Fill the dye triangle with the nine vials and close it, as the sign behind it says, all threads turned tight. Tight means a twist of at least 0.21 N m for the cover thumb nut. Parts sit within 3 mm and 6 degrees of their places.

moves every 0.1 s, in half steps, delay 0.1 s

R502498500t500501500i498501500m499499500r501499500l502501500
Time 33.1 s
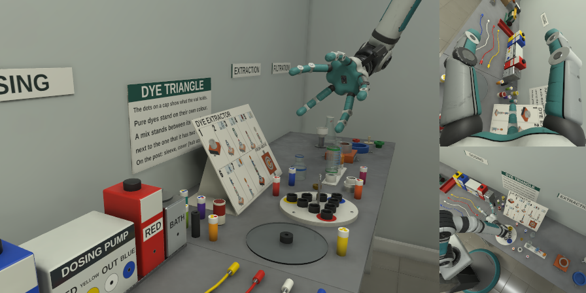C514 R563523453431534436433503574158t500410647i585472647m553573647r447573647l415472647e633419439

Rt500505500i494502501m496495501r504495501l506502501
Rt500518505i481506505m488484505r512484505l519506505
Rt500519505i481506505m488484505r512484505l519506505
Rt500518504i481506504m488483504r512483504l519506504
Rt500511501i487504501m488483502r512483502l519506502
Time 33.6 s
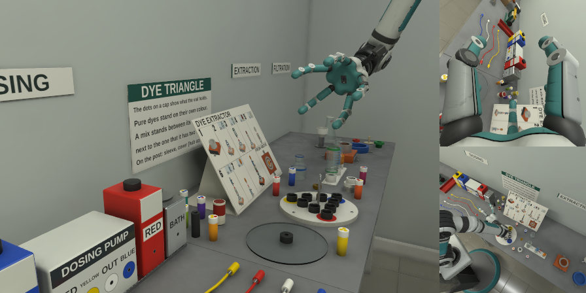C514 R563523453431534436433503574135t500424650i571477650m544561650r456561650l429477650e633419439

Rt500508500i491503500m488483501r512483501l519506501
Rt500507499i494502499m488484500r512484500l519506500
Rt500508498i494502498m488484498r512484498l519506498
Rt500510497i494502498m489485497r512484497l518506497
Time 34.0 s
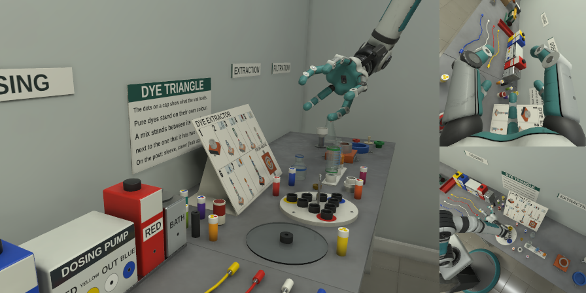C514 R563523453431534436433503574095t500437651i558481651m530542652r470542652l450484652e633419439

Rt500512496i494502498m492488496r511484495l514505496
Rt500510497i494502498m494491496r511485494l511504496
Ri494502498m496494497r511485493l507502497
Ri494502498r510486492
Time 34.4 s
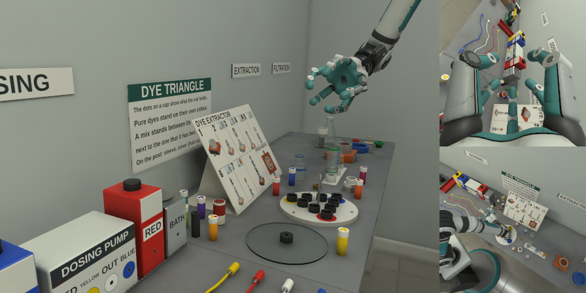C514 R563523453431534436433503574055t500452647i550484649m519525648r485521647l470490648e633419439

Rr510486491
R504498498r509487490
R506496497r509488489
Rr508488489
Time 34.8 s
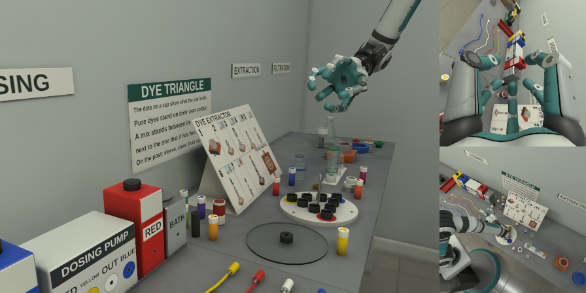C514 R563522453431534436433503574039t500453647i545485647m517523647r496505636l472491647e633419439

Rr508489488
Rr507490487
Rr507491486
R506500501r506492486
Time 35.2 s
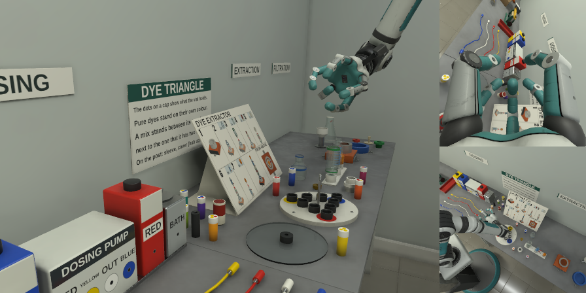C514 R563522453431534436433503574041t500453647i545485647m517523647r505492622l472491647e633419439

R515504510499506494500r506492485
R529510525502512484500r505493485
R548520547506522463500r503496488
R562528563510532446500r501498491
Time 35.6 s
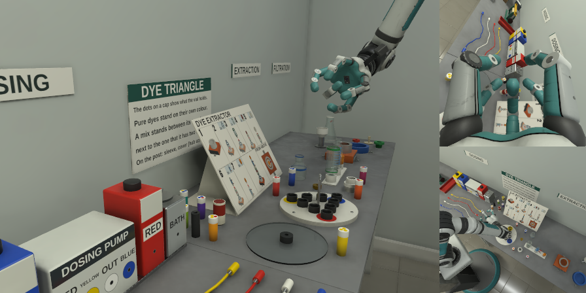C514 R566524455430538439436506577048t500453647i545485647m517523647r511484607l472491647e635418438

R564530569513538438500r500500493
R560532565515540438500r500500494
R556532564517542442500r500501495
R556530564520546445500r500500496
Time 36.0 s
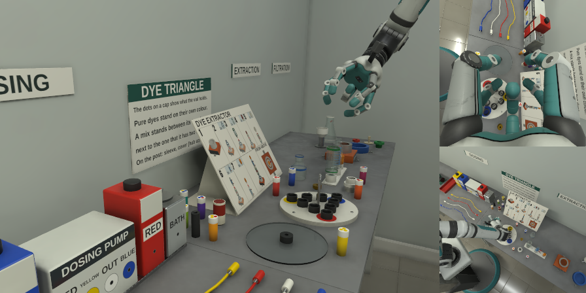C514 R579531470440570461464521591049t500453647i545485647m517523647r512483597l472491647e641414429

R556530564524552449500
R554532564527556455500r500500499
R552532562526556465500
R549532561527556473500
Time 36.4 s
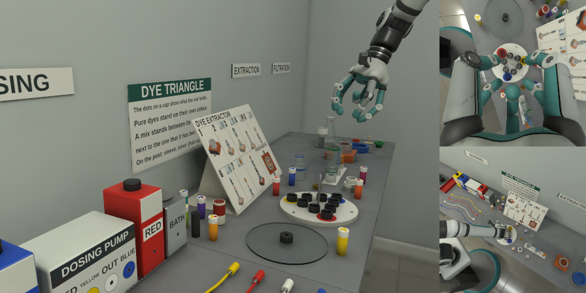C514 R593540486464593496512509599049t500453647i545485647m517523647r512483593l472491647e644411420

R549532557528556481500
R549532555527554489500
R546532553524550497500
R540528546521544504500
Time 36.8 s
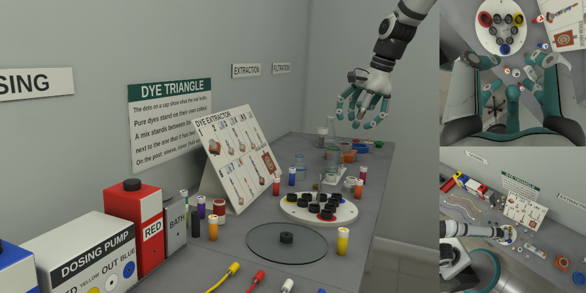C514 R602546498478595522546491588049t500453647i545485647m517523647r513483593l472491647e643411421

R535526540517538508500
R535524538517534508500
R532522532513530507500
R523516522509520507500
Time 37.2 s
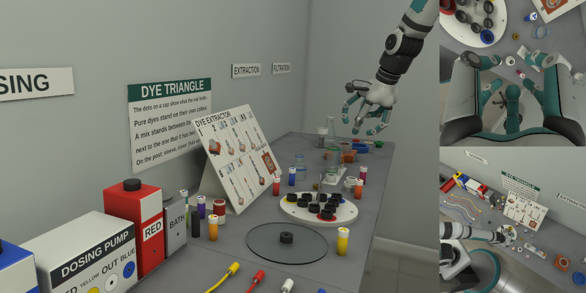C514 R611552508483590541572482567049t500453647i545485647m517523647r513483593l472491647e642413428

R516512514507514507500
R514510513505512507500
R516508512503512510500
R516508514503510510500
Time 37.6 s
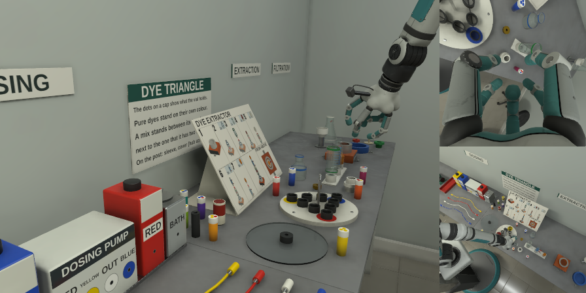C514 R613555512484587547580483558049t500453647i545485647m517523647r513483593l472491647e641414431

R516508514503510510500
R516508514503512510500
R514508514505512509500
R514508514505512507500
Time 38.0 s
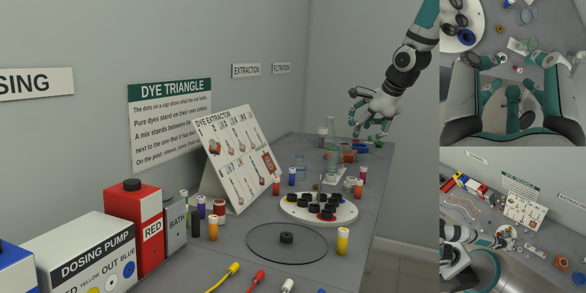C514 R616556515482584550586488550049t500453647i545485647m517523647r513483593l472491647e642416435

R523518525504522516500
R537530544506534532500
R549542557507542543500
R553550560506544552500
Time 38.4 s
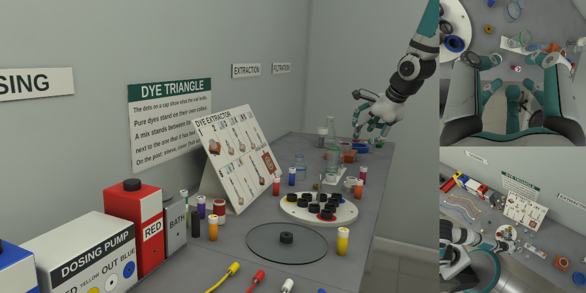C514 R621560521480580556593498536049t500453647i545485647m517523647r513483593l472491647e643419442

R552558562505542558500
R549566561501540560500
R545572553497534561500
R530574535494526553500
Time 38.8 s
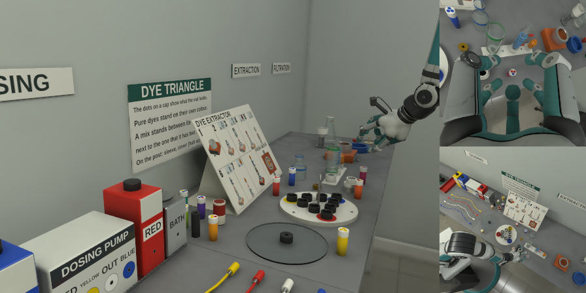C514 R631572535468568566593536507049t500453647i545485647m517523647r513483593l472491647e651432463

R518566518493516541500
R507550507495510527500
R502534502498506514500
R500516498499502506500
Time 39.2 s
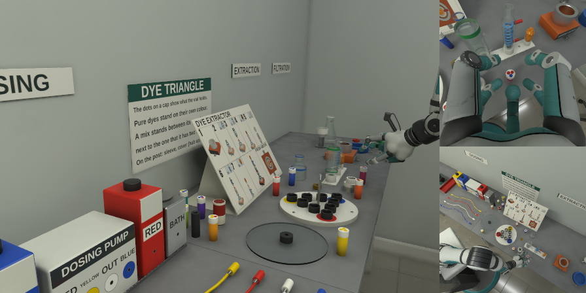C514 R635587541457559568576564492049t500453647i545485647m517523647r513483593l472491647e660451478

hold
hold
hold
hold
R500496498
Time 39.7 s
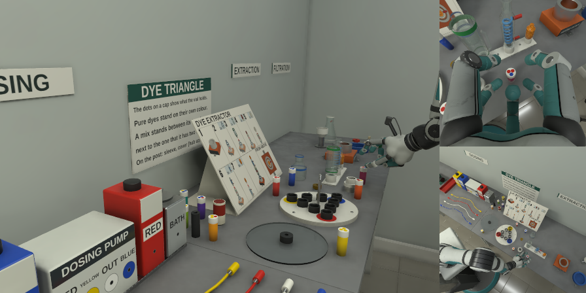C514 R635589541456559568575565492049t500453647i545485647m517523647r513483593l472491647e660452478

hold
hold
R491510505
R482522514
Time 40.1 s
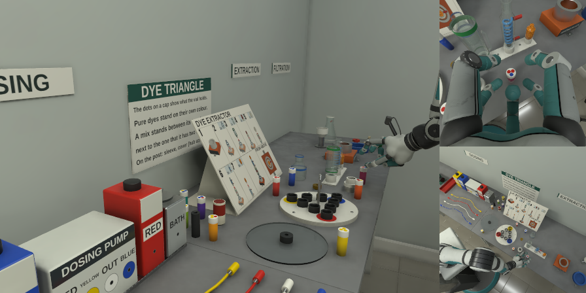C514 R635589541456559568575565492049t500453647i545485647m517523647r513483593l472491647e660452479

R480530520
R484530520
R489522513
R493512507
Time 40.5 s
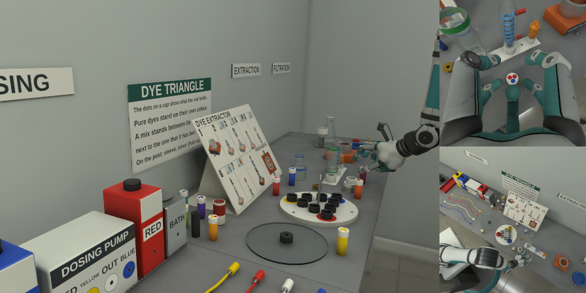C514 R631595545456559568575565492049t500453647i545485647m517523647r513483593l472491647e657458482

hold
R500500500
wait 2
Rm495493500l509503500
hold
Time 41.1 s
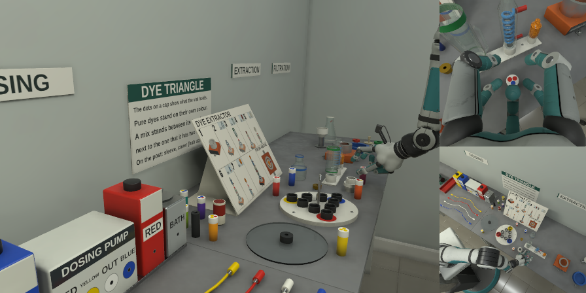C514 R631596546456559568575565492049t500453647i545485647m517523647r513483593l472491647e657460483

Rm494492500l509503500
hold
hold
Rm498498499l503501499
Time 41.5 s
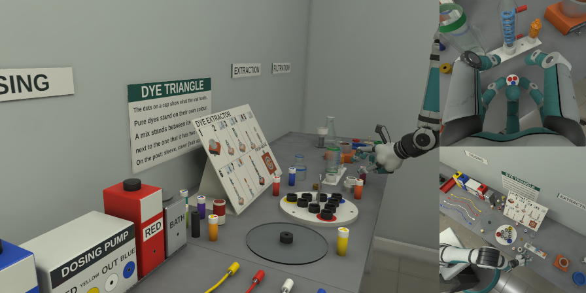C514 R631596546456559568575565492043t500453647i545485647m512516647r513483593l481494647e657460483

Rm498497498l504502498
Rm497497497l505503497
Rm497496496l506504496
Rm496496496l507504495
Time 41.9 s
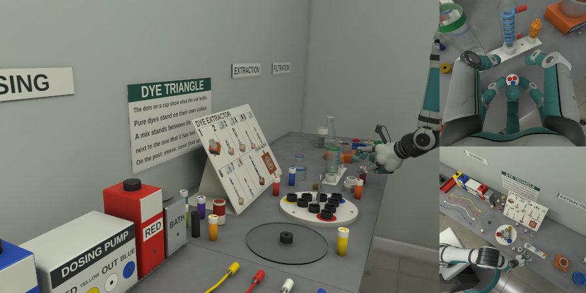C514 R631596546456559568575565492042t500453647i545485647m511515647r513483593l482494647e657460483

Rm495496496l507504495
hold
R500492498
R498468498
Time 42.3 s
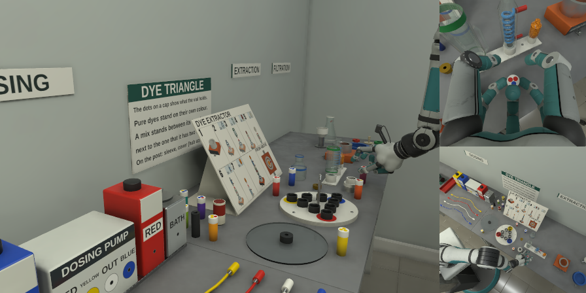C514 R631596546456559568575565492042t500453647i545485647m512515646r513483593l483494645e657460483

R493440495
R482416488500504500500
R467408480500510500500
R449414464500514500500
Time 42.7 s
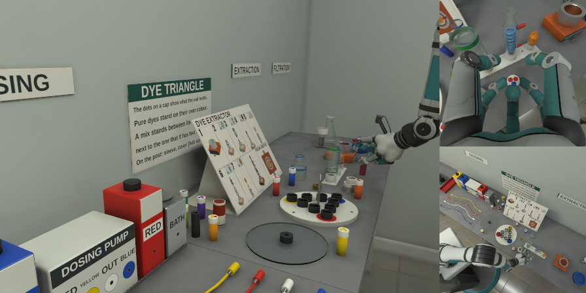C514 R628583545458559569575565490042t500453647i545485647m512516646r513483593l483494645e652445474

R435430447500516500500
R428450434500520500500
R425466426500522500500
R426482420500520500500
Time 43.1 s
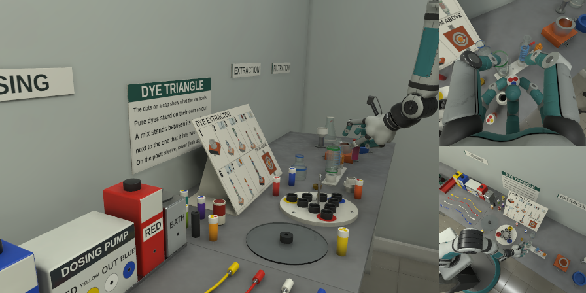C514 R616571536466559573573565481042t500453647i545485647m512516646r513483593l483494645e641435465

R430492416502520500500
R434502415502522500500
R438510415500522500500
R442516414500518500500
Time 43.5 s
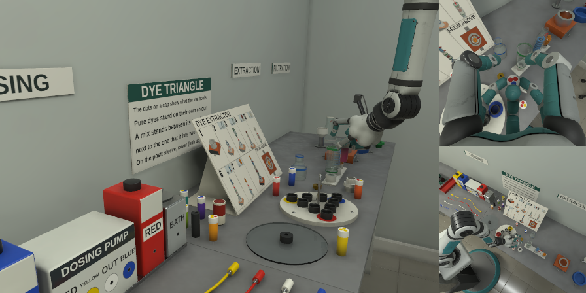C514 R599569516479559578569565469042t500453647i545485647m512516646r513483593l483494645e618432452

R444518414500516500500
R447524412500514500500
R451532409500510500500
R459540410500506500500
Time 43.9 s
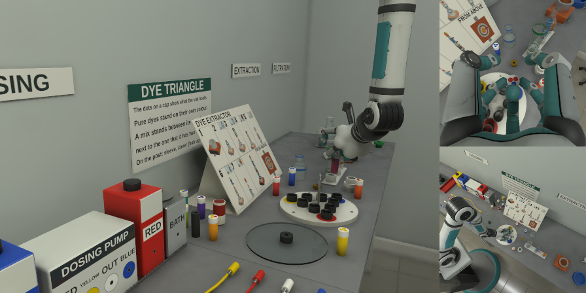C514 R588573500487559580566565462042t500453647i545485647m512516646r513483593l483494645e603435444

R470544417
R487540437
R500534462
R506524483
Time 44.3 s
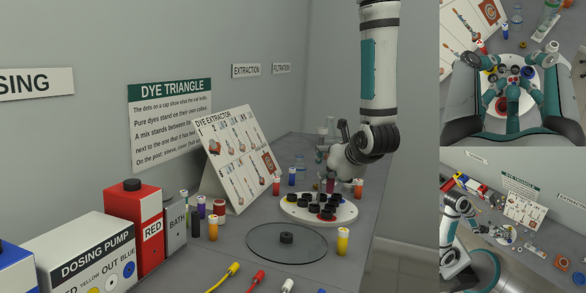C514 R581582483490558581565565461042t500453647i545485647m512516646r513483593l483494645e587443433

R505516495
R504508500
hold
hold
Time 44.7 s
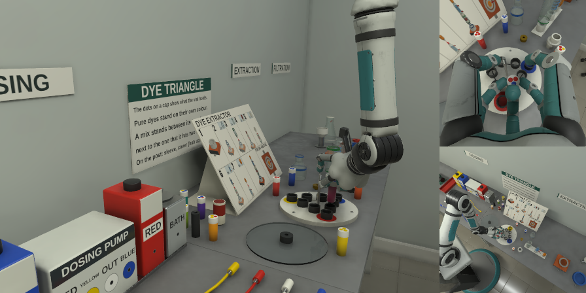C514 R581586480490559580565565461042t500453647i545485647m512516646r513483593l483494645e584448432

hold
hold
hold
R504498502
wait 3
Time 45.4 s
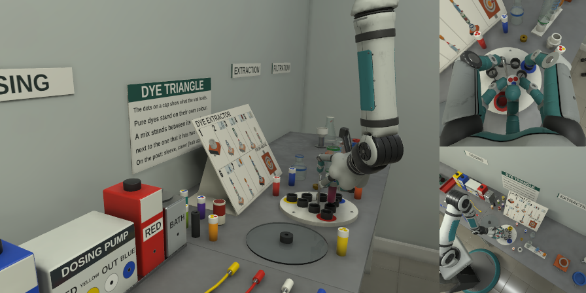C514 R582586481490559580565565461042t500453647i545485647m512516646r513483593l483494645e584448432

R502500502498500498500
R498504504496500496500
R498508504496500496500
R500510502
R502510500
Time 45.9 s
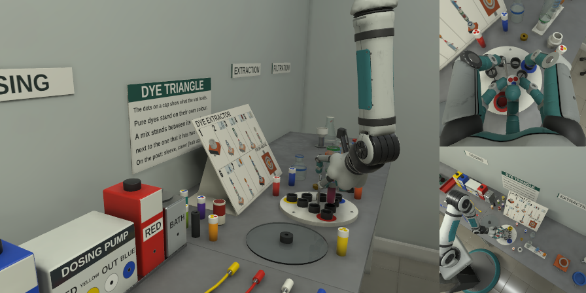C514 R581587481491561579566563459042t500453647i545485647m512516646r513483593l483494645e584447433

R502510500
R504510500
R504510500500500500500
R502510500
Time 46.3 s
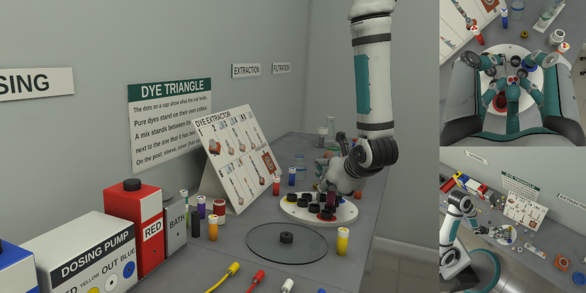C514 R581590481491561579566563459042t500453647i545485647m512516646r513483593l483494645e582451434

R502510500
R502510500
R502510500
R504510500
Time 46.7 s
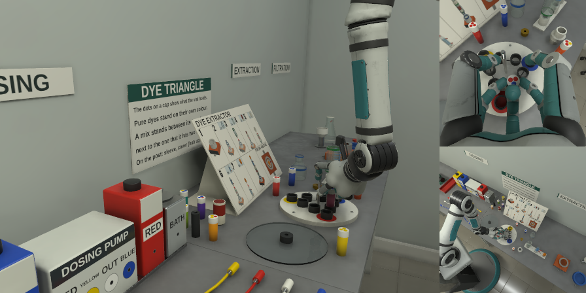C514 R581592481491561579566563459042t500453647i545485647m512516646r513483593l483494645e581452435

R504508500
hold
hold
hold
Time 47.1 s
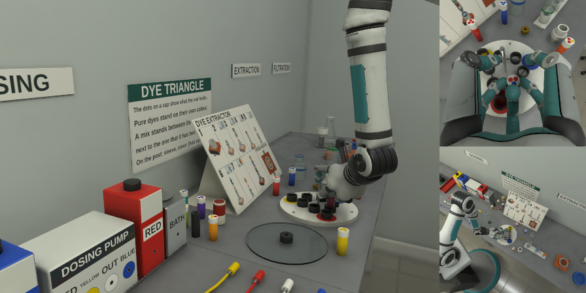C514 R581594481491561579566563459042t500453647i545485647m512515646r513483593l484494645e580454435

Rm505507500l492497500
hold
Rm505507499l492497499
Rm504506500l491497500
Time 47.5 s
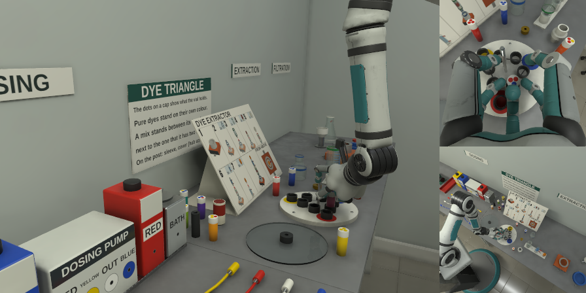C514 R581594481491561579566563459047t500453647i545485647m516521645r513483593l477492645e580454435

Rm502503501l494499501
Rm500501502l497500502
hold
hold
hold
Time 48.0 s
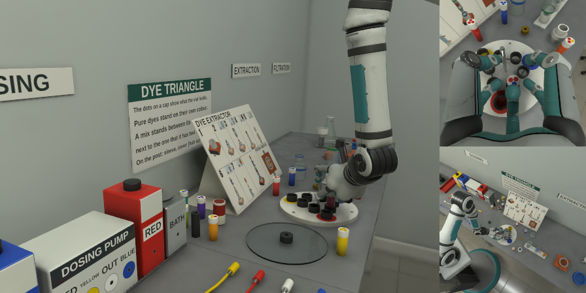C514 R581594481491561579566563459049t500453647i545485647m517524647r513483593l472491646e580454435

R501494490
R499490474500502500500
R495486442498506500500
R492484416498512500500
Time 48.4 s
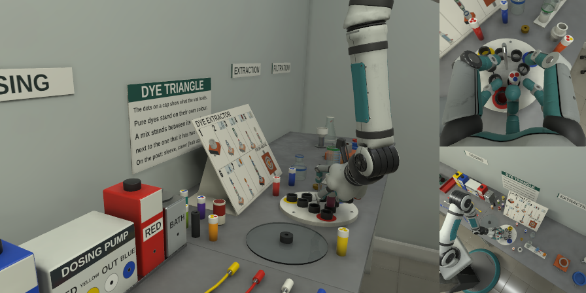C514 R581593477492561579566563458049t500453647i545485647m517523647r513483593l472491646e580453432

R489482405496516500500
R487484403496520500500
R487486405494522501500
R485486405494522503500
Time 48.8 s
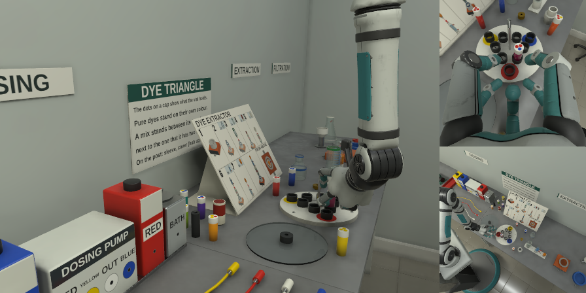C514 R577589455503563577559562448049t500453647i545485647m517523647r513483593l472491646e578448406

R483486405494522503500
R483488405494520501500
R483490405494518501500
R484492411496516502500
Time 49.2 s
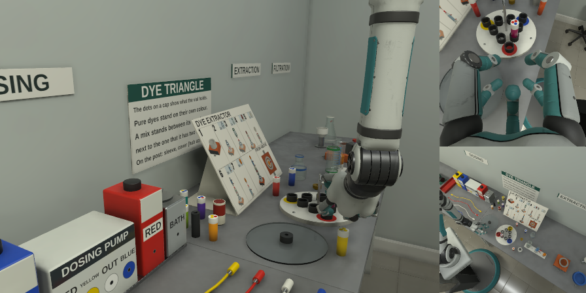C514 R574587437511566574551561439049t500453647i545485647m517523647r513483593l472491646e580445394

R486496435498512500500
R492500463
R496504484498502500500
R500506496
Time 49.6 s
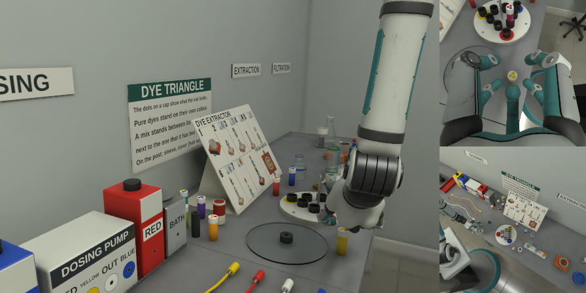C514 R571587424516567573546560435049t500453647i545485647m517523647r513483593l472491646e582445385

hold
hold
hold
R505512509
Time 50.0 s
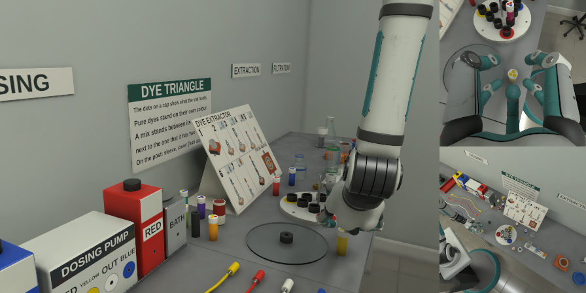C514 R571588424516567572546560434049t500453647i545485647m517523647r513483593l472491646e581446384

R506524517
R507532521
R507530521
R506524517
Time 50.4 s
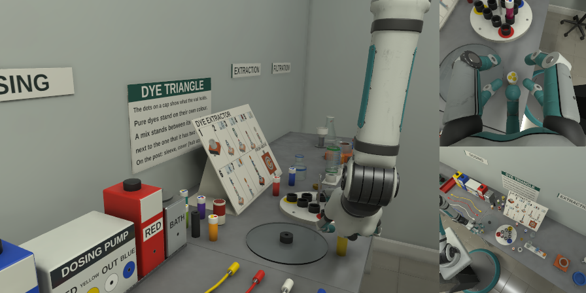C514 R572594428516567572546560434049t500453647i545485647m517523647r513483593l472491646e577451386

R505516509
R502506504
R502500502
hold
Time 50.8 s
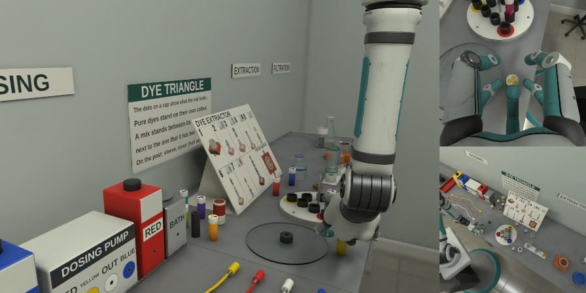C514 R573596429516567572546560434049t500453647i545485647m517523647r513483593l472491646e576453387

hold
Rm495493501l508503501
hold
Rm494492500l508503501
Rl506502499
hold
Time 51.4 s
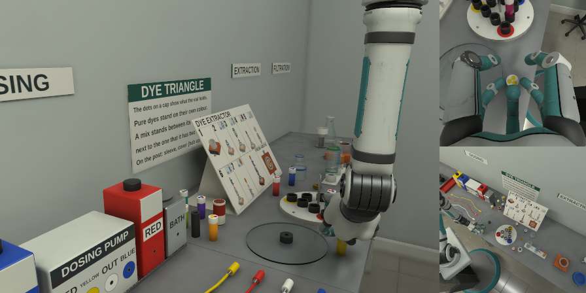C514 R573596429516567572546560434044t500453647i545485647m513517648r513483593l479493647e576453387

Rm499499499l503501499
Rm498498498l505501498
Rm497497497l506501498
Rm497496496l507502497
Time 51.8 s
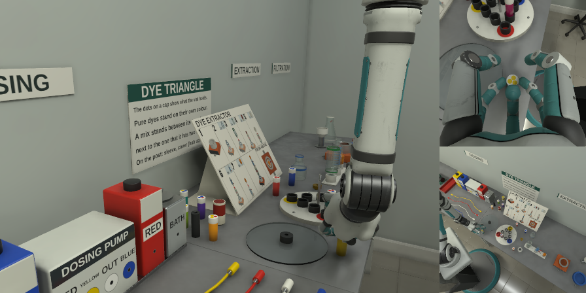C514 R573596429516567572546560434042t500453647i545485647m512516647r513483593l482494647e576453387

Rm496496496l507503497
Rl507504497
Rm494495498l506505497
R502498502
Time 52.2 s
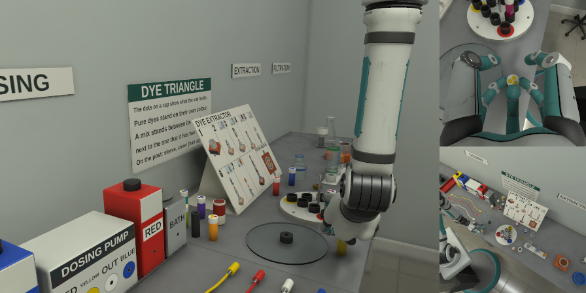C514 R573596429516567572546560434042t500453647i545485647m512515646r513483593l483494647e576453387

R501492510
R499482522
R492470549
R485464576
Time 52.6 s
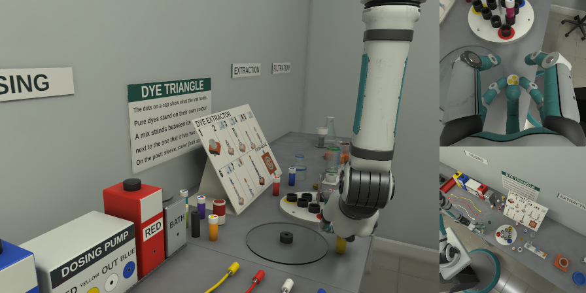C514 R572594433516567572546560434042t500453647i545485647m512515647r513483593l483495647e577450392

R483464593
R481468595
R479472593
R477474593
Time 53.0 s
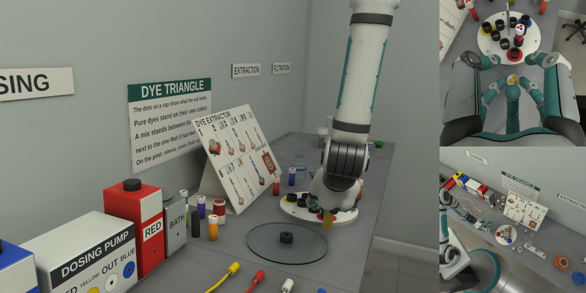C514 R569588450516567572546560434042t500453647i545485647m512515647r513483593l483495647e579445404

R477476595
R477480597
R479484597
R477488597
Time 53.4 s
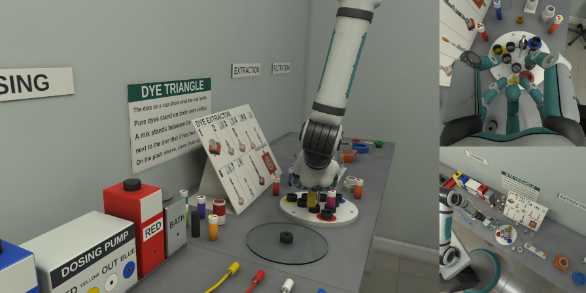C514 R563583470516567572546560434042t500453647i545485647m512515647r513483593l483495647e583443419

R479494595
R483502593
R489510576
R494516555
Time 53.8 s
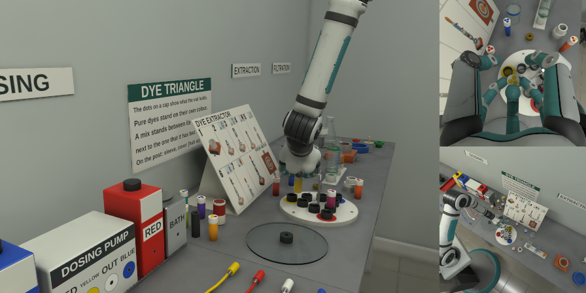C514 R559582491516567572546560434042t500453647i545485647m512515647r513483593l483495647e585446431

R500516534
R503512522
R503506510
hold
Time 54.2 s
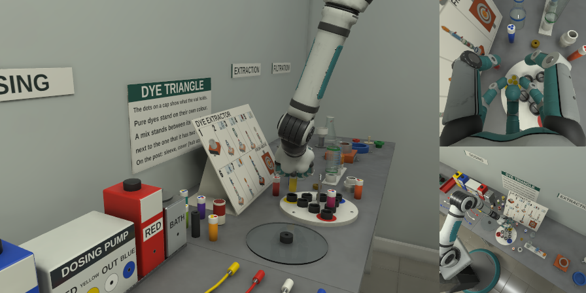C514 R558586500516567572546560434042t500453647i545485647m512515647r513483593l483495647e584450437

R504498500
hold
hold
R502502500
R500506500500500498500
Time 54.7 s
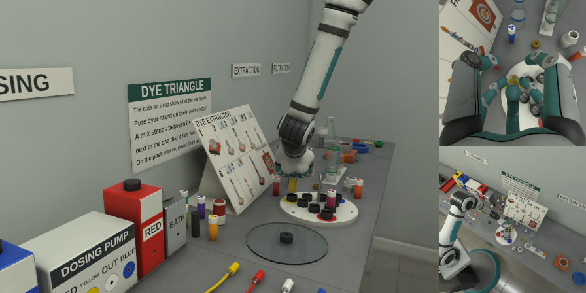C514 R558586501516567572546560434042t500453647i545485647m512515647r513483593l483495647e584450437

R500508500
R502510500
R502510500
R502510500
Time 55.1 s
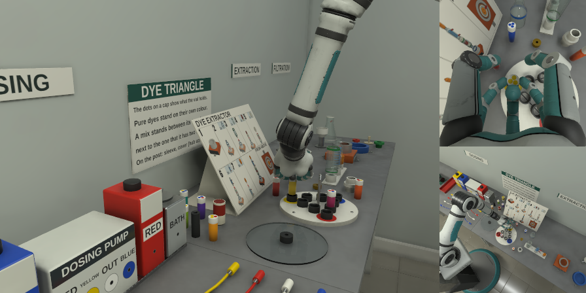C514 R558588501517567572546559434042t500453647i545485647m512515647r513483593l483495647e583452437

R504510500
R504510500
R502510500
R502508500
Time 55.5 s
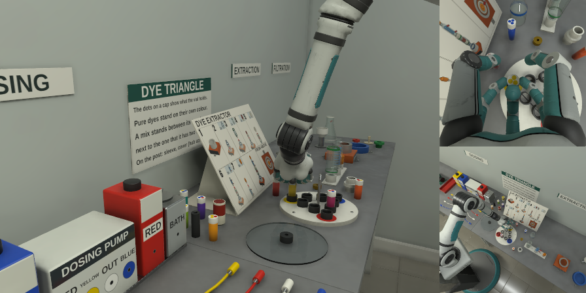C514 R558591501517567572546559434042t500453647i545485647m512515647r513483593l483495647e582454438

R502508500
R502510500
hold
hold
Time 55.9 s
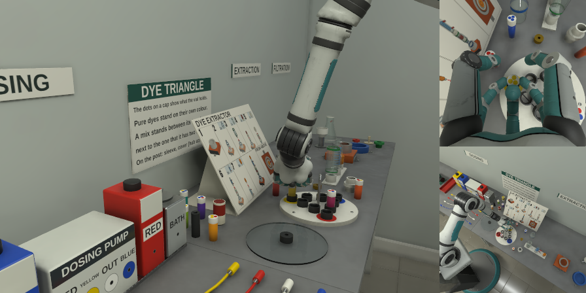C514 R558593500517567572546559434042t500453647i545485647m512515647r513483593l483495647e581456438

hold
Rt500506500i494502500m504505500l492497500
Rt500516501i492503502m505507499
Rt500516501i492503502l492497499
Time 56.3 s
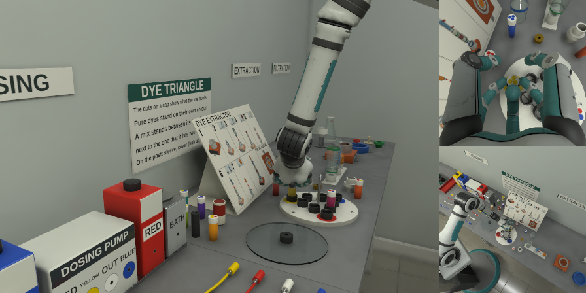C514 R558593500517567572546559434041t500456647i542486647m513516647r513483593l481494647e581456439

Rt500517500i491503501m504506500l493498500
Rt500512499i489504500m501502501l497499500
Ri488504499m499500501l500500501
Ri488504498
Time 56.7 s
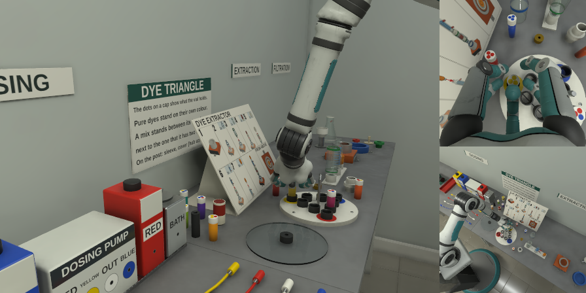C514 R558593500517567572546559434033t500476647i532490649m517523647r513483593l473491646e581456439

Rm499499500
hold
hold
R499480490
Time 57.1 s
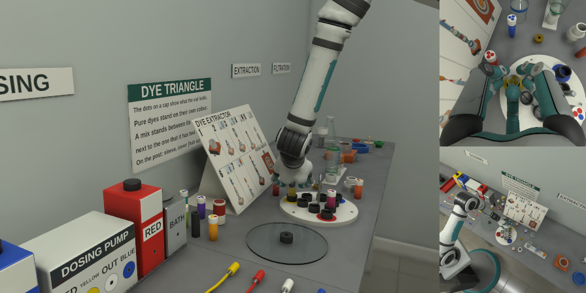C514 R558593500517567572546559434031t500478647i522493647m516522647r513483593l475492647e581456439

R491460479500498500500
R472444465498490500500
R454438453496480500500
R437442447492470501500
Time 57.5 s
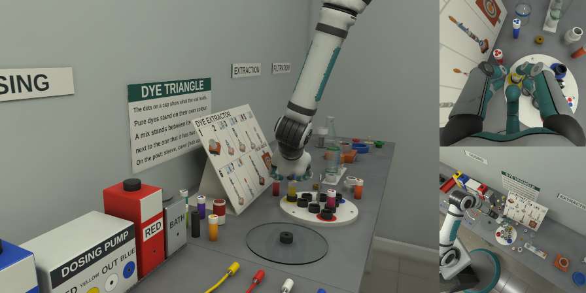C514 R553585495513568573550559436031t500478647i522493647m516522647r513483593l475492647e582450434

R429454446490462501500
R423462449490458501500
R419470449490456499500
R416476452488452499500
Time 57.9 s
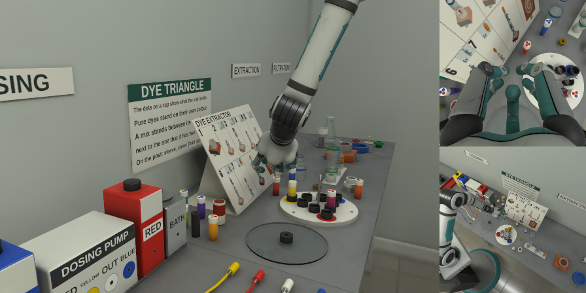C514 R536575484493572569566555449031t500478647i522493647m516522647r513483593l475492647e587441426

R412482452488450499500
R412488454490450497500
R410492456489450495500
R411498458489450495500
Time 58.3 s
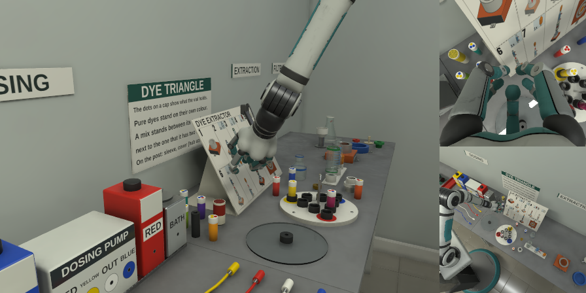C514 R516573473472578556582550472031t500478647i522493647m516522647r513483593l475492647e588438422

R409504460489452495500
R413514464491458495500
R416520468493462495500
R425526475494466497500
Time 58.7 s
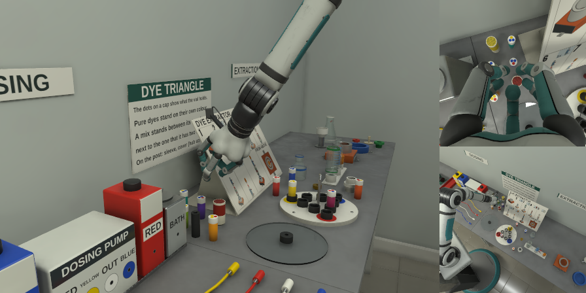C514 R496575464460583539589545497031t500478647i522493647m516522647r513483593l475492647e584442422

R433530482494472499500
R448536490496482498500
R463536494500490498500
R480530498500494500500
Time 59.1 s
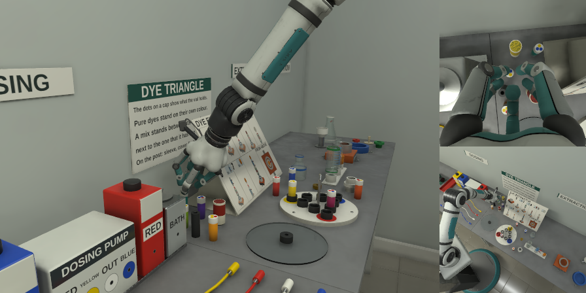C514 R483582461456585529590543511031t500478647i522493647m516522647r513483593l475492647e577452424

R492518501
R500508502
hold
hold
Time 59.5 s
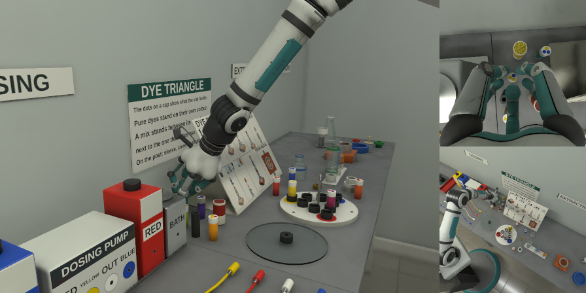C514 R480586461455585528589543513031t500478647i522493647m516522647r513483593l475492647e575457425

hold
R502514502
R500528502
R498536502
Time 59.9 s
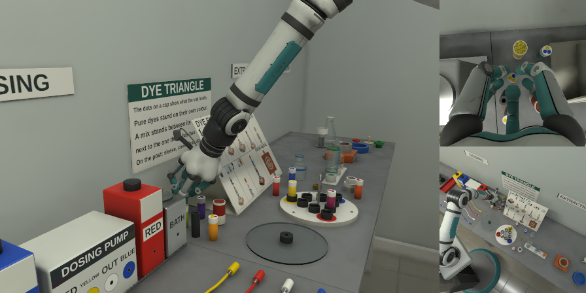C514 R480590461455585528590543513031t500478647i522493647m516522647r513483593l475492647e574460425

R496532502
R500528502
R502516502
R502506502
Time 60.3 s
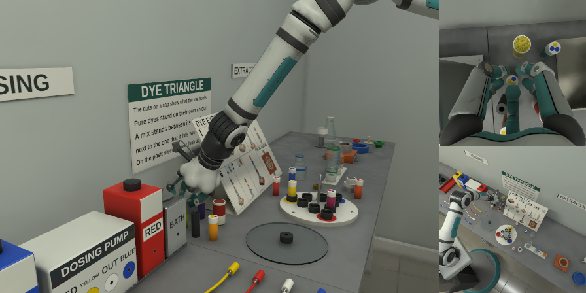C514 R479596462455585528589543513031t500478647i522493647m516522647r513483593l475492647e571465426

hold
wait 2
Rm495493500l508502500
hold
Rm495494499l507502499
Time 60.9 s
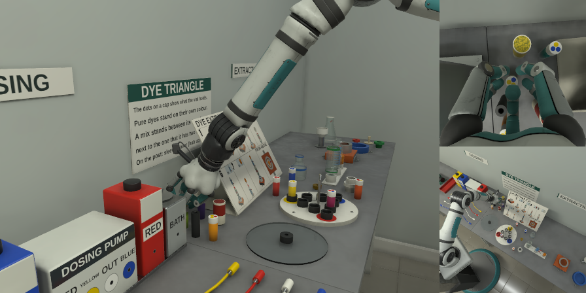C514 R479596462455585528589543513029t500478647i522493647m514519648r513483593l477493647e571465426

hold
Rm498498499l502501499
Rm498497499l503502499
Rm497496498l504503498
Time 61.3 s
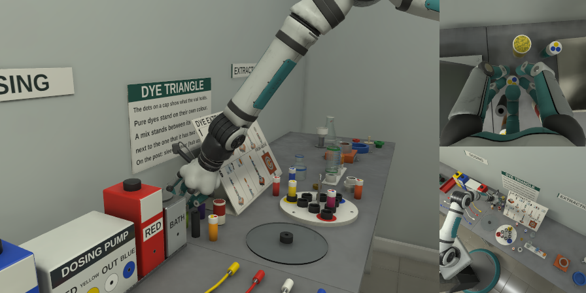C514 R479596462455585528589543513026t500478647i522493647m512516647r513483593l481493647e571465426

Rm496495498l506503498
Rm495495497l506504497
Rm495495496l507504496
hold
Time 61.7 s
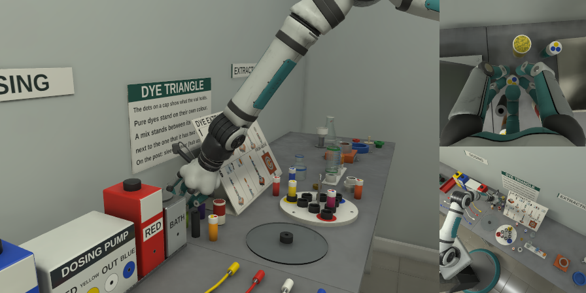C514 R479596462455585528589543513026t500478647i522493647m511515647r513483593l482494647e571465426

hold
R507476495
R515454490
R535436486
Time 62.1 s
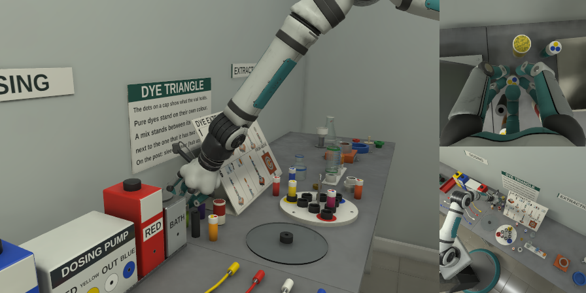C514 R480593461455585528589543513026t500478647i522493647m512515646r513483593l483494647e573461425

R556432483
R575438489
R586452496500498500500
R585468502
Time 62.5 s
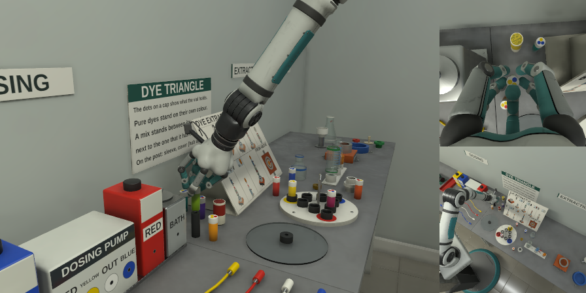C514 R489581459455585528589543513026t500478647i522493647m512515646r513483593l483494647e580449423

R577478507500498498500
R572486510
R570488512
R568490514500498500500
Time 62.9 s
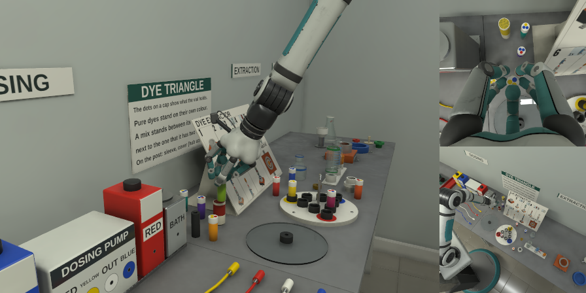C514 R507576460455585528589543514026t500478647i522493647m512515646r513483593l483494647e590437425

R568492516
R573494522500498500500
R577494523500498500500
R584496530500498500500
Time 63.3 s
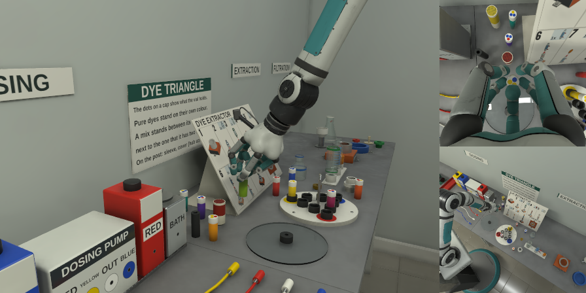C514 R521574464454585527589543516026t500478647i522493647m512515646r513483593l483494647e597431427

R593498535500496500500
R597502541
R598506545500498500500
R595508551500498500500
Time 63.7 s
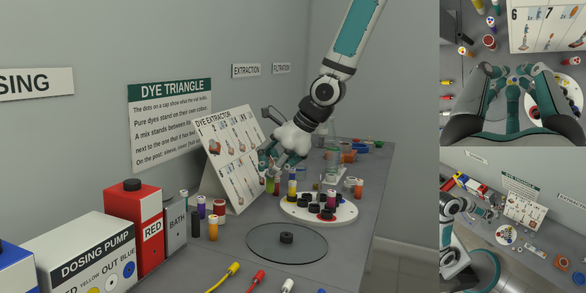C514 R538574470454585526589543517026t500478647i522493647m512515646r513483593l483494647e604428432

R593510554500496498500
R589514558
R584518565500498500500
R573524572
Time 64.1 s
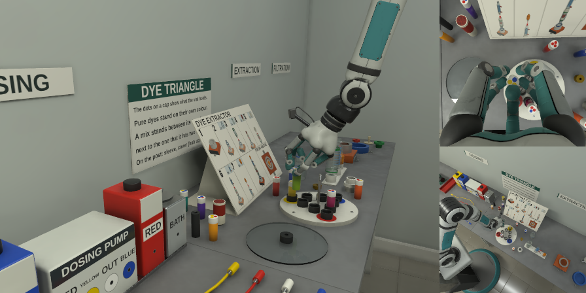C514 R560577483453585525588543519026t500478647i522493647m512515646r513483593l483494647e614429445

R559530578502498500500
R538530568
R514524551
R500514530
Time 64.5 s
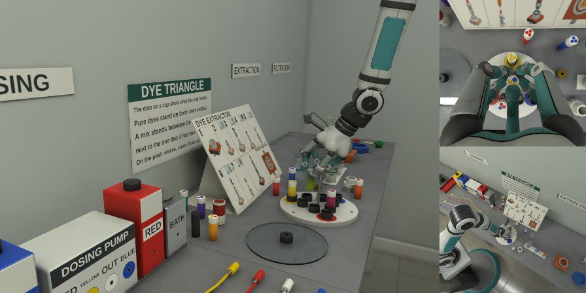C514 R570584498453585524588543520026t500478647i522493647m512515646r513483593l483494647e618435456

R496508517
R497504506
hold
hold
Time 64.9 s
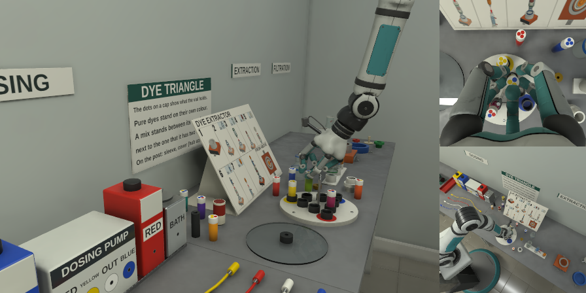C514 R570586501453585525588543520026t500478647i522493647m512515646r513483593l483494647e617436457

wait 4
R500498498
hold
hold
hold
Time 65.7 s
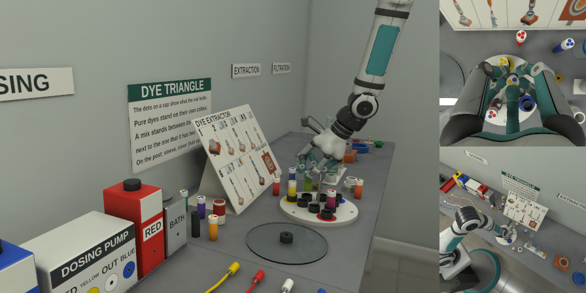C514 R569586501453585525588543520026t500478647i522493647m512515646r513483593l483494647e617436457

R502500500498500500500
R502504500498500498500
R502508498498500496500
R502508498
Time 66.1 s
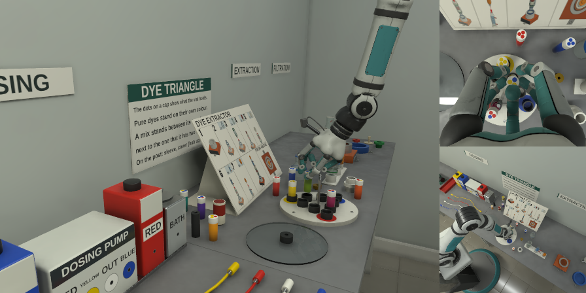C514 R569587501454586524589542520026t500478647i522493647m512515646r513483593l483494647e616437458

R502510498
R504510500
R504510500
R502510500
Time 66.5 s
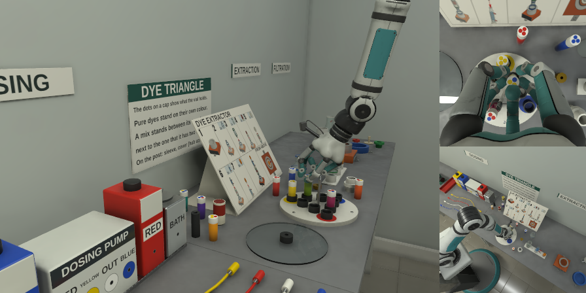C514 R569589501455586523589541520026t500478647i522493647m512515646r513483593l483494647e615439459

R502510500
R502510500
R502510500
R502510498
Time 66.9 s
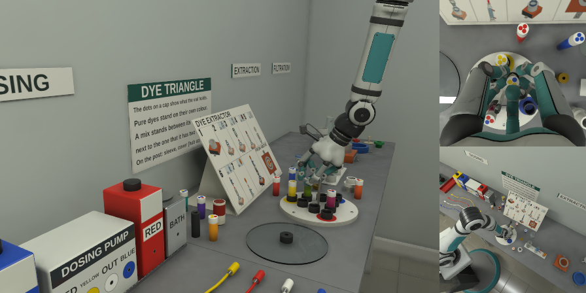C514 R569592501455586523589541520026t500478647i522493647m512515646r513483593l483494647e614441461

R502508498
hold
R502500500
hold
hold
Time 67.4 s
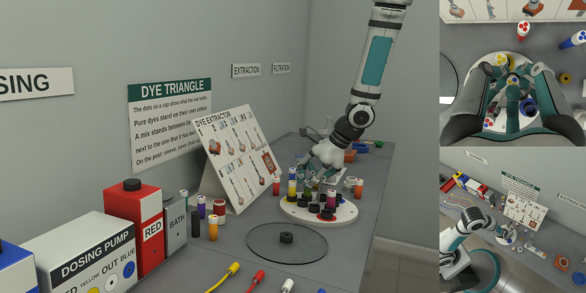C514 R569593501455586523589541520026t500478647i522493647m512515646r513483593l483494647e614442461

Rm505507500l492497500
hold
Rm505507499l492497499
Rm503505500l494498500
Rm501501501l498500501
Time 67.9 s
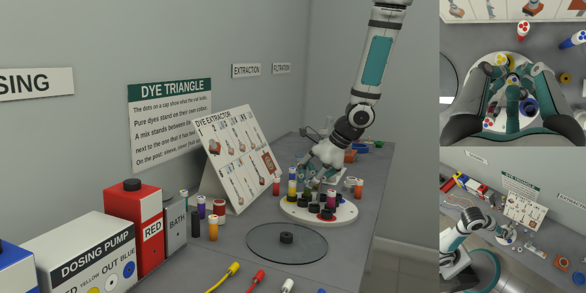C514 R569593501455586523589541520030t500478647i522493647m516520646r513483593l476492646e614442461

Rm499500501l500500501
hold
hold
hold
R508474497500500502500
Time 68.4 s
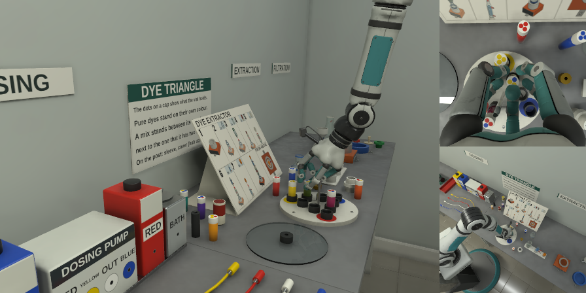C514 R569593501455586523589541520031t500478647i522493647m516522647r513483593l474491647e614442461

R511450493502498504500
R504444485
R489452477502496504500
R463464462503494506500
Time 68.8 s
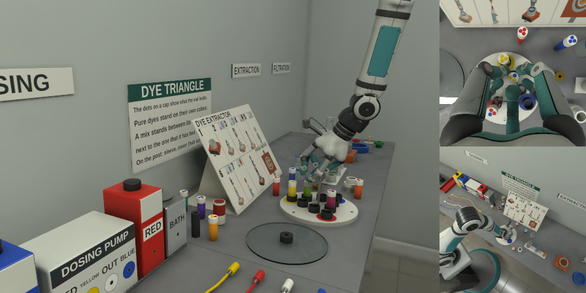C514 R570585499453585524588543521031t500478647i522493647m516522647r513483593l475491647e617436457

R441476446503494508500
R428490436503492510500
R424496434505490511500
R424504432506490513500
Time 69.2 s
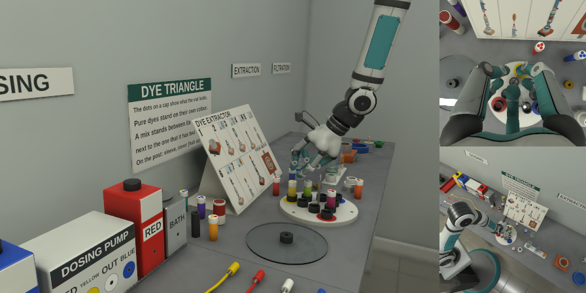C514 R559580489448582524585547526031t500478647i522493647m516522647r513483593l475491647e613432449

R424506432504490514500
R426510434504490514500
R426508436504490514500
R426510434504490514500
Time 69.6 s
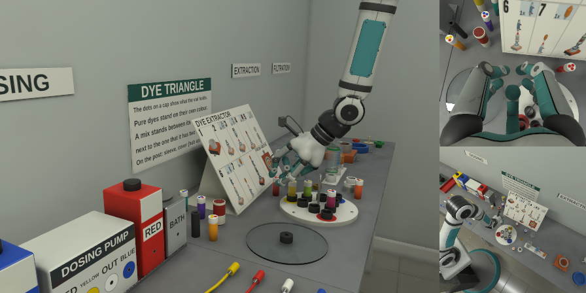C514 R539582473438575522577553534031t500478647i522493647m516522647r513483593l475491647e599437442

R426512432504490514500
R426512432504490514500
R426512432503490512500
R428512432503492512500
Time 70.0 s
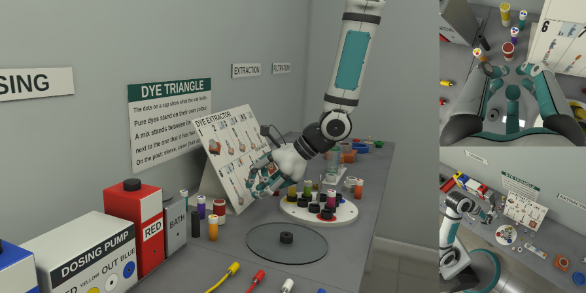C514 R524584461431569520570558541031t500478647i522493647m516522647r513483593l475491647e590442436

R430510434501492510500
R441508444501494508500
R455508457501496506500
R475506475
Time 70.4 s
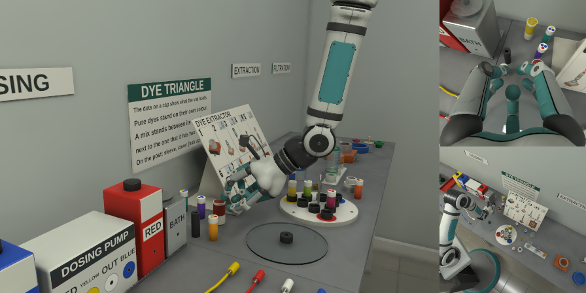C514 R509587447425564517564562545031t500478647i522493647m516522647r513483593l475491647e581448428

R491502491
hold
R502498500
hold
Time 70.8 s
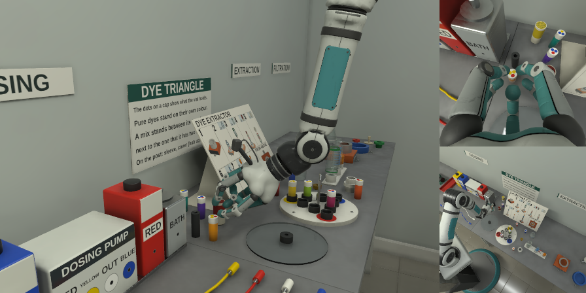C514 R505588444424563517563563546031t500478647i522493647m516522647r513483593l475491647e579450425

hold
R494510503
R484522504
R480530504
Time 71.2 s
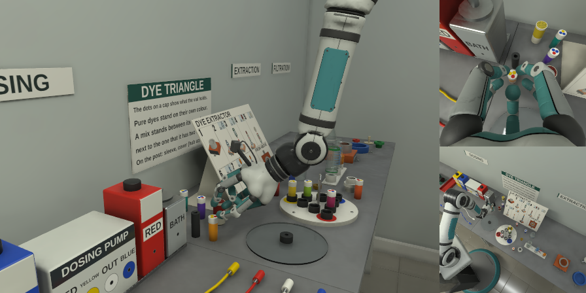C514 R504590444424563517563563546031t500478647i522493647m515522647r513483593l475491647e579451426

R480528504
R486522504
R492514501
R498506500
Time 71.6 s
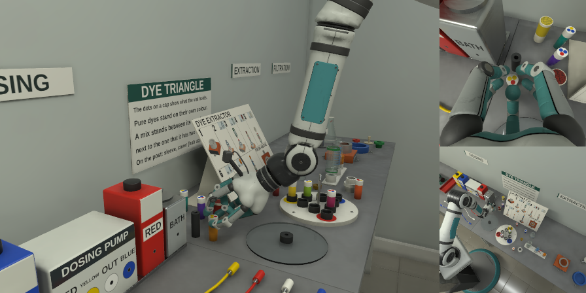C514 R499596445424563517563563546031t500478647i522493647m516522647r513483593l475491647e575458426

hold
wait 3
Rt500488500i508497499m495493500l508503500
Rt500484499
Rt500484500i508497499
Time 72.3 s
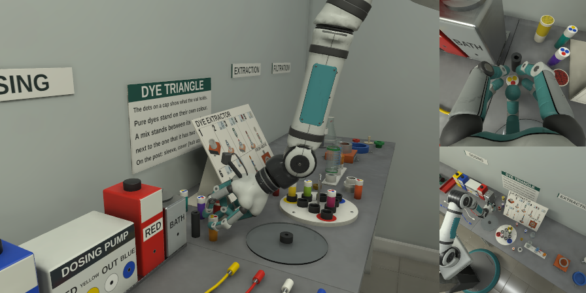C514 R499596445424563517563563546032t500476647i523493647m515521647r513483593l476492647e575459426

Rt500484500i511497501
Ri512496501l503501499
Ri512496501m498497499l504502499
Ri510497500m497496498l505502498
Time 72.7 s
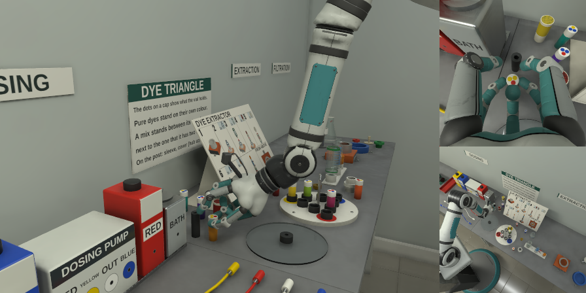C514 R499596445424563517563563546041t500455647i535489647m512516647r513483593l481494647e575459426

Rm496495498l506503498
Rm495494497l506503497
Rm494494496l506503496
hold
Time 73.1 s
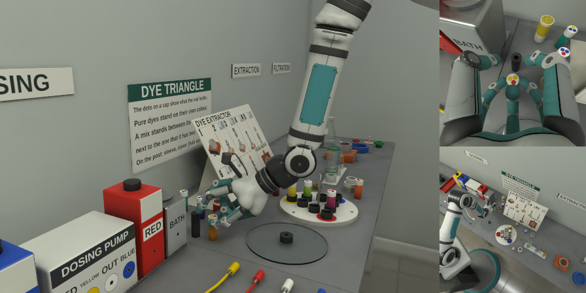C514 R499596445424563517563563546042t500453647i544486647m512515647r513483593l482494647e575459426

hold
R508492503
R521486508
R551480524
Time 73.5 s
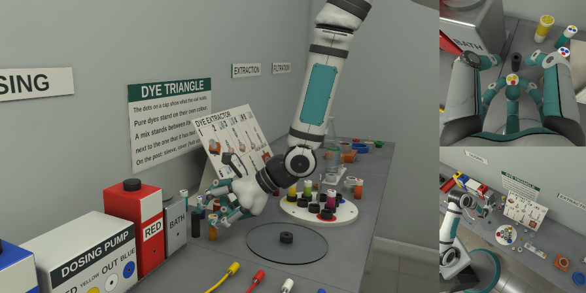C514 R500595446424563517563563546042t500453647i544486647m511514647r513483593l482494647e575457427

R577476541
R591474552500508502500
R591476552500518502500
R587476552502524500500
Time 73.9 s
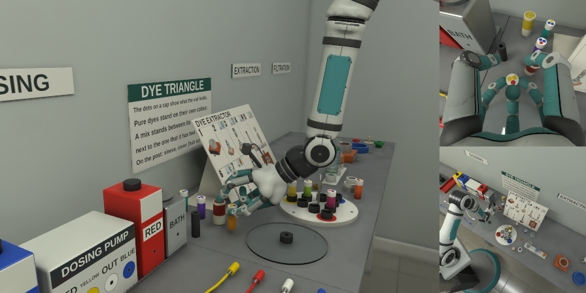C514 R516591454425563520564563543042t500453647i544486647m511514647r513483593l482494647e582451435

R585476554502530500500
R587476554500534500500
R587478556500534500500
R583478559500534500500
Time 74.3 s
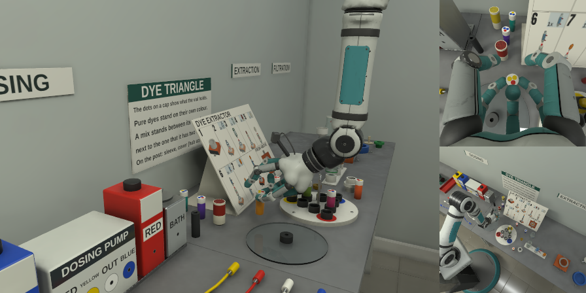C514 R532587465430563534571563531042t500453647i544486647m511514647r513483593l482494647e587446438

R583480559500534500500
R581480559500532500500
R582484561502530500500
R576490562502524498500
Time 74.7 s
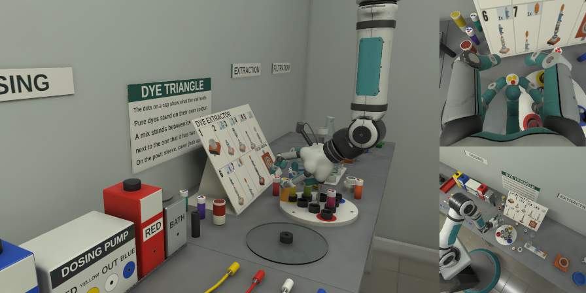C514 R552582479441563551577563510042t500453647i544486647m511514647r513483593l482494647e596441444

R567498559500518498500
R545506541500510500500
R523514522
R507518509
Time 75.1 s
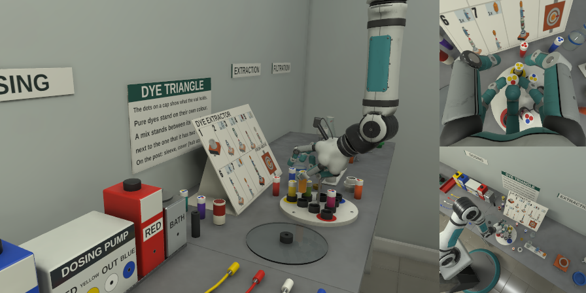C514 R564582489447563557578563502042t500453647i544486647m511514647r513483593l482494647e601441450

R504518502m498503500l501501500
R502512498m495506500l501502500
Rm491509500
R502500496m488507499l502502500
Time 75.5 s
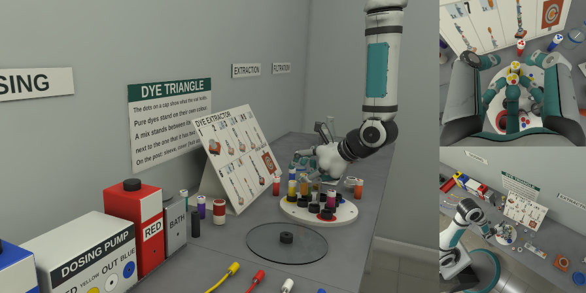C514 R565586491448563557578563502044t500453647i544486647m515515647r513483593l482494647e600444453

Rm487502497
Rm487496496
R499502492508502497500m489491495l502500499
R497506488515502492500m492488495l502499498
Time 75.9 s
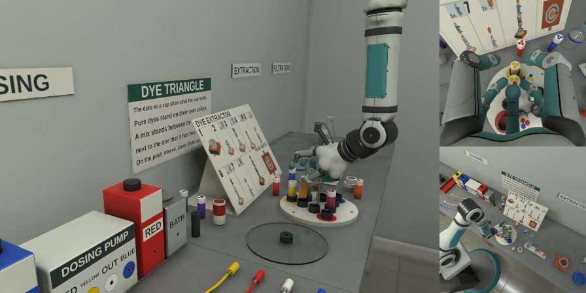C514 R565586491447563558578563503045t500453647i544486647m509521648r513483593l482495648e599445453

R496508486513500492500m495485494l502499497
R502496500496500502500m495484493l501498497
R500492502m493485492l500499498
Rm490487492
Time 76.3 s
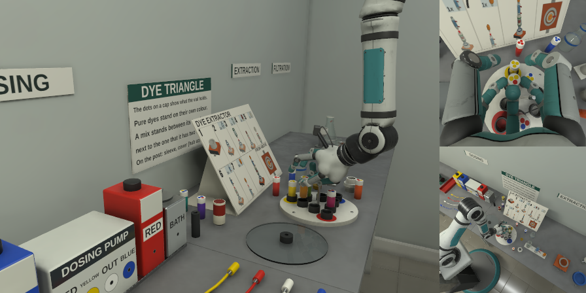C514 R565587491449561560580560506043t500453647i544486647m513515647r513483593l483493645e598446453

Rm489494494l502504500
Rm487500496l504507501
Rm487505499l506509500
R502498496m490508500l506508500
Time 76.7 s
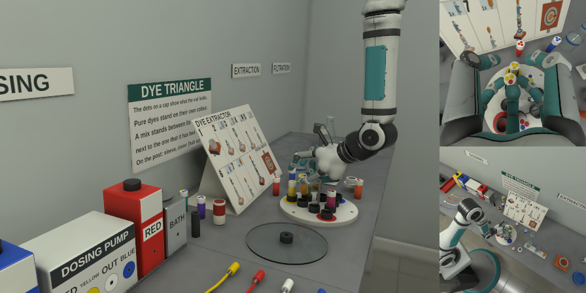C514 R564586492448562559579561505039t500453647i544486647m511510645r513483593l479494648e599446453

R502496496m491510501l511506496
R502494498
R502492498
hold
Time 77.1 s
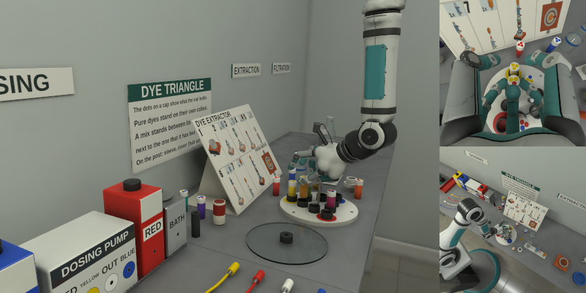C514 R564585492448562559579561505046t500453647i544486647m509522648r513483593l482498648e599445452

R504496498
hold
R502496498
Rl495493500
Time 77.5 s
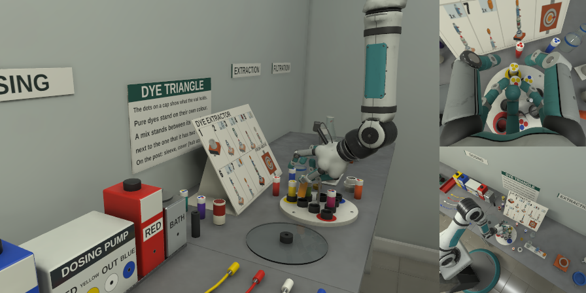C514 R564585492448562559579561505047t500453647i544486647m507526649r513483593l484498648e600444452

R502496498l495490500
R502488500l495489500
R502480500m498494498l498496499
R502472500500502500500m500494498l501503499
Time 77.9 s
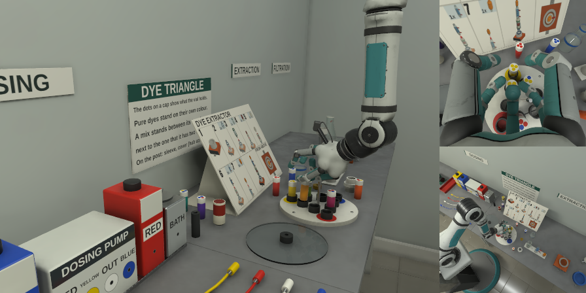C514 R564584492448562559579561505046t500453647i544486647m505525648r513483593l480489647e600444452

R502474500502504500500m501494498l502506499
Rm501496499l502505500
Rl502503500
hold
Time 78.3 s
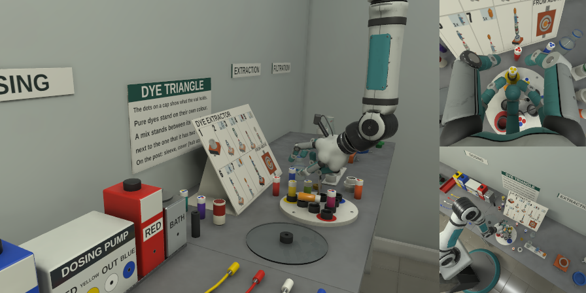C514 R564580492449561561579561504042t500453647i544486647m506518646r513483593l481493647e602440449

hold
hold
hold
Ri518494501m509503501l494498500
hold
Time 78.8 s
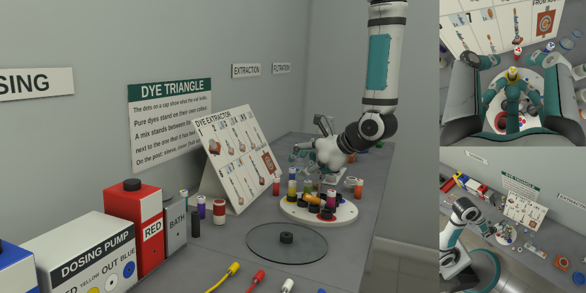C514 R564580492450561561579561504042t500453647i544486647m506517646r513483593l483494647e602440449

Ri518494500
Ri519494498
Ri519494497l499500500
Ri518494496
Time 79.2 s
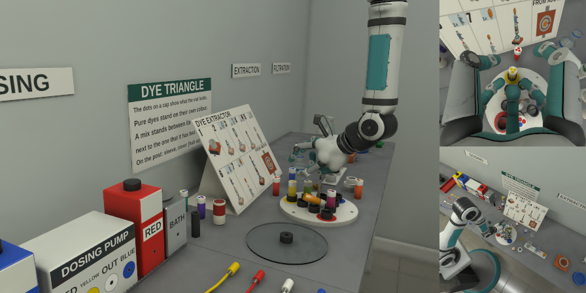C514 R564580492450561561579561504046t500453647i565479647m514520647r513483593l477492647e602440449

Ri518494494
Ri518494493
Ri516495493
Ri512496495
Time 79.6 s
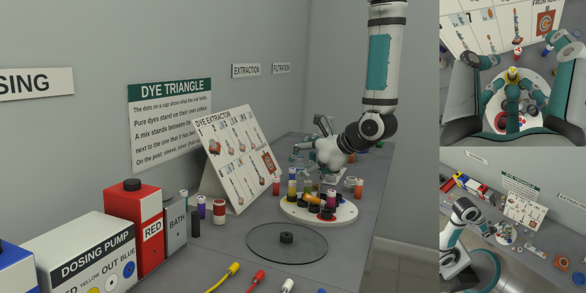C514 R564580492450561561579561504046t500453647i587472642m514520647r513483593l477492647e602440449

Ri509497496
Ri507498497
R502496500500500498500i506498497
R502486500501496490500i506498497
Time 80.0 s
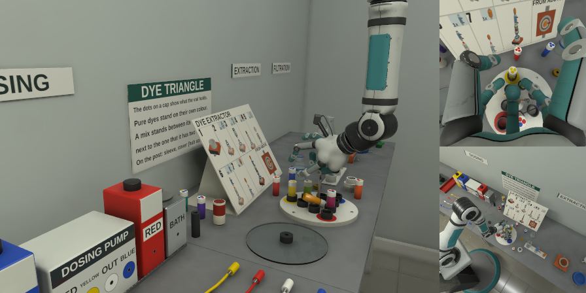C514 R564580492450561561579561504046t500453647i601467636m514520647r513483593l477492647e602440449

R504478502504492479500i506498497
R506490499500486462500i505498497
R508510497492480449500
R507518495482476450500
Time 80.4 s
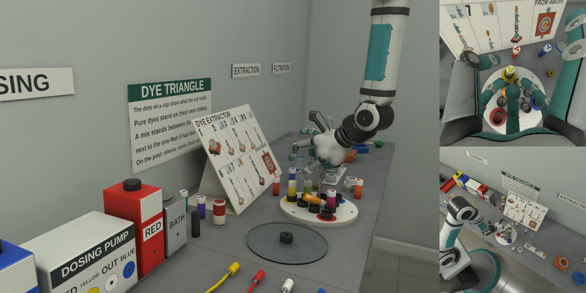C514 R565578492459571557590543511046t500453647i608465632m514520647r513483593l477492647e605433444

R507518495477476454500
R505514495476480467500
R503510494478484480500
R505506495481488490500
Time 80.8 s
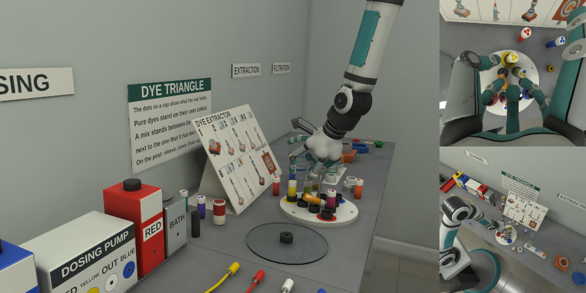C514 R566583491474587541596519520046t500453647i608465632m514520647r513483593l477492647e607431443

R506504497483488492500
R506506497483490492500
R506508499483490492500
R508508499481490494500
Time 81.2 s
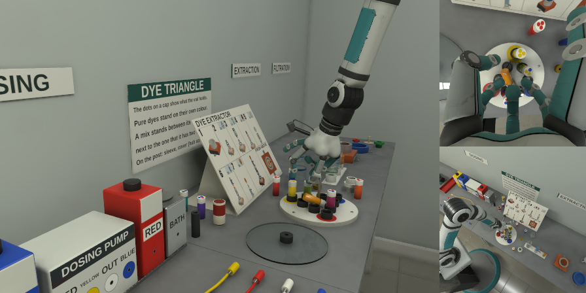C514 R567584490477594527595516526046t500453647i608465632m514520647r513483593l477492647e609432445

R506508497480488498500
R504510496476486505500
R504512498476486505500
R504514500480490504500
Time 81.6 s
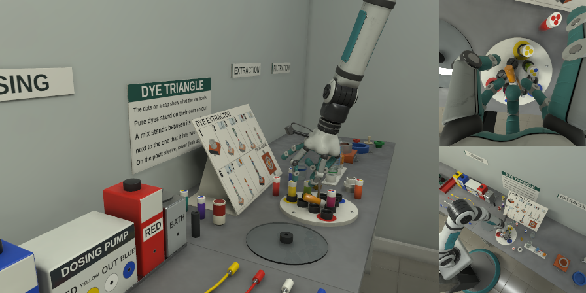C514 R568587488477597508592520533046t500453647i608465632m514520647r513483593l477492647e611435451

R504516498484494504500
R504512498490496503500
R502504500
hold
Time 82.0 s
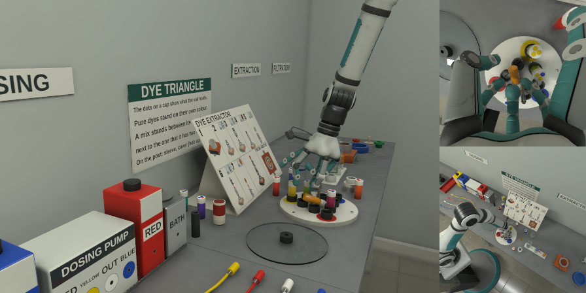C514 R568590488475597498590525535046t500453647i608465632m514520647r513483593l477492647e611437455

hold
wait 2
R504500500
hold
hold
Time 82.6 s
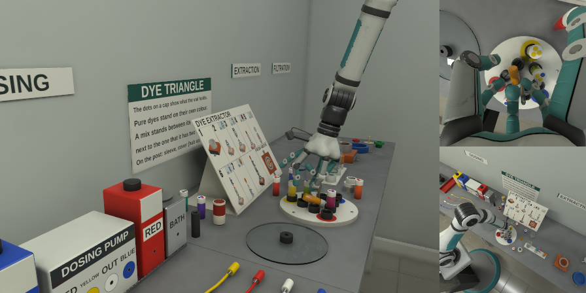C514 R568590488475597498590525535046t500453647i608465632m514520647r513483593l477492647e611438455

hold
R502502500
R504506500
R504508502500500498500
R502510502
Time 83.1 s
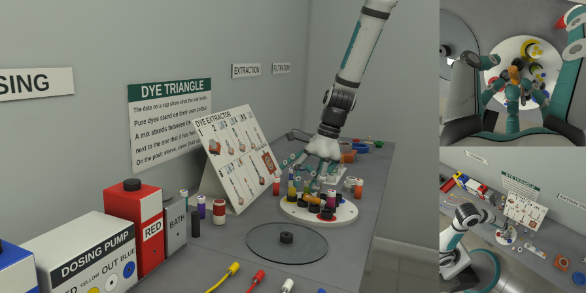C514 R568592488475597497591524535046t500453647i608465632m514520647r513483593l477492647e610439456

R502510500
R502510500
R502510500
R502510500
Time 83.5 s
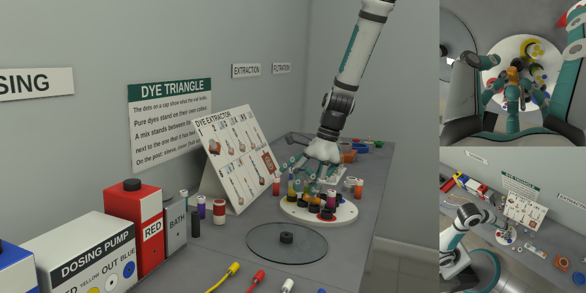C514 R568594488476597497591524535046t500453647i608465632m514520647r513483593l477492647e610440457

R502510500
R502510500
R504510500
R502510500
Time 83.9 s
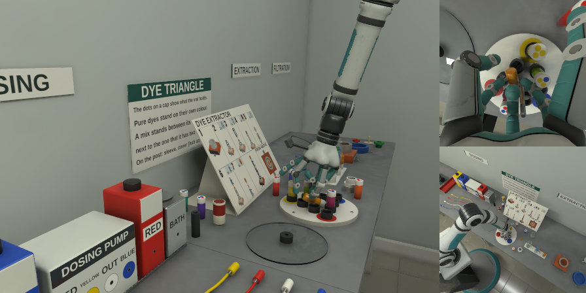C514 R568597488476597497591524535046t500453647i608465632m514520647r513483593l477492647e609442458

R502510500
R502510500
R504510500
R502508500
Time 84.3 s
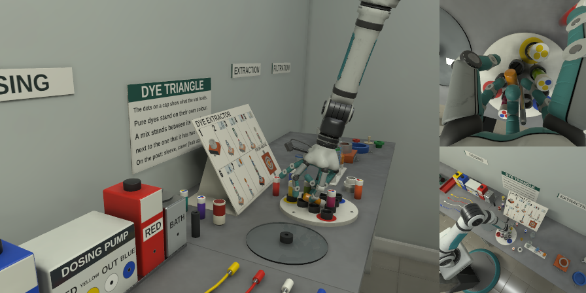C514 R568599488476597497591524535046t500453647i608465632m514520647r513483593l477492647e608444459

R502506500
R502504500
hold
hold
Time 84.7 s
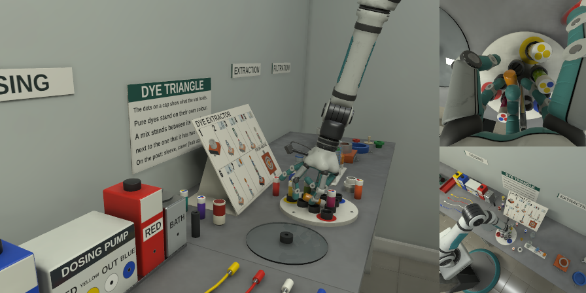C514 R568601488476597497591524535046t500453647i608465632m514520647r513483593l477492647e607445460

hold
Rm495493500l508503500
hold
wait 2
Rm496495498l506502498
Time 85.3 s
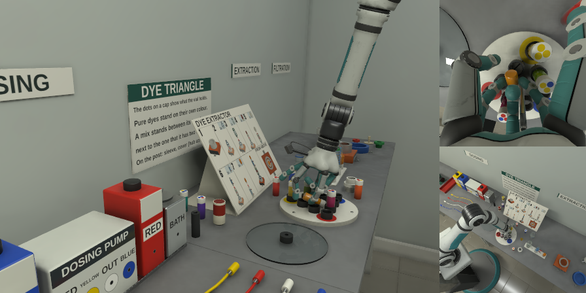C514 R568601488476597497591524535043t500453647i608465632m511515648r513483593l481494648e607445460

Rm494494497l509503497
Rm493492495l511504496
Rm492492494l513505494
R500500500m491491493l515505493
Rl516506491
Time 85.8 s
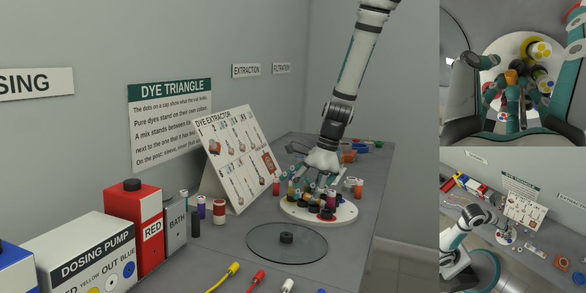C514 R569600488476597497591524535041t500453647i608465632m511514647r513483593l483494648e607445460

Rm490492493
Rm489492492l515507491
Rm488492492
R500496502m487492492l515508491
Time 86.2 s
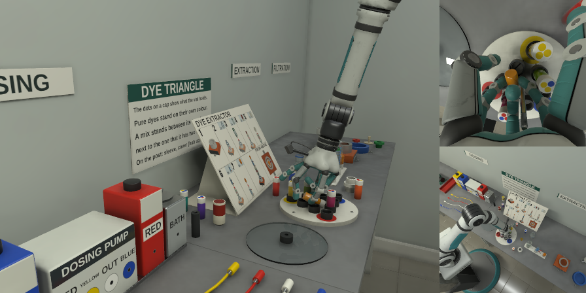C514 R569600488476597497591524535041t500453647i608465632m511513647r513483593l483494648e607445460

R500492500m486491492
R500486498
R502478496
R502470496
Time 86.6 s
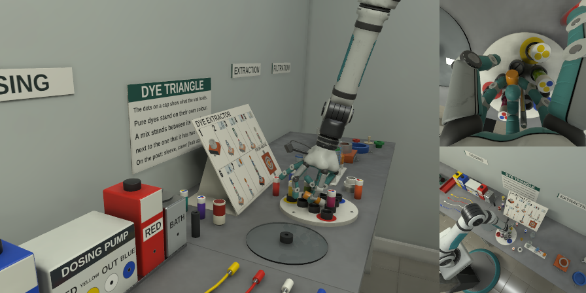C514 R568599488476597497591524535042t500453647i608465632m509515647r513483593l484493648e608444459

R500464496
R496452496
R496442496
R497430494
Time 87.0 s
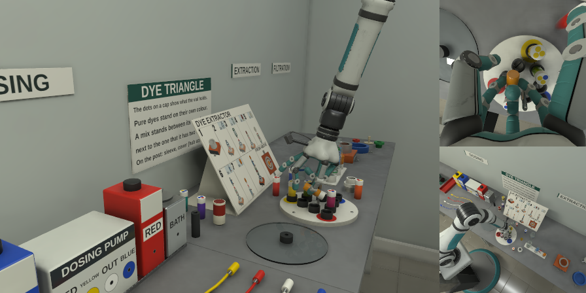C514 R567590487475597498591524535042t500453647i608465632m508516647r513483593l484493648e611436453

R500424496
R506420501500504500500
R517424506500508498500
R533434520500516496500
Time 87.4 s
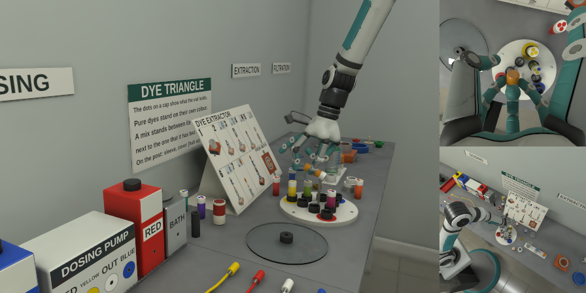C514 R567576487475597498591524534042t500453647i608465632m508516647r513483593l484493648e616429446

R550448534498526496500
R570464548497538494500
R583478559497546492500
R590488564495550491500
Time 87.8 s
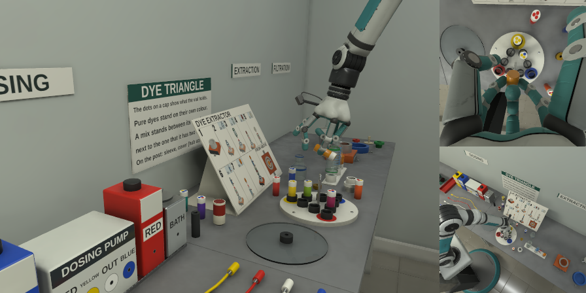C514 R577565494478598501596521516042t500453647i608465632m508516647r513483593l484493647e625422442

R593494568495554491500
R593502568495558491500
R591506570493560491500
R589510574491560491500
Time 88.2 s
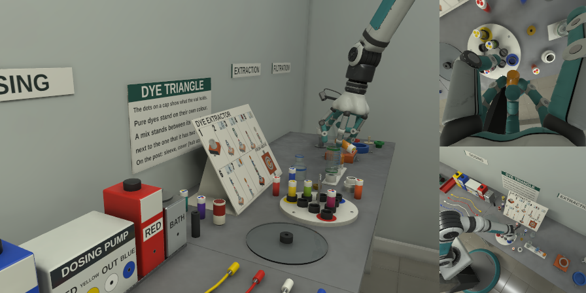C514 R599564510486599505595514471042t500453647i608465632m508516647r513483593l484493647e633423448

R588514578491560493500
R586520579491558493500
R580524579491558495500
R574530582491554495500
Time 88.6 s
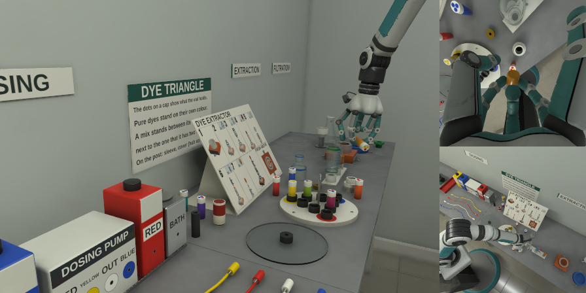C514 R618567526492600501574507433042t500453647i608465632m508516647r513483593l484493647e639431460

R568536583492552497500
R562544581494546499500
R554550578494540499500
R543558573496530498500
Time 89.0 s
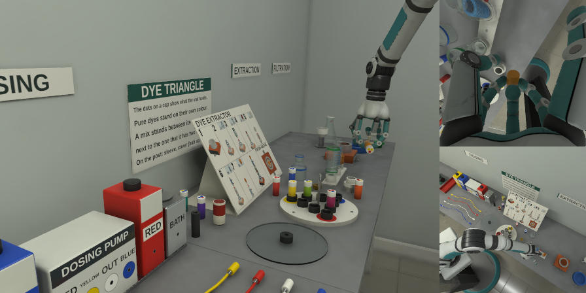C514 R630575542493600498548501412042t500453647i608465632m508516647r513483593l484493647e643441471

R532566569498520500500
R521572560500512500500
R514572553
R507566539502502500500
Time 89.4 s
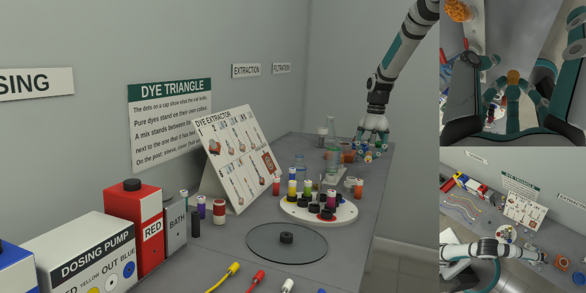C514 R638589557493600495532498405042t500453647i608465632m508516647r513483593l484492647e646459483

R501556524
R499540512
R498524504
R500512500
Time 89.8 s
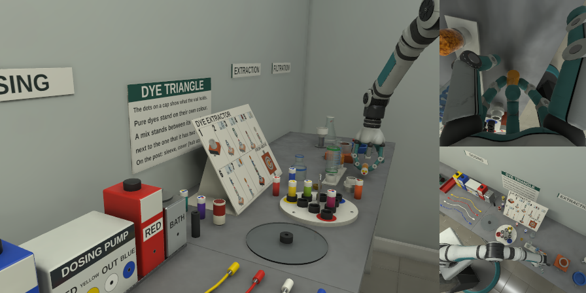C514 R639601563493600495531498405042t500453647i608465632m508516647r513483593l484492647e647473488

R500508496
R500502498
hold
hold
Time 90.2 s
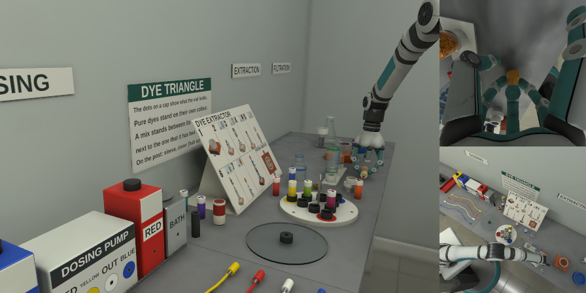C514 R639604564493600496531498405042t500453647i608465632m508516647r513483593l484492647e647475489

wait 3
R498496496
hold
R498496496
hold
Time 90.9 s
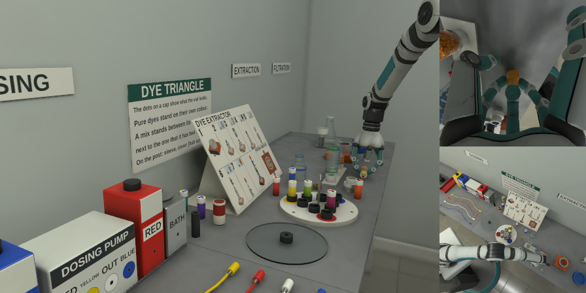C514 R639604564493600496531498405042t500453647i608465632m508516647r513483593l484492647e647474489

hold
hold
R500502498
R500508498
R500510498
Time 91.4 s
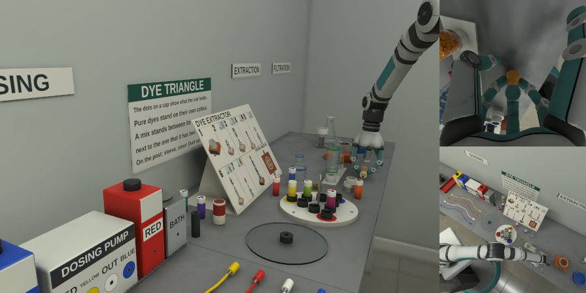C514 R638604563493600496531498405042t500453647i608465632m508516647r513483593l484492647e647474489

R500508498
R500508498
R500510498
R500510496
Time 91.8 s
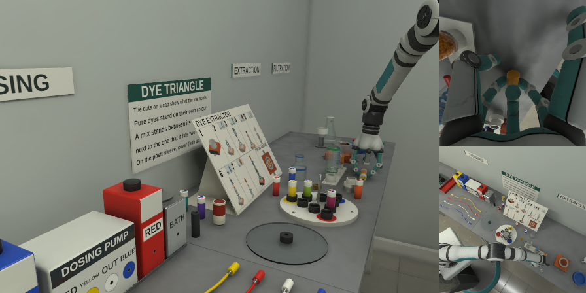C514 R638607564493600496531498405042t500453647i608465632m508516647r513483593l484492647e646476489

hold
hold
R502498498
hold
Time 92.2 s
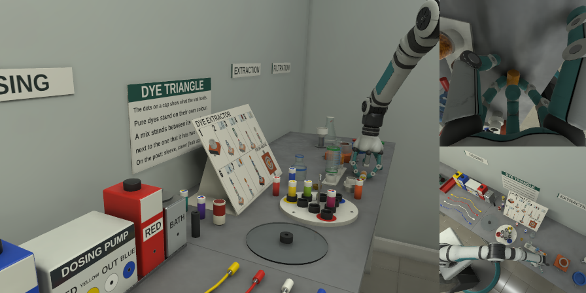C514 R638608563493600496531498405042t500453647i608465632m508516647r513483593l484492647e646477490

hold
hold
Rm505507500l492497500
hold
hold
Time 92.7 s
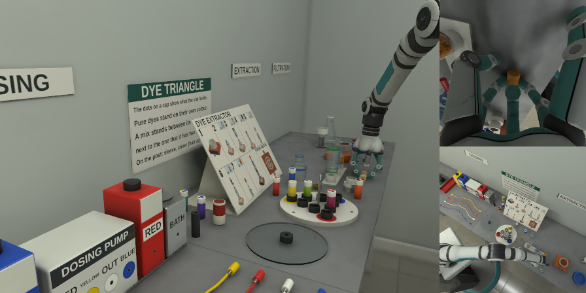C514 R638608563493600496531498405043t500453647i608465632m509518646r513483593l483492647e647478490

Rm505507500l491497500
Rt500501499m502502500l497499500
Rm500500501l500500501
Rl502501501
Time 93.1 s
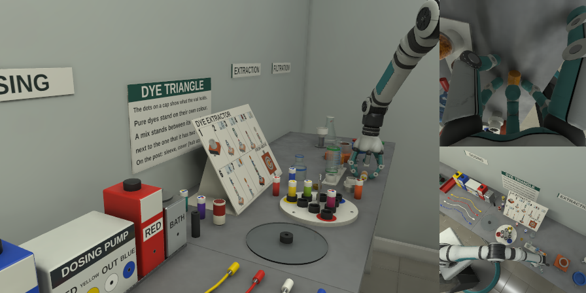C514 R638608563493600496531498405048t500453646i608465632m513525646r513483593l475489647e647477490

Rm499498501
Rt500499501m499497500
Rm499497500
Rm499497499
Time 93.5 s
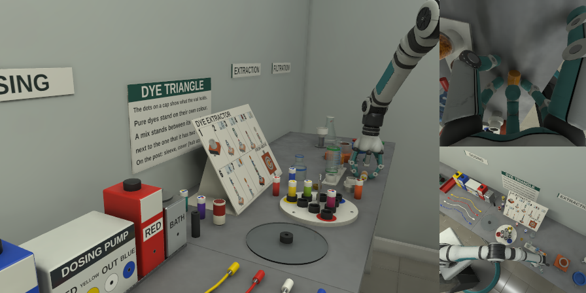C514 R639608563493600496531498405046t500453646i608465632m512522647r513483593l476490648e647477490

Rm500499499
Rm501501499
Rm502502500
R502488498504502504500m501502501
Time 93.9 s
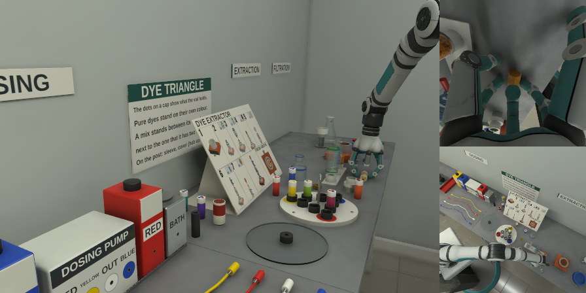C514 R638608563493600496531498405046t500453647i608465632m512521646r513483593l477490648e647478490

R504470496511506509500
R509454495522510514500m501500501
R515446492532514516500m502499500l499501499
R523446489540520511500l499502499
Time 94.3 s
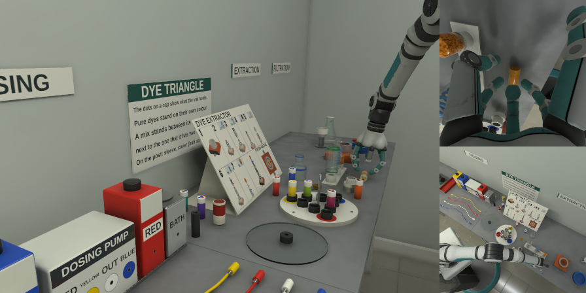C514 R639601563486599508526511404047t500453647i608465632m513523647r513483593l477490648e649469487

R525450487542522501500
R524458483539520491500m501500500
R518468480531516486500l499500500
R513478476522514483500m501500500
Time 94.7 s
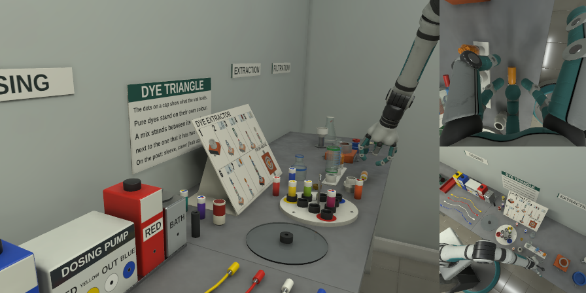C514 R645591561492591540512541409047t500453647i609465632m515522647r513483593l476492647e650450478

R501492478516508480500
R487504479512504479500
R479512478507504477500
R476512481507502475500
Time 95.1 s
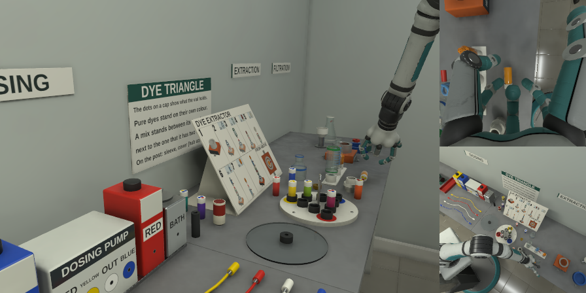C514 R644591557508587548514547413047t500453647i609465632m515522647r513483593l475492647e644448476

R462516482509500471500
R450520486508498467500
R459516491505498477500
R481508494
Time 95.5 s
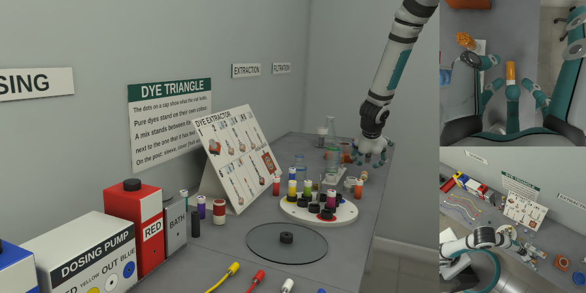C514 R636594555524582553524547415047t500453647i609465632m515522647r513483593l475492647e634451477

R498500498
R502498498500500500500
hold
hold
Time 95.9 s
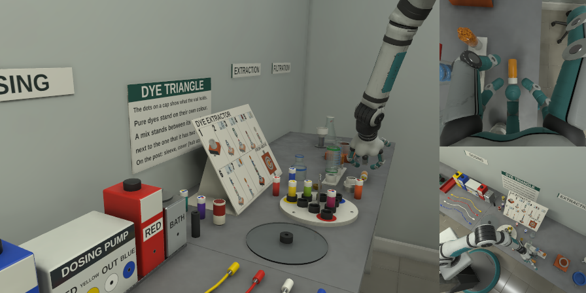C514 R635595555525581553525547416047t500453647i609465632m515522647r513483593l475492647e631453477

hold
hold
hold
R502500500
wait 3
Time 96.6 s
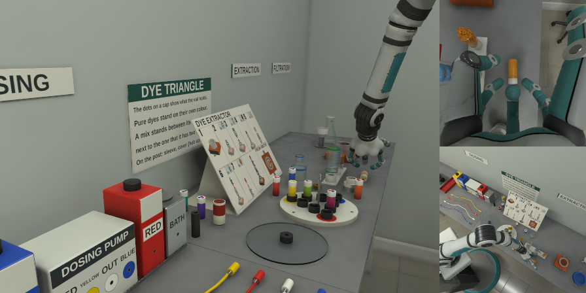C514 R635595555525581553525547416047t500453647i609465632m515522647r513483593l475492647e631453477

Ri489504508m501502500l498500500
Ri483506511
Ri483506511
Ri482506509
Ri481506508
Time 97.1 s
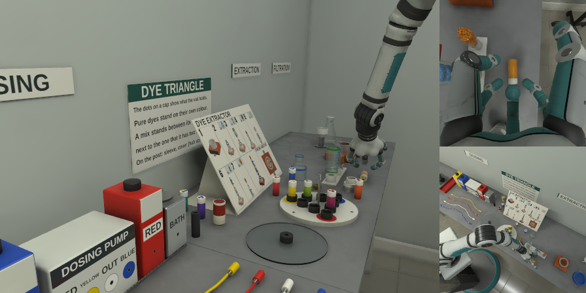C514 R635595555525581553525547416049t500453647i593470642m516523647r513483593l473492647e631453477

Ri481506507
Ri481506505
Ri481506504
Ri484505502
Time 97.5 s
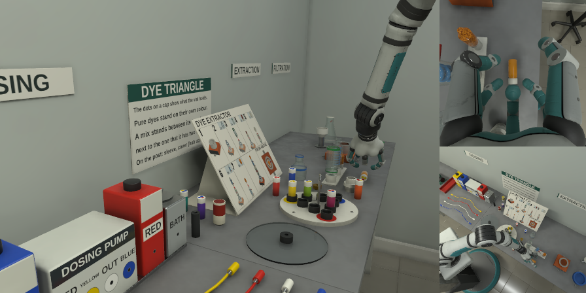C514 R635595555525581553525547416049t500453647i571477650m516523647r513483593l473491647e631453477

Ri488504501
Ri492502500
Ri493502499
R500500498
R502514498i495502498
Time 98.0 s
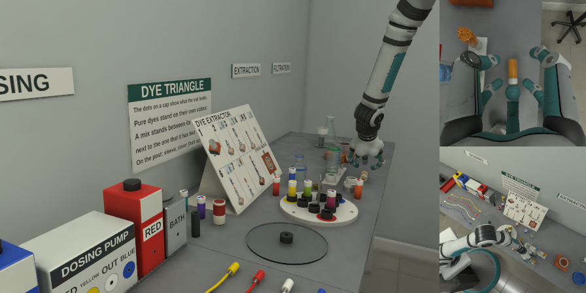C514 R635595555525581553525547416049t500453647i555482651m516523647r513483593l473491647e631453477

R502528498i495502498
R502536498i495502498
R502538498i495501498
R502530498i495501498
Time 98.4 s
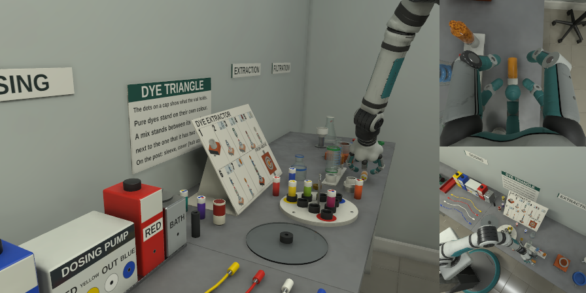C514 R635602555525581553525547415049t500453647i549484649m516523647r513483593l473491647e630459480

R502522498502498500500
R502512498
R502506498500500500500
R500500500
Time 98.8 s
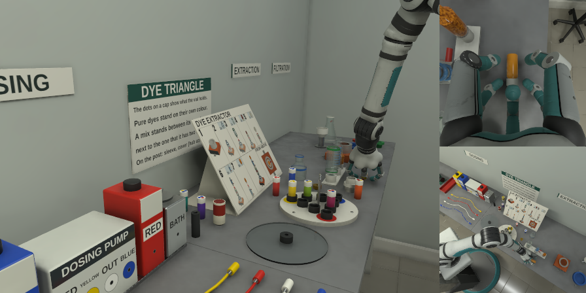C514 R635606555525581553526548416049t500453647i545485647m516523647r513483593l473491647e630462482

hold
hold
hold
Rm495492500l509503500
hold
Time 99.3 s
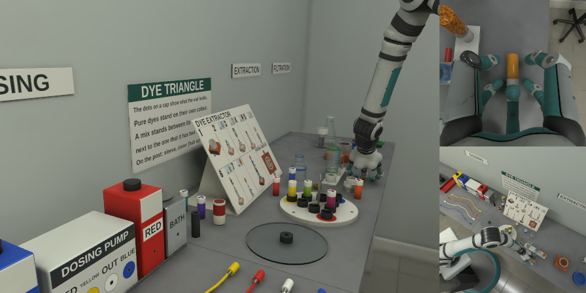C514 R635606555525581553526547416049t500453647i545485647m516523647r513483593l473492647e630462482

hold
Rm497496499
hold
Rm498497499l503501499
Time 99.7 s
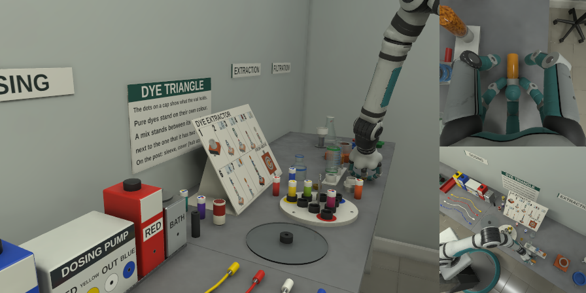C514 R635606555525581553526547416043t500453647i545485647m512516647r513483593l481494647e630462482

Rm497496498l504501498
Rm496495498l506501497
Rm496495497l506502496
Rm495495497l507503496
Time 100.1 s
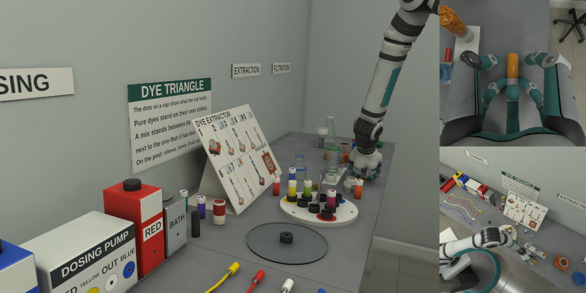C514 R635606555525581553526547416042t500453647i545485647m511515647r513483593l482493647e630462482

Rm495496496l506504496
hold
R502498498500498500500
R507492491497492494500
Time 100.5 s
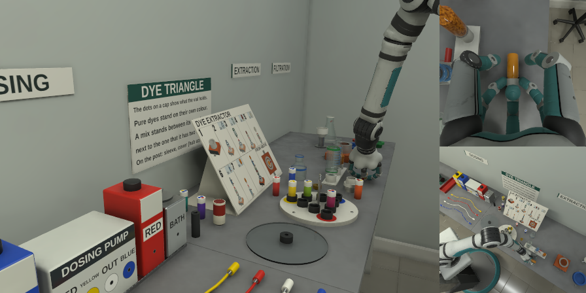C514 R635606555525581553526547416042t500453647i545485647m512515646r513483593l483493646e630462482

R512484484496482486500
R516478480493464475500
R518476480490448465500
R518476482489440461500
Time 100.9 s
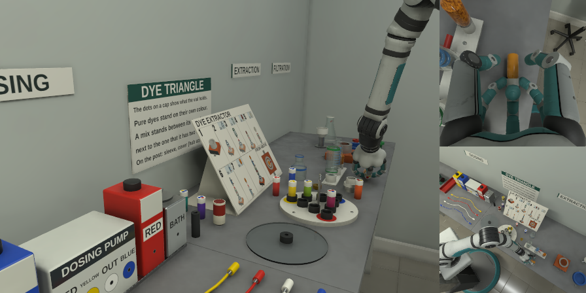C514 R638603552525580555548539421042t500453647i545485647m512515646r513483593l483493646e631459481

R514476484489440459500
R513476486489440459500
R511474489491440459500
R511474491493440459500
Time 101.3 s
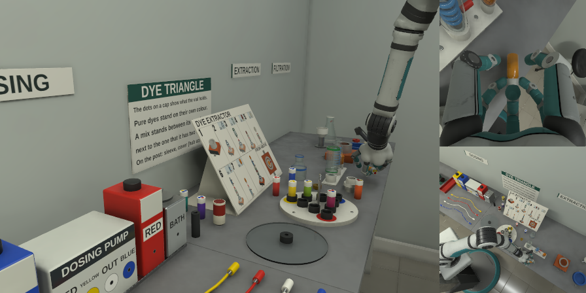C514 R641597549523577560589509455042t500453647i545485647m512515646r513483593l483493646e634453478

R511476491493442459500
R511476491493442459500
R507476495493442459500
R508476497495442456500
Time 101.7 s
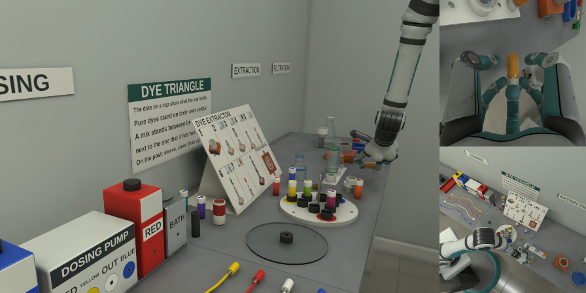C514 R642593548520574565598482491042t500453647i545485647m511515646r513483593l483493646e636450477

R508474497497442456500
R506474497499440456500
R504474500499442456500
R503476506501442456500
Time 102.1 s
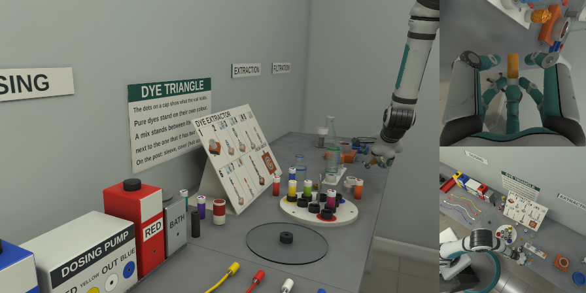C514 R643588548514570570581451533042t500453647i545485647m511515646r513483593l483493646e639447475

R499478510503442455500
R495484513505444453500
R494490517505444453500
R492502519505444455500
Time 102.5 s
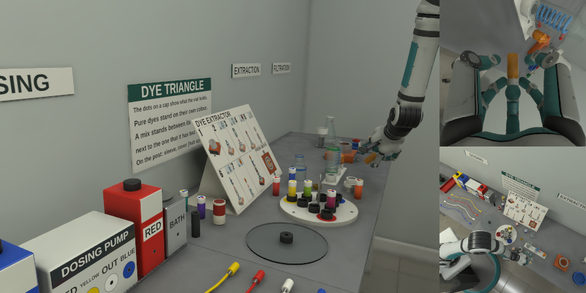C514 R642584550506565575540429558042t500453647i545485647m511515646r513483593l483493646e642445474

R490510517507444455500
R490516515509444453500
R491520513509446453500
R493524511509446453500
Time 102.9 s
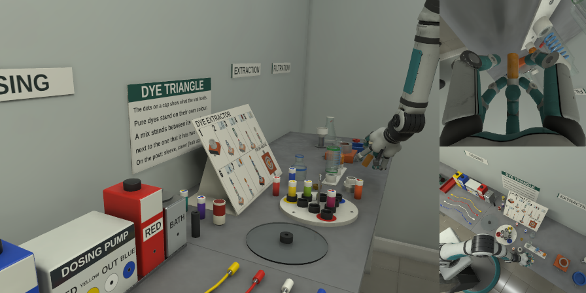C514 R640587555496561579488421561042t500453647i545485647m511515646r513483593l483493646e644449477

R493528509509446455500
R497526508509452461500
R498526504508460467500
R498520500507470475500
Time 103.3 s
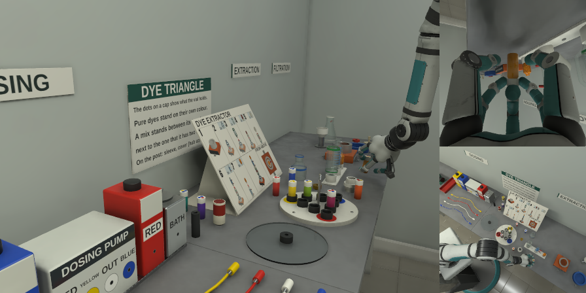C514 R638593557486559579444429543042t500453647i545485647m512515646r513483593l483493646e648456481

R500514498506480483500
R500508498
R500502498500498498500
R500498498
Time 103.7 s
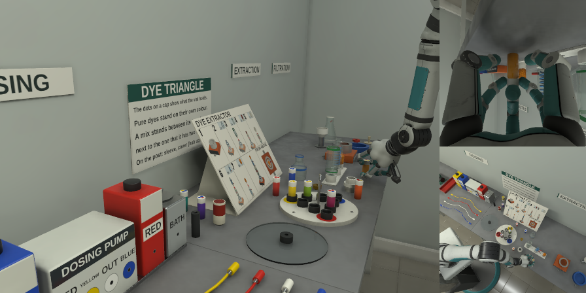C514 R638596557482559579432434534042t500453647i545485647m511515646r513483593l483493646e650460483

hold
hold
R500502498
R500508498
R500510498
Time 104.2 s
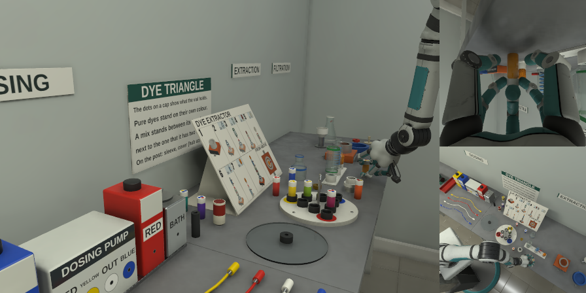C514 R638596557482559579432435534042t500453647i545485647m511515646r513483593l483493646e650461484

R500510498
R500508498
hold
R502500498
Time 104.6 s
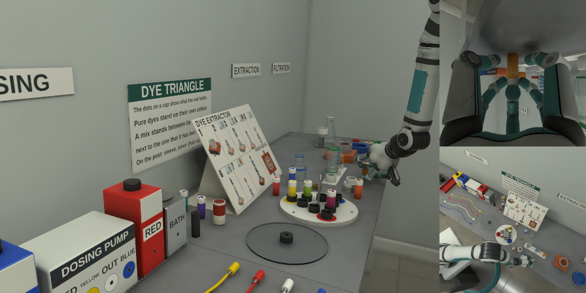C514 R638599557482559579432435534042t500453647i545485647m511515646r513483593l483493646e649462485

hold
hold
Rm505507500l492497500
hold
Rm505507499l492497499
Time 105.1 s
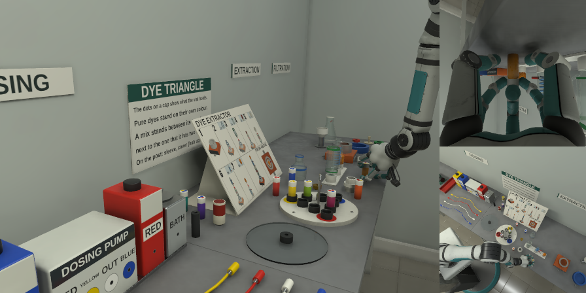C514 R638599557482559579432435534043t500453647i545485647m512516646r513483593l482494646e650463485

Rm505506500l491497500
Rm502503501l495499501
Rm501501501l498500502
hold
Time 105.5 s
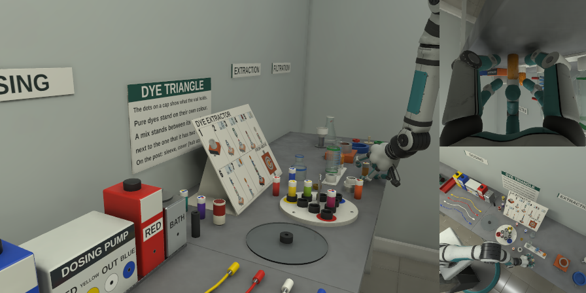C514 R638599557483559579432435534049t500453647i545485647m518524646r513483593l472490646e650463485

hold
hold
R499490494499508508500
R499482488494518521500
R499480488490530535500
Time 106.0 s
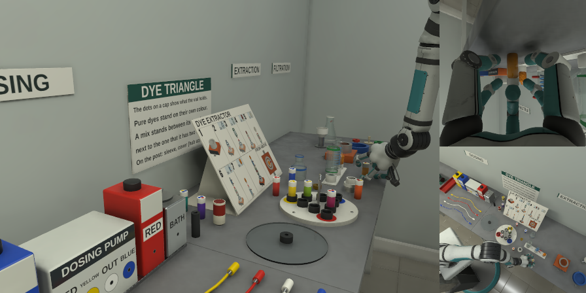C514 R638598557483559579437432537049t500453647i545485647m517523646r513483593l473491647e649462484

R499484490487540548500
R499488492488544552500
R501488494488546552500
R501488494486546552500
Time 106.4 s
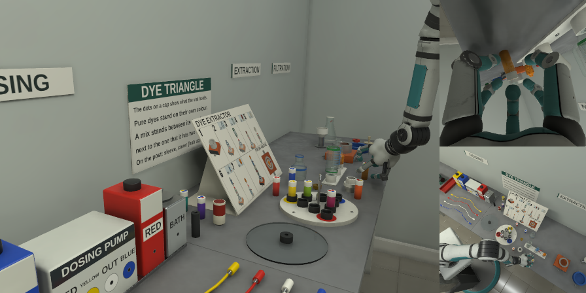C514 R638595555485560578476421556049t500453647i545485647m517523646r513483593l473491647e648458483

R499488494486546554500
R499488494488548554500
R499490494490550554500
R499490494490548552500
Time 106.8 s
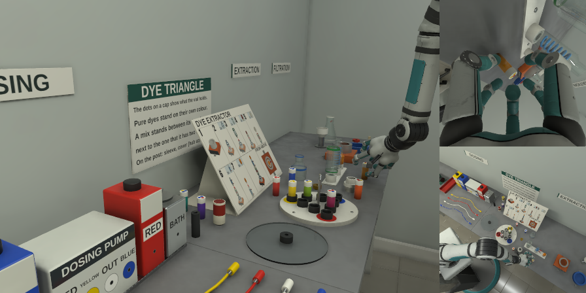C514 R638593554488562577529428563049t500453647i545485647m517523646r513483593l473491647e647455481

R499490494490546552500
R500490496492548551500
R500490496492548551500
R500490496492548553500
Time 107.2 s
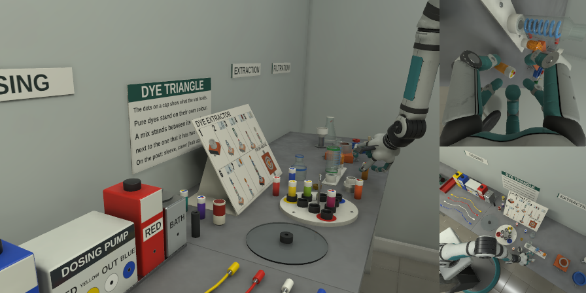C514 R638591553492563577573451548049t500453647i545485647m517523646r513483593l473491647e645453480

R501490494492550553500
R500490496492548551500
R500488496494548551500
R500488496494548551500
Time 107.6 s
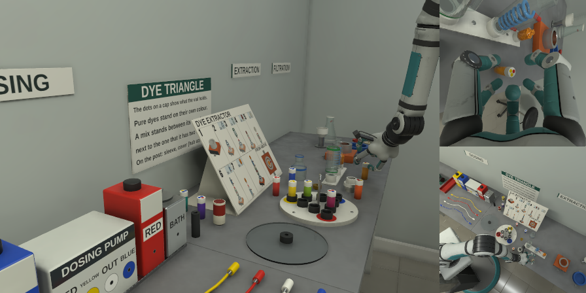C514 R637590553494565576597487519049t500453647i545485647m517523646r513483593l473491647e644451478

R500490496494548551500
R502490496494550551500
R502488496496550551500
R500488498496550551500
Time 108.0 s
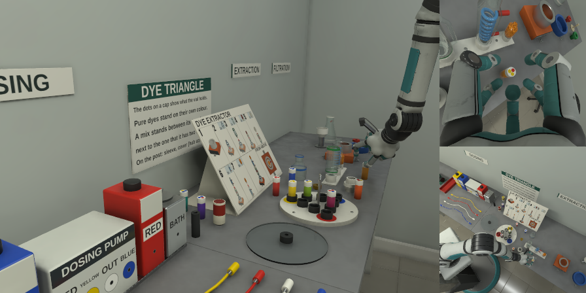C514 R638588552496566575595525483049t500453647i545485647m517523646r513483593l473491647e643449477

R500490502498548549500
R501494506499544544500
R501500506498536538500
R500504504497526527500
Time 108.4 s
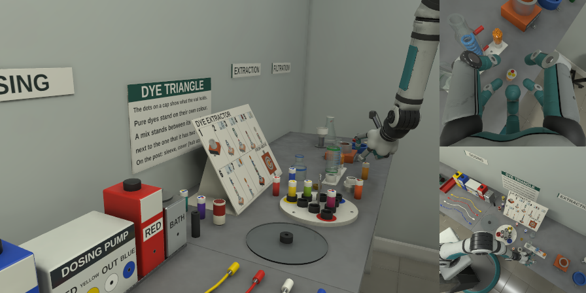C514 R638586553499566575571554454049t500453647i545485647m517523646r513483593l473491647e642447476

R500504502498516516500
R500502500
R502500500500502502500
hold
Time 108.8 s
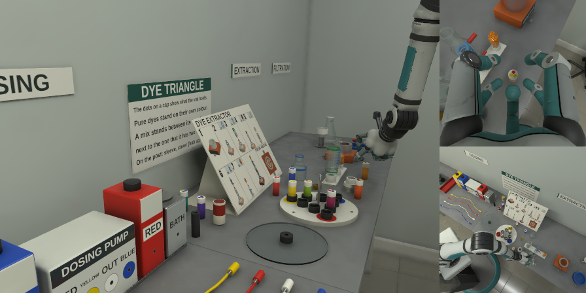C514 R638587554499567574559560446049t500453647i545485647m517523646r513483593l473491647e642448476

hold
R501512506
R502524514502500500500
R502532518
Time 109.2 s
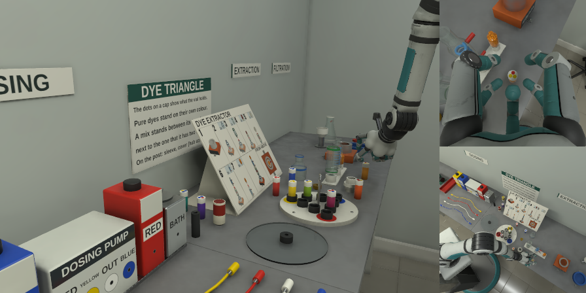C514 R638590555499567574559560446049t500453647i545485647m517523646r513483593l473491647e642451478

R500530518
R499524512
R501514508
R500506502
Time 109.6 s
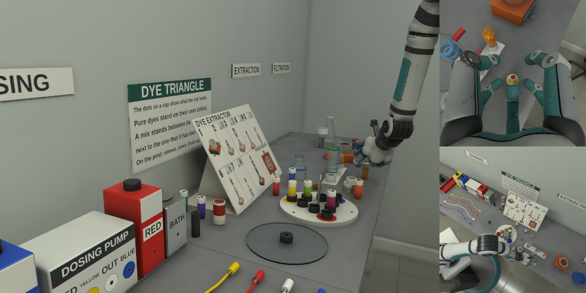C514 R638596559499567574559560446049t500453647i545485647m517523646r513483593l473491647e642456481

hold
R500498498
hold
Rm495493501l509503500
hold
Rm495493500l509503500
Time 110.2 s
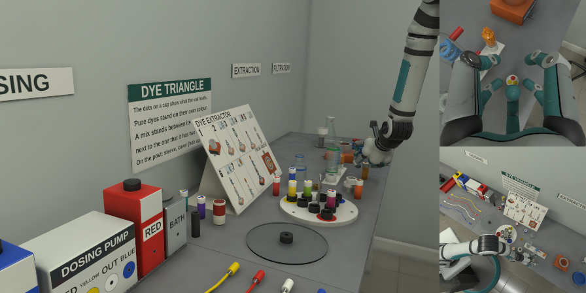C514 R638596559499567575559560447049t500453647i545485647m517523647r513483593l474491647e642457482

Rm496495499l505502499
hold
hold
Rm497496499l503502499
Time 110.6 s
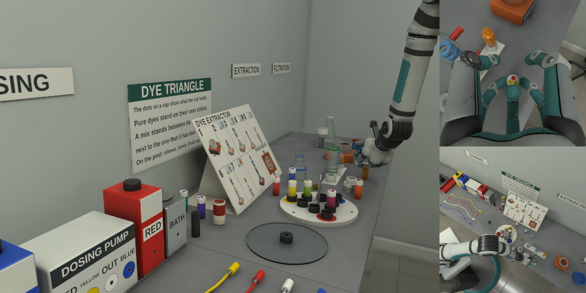C514 R638596559499567574559560447043t500453647i545485647m512516647r513483593l481494647e642457482

Rm496495498l504502498
Rm495495498l505503498
Rm494495497l506503497
Rm494495496l507504497
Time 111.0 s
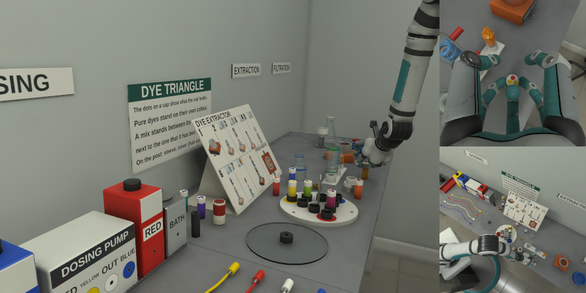C514 R638596559499567574559560447042t500453647i545485647m511515647r513483593l481494647e642457482

hold
hold
R500468496
R497438492
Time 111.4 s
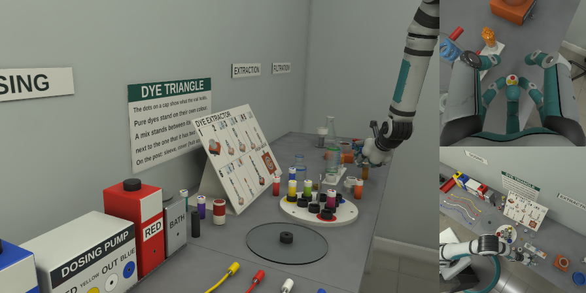C514 R638596559499567575559560447042t500453647i545485647m511514647r513483593l481494648e642457482

R486414486
R475408473500502500500
R459412459500504500500
R446422448500504500500
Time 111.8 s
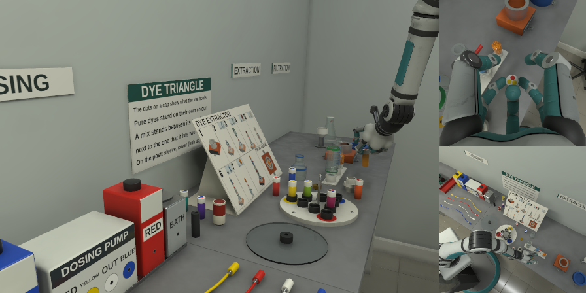C514 R634578555500567575559560446042t500453647i545485647m511514647r513483593l481494648e639440469

R436438439500504500500
R432450434500506500500
R427462430500506500500
R425470428500506500500
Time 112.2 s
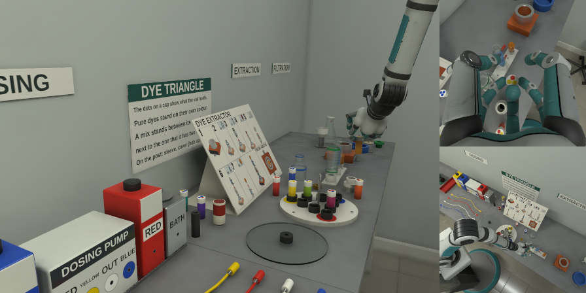C514 R622567544502567575557560444042t500453647i545485647m511514647r513483593l481494648e633431459

R425480426500506500500
R425486428500506500500
R425492426498506500500
R423496427500506500500
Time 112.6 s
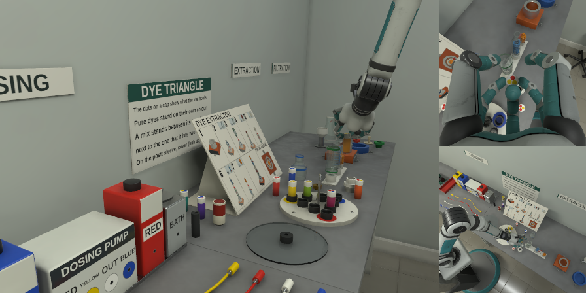C514 R605562528506566575554560442042t500453647i545485647m511514647r513483593l481494648e623427448

R423504427500508500500
R425508426500508500500
R425514428498506500500
R427520428498506500500
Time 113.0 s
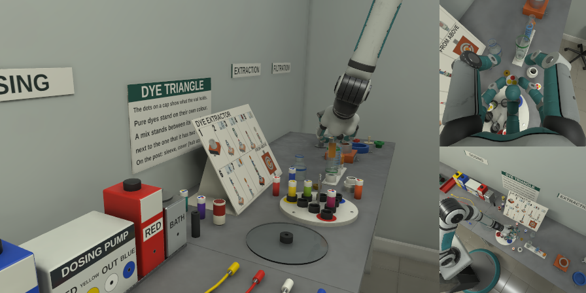C514 R588563513510566574551560439042t500453647i545485647m511514647r513483593l481494648e611427439

R427528430500506500500
R430534434
R439548441500504500500
R450556452498504500500
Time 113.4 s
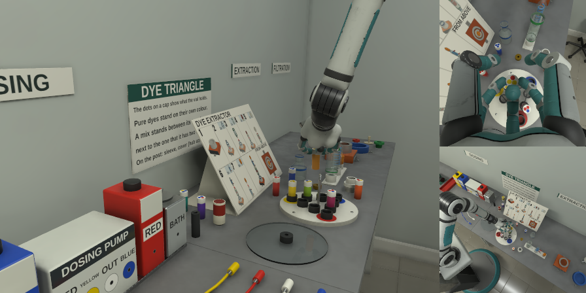C514 R572568498513566574549560437042t500453647i545485647m511514647r513483593l481494648e598433433

R468560470498504502500
R484554486
R497546494
R502534500
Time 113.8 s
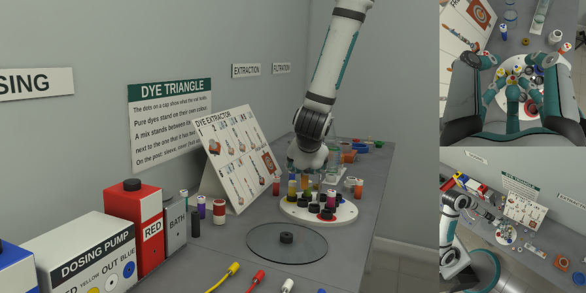C514 R564581490515567573547560435042t500453647i545485647m511514647r513483593l481494648e587443431

R502518502
R504504500500500500500
hold
hold
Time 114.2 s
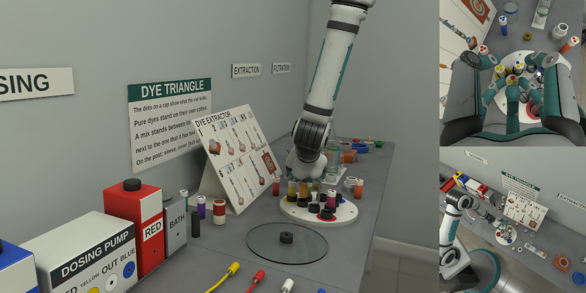C514 R564586490515567573547560435042t500453647i545485647m511514647r513483593l481494648e584447432

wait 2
R502498502
R504498502
R504498502
hold
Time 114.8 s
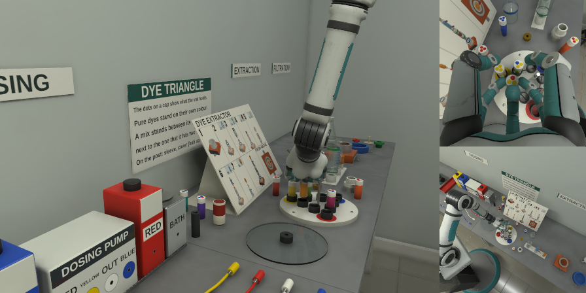C514 R564586491515567573547560435042t500453647i545485647m511514647r513483593l481494648e584447432

hold
hold
R504502500500500504500
R504506500501500508500
R504508500501500508500
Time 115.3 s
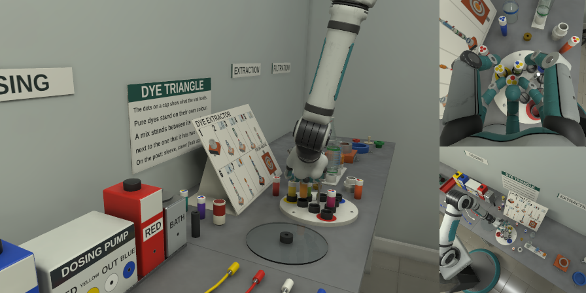C514 R564587491513567573545562436042t500453647i545485647m511514647r513483593l481494648e584447433

R504510500
R504510500
R502510500
R502510500
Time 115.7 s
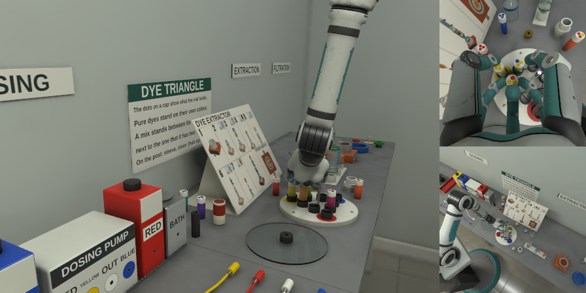C514 R564589491512567573544563436042t500453647i545485647m511514647r513483593l481494648e583449433

R502510500
R502510500
R504510500
R504510500
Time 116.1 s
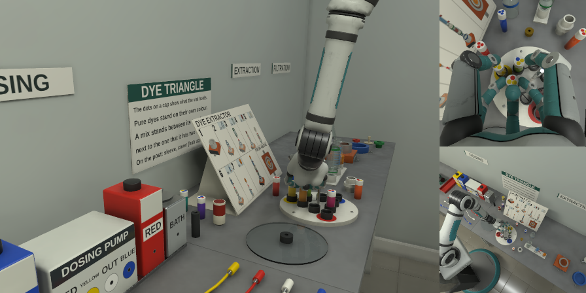C514 R564592490512567573544562436042t500453647i545485647m511514647r513483593l481494648e582451434

R502508502
hold
R502500500
hold
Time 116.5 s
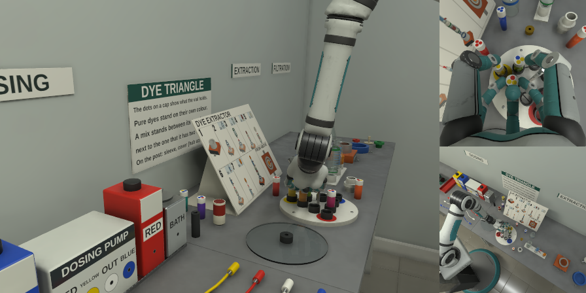C514 R564593491512567573544563436042t500453647i545485647m511514647r513483593l481494648e581453434

hold
Rm505507500l493498501
Rl492497500
hold
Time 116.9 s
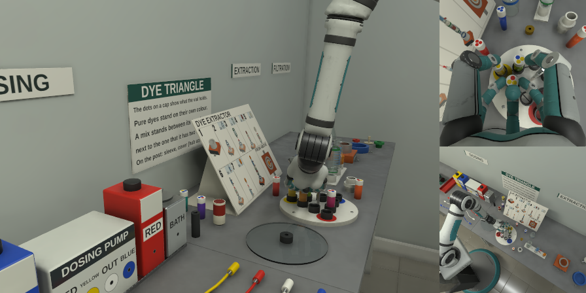C514 R564593491512567573544563436043t500453647i545485647m512516646r513483593l480493648e581453434

Rm506508500l493498499
Rm503504500l497499500
Rm501502500l499500500
hold
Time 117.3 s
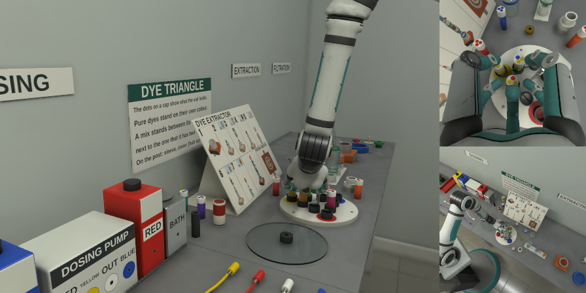C514 R564593491512567573544563436049t500453647i545485647m517523646r513483593l473491647e581453434

hold
Rl500500499
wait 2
R503474490
R506448479
R518434480500500500500
R537438488
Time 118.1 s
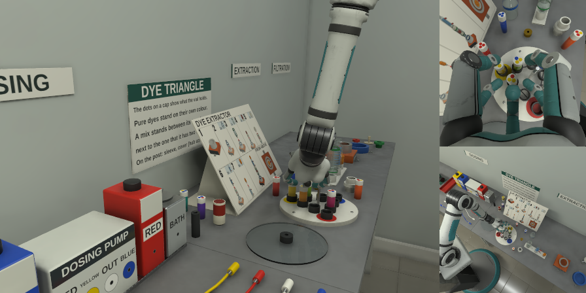C514 R565586488512567573544563436049t500453647i545485647m517523646r513483593l473491646e583448432

R561450501500498498500
R582464514
R596480527500496498500
R601494534500496498500
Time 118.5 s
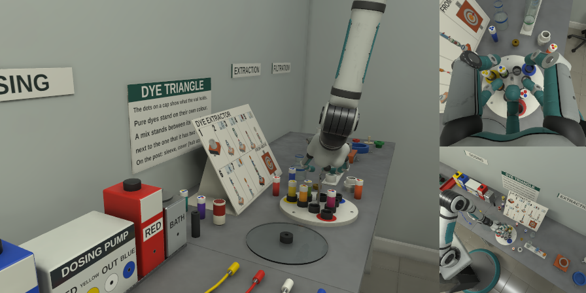C514 R578577489511567573546562436049t500453647i545485647m517523646r513483593l473491646e593437431

R603504538500496496500
R601512540500496496500
R596522545500496498500
R588530546502496498500
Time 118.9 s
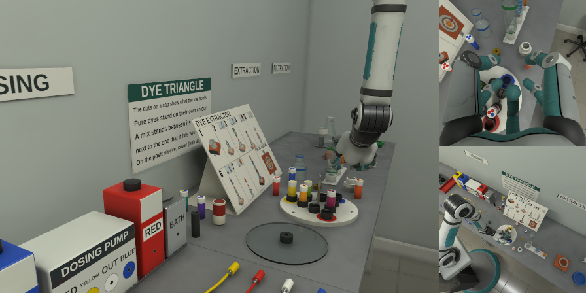C514 R600578497510567573550560438049t500453647i545485647m517523646r513483593l473491646e602435442

R569532540
R546530533
R523526523500500500500
R510520515
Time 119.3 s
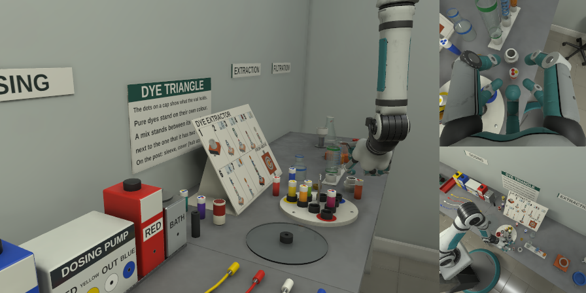C514 R612586506510567574551560439049t500453647i545485647m517523646r513483593l473491646e608442458

R505510507
hold
hold
hold
hold
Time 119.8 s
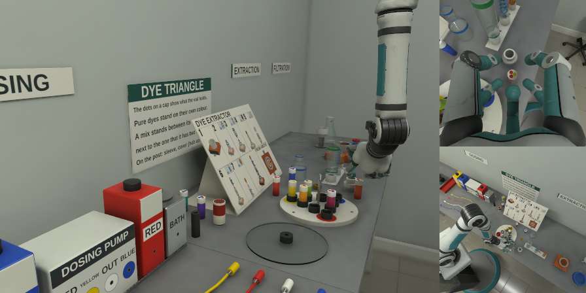C514 R613587507510567574551560439049t500453647i545485647m517523646r513483593l473491646e608444459

hold
R500498498
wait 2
R502500500
hold
R502502502
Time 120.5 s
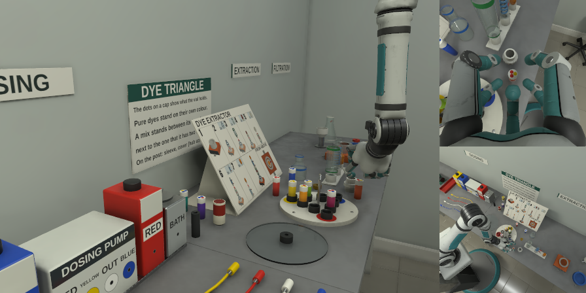C514 R613588507510567574551560439049t500453647i545485647m517523646r513483593l473491646e608444459

R503512508
R504524516
R505530522
R506532519
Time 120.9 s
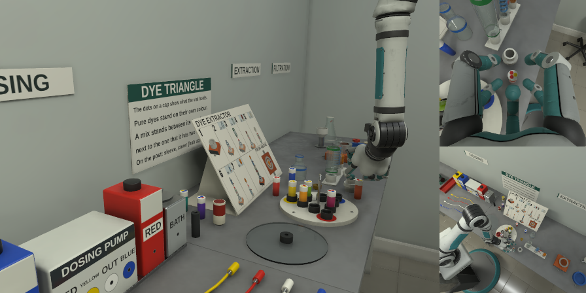C514 R613590509510567574551560439049t500453647i545485647m517523646r513483593l473491646e608447461

R506524515
R503514510
R502506504
hold
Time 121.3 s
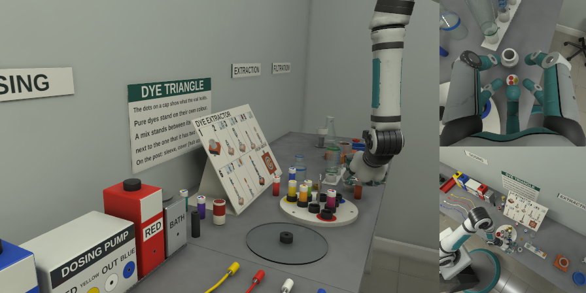C514 R613596512510567574551560439049t500453647i545485647m517523646r513483593l473491646e608452466

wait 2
Rm495493501l508503501
hold
Rm495492500l509503500
Rm497495499
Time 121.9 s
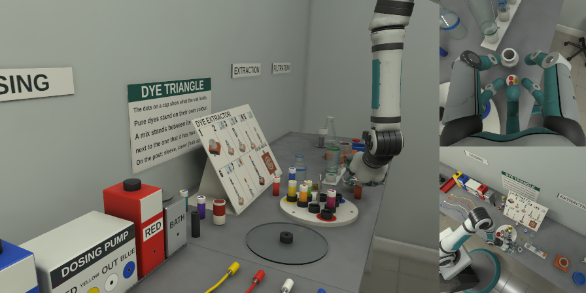C514 R613596512510567574551560439046t500453647i545485647m514520648r513483593l477493648e608452466

hold
Rm498498499l502501499
Rm497497499l504501499
Rm496496498l505502498
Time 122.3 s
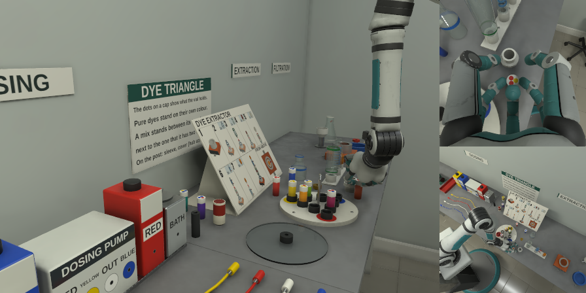C514 R613596512510567574551560439043t500453647i545485647m512516647r513483593l481494647e608452466

Rl506502498
Rm495496497l506503497
Rm495496496l506503496
hold
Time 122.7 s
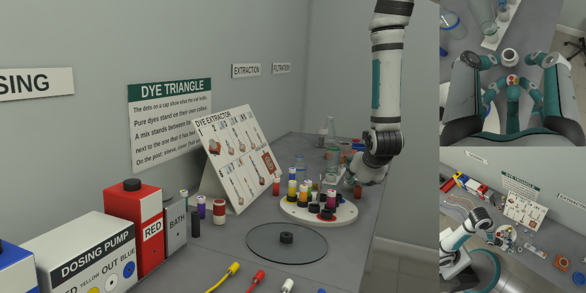C514 R613596512510567574551560439042t500453647i545485647m511515647r513483593l482494647e608452466

R502498498
R501490494
R498478486
R484460466500502500500
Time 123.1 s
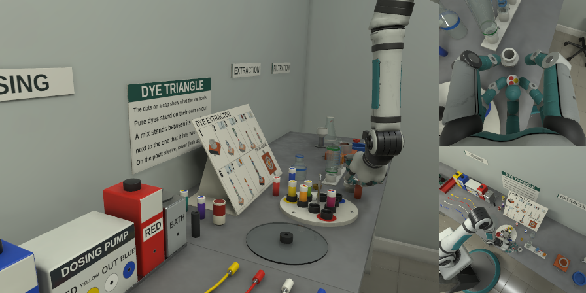C514 R613595511510567574551560439042t500453647i545485647m511515646r513483593l483494646e607450464

R466446448500504500500
R451442441500508500500
R443446440500510500500
R435450443500510500500
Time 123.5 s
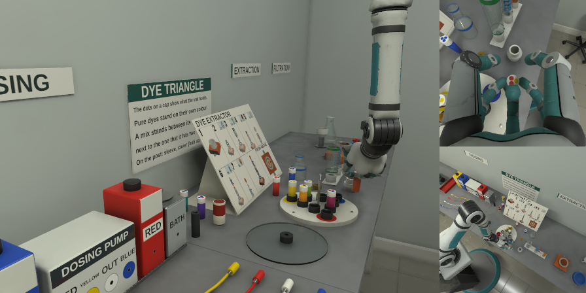C514 R607586502512567573549560437042t500453647i545485647m511515646r513483593l483494646e603442453

R431456444500510500500
R427462446500510500500
R423468449500512500500
R422480453500512500500
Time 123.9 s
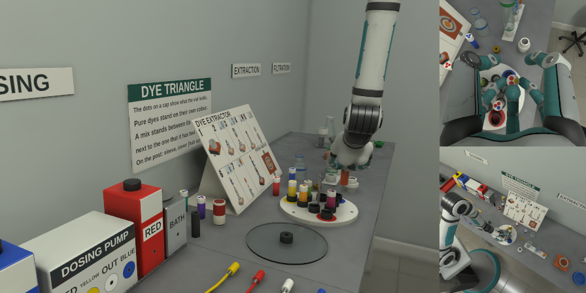C514 R592576490517567573545560434042t500453647i545485647m511515646r513483593l483494646e598434435

R423494459500510500500
R436514469498508500500
R452528482498506500500
R469540492500504500500
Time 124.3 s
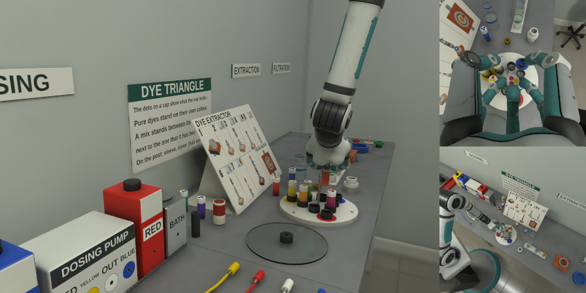C514 R575575482523567571540560431042t500453647i545485647m511515646r513483593l483494646e591436426

R482542498500504500500
R492538501
R498528502
R502516500500500502500
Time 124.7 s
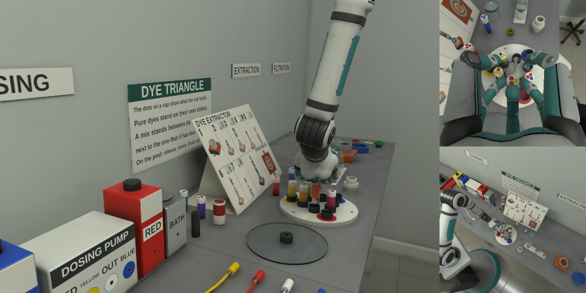C514 R570584481525567570538560429042t500453647i545485647m511515646r513483593l483494646e584445427

R504504500
hold
hold
hold
R502502502498500498500
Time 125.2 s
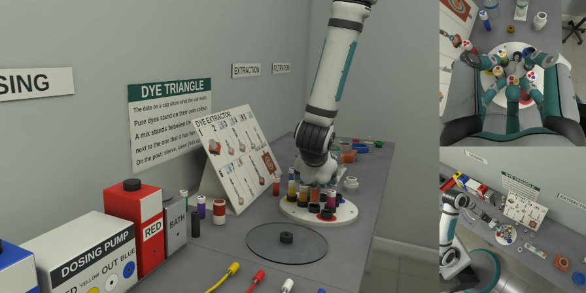C514 R570586481525567570537560429042t500453647i545485647m511515646r513483593l483494646e582447427

R502506502496500498500
R502508502
R502508502498500500500
R504510500
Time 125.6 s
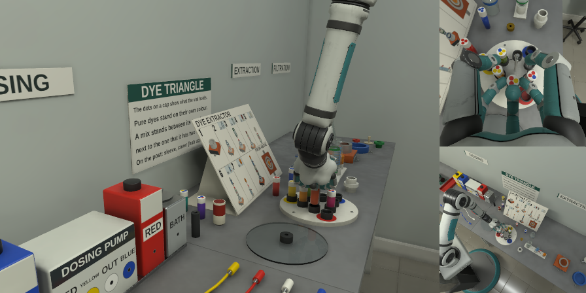C514 R570588481525568569538558428042t500453647i545485647m511515646r513483593l483494646e582447428

R504510500
R502510500
R502510500
R504510500
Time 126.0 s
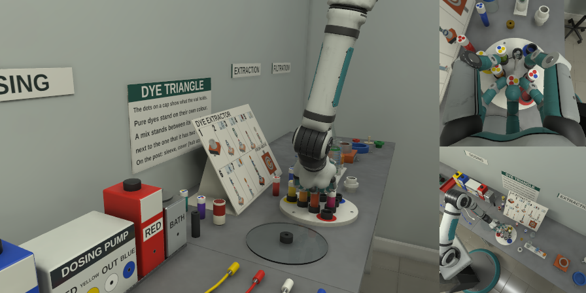C514 R570590481526568569538558428042t500453647i545485647m511515646r513483593l483494646e581449428

R502510500
R502510500
R502510500
R502506500
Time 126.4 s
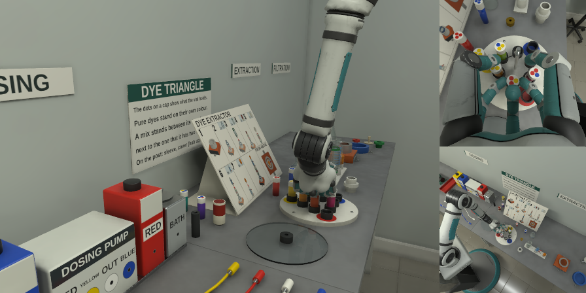C514 R570593481526568569538558428042t500453647i545485647m511515646r513483593l483494646e580451429

hold
hold
Rm501501500l498500500
Rm505507500l492497500
hold
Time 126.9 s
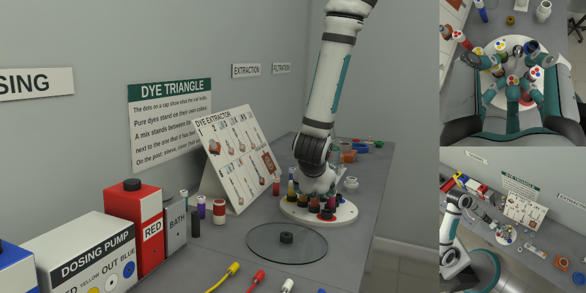C514 R570593481525568569538558428042t500453647i545485647m511515646r513483593l482494646e579452429

Rm505507499l492497499
Rm503505500l493498500
Rm501502501l497500501
hold
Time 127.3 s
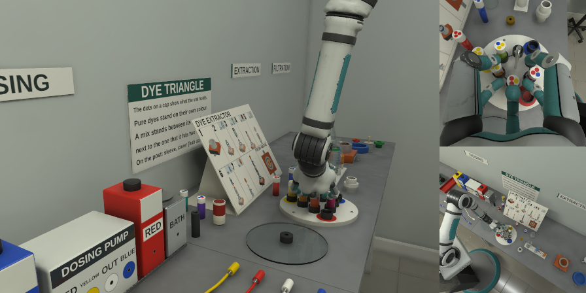C514 R570593481525568569538558428048t500453647i545485647m517522646r513483593l474491645e579452429

hold
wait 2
R500482496
R495464493
R486452502500496500500
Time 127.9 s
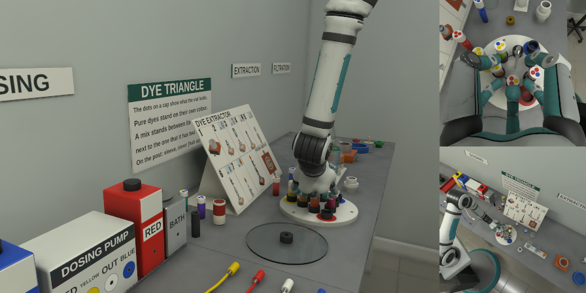C514 R569591480525568569538558428049t500453647i545485647m517523647r513483593l473491647e581449428

R480454516500492500500
R468462540500482500500
R459470561502472502500
R457482576502464502500
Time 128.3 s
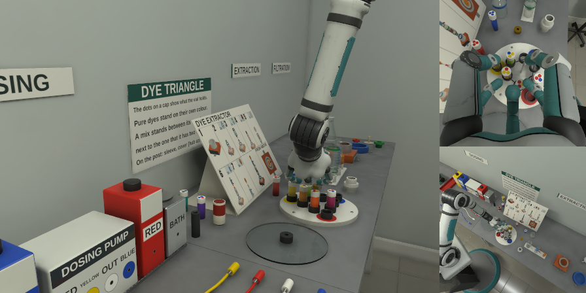C514 R563583486519568571545558432049t500453647i545485647m517523647r513483593l473491647e585444430

R457494580502460502500
R459506581502460502500
R463516577502464502500
R473520562500474502500
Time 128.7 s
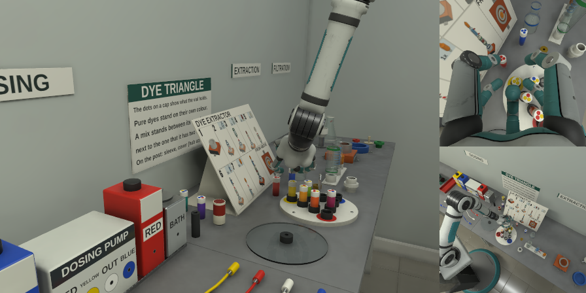C514 R554582501501567574560559446049t500453647i545485647m517523647r513483593l473491647e588445437

R485522542500482502500
R493520525
R498518514500496502500
R499508508
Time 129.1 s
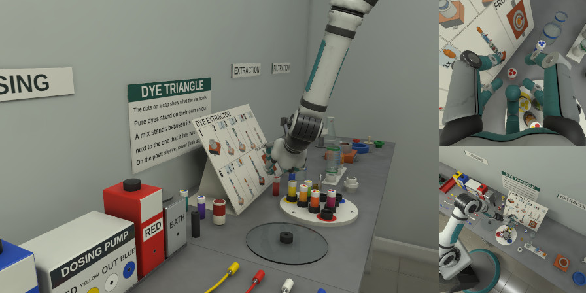C514 R550586511490567573566560455049t500453647i545485647m517523647r513483593l473491647e588450444

hold
hold
hold
hold
R501512508
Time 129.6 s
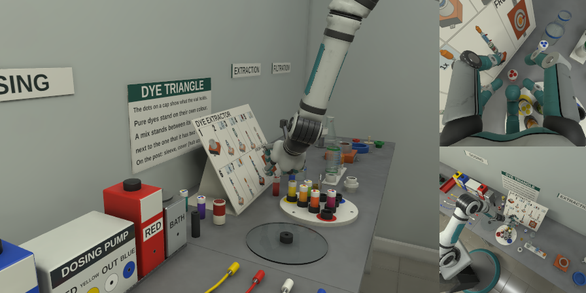C514 R549588512489567573566560455049t500453647i545485647m517523647r513483593l473491647e588451445

R500524516
R500532520
R500530520
R500522516
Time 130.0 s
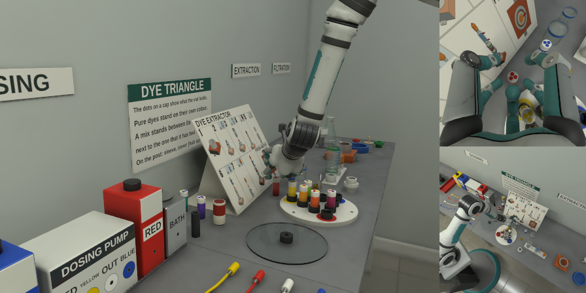C514 R549592515489567573566560455049t500453647i545485647m517523647r513483593l473491647e587455448

R501514510
R502506504
hold
hold
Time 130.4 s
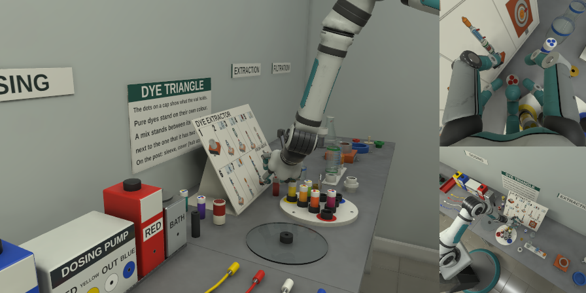C514 R549596518489567573566560455049t500453647i545485647m517523647r513483593l473491647e586459450

R502498500
hold
Rm495493500l508503500
hold
Rm495493500l509503500
hold
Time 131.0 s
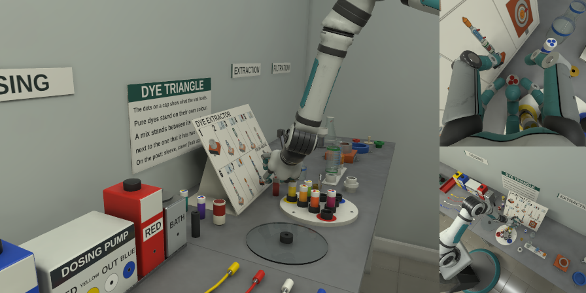C514 R548596518489567573566560455045t500453647i545485647m513518647r513483593l478493647e586459450

hold
Rm498498499l502501499
Rm497497499l503501499
Rm496496498l505501498
Rm496495497l505502497
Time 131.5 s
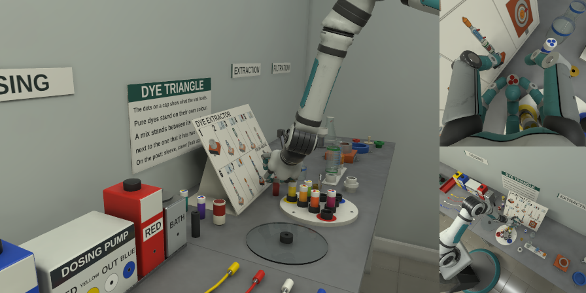C514 R548596518489567573566560455043t500453647i545485647m512516647r513483593l482494647e586459450

Rm495495496l506502496
Rm495495496l506504496
Rm495495496
hold
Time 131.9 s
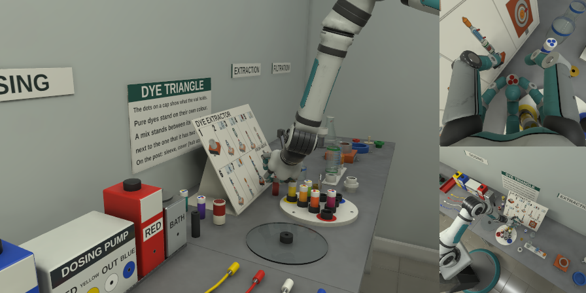C514 R548596518489567573566560455042t500453647i545485647m511514646r513483593l482493646e586459450

R504486500
R507464495
R514440486
R525422473500502500500
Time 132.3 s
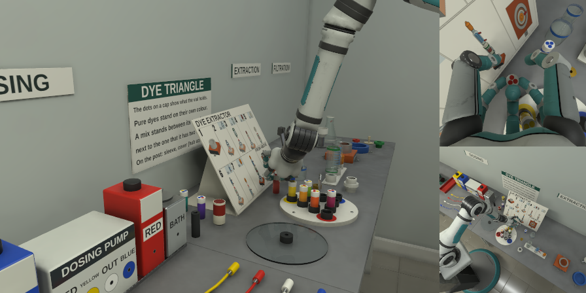C514 R549591517489567573566560455042t500453647i545485647m511514646r513483593l482493646e588453448

R534416460
R540422449500504500500
R545434438500506500500
R548446430500506500500
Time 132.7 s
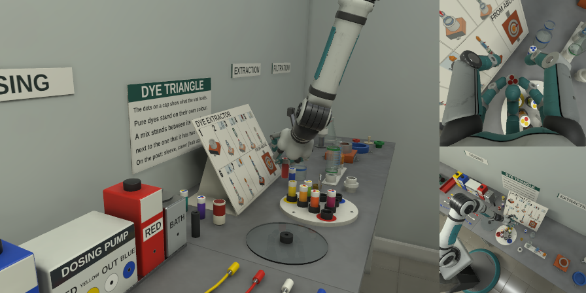C514 R555577509490567574565560454042t500453647i545485647m511514646r513483593l482493646e594441441

R549458424500506500500
R553474419500506500500
R553492417500506498500
R550510416500506498500
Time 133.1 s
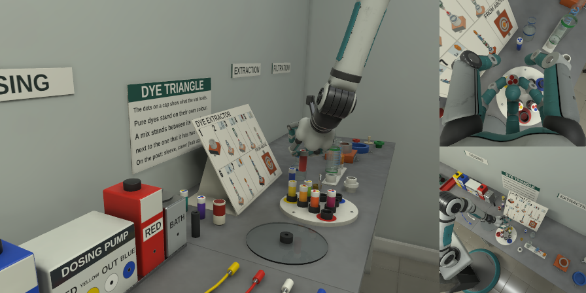C514 R567567491493567574563561451042t500453647i545485647m511514646r513483593l482493646e601429428

R543530420500506500500
R536548431500504500500
R528560448500504500500
R518562466
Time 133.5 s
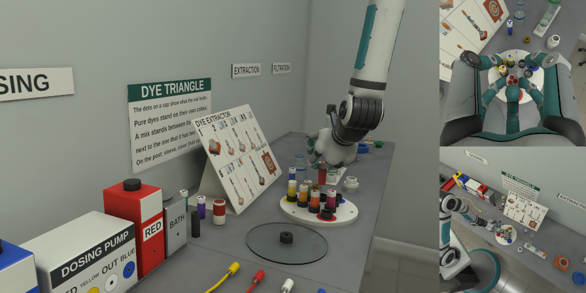C514 R574573476495567574562560450042t500453647i545485647m511514646r513483593l482493646e595432423

R510552481
R505536491
R504520496
R502508498
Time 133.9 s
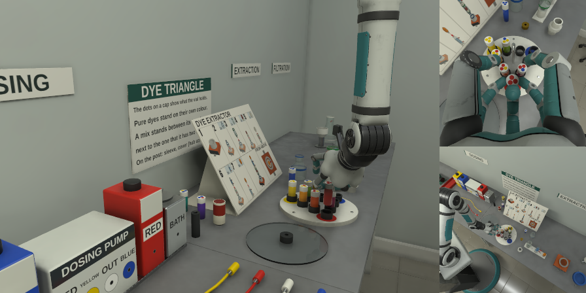C514 R576585471496567575561560449042t500453647i545485647m511514646r513483593l482493646e585441422

hold
hold
hold
R502502502496500500500
R502506502494500503500
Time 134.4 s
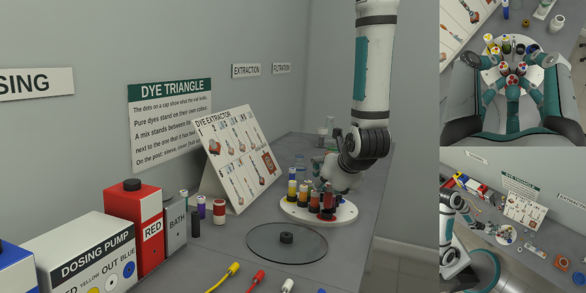C514 R576586471496567574561560449042t500453647i545485647m511514646r513483593l482493646e584442423

R502508502
R504510500
R502510498
R502510500
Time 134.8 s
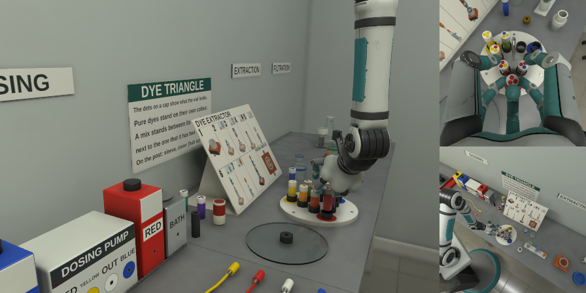C514 R576588471496569573561560447042t500453647i545485647m511514646r513483593l482493646e583444424

R504510500
R504508500
R502508500
R502510500
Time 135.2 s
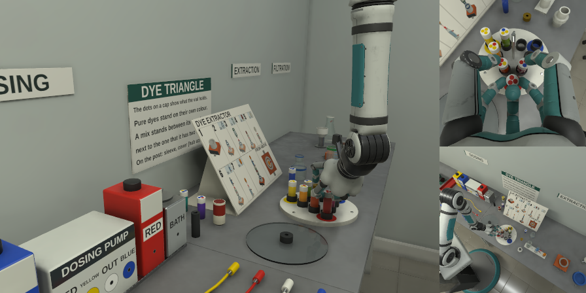C514 R576591471496569573560560447042t500453647i545485647m511514646r513483593l482493646e582446424

R502510500
R502510500
R502508500
hold
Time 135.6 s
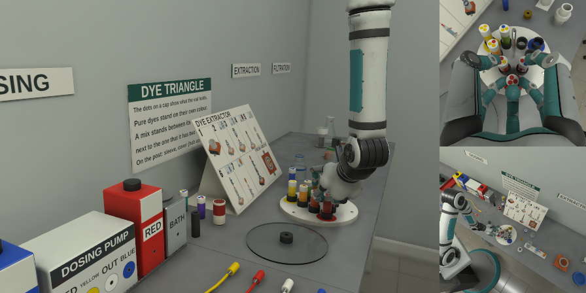C514 R576593471496569573561560447042t500453647i545485647m511514646r513483593l482494646e581448425

hold
hold
Rt500518500i490503501m505507499l492497500
Rt500516501i492503502l492497499
Rt500517500i492503502l492497499
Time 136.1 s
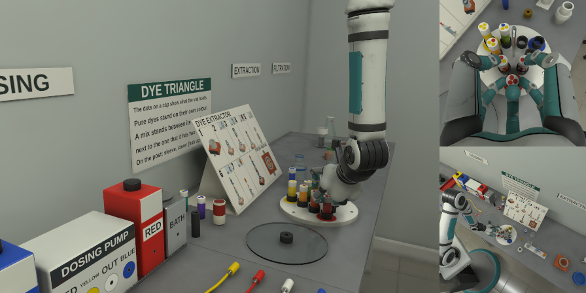C514 R576593471496569573561560447038t500461647i541486648m512516645r513483593l480493646e580449425

Rt500513499i490504500m504506501l494498500
Rt500509499i488504499m501502501l498500501
Ri487504498m500501501l500501501
Ri490503498
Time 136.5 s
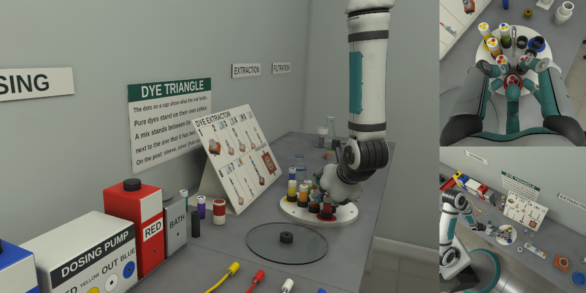C514 R576593471496569573561560447032t500477647i529491648m517522646r513483593l473491646e580449425

Rm499499501
hold
hold
R503488488498494498500
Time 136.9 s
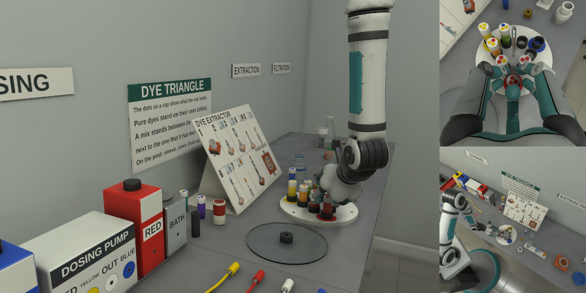C514 R576593471496569573561560447031t500478647i522493647m516521647r513483593l474492646e580449425

R497474472496486496500
R479458456487470493500
R457450447477452489500
R438450451474440487500
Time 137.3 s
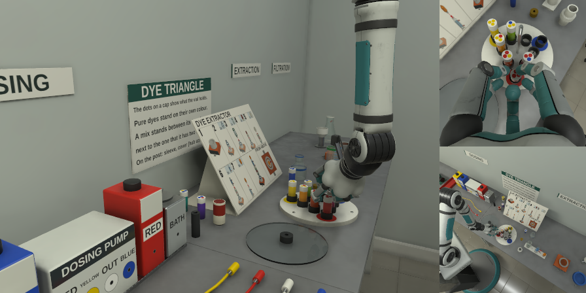C514 R572587464487574566571554454031t500478647i522493647m516521647r513483593l474492646e588437420

R425456462474434487500
R418464473478432484500
R418470484482432484500
R420478489486430484500
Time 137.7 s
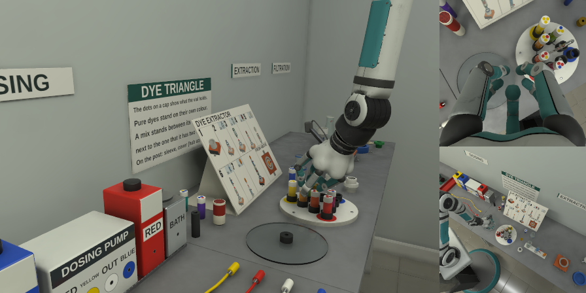C514 R558580456471584545589541481031t500478647i522493647m516521647r513483593l474492646e598428420

R423482495490428483500
R426484501494428485500
R430488502498430486500
R444490503501442488500
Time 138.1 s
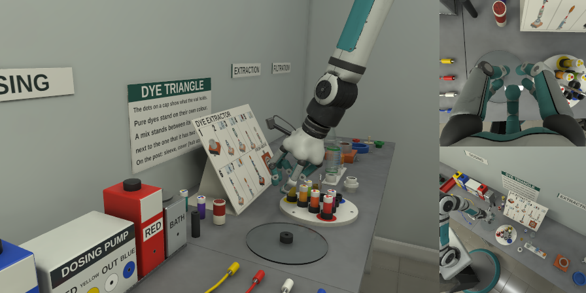C514 R539577454465592520591528532031t500478647i522493647m516521647r513483593l474492646e601428425

R456492503501454490500
R462492502501460490500
R460494505503458490500
R449496508505446487500
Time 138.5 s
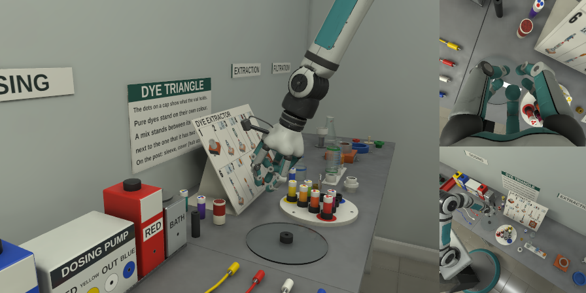C514 R530576454468594510578521559031t500478647i522493647m516521647r513483593l474492646e599430427

R439498511506436485500
R437500513508432485500
R437502513510432485500
R436504518512432482500
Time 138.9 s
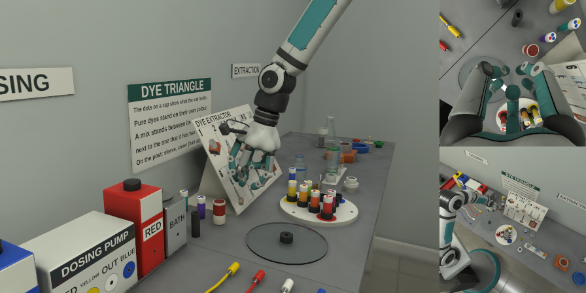C514 R518576456476597502546510588031t500478647i522493647m516521647r513483593l474492646e592436429

R434506522514434480500
R433510528514434480500
R431516532516436480500
R434520536516442482500
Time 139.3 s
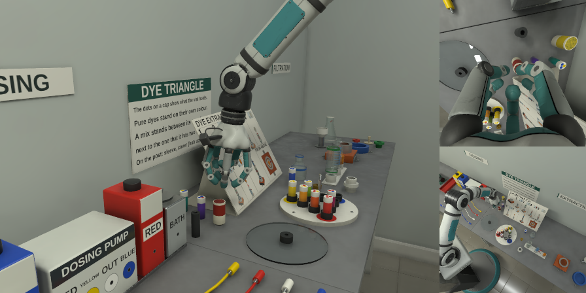C514 R504578461490599502498498600031t500478647i522493647m516521647r513483593l474492646e582449431

R442524539516450484500
R456526539514460486500
R470522534511474491500
R484514520505488495500
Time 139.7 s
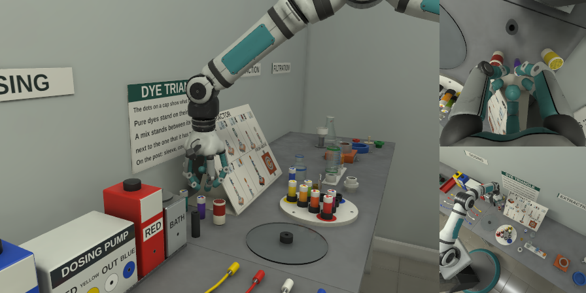C514 R492584470501599511461490591031t500478647i522493647m516521647r513483593l474492646e573467433

R497506508502496500500
hold
hold
hold
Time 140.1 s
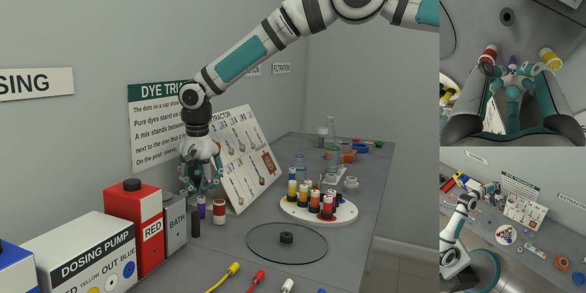C514 R489586473503599514455489589031t500478647i522493647m516521647r513483593l474492646e571473433

R502514502
R500530504
R503540506
R502538504
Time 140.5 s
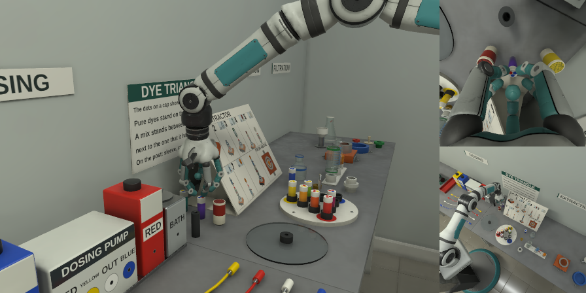C514 R489590473503599514455489589031t500478647i522493647m516521647r513483593l474492646e570476434

R504530502
R504518502
R502508502
hold
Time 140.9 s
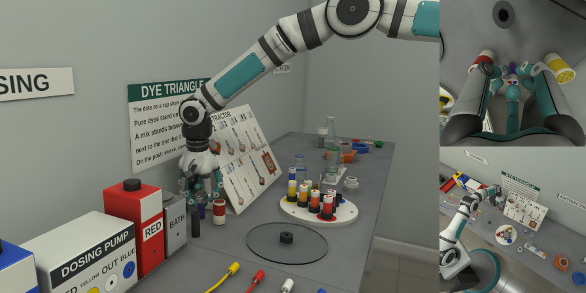C514 R489597474503599514455489589031t500478647i522493647m516521647r513483593l474492646e569480434

hold
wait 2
R504496500
hold
R504496500
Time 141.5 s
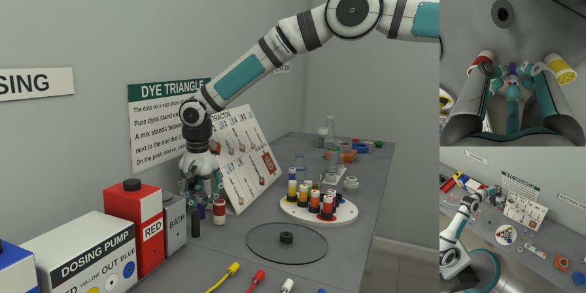C514 R489597474502599514455489589031t500478647i522493647m516521647r513483593l474492646e569481434

hold
hold
Rm495494500l508503500
hold
hold
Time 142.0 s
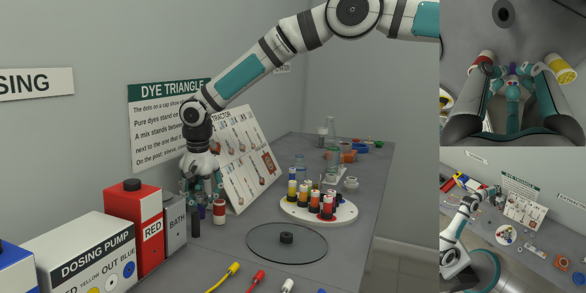C514 R489597474502599514455489589028t500478647i522493647m513518647r513483593l479493647e569481434

Rl504501500
Rm499498499l503501500
Rm498497499l504501500
Rm497496498l505501499
Rm496495498l506502498
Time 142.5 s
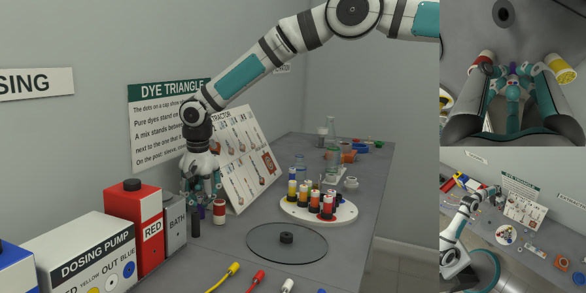C514 R489597474502599514455489589026t500478647i522493647m512516647r513483593l482494647e569481434

Rm495495497l506502497
Rm495495497l506503496
Rm494495496l505504496
hold
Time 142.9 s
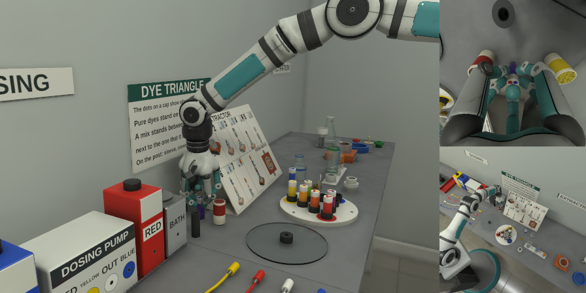C514 R489597474502599514455489589026t500478647i522493647m512515647r513483593l483493647e569481434

R504492500500502500500
R504470496500508500500
R503440492500516500500
R506414483500530500500
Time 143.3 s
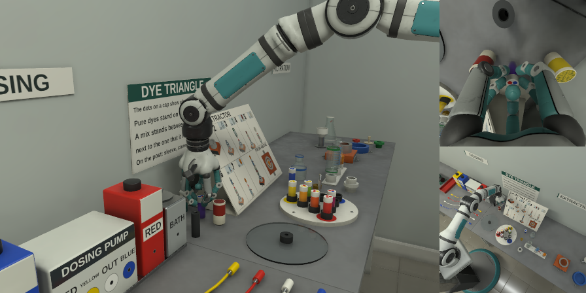C514 R489593473503599514459489590025t500478647i522493647m511514646r513483593l482494647e570476434

R515404476500540500500
R531404472500546500500
R551410474500552500500
R570422482500556500500
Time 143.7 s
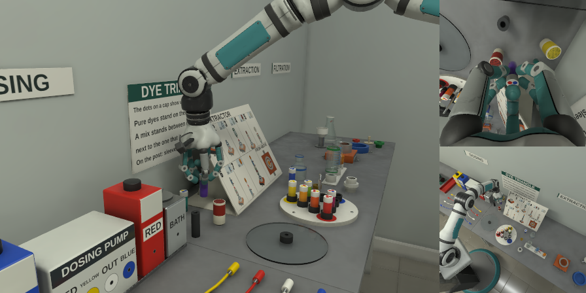C514 R492576469506599513483489598025t500478647i522493647m511514646r513483593l482494647e573464431

R585434488500558500500
R594448497500560498500
R601460502500562498500
R604470508498564498500
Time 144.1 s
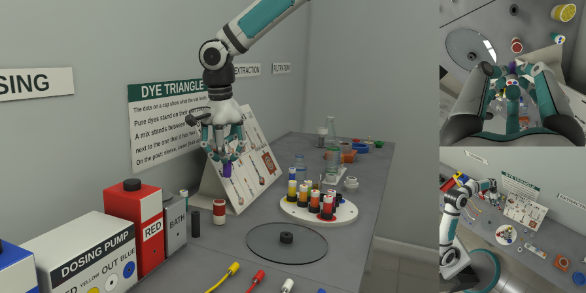C514 R512561466511599509530488595025t500478647i522493647m511514646r513483593l482494647e587442429

R604476514498566500500
R605484520500568500500
R606490524500568498500
R604498526500566498500
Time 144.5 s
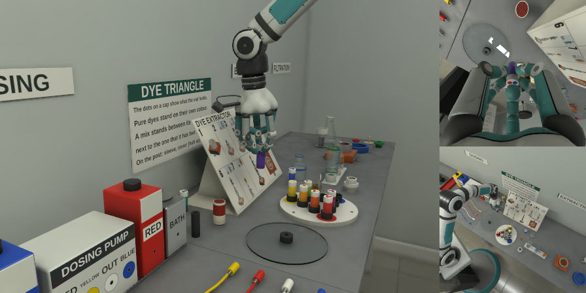C514 R531557468513599503567489573025t500478647i522493647m511514646r513483593l482494647e596433430

R604502530500566498500
R604508532500566498500
R601514536500564500500
R597522539500562500500
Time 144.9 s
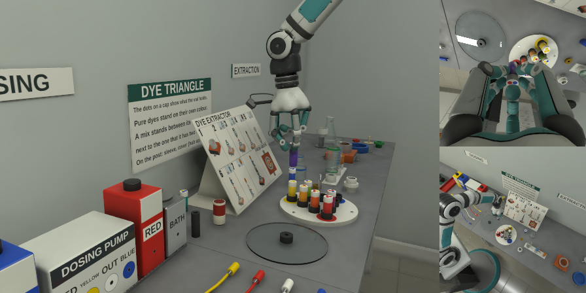C514 R556558475513599495596489527025t500478647i522493647m511514646r513483593l482494647e609426435

R593528541500560500500
R590536544500556498500
R584546547500554498500
R574560546502550500500
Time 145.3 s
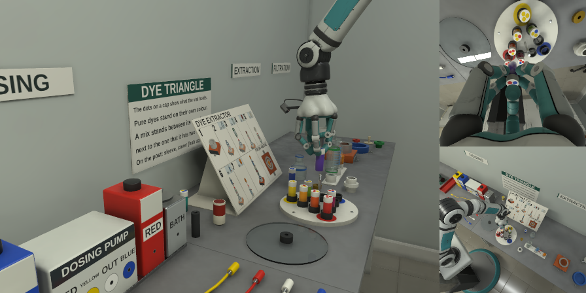C514 R575565484510599489598489484025t500478647i522493647m511514646r513483593l482494647e615427443

R559568543502544500500
R542568533500536500500
R525564523500528500500
R514550513502518500500
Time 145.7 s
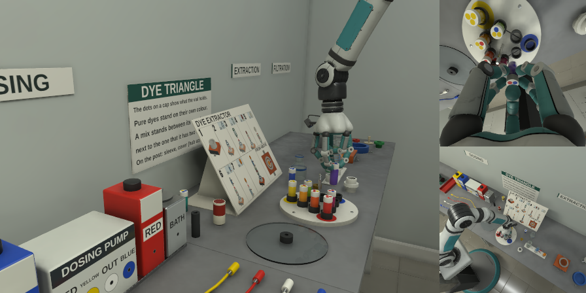C514 R585578491506599487589488457025t500478647i522493647m511514646r513483593l482494647e616433452

R506534503502510500500
R502514500
hold
R502498500
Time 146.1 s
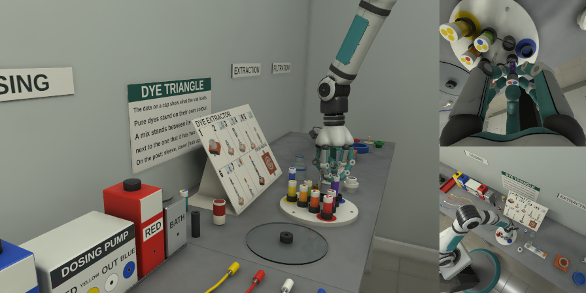C514 R587586493505599487585488448025t500478647i522493647m511514646r513483593l482494647e614438457

hold
R502498498500502500500
R504502496500508500500
R504506496500512502500
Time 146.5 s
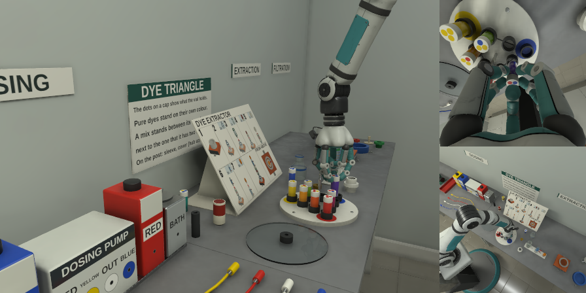C514 R587586493505599487585489448025t500478647i522493647m511514646r513483593l482494647e614438457

R504508496500510502500
R504510498
R502510500
R502510500
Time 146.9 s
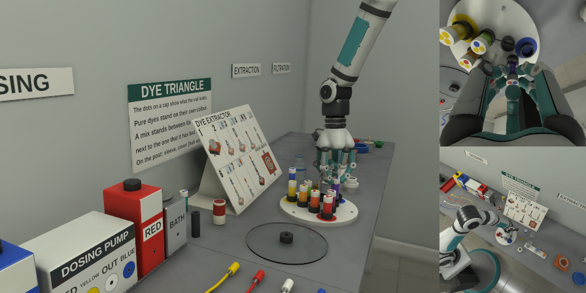C514 R587588492504599487581489443025t500478647i522493647m511514646r513483593l482494647e614438458

R502510500
R502510500
R502510500
R502510500
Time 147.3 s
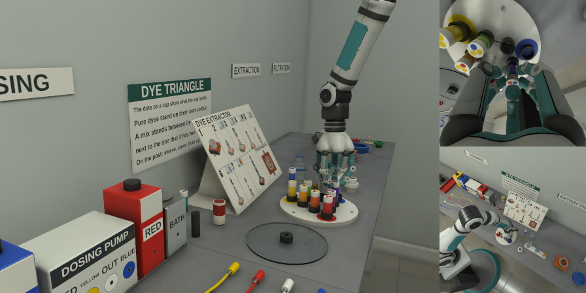C514 R587591492504599487581489443025t500478647i522493647m511514646r513483593l482494647e613441459

R502510500
R502508500
R502506500
hold
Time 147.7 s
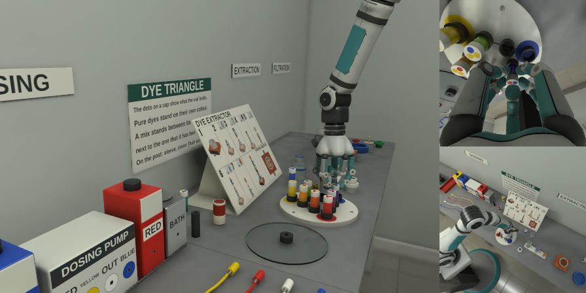C514 R587594493504599487581489443025t500478647i522493647m511514646r513483593l482494647e612442460

hold
hold
Rm505507500l491497500
R502498498l492497499
Rm505507499l492497499
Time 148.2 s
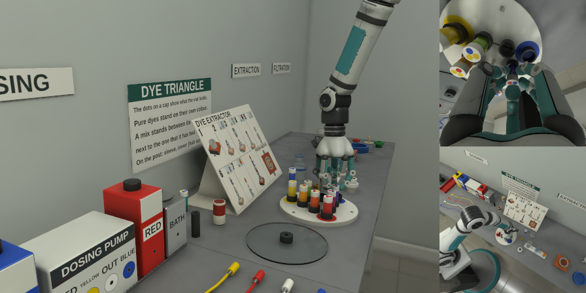C514 R587594493504599487581489443027t500478647i522493647m512516646r513483593l480493646e612442461

Rm504506500l495498500
R502498500m501502501l499500501
hold
hold
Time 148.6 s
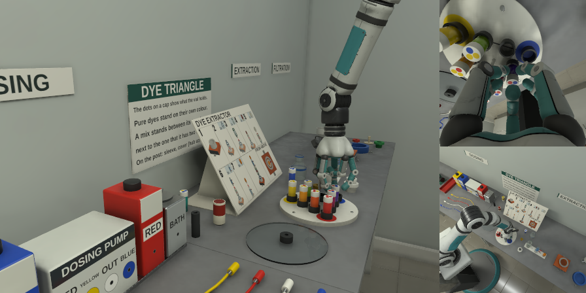C514 R587594492504599487581489443032t500478647i522493647m517522646r513483593l474491646e612442460

Rm499499500l501501500
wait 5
R500500500
hold
hold
hold
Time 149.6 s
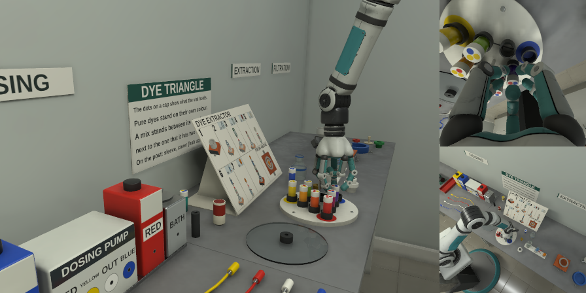C514 R587594493504599487581489443031t500478647i522493647m516521647r513483593l475492647e612442461

R504474498
R506448497
R506428497
R507418495
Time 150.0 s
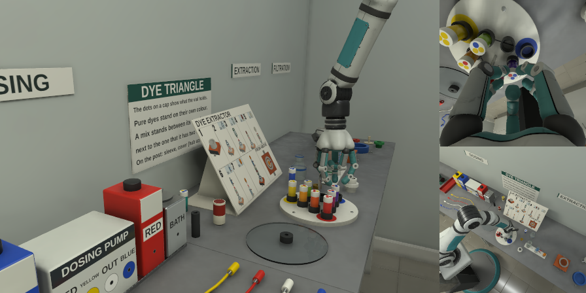C514 R587587492504599487581490443031t500478647i522493647m516521647r513483593l475492647e614439458

R502422500
R498434502
R496452502
R498468502
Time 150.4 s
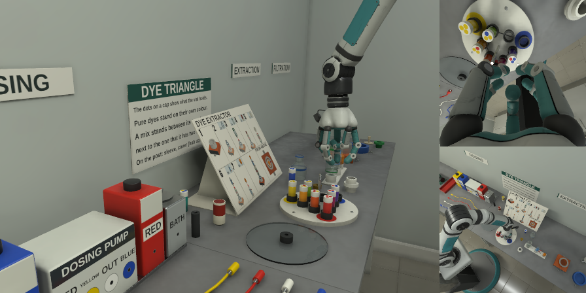C514 R587571492504599487581490443031t500478647i522493647m516521647r513483593l475492647e620428449

R502484500
R502494500
hold
hold
hold
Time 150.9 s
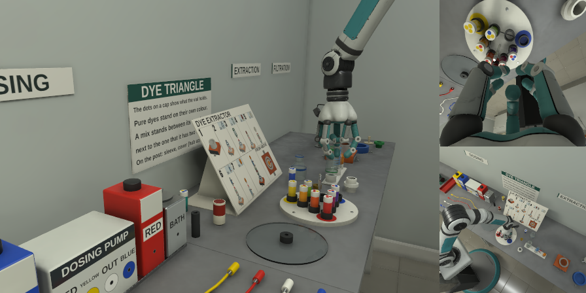C514 R587569492504599487581489443031t500478647i522493647m516521647r513483593l475492647e621427448

hold
R502496500e505506491
Re509512487
Re512516482
Re512520480
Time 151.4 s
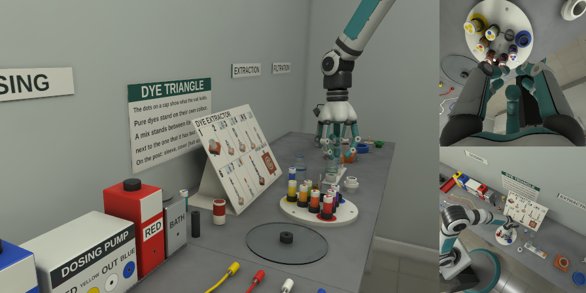C514 R587569492504599487581489443031t500478647i522493647m516521647r513483593l475492647e622429446

Re514522480
Re512522480
R502498500e512522482
R502500500e510520485
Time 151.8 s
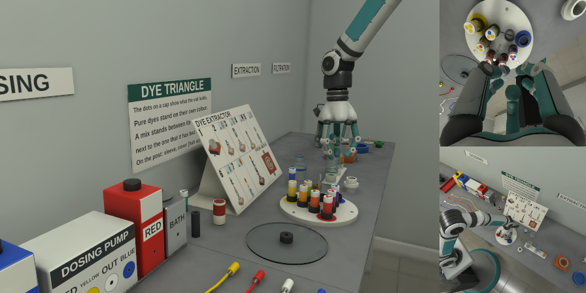C514 R587569492504599487581489443031t500478647i522493647m516521647r513483593l475492647e625434441

Re507516489
R502500500
hold
hold
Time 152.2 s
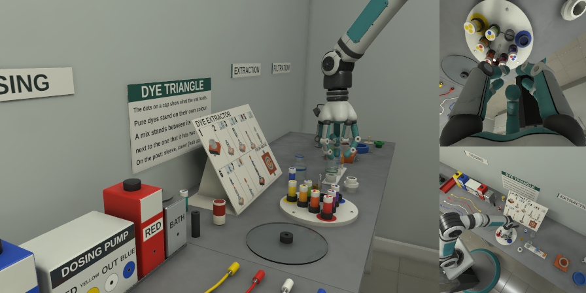C514 R587569492504599487581489443031t500478647i522493647m516521647r513483593l475492647e626436440

hold
hold
B502498505
B509492518
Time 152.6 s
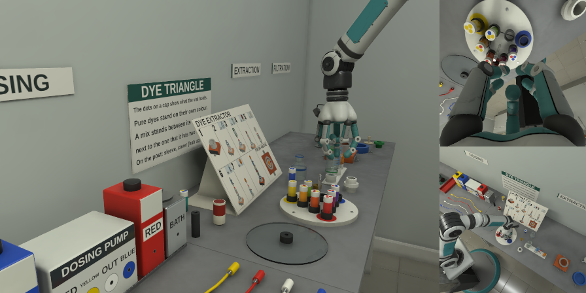C514 R586569492504599487582489443031t500478647i522493647m516521647r513483593l475492647e626436440

B518483536
R502500504 B526476551
B531472561
B534470566
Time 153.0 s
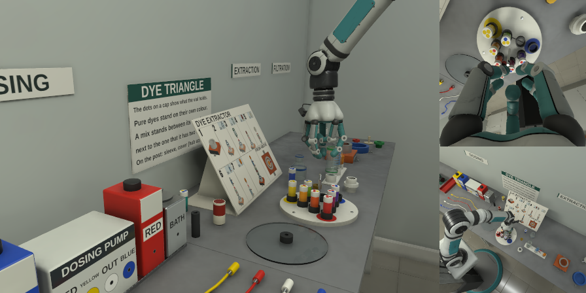C514 R573569495505599487589489455031t500478647i522493647m516521647r513483593l475492647e619436448

B533471566
B530474560
B524479548
B516485532
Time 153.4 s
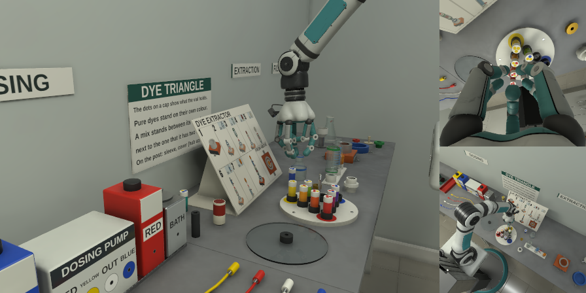C514 R557569495508599488595489470031t500478647i522493647m516521647r513483593l475492647e611436456

B507494515
hold
hold
hold
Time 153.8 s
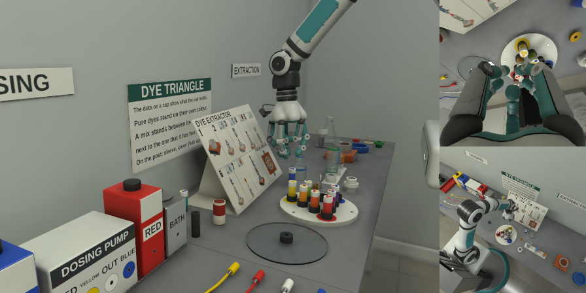C514 R553569494508599489596489474031t500478647i522493647m516521647r513483593l475492647e608436458

hold
hold
hold
hold
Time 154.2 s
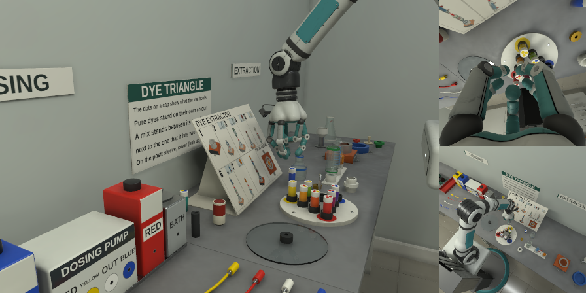C514 R553569494508599489596489474031t500478647i522493647m516521647r513483593l475492647e607436458

Rt500491500i509497500m501502500l498499500
Rt500484500i508497499
Rt500483500i508497499
Rt500483500i510497500
Ri512496501
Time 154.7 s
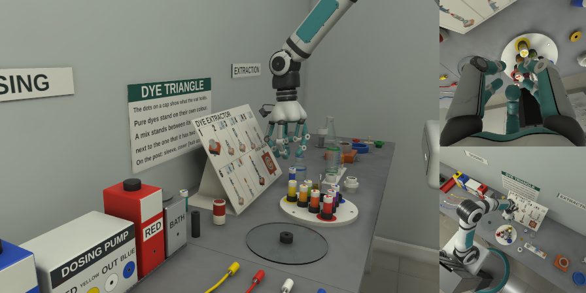C514 R553569494508599489596489474043t500462647i529490646m517523647r513483593l473491647e607436458

Ri512496501
Ri510497500
hold
hold
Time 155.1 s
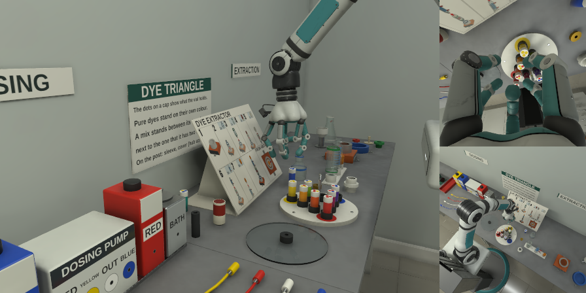C514 R553569494508599489596489474049t500453647i541487647m517523647r513483593l473491647e607436458

hold
R492494483500496500500
R481490460500488500500
R464486436498472498500
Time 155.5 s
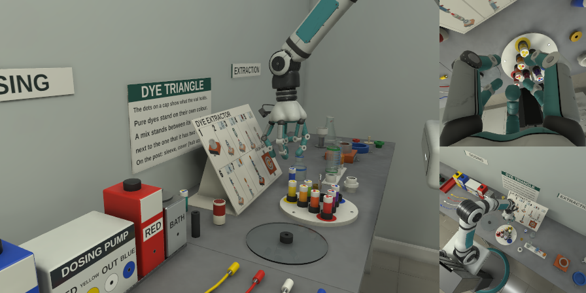C514 R552568492508599489596489476049t500453647i544486646m517523647r513483593l473491647e607436456

R448484419498458498500
R434486417498448496500
R428488422498442496500
R422490433496438496500
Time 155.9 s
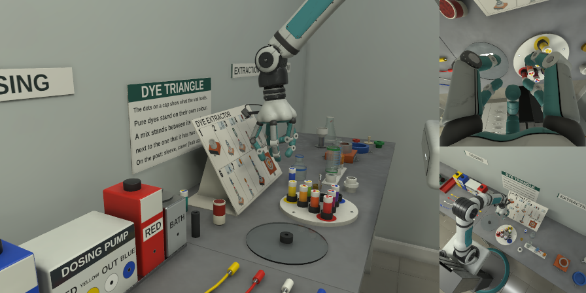C514 R539566476514599492599487508049t500453647i544486646m517523647r513483593l473491647e600437450

R417492441498436496500
R410498452498434496500
R405502461497430494500
R400508475499430494500
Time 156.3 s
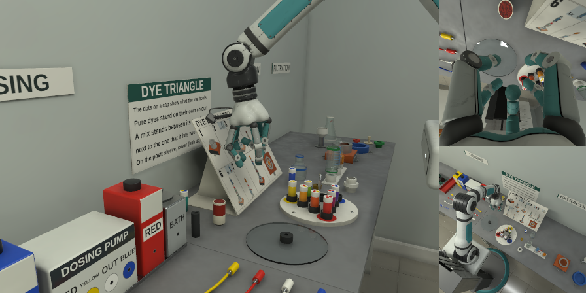C514 R523565465520598497586484548049t500453647i544486646m517523647r513483593l473491647e591443446

R398514490502430496500
R400522508502432498500
R406528523502436498500
R414536542502440498500
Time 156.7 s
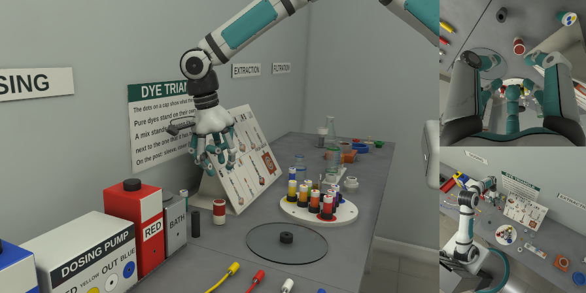C514 R501568463523597509550480584049t500453647i544486646m517523647r513483593l473491647e575457443

R424542555502444498500
R435548566502452500500
R446550569502460500500
R457546561502476502500
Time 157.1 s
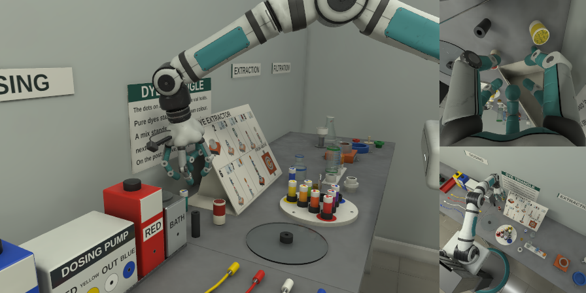C514 R484577473520596519512479597049t500453647i544486646m517523647r513483593l473491647e564475446

R468540550
R478528535
R488518520
R495506509
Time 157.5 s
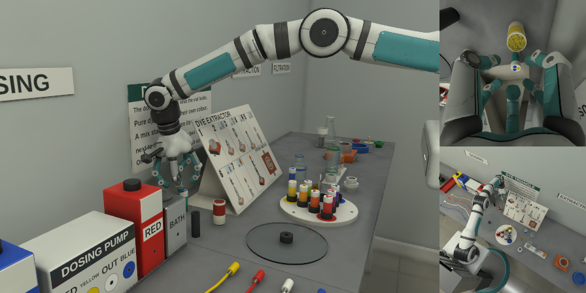C514 R476586484518596521501478598049t500453647i544486646m517523647r513483593l473491647e559491450

hold
R504498500500500500500
hold
R504502502
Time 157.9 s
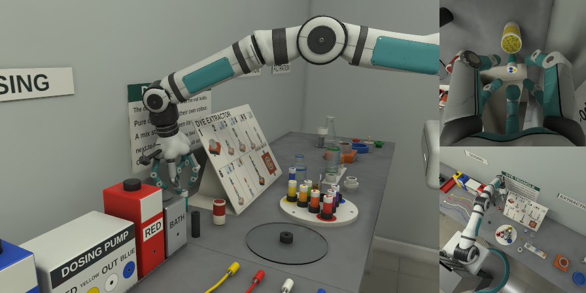C514 R475587485517596522501478598049t500453647i544486646m517523647r513483593l473491647e559493451

R504514502
R504528502
R504536502
R504536504
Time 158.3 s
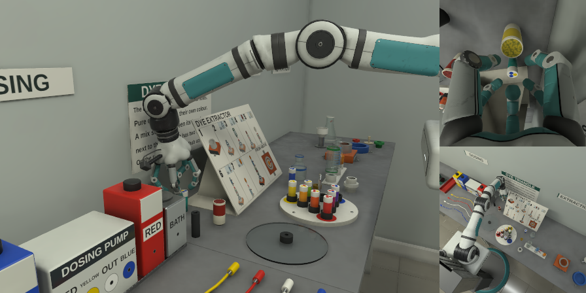C514 R475593485517596522502478598049t500453647i544486646m517523647r513483593l473491647e558497451

R504528504
R504516502
R504506502
hold
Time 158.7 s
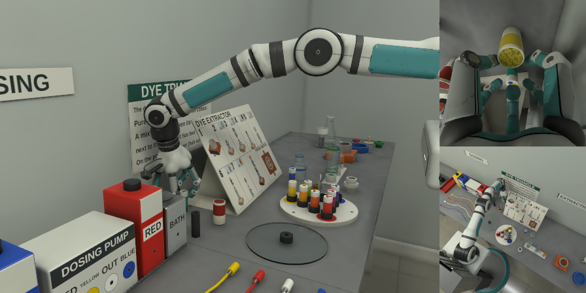C514 R475597485517596522502478598049t500453647i544486646m517523647r513483593l473491647e557499451

hold
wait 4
R504496500
hold
hold
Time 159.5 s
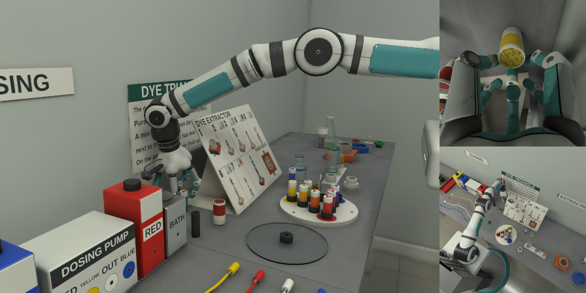C514 R475597485517596522502478598049t500453647i544486646m517523647r513483593l473491647e558499451

hold
Rm495493501l508503501
hold
Rm494492500l509503500
hold
Rm498497499
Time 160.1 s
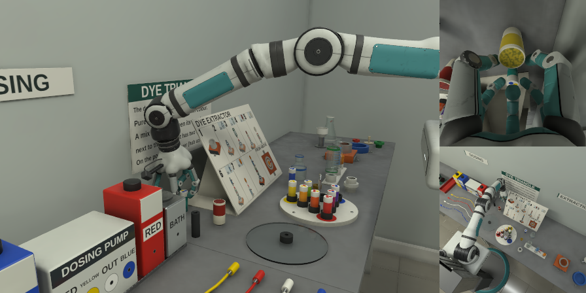C514 R475597485517596522502478598043t500453647i544486646m512517648r513483593l480494648e558499451

Rm499498499l503501499
Rm498497498l504502498
Rm497497497l505502497
Rm496497496l506503496
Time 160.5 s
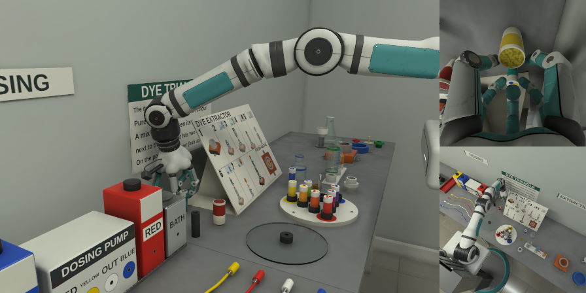C514 R475597485517596522502478598042t500453647i544486646m512515647r513483593l482494647e558499451

Rl506503496
Rm495497496l506504497
hold
R504494502
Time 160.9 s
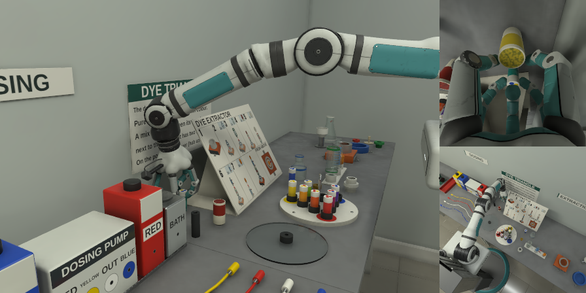C514 R475597485517596522502478598042t500453647i544486646m512515646r513483593l483494646e558499451

R504468500
R505440495
R508414485
R516402478
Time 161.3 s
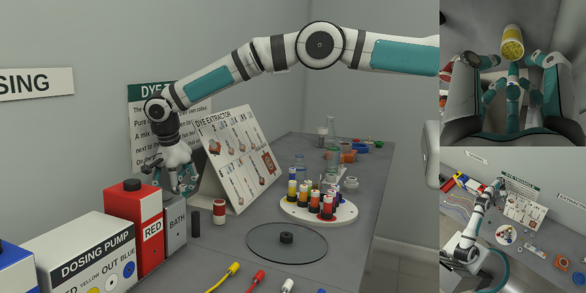C514 R475591485517596522502478597042t500453647i544486646m512515645r513483593l483494646e558494451

R521398471
R530404468
R542408467
R553412468
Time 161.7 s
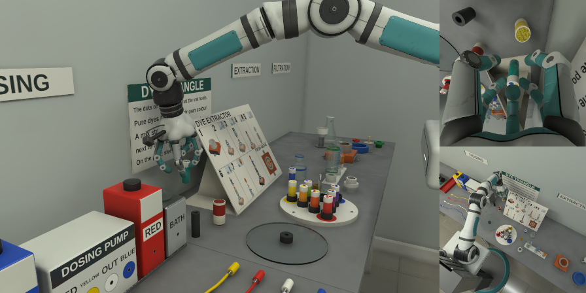C514 R479571479517596522501478597042t500453647i544486646m512516645r513483593l483494646e564476447

R565418470
R575426471
R586436476
R593444483500504498500
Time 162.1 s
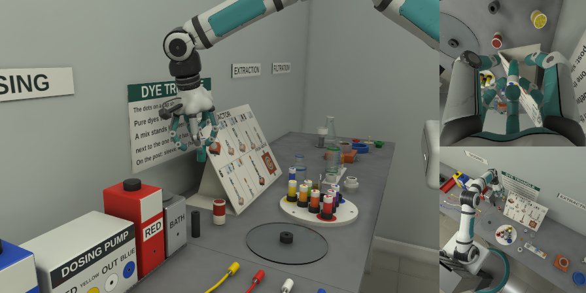C514 R492554472517596522501478597042t500453647i544486646m512515645r513483593l483494646e576456443

R596456491500516498500
R598464497500530498500
R603474504500542498500
R606480508498550500500
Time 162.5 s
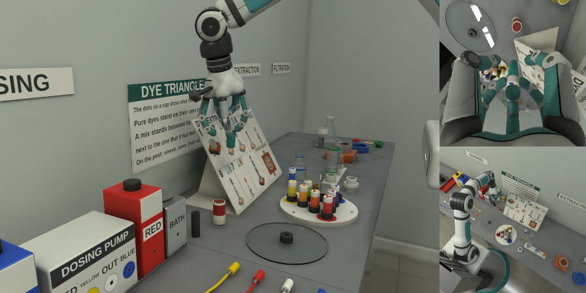C514 R512544469519596520512477597042t500453647i544486646m512515645r513483593l483494646e592441441

R605490516500556500500
R605496520500558498500
R604506526500562498500
R602512532500566500500
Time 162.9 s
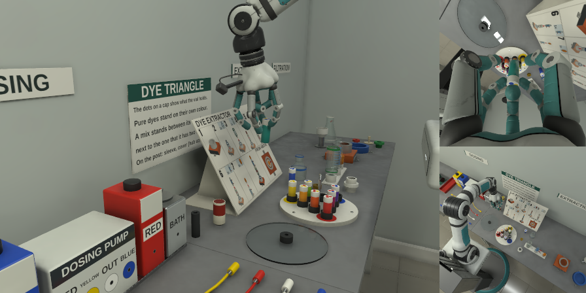C514 R534542471525596511548478585042t500453647i544486646m512515645r513483593l483494646e606433442

R599520539500566500500
R595526541500566498500
R590536546500566498500
R584542548500564500500
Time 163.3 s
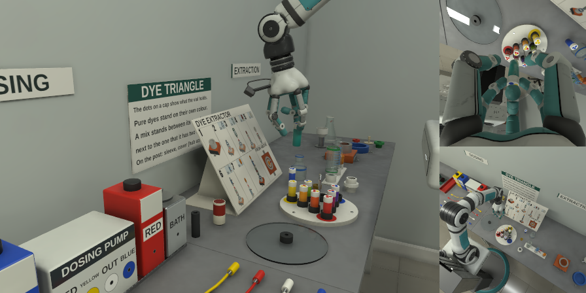C514 R558547480527596496586478547042t500453647i544486646m511515645r513483593l483494646e617430446

R577550553500562500500
R569556554500562500500
R559566556500558500500
R549572557502554500500
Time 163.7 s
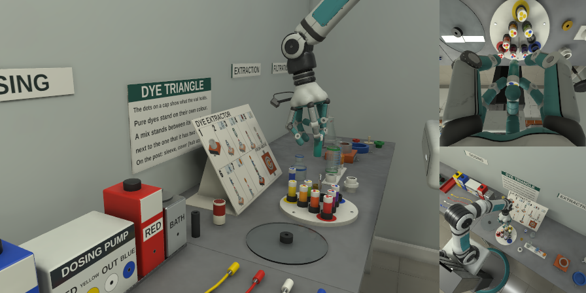C514 R571557489523596485597478508042t500453647i544486646m511515645r513483593l483494646e618430451

R539580554502550500500
R528584547502544500500
R516580534500534500500
R507568523502522500500
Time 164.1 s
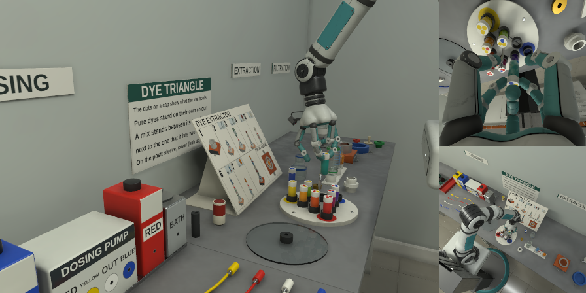C514 R580574500516596477593478472042t500453647i544486646m511515645r513483593l483494646e613436465

R503550512502510500500
R502532504
R502516500
hold
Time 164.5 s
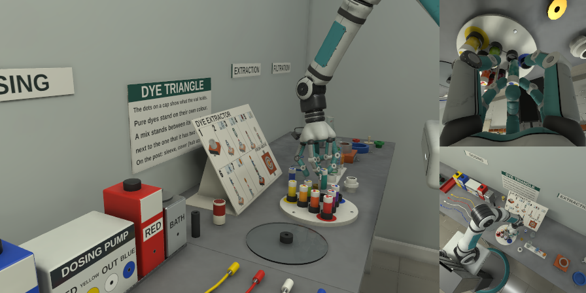C514 R580586503514596476590477462042t500453647i544486646m511516645r513483593l483494646e609442473

hold
hold
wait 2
R500498498
hold
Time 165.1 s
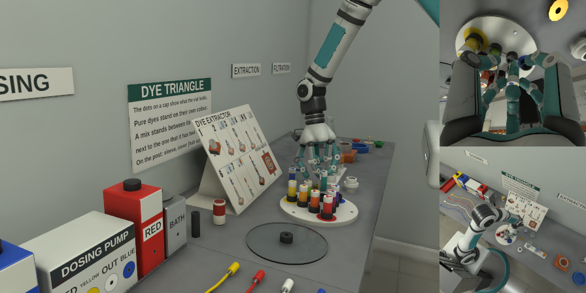C514 R580587503514596476590478462042t500453647i544486646m511516645r513483593l483494646e609443474

hold
hold
R504500500498506504500
R504504498493514511500
R506508497491516511500
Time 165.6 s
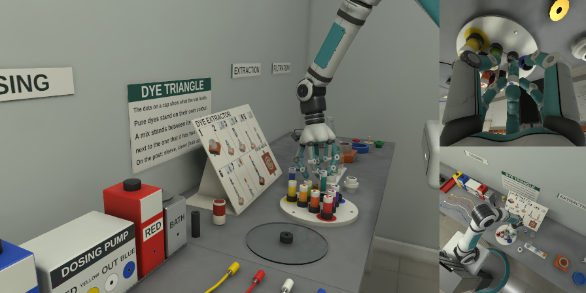C514 R580587503511596475589479460042t500453647i544486646m511516645r513483593l483494646e610443475

R504510498
R502510498
R500510498
R502510500
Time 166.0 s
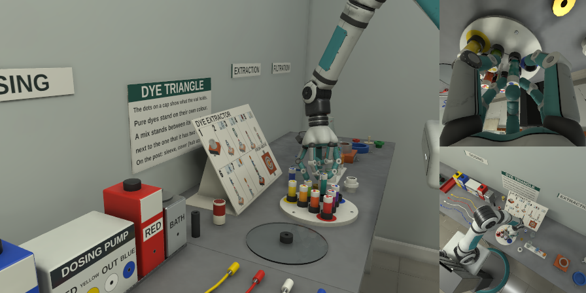C514 R580590502506596471587481455042t500453647i544486646m511516645r513483593l483494646e610444477

R502510500
R502510500
R502510500
R502510500
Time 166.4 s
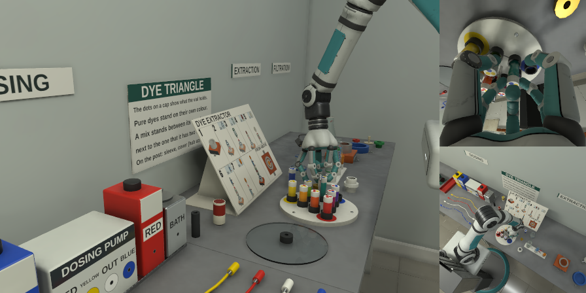C514 R580592503506596471587481455042t500453647i544486646m511515645r513483593l483494646e609445478

R502510500
R502510498
hold
hold
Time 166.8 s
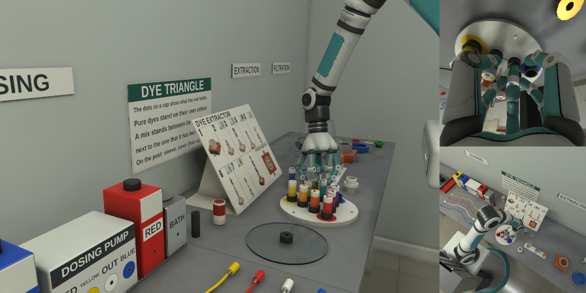C514 R580595502506596471587481455042t500453647i544486646m511515645r513483593l483494646e608447479

R502498500
hold
Rm505506500l492497500
Rm505507499
Rl492497499
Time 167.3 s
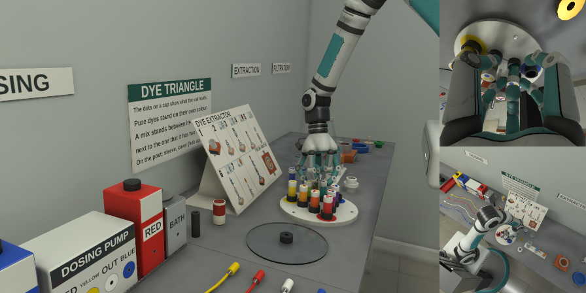C514 R581595503506596471587481455045t500453647i544486646m514519645r513483593l479493646e608447479

Rm504506500l493498500
Rm501502502l497499501
Rm500500502l500500501
Rm499498502
hold
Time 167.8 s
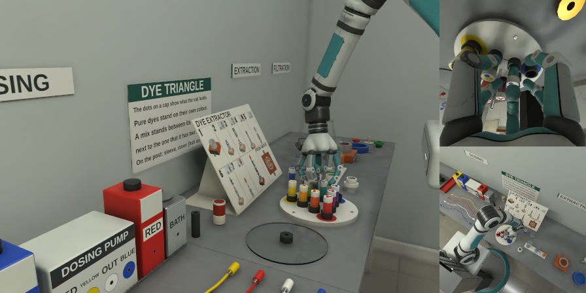C514 R581594503506596471587481455048t500453647i544486646m517523646r513483593l474491647e608447479

Rm499499500
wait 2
R500480500
R500462500
R500462504506500503500
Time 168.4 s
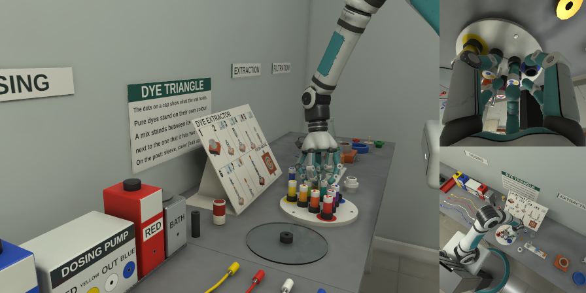C514 R580591503506596471587481455047t500453647i544486646m516522646r513483593l475492646e609445477

R499472512515498508500
R496474531536492516500
R494472551555488524500
R493474557562488529500
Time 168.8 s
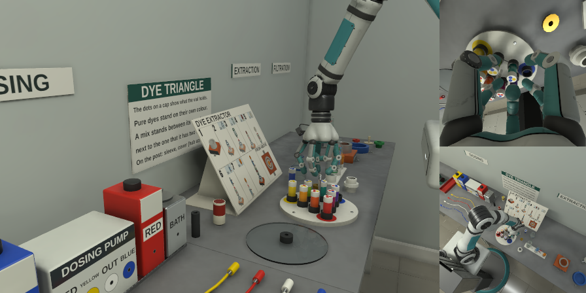C514 R579585510496600496591502458047t500453647i544486646m516522646r513483593l475492646e615437468

R493478557560486531500
R491484557558486529500
R489488558556488530500
R485498560550490530500
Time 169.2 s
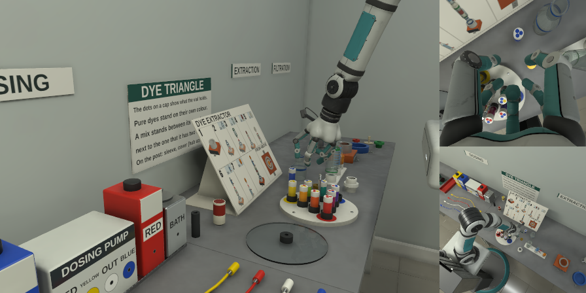C514 R577582522477592531590532472047t500453647i544486646m516522646r513483593l475492646e619434464

R483508558544490531500
R482520552535492526500
R483530542527492521500
R485530528518494514500
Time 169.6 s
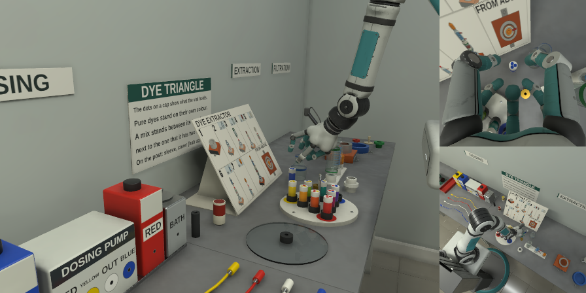C514 R572583534457573553583555491047t500453647i544486646m516522646r513483593l475492646e616439473

R492524515511498509500
R497512506505500505500
R500504502
hold
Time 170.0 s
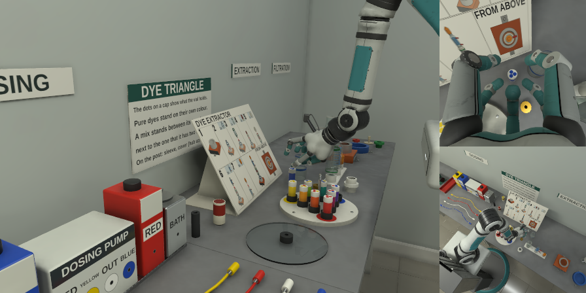C514 R570588537452567557580560496047t500453647i544486646m516522646r513483593l475492646e612446482

hold
R496512504
R491524511
R488532516
R488530516
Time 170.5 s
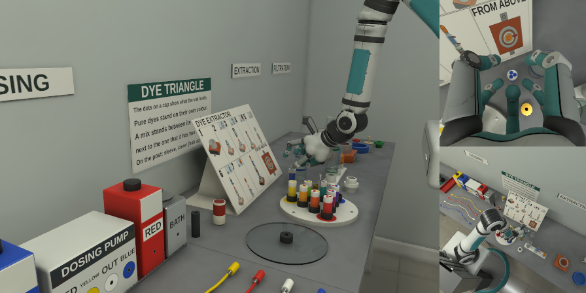C514 R569590538452567557580560496047t500453647i544486646m516522646r513483593l475492646e611449484

R491524511
R495516507
hold
hold
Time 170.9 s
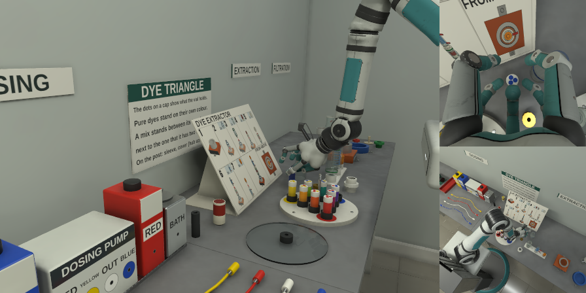C514 R566596541452567557580560496047t500453647i544486646m516522646r513483593l475492646e607455488

hold
Rm495493500l508503500
hold
hold
hold
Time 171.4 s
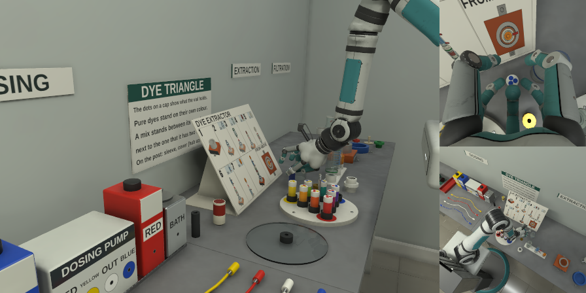C514 R566596541452567557580560496044t500453647i544486646m513518647r513483593l479493647e607455488

hold
Rm497497499l504502499
Rm497496499l505502499
Rm496495498l506502498
Rm495495497l507503497
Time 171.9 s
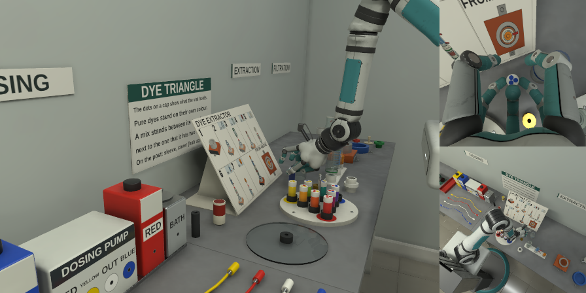C514 R566596541452567557580560496042t500453647i544486646m512515647r513483593l482494648e607455488

Rl507503496
hold
hold
R502490500
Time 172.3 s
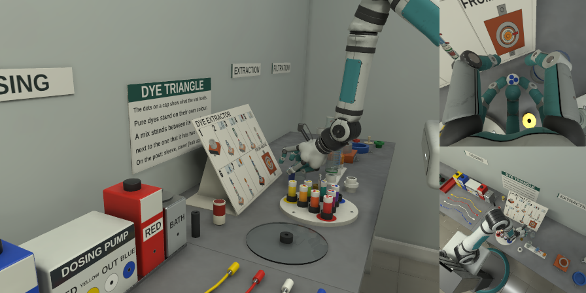C514 R566596541452567557580560496042t500453647i544486646m512515647r513483593l483493647e607455488

R502482498
R507480489500496500500
R516482480500492500500
R532480460500474500500
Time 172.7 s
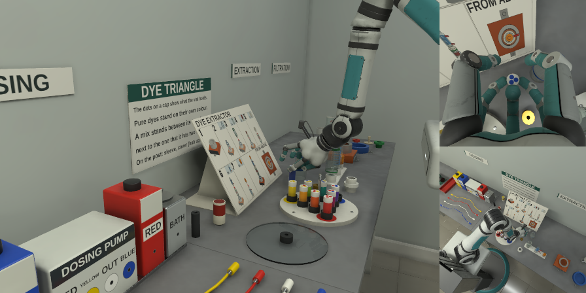C514 R567593540451567556580560497042t500453647i544486646m512515647r513483593l483493647e609452487

R544478443500456500500
R549480438500448500500
R546484444500444502500
R540486449500444502500
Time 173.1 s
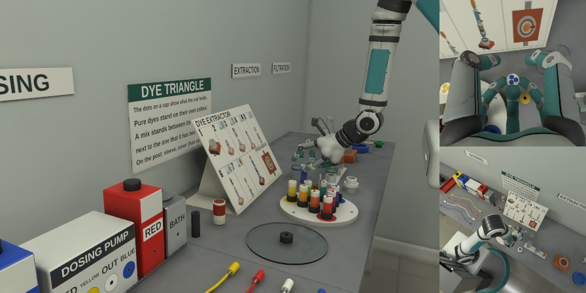C514 R575589528437567539577560522042t500453647i544486646m512515647r513483593l483493647e620447487

R538486449498444500500
R540486447498442500500
R542486445500440500500
R547486438500436500500
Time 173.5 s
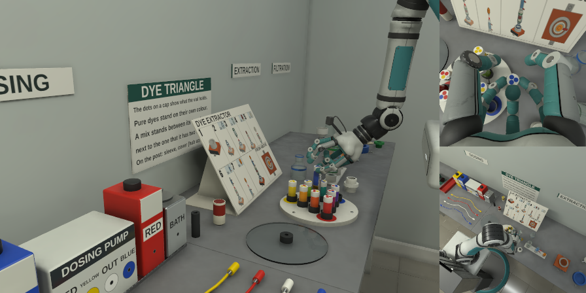C514 R583587516426567510561560551042t500453647i544486646m512515647r513483593l483493647e632445488

R551486434500438500500
R544494445498454500500
R530500462498472500500
R514506480498486500500
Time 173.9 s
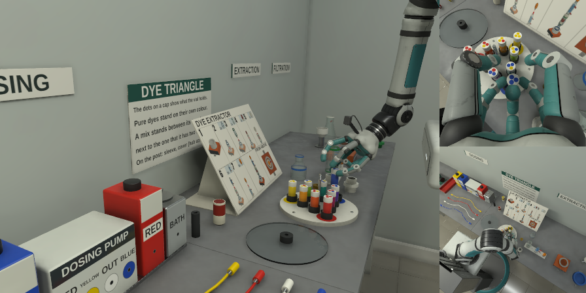C514 R592585503428567483538560570042t500453647i544486646m512515647r513483593l483493647e639444488

R503508494500494498500
hold
hold
hold
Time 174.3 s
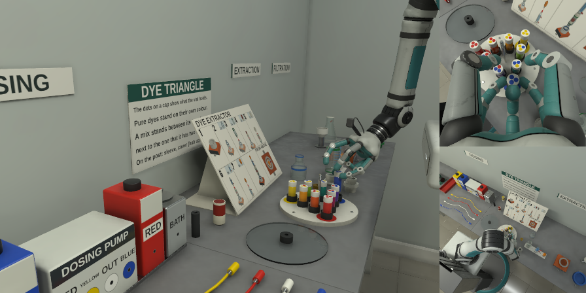C514 R593586502429567479536560571042t500453647i544486646m512515647r513483593l483493647e639445489

hold
R502502496504500502500
R504506496508500501500
R504510496508500499500
R502510498504500500500
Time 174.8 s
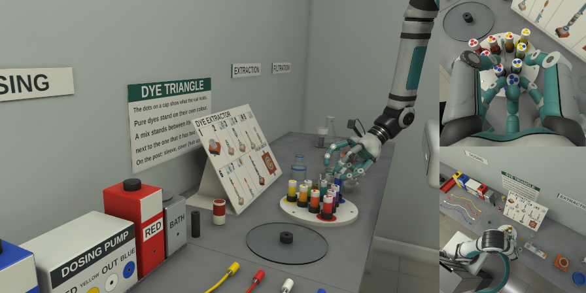C514 R593587501429568482536558574042t500453647i544486646m512515647r513483593l483493647e640446489

R500510498
R500510500
R500510500
R502510500
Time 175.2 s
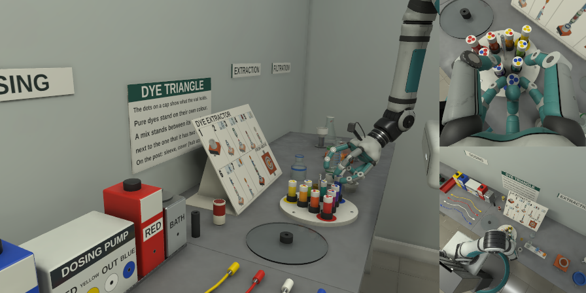C514 R593589501429568482536557574042t500453647i544486646m512515647r513483593l483493647e639447491

R502510498
R500510498
R500510498
R500510500
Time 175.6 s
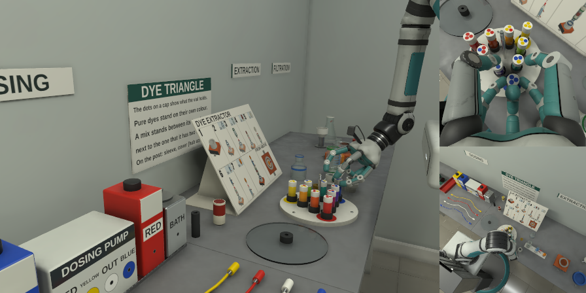C514 R593592501429568482536557574042t500453647i544486646m512515647r513483593l483493647e639450494

R502508500
hold
hold
R500498498
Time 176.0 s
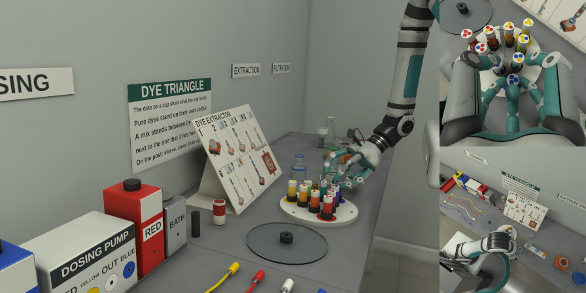C514 R593593501429568482536557574042t500453647i544486646m512515647r513483593l483493647e639451495

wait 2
Rt500518500i491503502m505507500l492497500
Rt500516502i492502503
Rt500517501
Rt500512499i490503500m503505500l493498500
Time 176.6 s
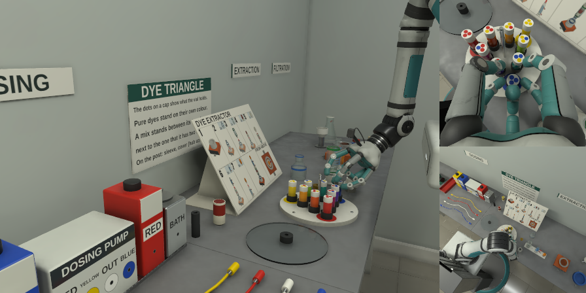C514 R593593501429568482536557574037t500467648i539487649m515520647r513483593l478491647e639451495

Ri488504499m501501500l497500500
Ri488504498m499500500l499501500
Ri489504498
hold
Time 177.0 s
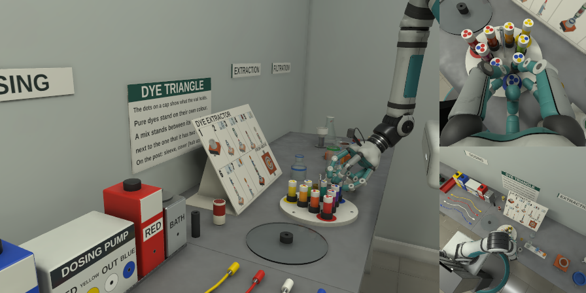C514 R593593501429568482536557574032t500477647i525491648m516522647r513483593l474491647e639451495

hold
R496476496
R489452495
R470438487
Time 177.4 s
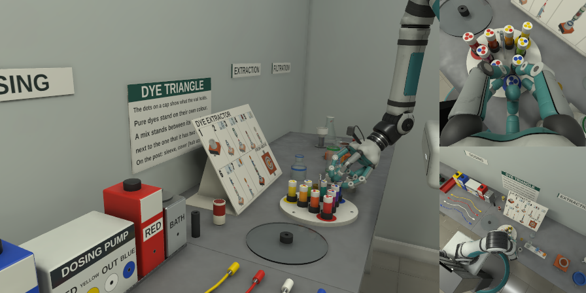C514 R593590501429568482536557574031t500477647i521493647m515522647r513483593l474491647e639449493

R449436478
R428444468498498502500
R417454463
R411466460498500502500
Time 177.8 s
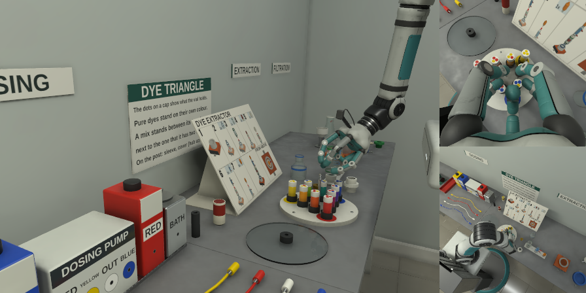C514 R581578496429568481535557574031t500477647i521493647m515522647r513483593l474491647e633439480

R409474458498500502500
R408480456
R408484454498498504500
R408490454496498504500
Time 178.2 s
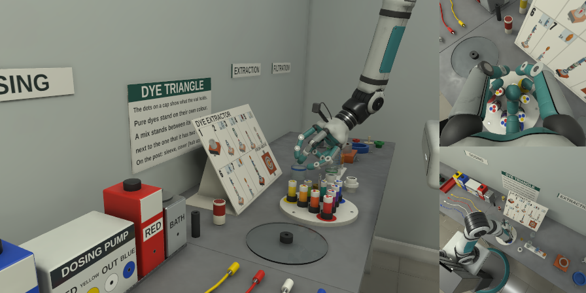C514 R558572486428567480534558574031t500477647i521493647m515522647r513483593l474491647e621435468

R408496454
R408500454498500502500
R408502452498500504500
R408504452
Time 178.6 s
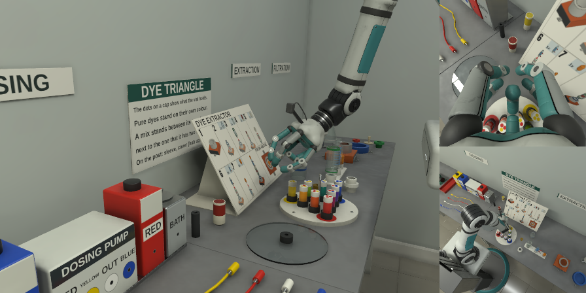C514 R540572477427565479533560573031t500477647i521493647m515522647r513483593l474491647e613436465

R408506454498500502500
R410510452498498502500
R412514452498498502500
R412516452
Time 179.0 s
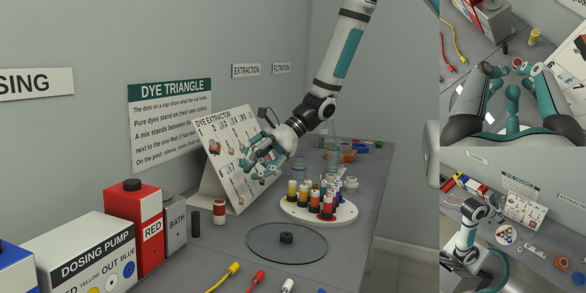C514 R520574467427564477532561572031t500477647i521493647m515522647r513483593l474491647e602440460

R414520452498500502500
R418528451
R424534455498500502500
R444536466
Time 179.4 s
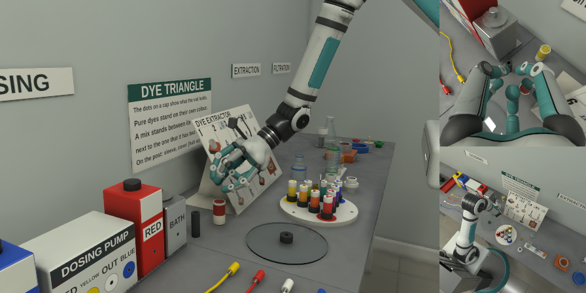C514 R499580455426563476531563572031t500477647i521493647m515522647r513483593l474491647e586449454

R465534478
R483526490
R491518495
R498510498
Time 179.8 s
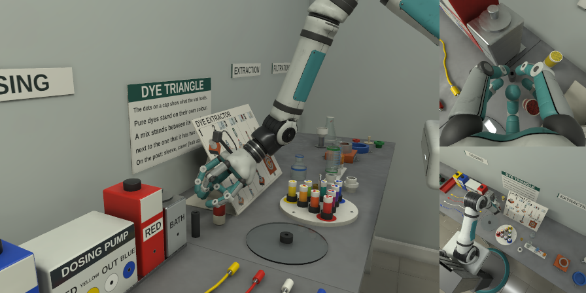C514 R494586452426563476531563572031t500477647i521493647m515522647r513483593l474491647e581453453

hold
hold
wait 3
R504496502
hold
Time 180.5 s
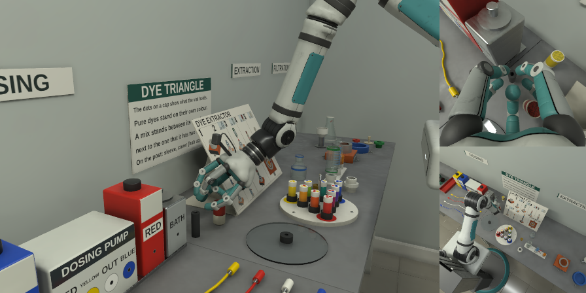C514 R493587452426563476531563572031t500477647i521493647m515522647r513483593l474491647e580455454

hold
R502498502
hold
R500500500
R494510497
R485522494
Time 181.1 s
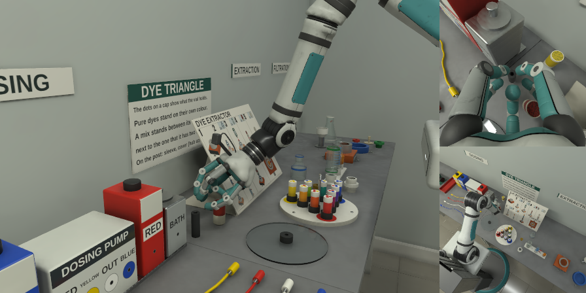C514 R493587452426563476531563572031t500477647i521493647m515522647r513483593l474491647e580455454

R481530494
R483530494
R485522496
R492512497
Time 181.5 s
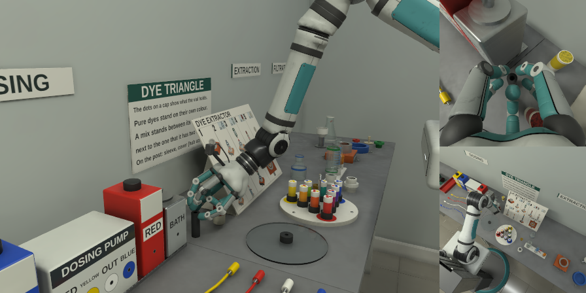C514 R489594450426563476531563572031t500477647i521493647m515522647r513483593l474491647e574461453

R498504498
R502500500
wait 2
Rm495493500l508503501
hold
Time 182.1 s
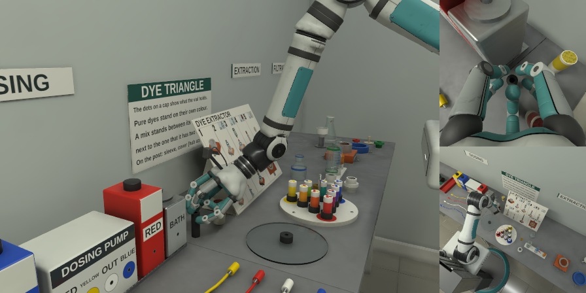C514 R488595450426563476531563572031t500477647i521493647m515521647r513483593l475491647e573462453

Rm495492499l509503500
Rl506502499
hold
Rm498498500l503501499
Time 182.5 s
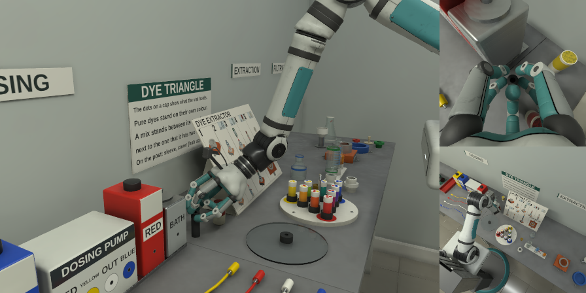C514 R488595450426563476531563572025t500477647i521493647m511514647r513483593l482494648e573462453

Rm497497499l505502498
Rm496496499l506502497
Rm495496497l507503496
Rm494495496l507503495
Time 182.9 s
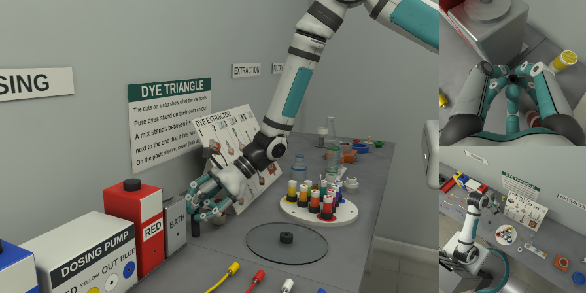C514 R488595450426563476531563572025t500477647i521493647m511514648r513483593l484494647e573462453

Rm493495495l507504495
hold
R502496502
R506486501
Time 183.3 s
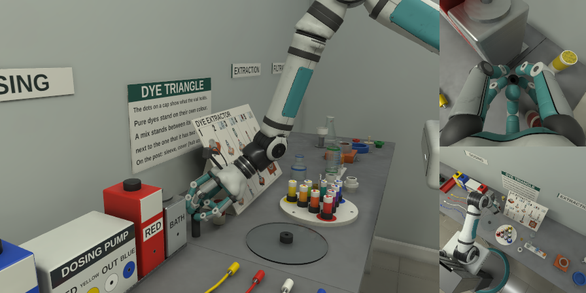C514 R488595450426563476531563572025t500477647i521493647m510514647r513483593l485494646e573462453

R512476501500502502500
R534470494500510502500
R553470486500518500500
R569480474500526500500
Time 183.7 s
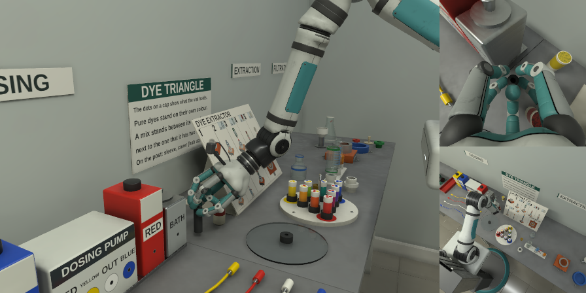C514 R491592450425563479532563571025t500477647i521493647m510514647r513483593l485494646e576458452

R575494469500530500500
R561506473500522500500
R538512481500514500500
R519512490
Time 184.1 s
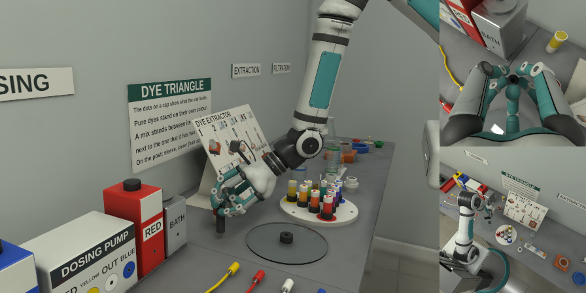C514 R506590444422563493545563563025t500477647i521493647m510514647r513483593l485494646e579452443

R507506495
hold
R502500500
hold
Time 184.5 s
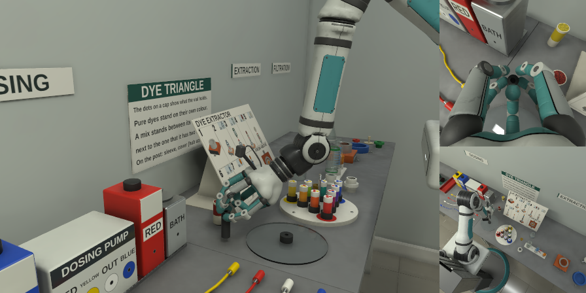C514 R507592443422563495547563562025t500477647i521493647m510514647r513483593l485494646e578453443

hold
hold
R502502502
R502506502
R502510502
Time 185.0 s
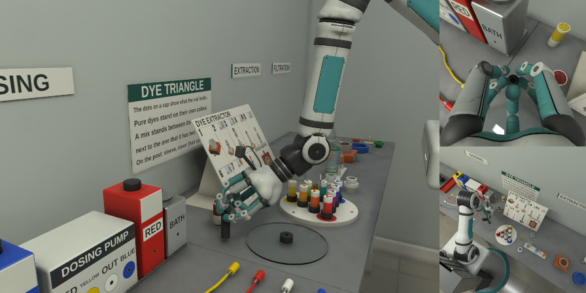C514 R507593443422563495546563562025t500477647i521493647m510514647r513483593l485494646e578454443

R502510500
R502508500
R502506500
hold
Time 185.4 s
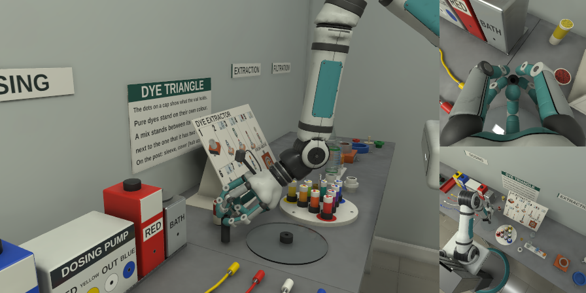C514 R507595443422563495546563562025t500477647i521493647m510514647r513483593l485494646e576456443

R502500502
hold
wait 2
R502500500
R502502500
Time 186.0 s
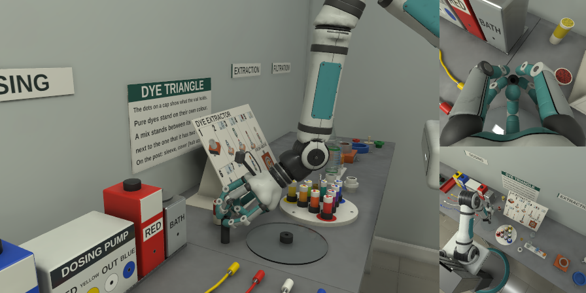C514 R507595443422563495546563562025t500477647i521493647m510514647r513483593l485494646e576456443

hold
hold
hold
Rm505507500l492497500
hold
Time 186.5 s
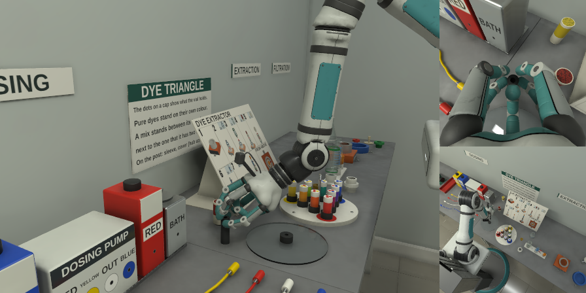C514 R507596443422563495546563562025t500477647i521493647m510514647r513483593l485494646e575457443

Rm505507500l492497500
Rm506508500l492498499
Rm503504500l493499500
Rl496500501
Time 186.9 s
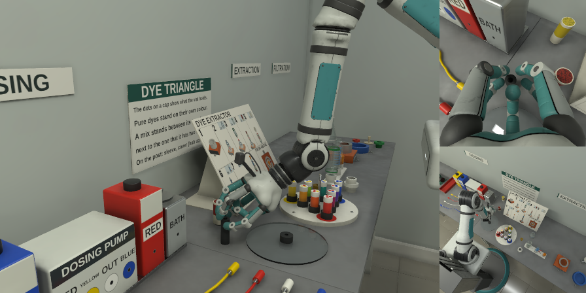C514 R507596443422563495546563562031t500477647i521493647m516522646r513483593l476491645e575457443

hold
hold
hold
R502486502
R502474502
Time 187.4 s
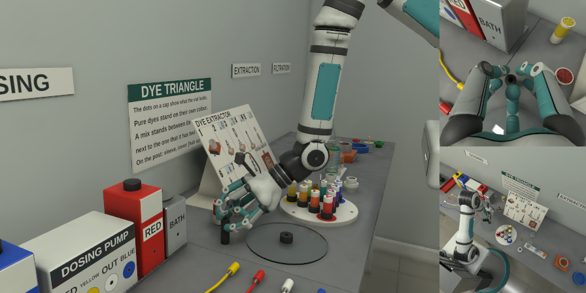C514 R507596443422563495546563562033t500477647i521493647m517523646r513483593l473491646e575457443

R502472502501502492500
R500478502504502483500
R498480504507504473500
R498480504508508463500
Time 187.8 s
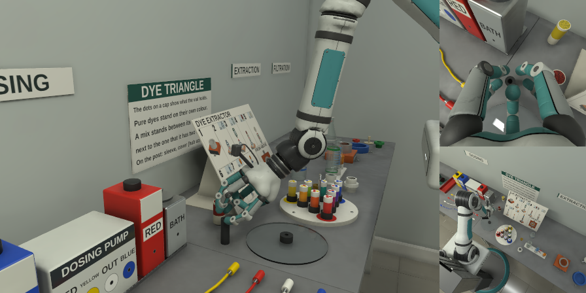C514 R507591443428569497552558563033t500477647i521493647m517523646r513483593l473491646e580451441

R498480502505510457500
R496480502503510455500
R496482502501510456500
R498484500499510454500
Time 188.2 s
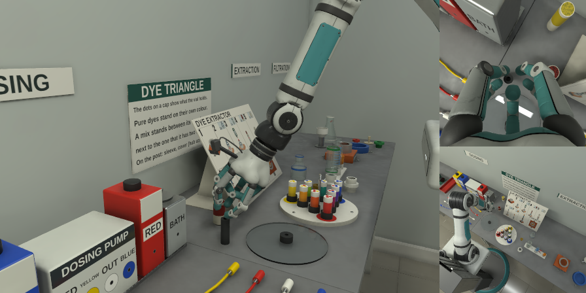C514 R506588444452588503571536560033t500477647i521493647m517523646r513483593l473491646e587445438

R498484498496512452500
R497486494495512454500
R499492492493510459500
R501500494494506464500
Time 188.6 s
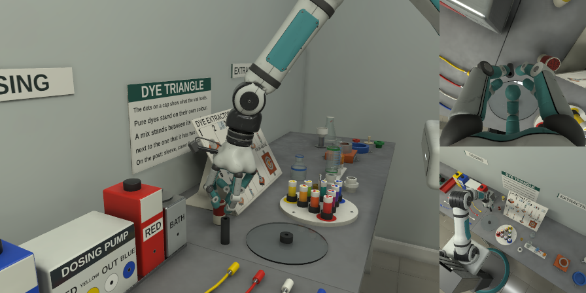C514 R506586443484599503584512553033t500477647i521493647m517523646r513483593l473491646e584447436

R502504496495504474500
R502506498496502486500
hold
R504500502
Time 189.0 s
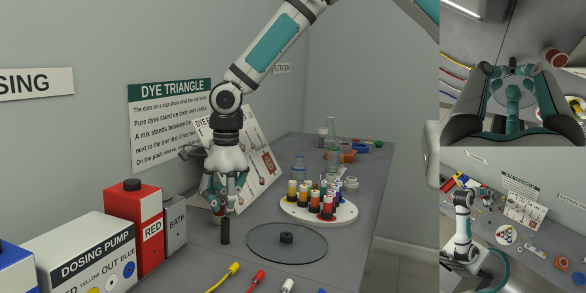C514 R506587442500600500586500550033t500477647i521493647m517523646r513483593l473491646e579452437

hold
hold
R502502500500502500500t500498500i503499500m498497500r493509526l504501500
R502504502r476533550
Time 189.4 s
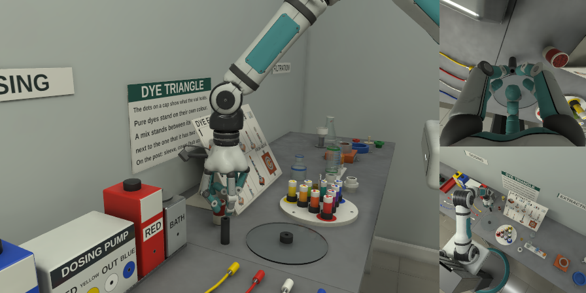C514 R506587442500600500586501550032t500477647i521493647m517523646r513483594l473491646e579452437

R502510502r474535548l503501500
R502516502r480528528
R502524500r488516511
R502526500
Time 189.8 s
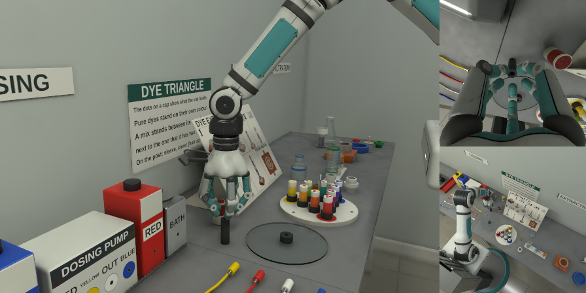C514 R506591442500600500587500550031t500475647i524492647m515520646r488516644l476492646e577454437

R504524500
R504518502
R502512502
R502506502
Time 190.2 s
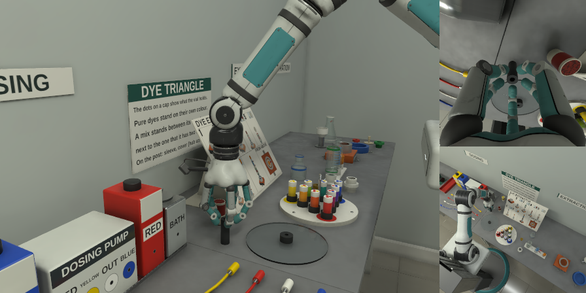C514 R506595442500600500587500550034t500475647i524492647m515520646r485520646l476492646e575457437

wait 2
Rt500502500i498501500m499499500r501499500l501501500
Rt500505500i495502500m497497500r503497500l504502500
Rt500505500
Rt500505500i495501500m497496500r503496500l504501500
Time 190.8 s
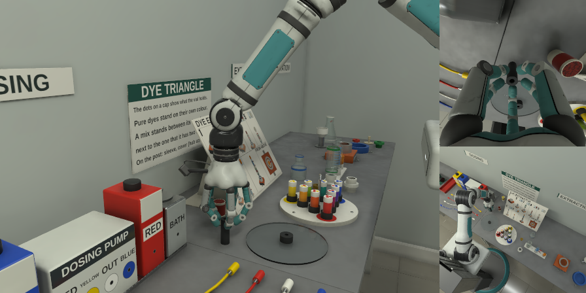C514 R506596442500600500587500550031t500477647i523493647m514519646r486519646l477493646e574457437

Rt500505500i495501500m497496500r502496500l505501500
Rt500505500i495501500m498496500r502496500
Rt500505500i495502500m497496500r503496500l505501500
Rt500500499i495502500m497496500r501500500l505502500
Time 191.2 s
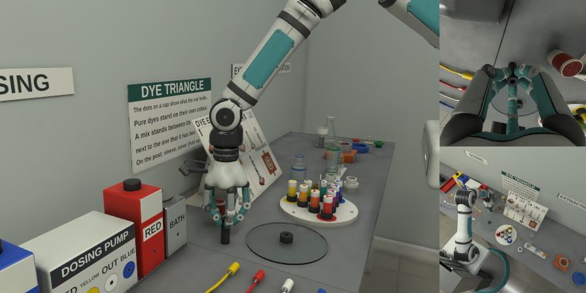C514 R506596442500600500587500550021t500483647i517494647m511515647r489515647l482494647e574457437

Rt500500499i494502500m500500499l505502500
Rt500506497i494502497m497495497r504494497l505502497
Rt500512495i487504491m492489492r509487492l512504492
Rt500516492i480506485m487482487r513481487l520506486
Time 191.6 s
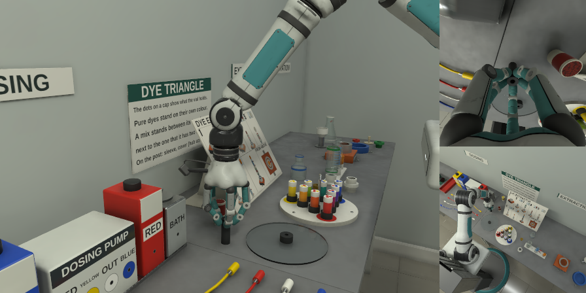C514 R506596442500600500587500550019t500484646i514495648m510515647r489515647l484495647e574457437

Rt500516491i480507485m487482486r513481486l521506486
Ri481506487m487482487l520506487
R502498500
Rm488483488
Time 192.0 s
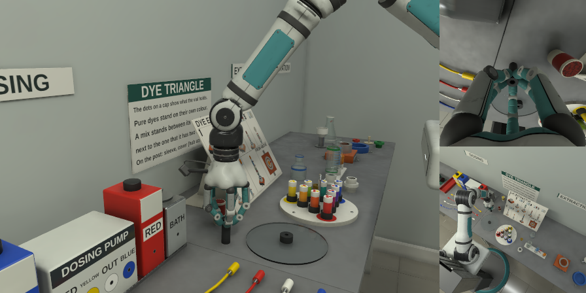C514 R506596442500600500587500550016t500486646i513496646m510513646r490514647l485495646e574457437

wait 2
R502490502
R504482504
R513478511
R528480519500504500500
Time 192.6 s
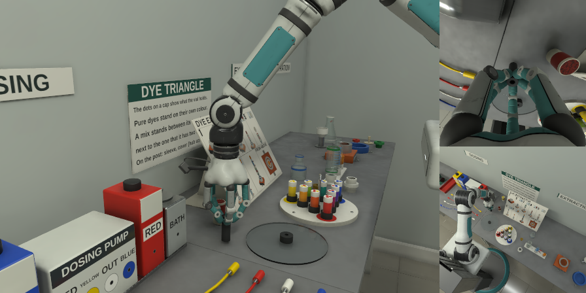C514 R506594442500600500587500550016t500486646i513496646m510513646r490514647l485495646e575456437

R551474538500510500500
R573468556500516498500
R584464563500520498500
R584464561500522500500
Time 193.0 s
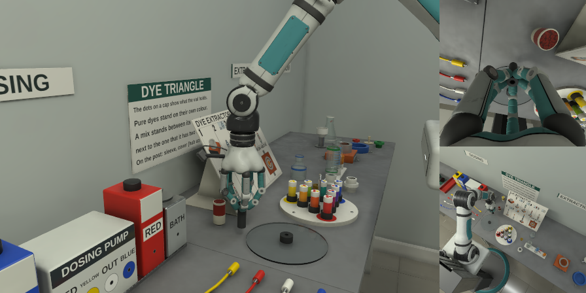C514 R520587453500600499592500540016t500486646i513496646m510513646r490514647l485495646e585447442

R584464561500524500500t500514492m487484488r512481486l520507486
R584464561498526498500
R584464561498528498500
R584462561500528498500
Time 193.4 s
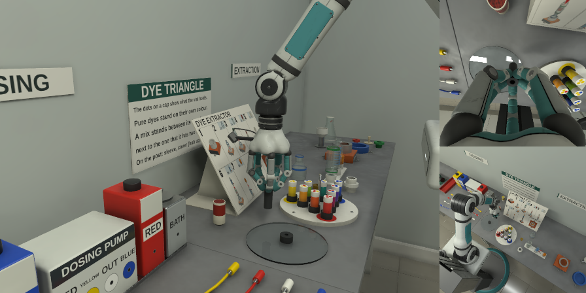C514 R538580465500600498598501522016t500486646i513496646m509514646r490514646l485495646e599438447

R584462561500528498500
R582462561500526500500
R581464559500526500500
R583464559500524498500
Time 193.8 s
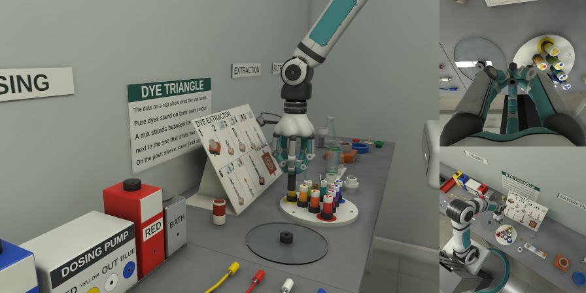C514 R555572478499600498600501502016t500486646i513496646m509514646r490514646l485495646e613431448

R583464559500522498500
R579466557500520498500
R566474547500514498500
R548482535500508500500
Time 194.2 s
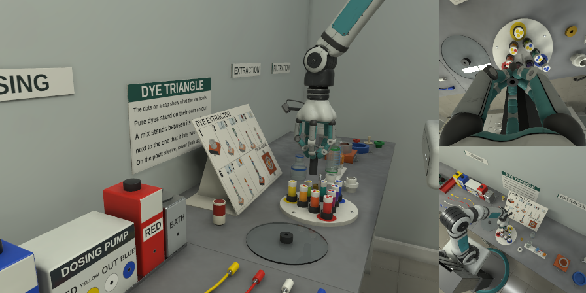C514 R570566488499600497599500488016t500486646i513496646m509514646r490514646l485495646e623428448

R528492519
R511500507
hold
hold
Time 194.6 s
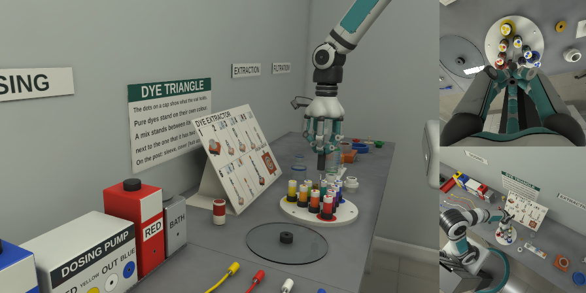C514 R575565492499600497599501486016t500486646i513496646m509514646r490514646l485495646e626427447

hold
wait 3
R500500500i482506488m487484488r512480486l520508486
hold
hold
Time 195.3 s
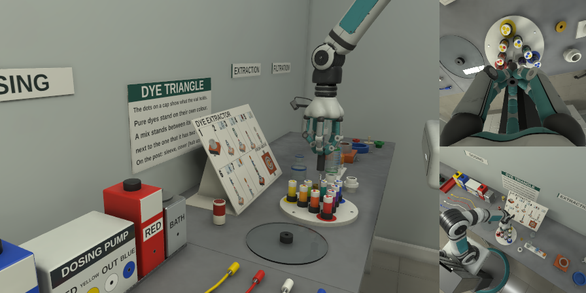C514 R575565491499600497599500486016t500486646i513496646m509514646r490514646l485495646e626427447

hold
R502500502
R502504502
R502508502
R502510500
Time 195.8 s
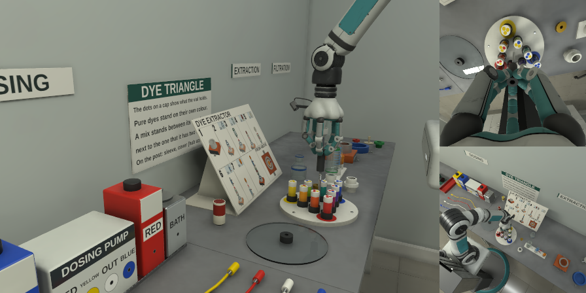C514 R575566492499600497599500486016t500486646i513496646m509514646r490514646l485495646e626428448

R502510500
R502510500
R502510500
R502510500
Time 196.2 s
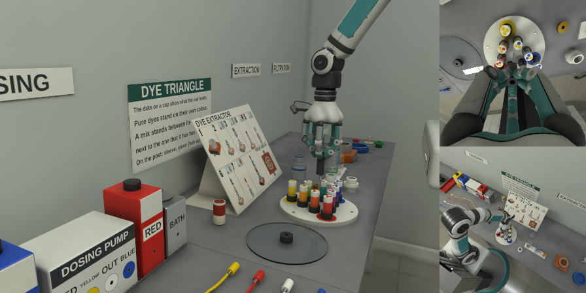C514 R575569492499600497599500486016t500486646i513496646m509514646r490514646l485495646e624428450

R502506500
hold
hold
R502516502
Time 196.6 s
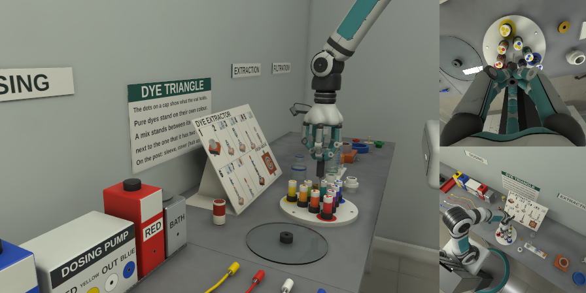C514 R575570492499600497599500486016t500486646i513496646m509514646r490514646l485495646e623429450

R502538502t499514492l520509485
R502558500
R502568500
R502568500
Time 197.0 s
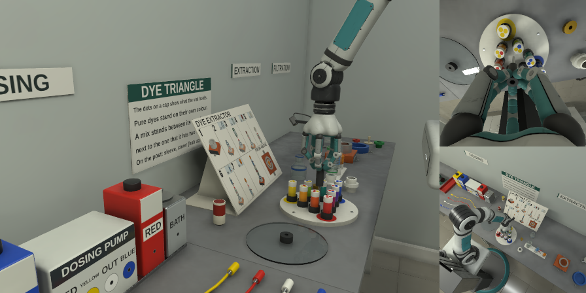C514 R575579492499600497599500486016t500486646i513496646m509514646r490514646l485495646e618431455

R502562500502500500500
R500546500
R500530500
R502516502
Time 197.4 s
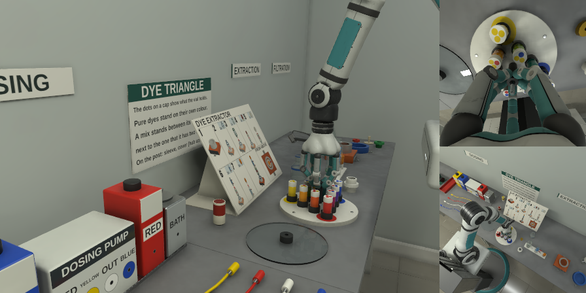C514 R575591492500600497599500486016t500486646i513496646m509514646r490514647l485495646e609437463

R502508502
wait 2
Rt499514492i483505489r513480485
hold
Rt499510495i487504492m491488492r510484490l516507490
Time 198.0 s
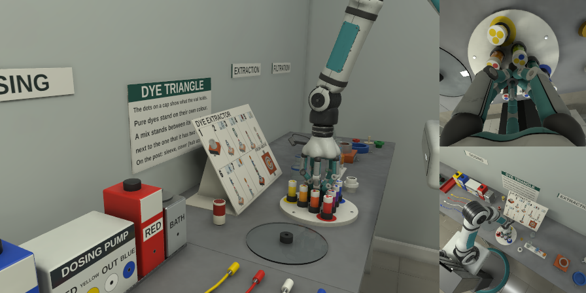C514 R575593492500600498599500486016t500486646i513496646m509514646r490514646l485495646e608438464

Rt500504498i495501497m497496497r503494497l506502497
Rt500499500i501500500m500501500r499500500l499500500
R500494500
R502490500t500499500m501500500r500500499
R502482500i501500499m501500499r500500499l500500499
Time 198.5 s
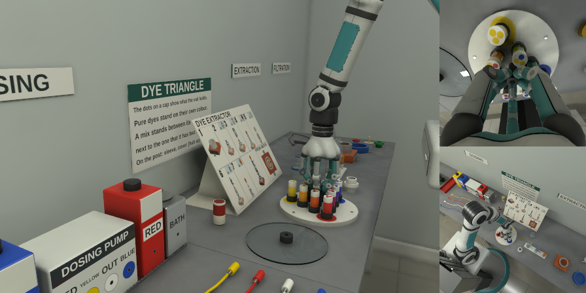C514 R575593492500600498599500486020t500484647i514496646m510516647r488516647l483495647e608438464

R502472500t500497499i503499499m502502499r499502499l498499499
R502456500t500492500i508497500m504505500r497505500l493498500
R502444498t500489500i511496501m506508500r494508499l490496500
R497442488500496500500t500488501i513495501m507509501r494509500l488496501
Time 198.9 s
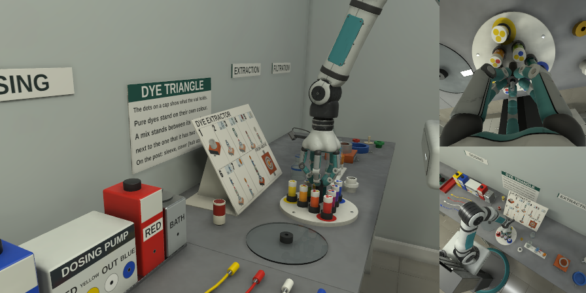C514 R575587492500600498599500486025t500481646i517495645m512517646r487518647l481494646e612435460

R489450475500492500500t500489500i512496501m508509501r493509500l488496501
R477470456500484500500t500491500i510497500m506507500r495507500l491497500
R465490440500478498500r497504500l495498500
R455510427500470498500t500497500
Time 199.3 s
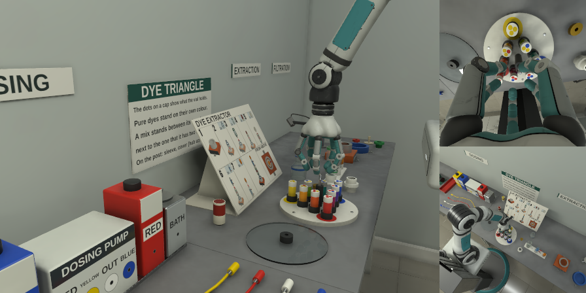C514 R571577485500600498600500495053t500466647i532490646m520528647r479528646l467489646e617430451

R450522419500464500500i502499500
R450532417500462502500
R450538419500460502500
R452542421500460502500
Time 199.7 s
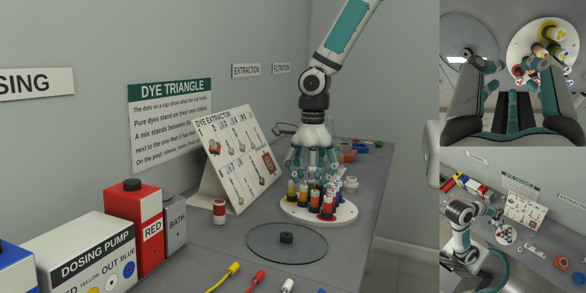C514 R560582468501600499598499521056t500464647i534489646m521529646r479529646l466489646e607433447

R453544423500462502500
R453544425498466502500
R455544429498470502500
R463540440500480502500
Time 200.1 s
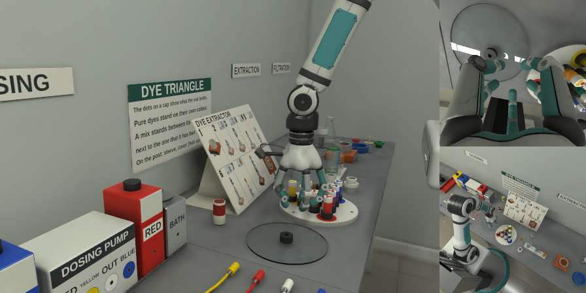C514 R549592451501600500589499546056t500464647i534489646m521529646r479529646l466489646e594440441

R470532453500490502500
R483520474
R495510493
hold
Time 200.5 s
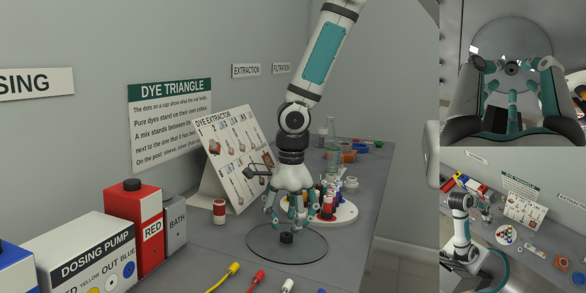C514 R544598443500600501585499553056t500464647i534489646m521529646r479529646l466489646e588444438

hold
R502498500
hold
R502502500t500502500i499500500m500499500r501499500l501501500
R502516500500498500500t500505500i496501500m498497500r503497500l504502500
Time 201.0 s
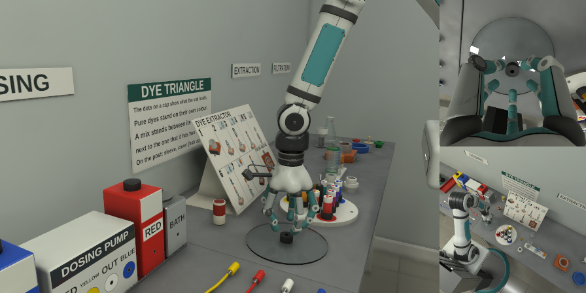C514 R543599443500600500585500552056t500464647i534489646m521529646r479529646l466489646e587444438

R502532500t500505500
R504538500t500505500i496502500m497497500r502496500l504501500
R504532502t500505500i496502500m497497500r502496500l504501500
R502520502t500505500i496502500m497497500r502496500l504501500
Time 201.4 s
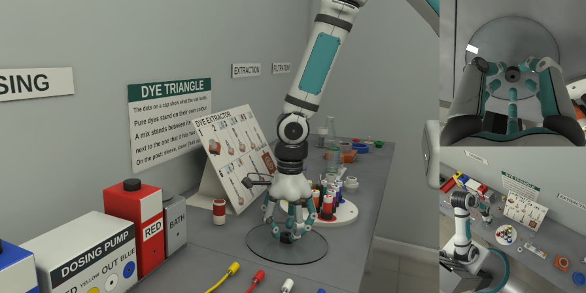C514 R543605443500600500585500553047t500470647i530490646m519526646r481526646l470490646e582449439

R502508502t500505500i496501500m498497500r503497500l504501500
Rt500505500i495501500m498497500r503497500l504501500
Rt500505500i495501500m498497500r503497500l504501500
R502500500t500505500i495501500m498497500r503496500l504501500
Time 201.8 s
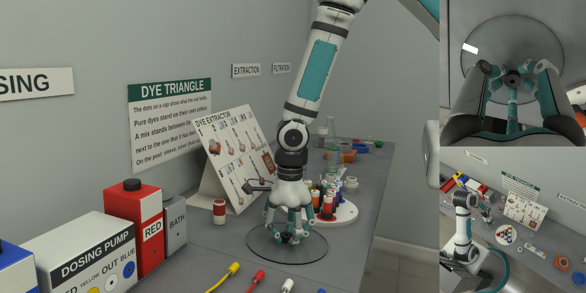C514 R543607443500600500585500553037t500476647i526492647m516523646r484522646l474492646e581450439

Rt500505500i495502500m498497500r503496500l505501500
Rt500499500i495502500m498496500r503496500l505502500
Ri495502500m498496500r500499500l505502500
Ri497501500m497496500r499500500l505502500
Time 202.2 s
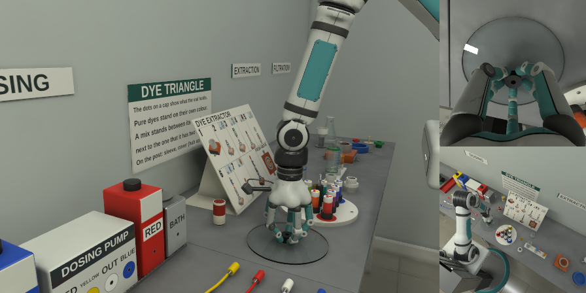C514 R543607443500600500585500553030t500480647i521493647m515520646r486519647l478493647e581450439

Rt500501500i499500500m499500500r501499500l501501500
Rt500507497i491503495m495494496r506492495l509503495
Rt500512494i484505490m490487491r511485491l516505490
Rt500514492i479507487m487483488r513481487l521507487
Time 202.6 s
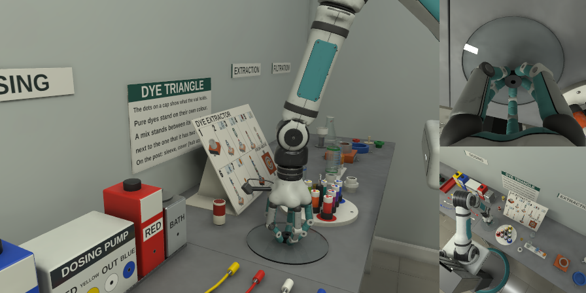C514 R543607443500600500585500553027t500481646i519494647m513518646r487518646l480493647e581450439

Rr513482488
hold
hold
R506474503498504500500t500512494
R509446507498508500500l519508488
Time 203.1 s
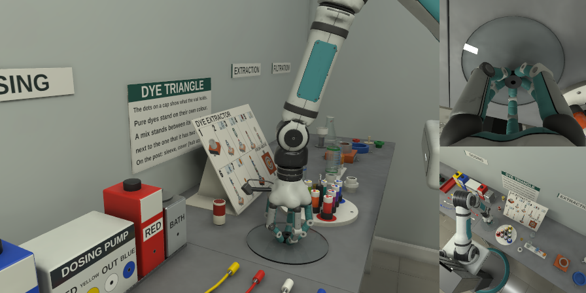C514 R543607443500600500585500553025t500482645i519494646m513517646r487518646l481493646e581450439

R518424520500514500500
R532416532500520500500
R542418547500524500500
R547428559500528500500
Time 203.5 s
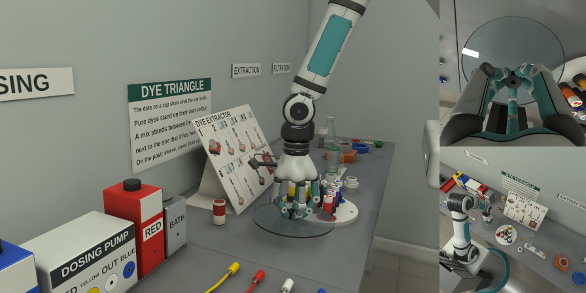C514 R548591448500600499591500542025t500482645i519494646m513517646r487518646l481493646e593440440

R550440567500528500500
R551448573502528500500
R553456576502530498500
R556462580500530498500
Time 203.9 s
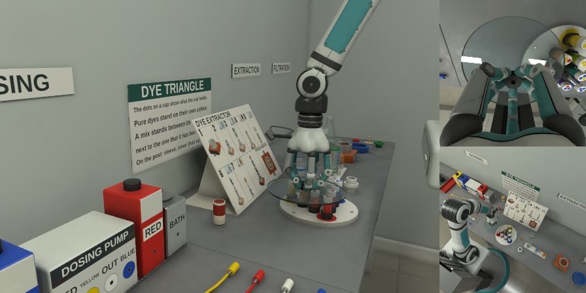C514 R559579462499600500597501522025t500482645i519494646m513517646r487518646l481493646e610432443

R554470584500528500500
R554478586502526500500
R550490585502524498500
R546500581500520498500
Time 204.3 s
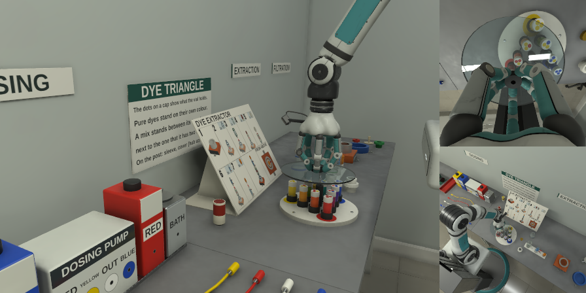C514 R570573480499600500600501502025t500482645i519494646m513517646r487518646l481493646e620429446

R531508561502512500500
R517514538502506500500
R506512517
R503508506
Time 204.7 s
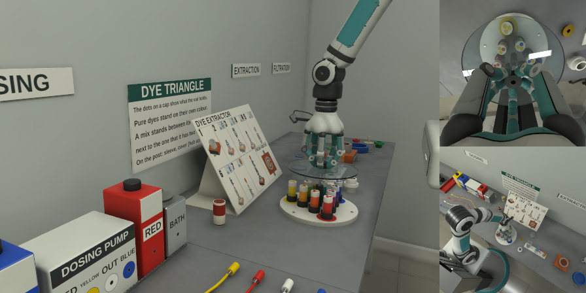C514 R576576491500600499600500494025t500482645i519494646m513517646r487518646l481493646e620430452

hold
R500500500i480506488m487486489l518509488
R500498500500502500500
hold
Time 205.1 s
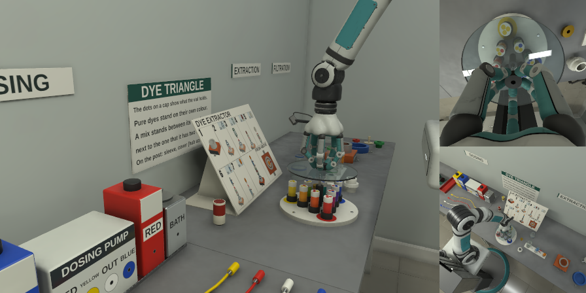C514 R576577491500600500600500494025t500482645i519494646m513517646r488518646l481494646e619430453

hold
hold
R500502502
R498506502
R500508500
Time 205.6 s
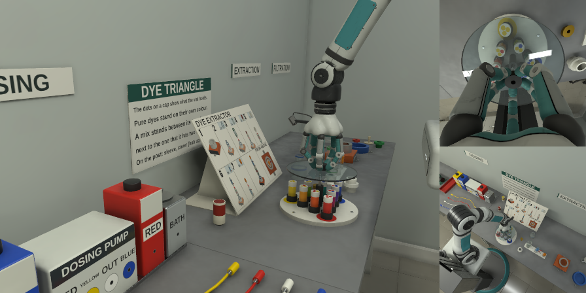C514 R575577491500600500600500493025t500482645i519494646m513517646r488518646l481494646e619430453

R502510500
R502510500
R502510500
R502508500
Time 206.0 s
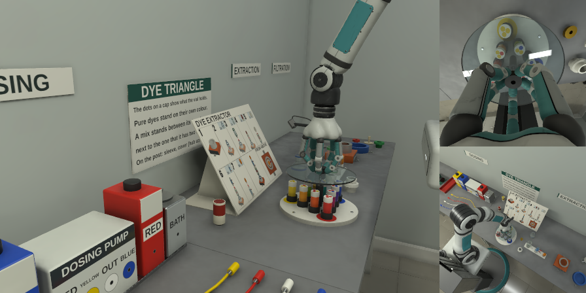C514 R575580491500600500600500493025t500482645i519494646m513517646r488518646l481494646e617432455

R502510500
R502510500
R502510500
R502508500
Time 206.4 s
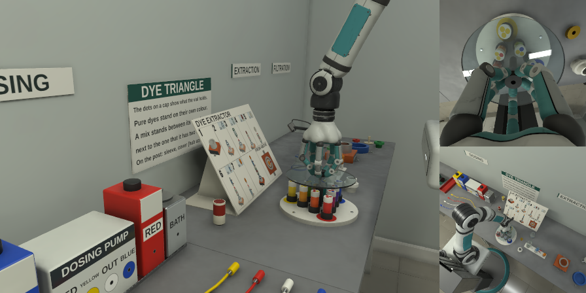C514 R575582491500600500600500493025t500482645i519494646m513517646r488518646l481494646e615432456

R502508500
R502510500
R502510500
R502508500
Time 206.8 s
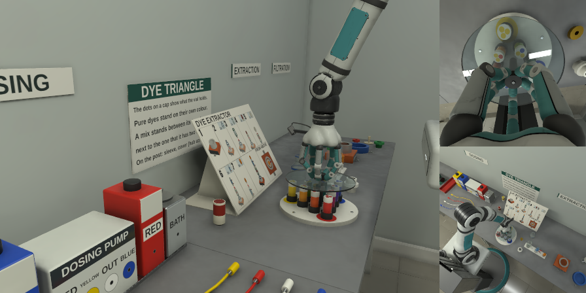C514 R575585491500600500600500493025t500482645i519494646m513517646r488518646l481494646e613434458

R502508500i480505488m486486489l518509489
R502510500
R502510500
R502510500
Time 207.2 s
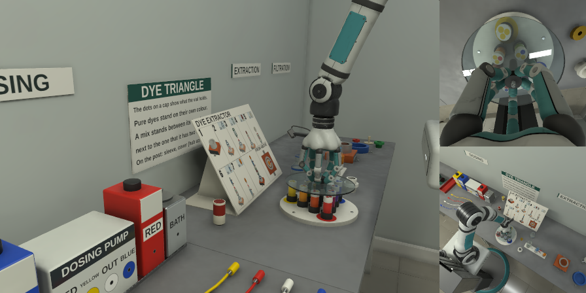C514 R575587491500600500600500493025t500482645i519494646m513517646r487518646l481494646e612435459

R502506500
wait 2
Rt500508496i486504493m490490493r510487492l513506493
R502498500t500502499i496501498m497497498r503496498l504502498
R502496500t500499500i501500500m500501500r500501500l499500500
R502492500
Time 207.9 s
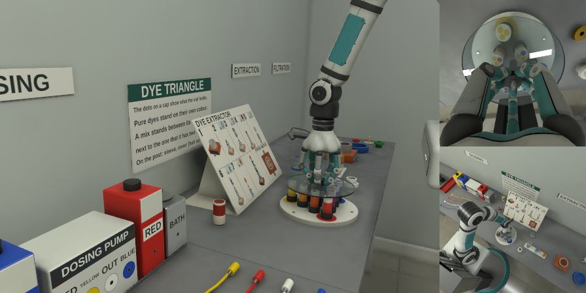C514 R575588491500600500600500493027t500481646i519494646m514518646r487518646l480493646e611435460

R502482500t500499500m500501500r500500499
R502472500500498500500i500500499r500500499l500500499
R500458504500486500500t500497499i503499499m502502499r498502499l497499499
R495446509500472500500t500492500i508497500m504506500r496505500l493498500
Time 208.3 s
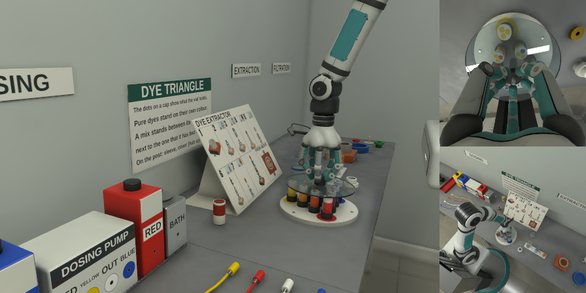C514 R575584491500600500600500495029t500480646i520494646m514519646r487519646l479493646e613434458

R489442525500456500500t500488501i511496501m506509501r494508501l489497501
R485446542500442500500t500489501i510496501m506508501r494507501l490497501
R487464558500432500500t500492501m503505501
R492484565500428500500i504499500m501502500
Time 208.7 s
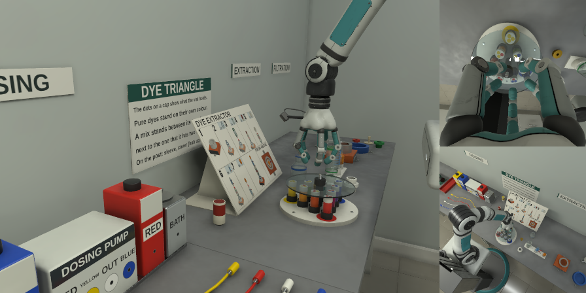C514 R572573498500600500595500530050t500468646i531490646m520527647r481527647l469490647e619431454

R500500566500428500500
R505510564500428500500
R511518561500428500500
R515524557500426502500
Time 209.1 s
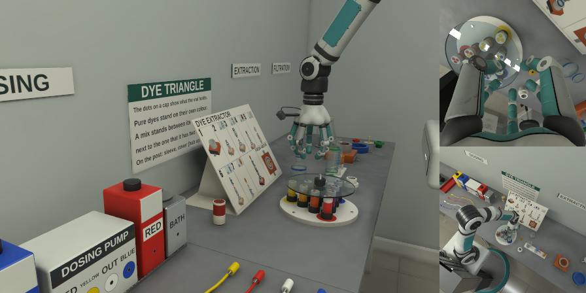C514 R572574513500600500562500579054t500465647i533489646m520528647r479528647l467490647e616434463

R518528554500426502500
R520532552500426500500
R524538548502426500500
R527542545502426500500
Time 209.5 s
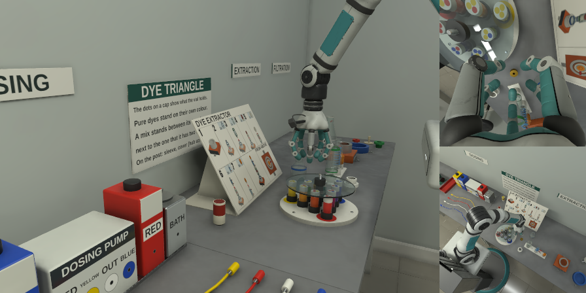C514 R576581525500600500512500599054t500465647i533489646m520528647r479528647l467490647e614440473

R535548540500428500500
R536554534500430502500
R535558522500438502500
R531554510502452500500
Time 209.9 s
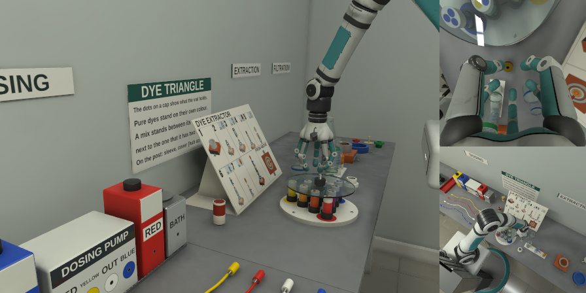C514 R584593532500600499462501593054t500465647i533489646m520528647r479528647l467490647e613446482

R520540502502472500500
R510524499
hold
hold
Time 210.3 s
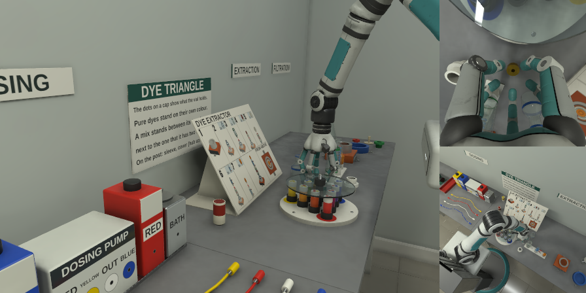C514 R586599532500600500451500587054t500465647i533489646m520528647r479528647l467490647e613450486

R502498498
hold
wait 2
R500516498t500504500i497501500m498497500r503497500l503501500
R498536498t500505500i496501500m497496500r503496500l505501500
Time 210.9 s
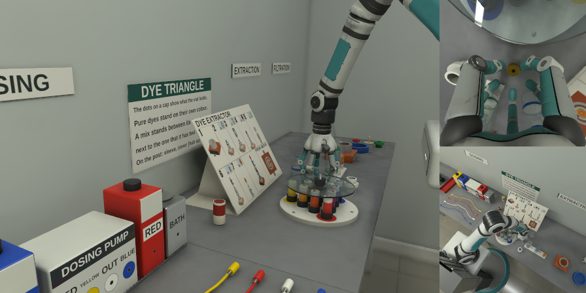C514 R586599532500600500451500587054t500465647i533489646m520528647r479528647l467490647e613450486

R498540498t500505500i496501500r503496500
R500532500t500505500i496501500m497496500r503496500l505501500
R502518500t500505500i496501500m497496500r503496500l505502500
R502508498t500505500i496501500m497496500r503496500l505502500
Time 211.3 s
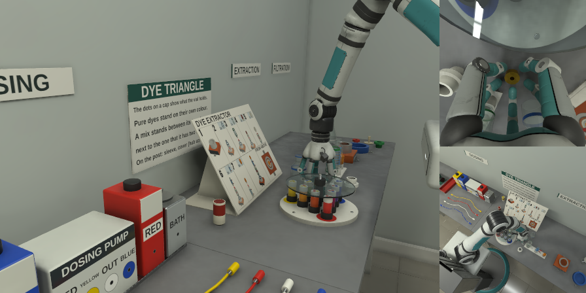C514 R586608532500600500451500587042t500471647i529491646m517524647r483524647l472491647e610455491

Rt500505500i496501500m497496500r503496500l505502500
R502500498t500505500i496501500m497496500r503496500l505502500
Rt500505500i496501500m497496500r503496500l505502500
Rt500505500i496502500m497495500r503496500l505502500
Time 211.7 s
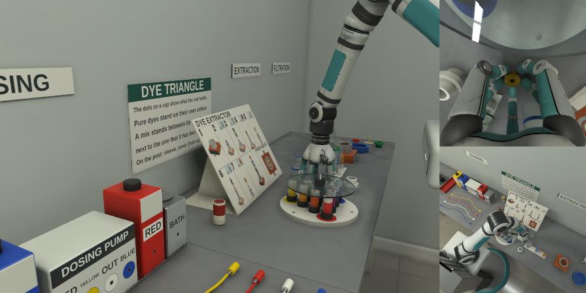C514 R586608532500600500451500587032t500477647i525492646m514520647r486520647l477493647e610455491

Rt500505500i496502500m497495500r503496500l505502500
Rt500500499i495502500m500499500r500499500l501500500
Rt500500499i495501500r500500499l500500499
Rt500506497i495501497m496494496r504494496l507502496
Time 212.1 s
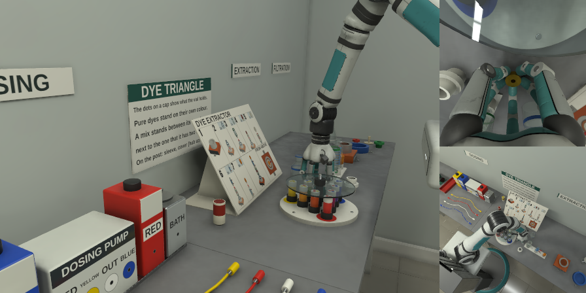C514 R586608532500600500451500587027t500480648i521493647m513518648r487517648l480494648e610455491

R502498500t500512495i489504493m491487492r509487492l515505492
R502480500t500517492i482506489m487481488r514481488l523507488
R502456498t500517491i481506488m486481487r514481487l522507487
R501440494
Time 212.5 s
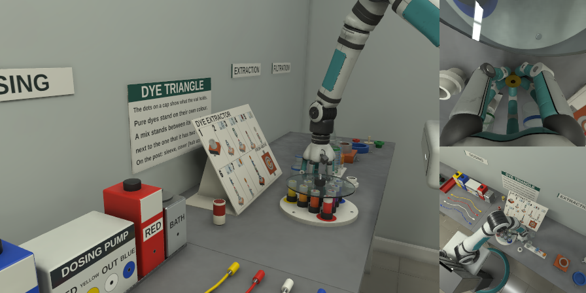C514 R586607532500600500451500587024t500481647i520494646m512517647r488517646l482494646e610455490

R501436490500494500500i481507489r512481488
R500432482500470500500i482507489l521508487
R497432474500444500500
R496438468500430500500
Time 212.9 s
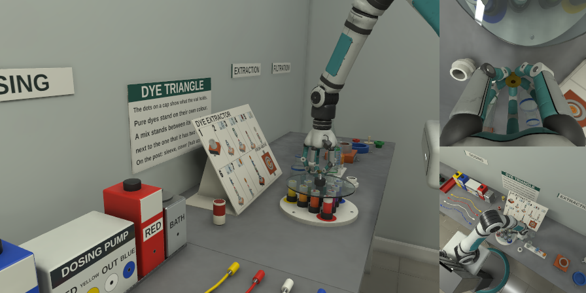C514 R586594530500600500444500583024t500481646i519494646m512517647r488517647l482494647e614446482

R496446466500428498500
R494452468500426500500
R494458466498426500500
R496462466498426500500
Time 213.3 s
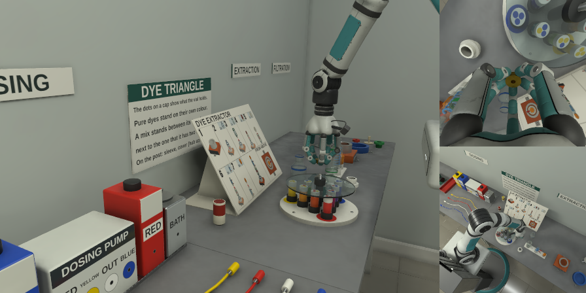C514 R584582524500600501410500543024t500481646i519494646m512517647r488517647l482494647e618438472

R494464464500426500500
R494466464500428500500
R494468462500428500500
R494470462500426500500
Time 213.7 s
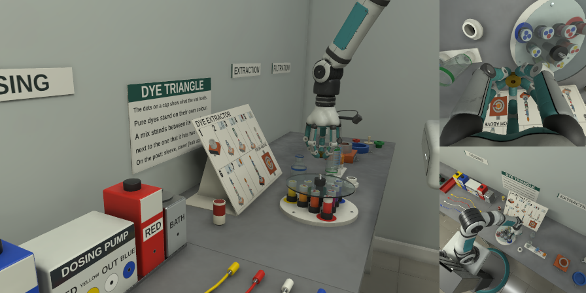C514 R583574516500600500401500490024t500481646i519494646m512517647r488517647l482494647e621433463

R492472463500428500500i482507489m487480487r512480486l520509487
R491478459498428500500
R491480457498428500500
R488486453500428500500
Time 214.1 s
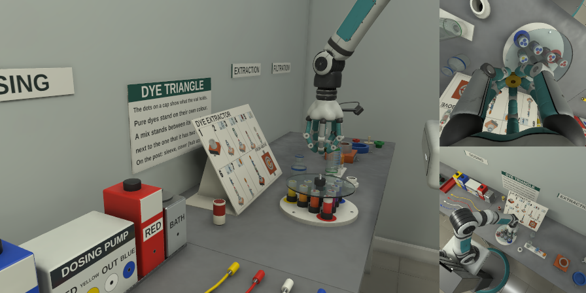C514 R581569508500600500420500440024t500481646i519494646m512517647r488516647l482494647e624430456

R488492451500428500500
R488504449500428500500
R488516453498430500500
R489532461498436500500
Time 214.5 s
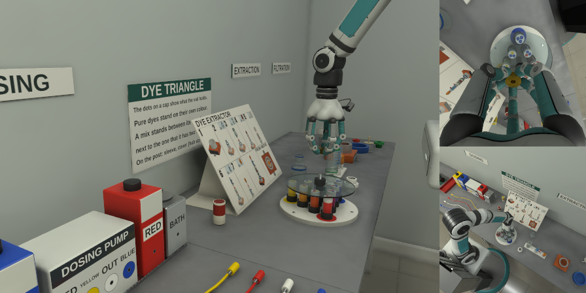C514 R578567498500600501462501407024t500481646i519494646m512517647r488516647l482494647e625428450

R491542475500446502500
R496540486500464502500t500515492i483508489r512480487
R501528494498482500500
R502514498498494500500
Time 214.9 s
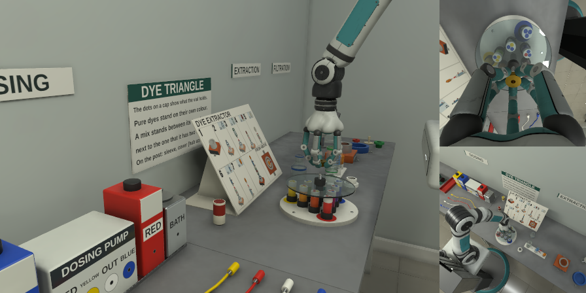C514 R575575491500600501501501400024t500481646i519494646m512517647r488516647l482494647e620430452

hold
hold
hold
R502500500
R502504502
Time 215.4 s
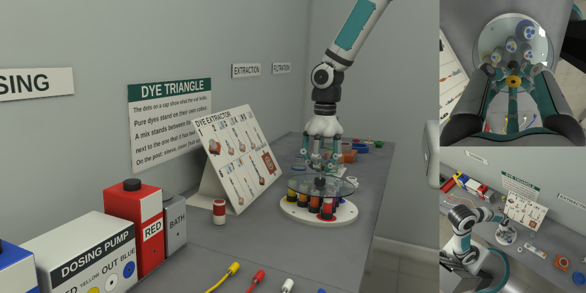C514 R575577491500600500503500400024t500481646i519494646m512517647r488516647l482494647e618431454

R502508502502496500500
R502510502502488500500
R502508500500480500500
R502506500500470500500
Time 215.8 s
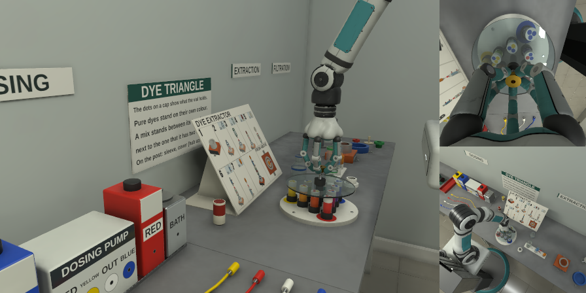C514 R575579491500600500507500400024t500481646i519494646m512517647r488516647l482494647e617431455

R502504500500464502500
R502504500500462502500
R502504500500464500500
R502506500500466500500
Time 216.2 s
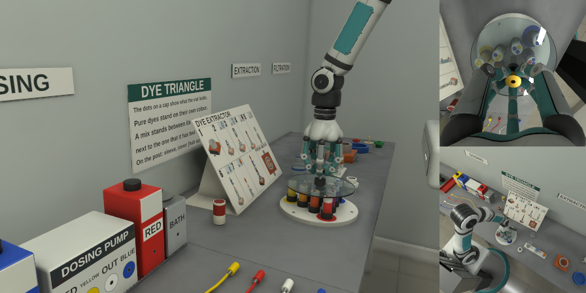C514 R575581491500600500531501405024t500481646i519494645m512517647r488516647l482494647e616432455

R502508500500472500500
R502508500500484500500
R502510500500494500500i483508490l520510487
hold
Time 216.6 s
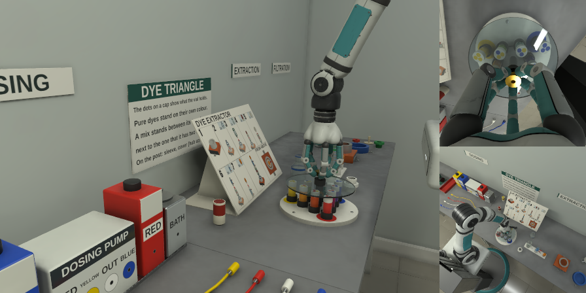C514 R575583491500600500549500413024t500481646i519494645m512517647r488516647l482494647e615433457

hold
R502502502
hold
hold
R502500502500532500500
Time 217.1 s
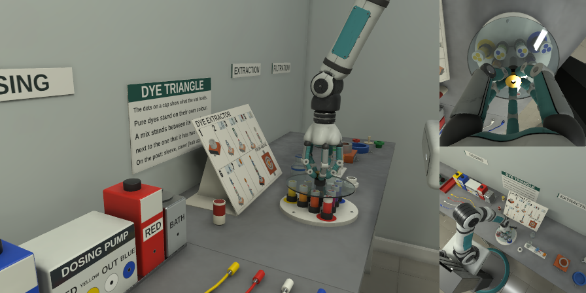C514 R575583491500600500550500413024t500482646i520494646m512517647r488517647l482495646e614433457

R502502502500574500500
R502502502500600500500
R502500502500608500500r511479486
R502502502500610500500
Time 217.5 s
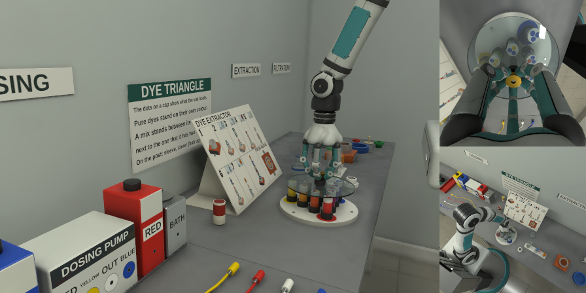C514 R575583491500600500498500400024t500482646i520494646m512517647r489517647l482495646e614433457

R502502500500610500500
R502502500500608500500
R502502500500608500500
R502502500500608500500
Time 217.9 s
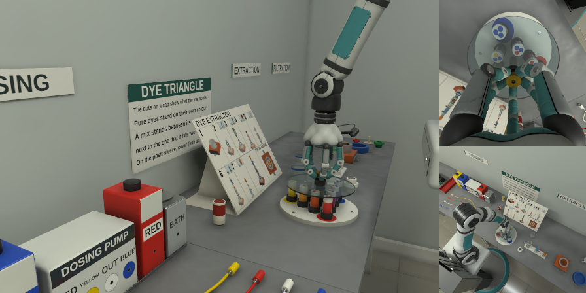C514 R576583491500600500427500431024t500481646i520494646m512517647r489517647l482495646e614433457

R502502500500610498500
R502502500500610498500
R502502500500608500500
R502502500500608500500
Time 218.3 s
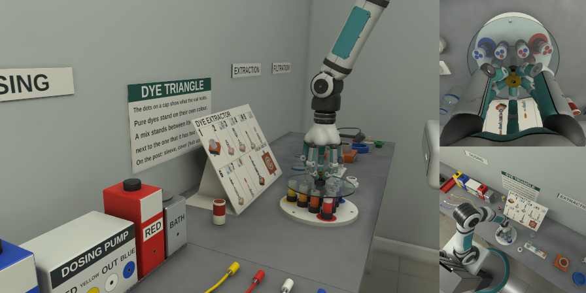C514 R576583491500600500400500504024t500481646i520494646m512517647r489517646l482495646e614433457

R502502500500608500500
R500502500500608500500
R500502500500610500500i483509489m485481486r510479486l520508487
R500502500500610500500
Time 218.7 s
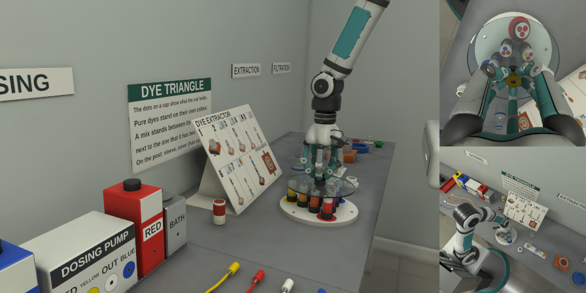C514 R576583491500600500433500574024t500481646i520494646m512517647r489516646l482495646e614433457

R500502500500608500500
R500502500500608500500
R500502500500610500500
R500502500500610500500
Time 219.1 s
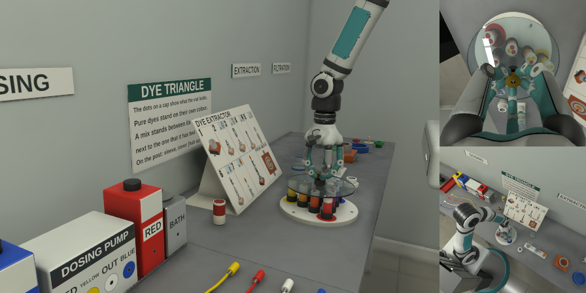C514 R576584491500600500506500600024t500481646i519495645m511517647r488516646l482494646e614433457

R500502500500608500500i483507490r512480486l520510487
R500502502500608500500
R500502502500608500500
R500502502500608500500
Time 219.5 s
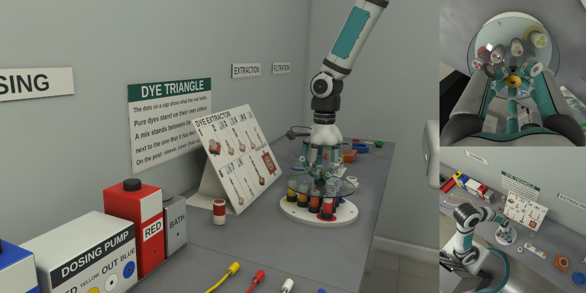C514 R575584491500600499575500566024t500481646i519495645m511517647r488516646l482494647e614433457

R500502502502590500500m488480486l520510487
R502500502502558500500
R502500500500530502500
hold
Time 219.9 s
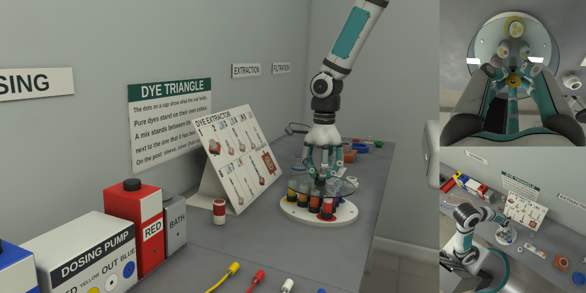C514 R575584491500600500599500517024t500481646i519494645m511517646r488516646l482494647e614433457

hold
Rt500511495i487506493m490485491r509484491l515508491
R500502502t500504498i495502498m496495497r503494497l505503497
Rt500499500i501500500m500501500r500501500l499500500
hold
R502502500t500499500m501500500r500500499
Rt500499500i501500500m501500500l500500499
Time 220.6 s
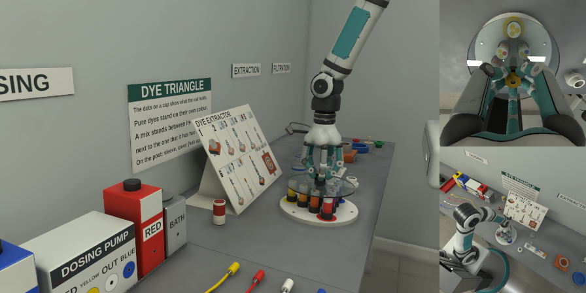C514 R575584491500600500599501514028t500480647i521494646m512519647r487519647l480494647e614433457

Rt500497500i503499500m502502500r498501500l498499500
Rt500492499i507497500m504505499r496505500l493498499
Rt500494500r496505500l493497500
Rt500496500m502502500r498503500l496498500
R502498500500494500500i501500501
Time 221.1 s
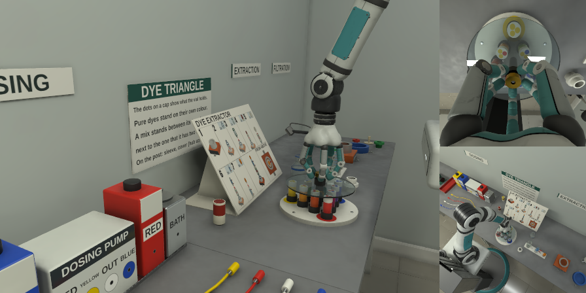C514 R575584491500600500599500514038t500474646i526492646m515522646r484522647l475492646e614433457

R502498500500458500500i499500501
R502498502500418500500
R502498502500398500500
R502498500500394500500
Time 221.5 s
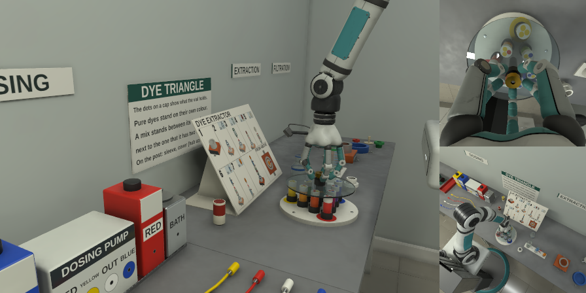C514 R575584491500600500590500543040t500473647i527491647m516523647r483523647l474491647e614433457

R502498500500394500500
R502500500500394500500
R502500500500394500500
R502498500498394500500
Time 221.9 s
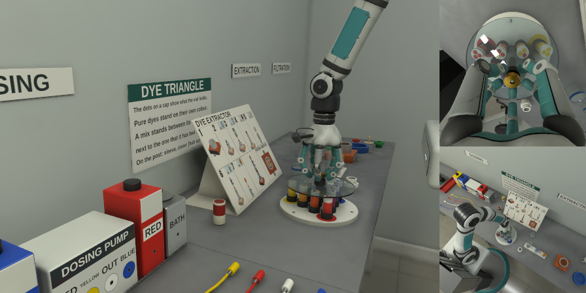C514 R575584491500600500534500594040t500473647i526491647m516523647r483523647l474491647e614433457

R502498500498394500500
R502498500500394500500
R502498500500394502500
R502498500500394502500
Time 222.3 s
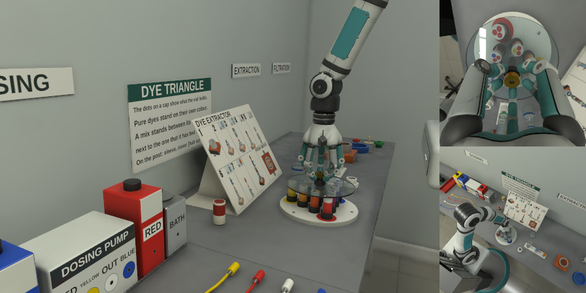C514 R575584491501600500449500586040t500473647i526491647m516523647r483523647l474491647e614433457

R504500502500394500500
R502500502500394500500
R502498500500394500500
R502498500500394500500
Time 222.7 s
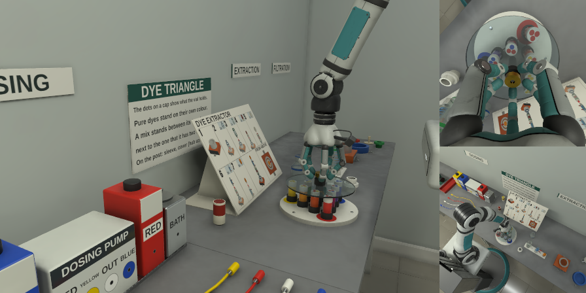C514 R575584491500600500406500534040t500473647i526491647m516523647r483523647l474491647e614433457

R502498500500394500500
R502498500500394500500
R502498500500394500500
R502498500500394500500
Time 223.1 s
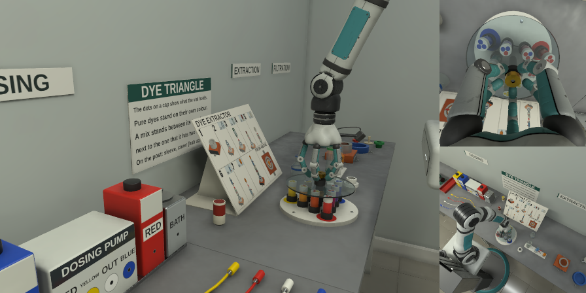C514 R575584491500600500409500458040t500473647i526491647m516523647r483523647l474491647e614433457

R502498500500394500500
R502498500500394500500
R504500500500394500500
R504500502500394500500
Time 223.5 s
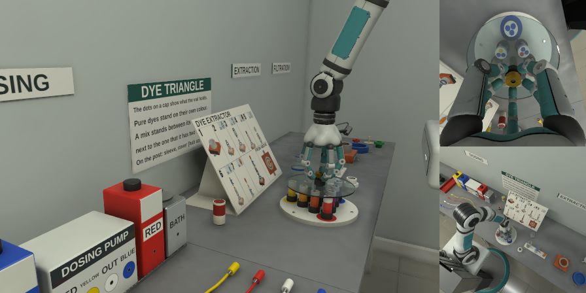C514 R575584491500600500475500403040t500473647i526491647m516523647r483523647l474491647e614433457

R502498502500396500500
R502498500500396500500
R502498500498420500500
R502498500498462502500
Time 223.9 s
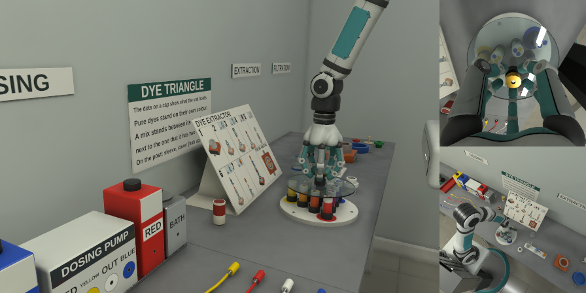C514 R576584491500600500548500412040t500473647i526491647m516523647r483523647l474491647e614433457

R502498500500492502500
hold
hold
Rm500499500
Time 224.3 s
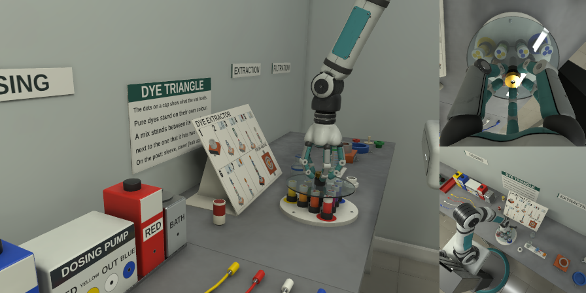C514 R576584491500600500555500417040t500473647i526491647m516523647r483523647l474491647e614433457

Rt500504500i496501500m498496500r502497500l503501500
Rt500505500i495502500m497495500r503496500l505502500
Rt500505500i495502500r503496500
Rt500502500i498501500m499499500l502501500
Rt500508497i489504495m493491495r507491495l510503495
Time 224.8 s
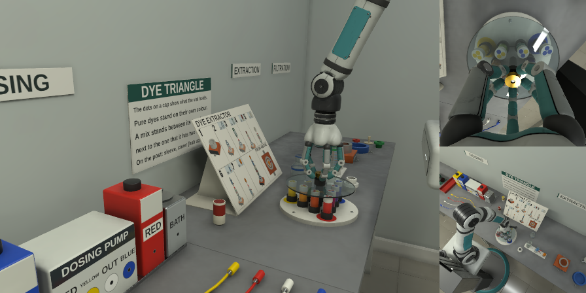C514 R576584491500600500555500417031t500477647i522493647m514519647r486520647l477493647e614433457

Rt500501500i498501500m499499500r501499500l502500500
R502500502500528500500t500503499i495502498m497496498r503496498l504501499
R502498502500570500500t500507497i490503495m494491495r506491495l509503496
R502498500500598500500t500509495i487504492m491488492r508488492l513504493
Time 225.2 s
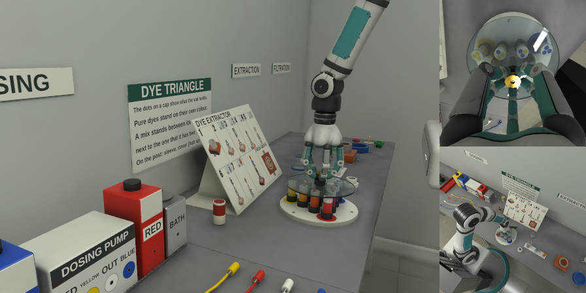C514 R576584491500600500549500413027t500479647i520493647m513517647r487518646l480493646e614433457

R500498500500606500500t500507496i490503494m493491494r507490494l510503494
R500498500500608500500t500505497i492503496m494494496r504493496l507502496
R502498502500608500500t500506497i491503496m493493495r505492496l507503496
R502498502500608500500t500509495i487505493m490490493r507488493l511504494
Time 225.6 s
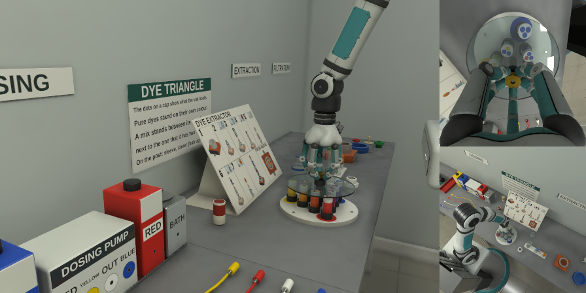C514 R576584491500600500476500403025t500480646i519493646m513516646r488517646l481494645e614433457

R500498500500608500500t500510495i486505492m490488492l513504493
R500498500500608500500r508487492
R500496502500608500500i485505492m490488492
R500496502500608500500l513505493
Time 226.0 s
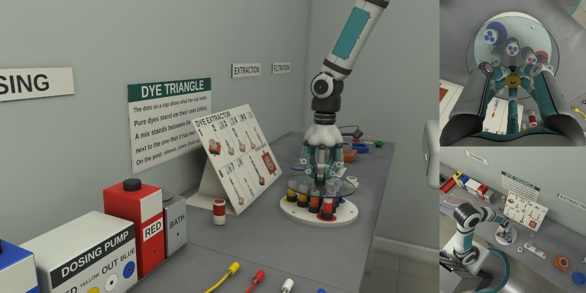C514 R576584491500600500409500458025t500480646i519494646m512516646r488517645l481494645e614433457

R500496502500608500500
R500496502500608500500
R502496502502608500500
R502496502502608500500
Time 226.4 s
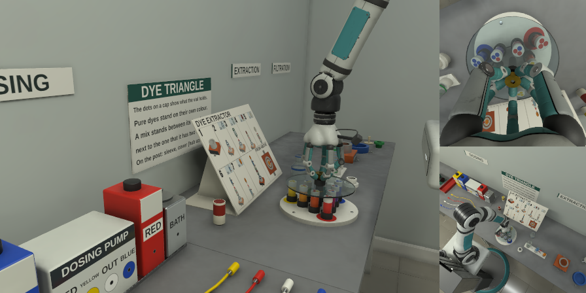C514 R576584491500600500403500526025t500480646i519494646m512516646r488517645l481494645e614433458

R500496502500608502500i486505493m490490493r507488493l512504494
R500496502500608502500
R502496502500608500500
R502496502500608500500
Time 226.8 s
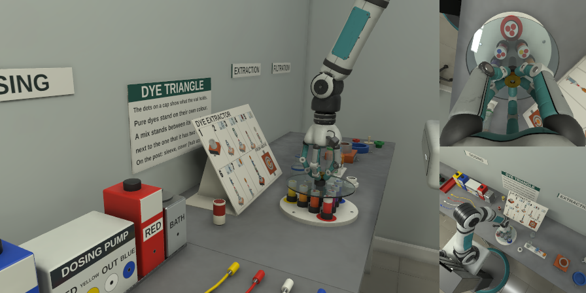C514 R576584491500600500459500591025t500480646i519494646m512516646r488516645l481493646e614433457

R502496502500608500500t500509496i488505493m491491494r507490494l511505494
R502496502500608500500
R502496502500608500500
R502496502502608500500i489504494m492491494l510505494
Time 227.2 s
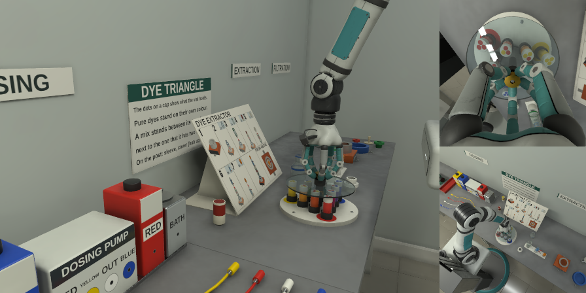C514 R575584491500600500527500596025t500480646i519494646m512516646r488517646l481493646e614433458

R502496502502608500500t500508496i490503495m493492495r506491495l509505495
R502496500500608500500t500507496i491503495m494493495r506492495
R502496502500596502500m494493496l509504496
R502496502500572500500i492503496r505492496
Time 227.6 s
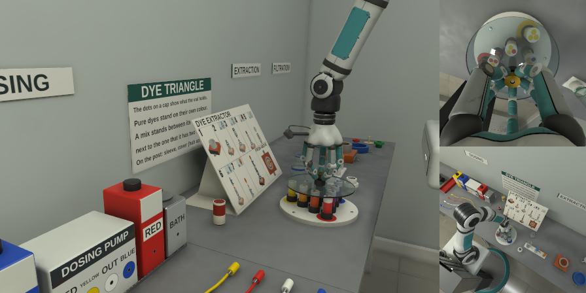C514 R575584491500600500592500540025t500480646i519494646m512516646r487517646l480494646e614433457

R502496500500544500500i491503495m493492494r506490494l510504494
R502496500500520500500t500508496i489504495m492491494r507489494l511504494
Rt500505498i493502497m494494496r505492496l507503496
Rt500506497i492502496l508503496
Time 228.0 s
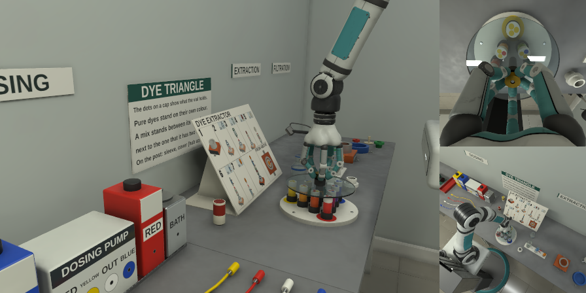C514 R575584491500600500599500512025t500480646i519494646m512516646r487517646l480494646e614433458

hold
Rt500506497i493502496l508503496
hold
hold
R502494500
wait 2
Rt500505498i493502497m495494497r505493496l507503497
Rt500502499i497501499m498498499r502497499l503501499
Rt500499500i501500500m500501500r500501500l499500500
hold
Rt500499500m500501500r499501500
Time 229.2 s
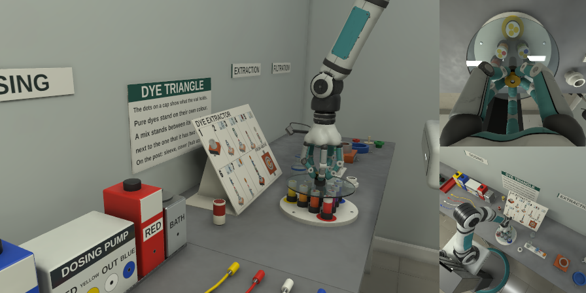C514 R575584491500600500599500513027t500479646i520494646m512517647r487518647l480493646e614433457

Rt500499500i501499500m501501500l499500500
Rt500497500i503499500m502502500r498502500l497499500
Rt500496500i504499500m502503500l496499500
Ri504499500m502503500l497499500
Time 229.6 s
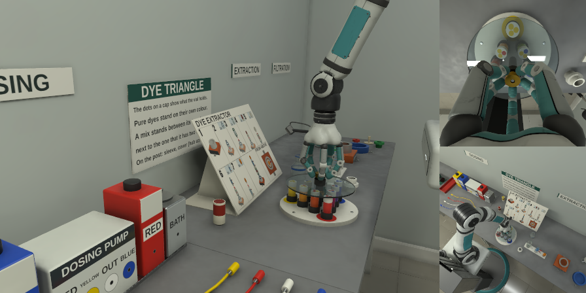C514 R575583491500600500599500513032t500477646i522493646m513519647r485520647l477493646e614433457

Ri503499500m502502500r499502500l498499500
R504500500500496500500t500498500
R502500500500460500500m501501500
R502498500500420500500
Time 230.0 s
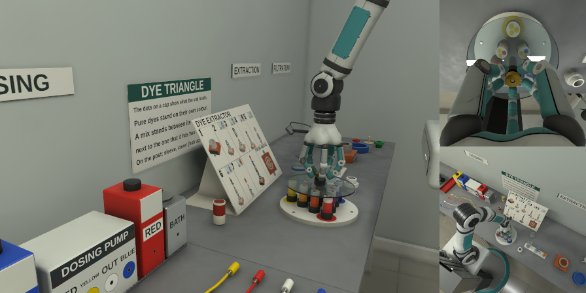C514 R576583491500600500599500517037t500473646i525492646m515522647r484522647l475492646e614433457

R502498500500398502500l499500501
R502498500500394502500
R502498502500394500500
R502498502500394500500
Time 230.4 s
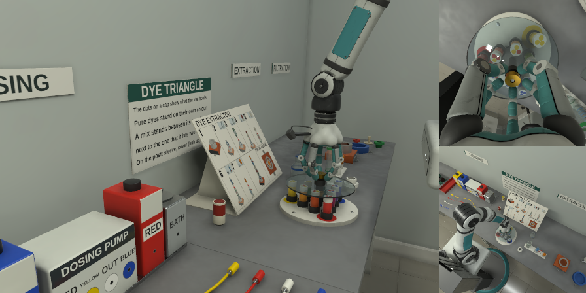C514 R575583491500600500562500579039t500473646i525492646m516522647r484522647l474492647e615433457

R502500500500394500500
R502500500500394500500
R502498500500394500500
R502498500500394500500
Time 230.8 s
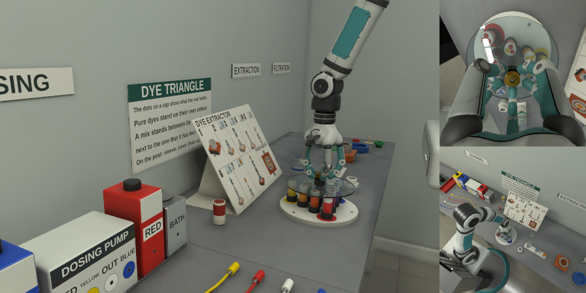C514 R575583491500600500488500599039t500473646i525492646m516522647r484522647l474492647e614433457

R502498500500392500500
R502500500500392500500
R502500500500394500500
R502500500500394500500
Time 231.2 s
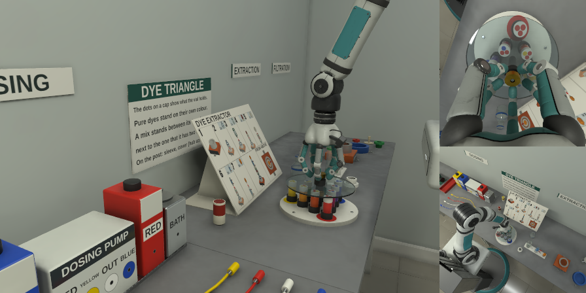C514 R575584491500600500416500554039t500473646i525492646m516522647r484522647l474492647e614433457

R502498500500394500500
R502498500500394500500
R502498500500394500500
R502498500500394500500
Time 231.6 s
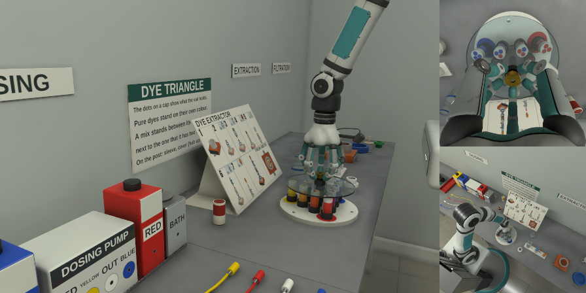C514 R575583491500600500401500488039t500473646i525492646m516522647r484522647l474492647e614433457

R502498500500394500500
R502500502500394500500
R502500502500394500500
R502498500500392500500
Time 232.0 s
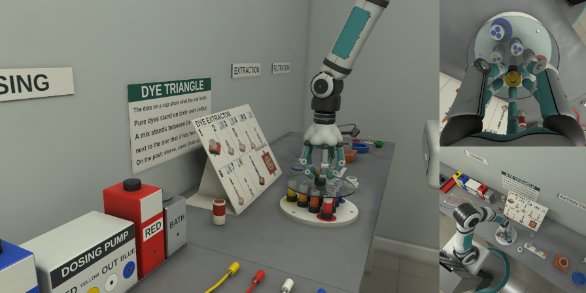C514 R575584491500600500446500416039t500473646i525492646m516522647r484522647l474492647e614433457

R502498500500392500500
R502498500500394500500
R502500500500394500500
R502500500500394500500
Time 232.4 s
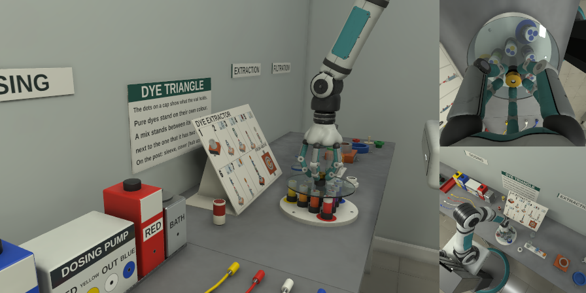C514 R575584491500600500512500401039t500473646i525492646m516522647r484522647l474492647e614433457

R504498500500418500500
R502498500498458500500
hold
hold
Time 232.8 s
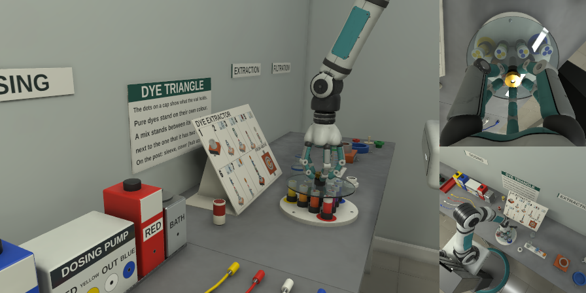C514 R575584491500600500557499418039t500473646i525492646m516522647r484522647l474492647e614433457

hold
hold
hold
R504500500
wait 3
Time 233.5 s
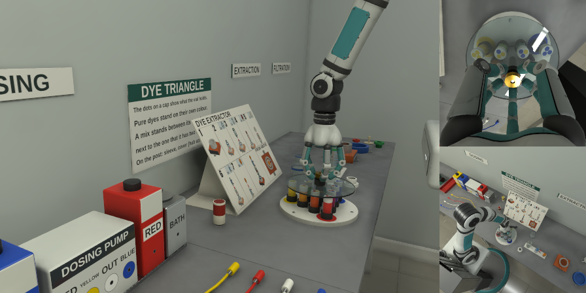C514 R576584491500600500556499417039t500473646i525492646m516522647r484522647l474492647e614433458

Rt500503501i498501501m498497500r502497500l504501500
Rt500504501i496501501m497496500r503496500l506502500
Rt500504500i496501500m497496500r503496500
Rt500504498i495501498m497495498r503495498l506502497
Rt500512494i483505491m490486491r510486491l517505491
Rt500501500i498501499m499498499r502498499l503501499
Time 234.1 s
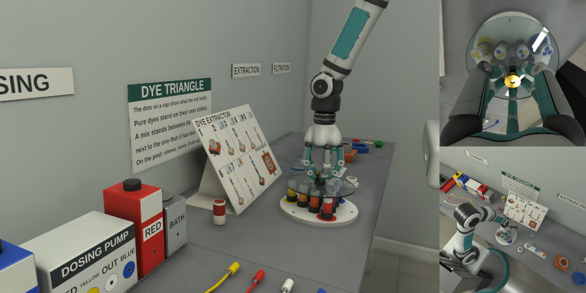C514 R576584491500600500556499417029t500477646i522493646m513518647r487518647l479493647e614433458

R502498502502524502500t500506498i491503496m494492496r507491495l511504495
R502498502502566500500t500511495i484505492m490486491r511486491l518506490
R502498500500596500500t500513493i482506490m488484489r512483489l520506488
R502498502500606500500l520505488
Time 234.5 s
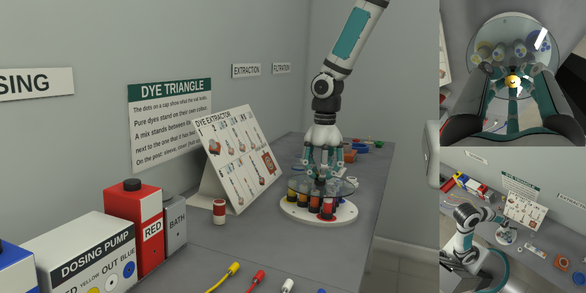C514 R576584491500600500537500407025t500479646i519494645m512516646r488517646l481495646e614433457

R502498502500608500500m487486490
R502498500500608500500t500510494i485506491m488487490r510485490l518504490
R502498502500608500500t500510495i485506492m488488491r509486491l517503491
R502498502500608500500i486505492
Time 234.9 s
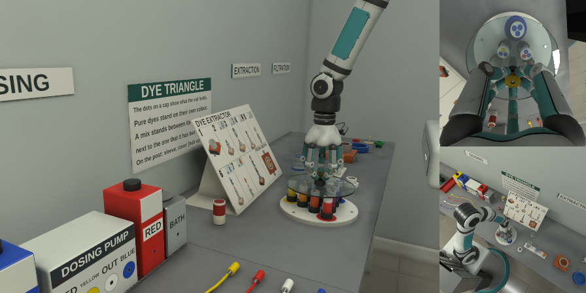C514 R576584491500600500461500408024t500480645i519494645m513516646r489517646l481495646e614433458

R502498500502608500500i485506491r510485490l518504490
R502498502502608500500
R502498502500608500500r510486491
R502498502500608500500i485505492m488488491l517504491
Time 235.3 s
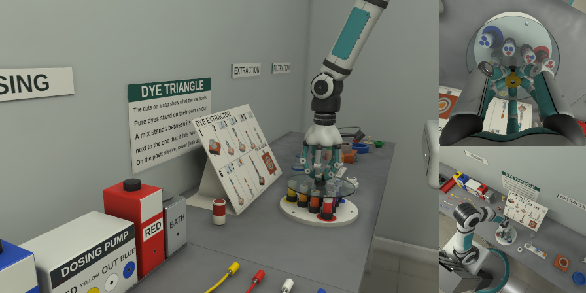C514 R576584491500600500407500464024t500480645i519494645m512516646r488516646l481494646e614433457

R502498502500608500500
R502498502500608500500t500509495m489489492r509487492l516504491
R502498502500608500500
R502498500500608500500i486504492r509488492
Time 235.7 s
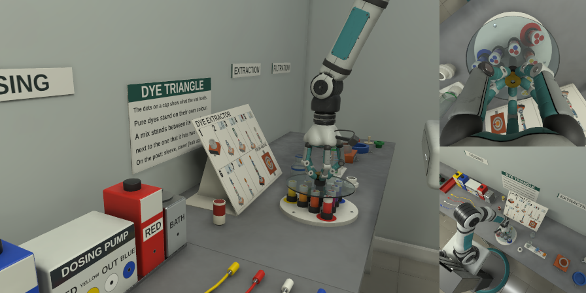C514 R576584491500600500413500550024t500480645i519494646m512516646r488516646l481494646e614433458

R502498500500608500500
R502496502500608500500t500510494i485505491m488488491r510487491l517505490
R502496502500608500500
R502498500500608500500
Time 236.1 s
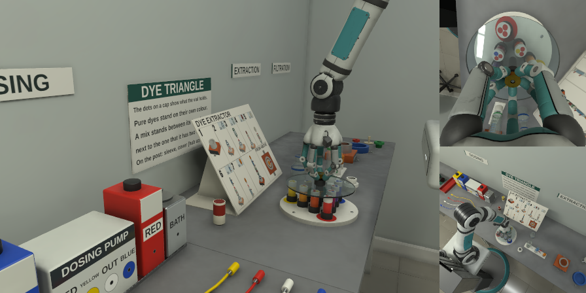C514 R576584491500600499466501594025t500479645i519494645m512516646r488516646l481494646e614433458

R502496500500608500500t500513494i482506490m487487490r511485490l519506489
R502496502500608500500t500514493i480507488m485484488r513483488l522507487
R502496502500608500500m485484487r513483487l523507486
R502496500500608500500i481506488m486485488r513484488l522507486
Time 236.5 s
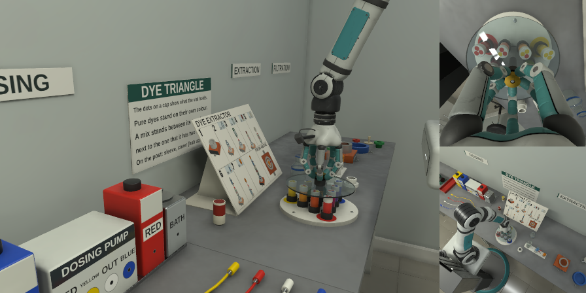C514 R576584491500600499552501586024t500479645i519494645m512515645r488516646l481494646e614433458

R502496500502608500500t500513493i482506490m487487489r512485489l520506488
R502496500502598500500t500512494i484505491m487488490r511486490l519506489
R502496502500576500500m488488491l519505489
R502496502500550500500t500511494r511487491
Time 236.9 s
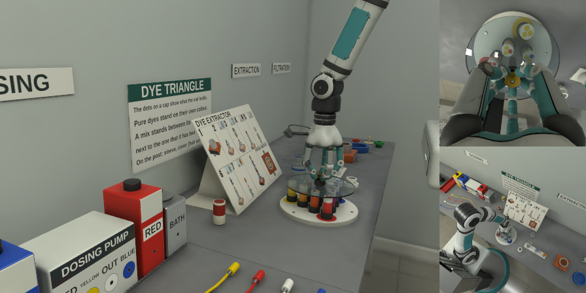C514 R576584491500600500594500535024t500480645i519494645m512516645r488516646l481494646e614433458

R502496502500524500500t500510495i487504493m489490492r510488492l516505491
Ri485505492m488489492l518505490
Ri487504493m489490493r509489492l516504491
Ri486505492m489489492r510487491l518505490
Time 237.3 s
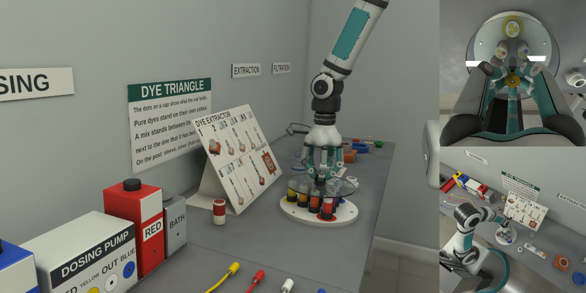C514 R576584491500600500599500512024t500479645i519494645m511516646r488516646l481494646e614433458

Rt500506497i491503495m493493495r506492495l511503494
Rt500501499i498500499m499499499r501499499l502501499
Rt500499500i501500500m500501500r500501500l499500500
Ri501500500
R502498500t500499500i501500500m500501500r500500499
Rm501501500r500500499l500500499
Rt500496500i503499500m502503500r498503500l497499500
Rt500497500r498503500l497499500
Rt500498500l498499500
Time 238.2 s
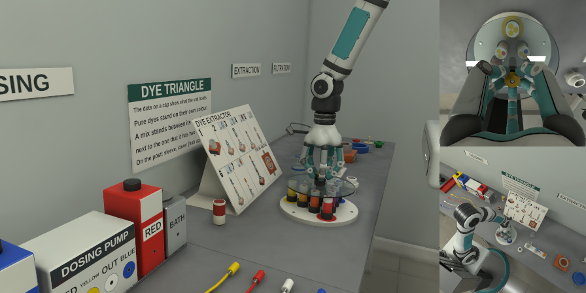C514 R576584491500600500599500513030t500477646i521493646m513518646r486518646l478493646e614433458

Rt500499500i503499500m502502500r499502500l497499500
R502498500500484500500
R502498500500444500500t500499501i503499501
R502498500500408500500t500499501m501501501
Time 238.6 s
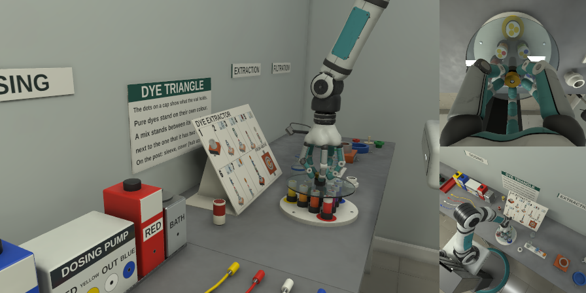C514 R576584491500600500599500517036t500474646i524492646m515521646r484521646l475492647e614433458

R502500500500394500500
R502500500500392500500t500499500r500501500
R502498500498392500500
R502498500498392500500
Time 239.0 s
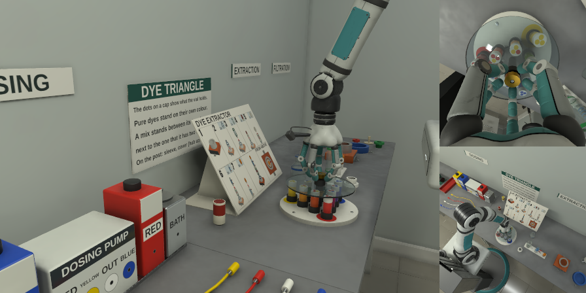C514 R576584491500600500562500578038t500473647i526492646m516522647r484522646l474492647e614433458

R502500500500394500500
R502500500500394502500
R502498500500392500500
R502498502500392500500
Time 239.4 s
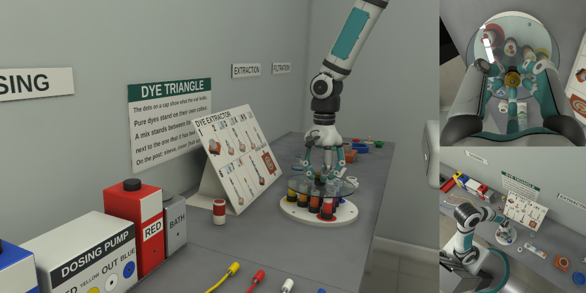C514 R575584491500600500488500599039t500472647i526492646m516522647r484522646l474492647e614433458

R502498500500392500500
R502500500500392500500
R502500500500392500500
R502498500498392500500
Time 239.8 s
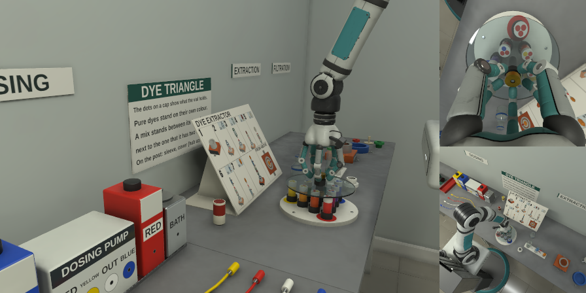C514 R576584491500600500421500561039t500472647i526492646m516522647r484522646l474492647e614433457

R502498500498392500500
R502498502500392500500
R502500500500394500500
R502498500500394500500
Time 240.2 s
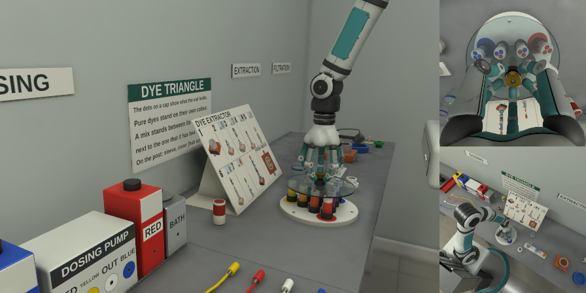C514 R576584491500600500403500476039t500472647i526492646m516522647r484522646l474492647e614433458

R502498500500392500500
R502498500500392502500
R502500500500392502500
R502500500500392500500
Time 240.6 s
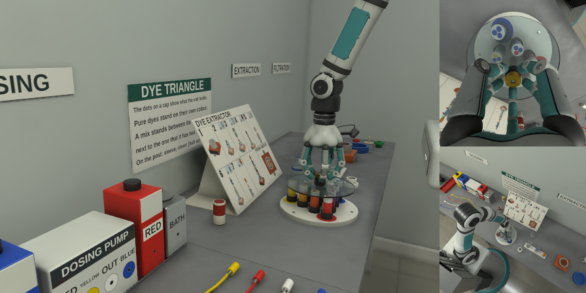C514 R575584491500600500440500420039t500472647i526492646m516522647r484522646l474492647e614433457

R502500500500392500500
R502498500500392500500
R502498500500402500500
R502498500500442500500
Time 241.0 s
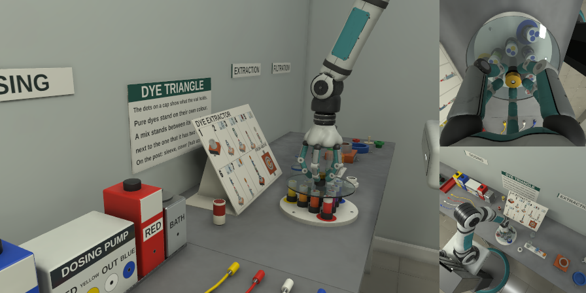C514 R576584491500600500525500403039t500472647i526492646m516522647r484522646l474492647e614433458

R502498502500480500500
hold
hold
Rt500502500i498501500m498497499r501499500l502500500
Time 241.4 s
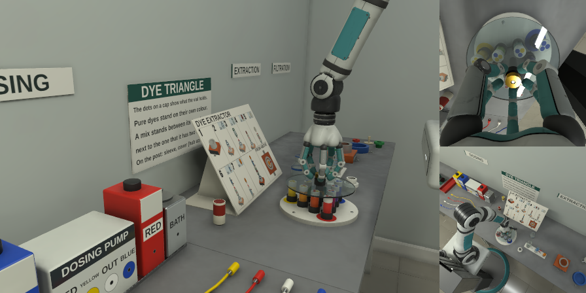C514 R575584491500600500541500409039t500472647i526492646m516522647r484522646l474492647e614433458

Rt500505500i496502500m497495499r502496500l505501500
Ri495502500m497495500
Rt500505500i495501500m497496500r502496500l505502500
Rt500505500i495501500m500501500r503497500l505502500
R502500500t500505500i495501500m500501500r503497500l505502500
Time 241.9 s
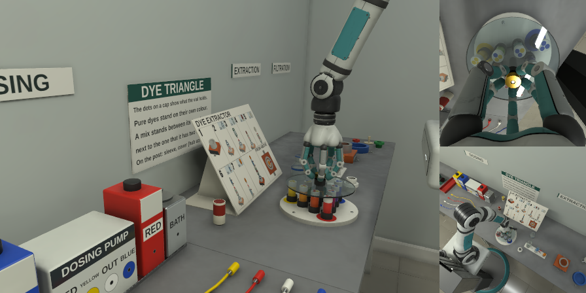C514 R576584491500600500541500409029t500478647i521493647m513518647r486519646l479493647e614433458

Rt500505500i495502500r502499500l501500500
Rt500505497i493503496m494492496r504494496l508503495
Rt500513492i481506488m487482489r512483489l520507488
Rt500520487i471509479m481474480r518475480l530510479
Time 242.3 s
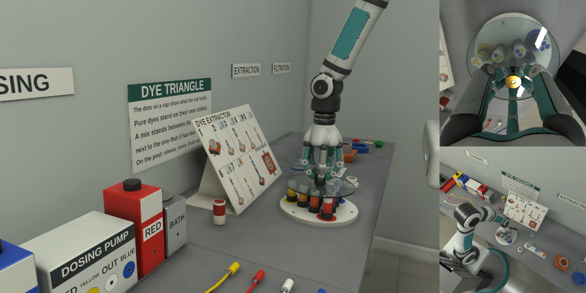C514 R575584491500600500541500409026t500481647i519494647m513518647r487518647l480494647e614433458

R502498500500510500500t500515491i478507485m486481486r514480486l523508485
R502498500500548500500i479508486m487481487r513481487l522508486
R502498500500586502500r512481487
R502498500500604502500t500516491i478509485m486481486r513480486l523508485
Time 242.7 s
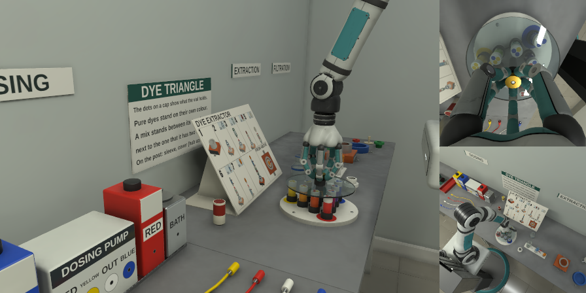C514 R576584491500600500518500402024t500482646i518493646m512517646r488517646l482494646e614433458

R502498500500608500500t500519488i474511481m483477482r515476482l527510481
R502498500500608500500t500521486i471511478m482475479r516474479l529511478
R500496500500608500500
R500496500500608500500t500520487l529510479
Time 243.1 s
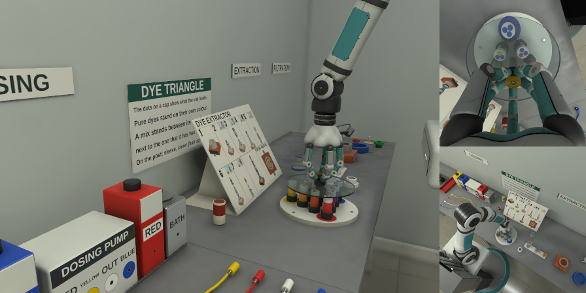C514 R576584491500600500435500424024t500482646i517493646m512517646r489517646l482494646e614433458

R500496500502608500500i472512478
R500496500502608500500
R500496500500608500500
R500496500500608500500
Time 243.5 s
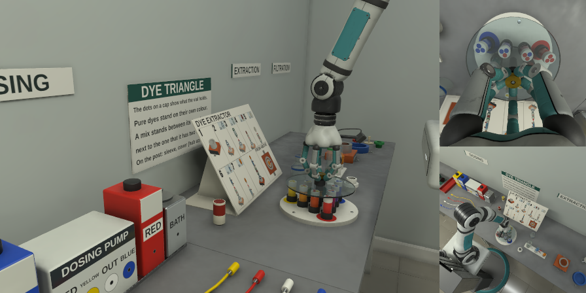C514 R576585491501600500401501483023t500482646i517493646m512516646r489517646l482493646e614433458

R500496502500608500500
R500496502502608500500
R500496502502608500500i472513479r515474480l528511480
R500496502502606502500
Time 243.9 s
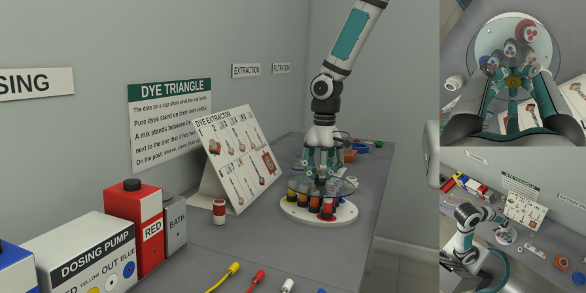C514 R576585491501600500419501559023t500482646i517493646m512516646r489517645l482493646e613434458

R500496502500608502500
R500496504500608500500
R500496504500608500500
R500496504502608500500
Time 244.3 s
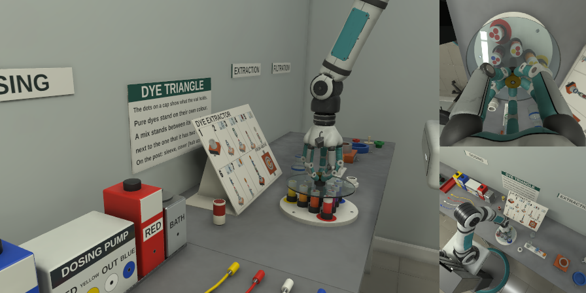C514 R576585491501600500495500600023t500482646i517493646m512516646r488516645l482493646e613434458

R502496504502608500500
R502496504500604500500
R502496504500590502500
R502496502500574502500
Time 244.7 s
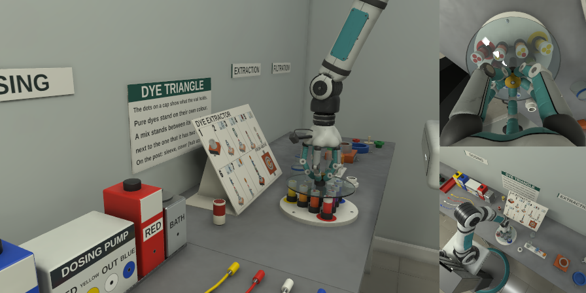C514 R575585491500600500564500577023t500482646i517493646m512516646r488516646l482493646e613434458

R502496502502568500500t500521487m482476481r515473480
R504496504502562500500
R504496502500546500500
R504496502500530500500i473515479r513472480
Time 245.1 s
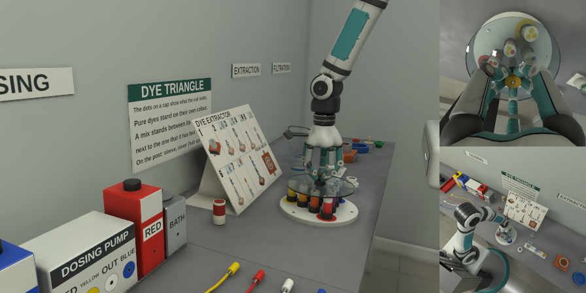C514 R575585491500600500589500546023t500482646i517492646m513516646r489517646l482494646e613434458

R504496504500516500500i473516478m480477480l529509479
hold
Rr512471479l530507479
hold
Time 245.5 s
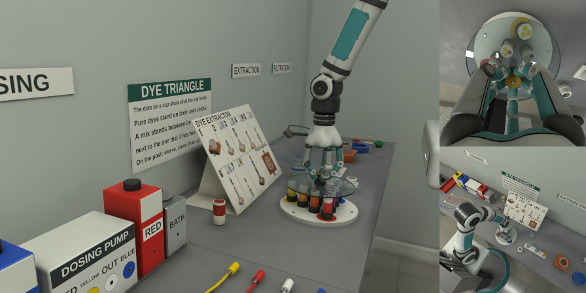C514 R575585491500600500593500538023t500482646i517492646m513515646r489517646l481495646e614434458

R504496502500506500500
R504496502500530500500i473517478m480478480r511471479
R504496502500554500500
R504496502500566500500
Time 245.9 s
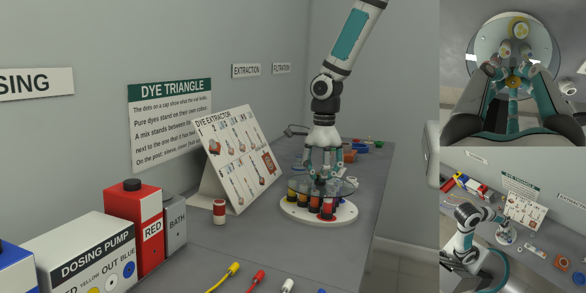C514 R575585491500600500598500518023t500482646i517492646m513516646r489517646l482494646e614434458

R504496502500566500500
R504494502500556500500i474518478m479478480r511470479l530506479
R504494502500542500500
R504496502500524500500i475521479m477480481r508468479l531503480
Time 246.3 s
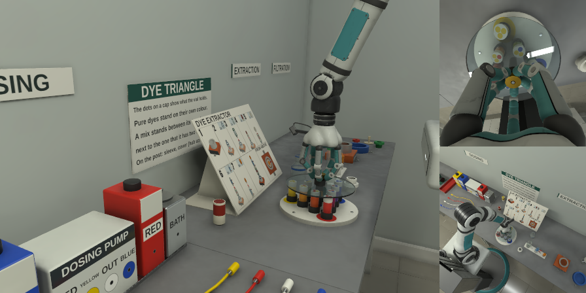C514 R575585491500600500598500482024t500482646i516491646m514514646r490518646l481496646e614434458

Rl531502480
Ri476522479m476481481r507467479l532501480
hold
Rt500515491i479514485m482485487r510476485l523503486
R504494502t500505498i494505497m494496497r502492497l507501497
R504492502t500499500i501500500m500501500r501500500l499501500
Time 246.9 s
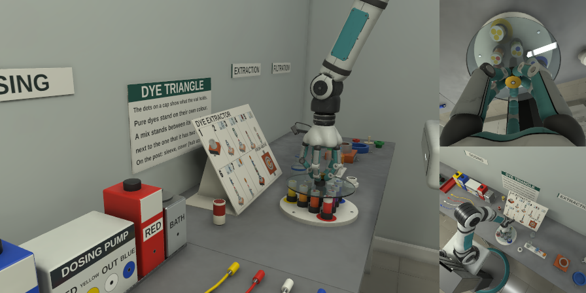C514 R575585491500600500597500477024t500481646i516490646m515514646r491519646l482495646e614434458

R504490502r499500500
R504488500t500500499m500501499r499500499l500500499
R504480500t500500499i501501499r499500499l501500499
R504470500t500498499i503500499m502503499r498502499l499499498
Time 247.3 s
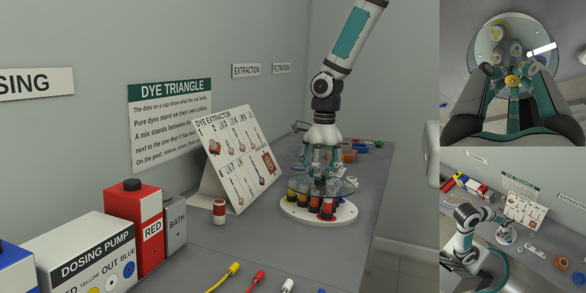C514 R576583491500600500597500476028t500479646i518490646m515516646r490521646l478495647e615432456

R502454500t500493500i508499500m504507501r494505500l494497499
R502440500t500489501i512499501m505510501r492507501l490495500
R502420500t500487501i513499501m505512501r490508501l488495501
R502408500t500488501i513498501m506511501r491509501l488495501
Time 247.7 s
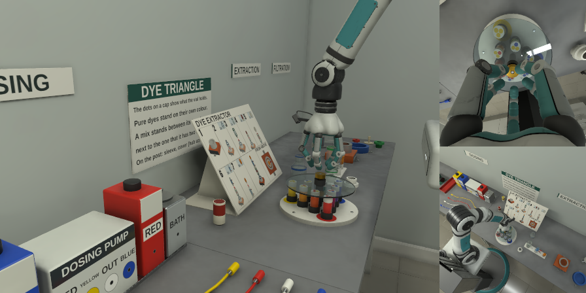C514 R576574491500600500597500476040t500473646i524489646m518521646r485524646l474493646e621429451

R502412500t500488500i513497500m506511500r492509500l488495500
R502428500i509498500m504507500r495506500l492497500
R500446500l495498500
R500464502
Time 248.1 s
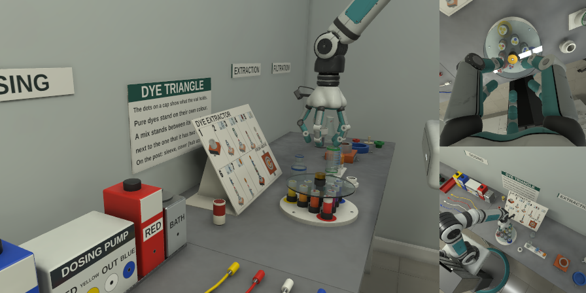C514 R576555491500600500597500476068t500458647i539487646m525534646r475534647l460487646e634425440

R500482502
hold
hold
hold
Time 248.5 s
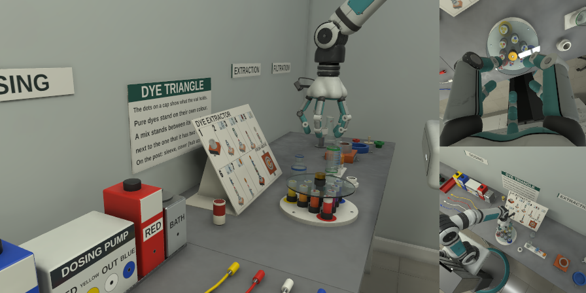C514 R576552491500600500597500476070t500457647i541487646m525535646r475535647l459487646e635425439

hold
hold
hold
hold
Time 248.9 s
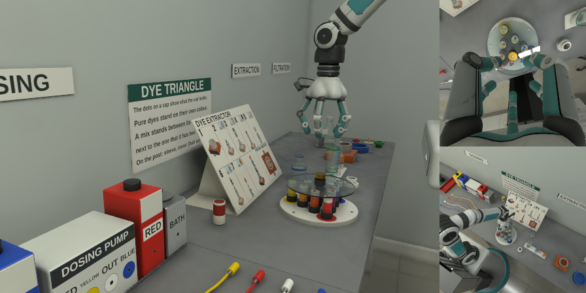C514 R575552491500600500597500476070t500457647i541487646m525535646r475535647l459487646e635425439

hold
hold
hold
hold
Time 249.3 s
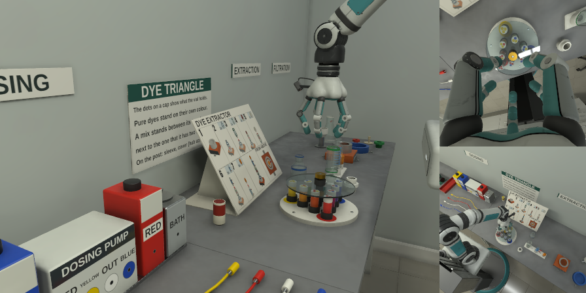C514 R575552491500600500597500476070t500457647i541487646m525535646r475535647l459487646e635425439

done
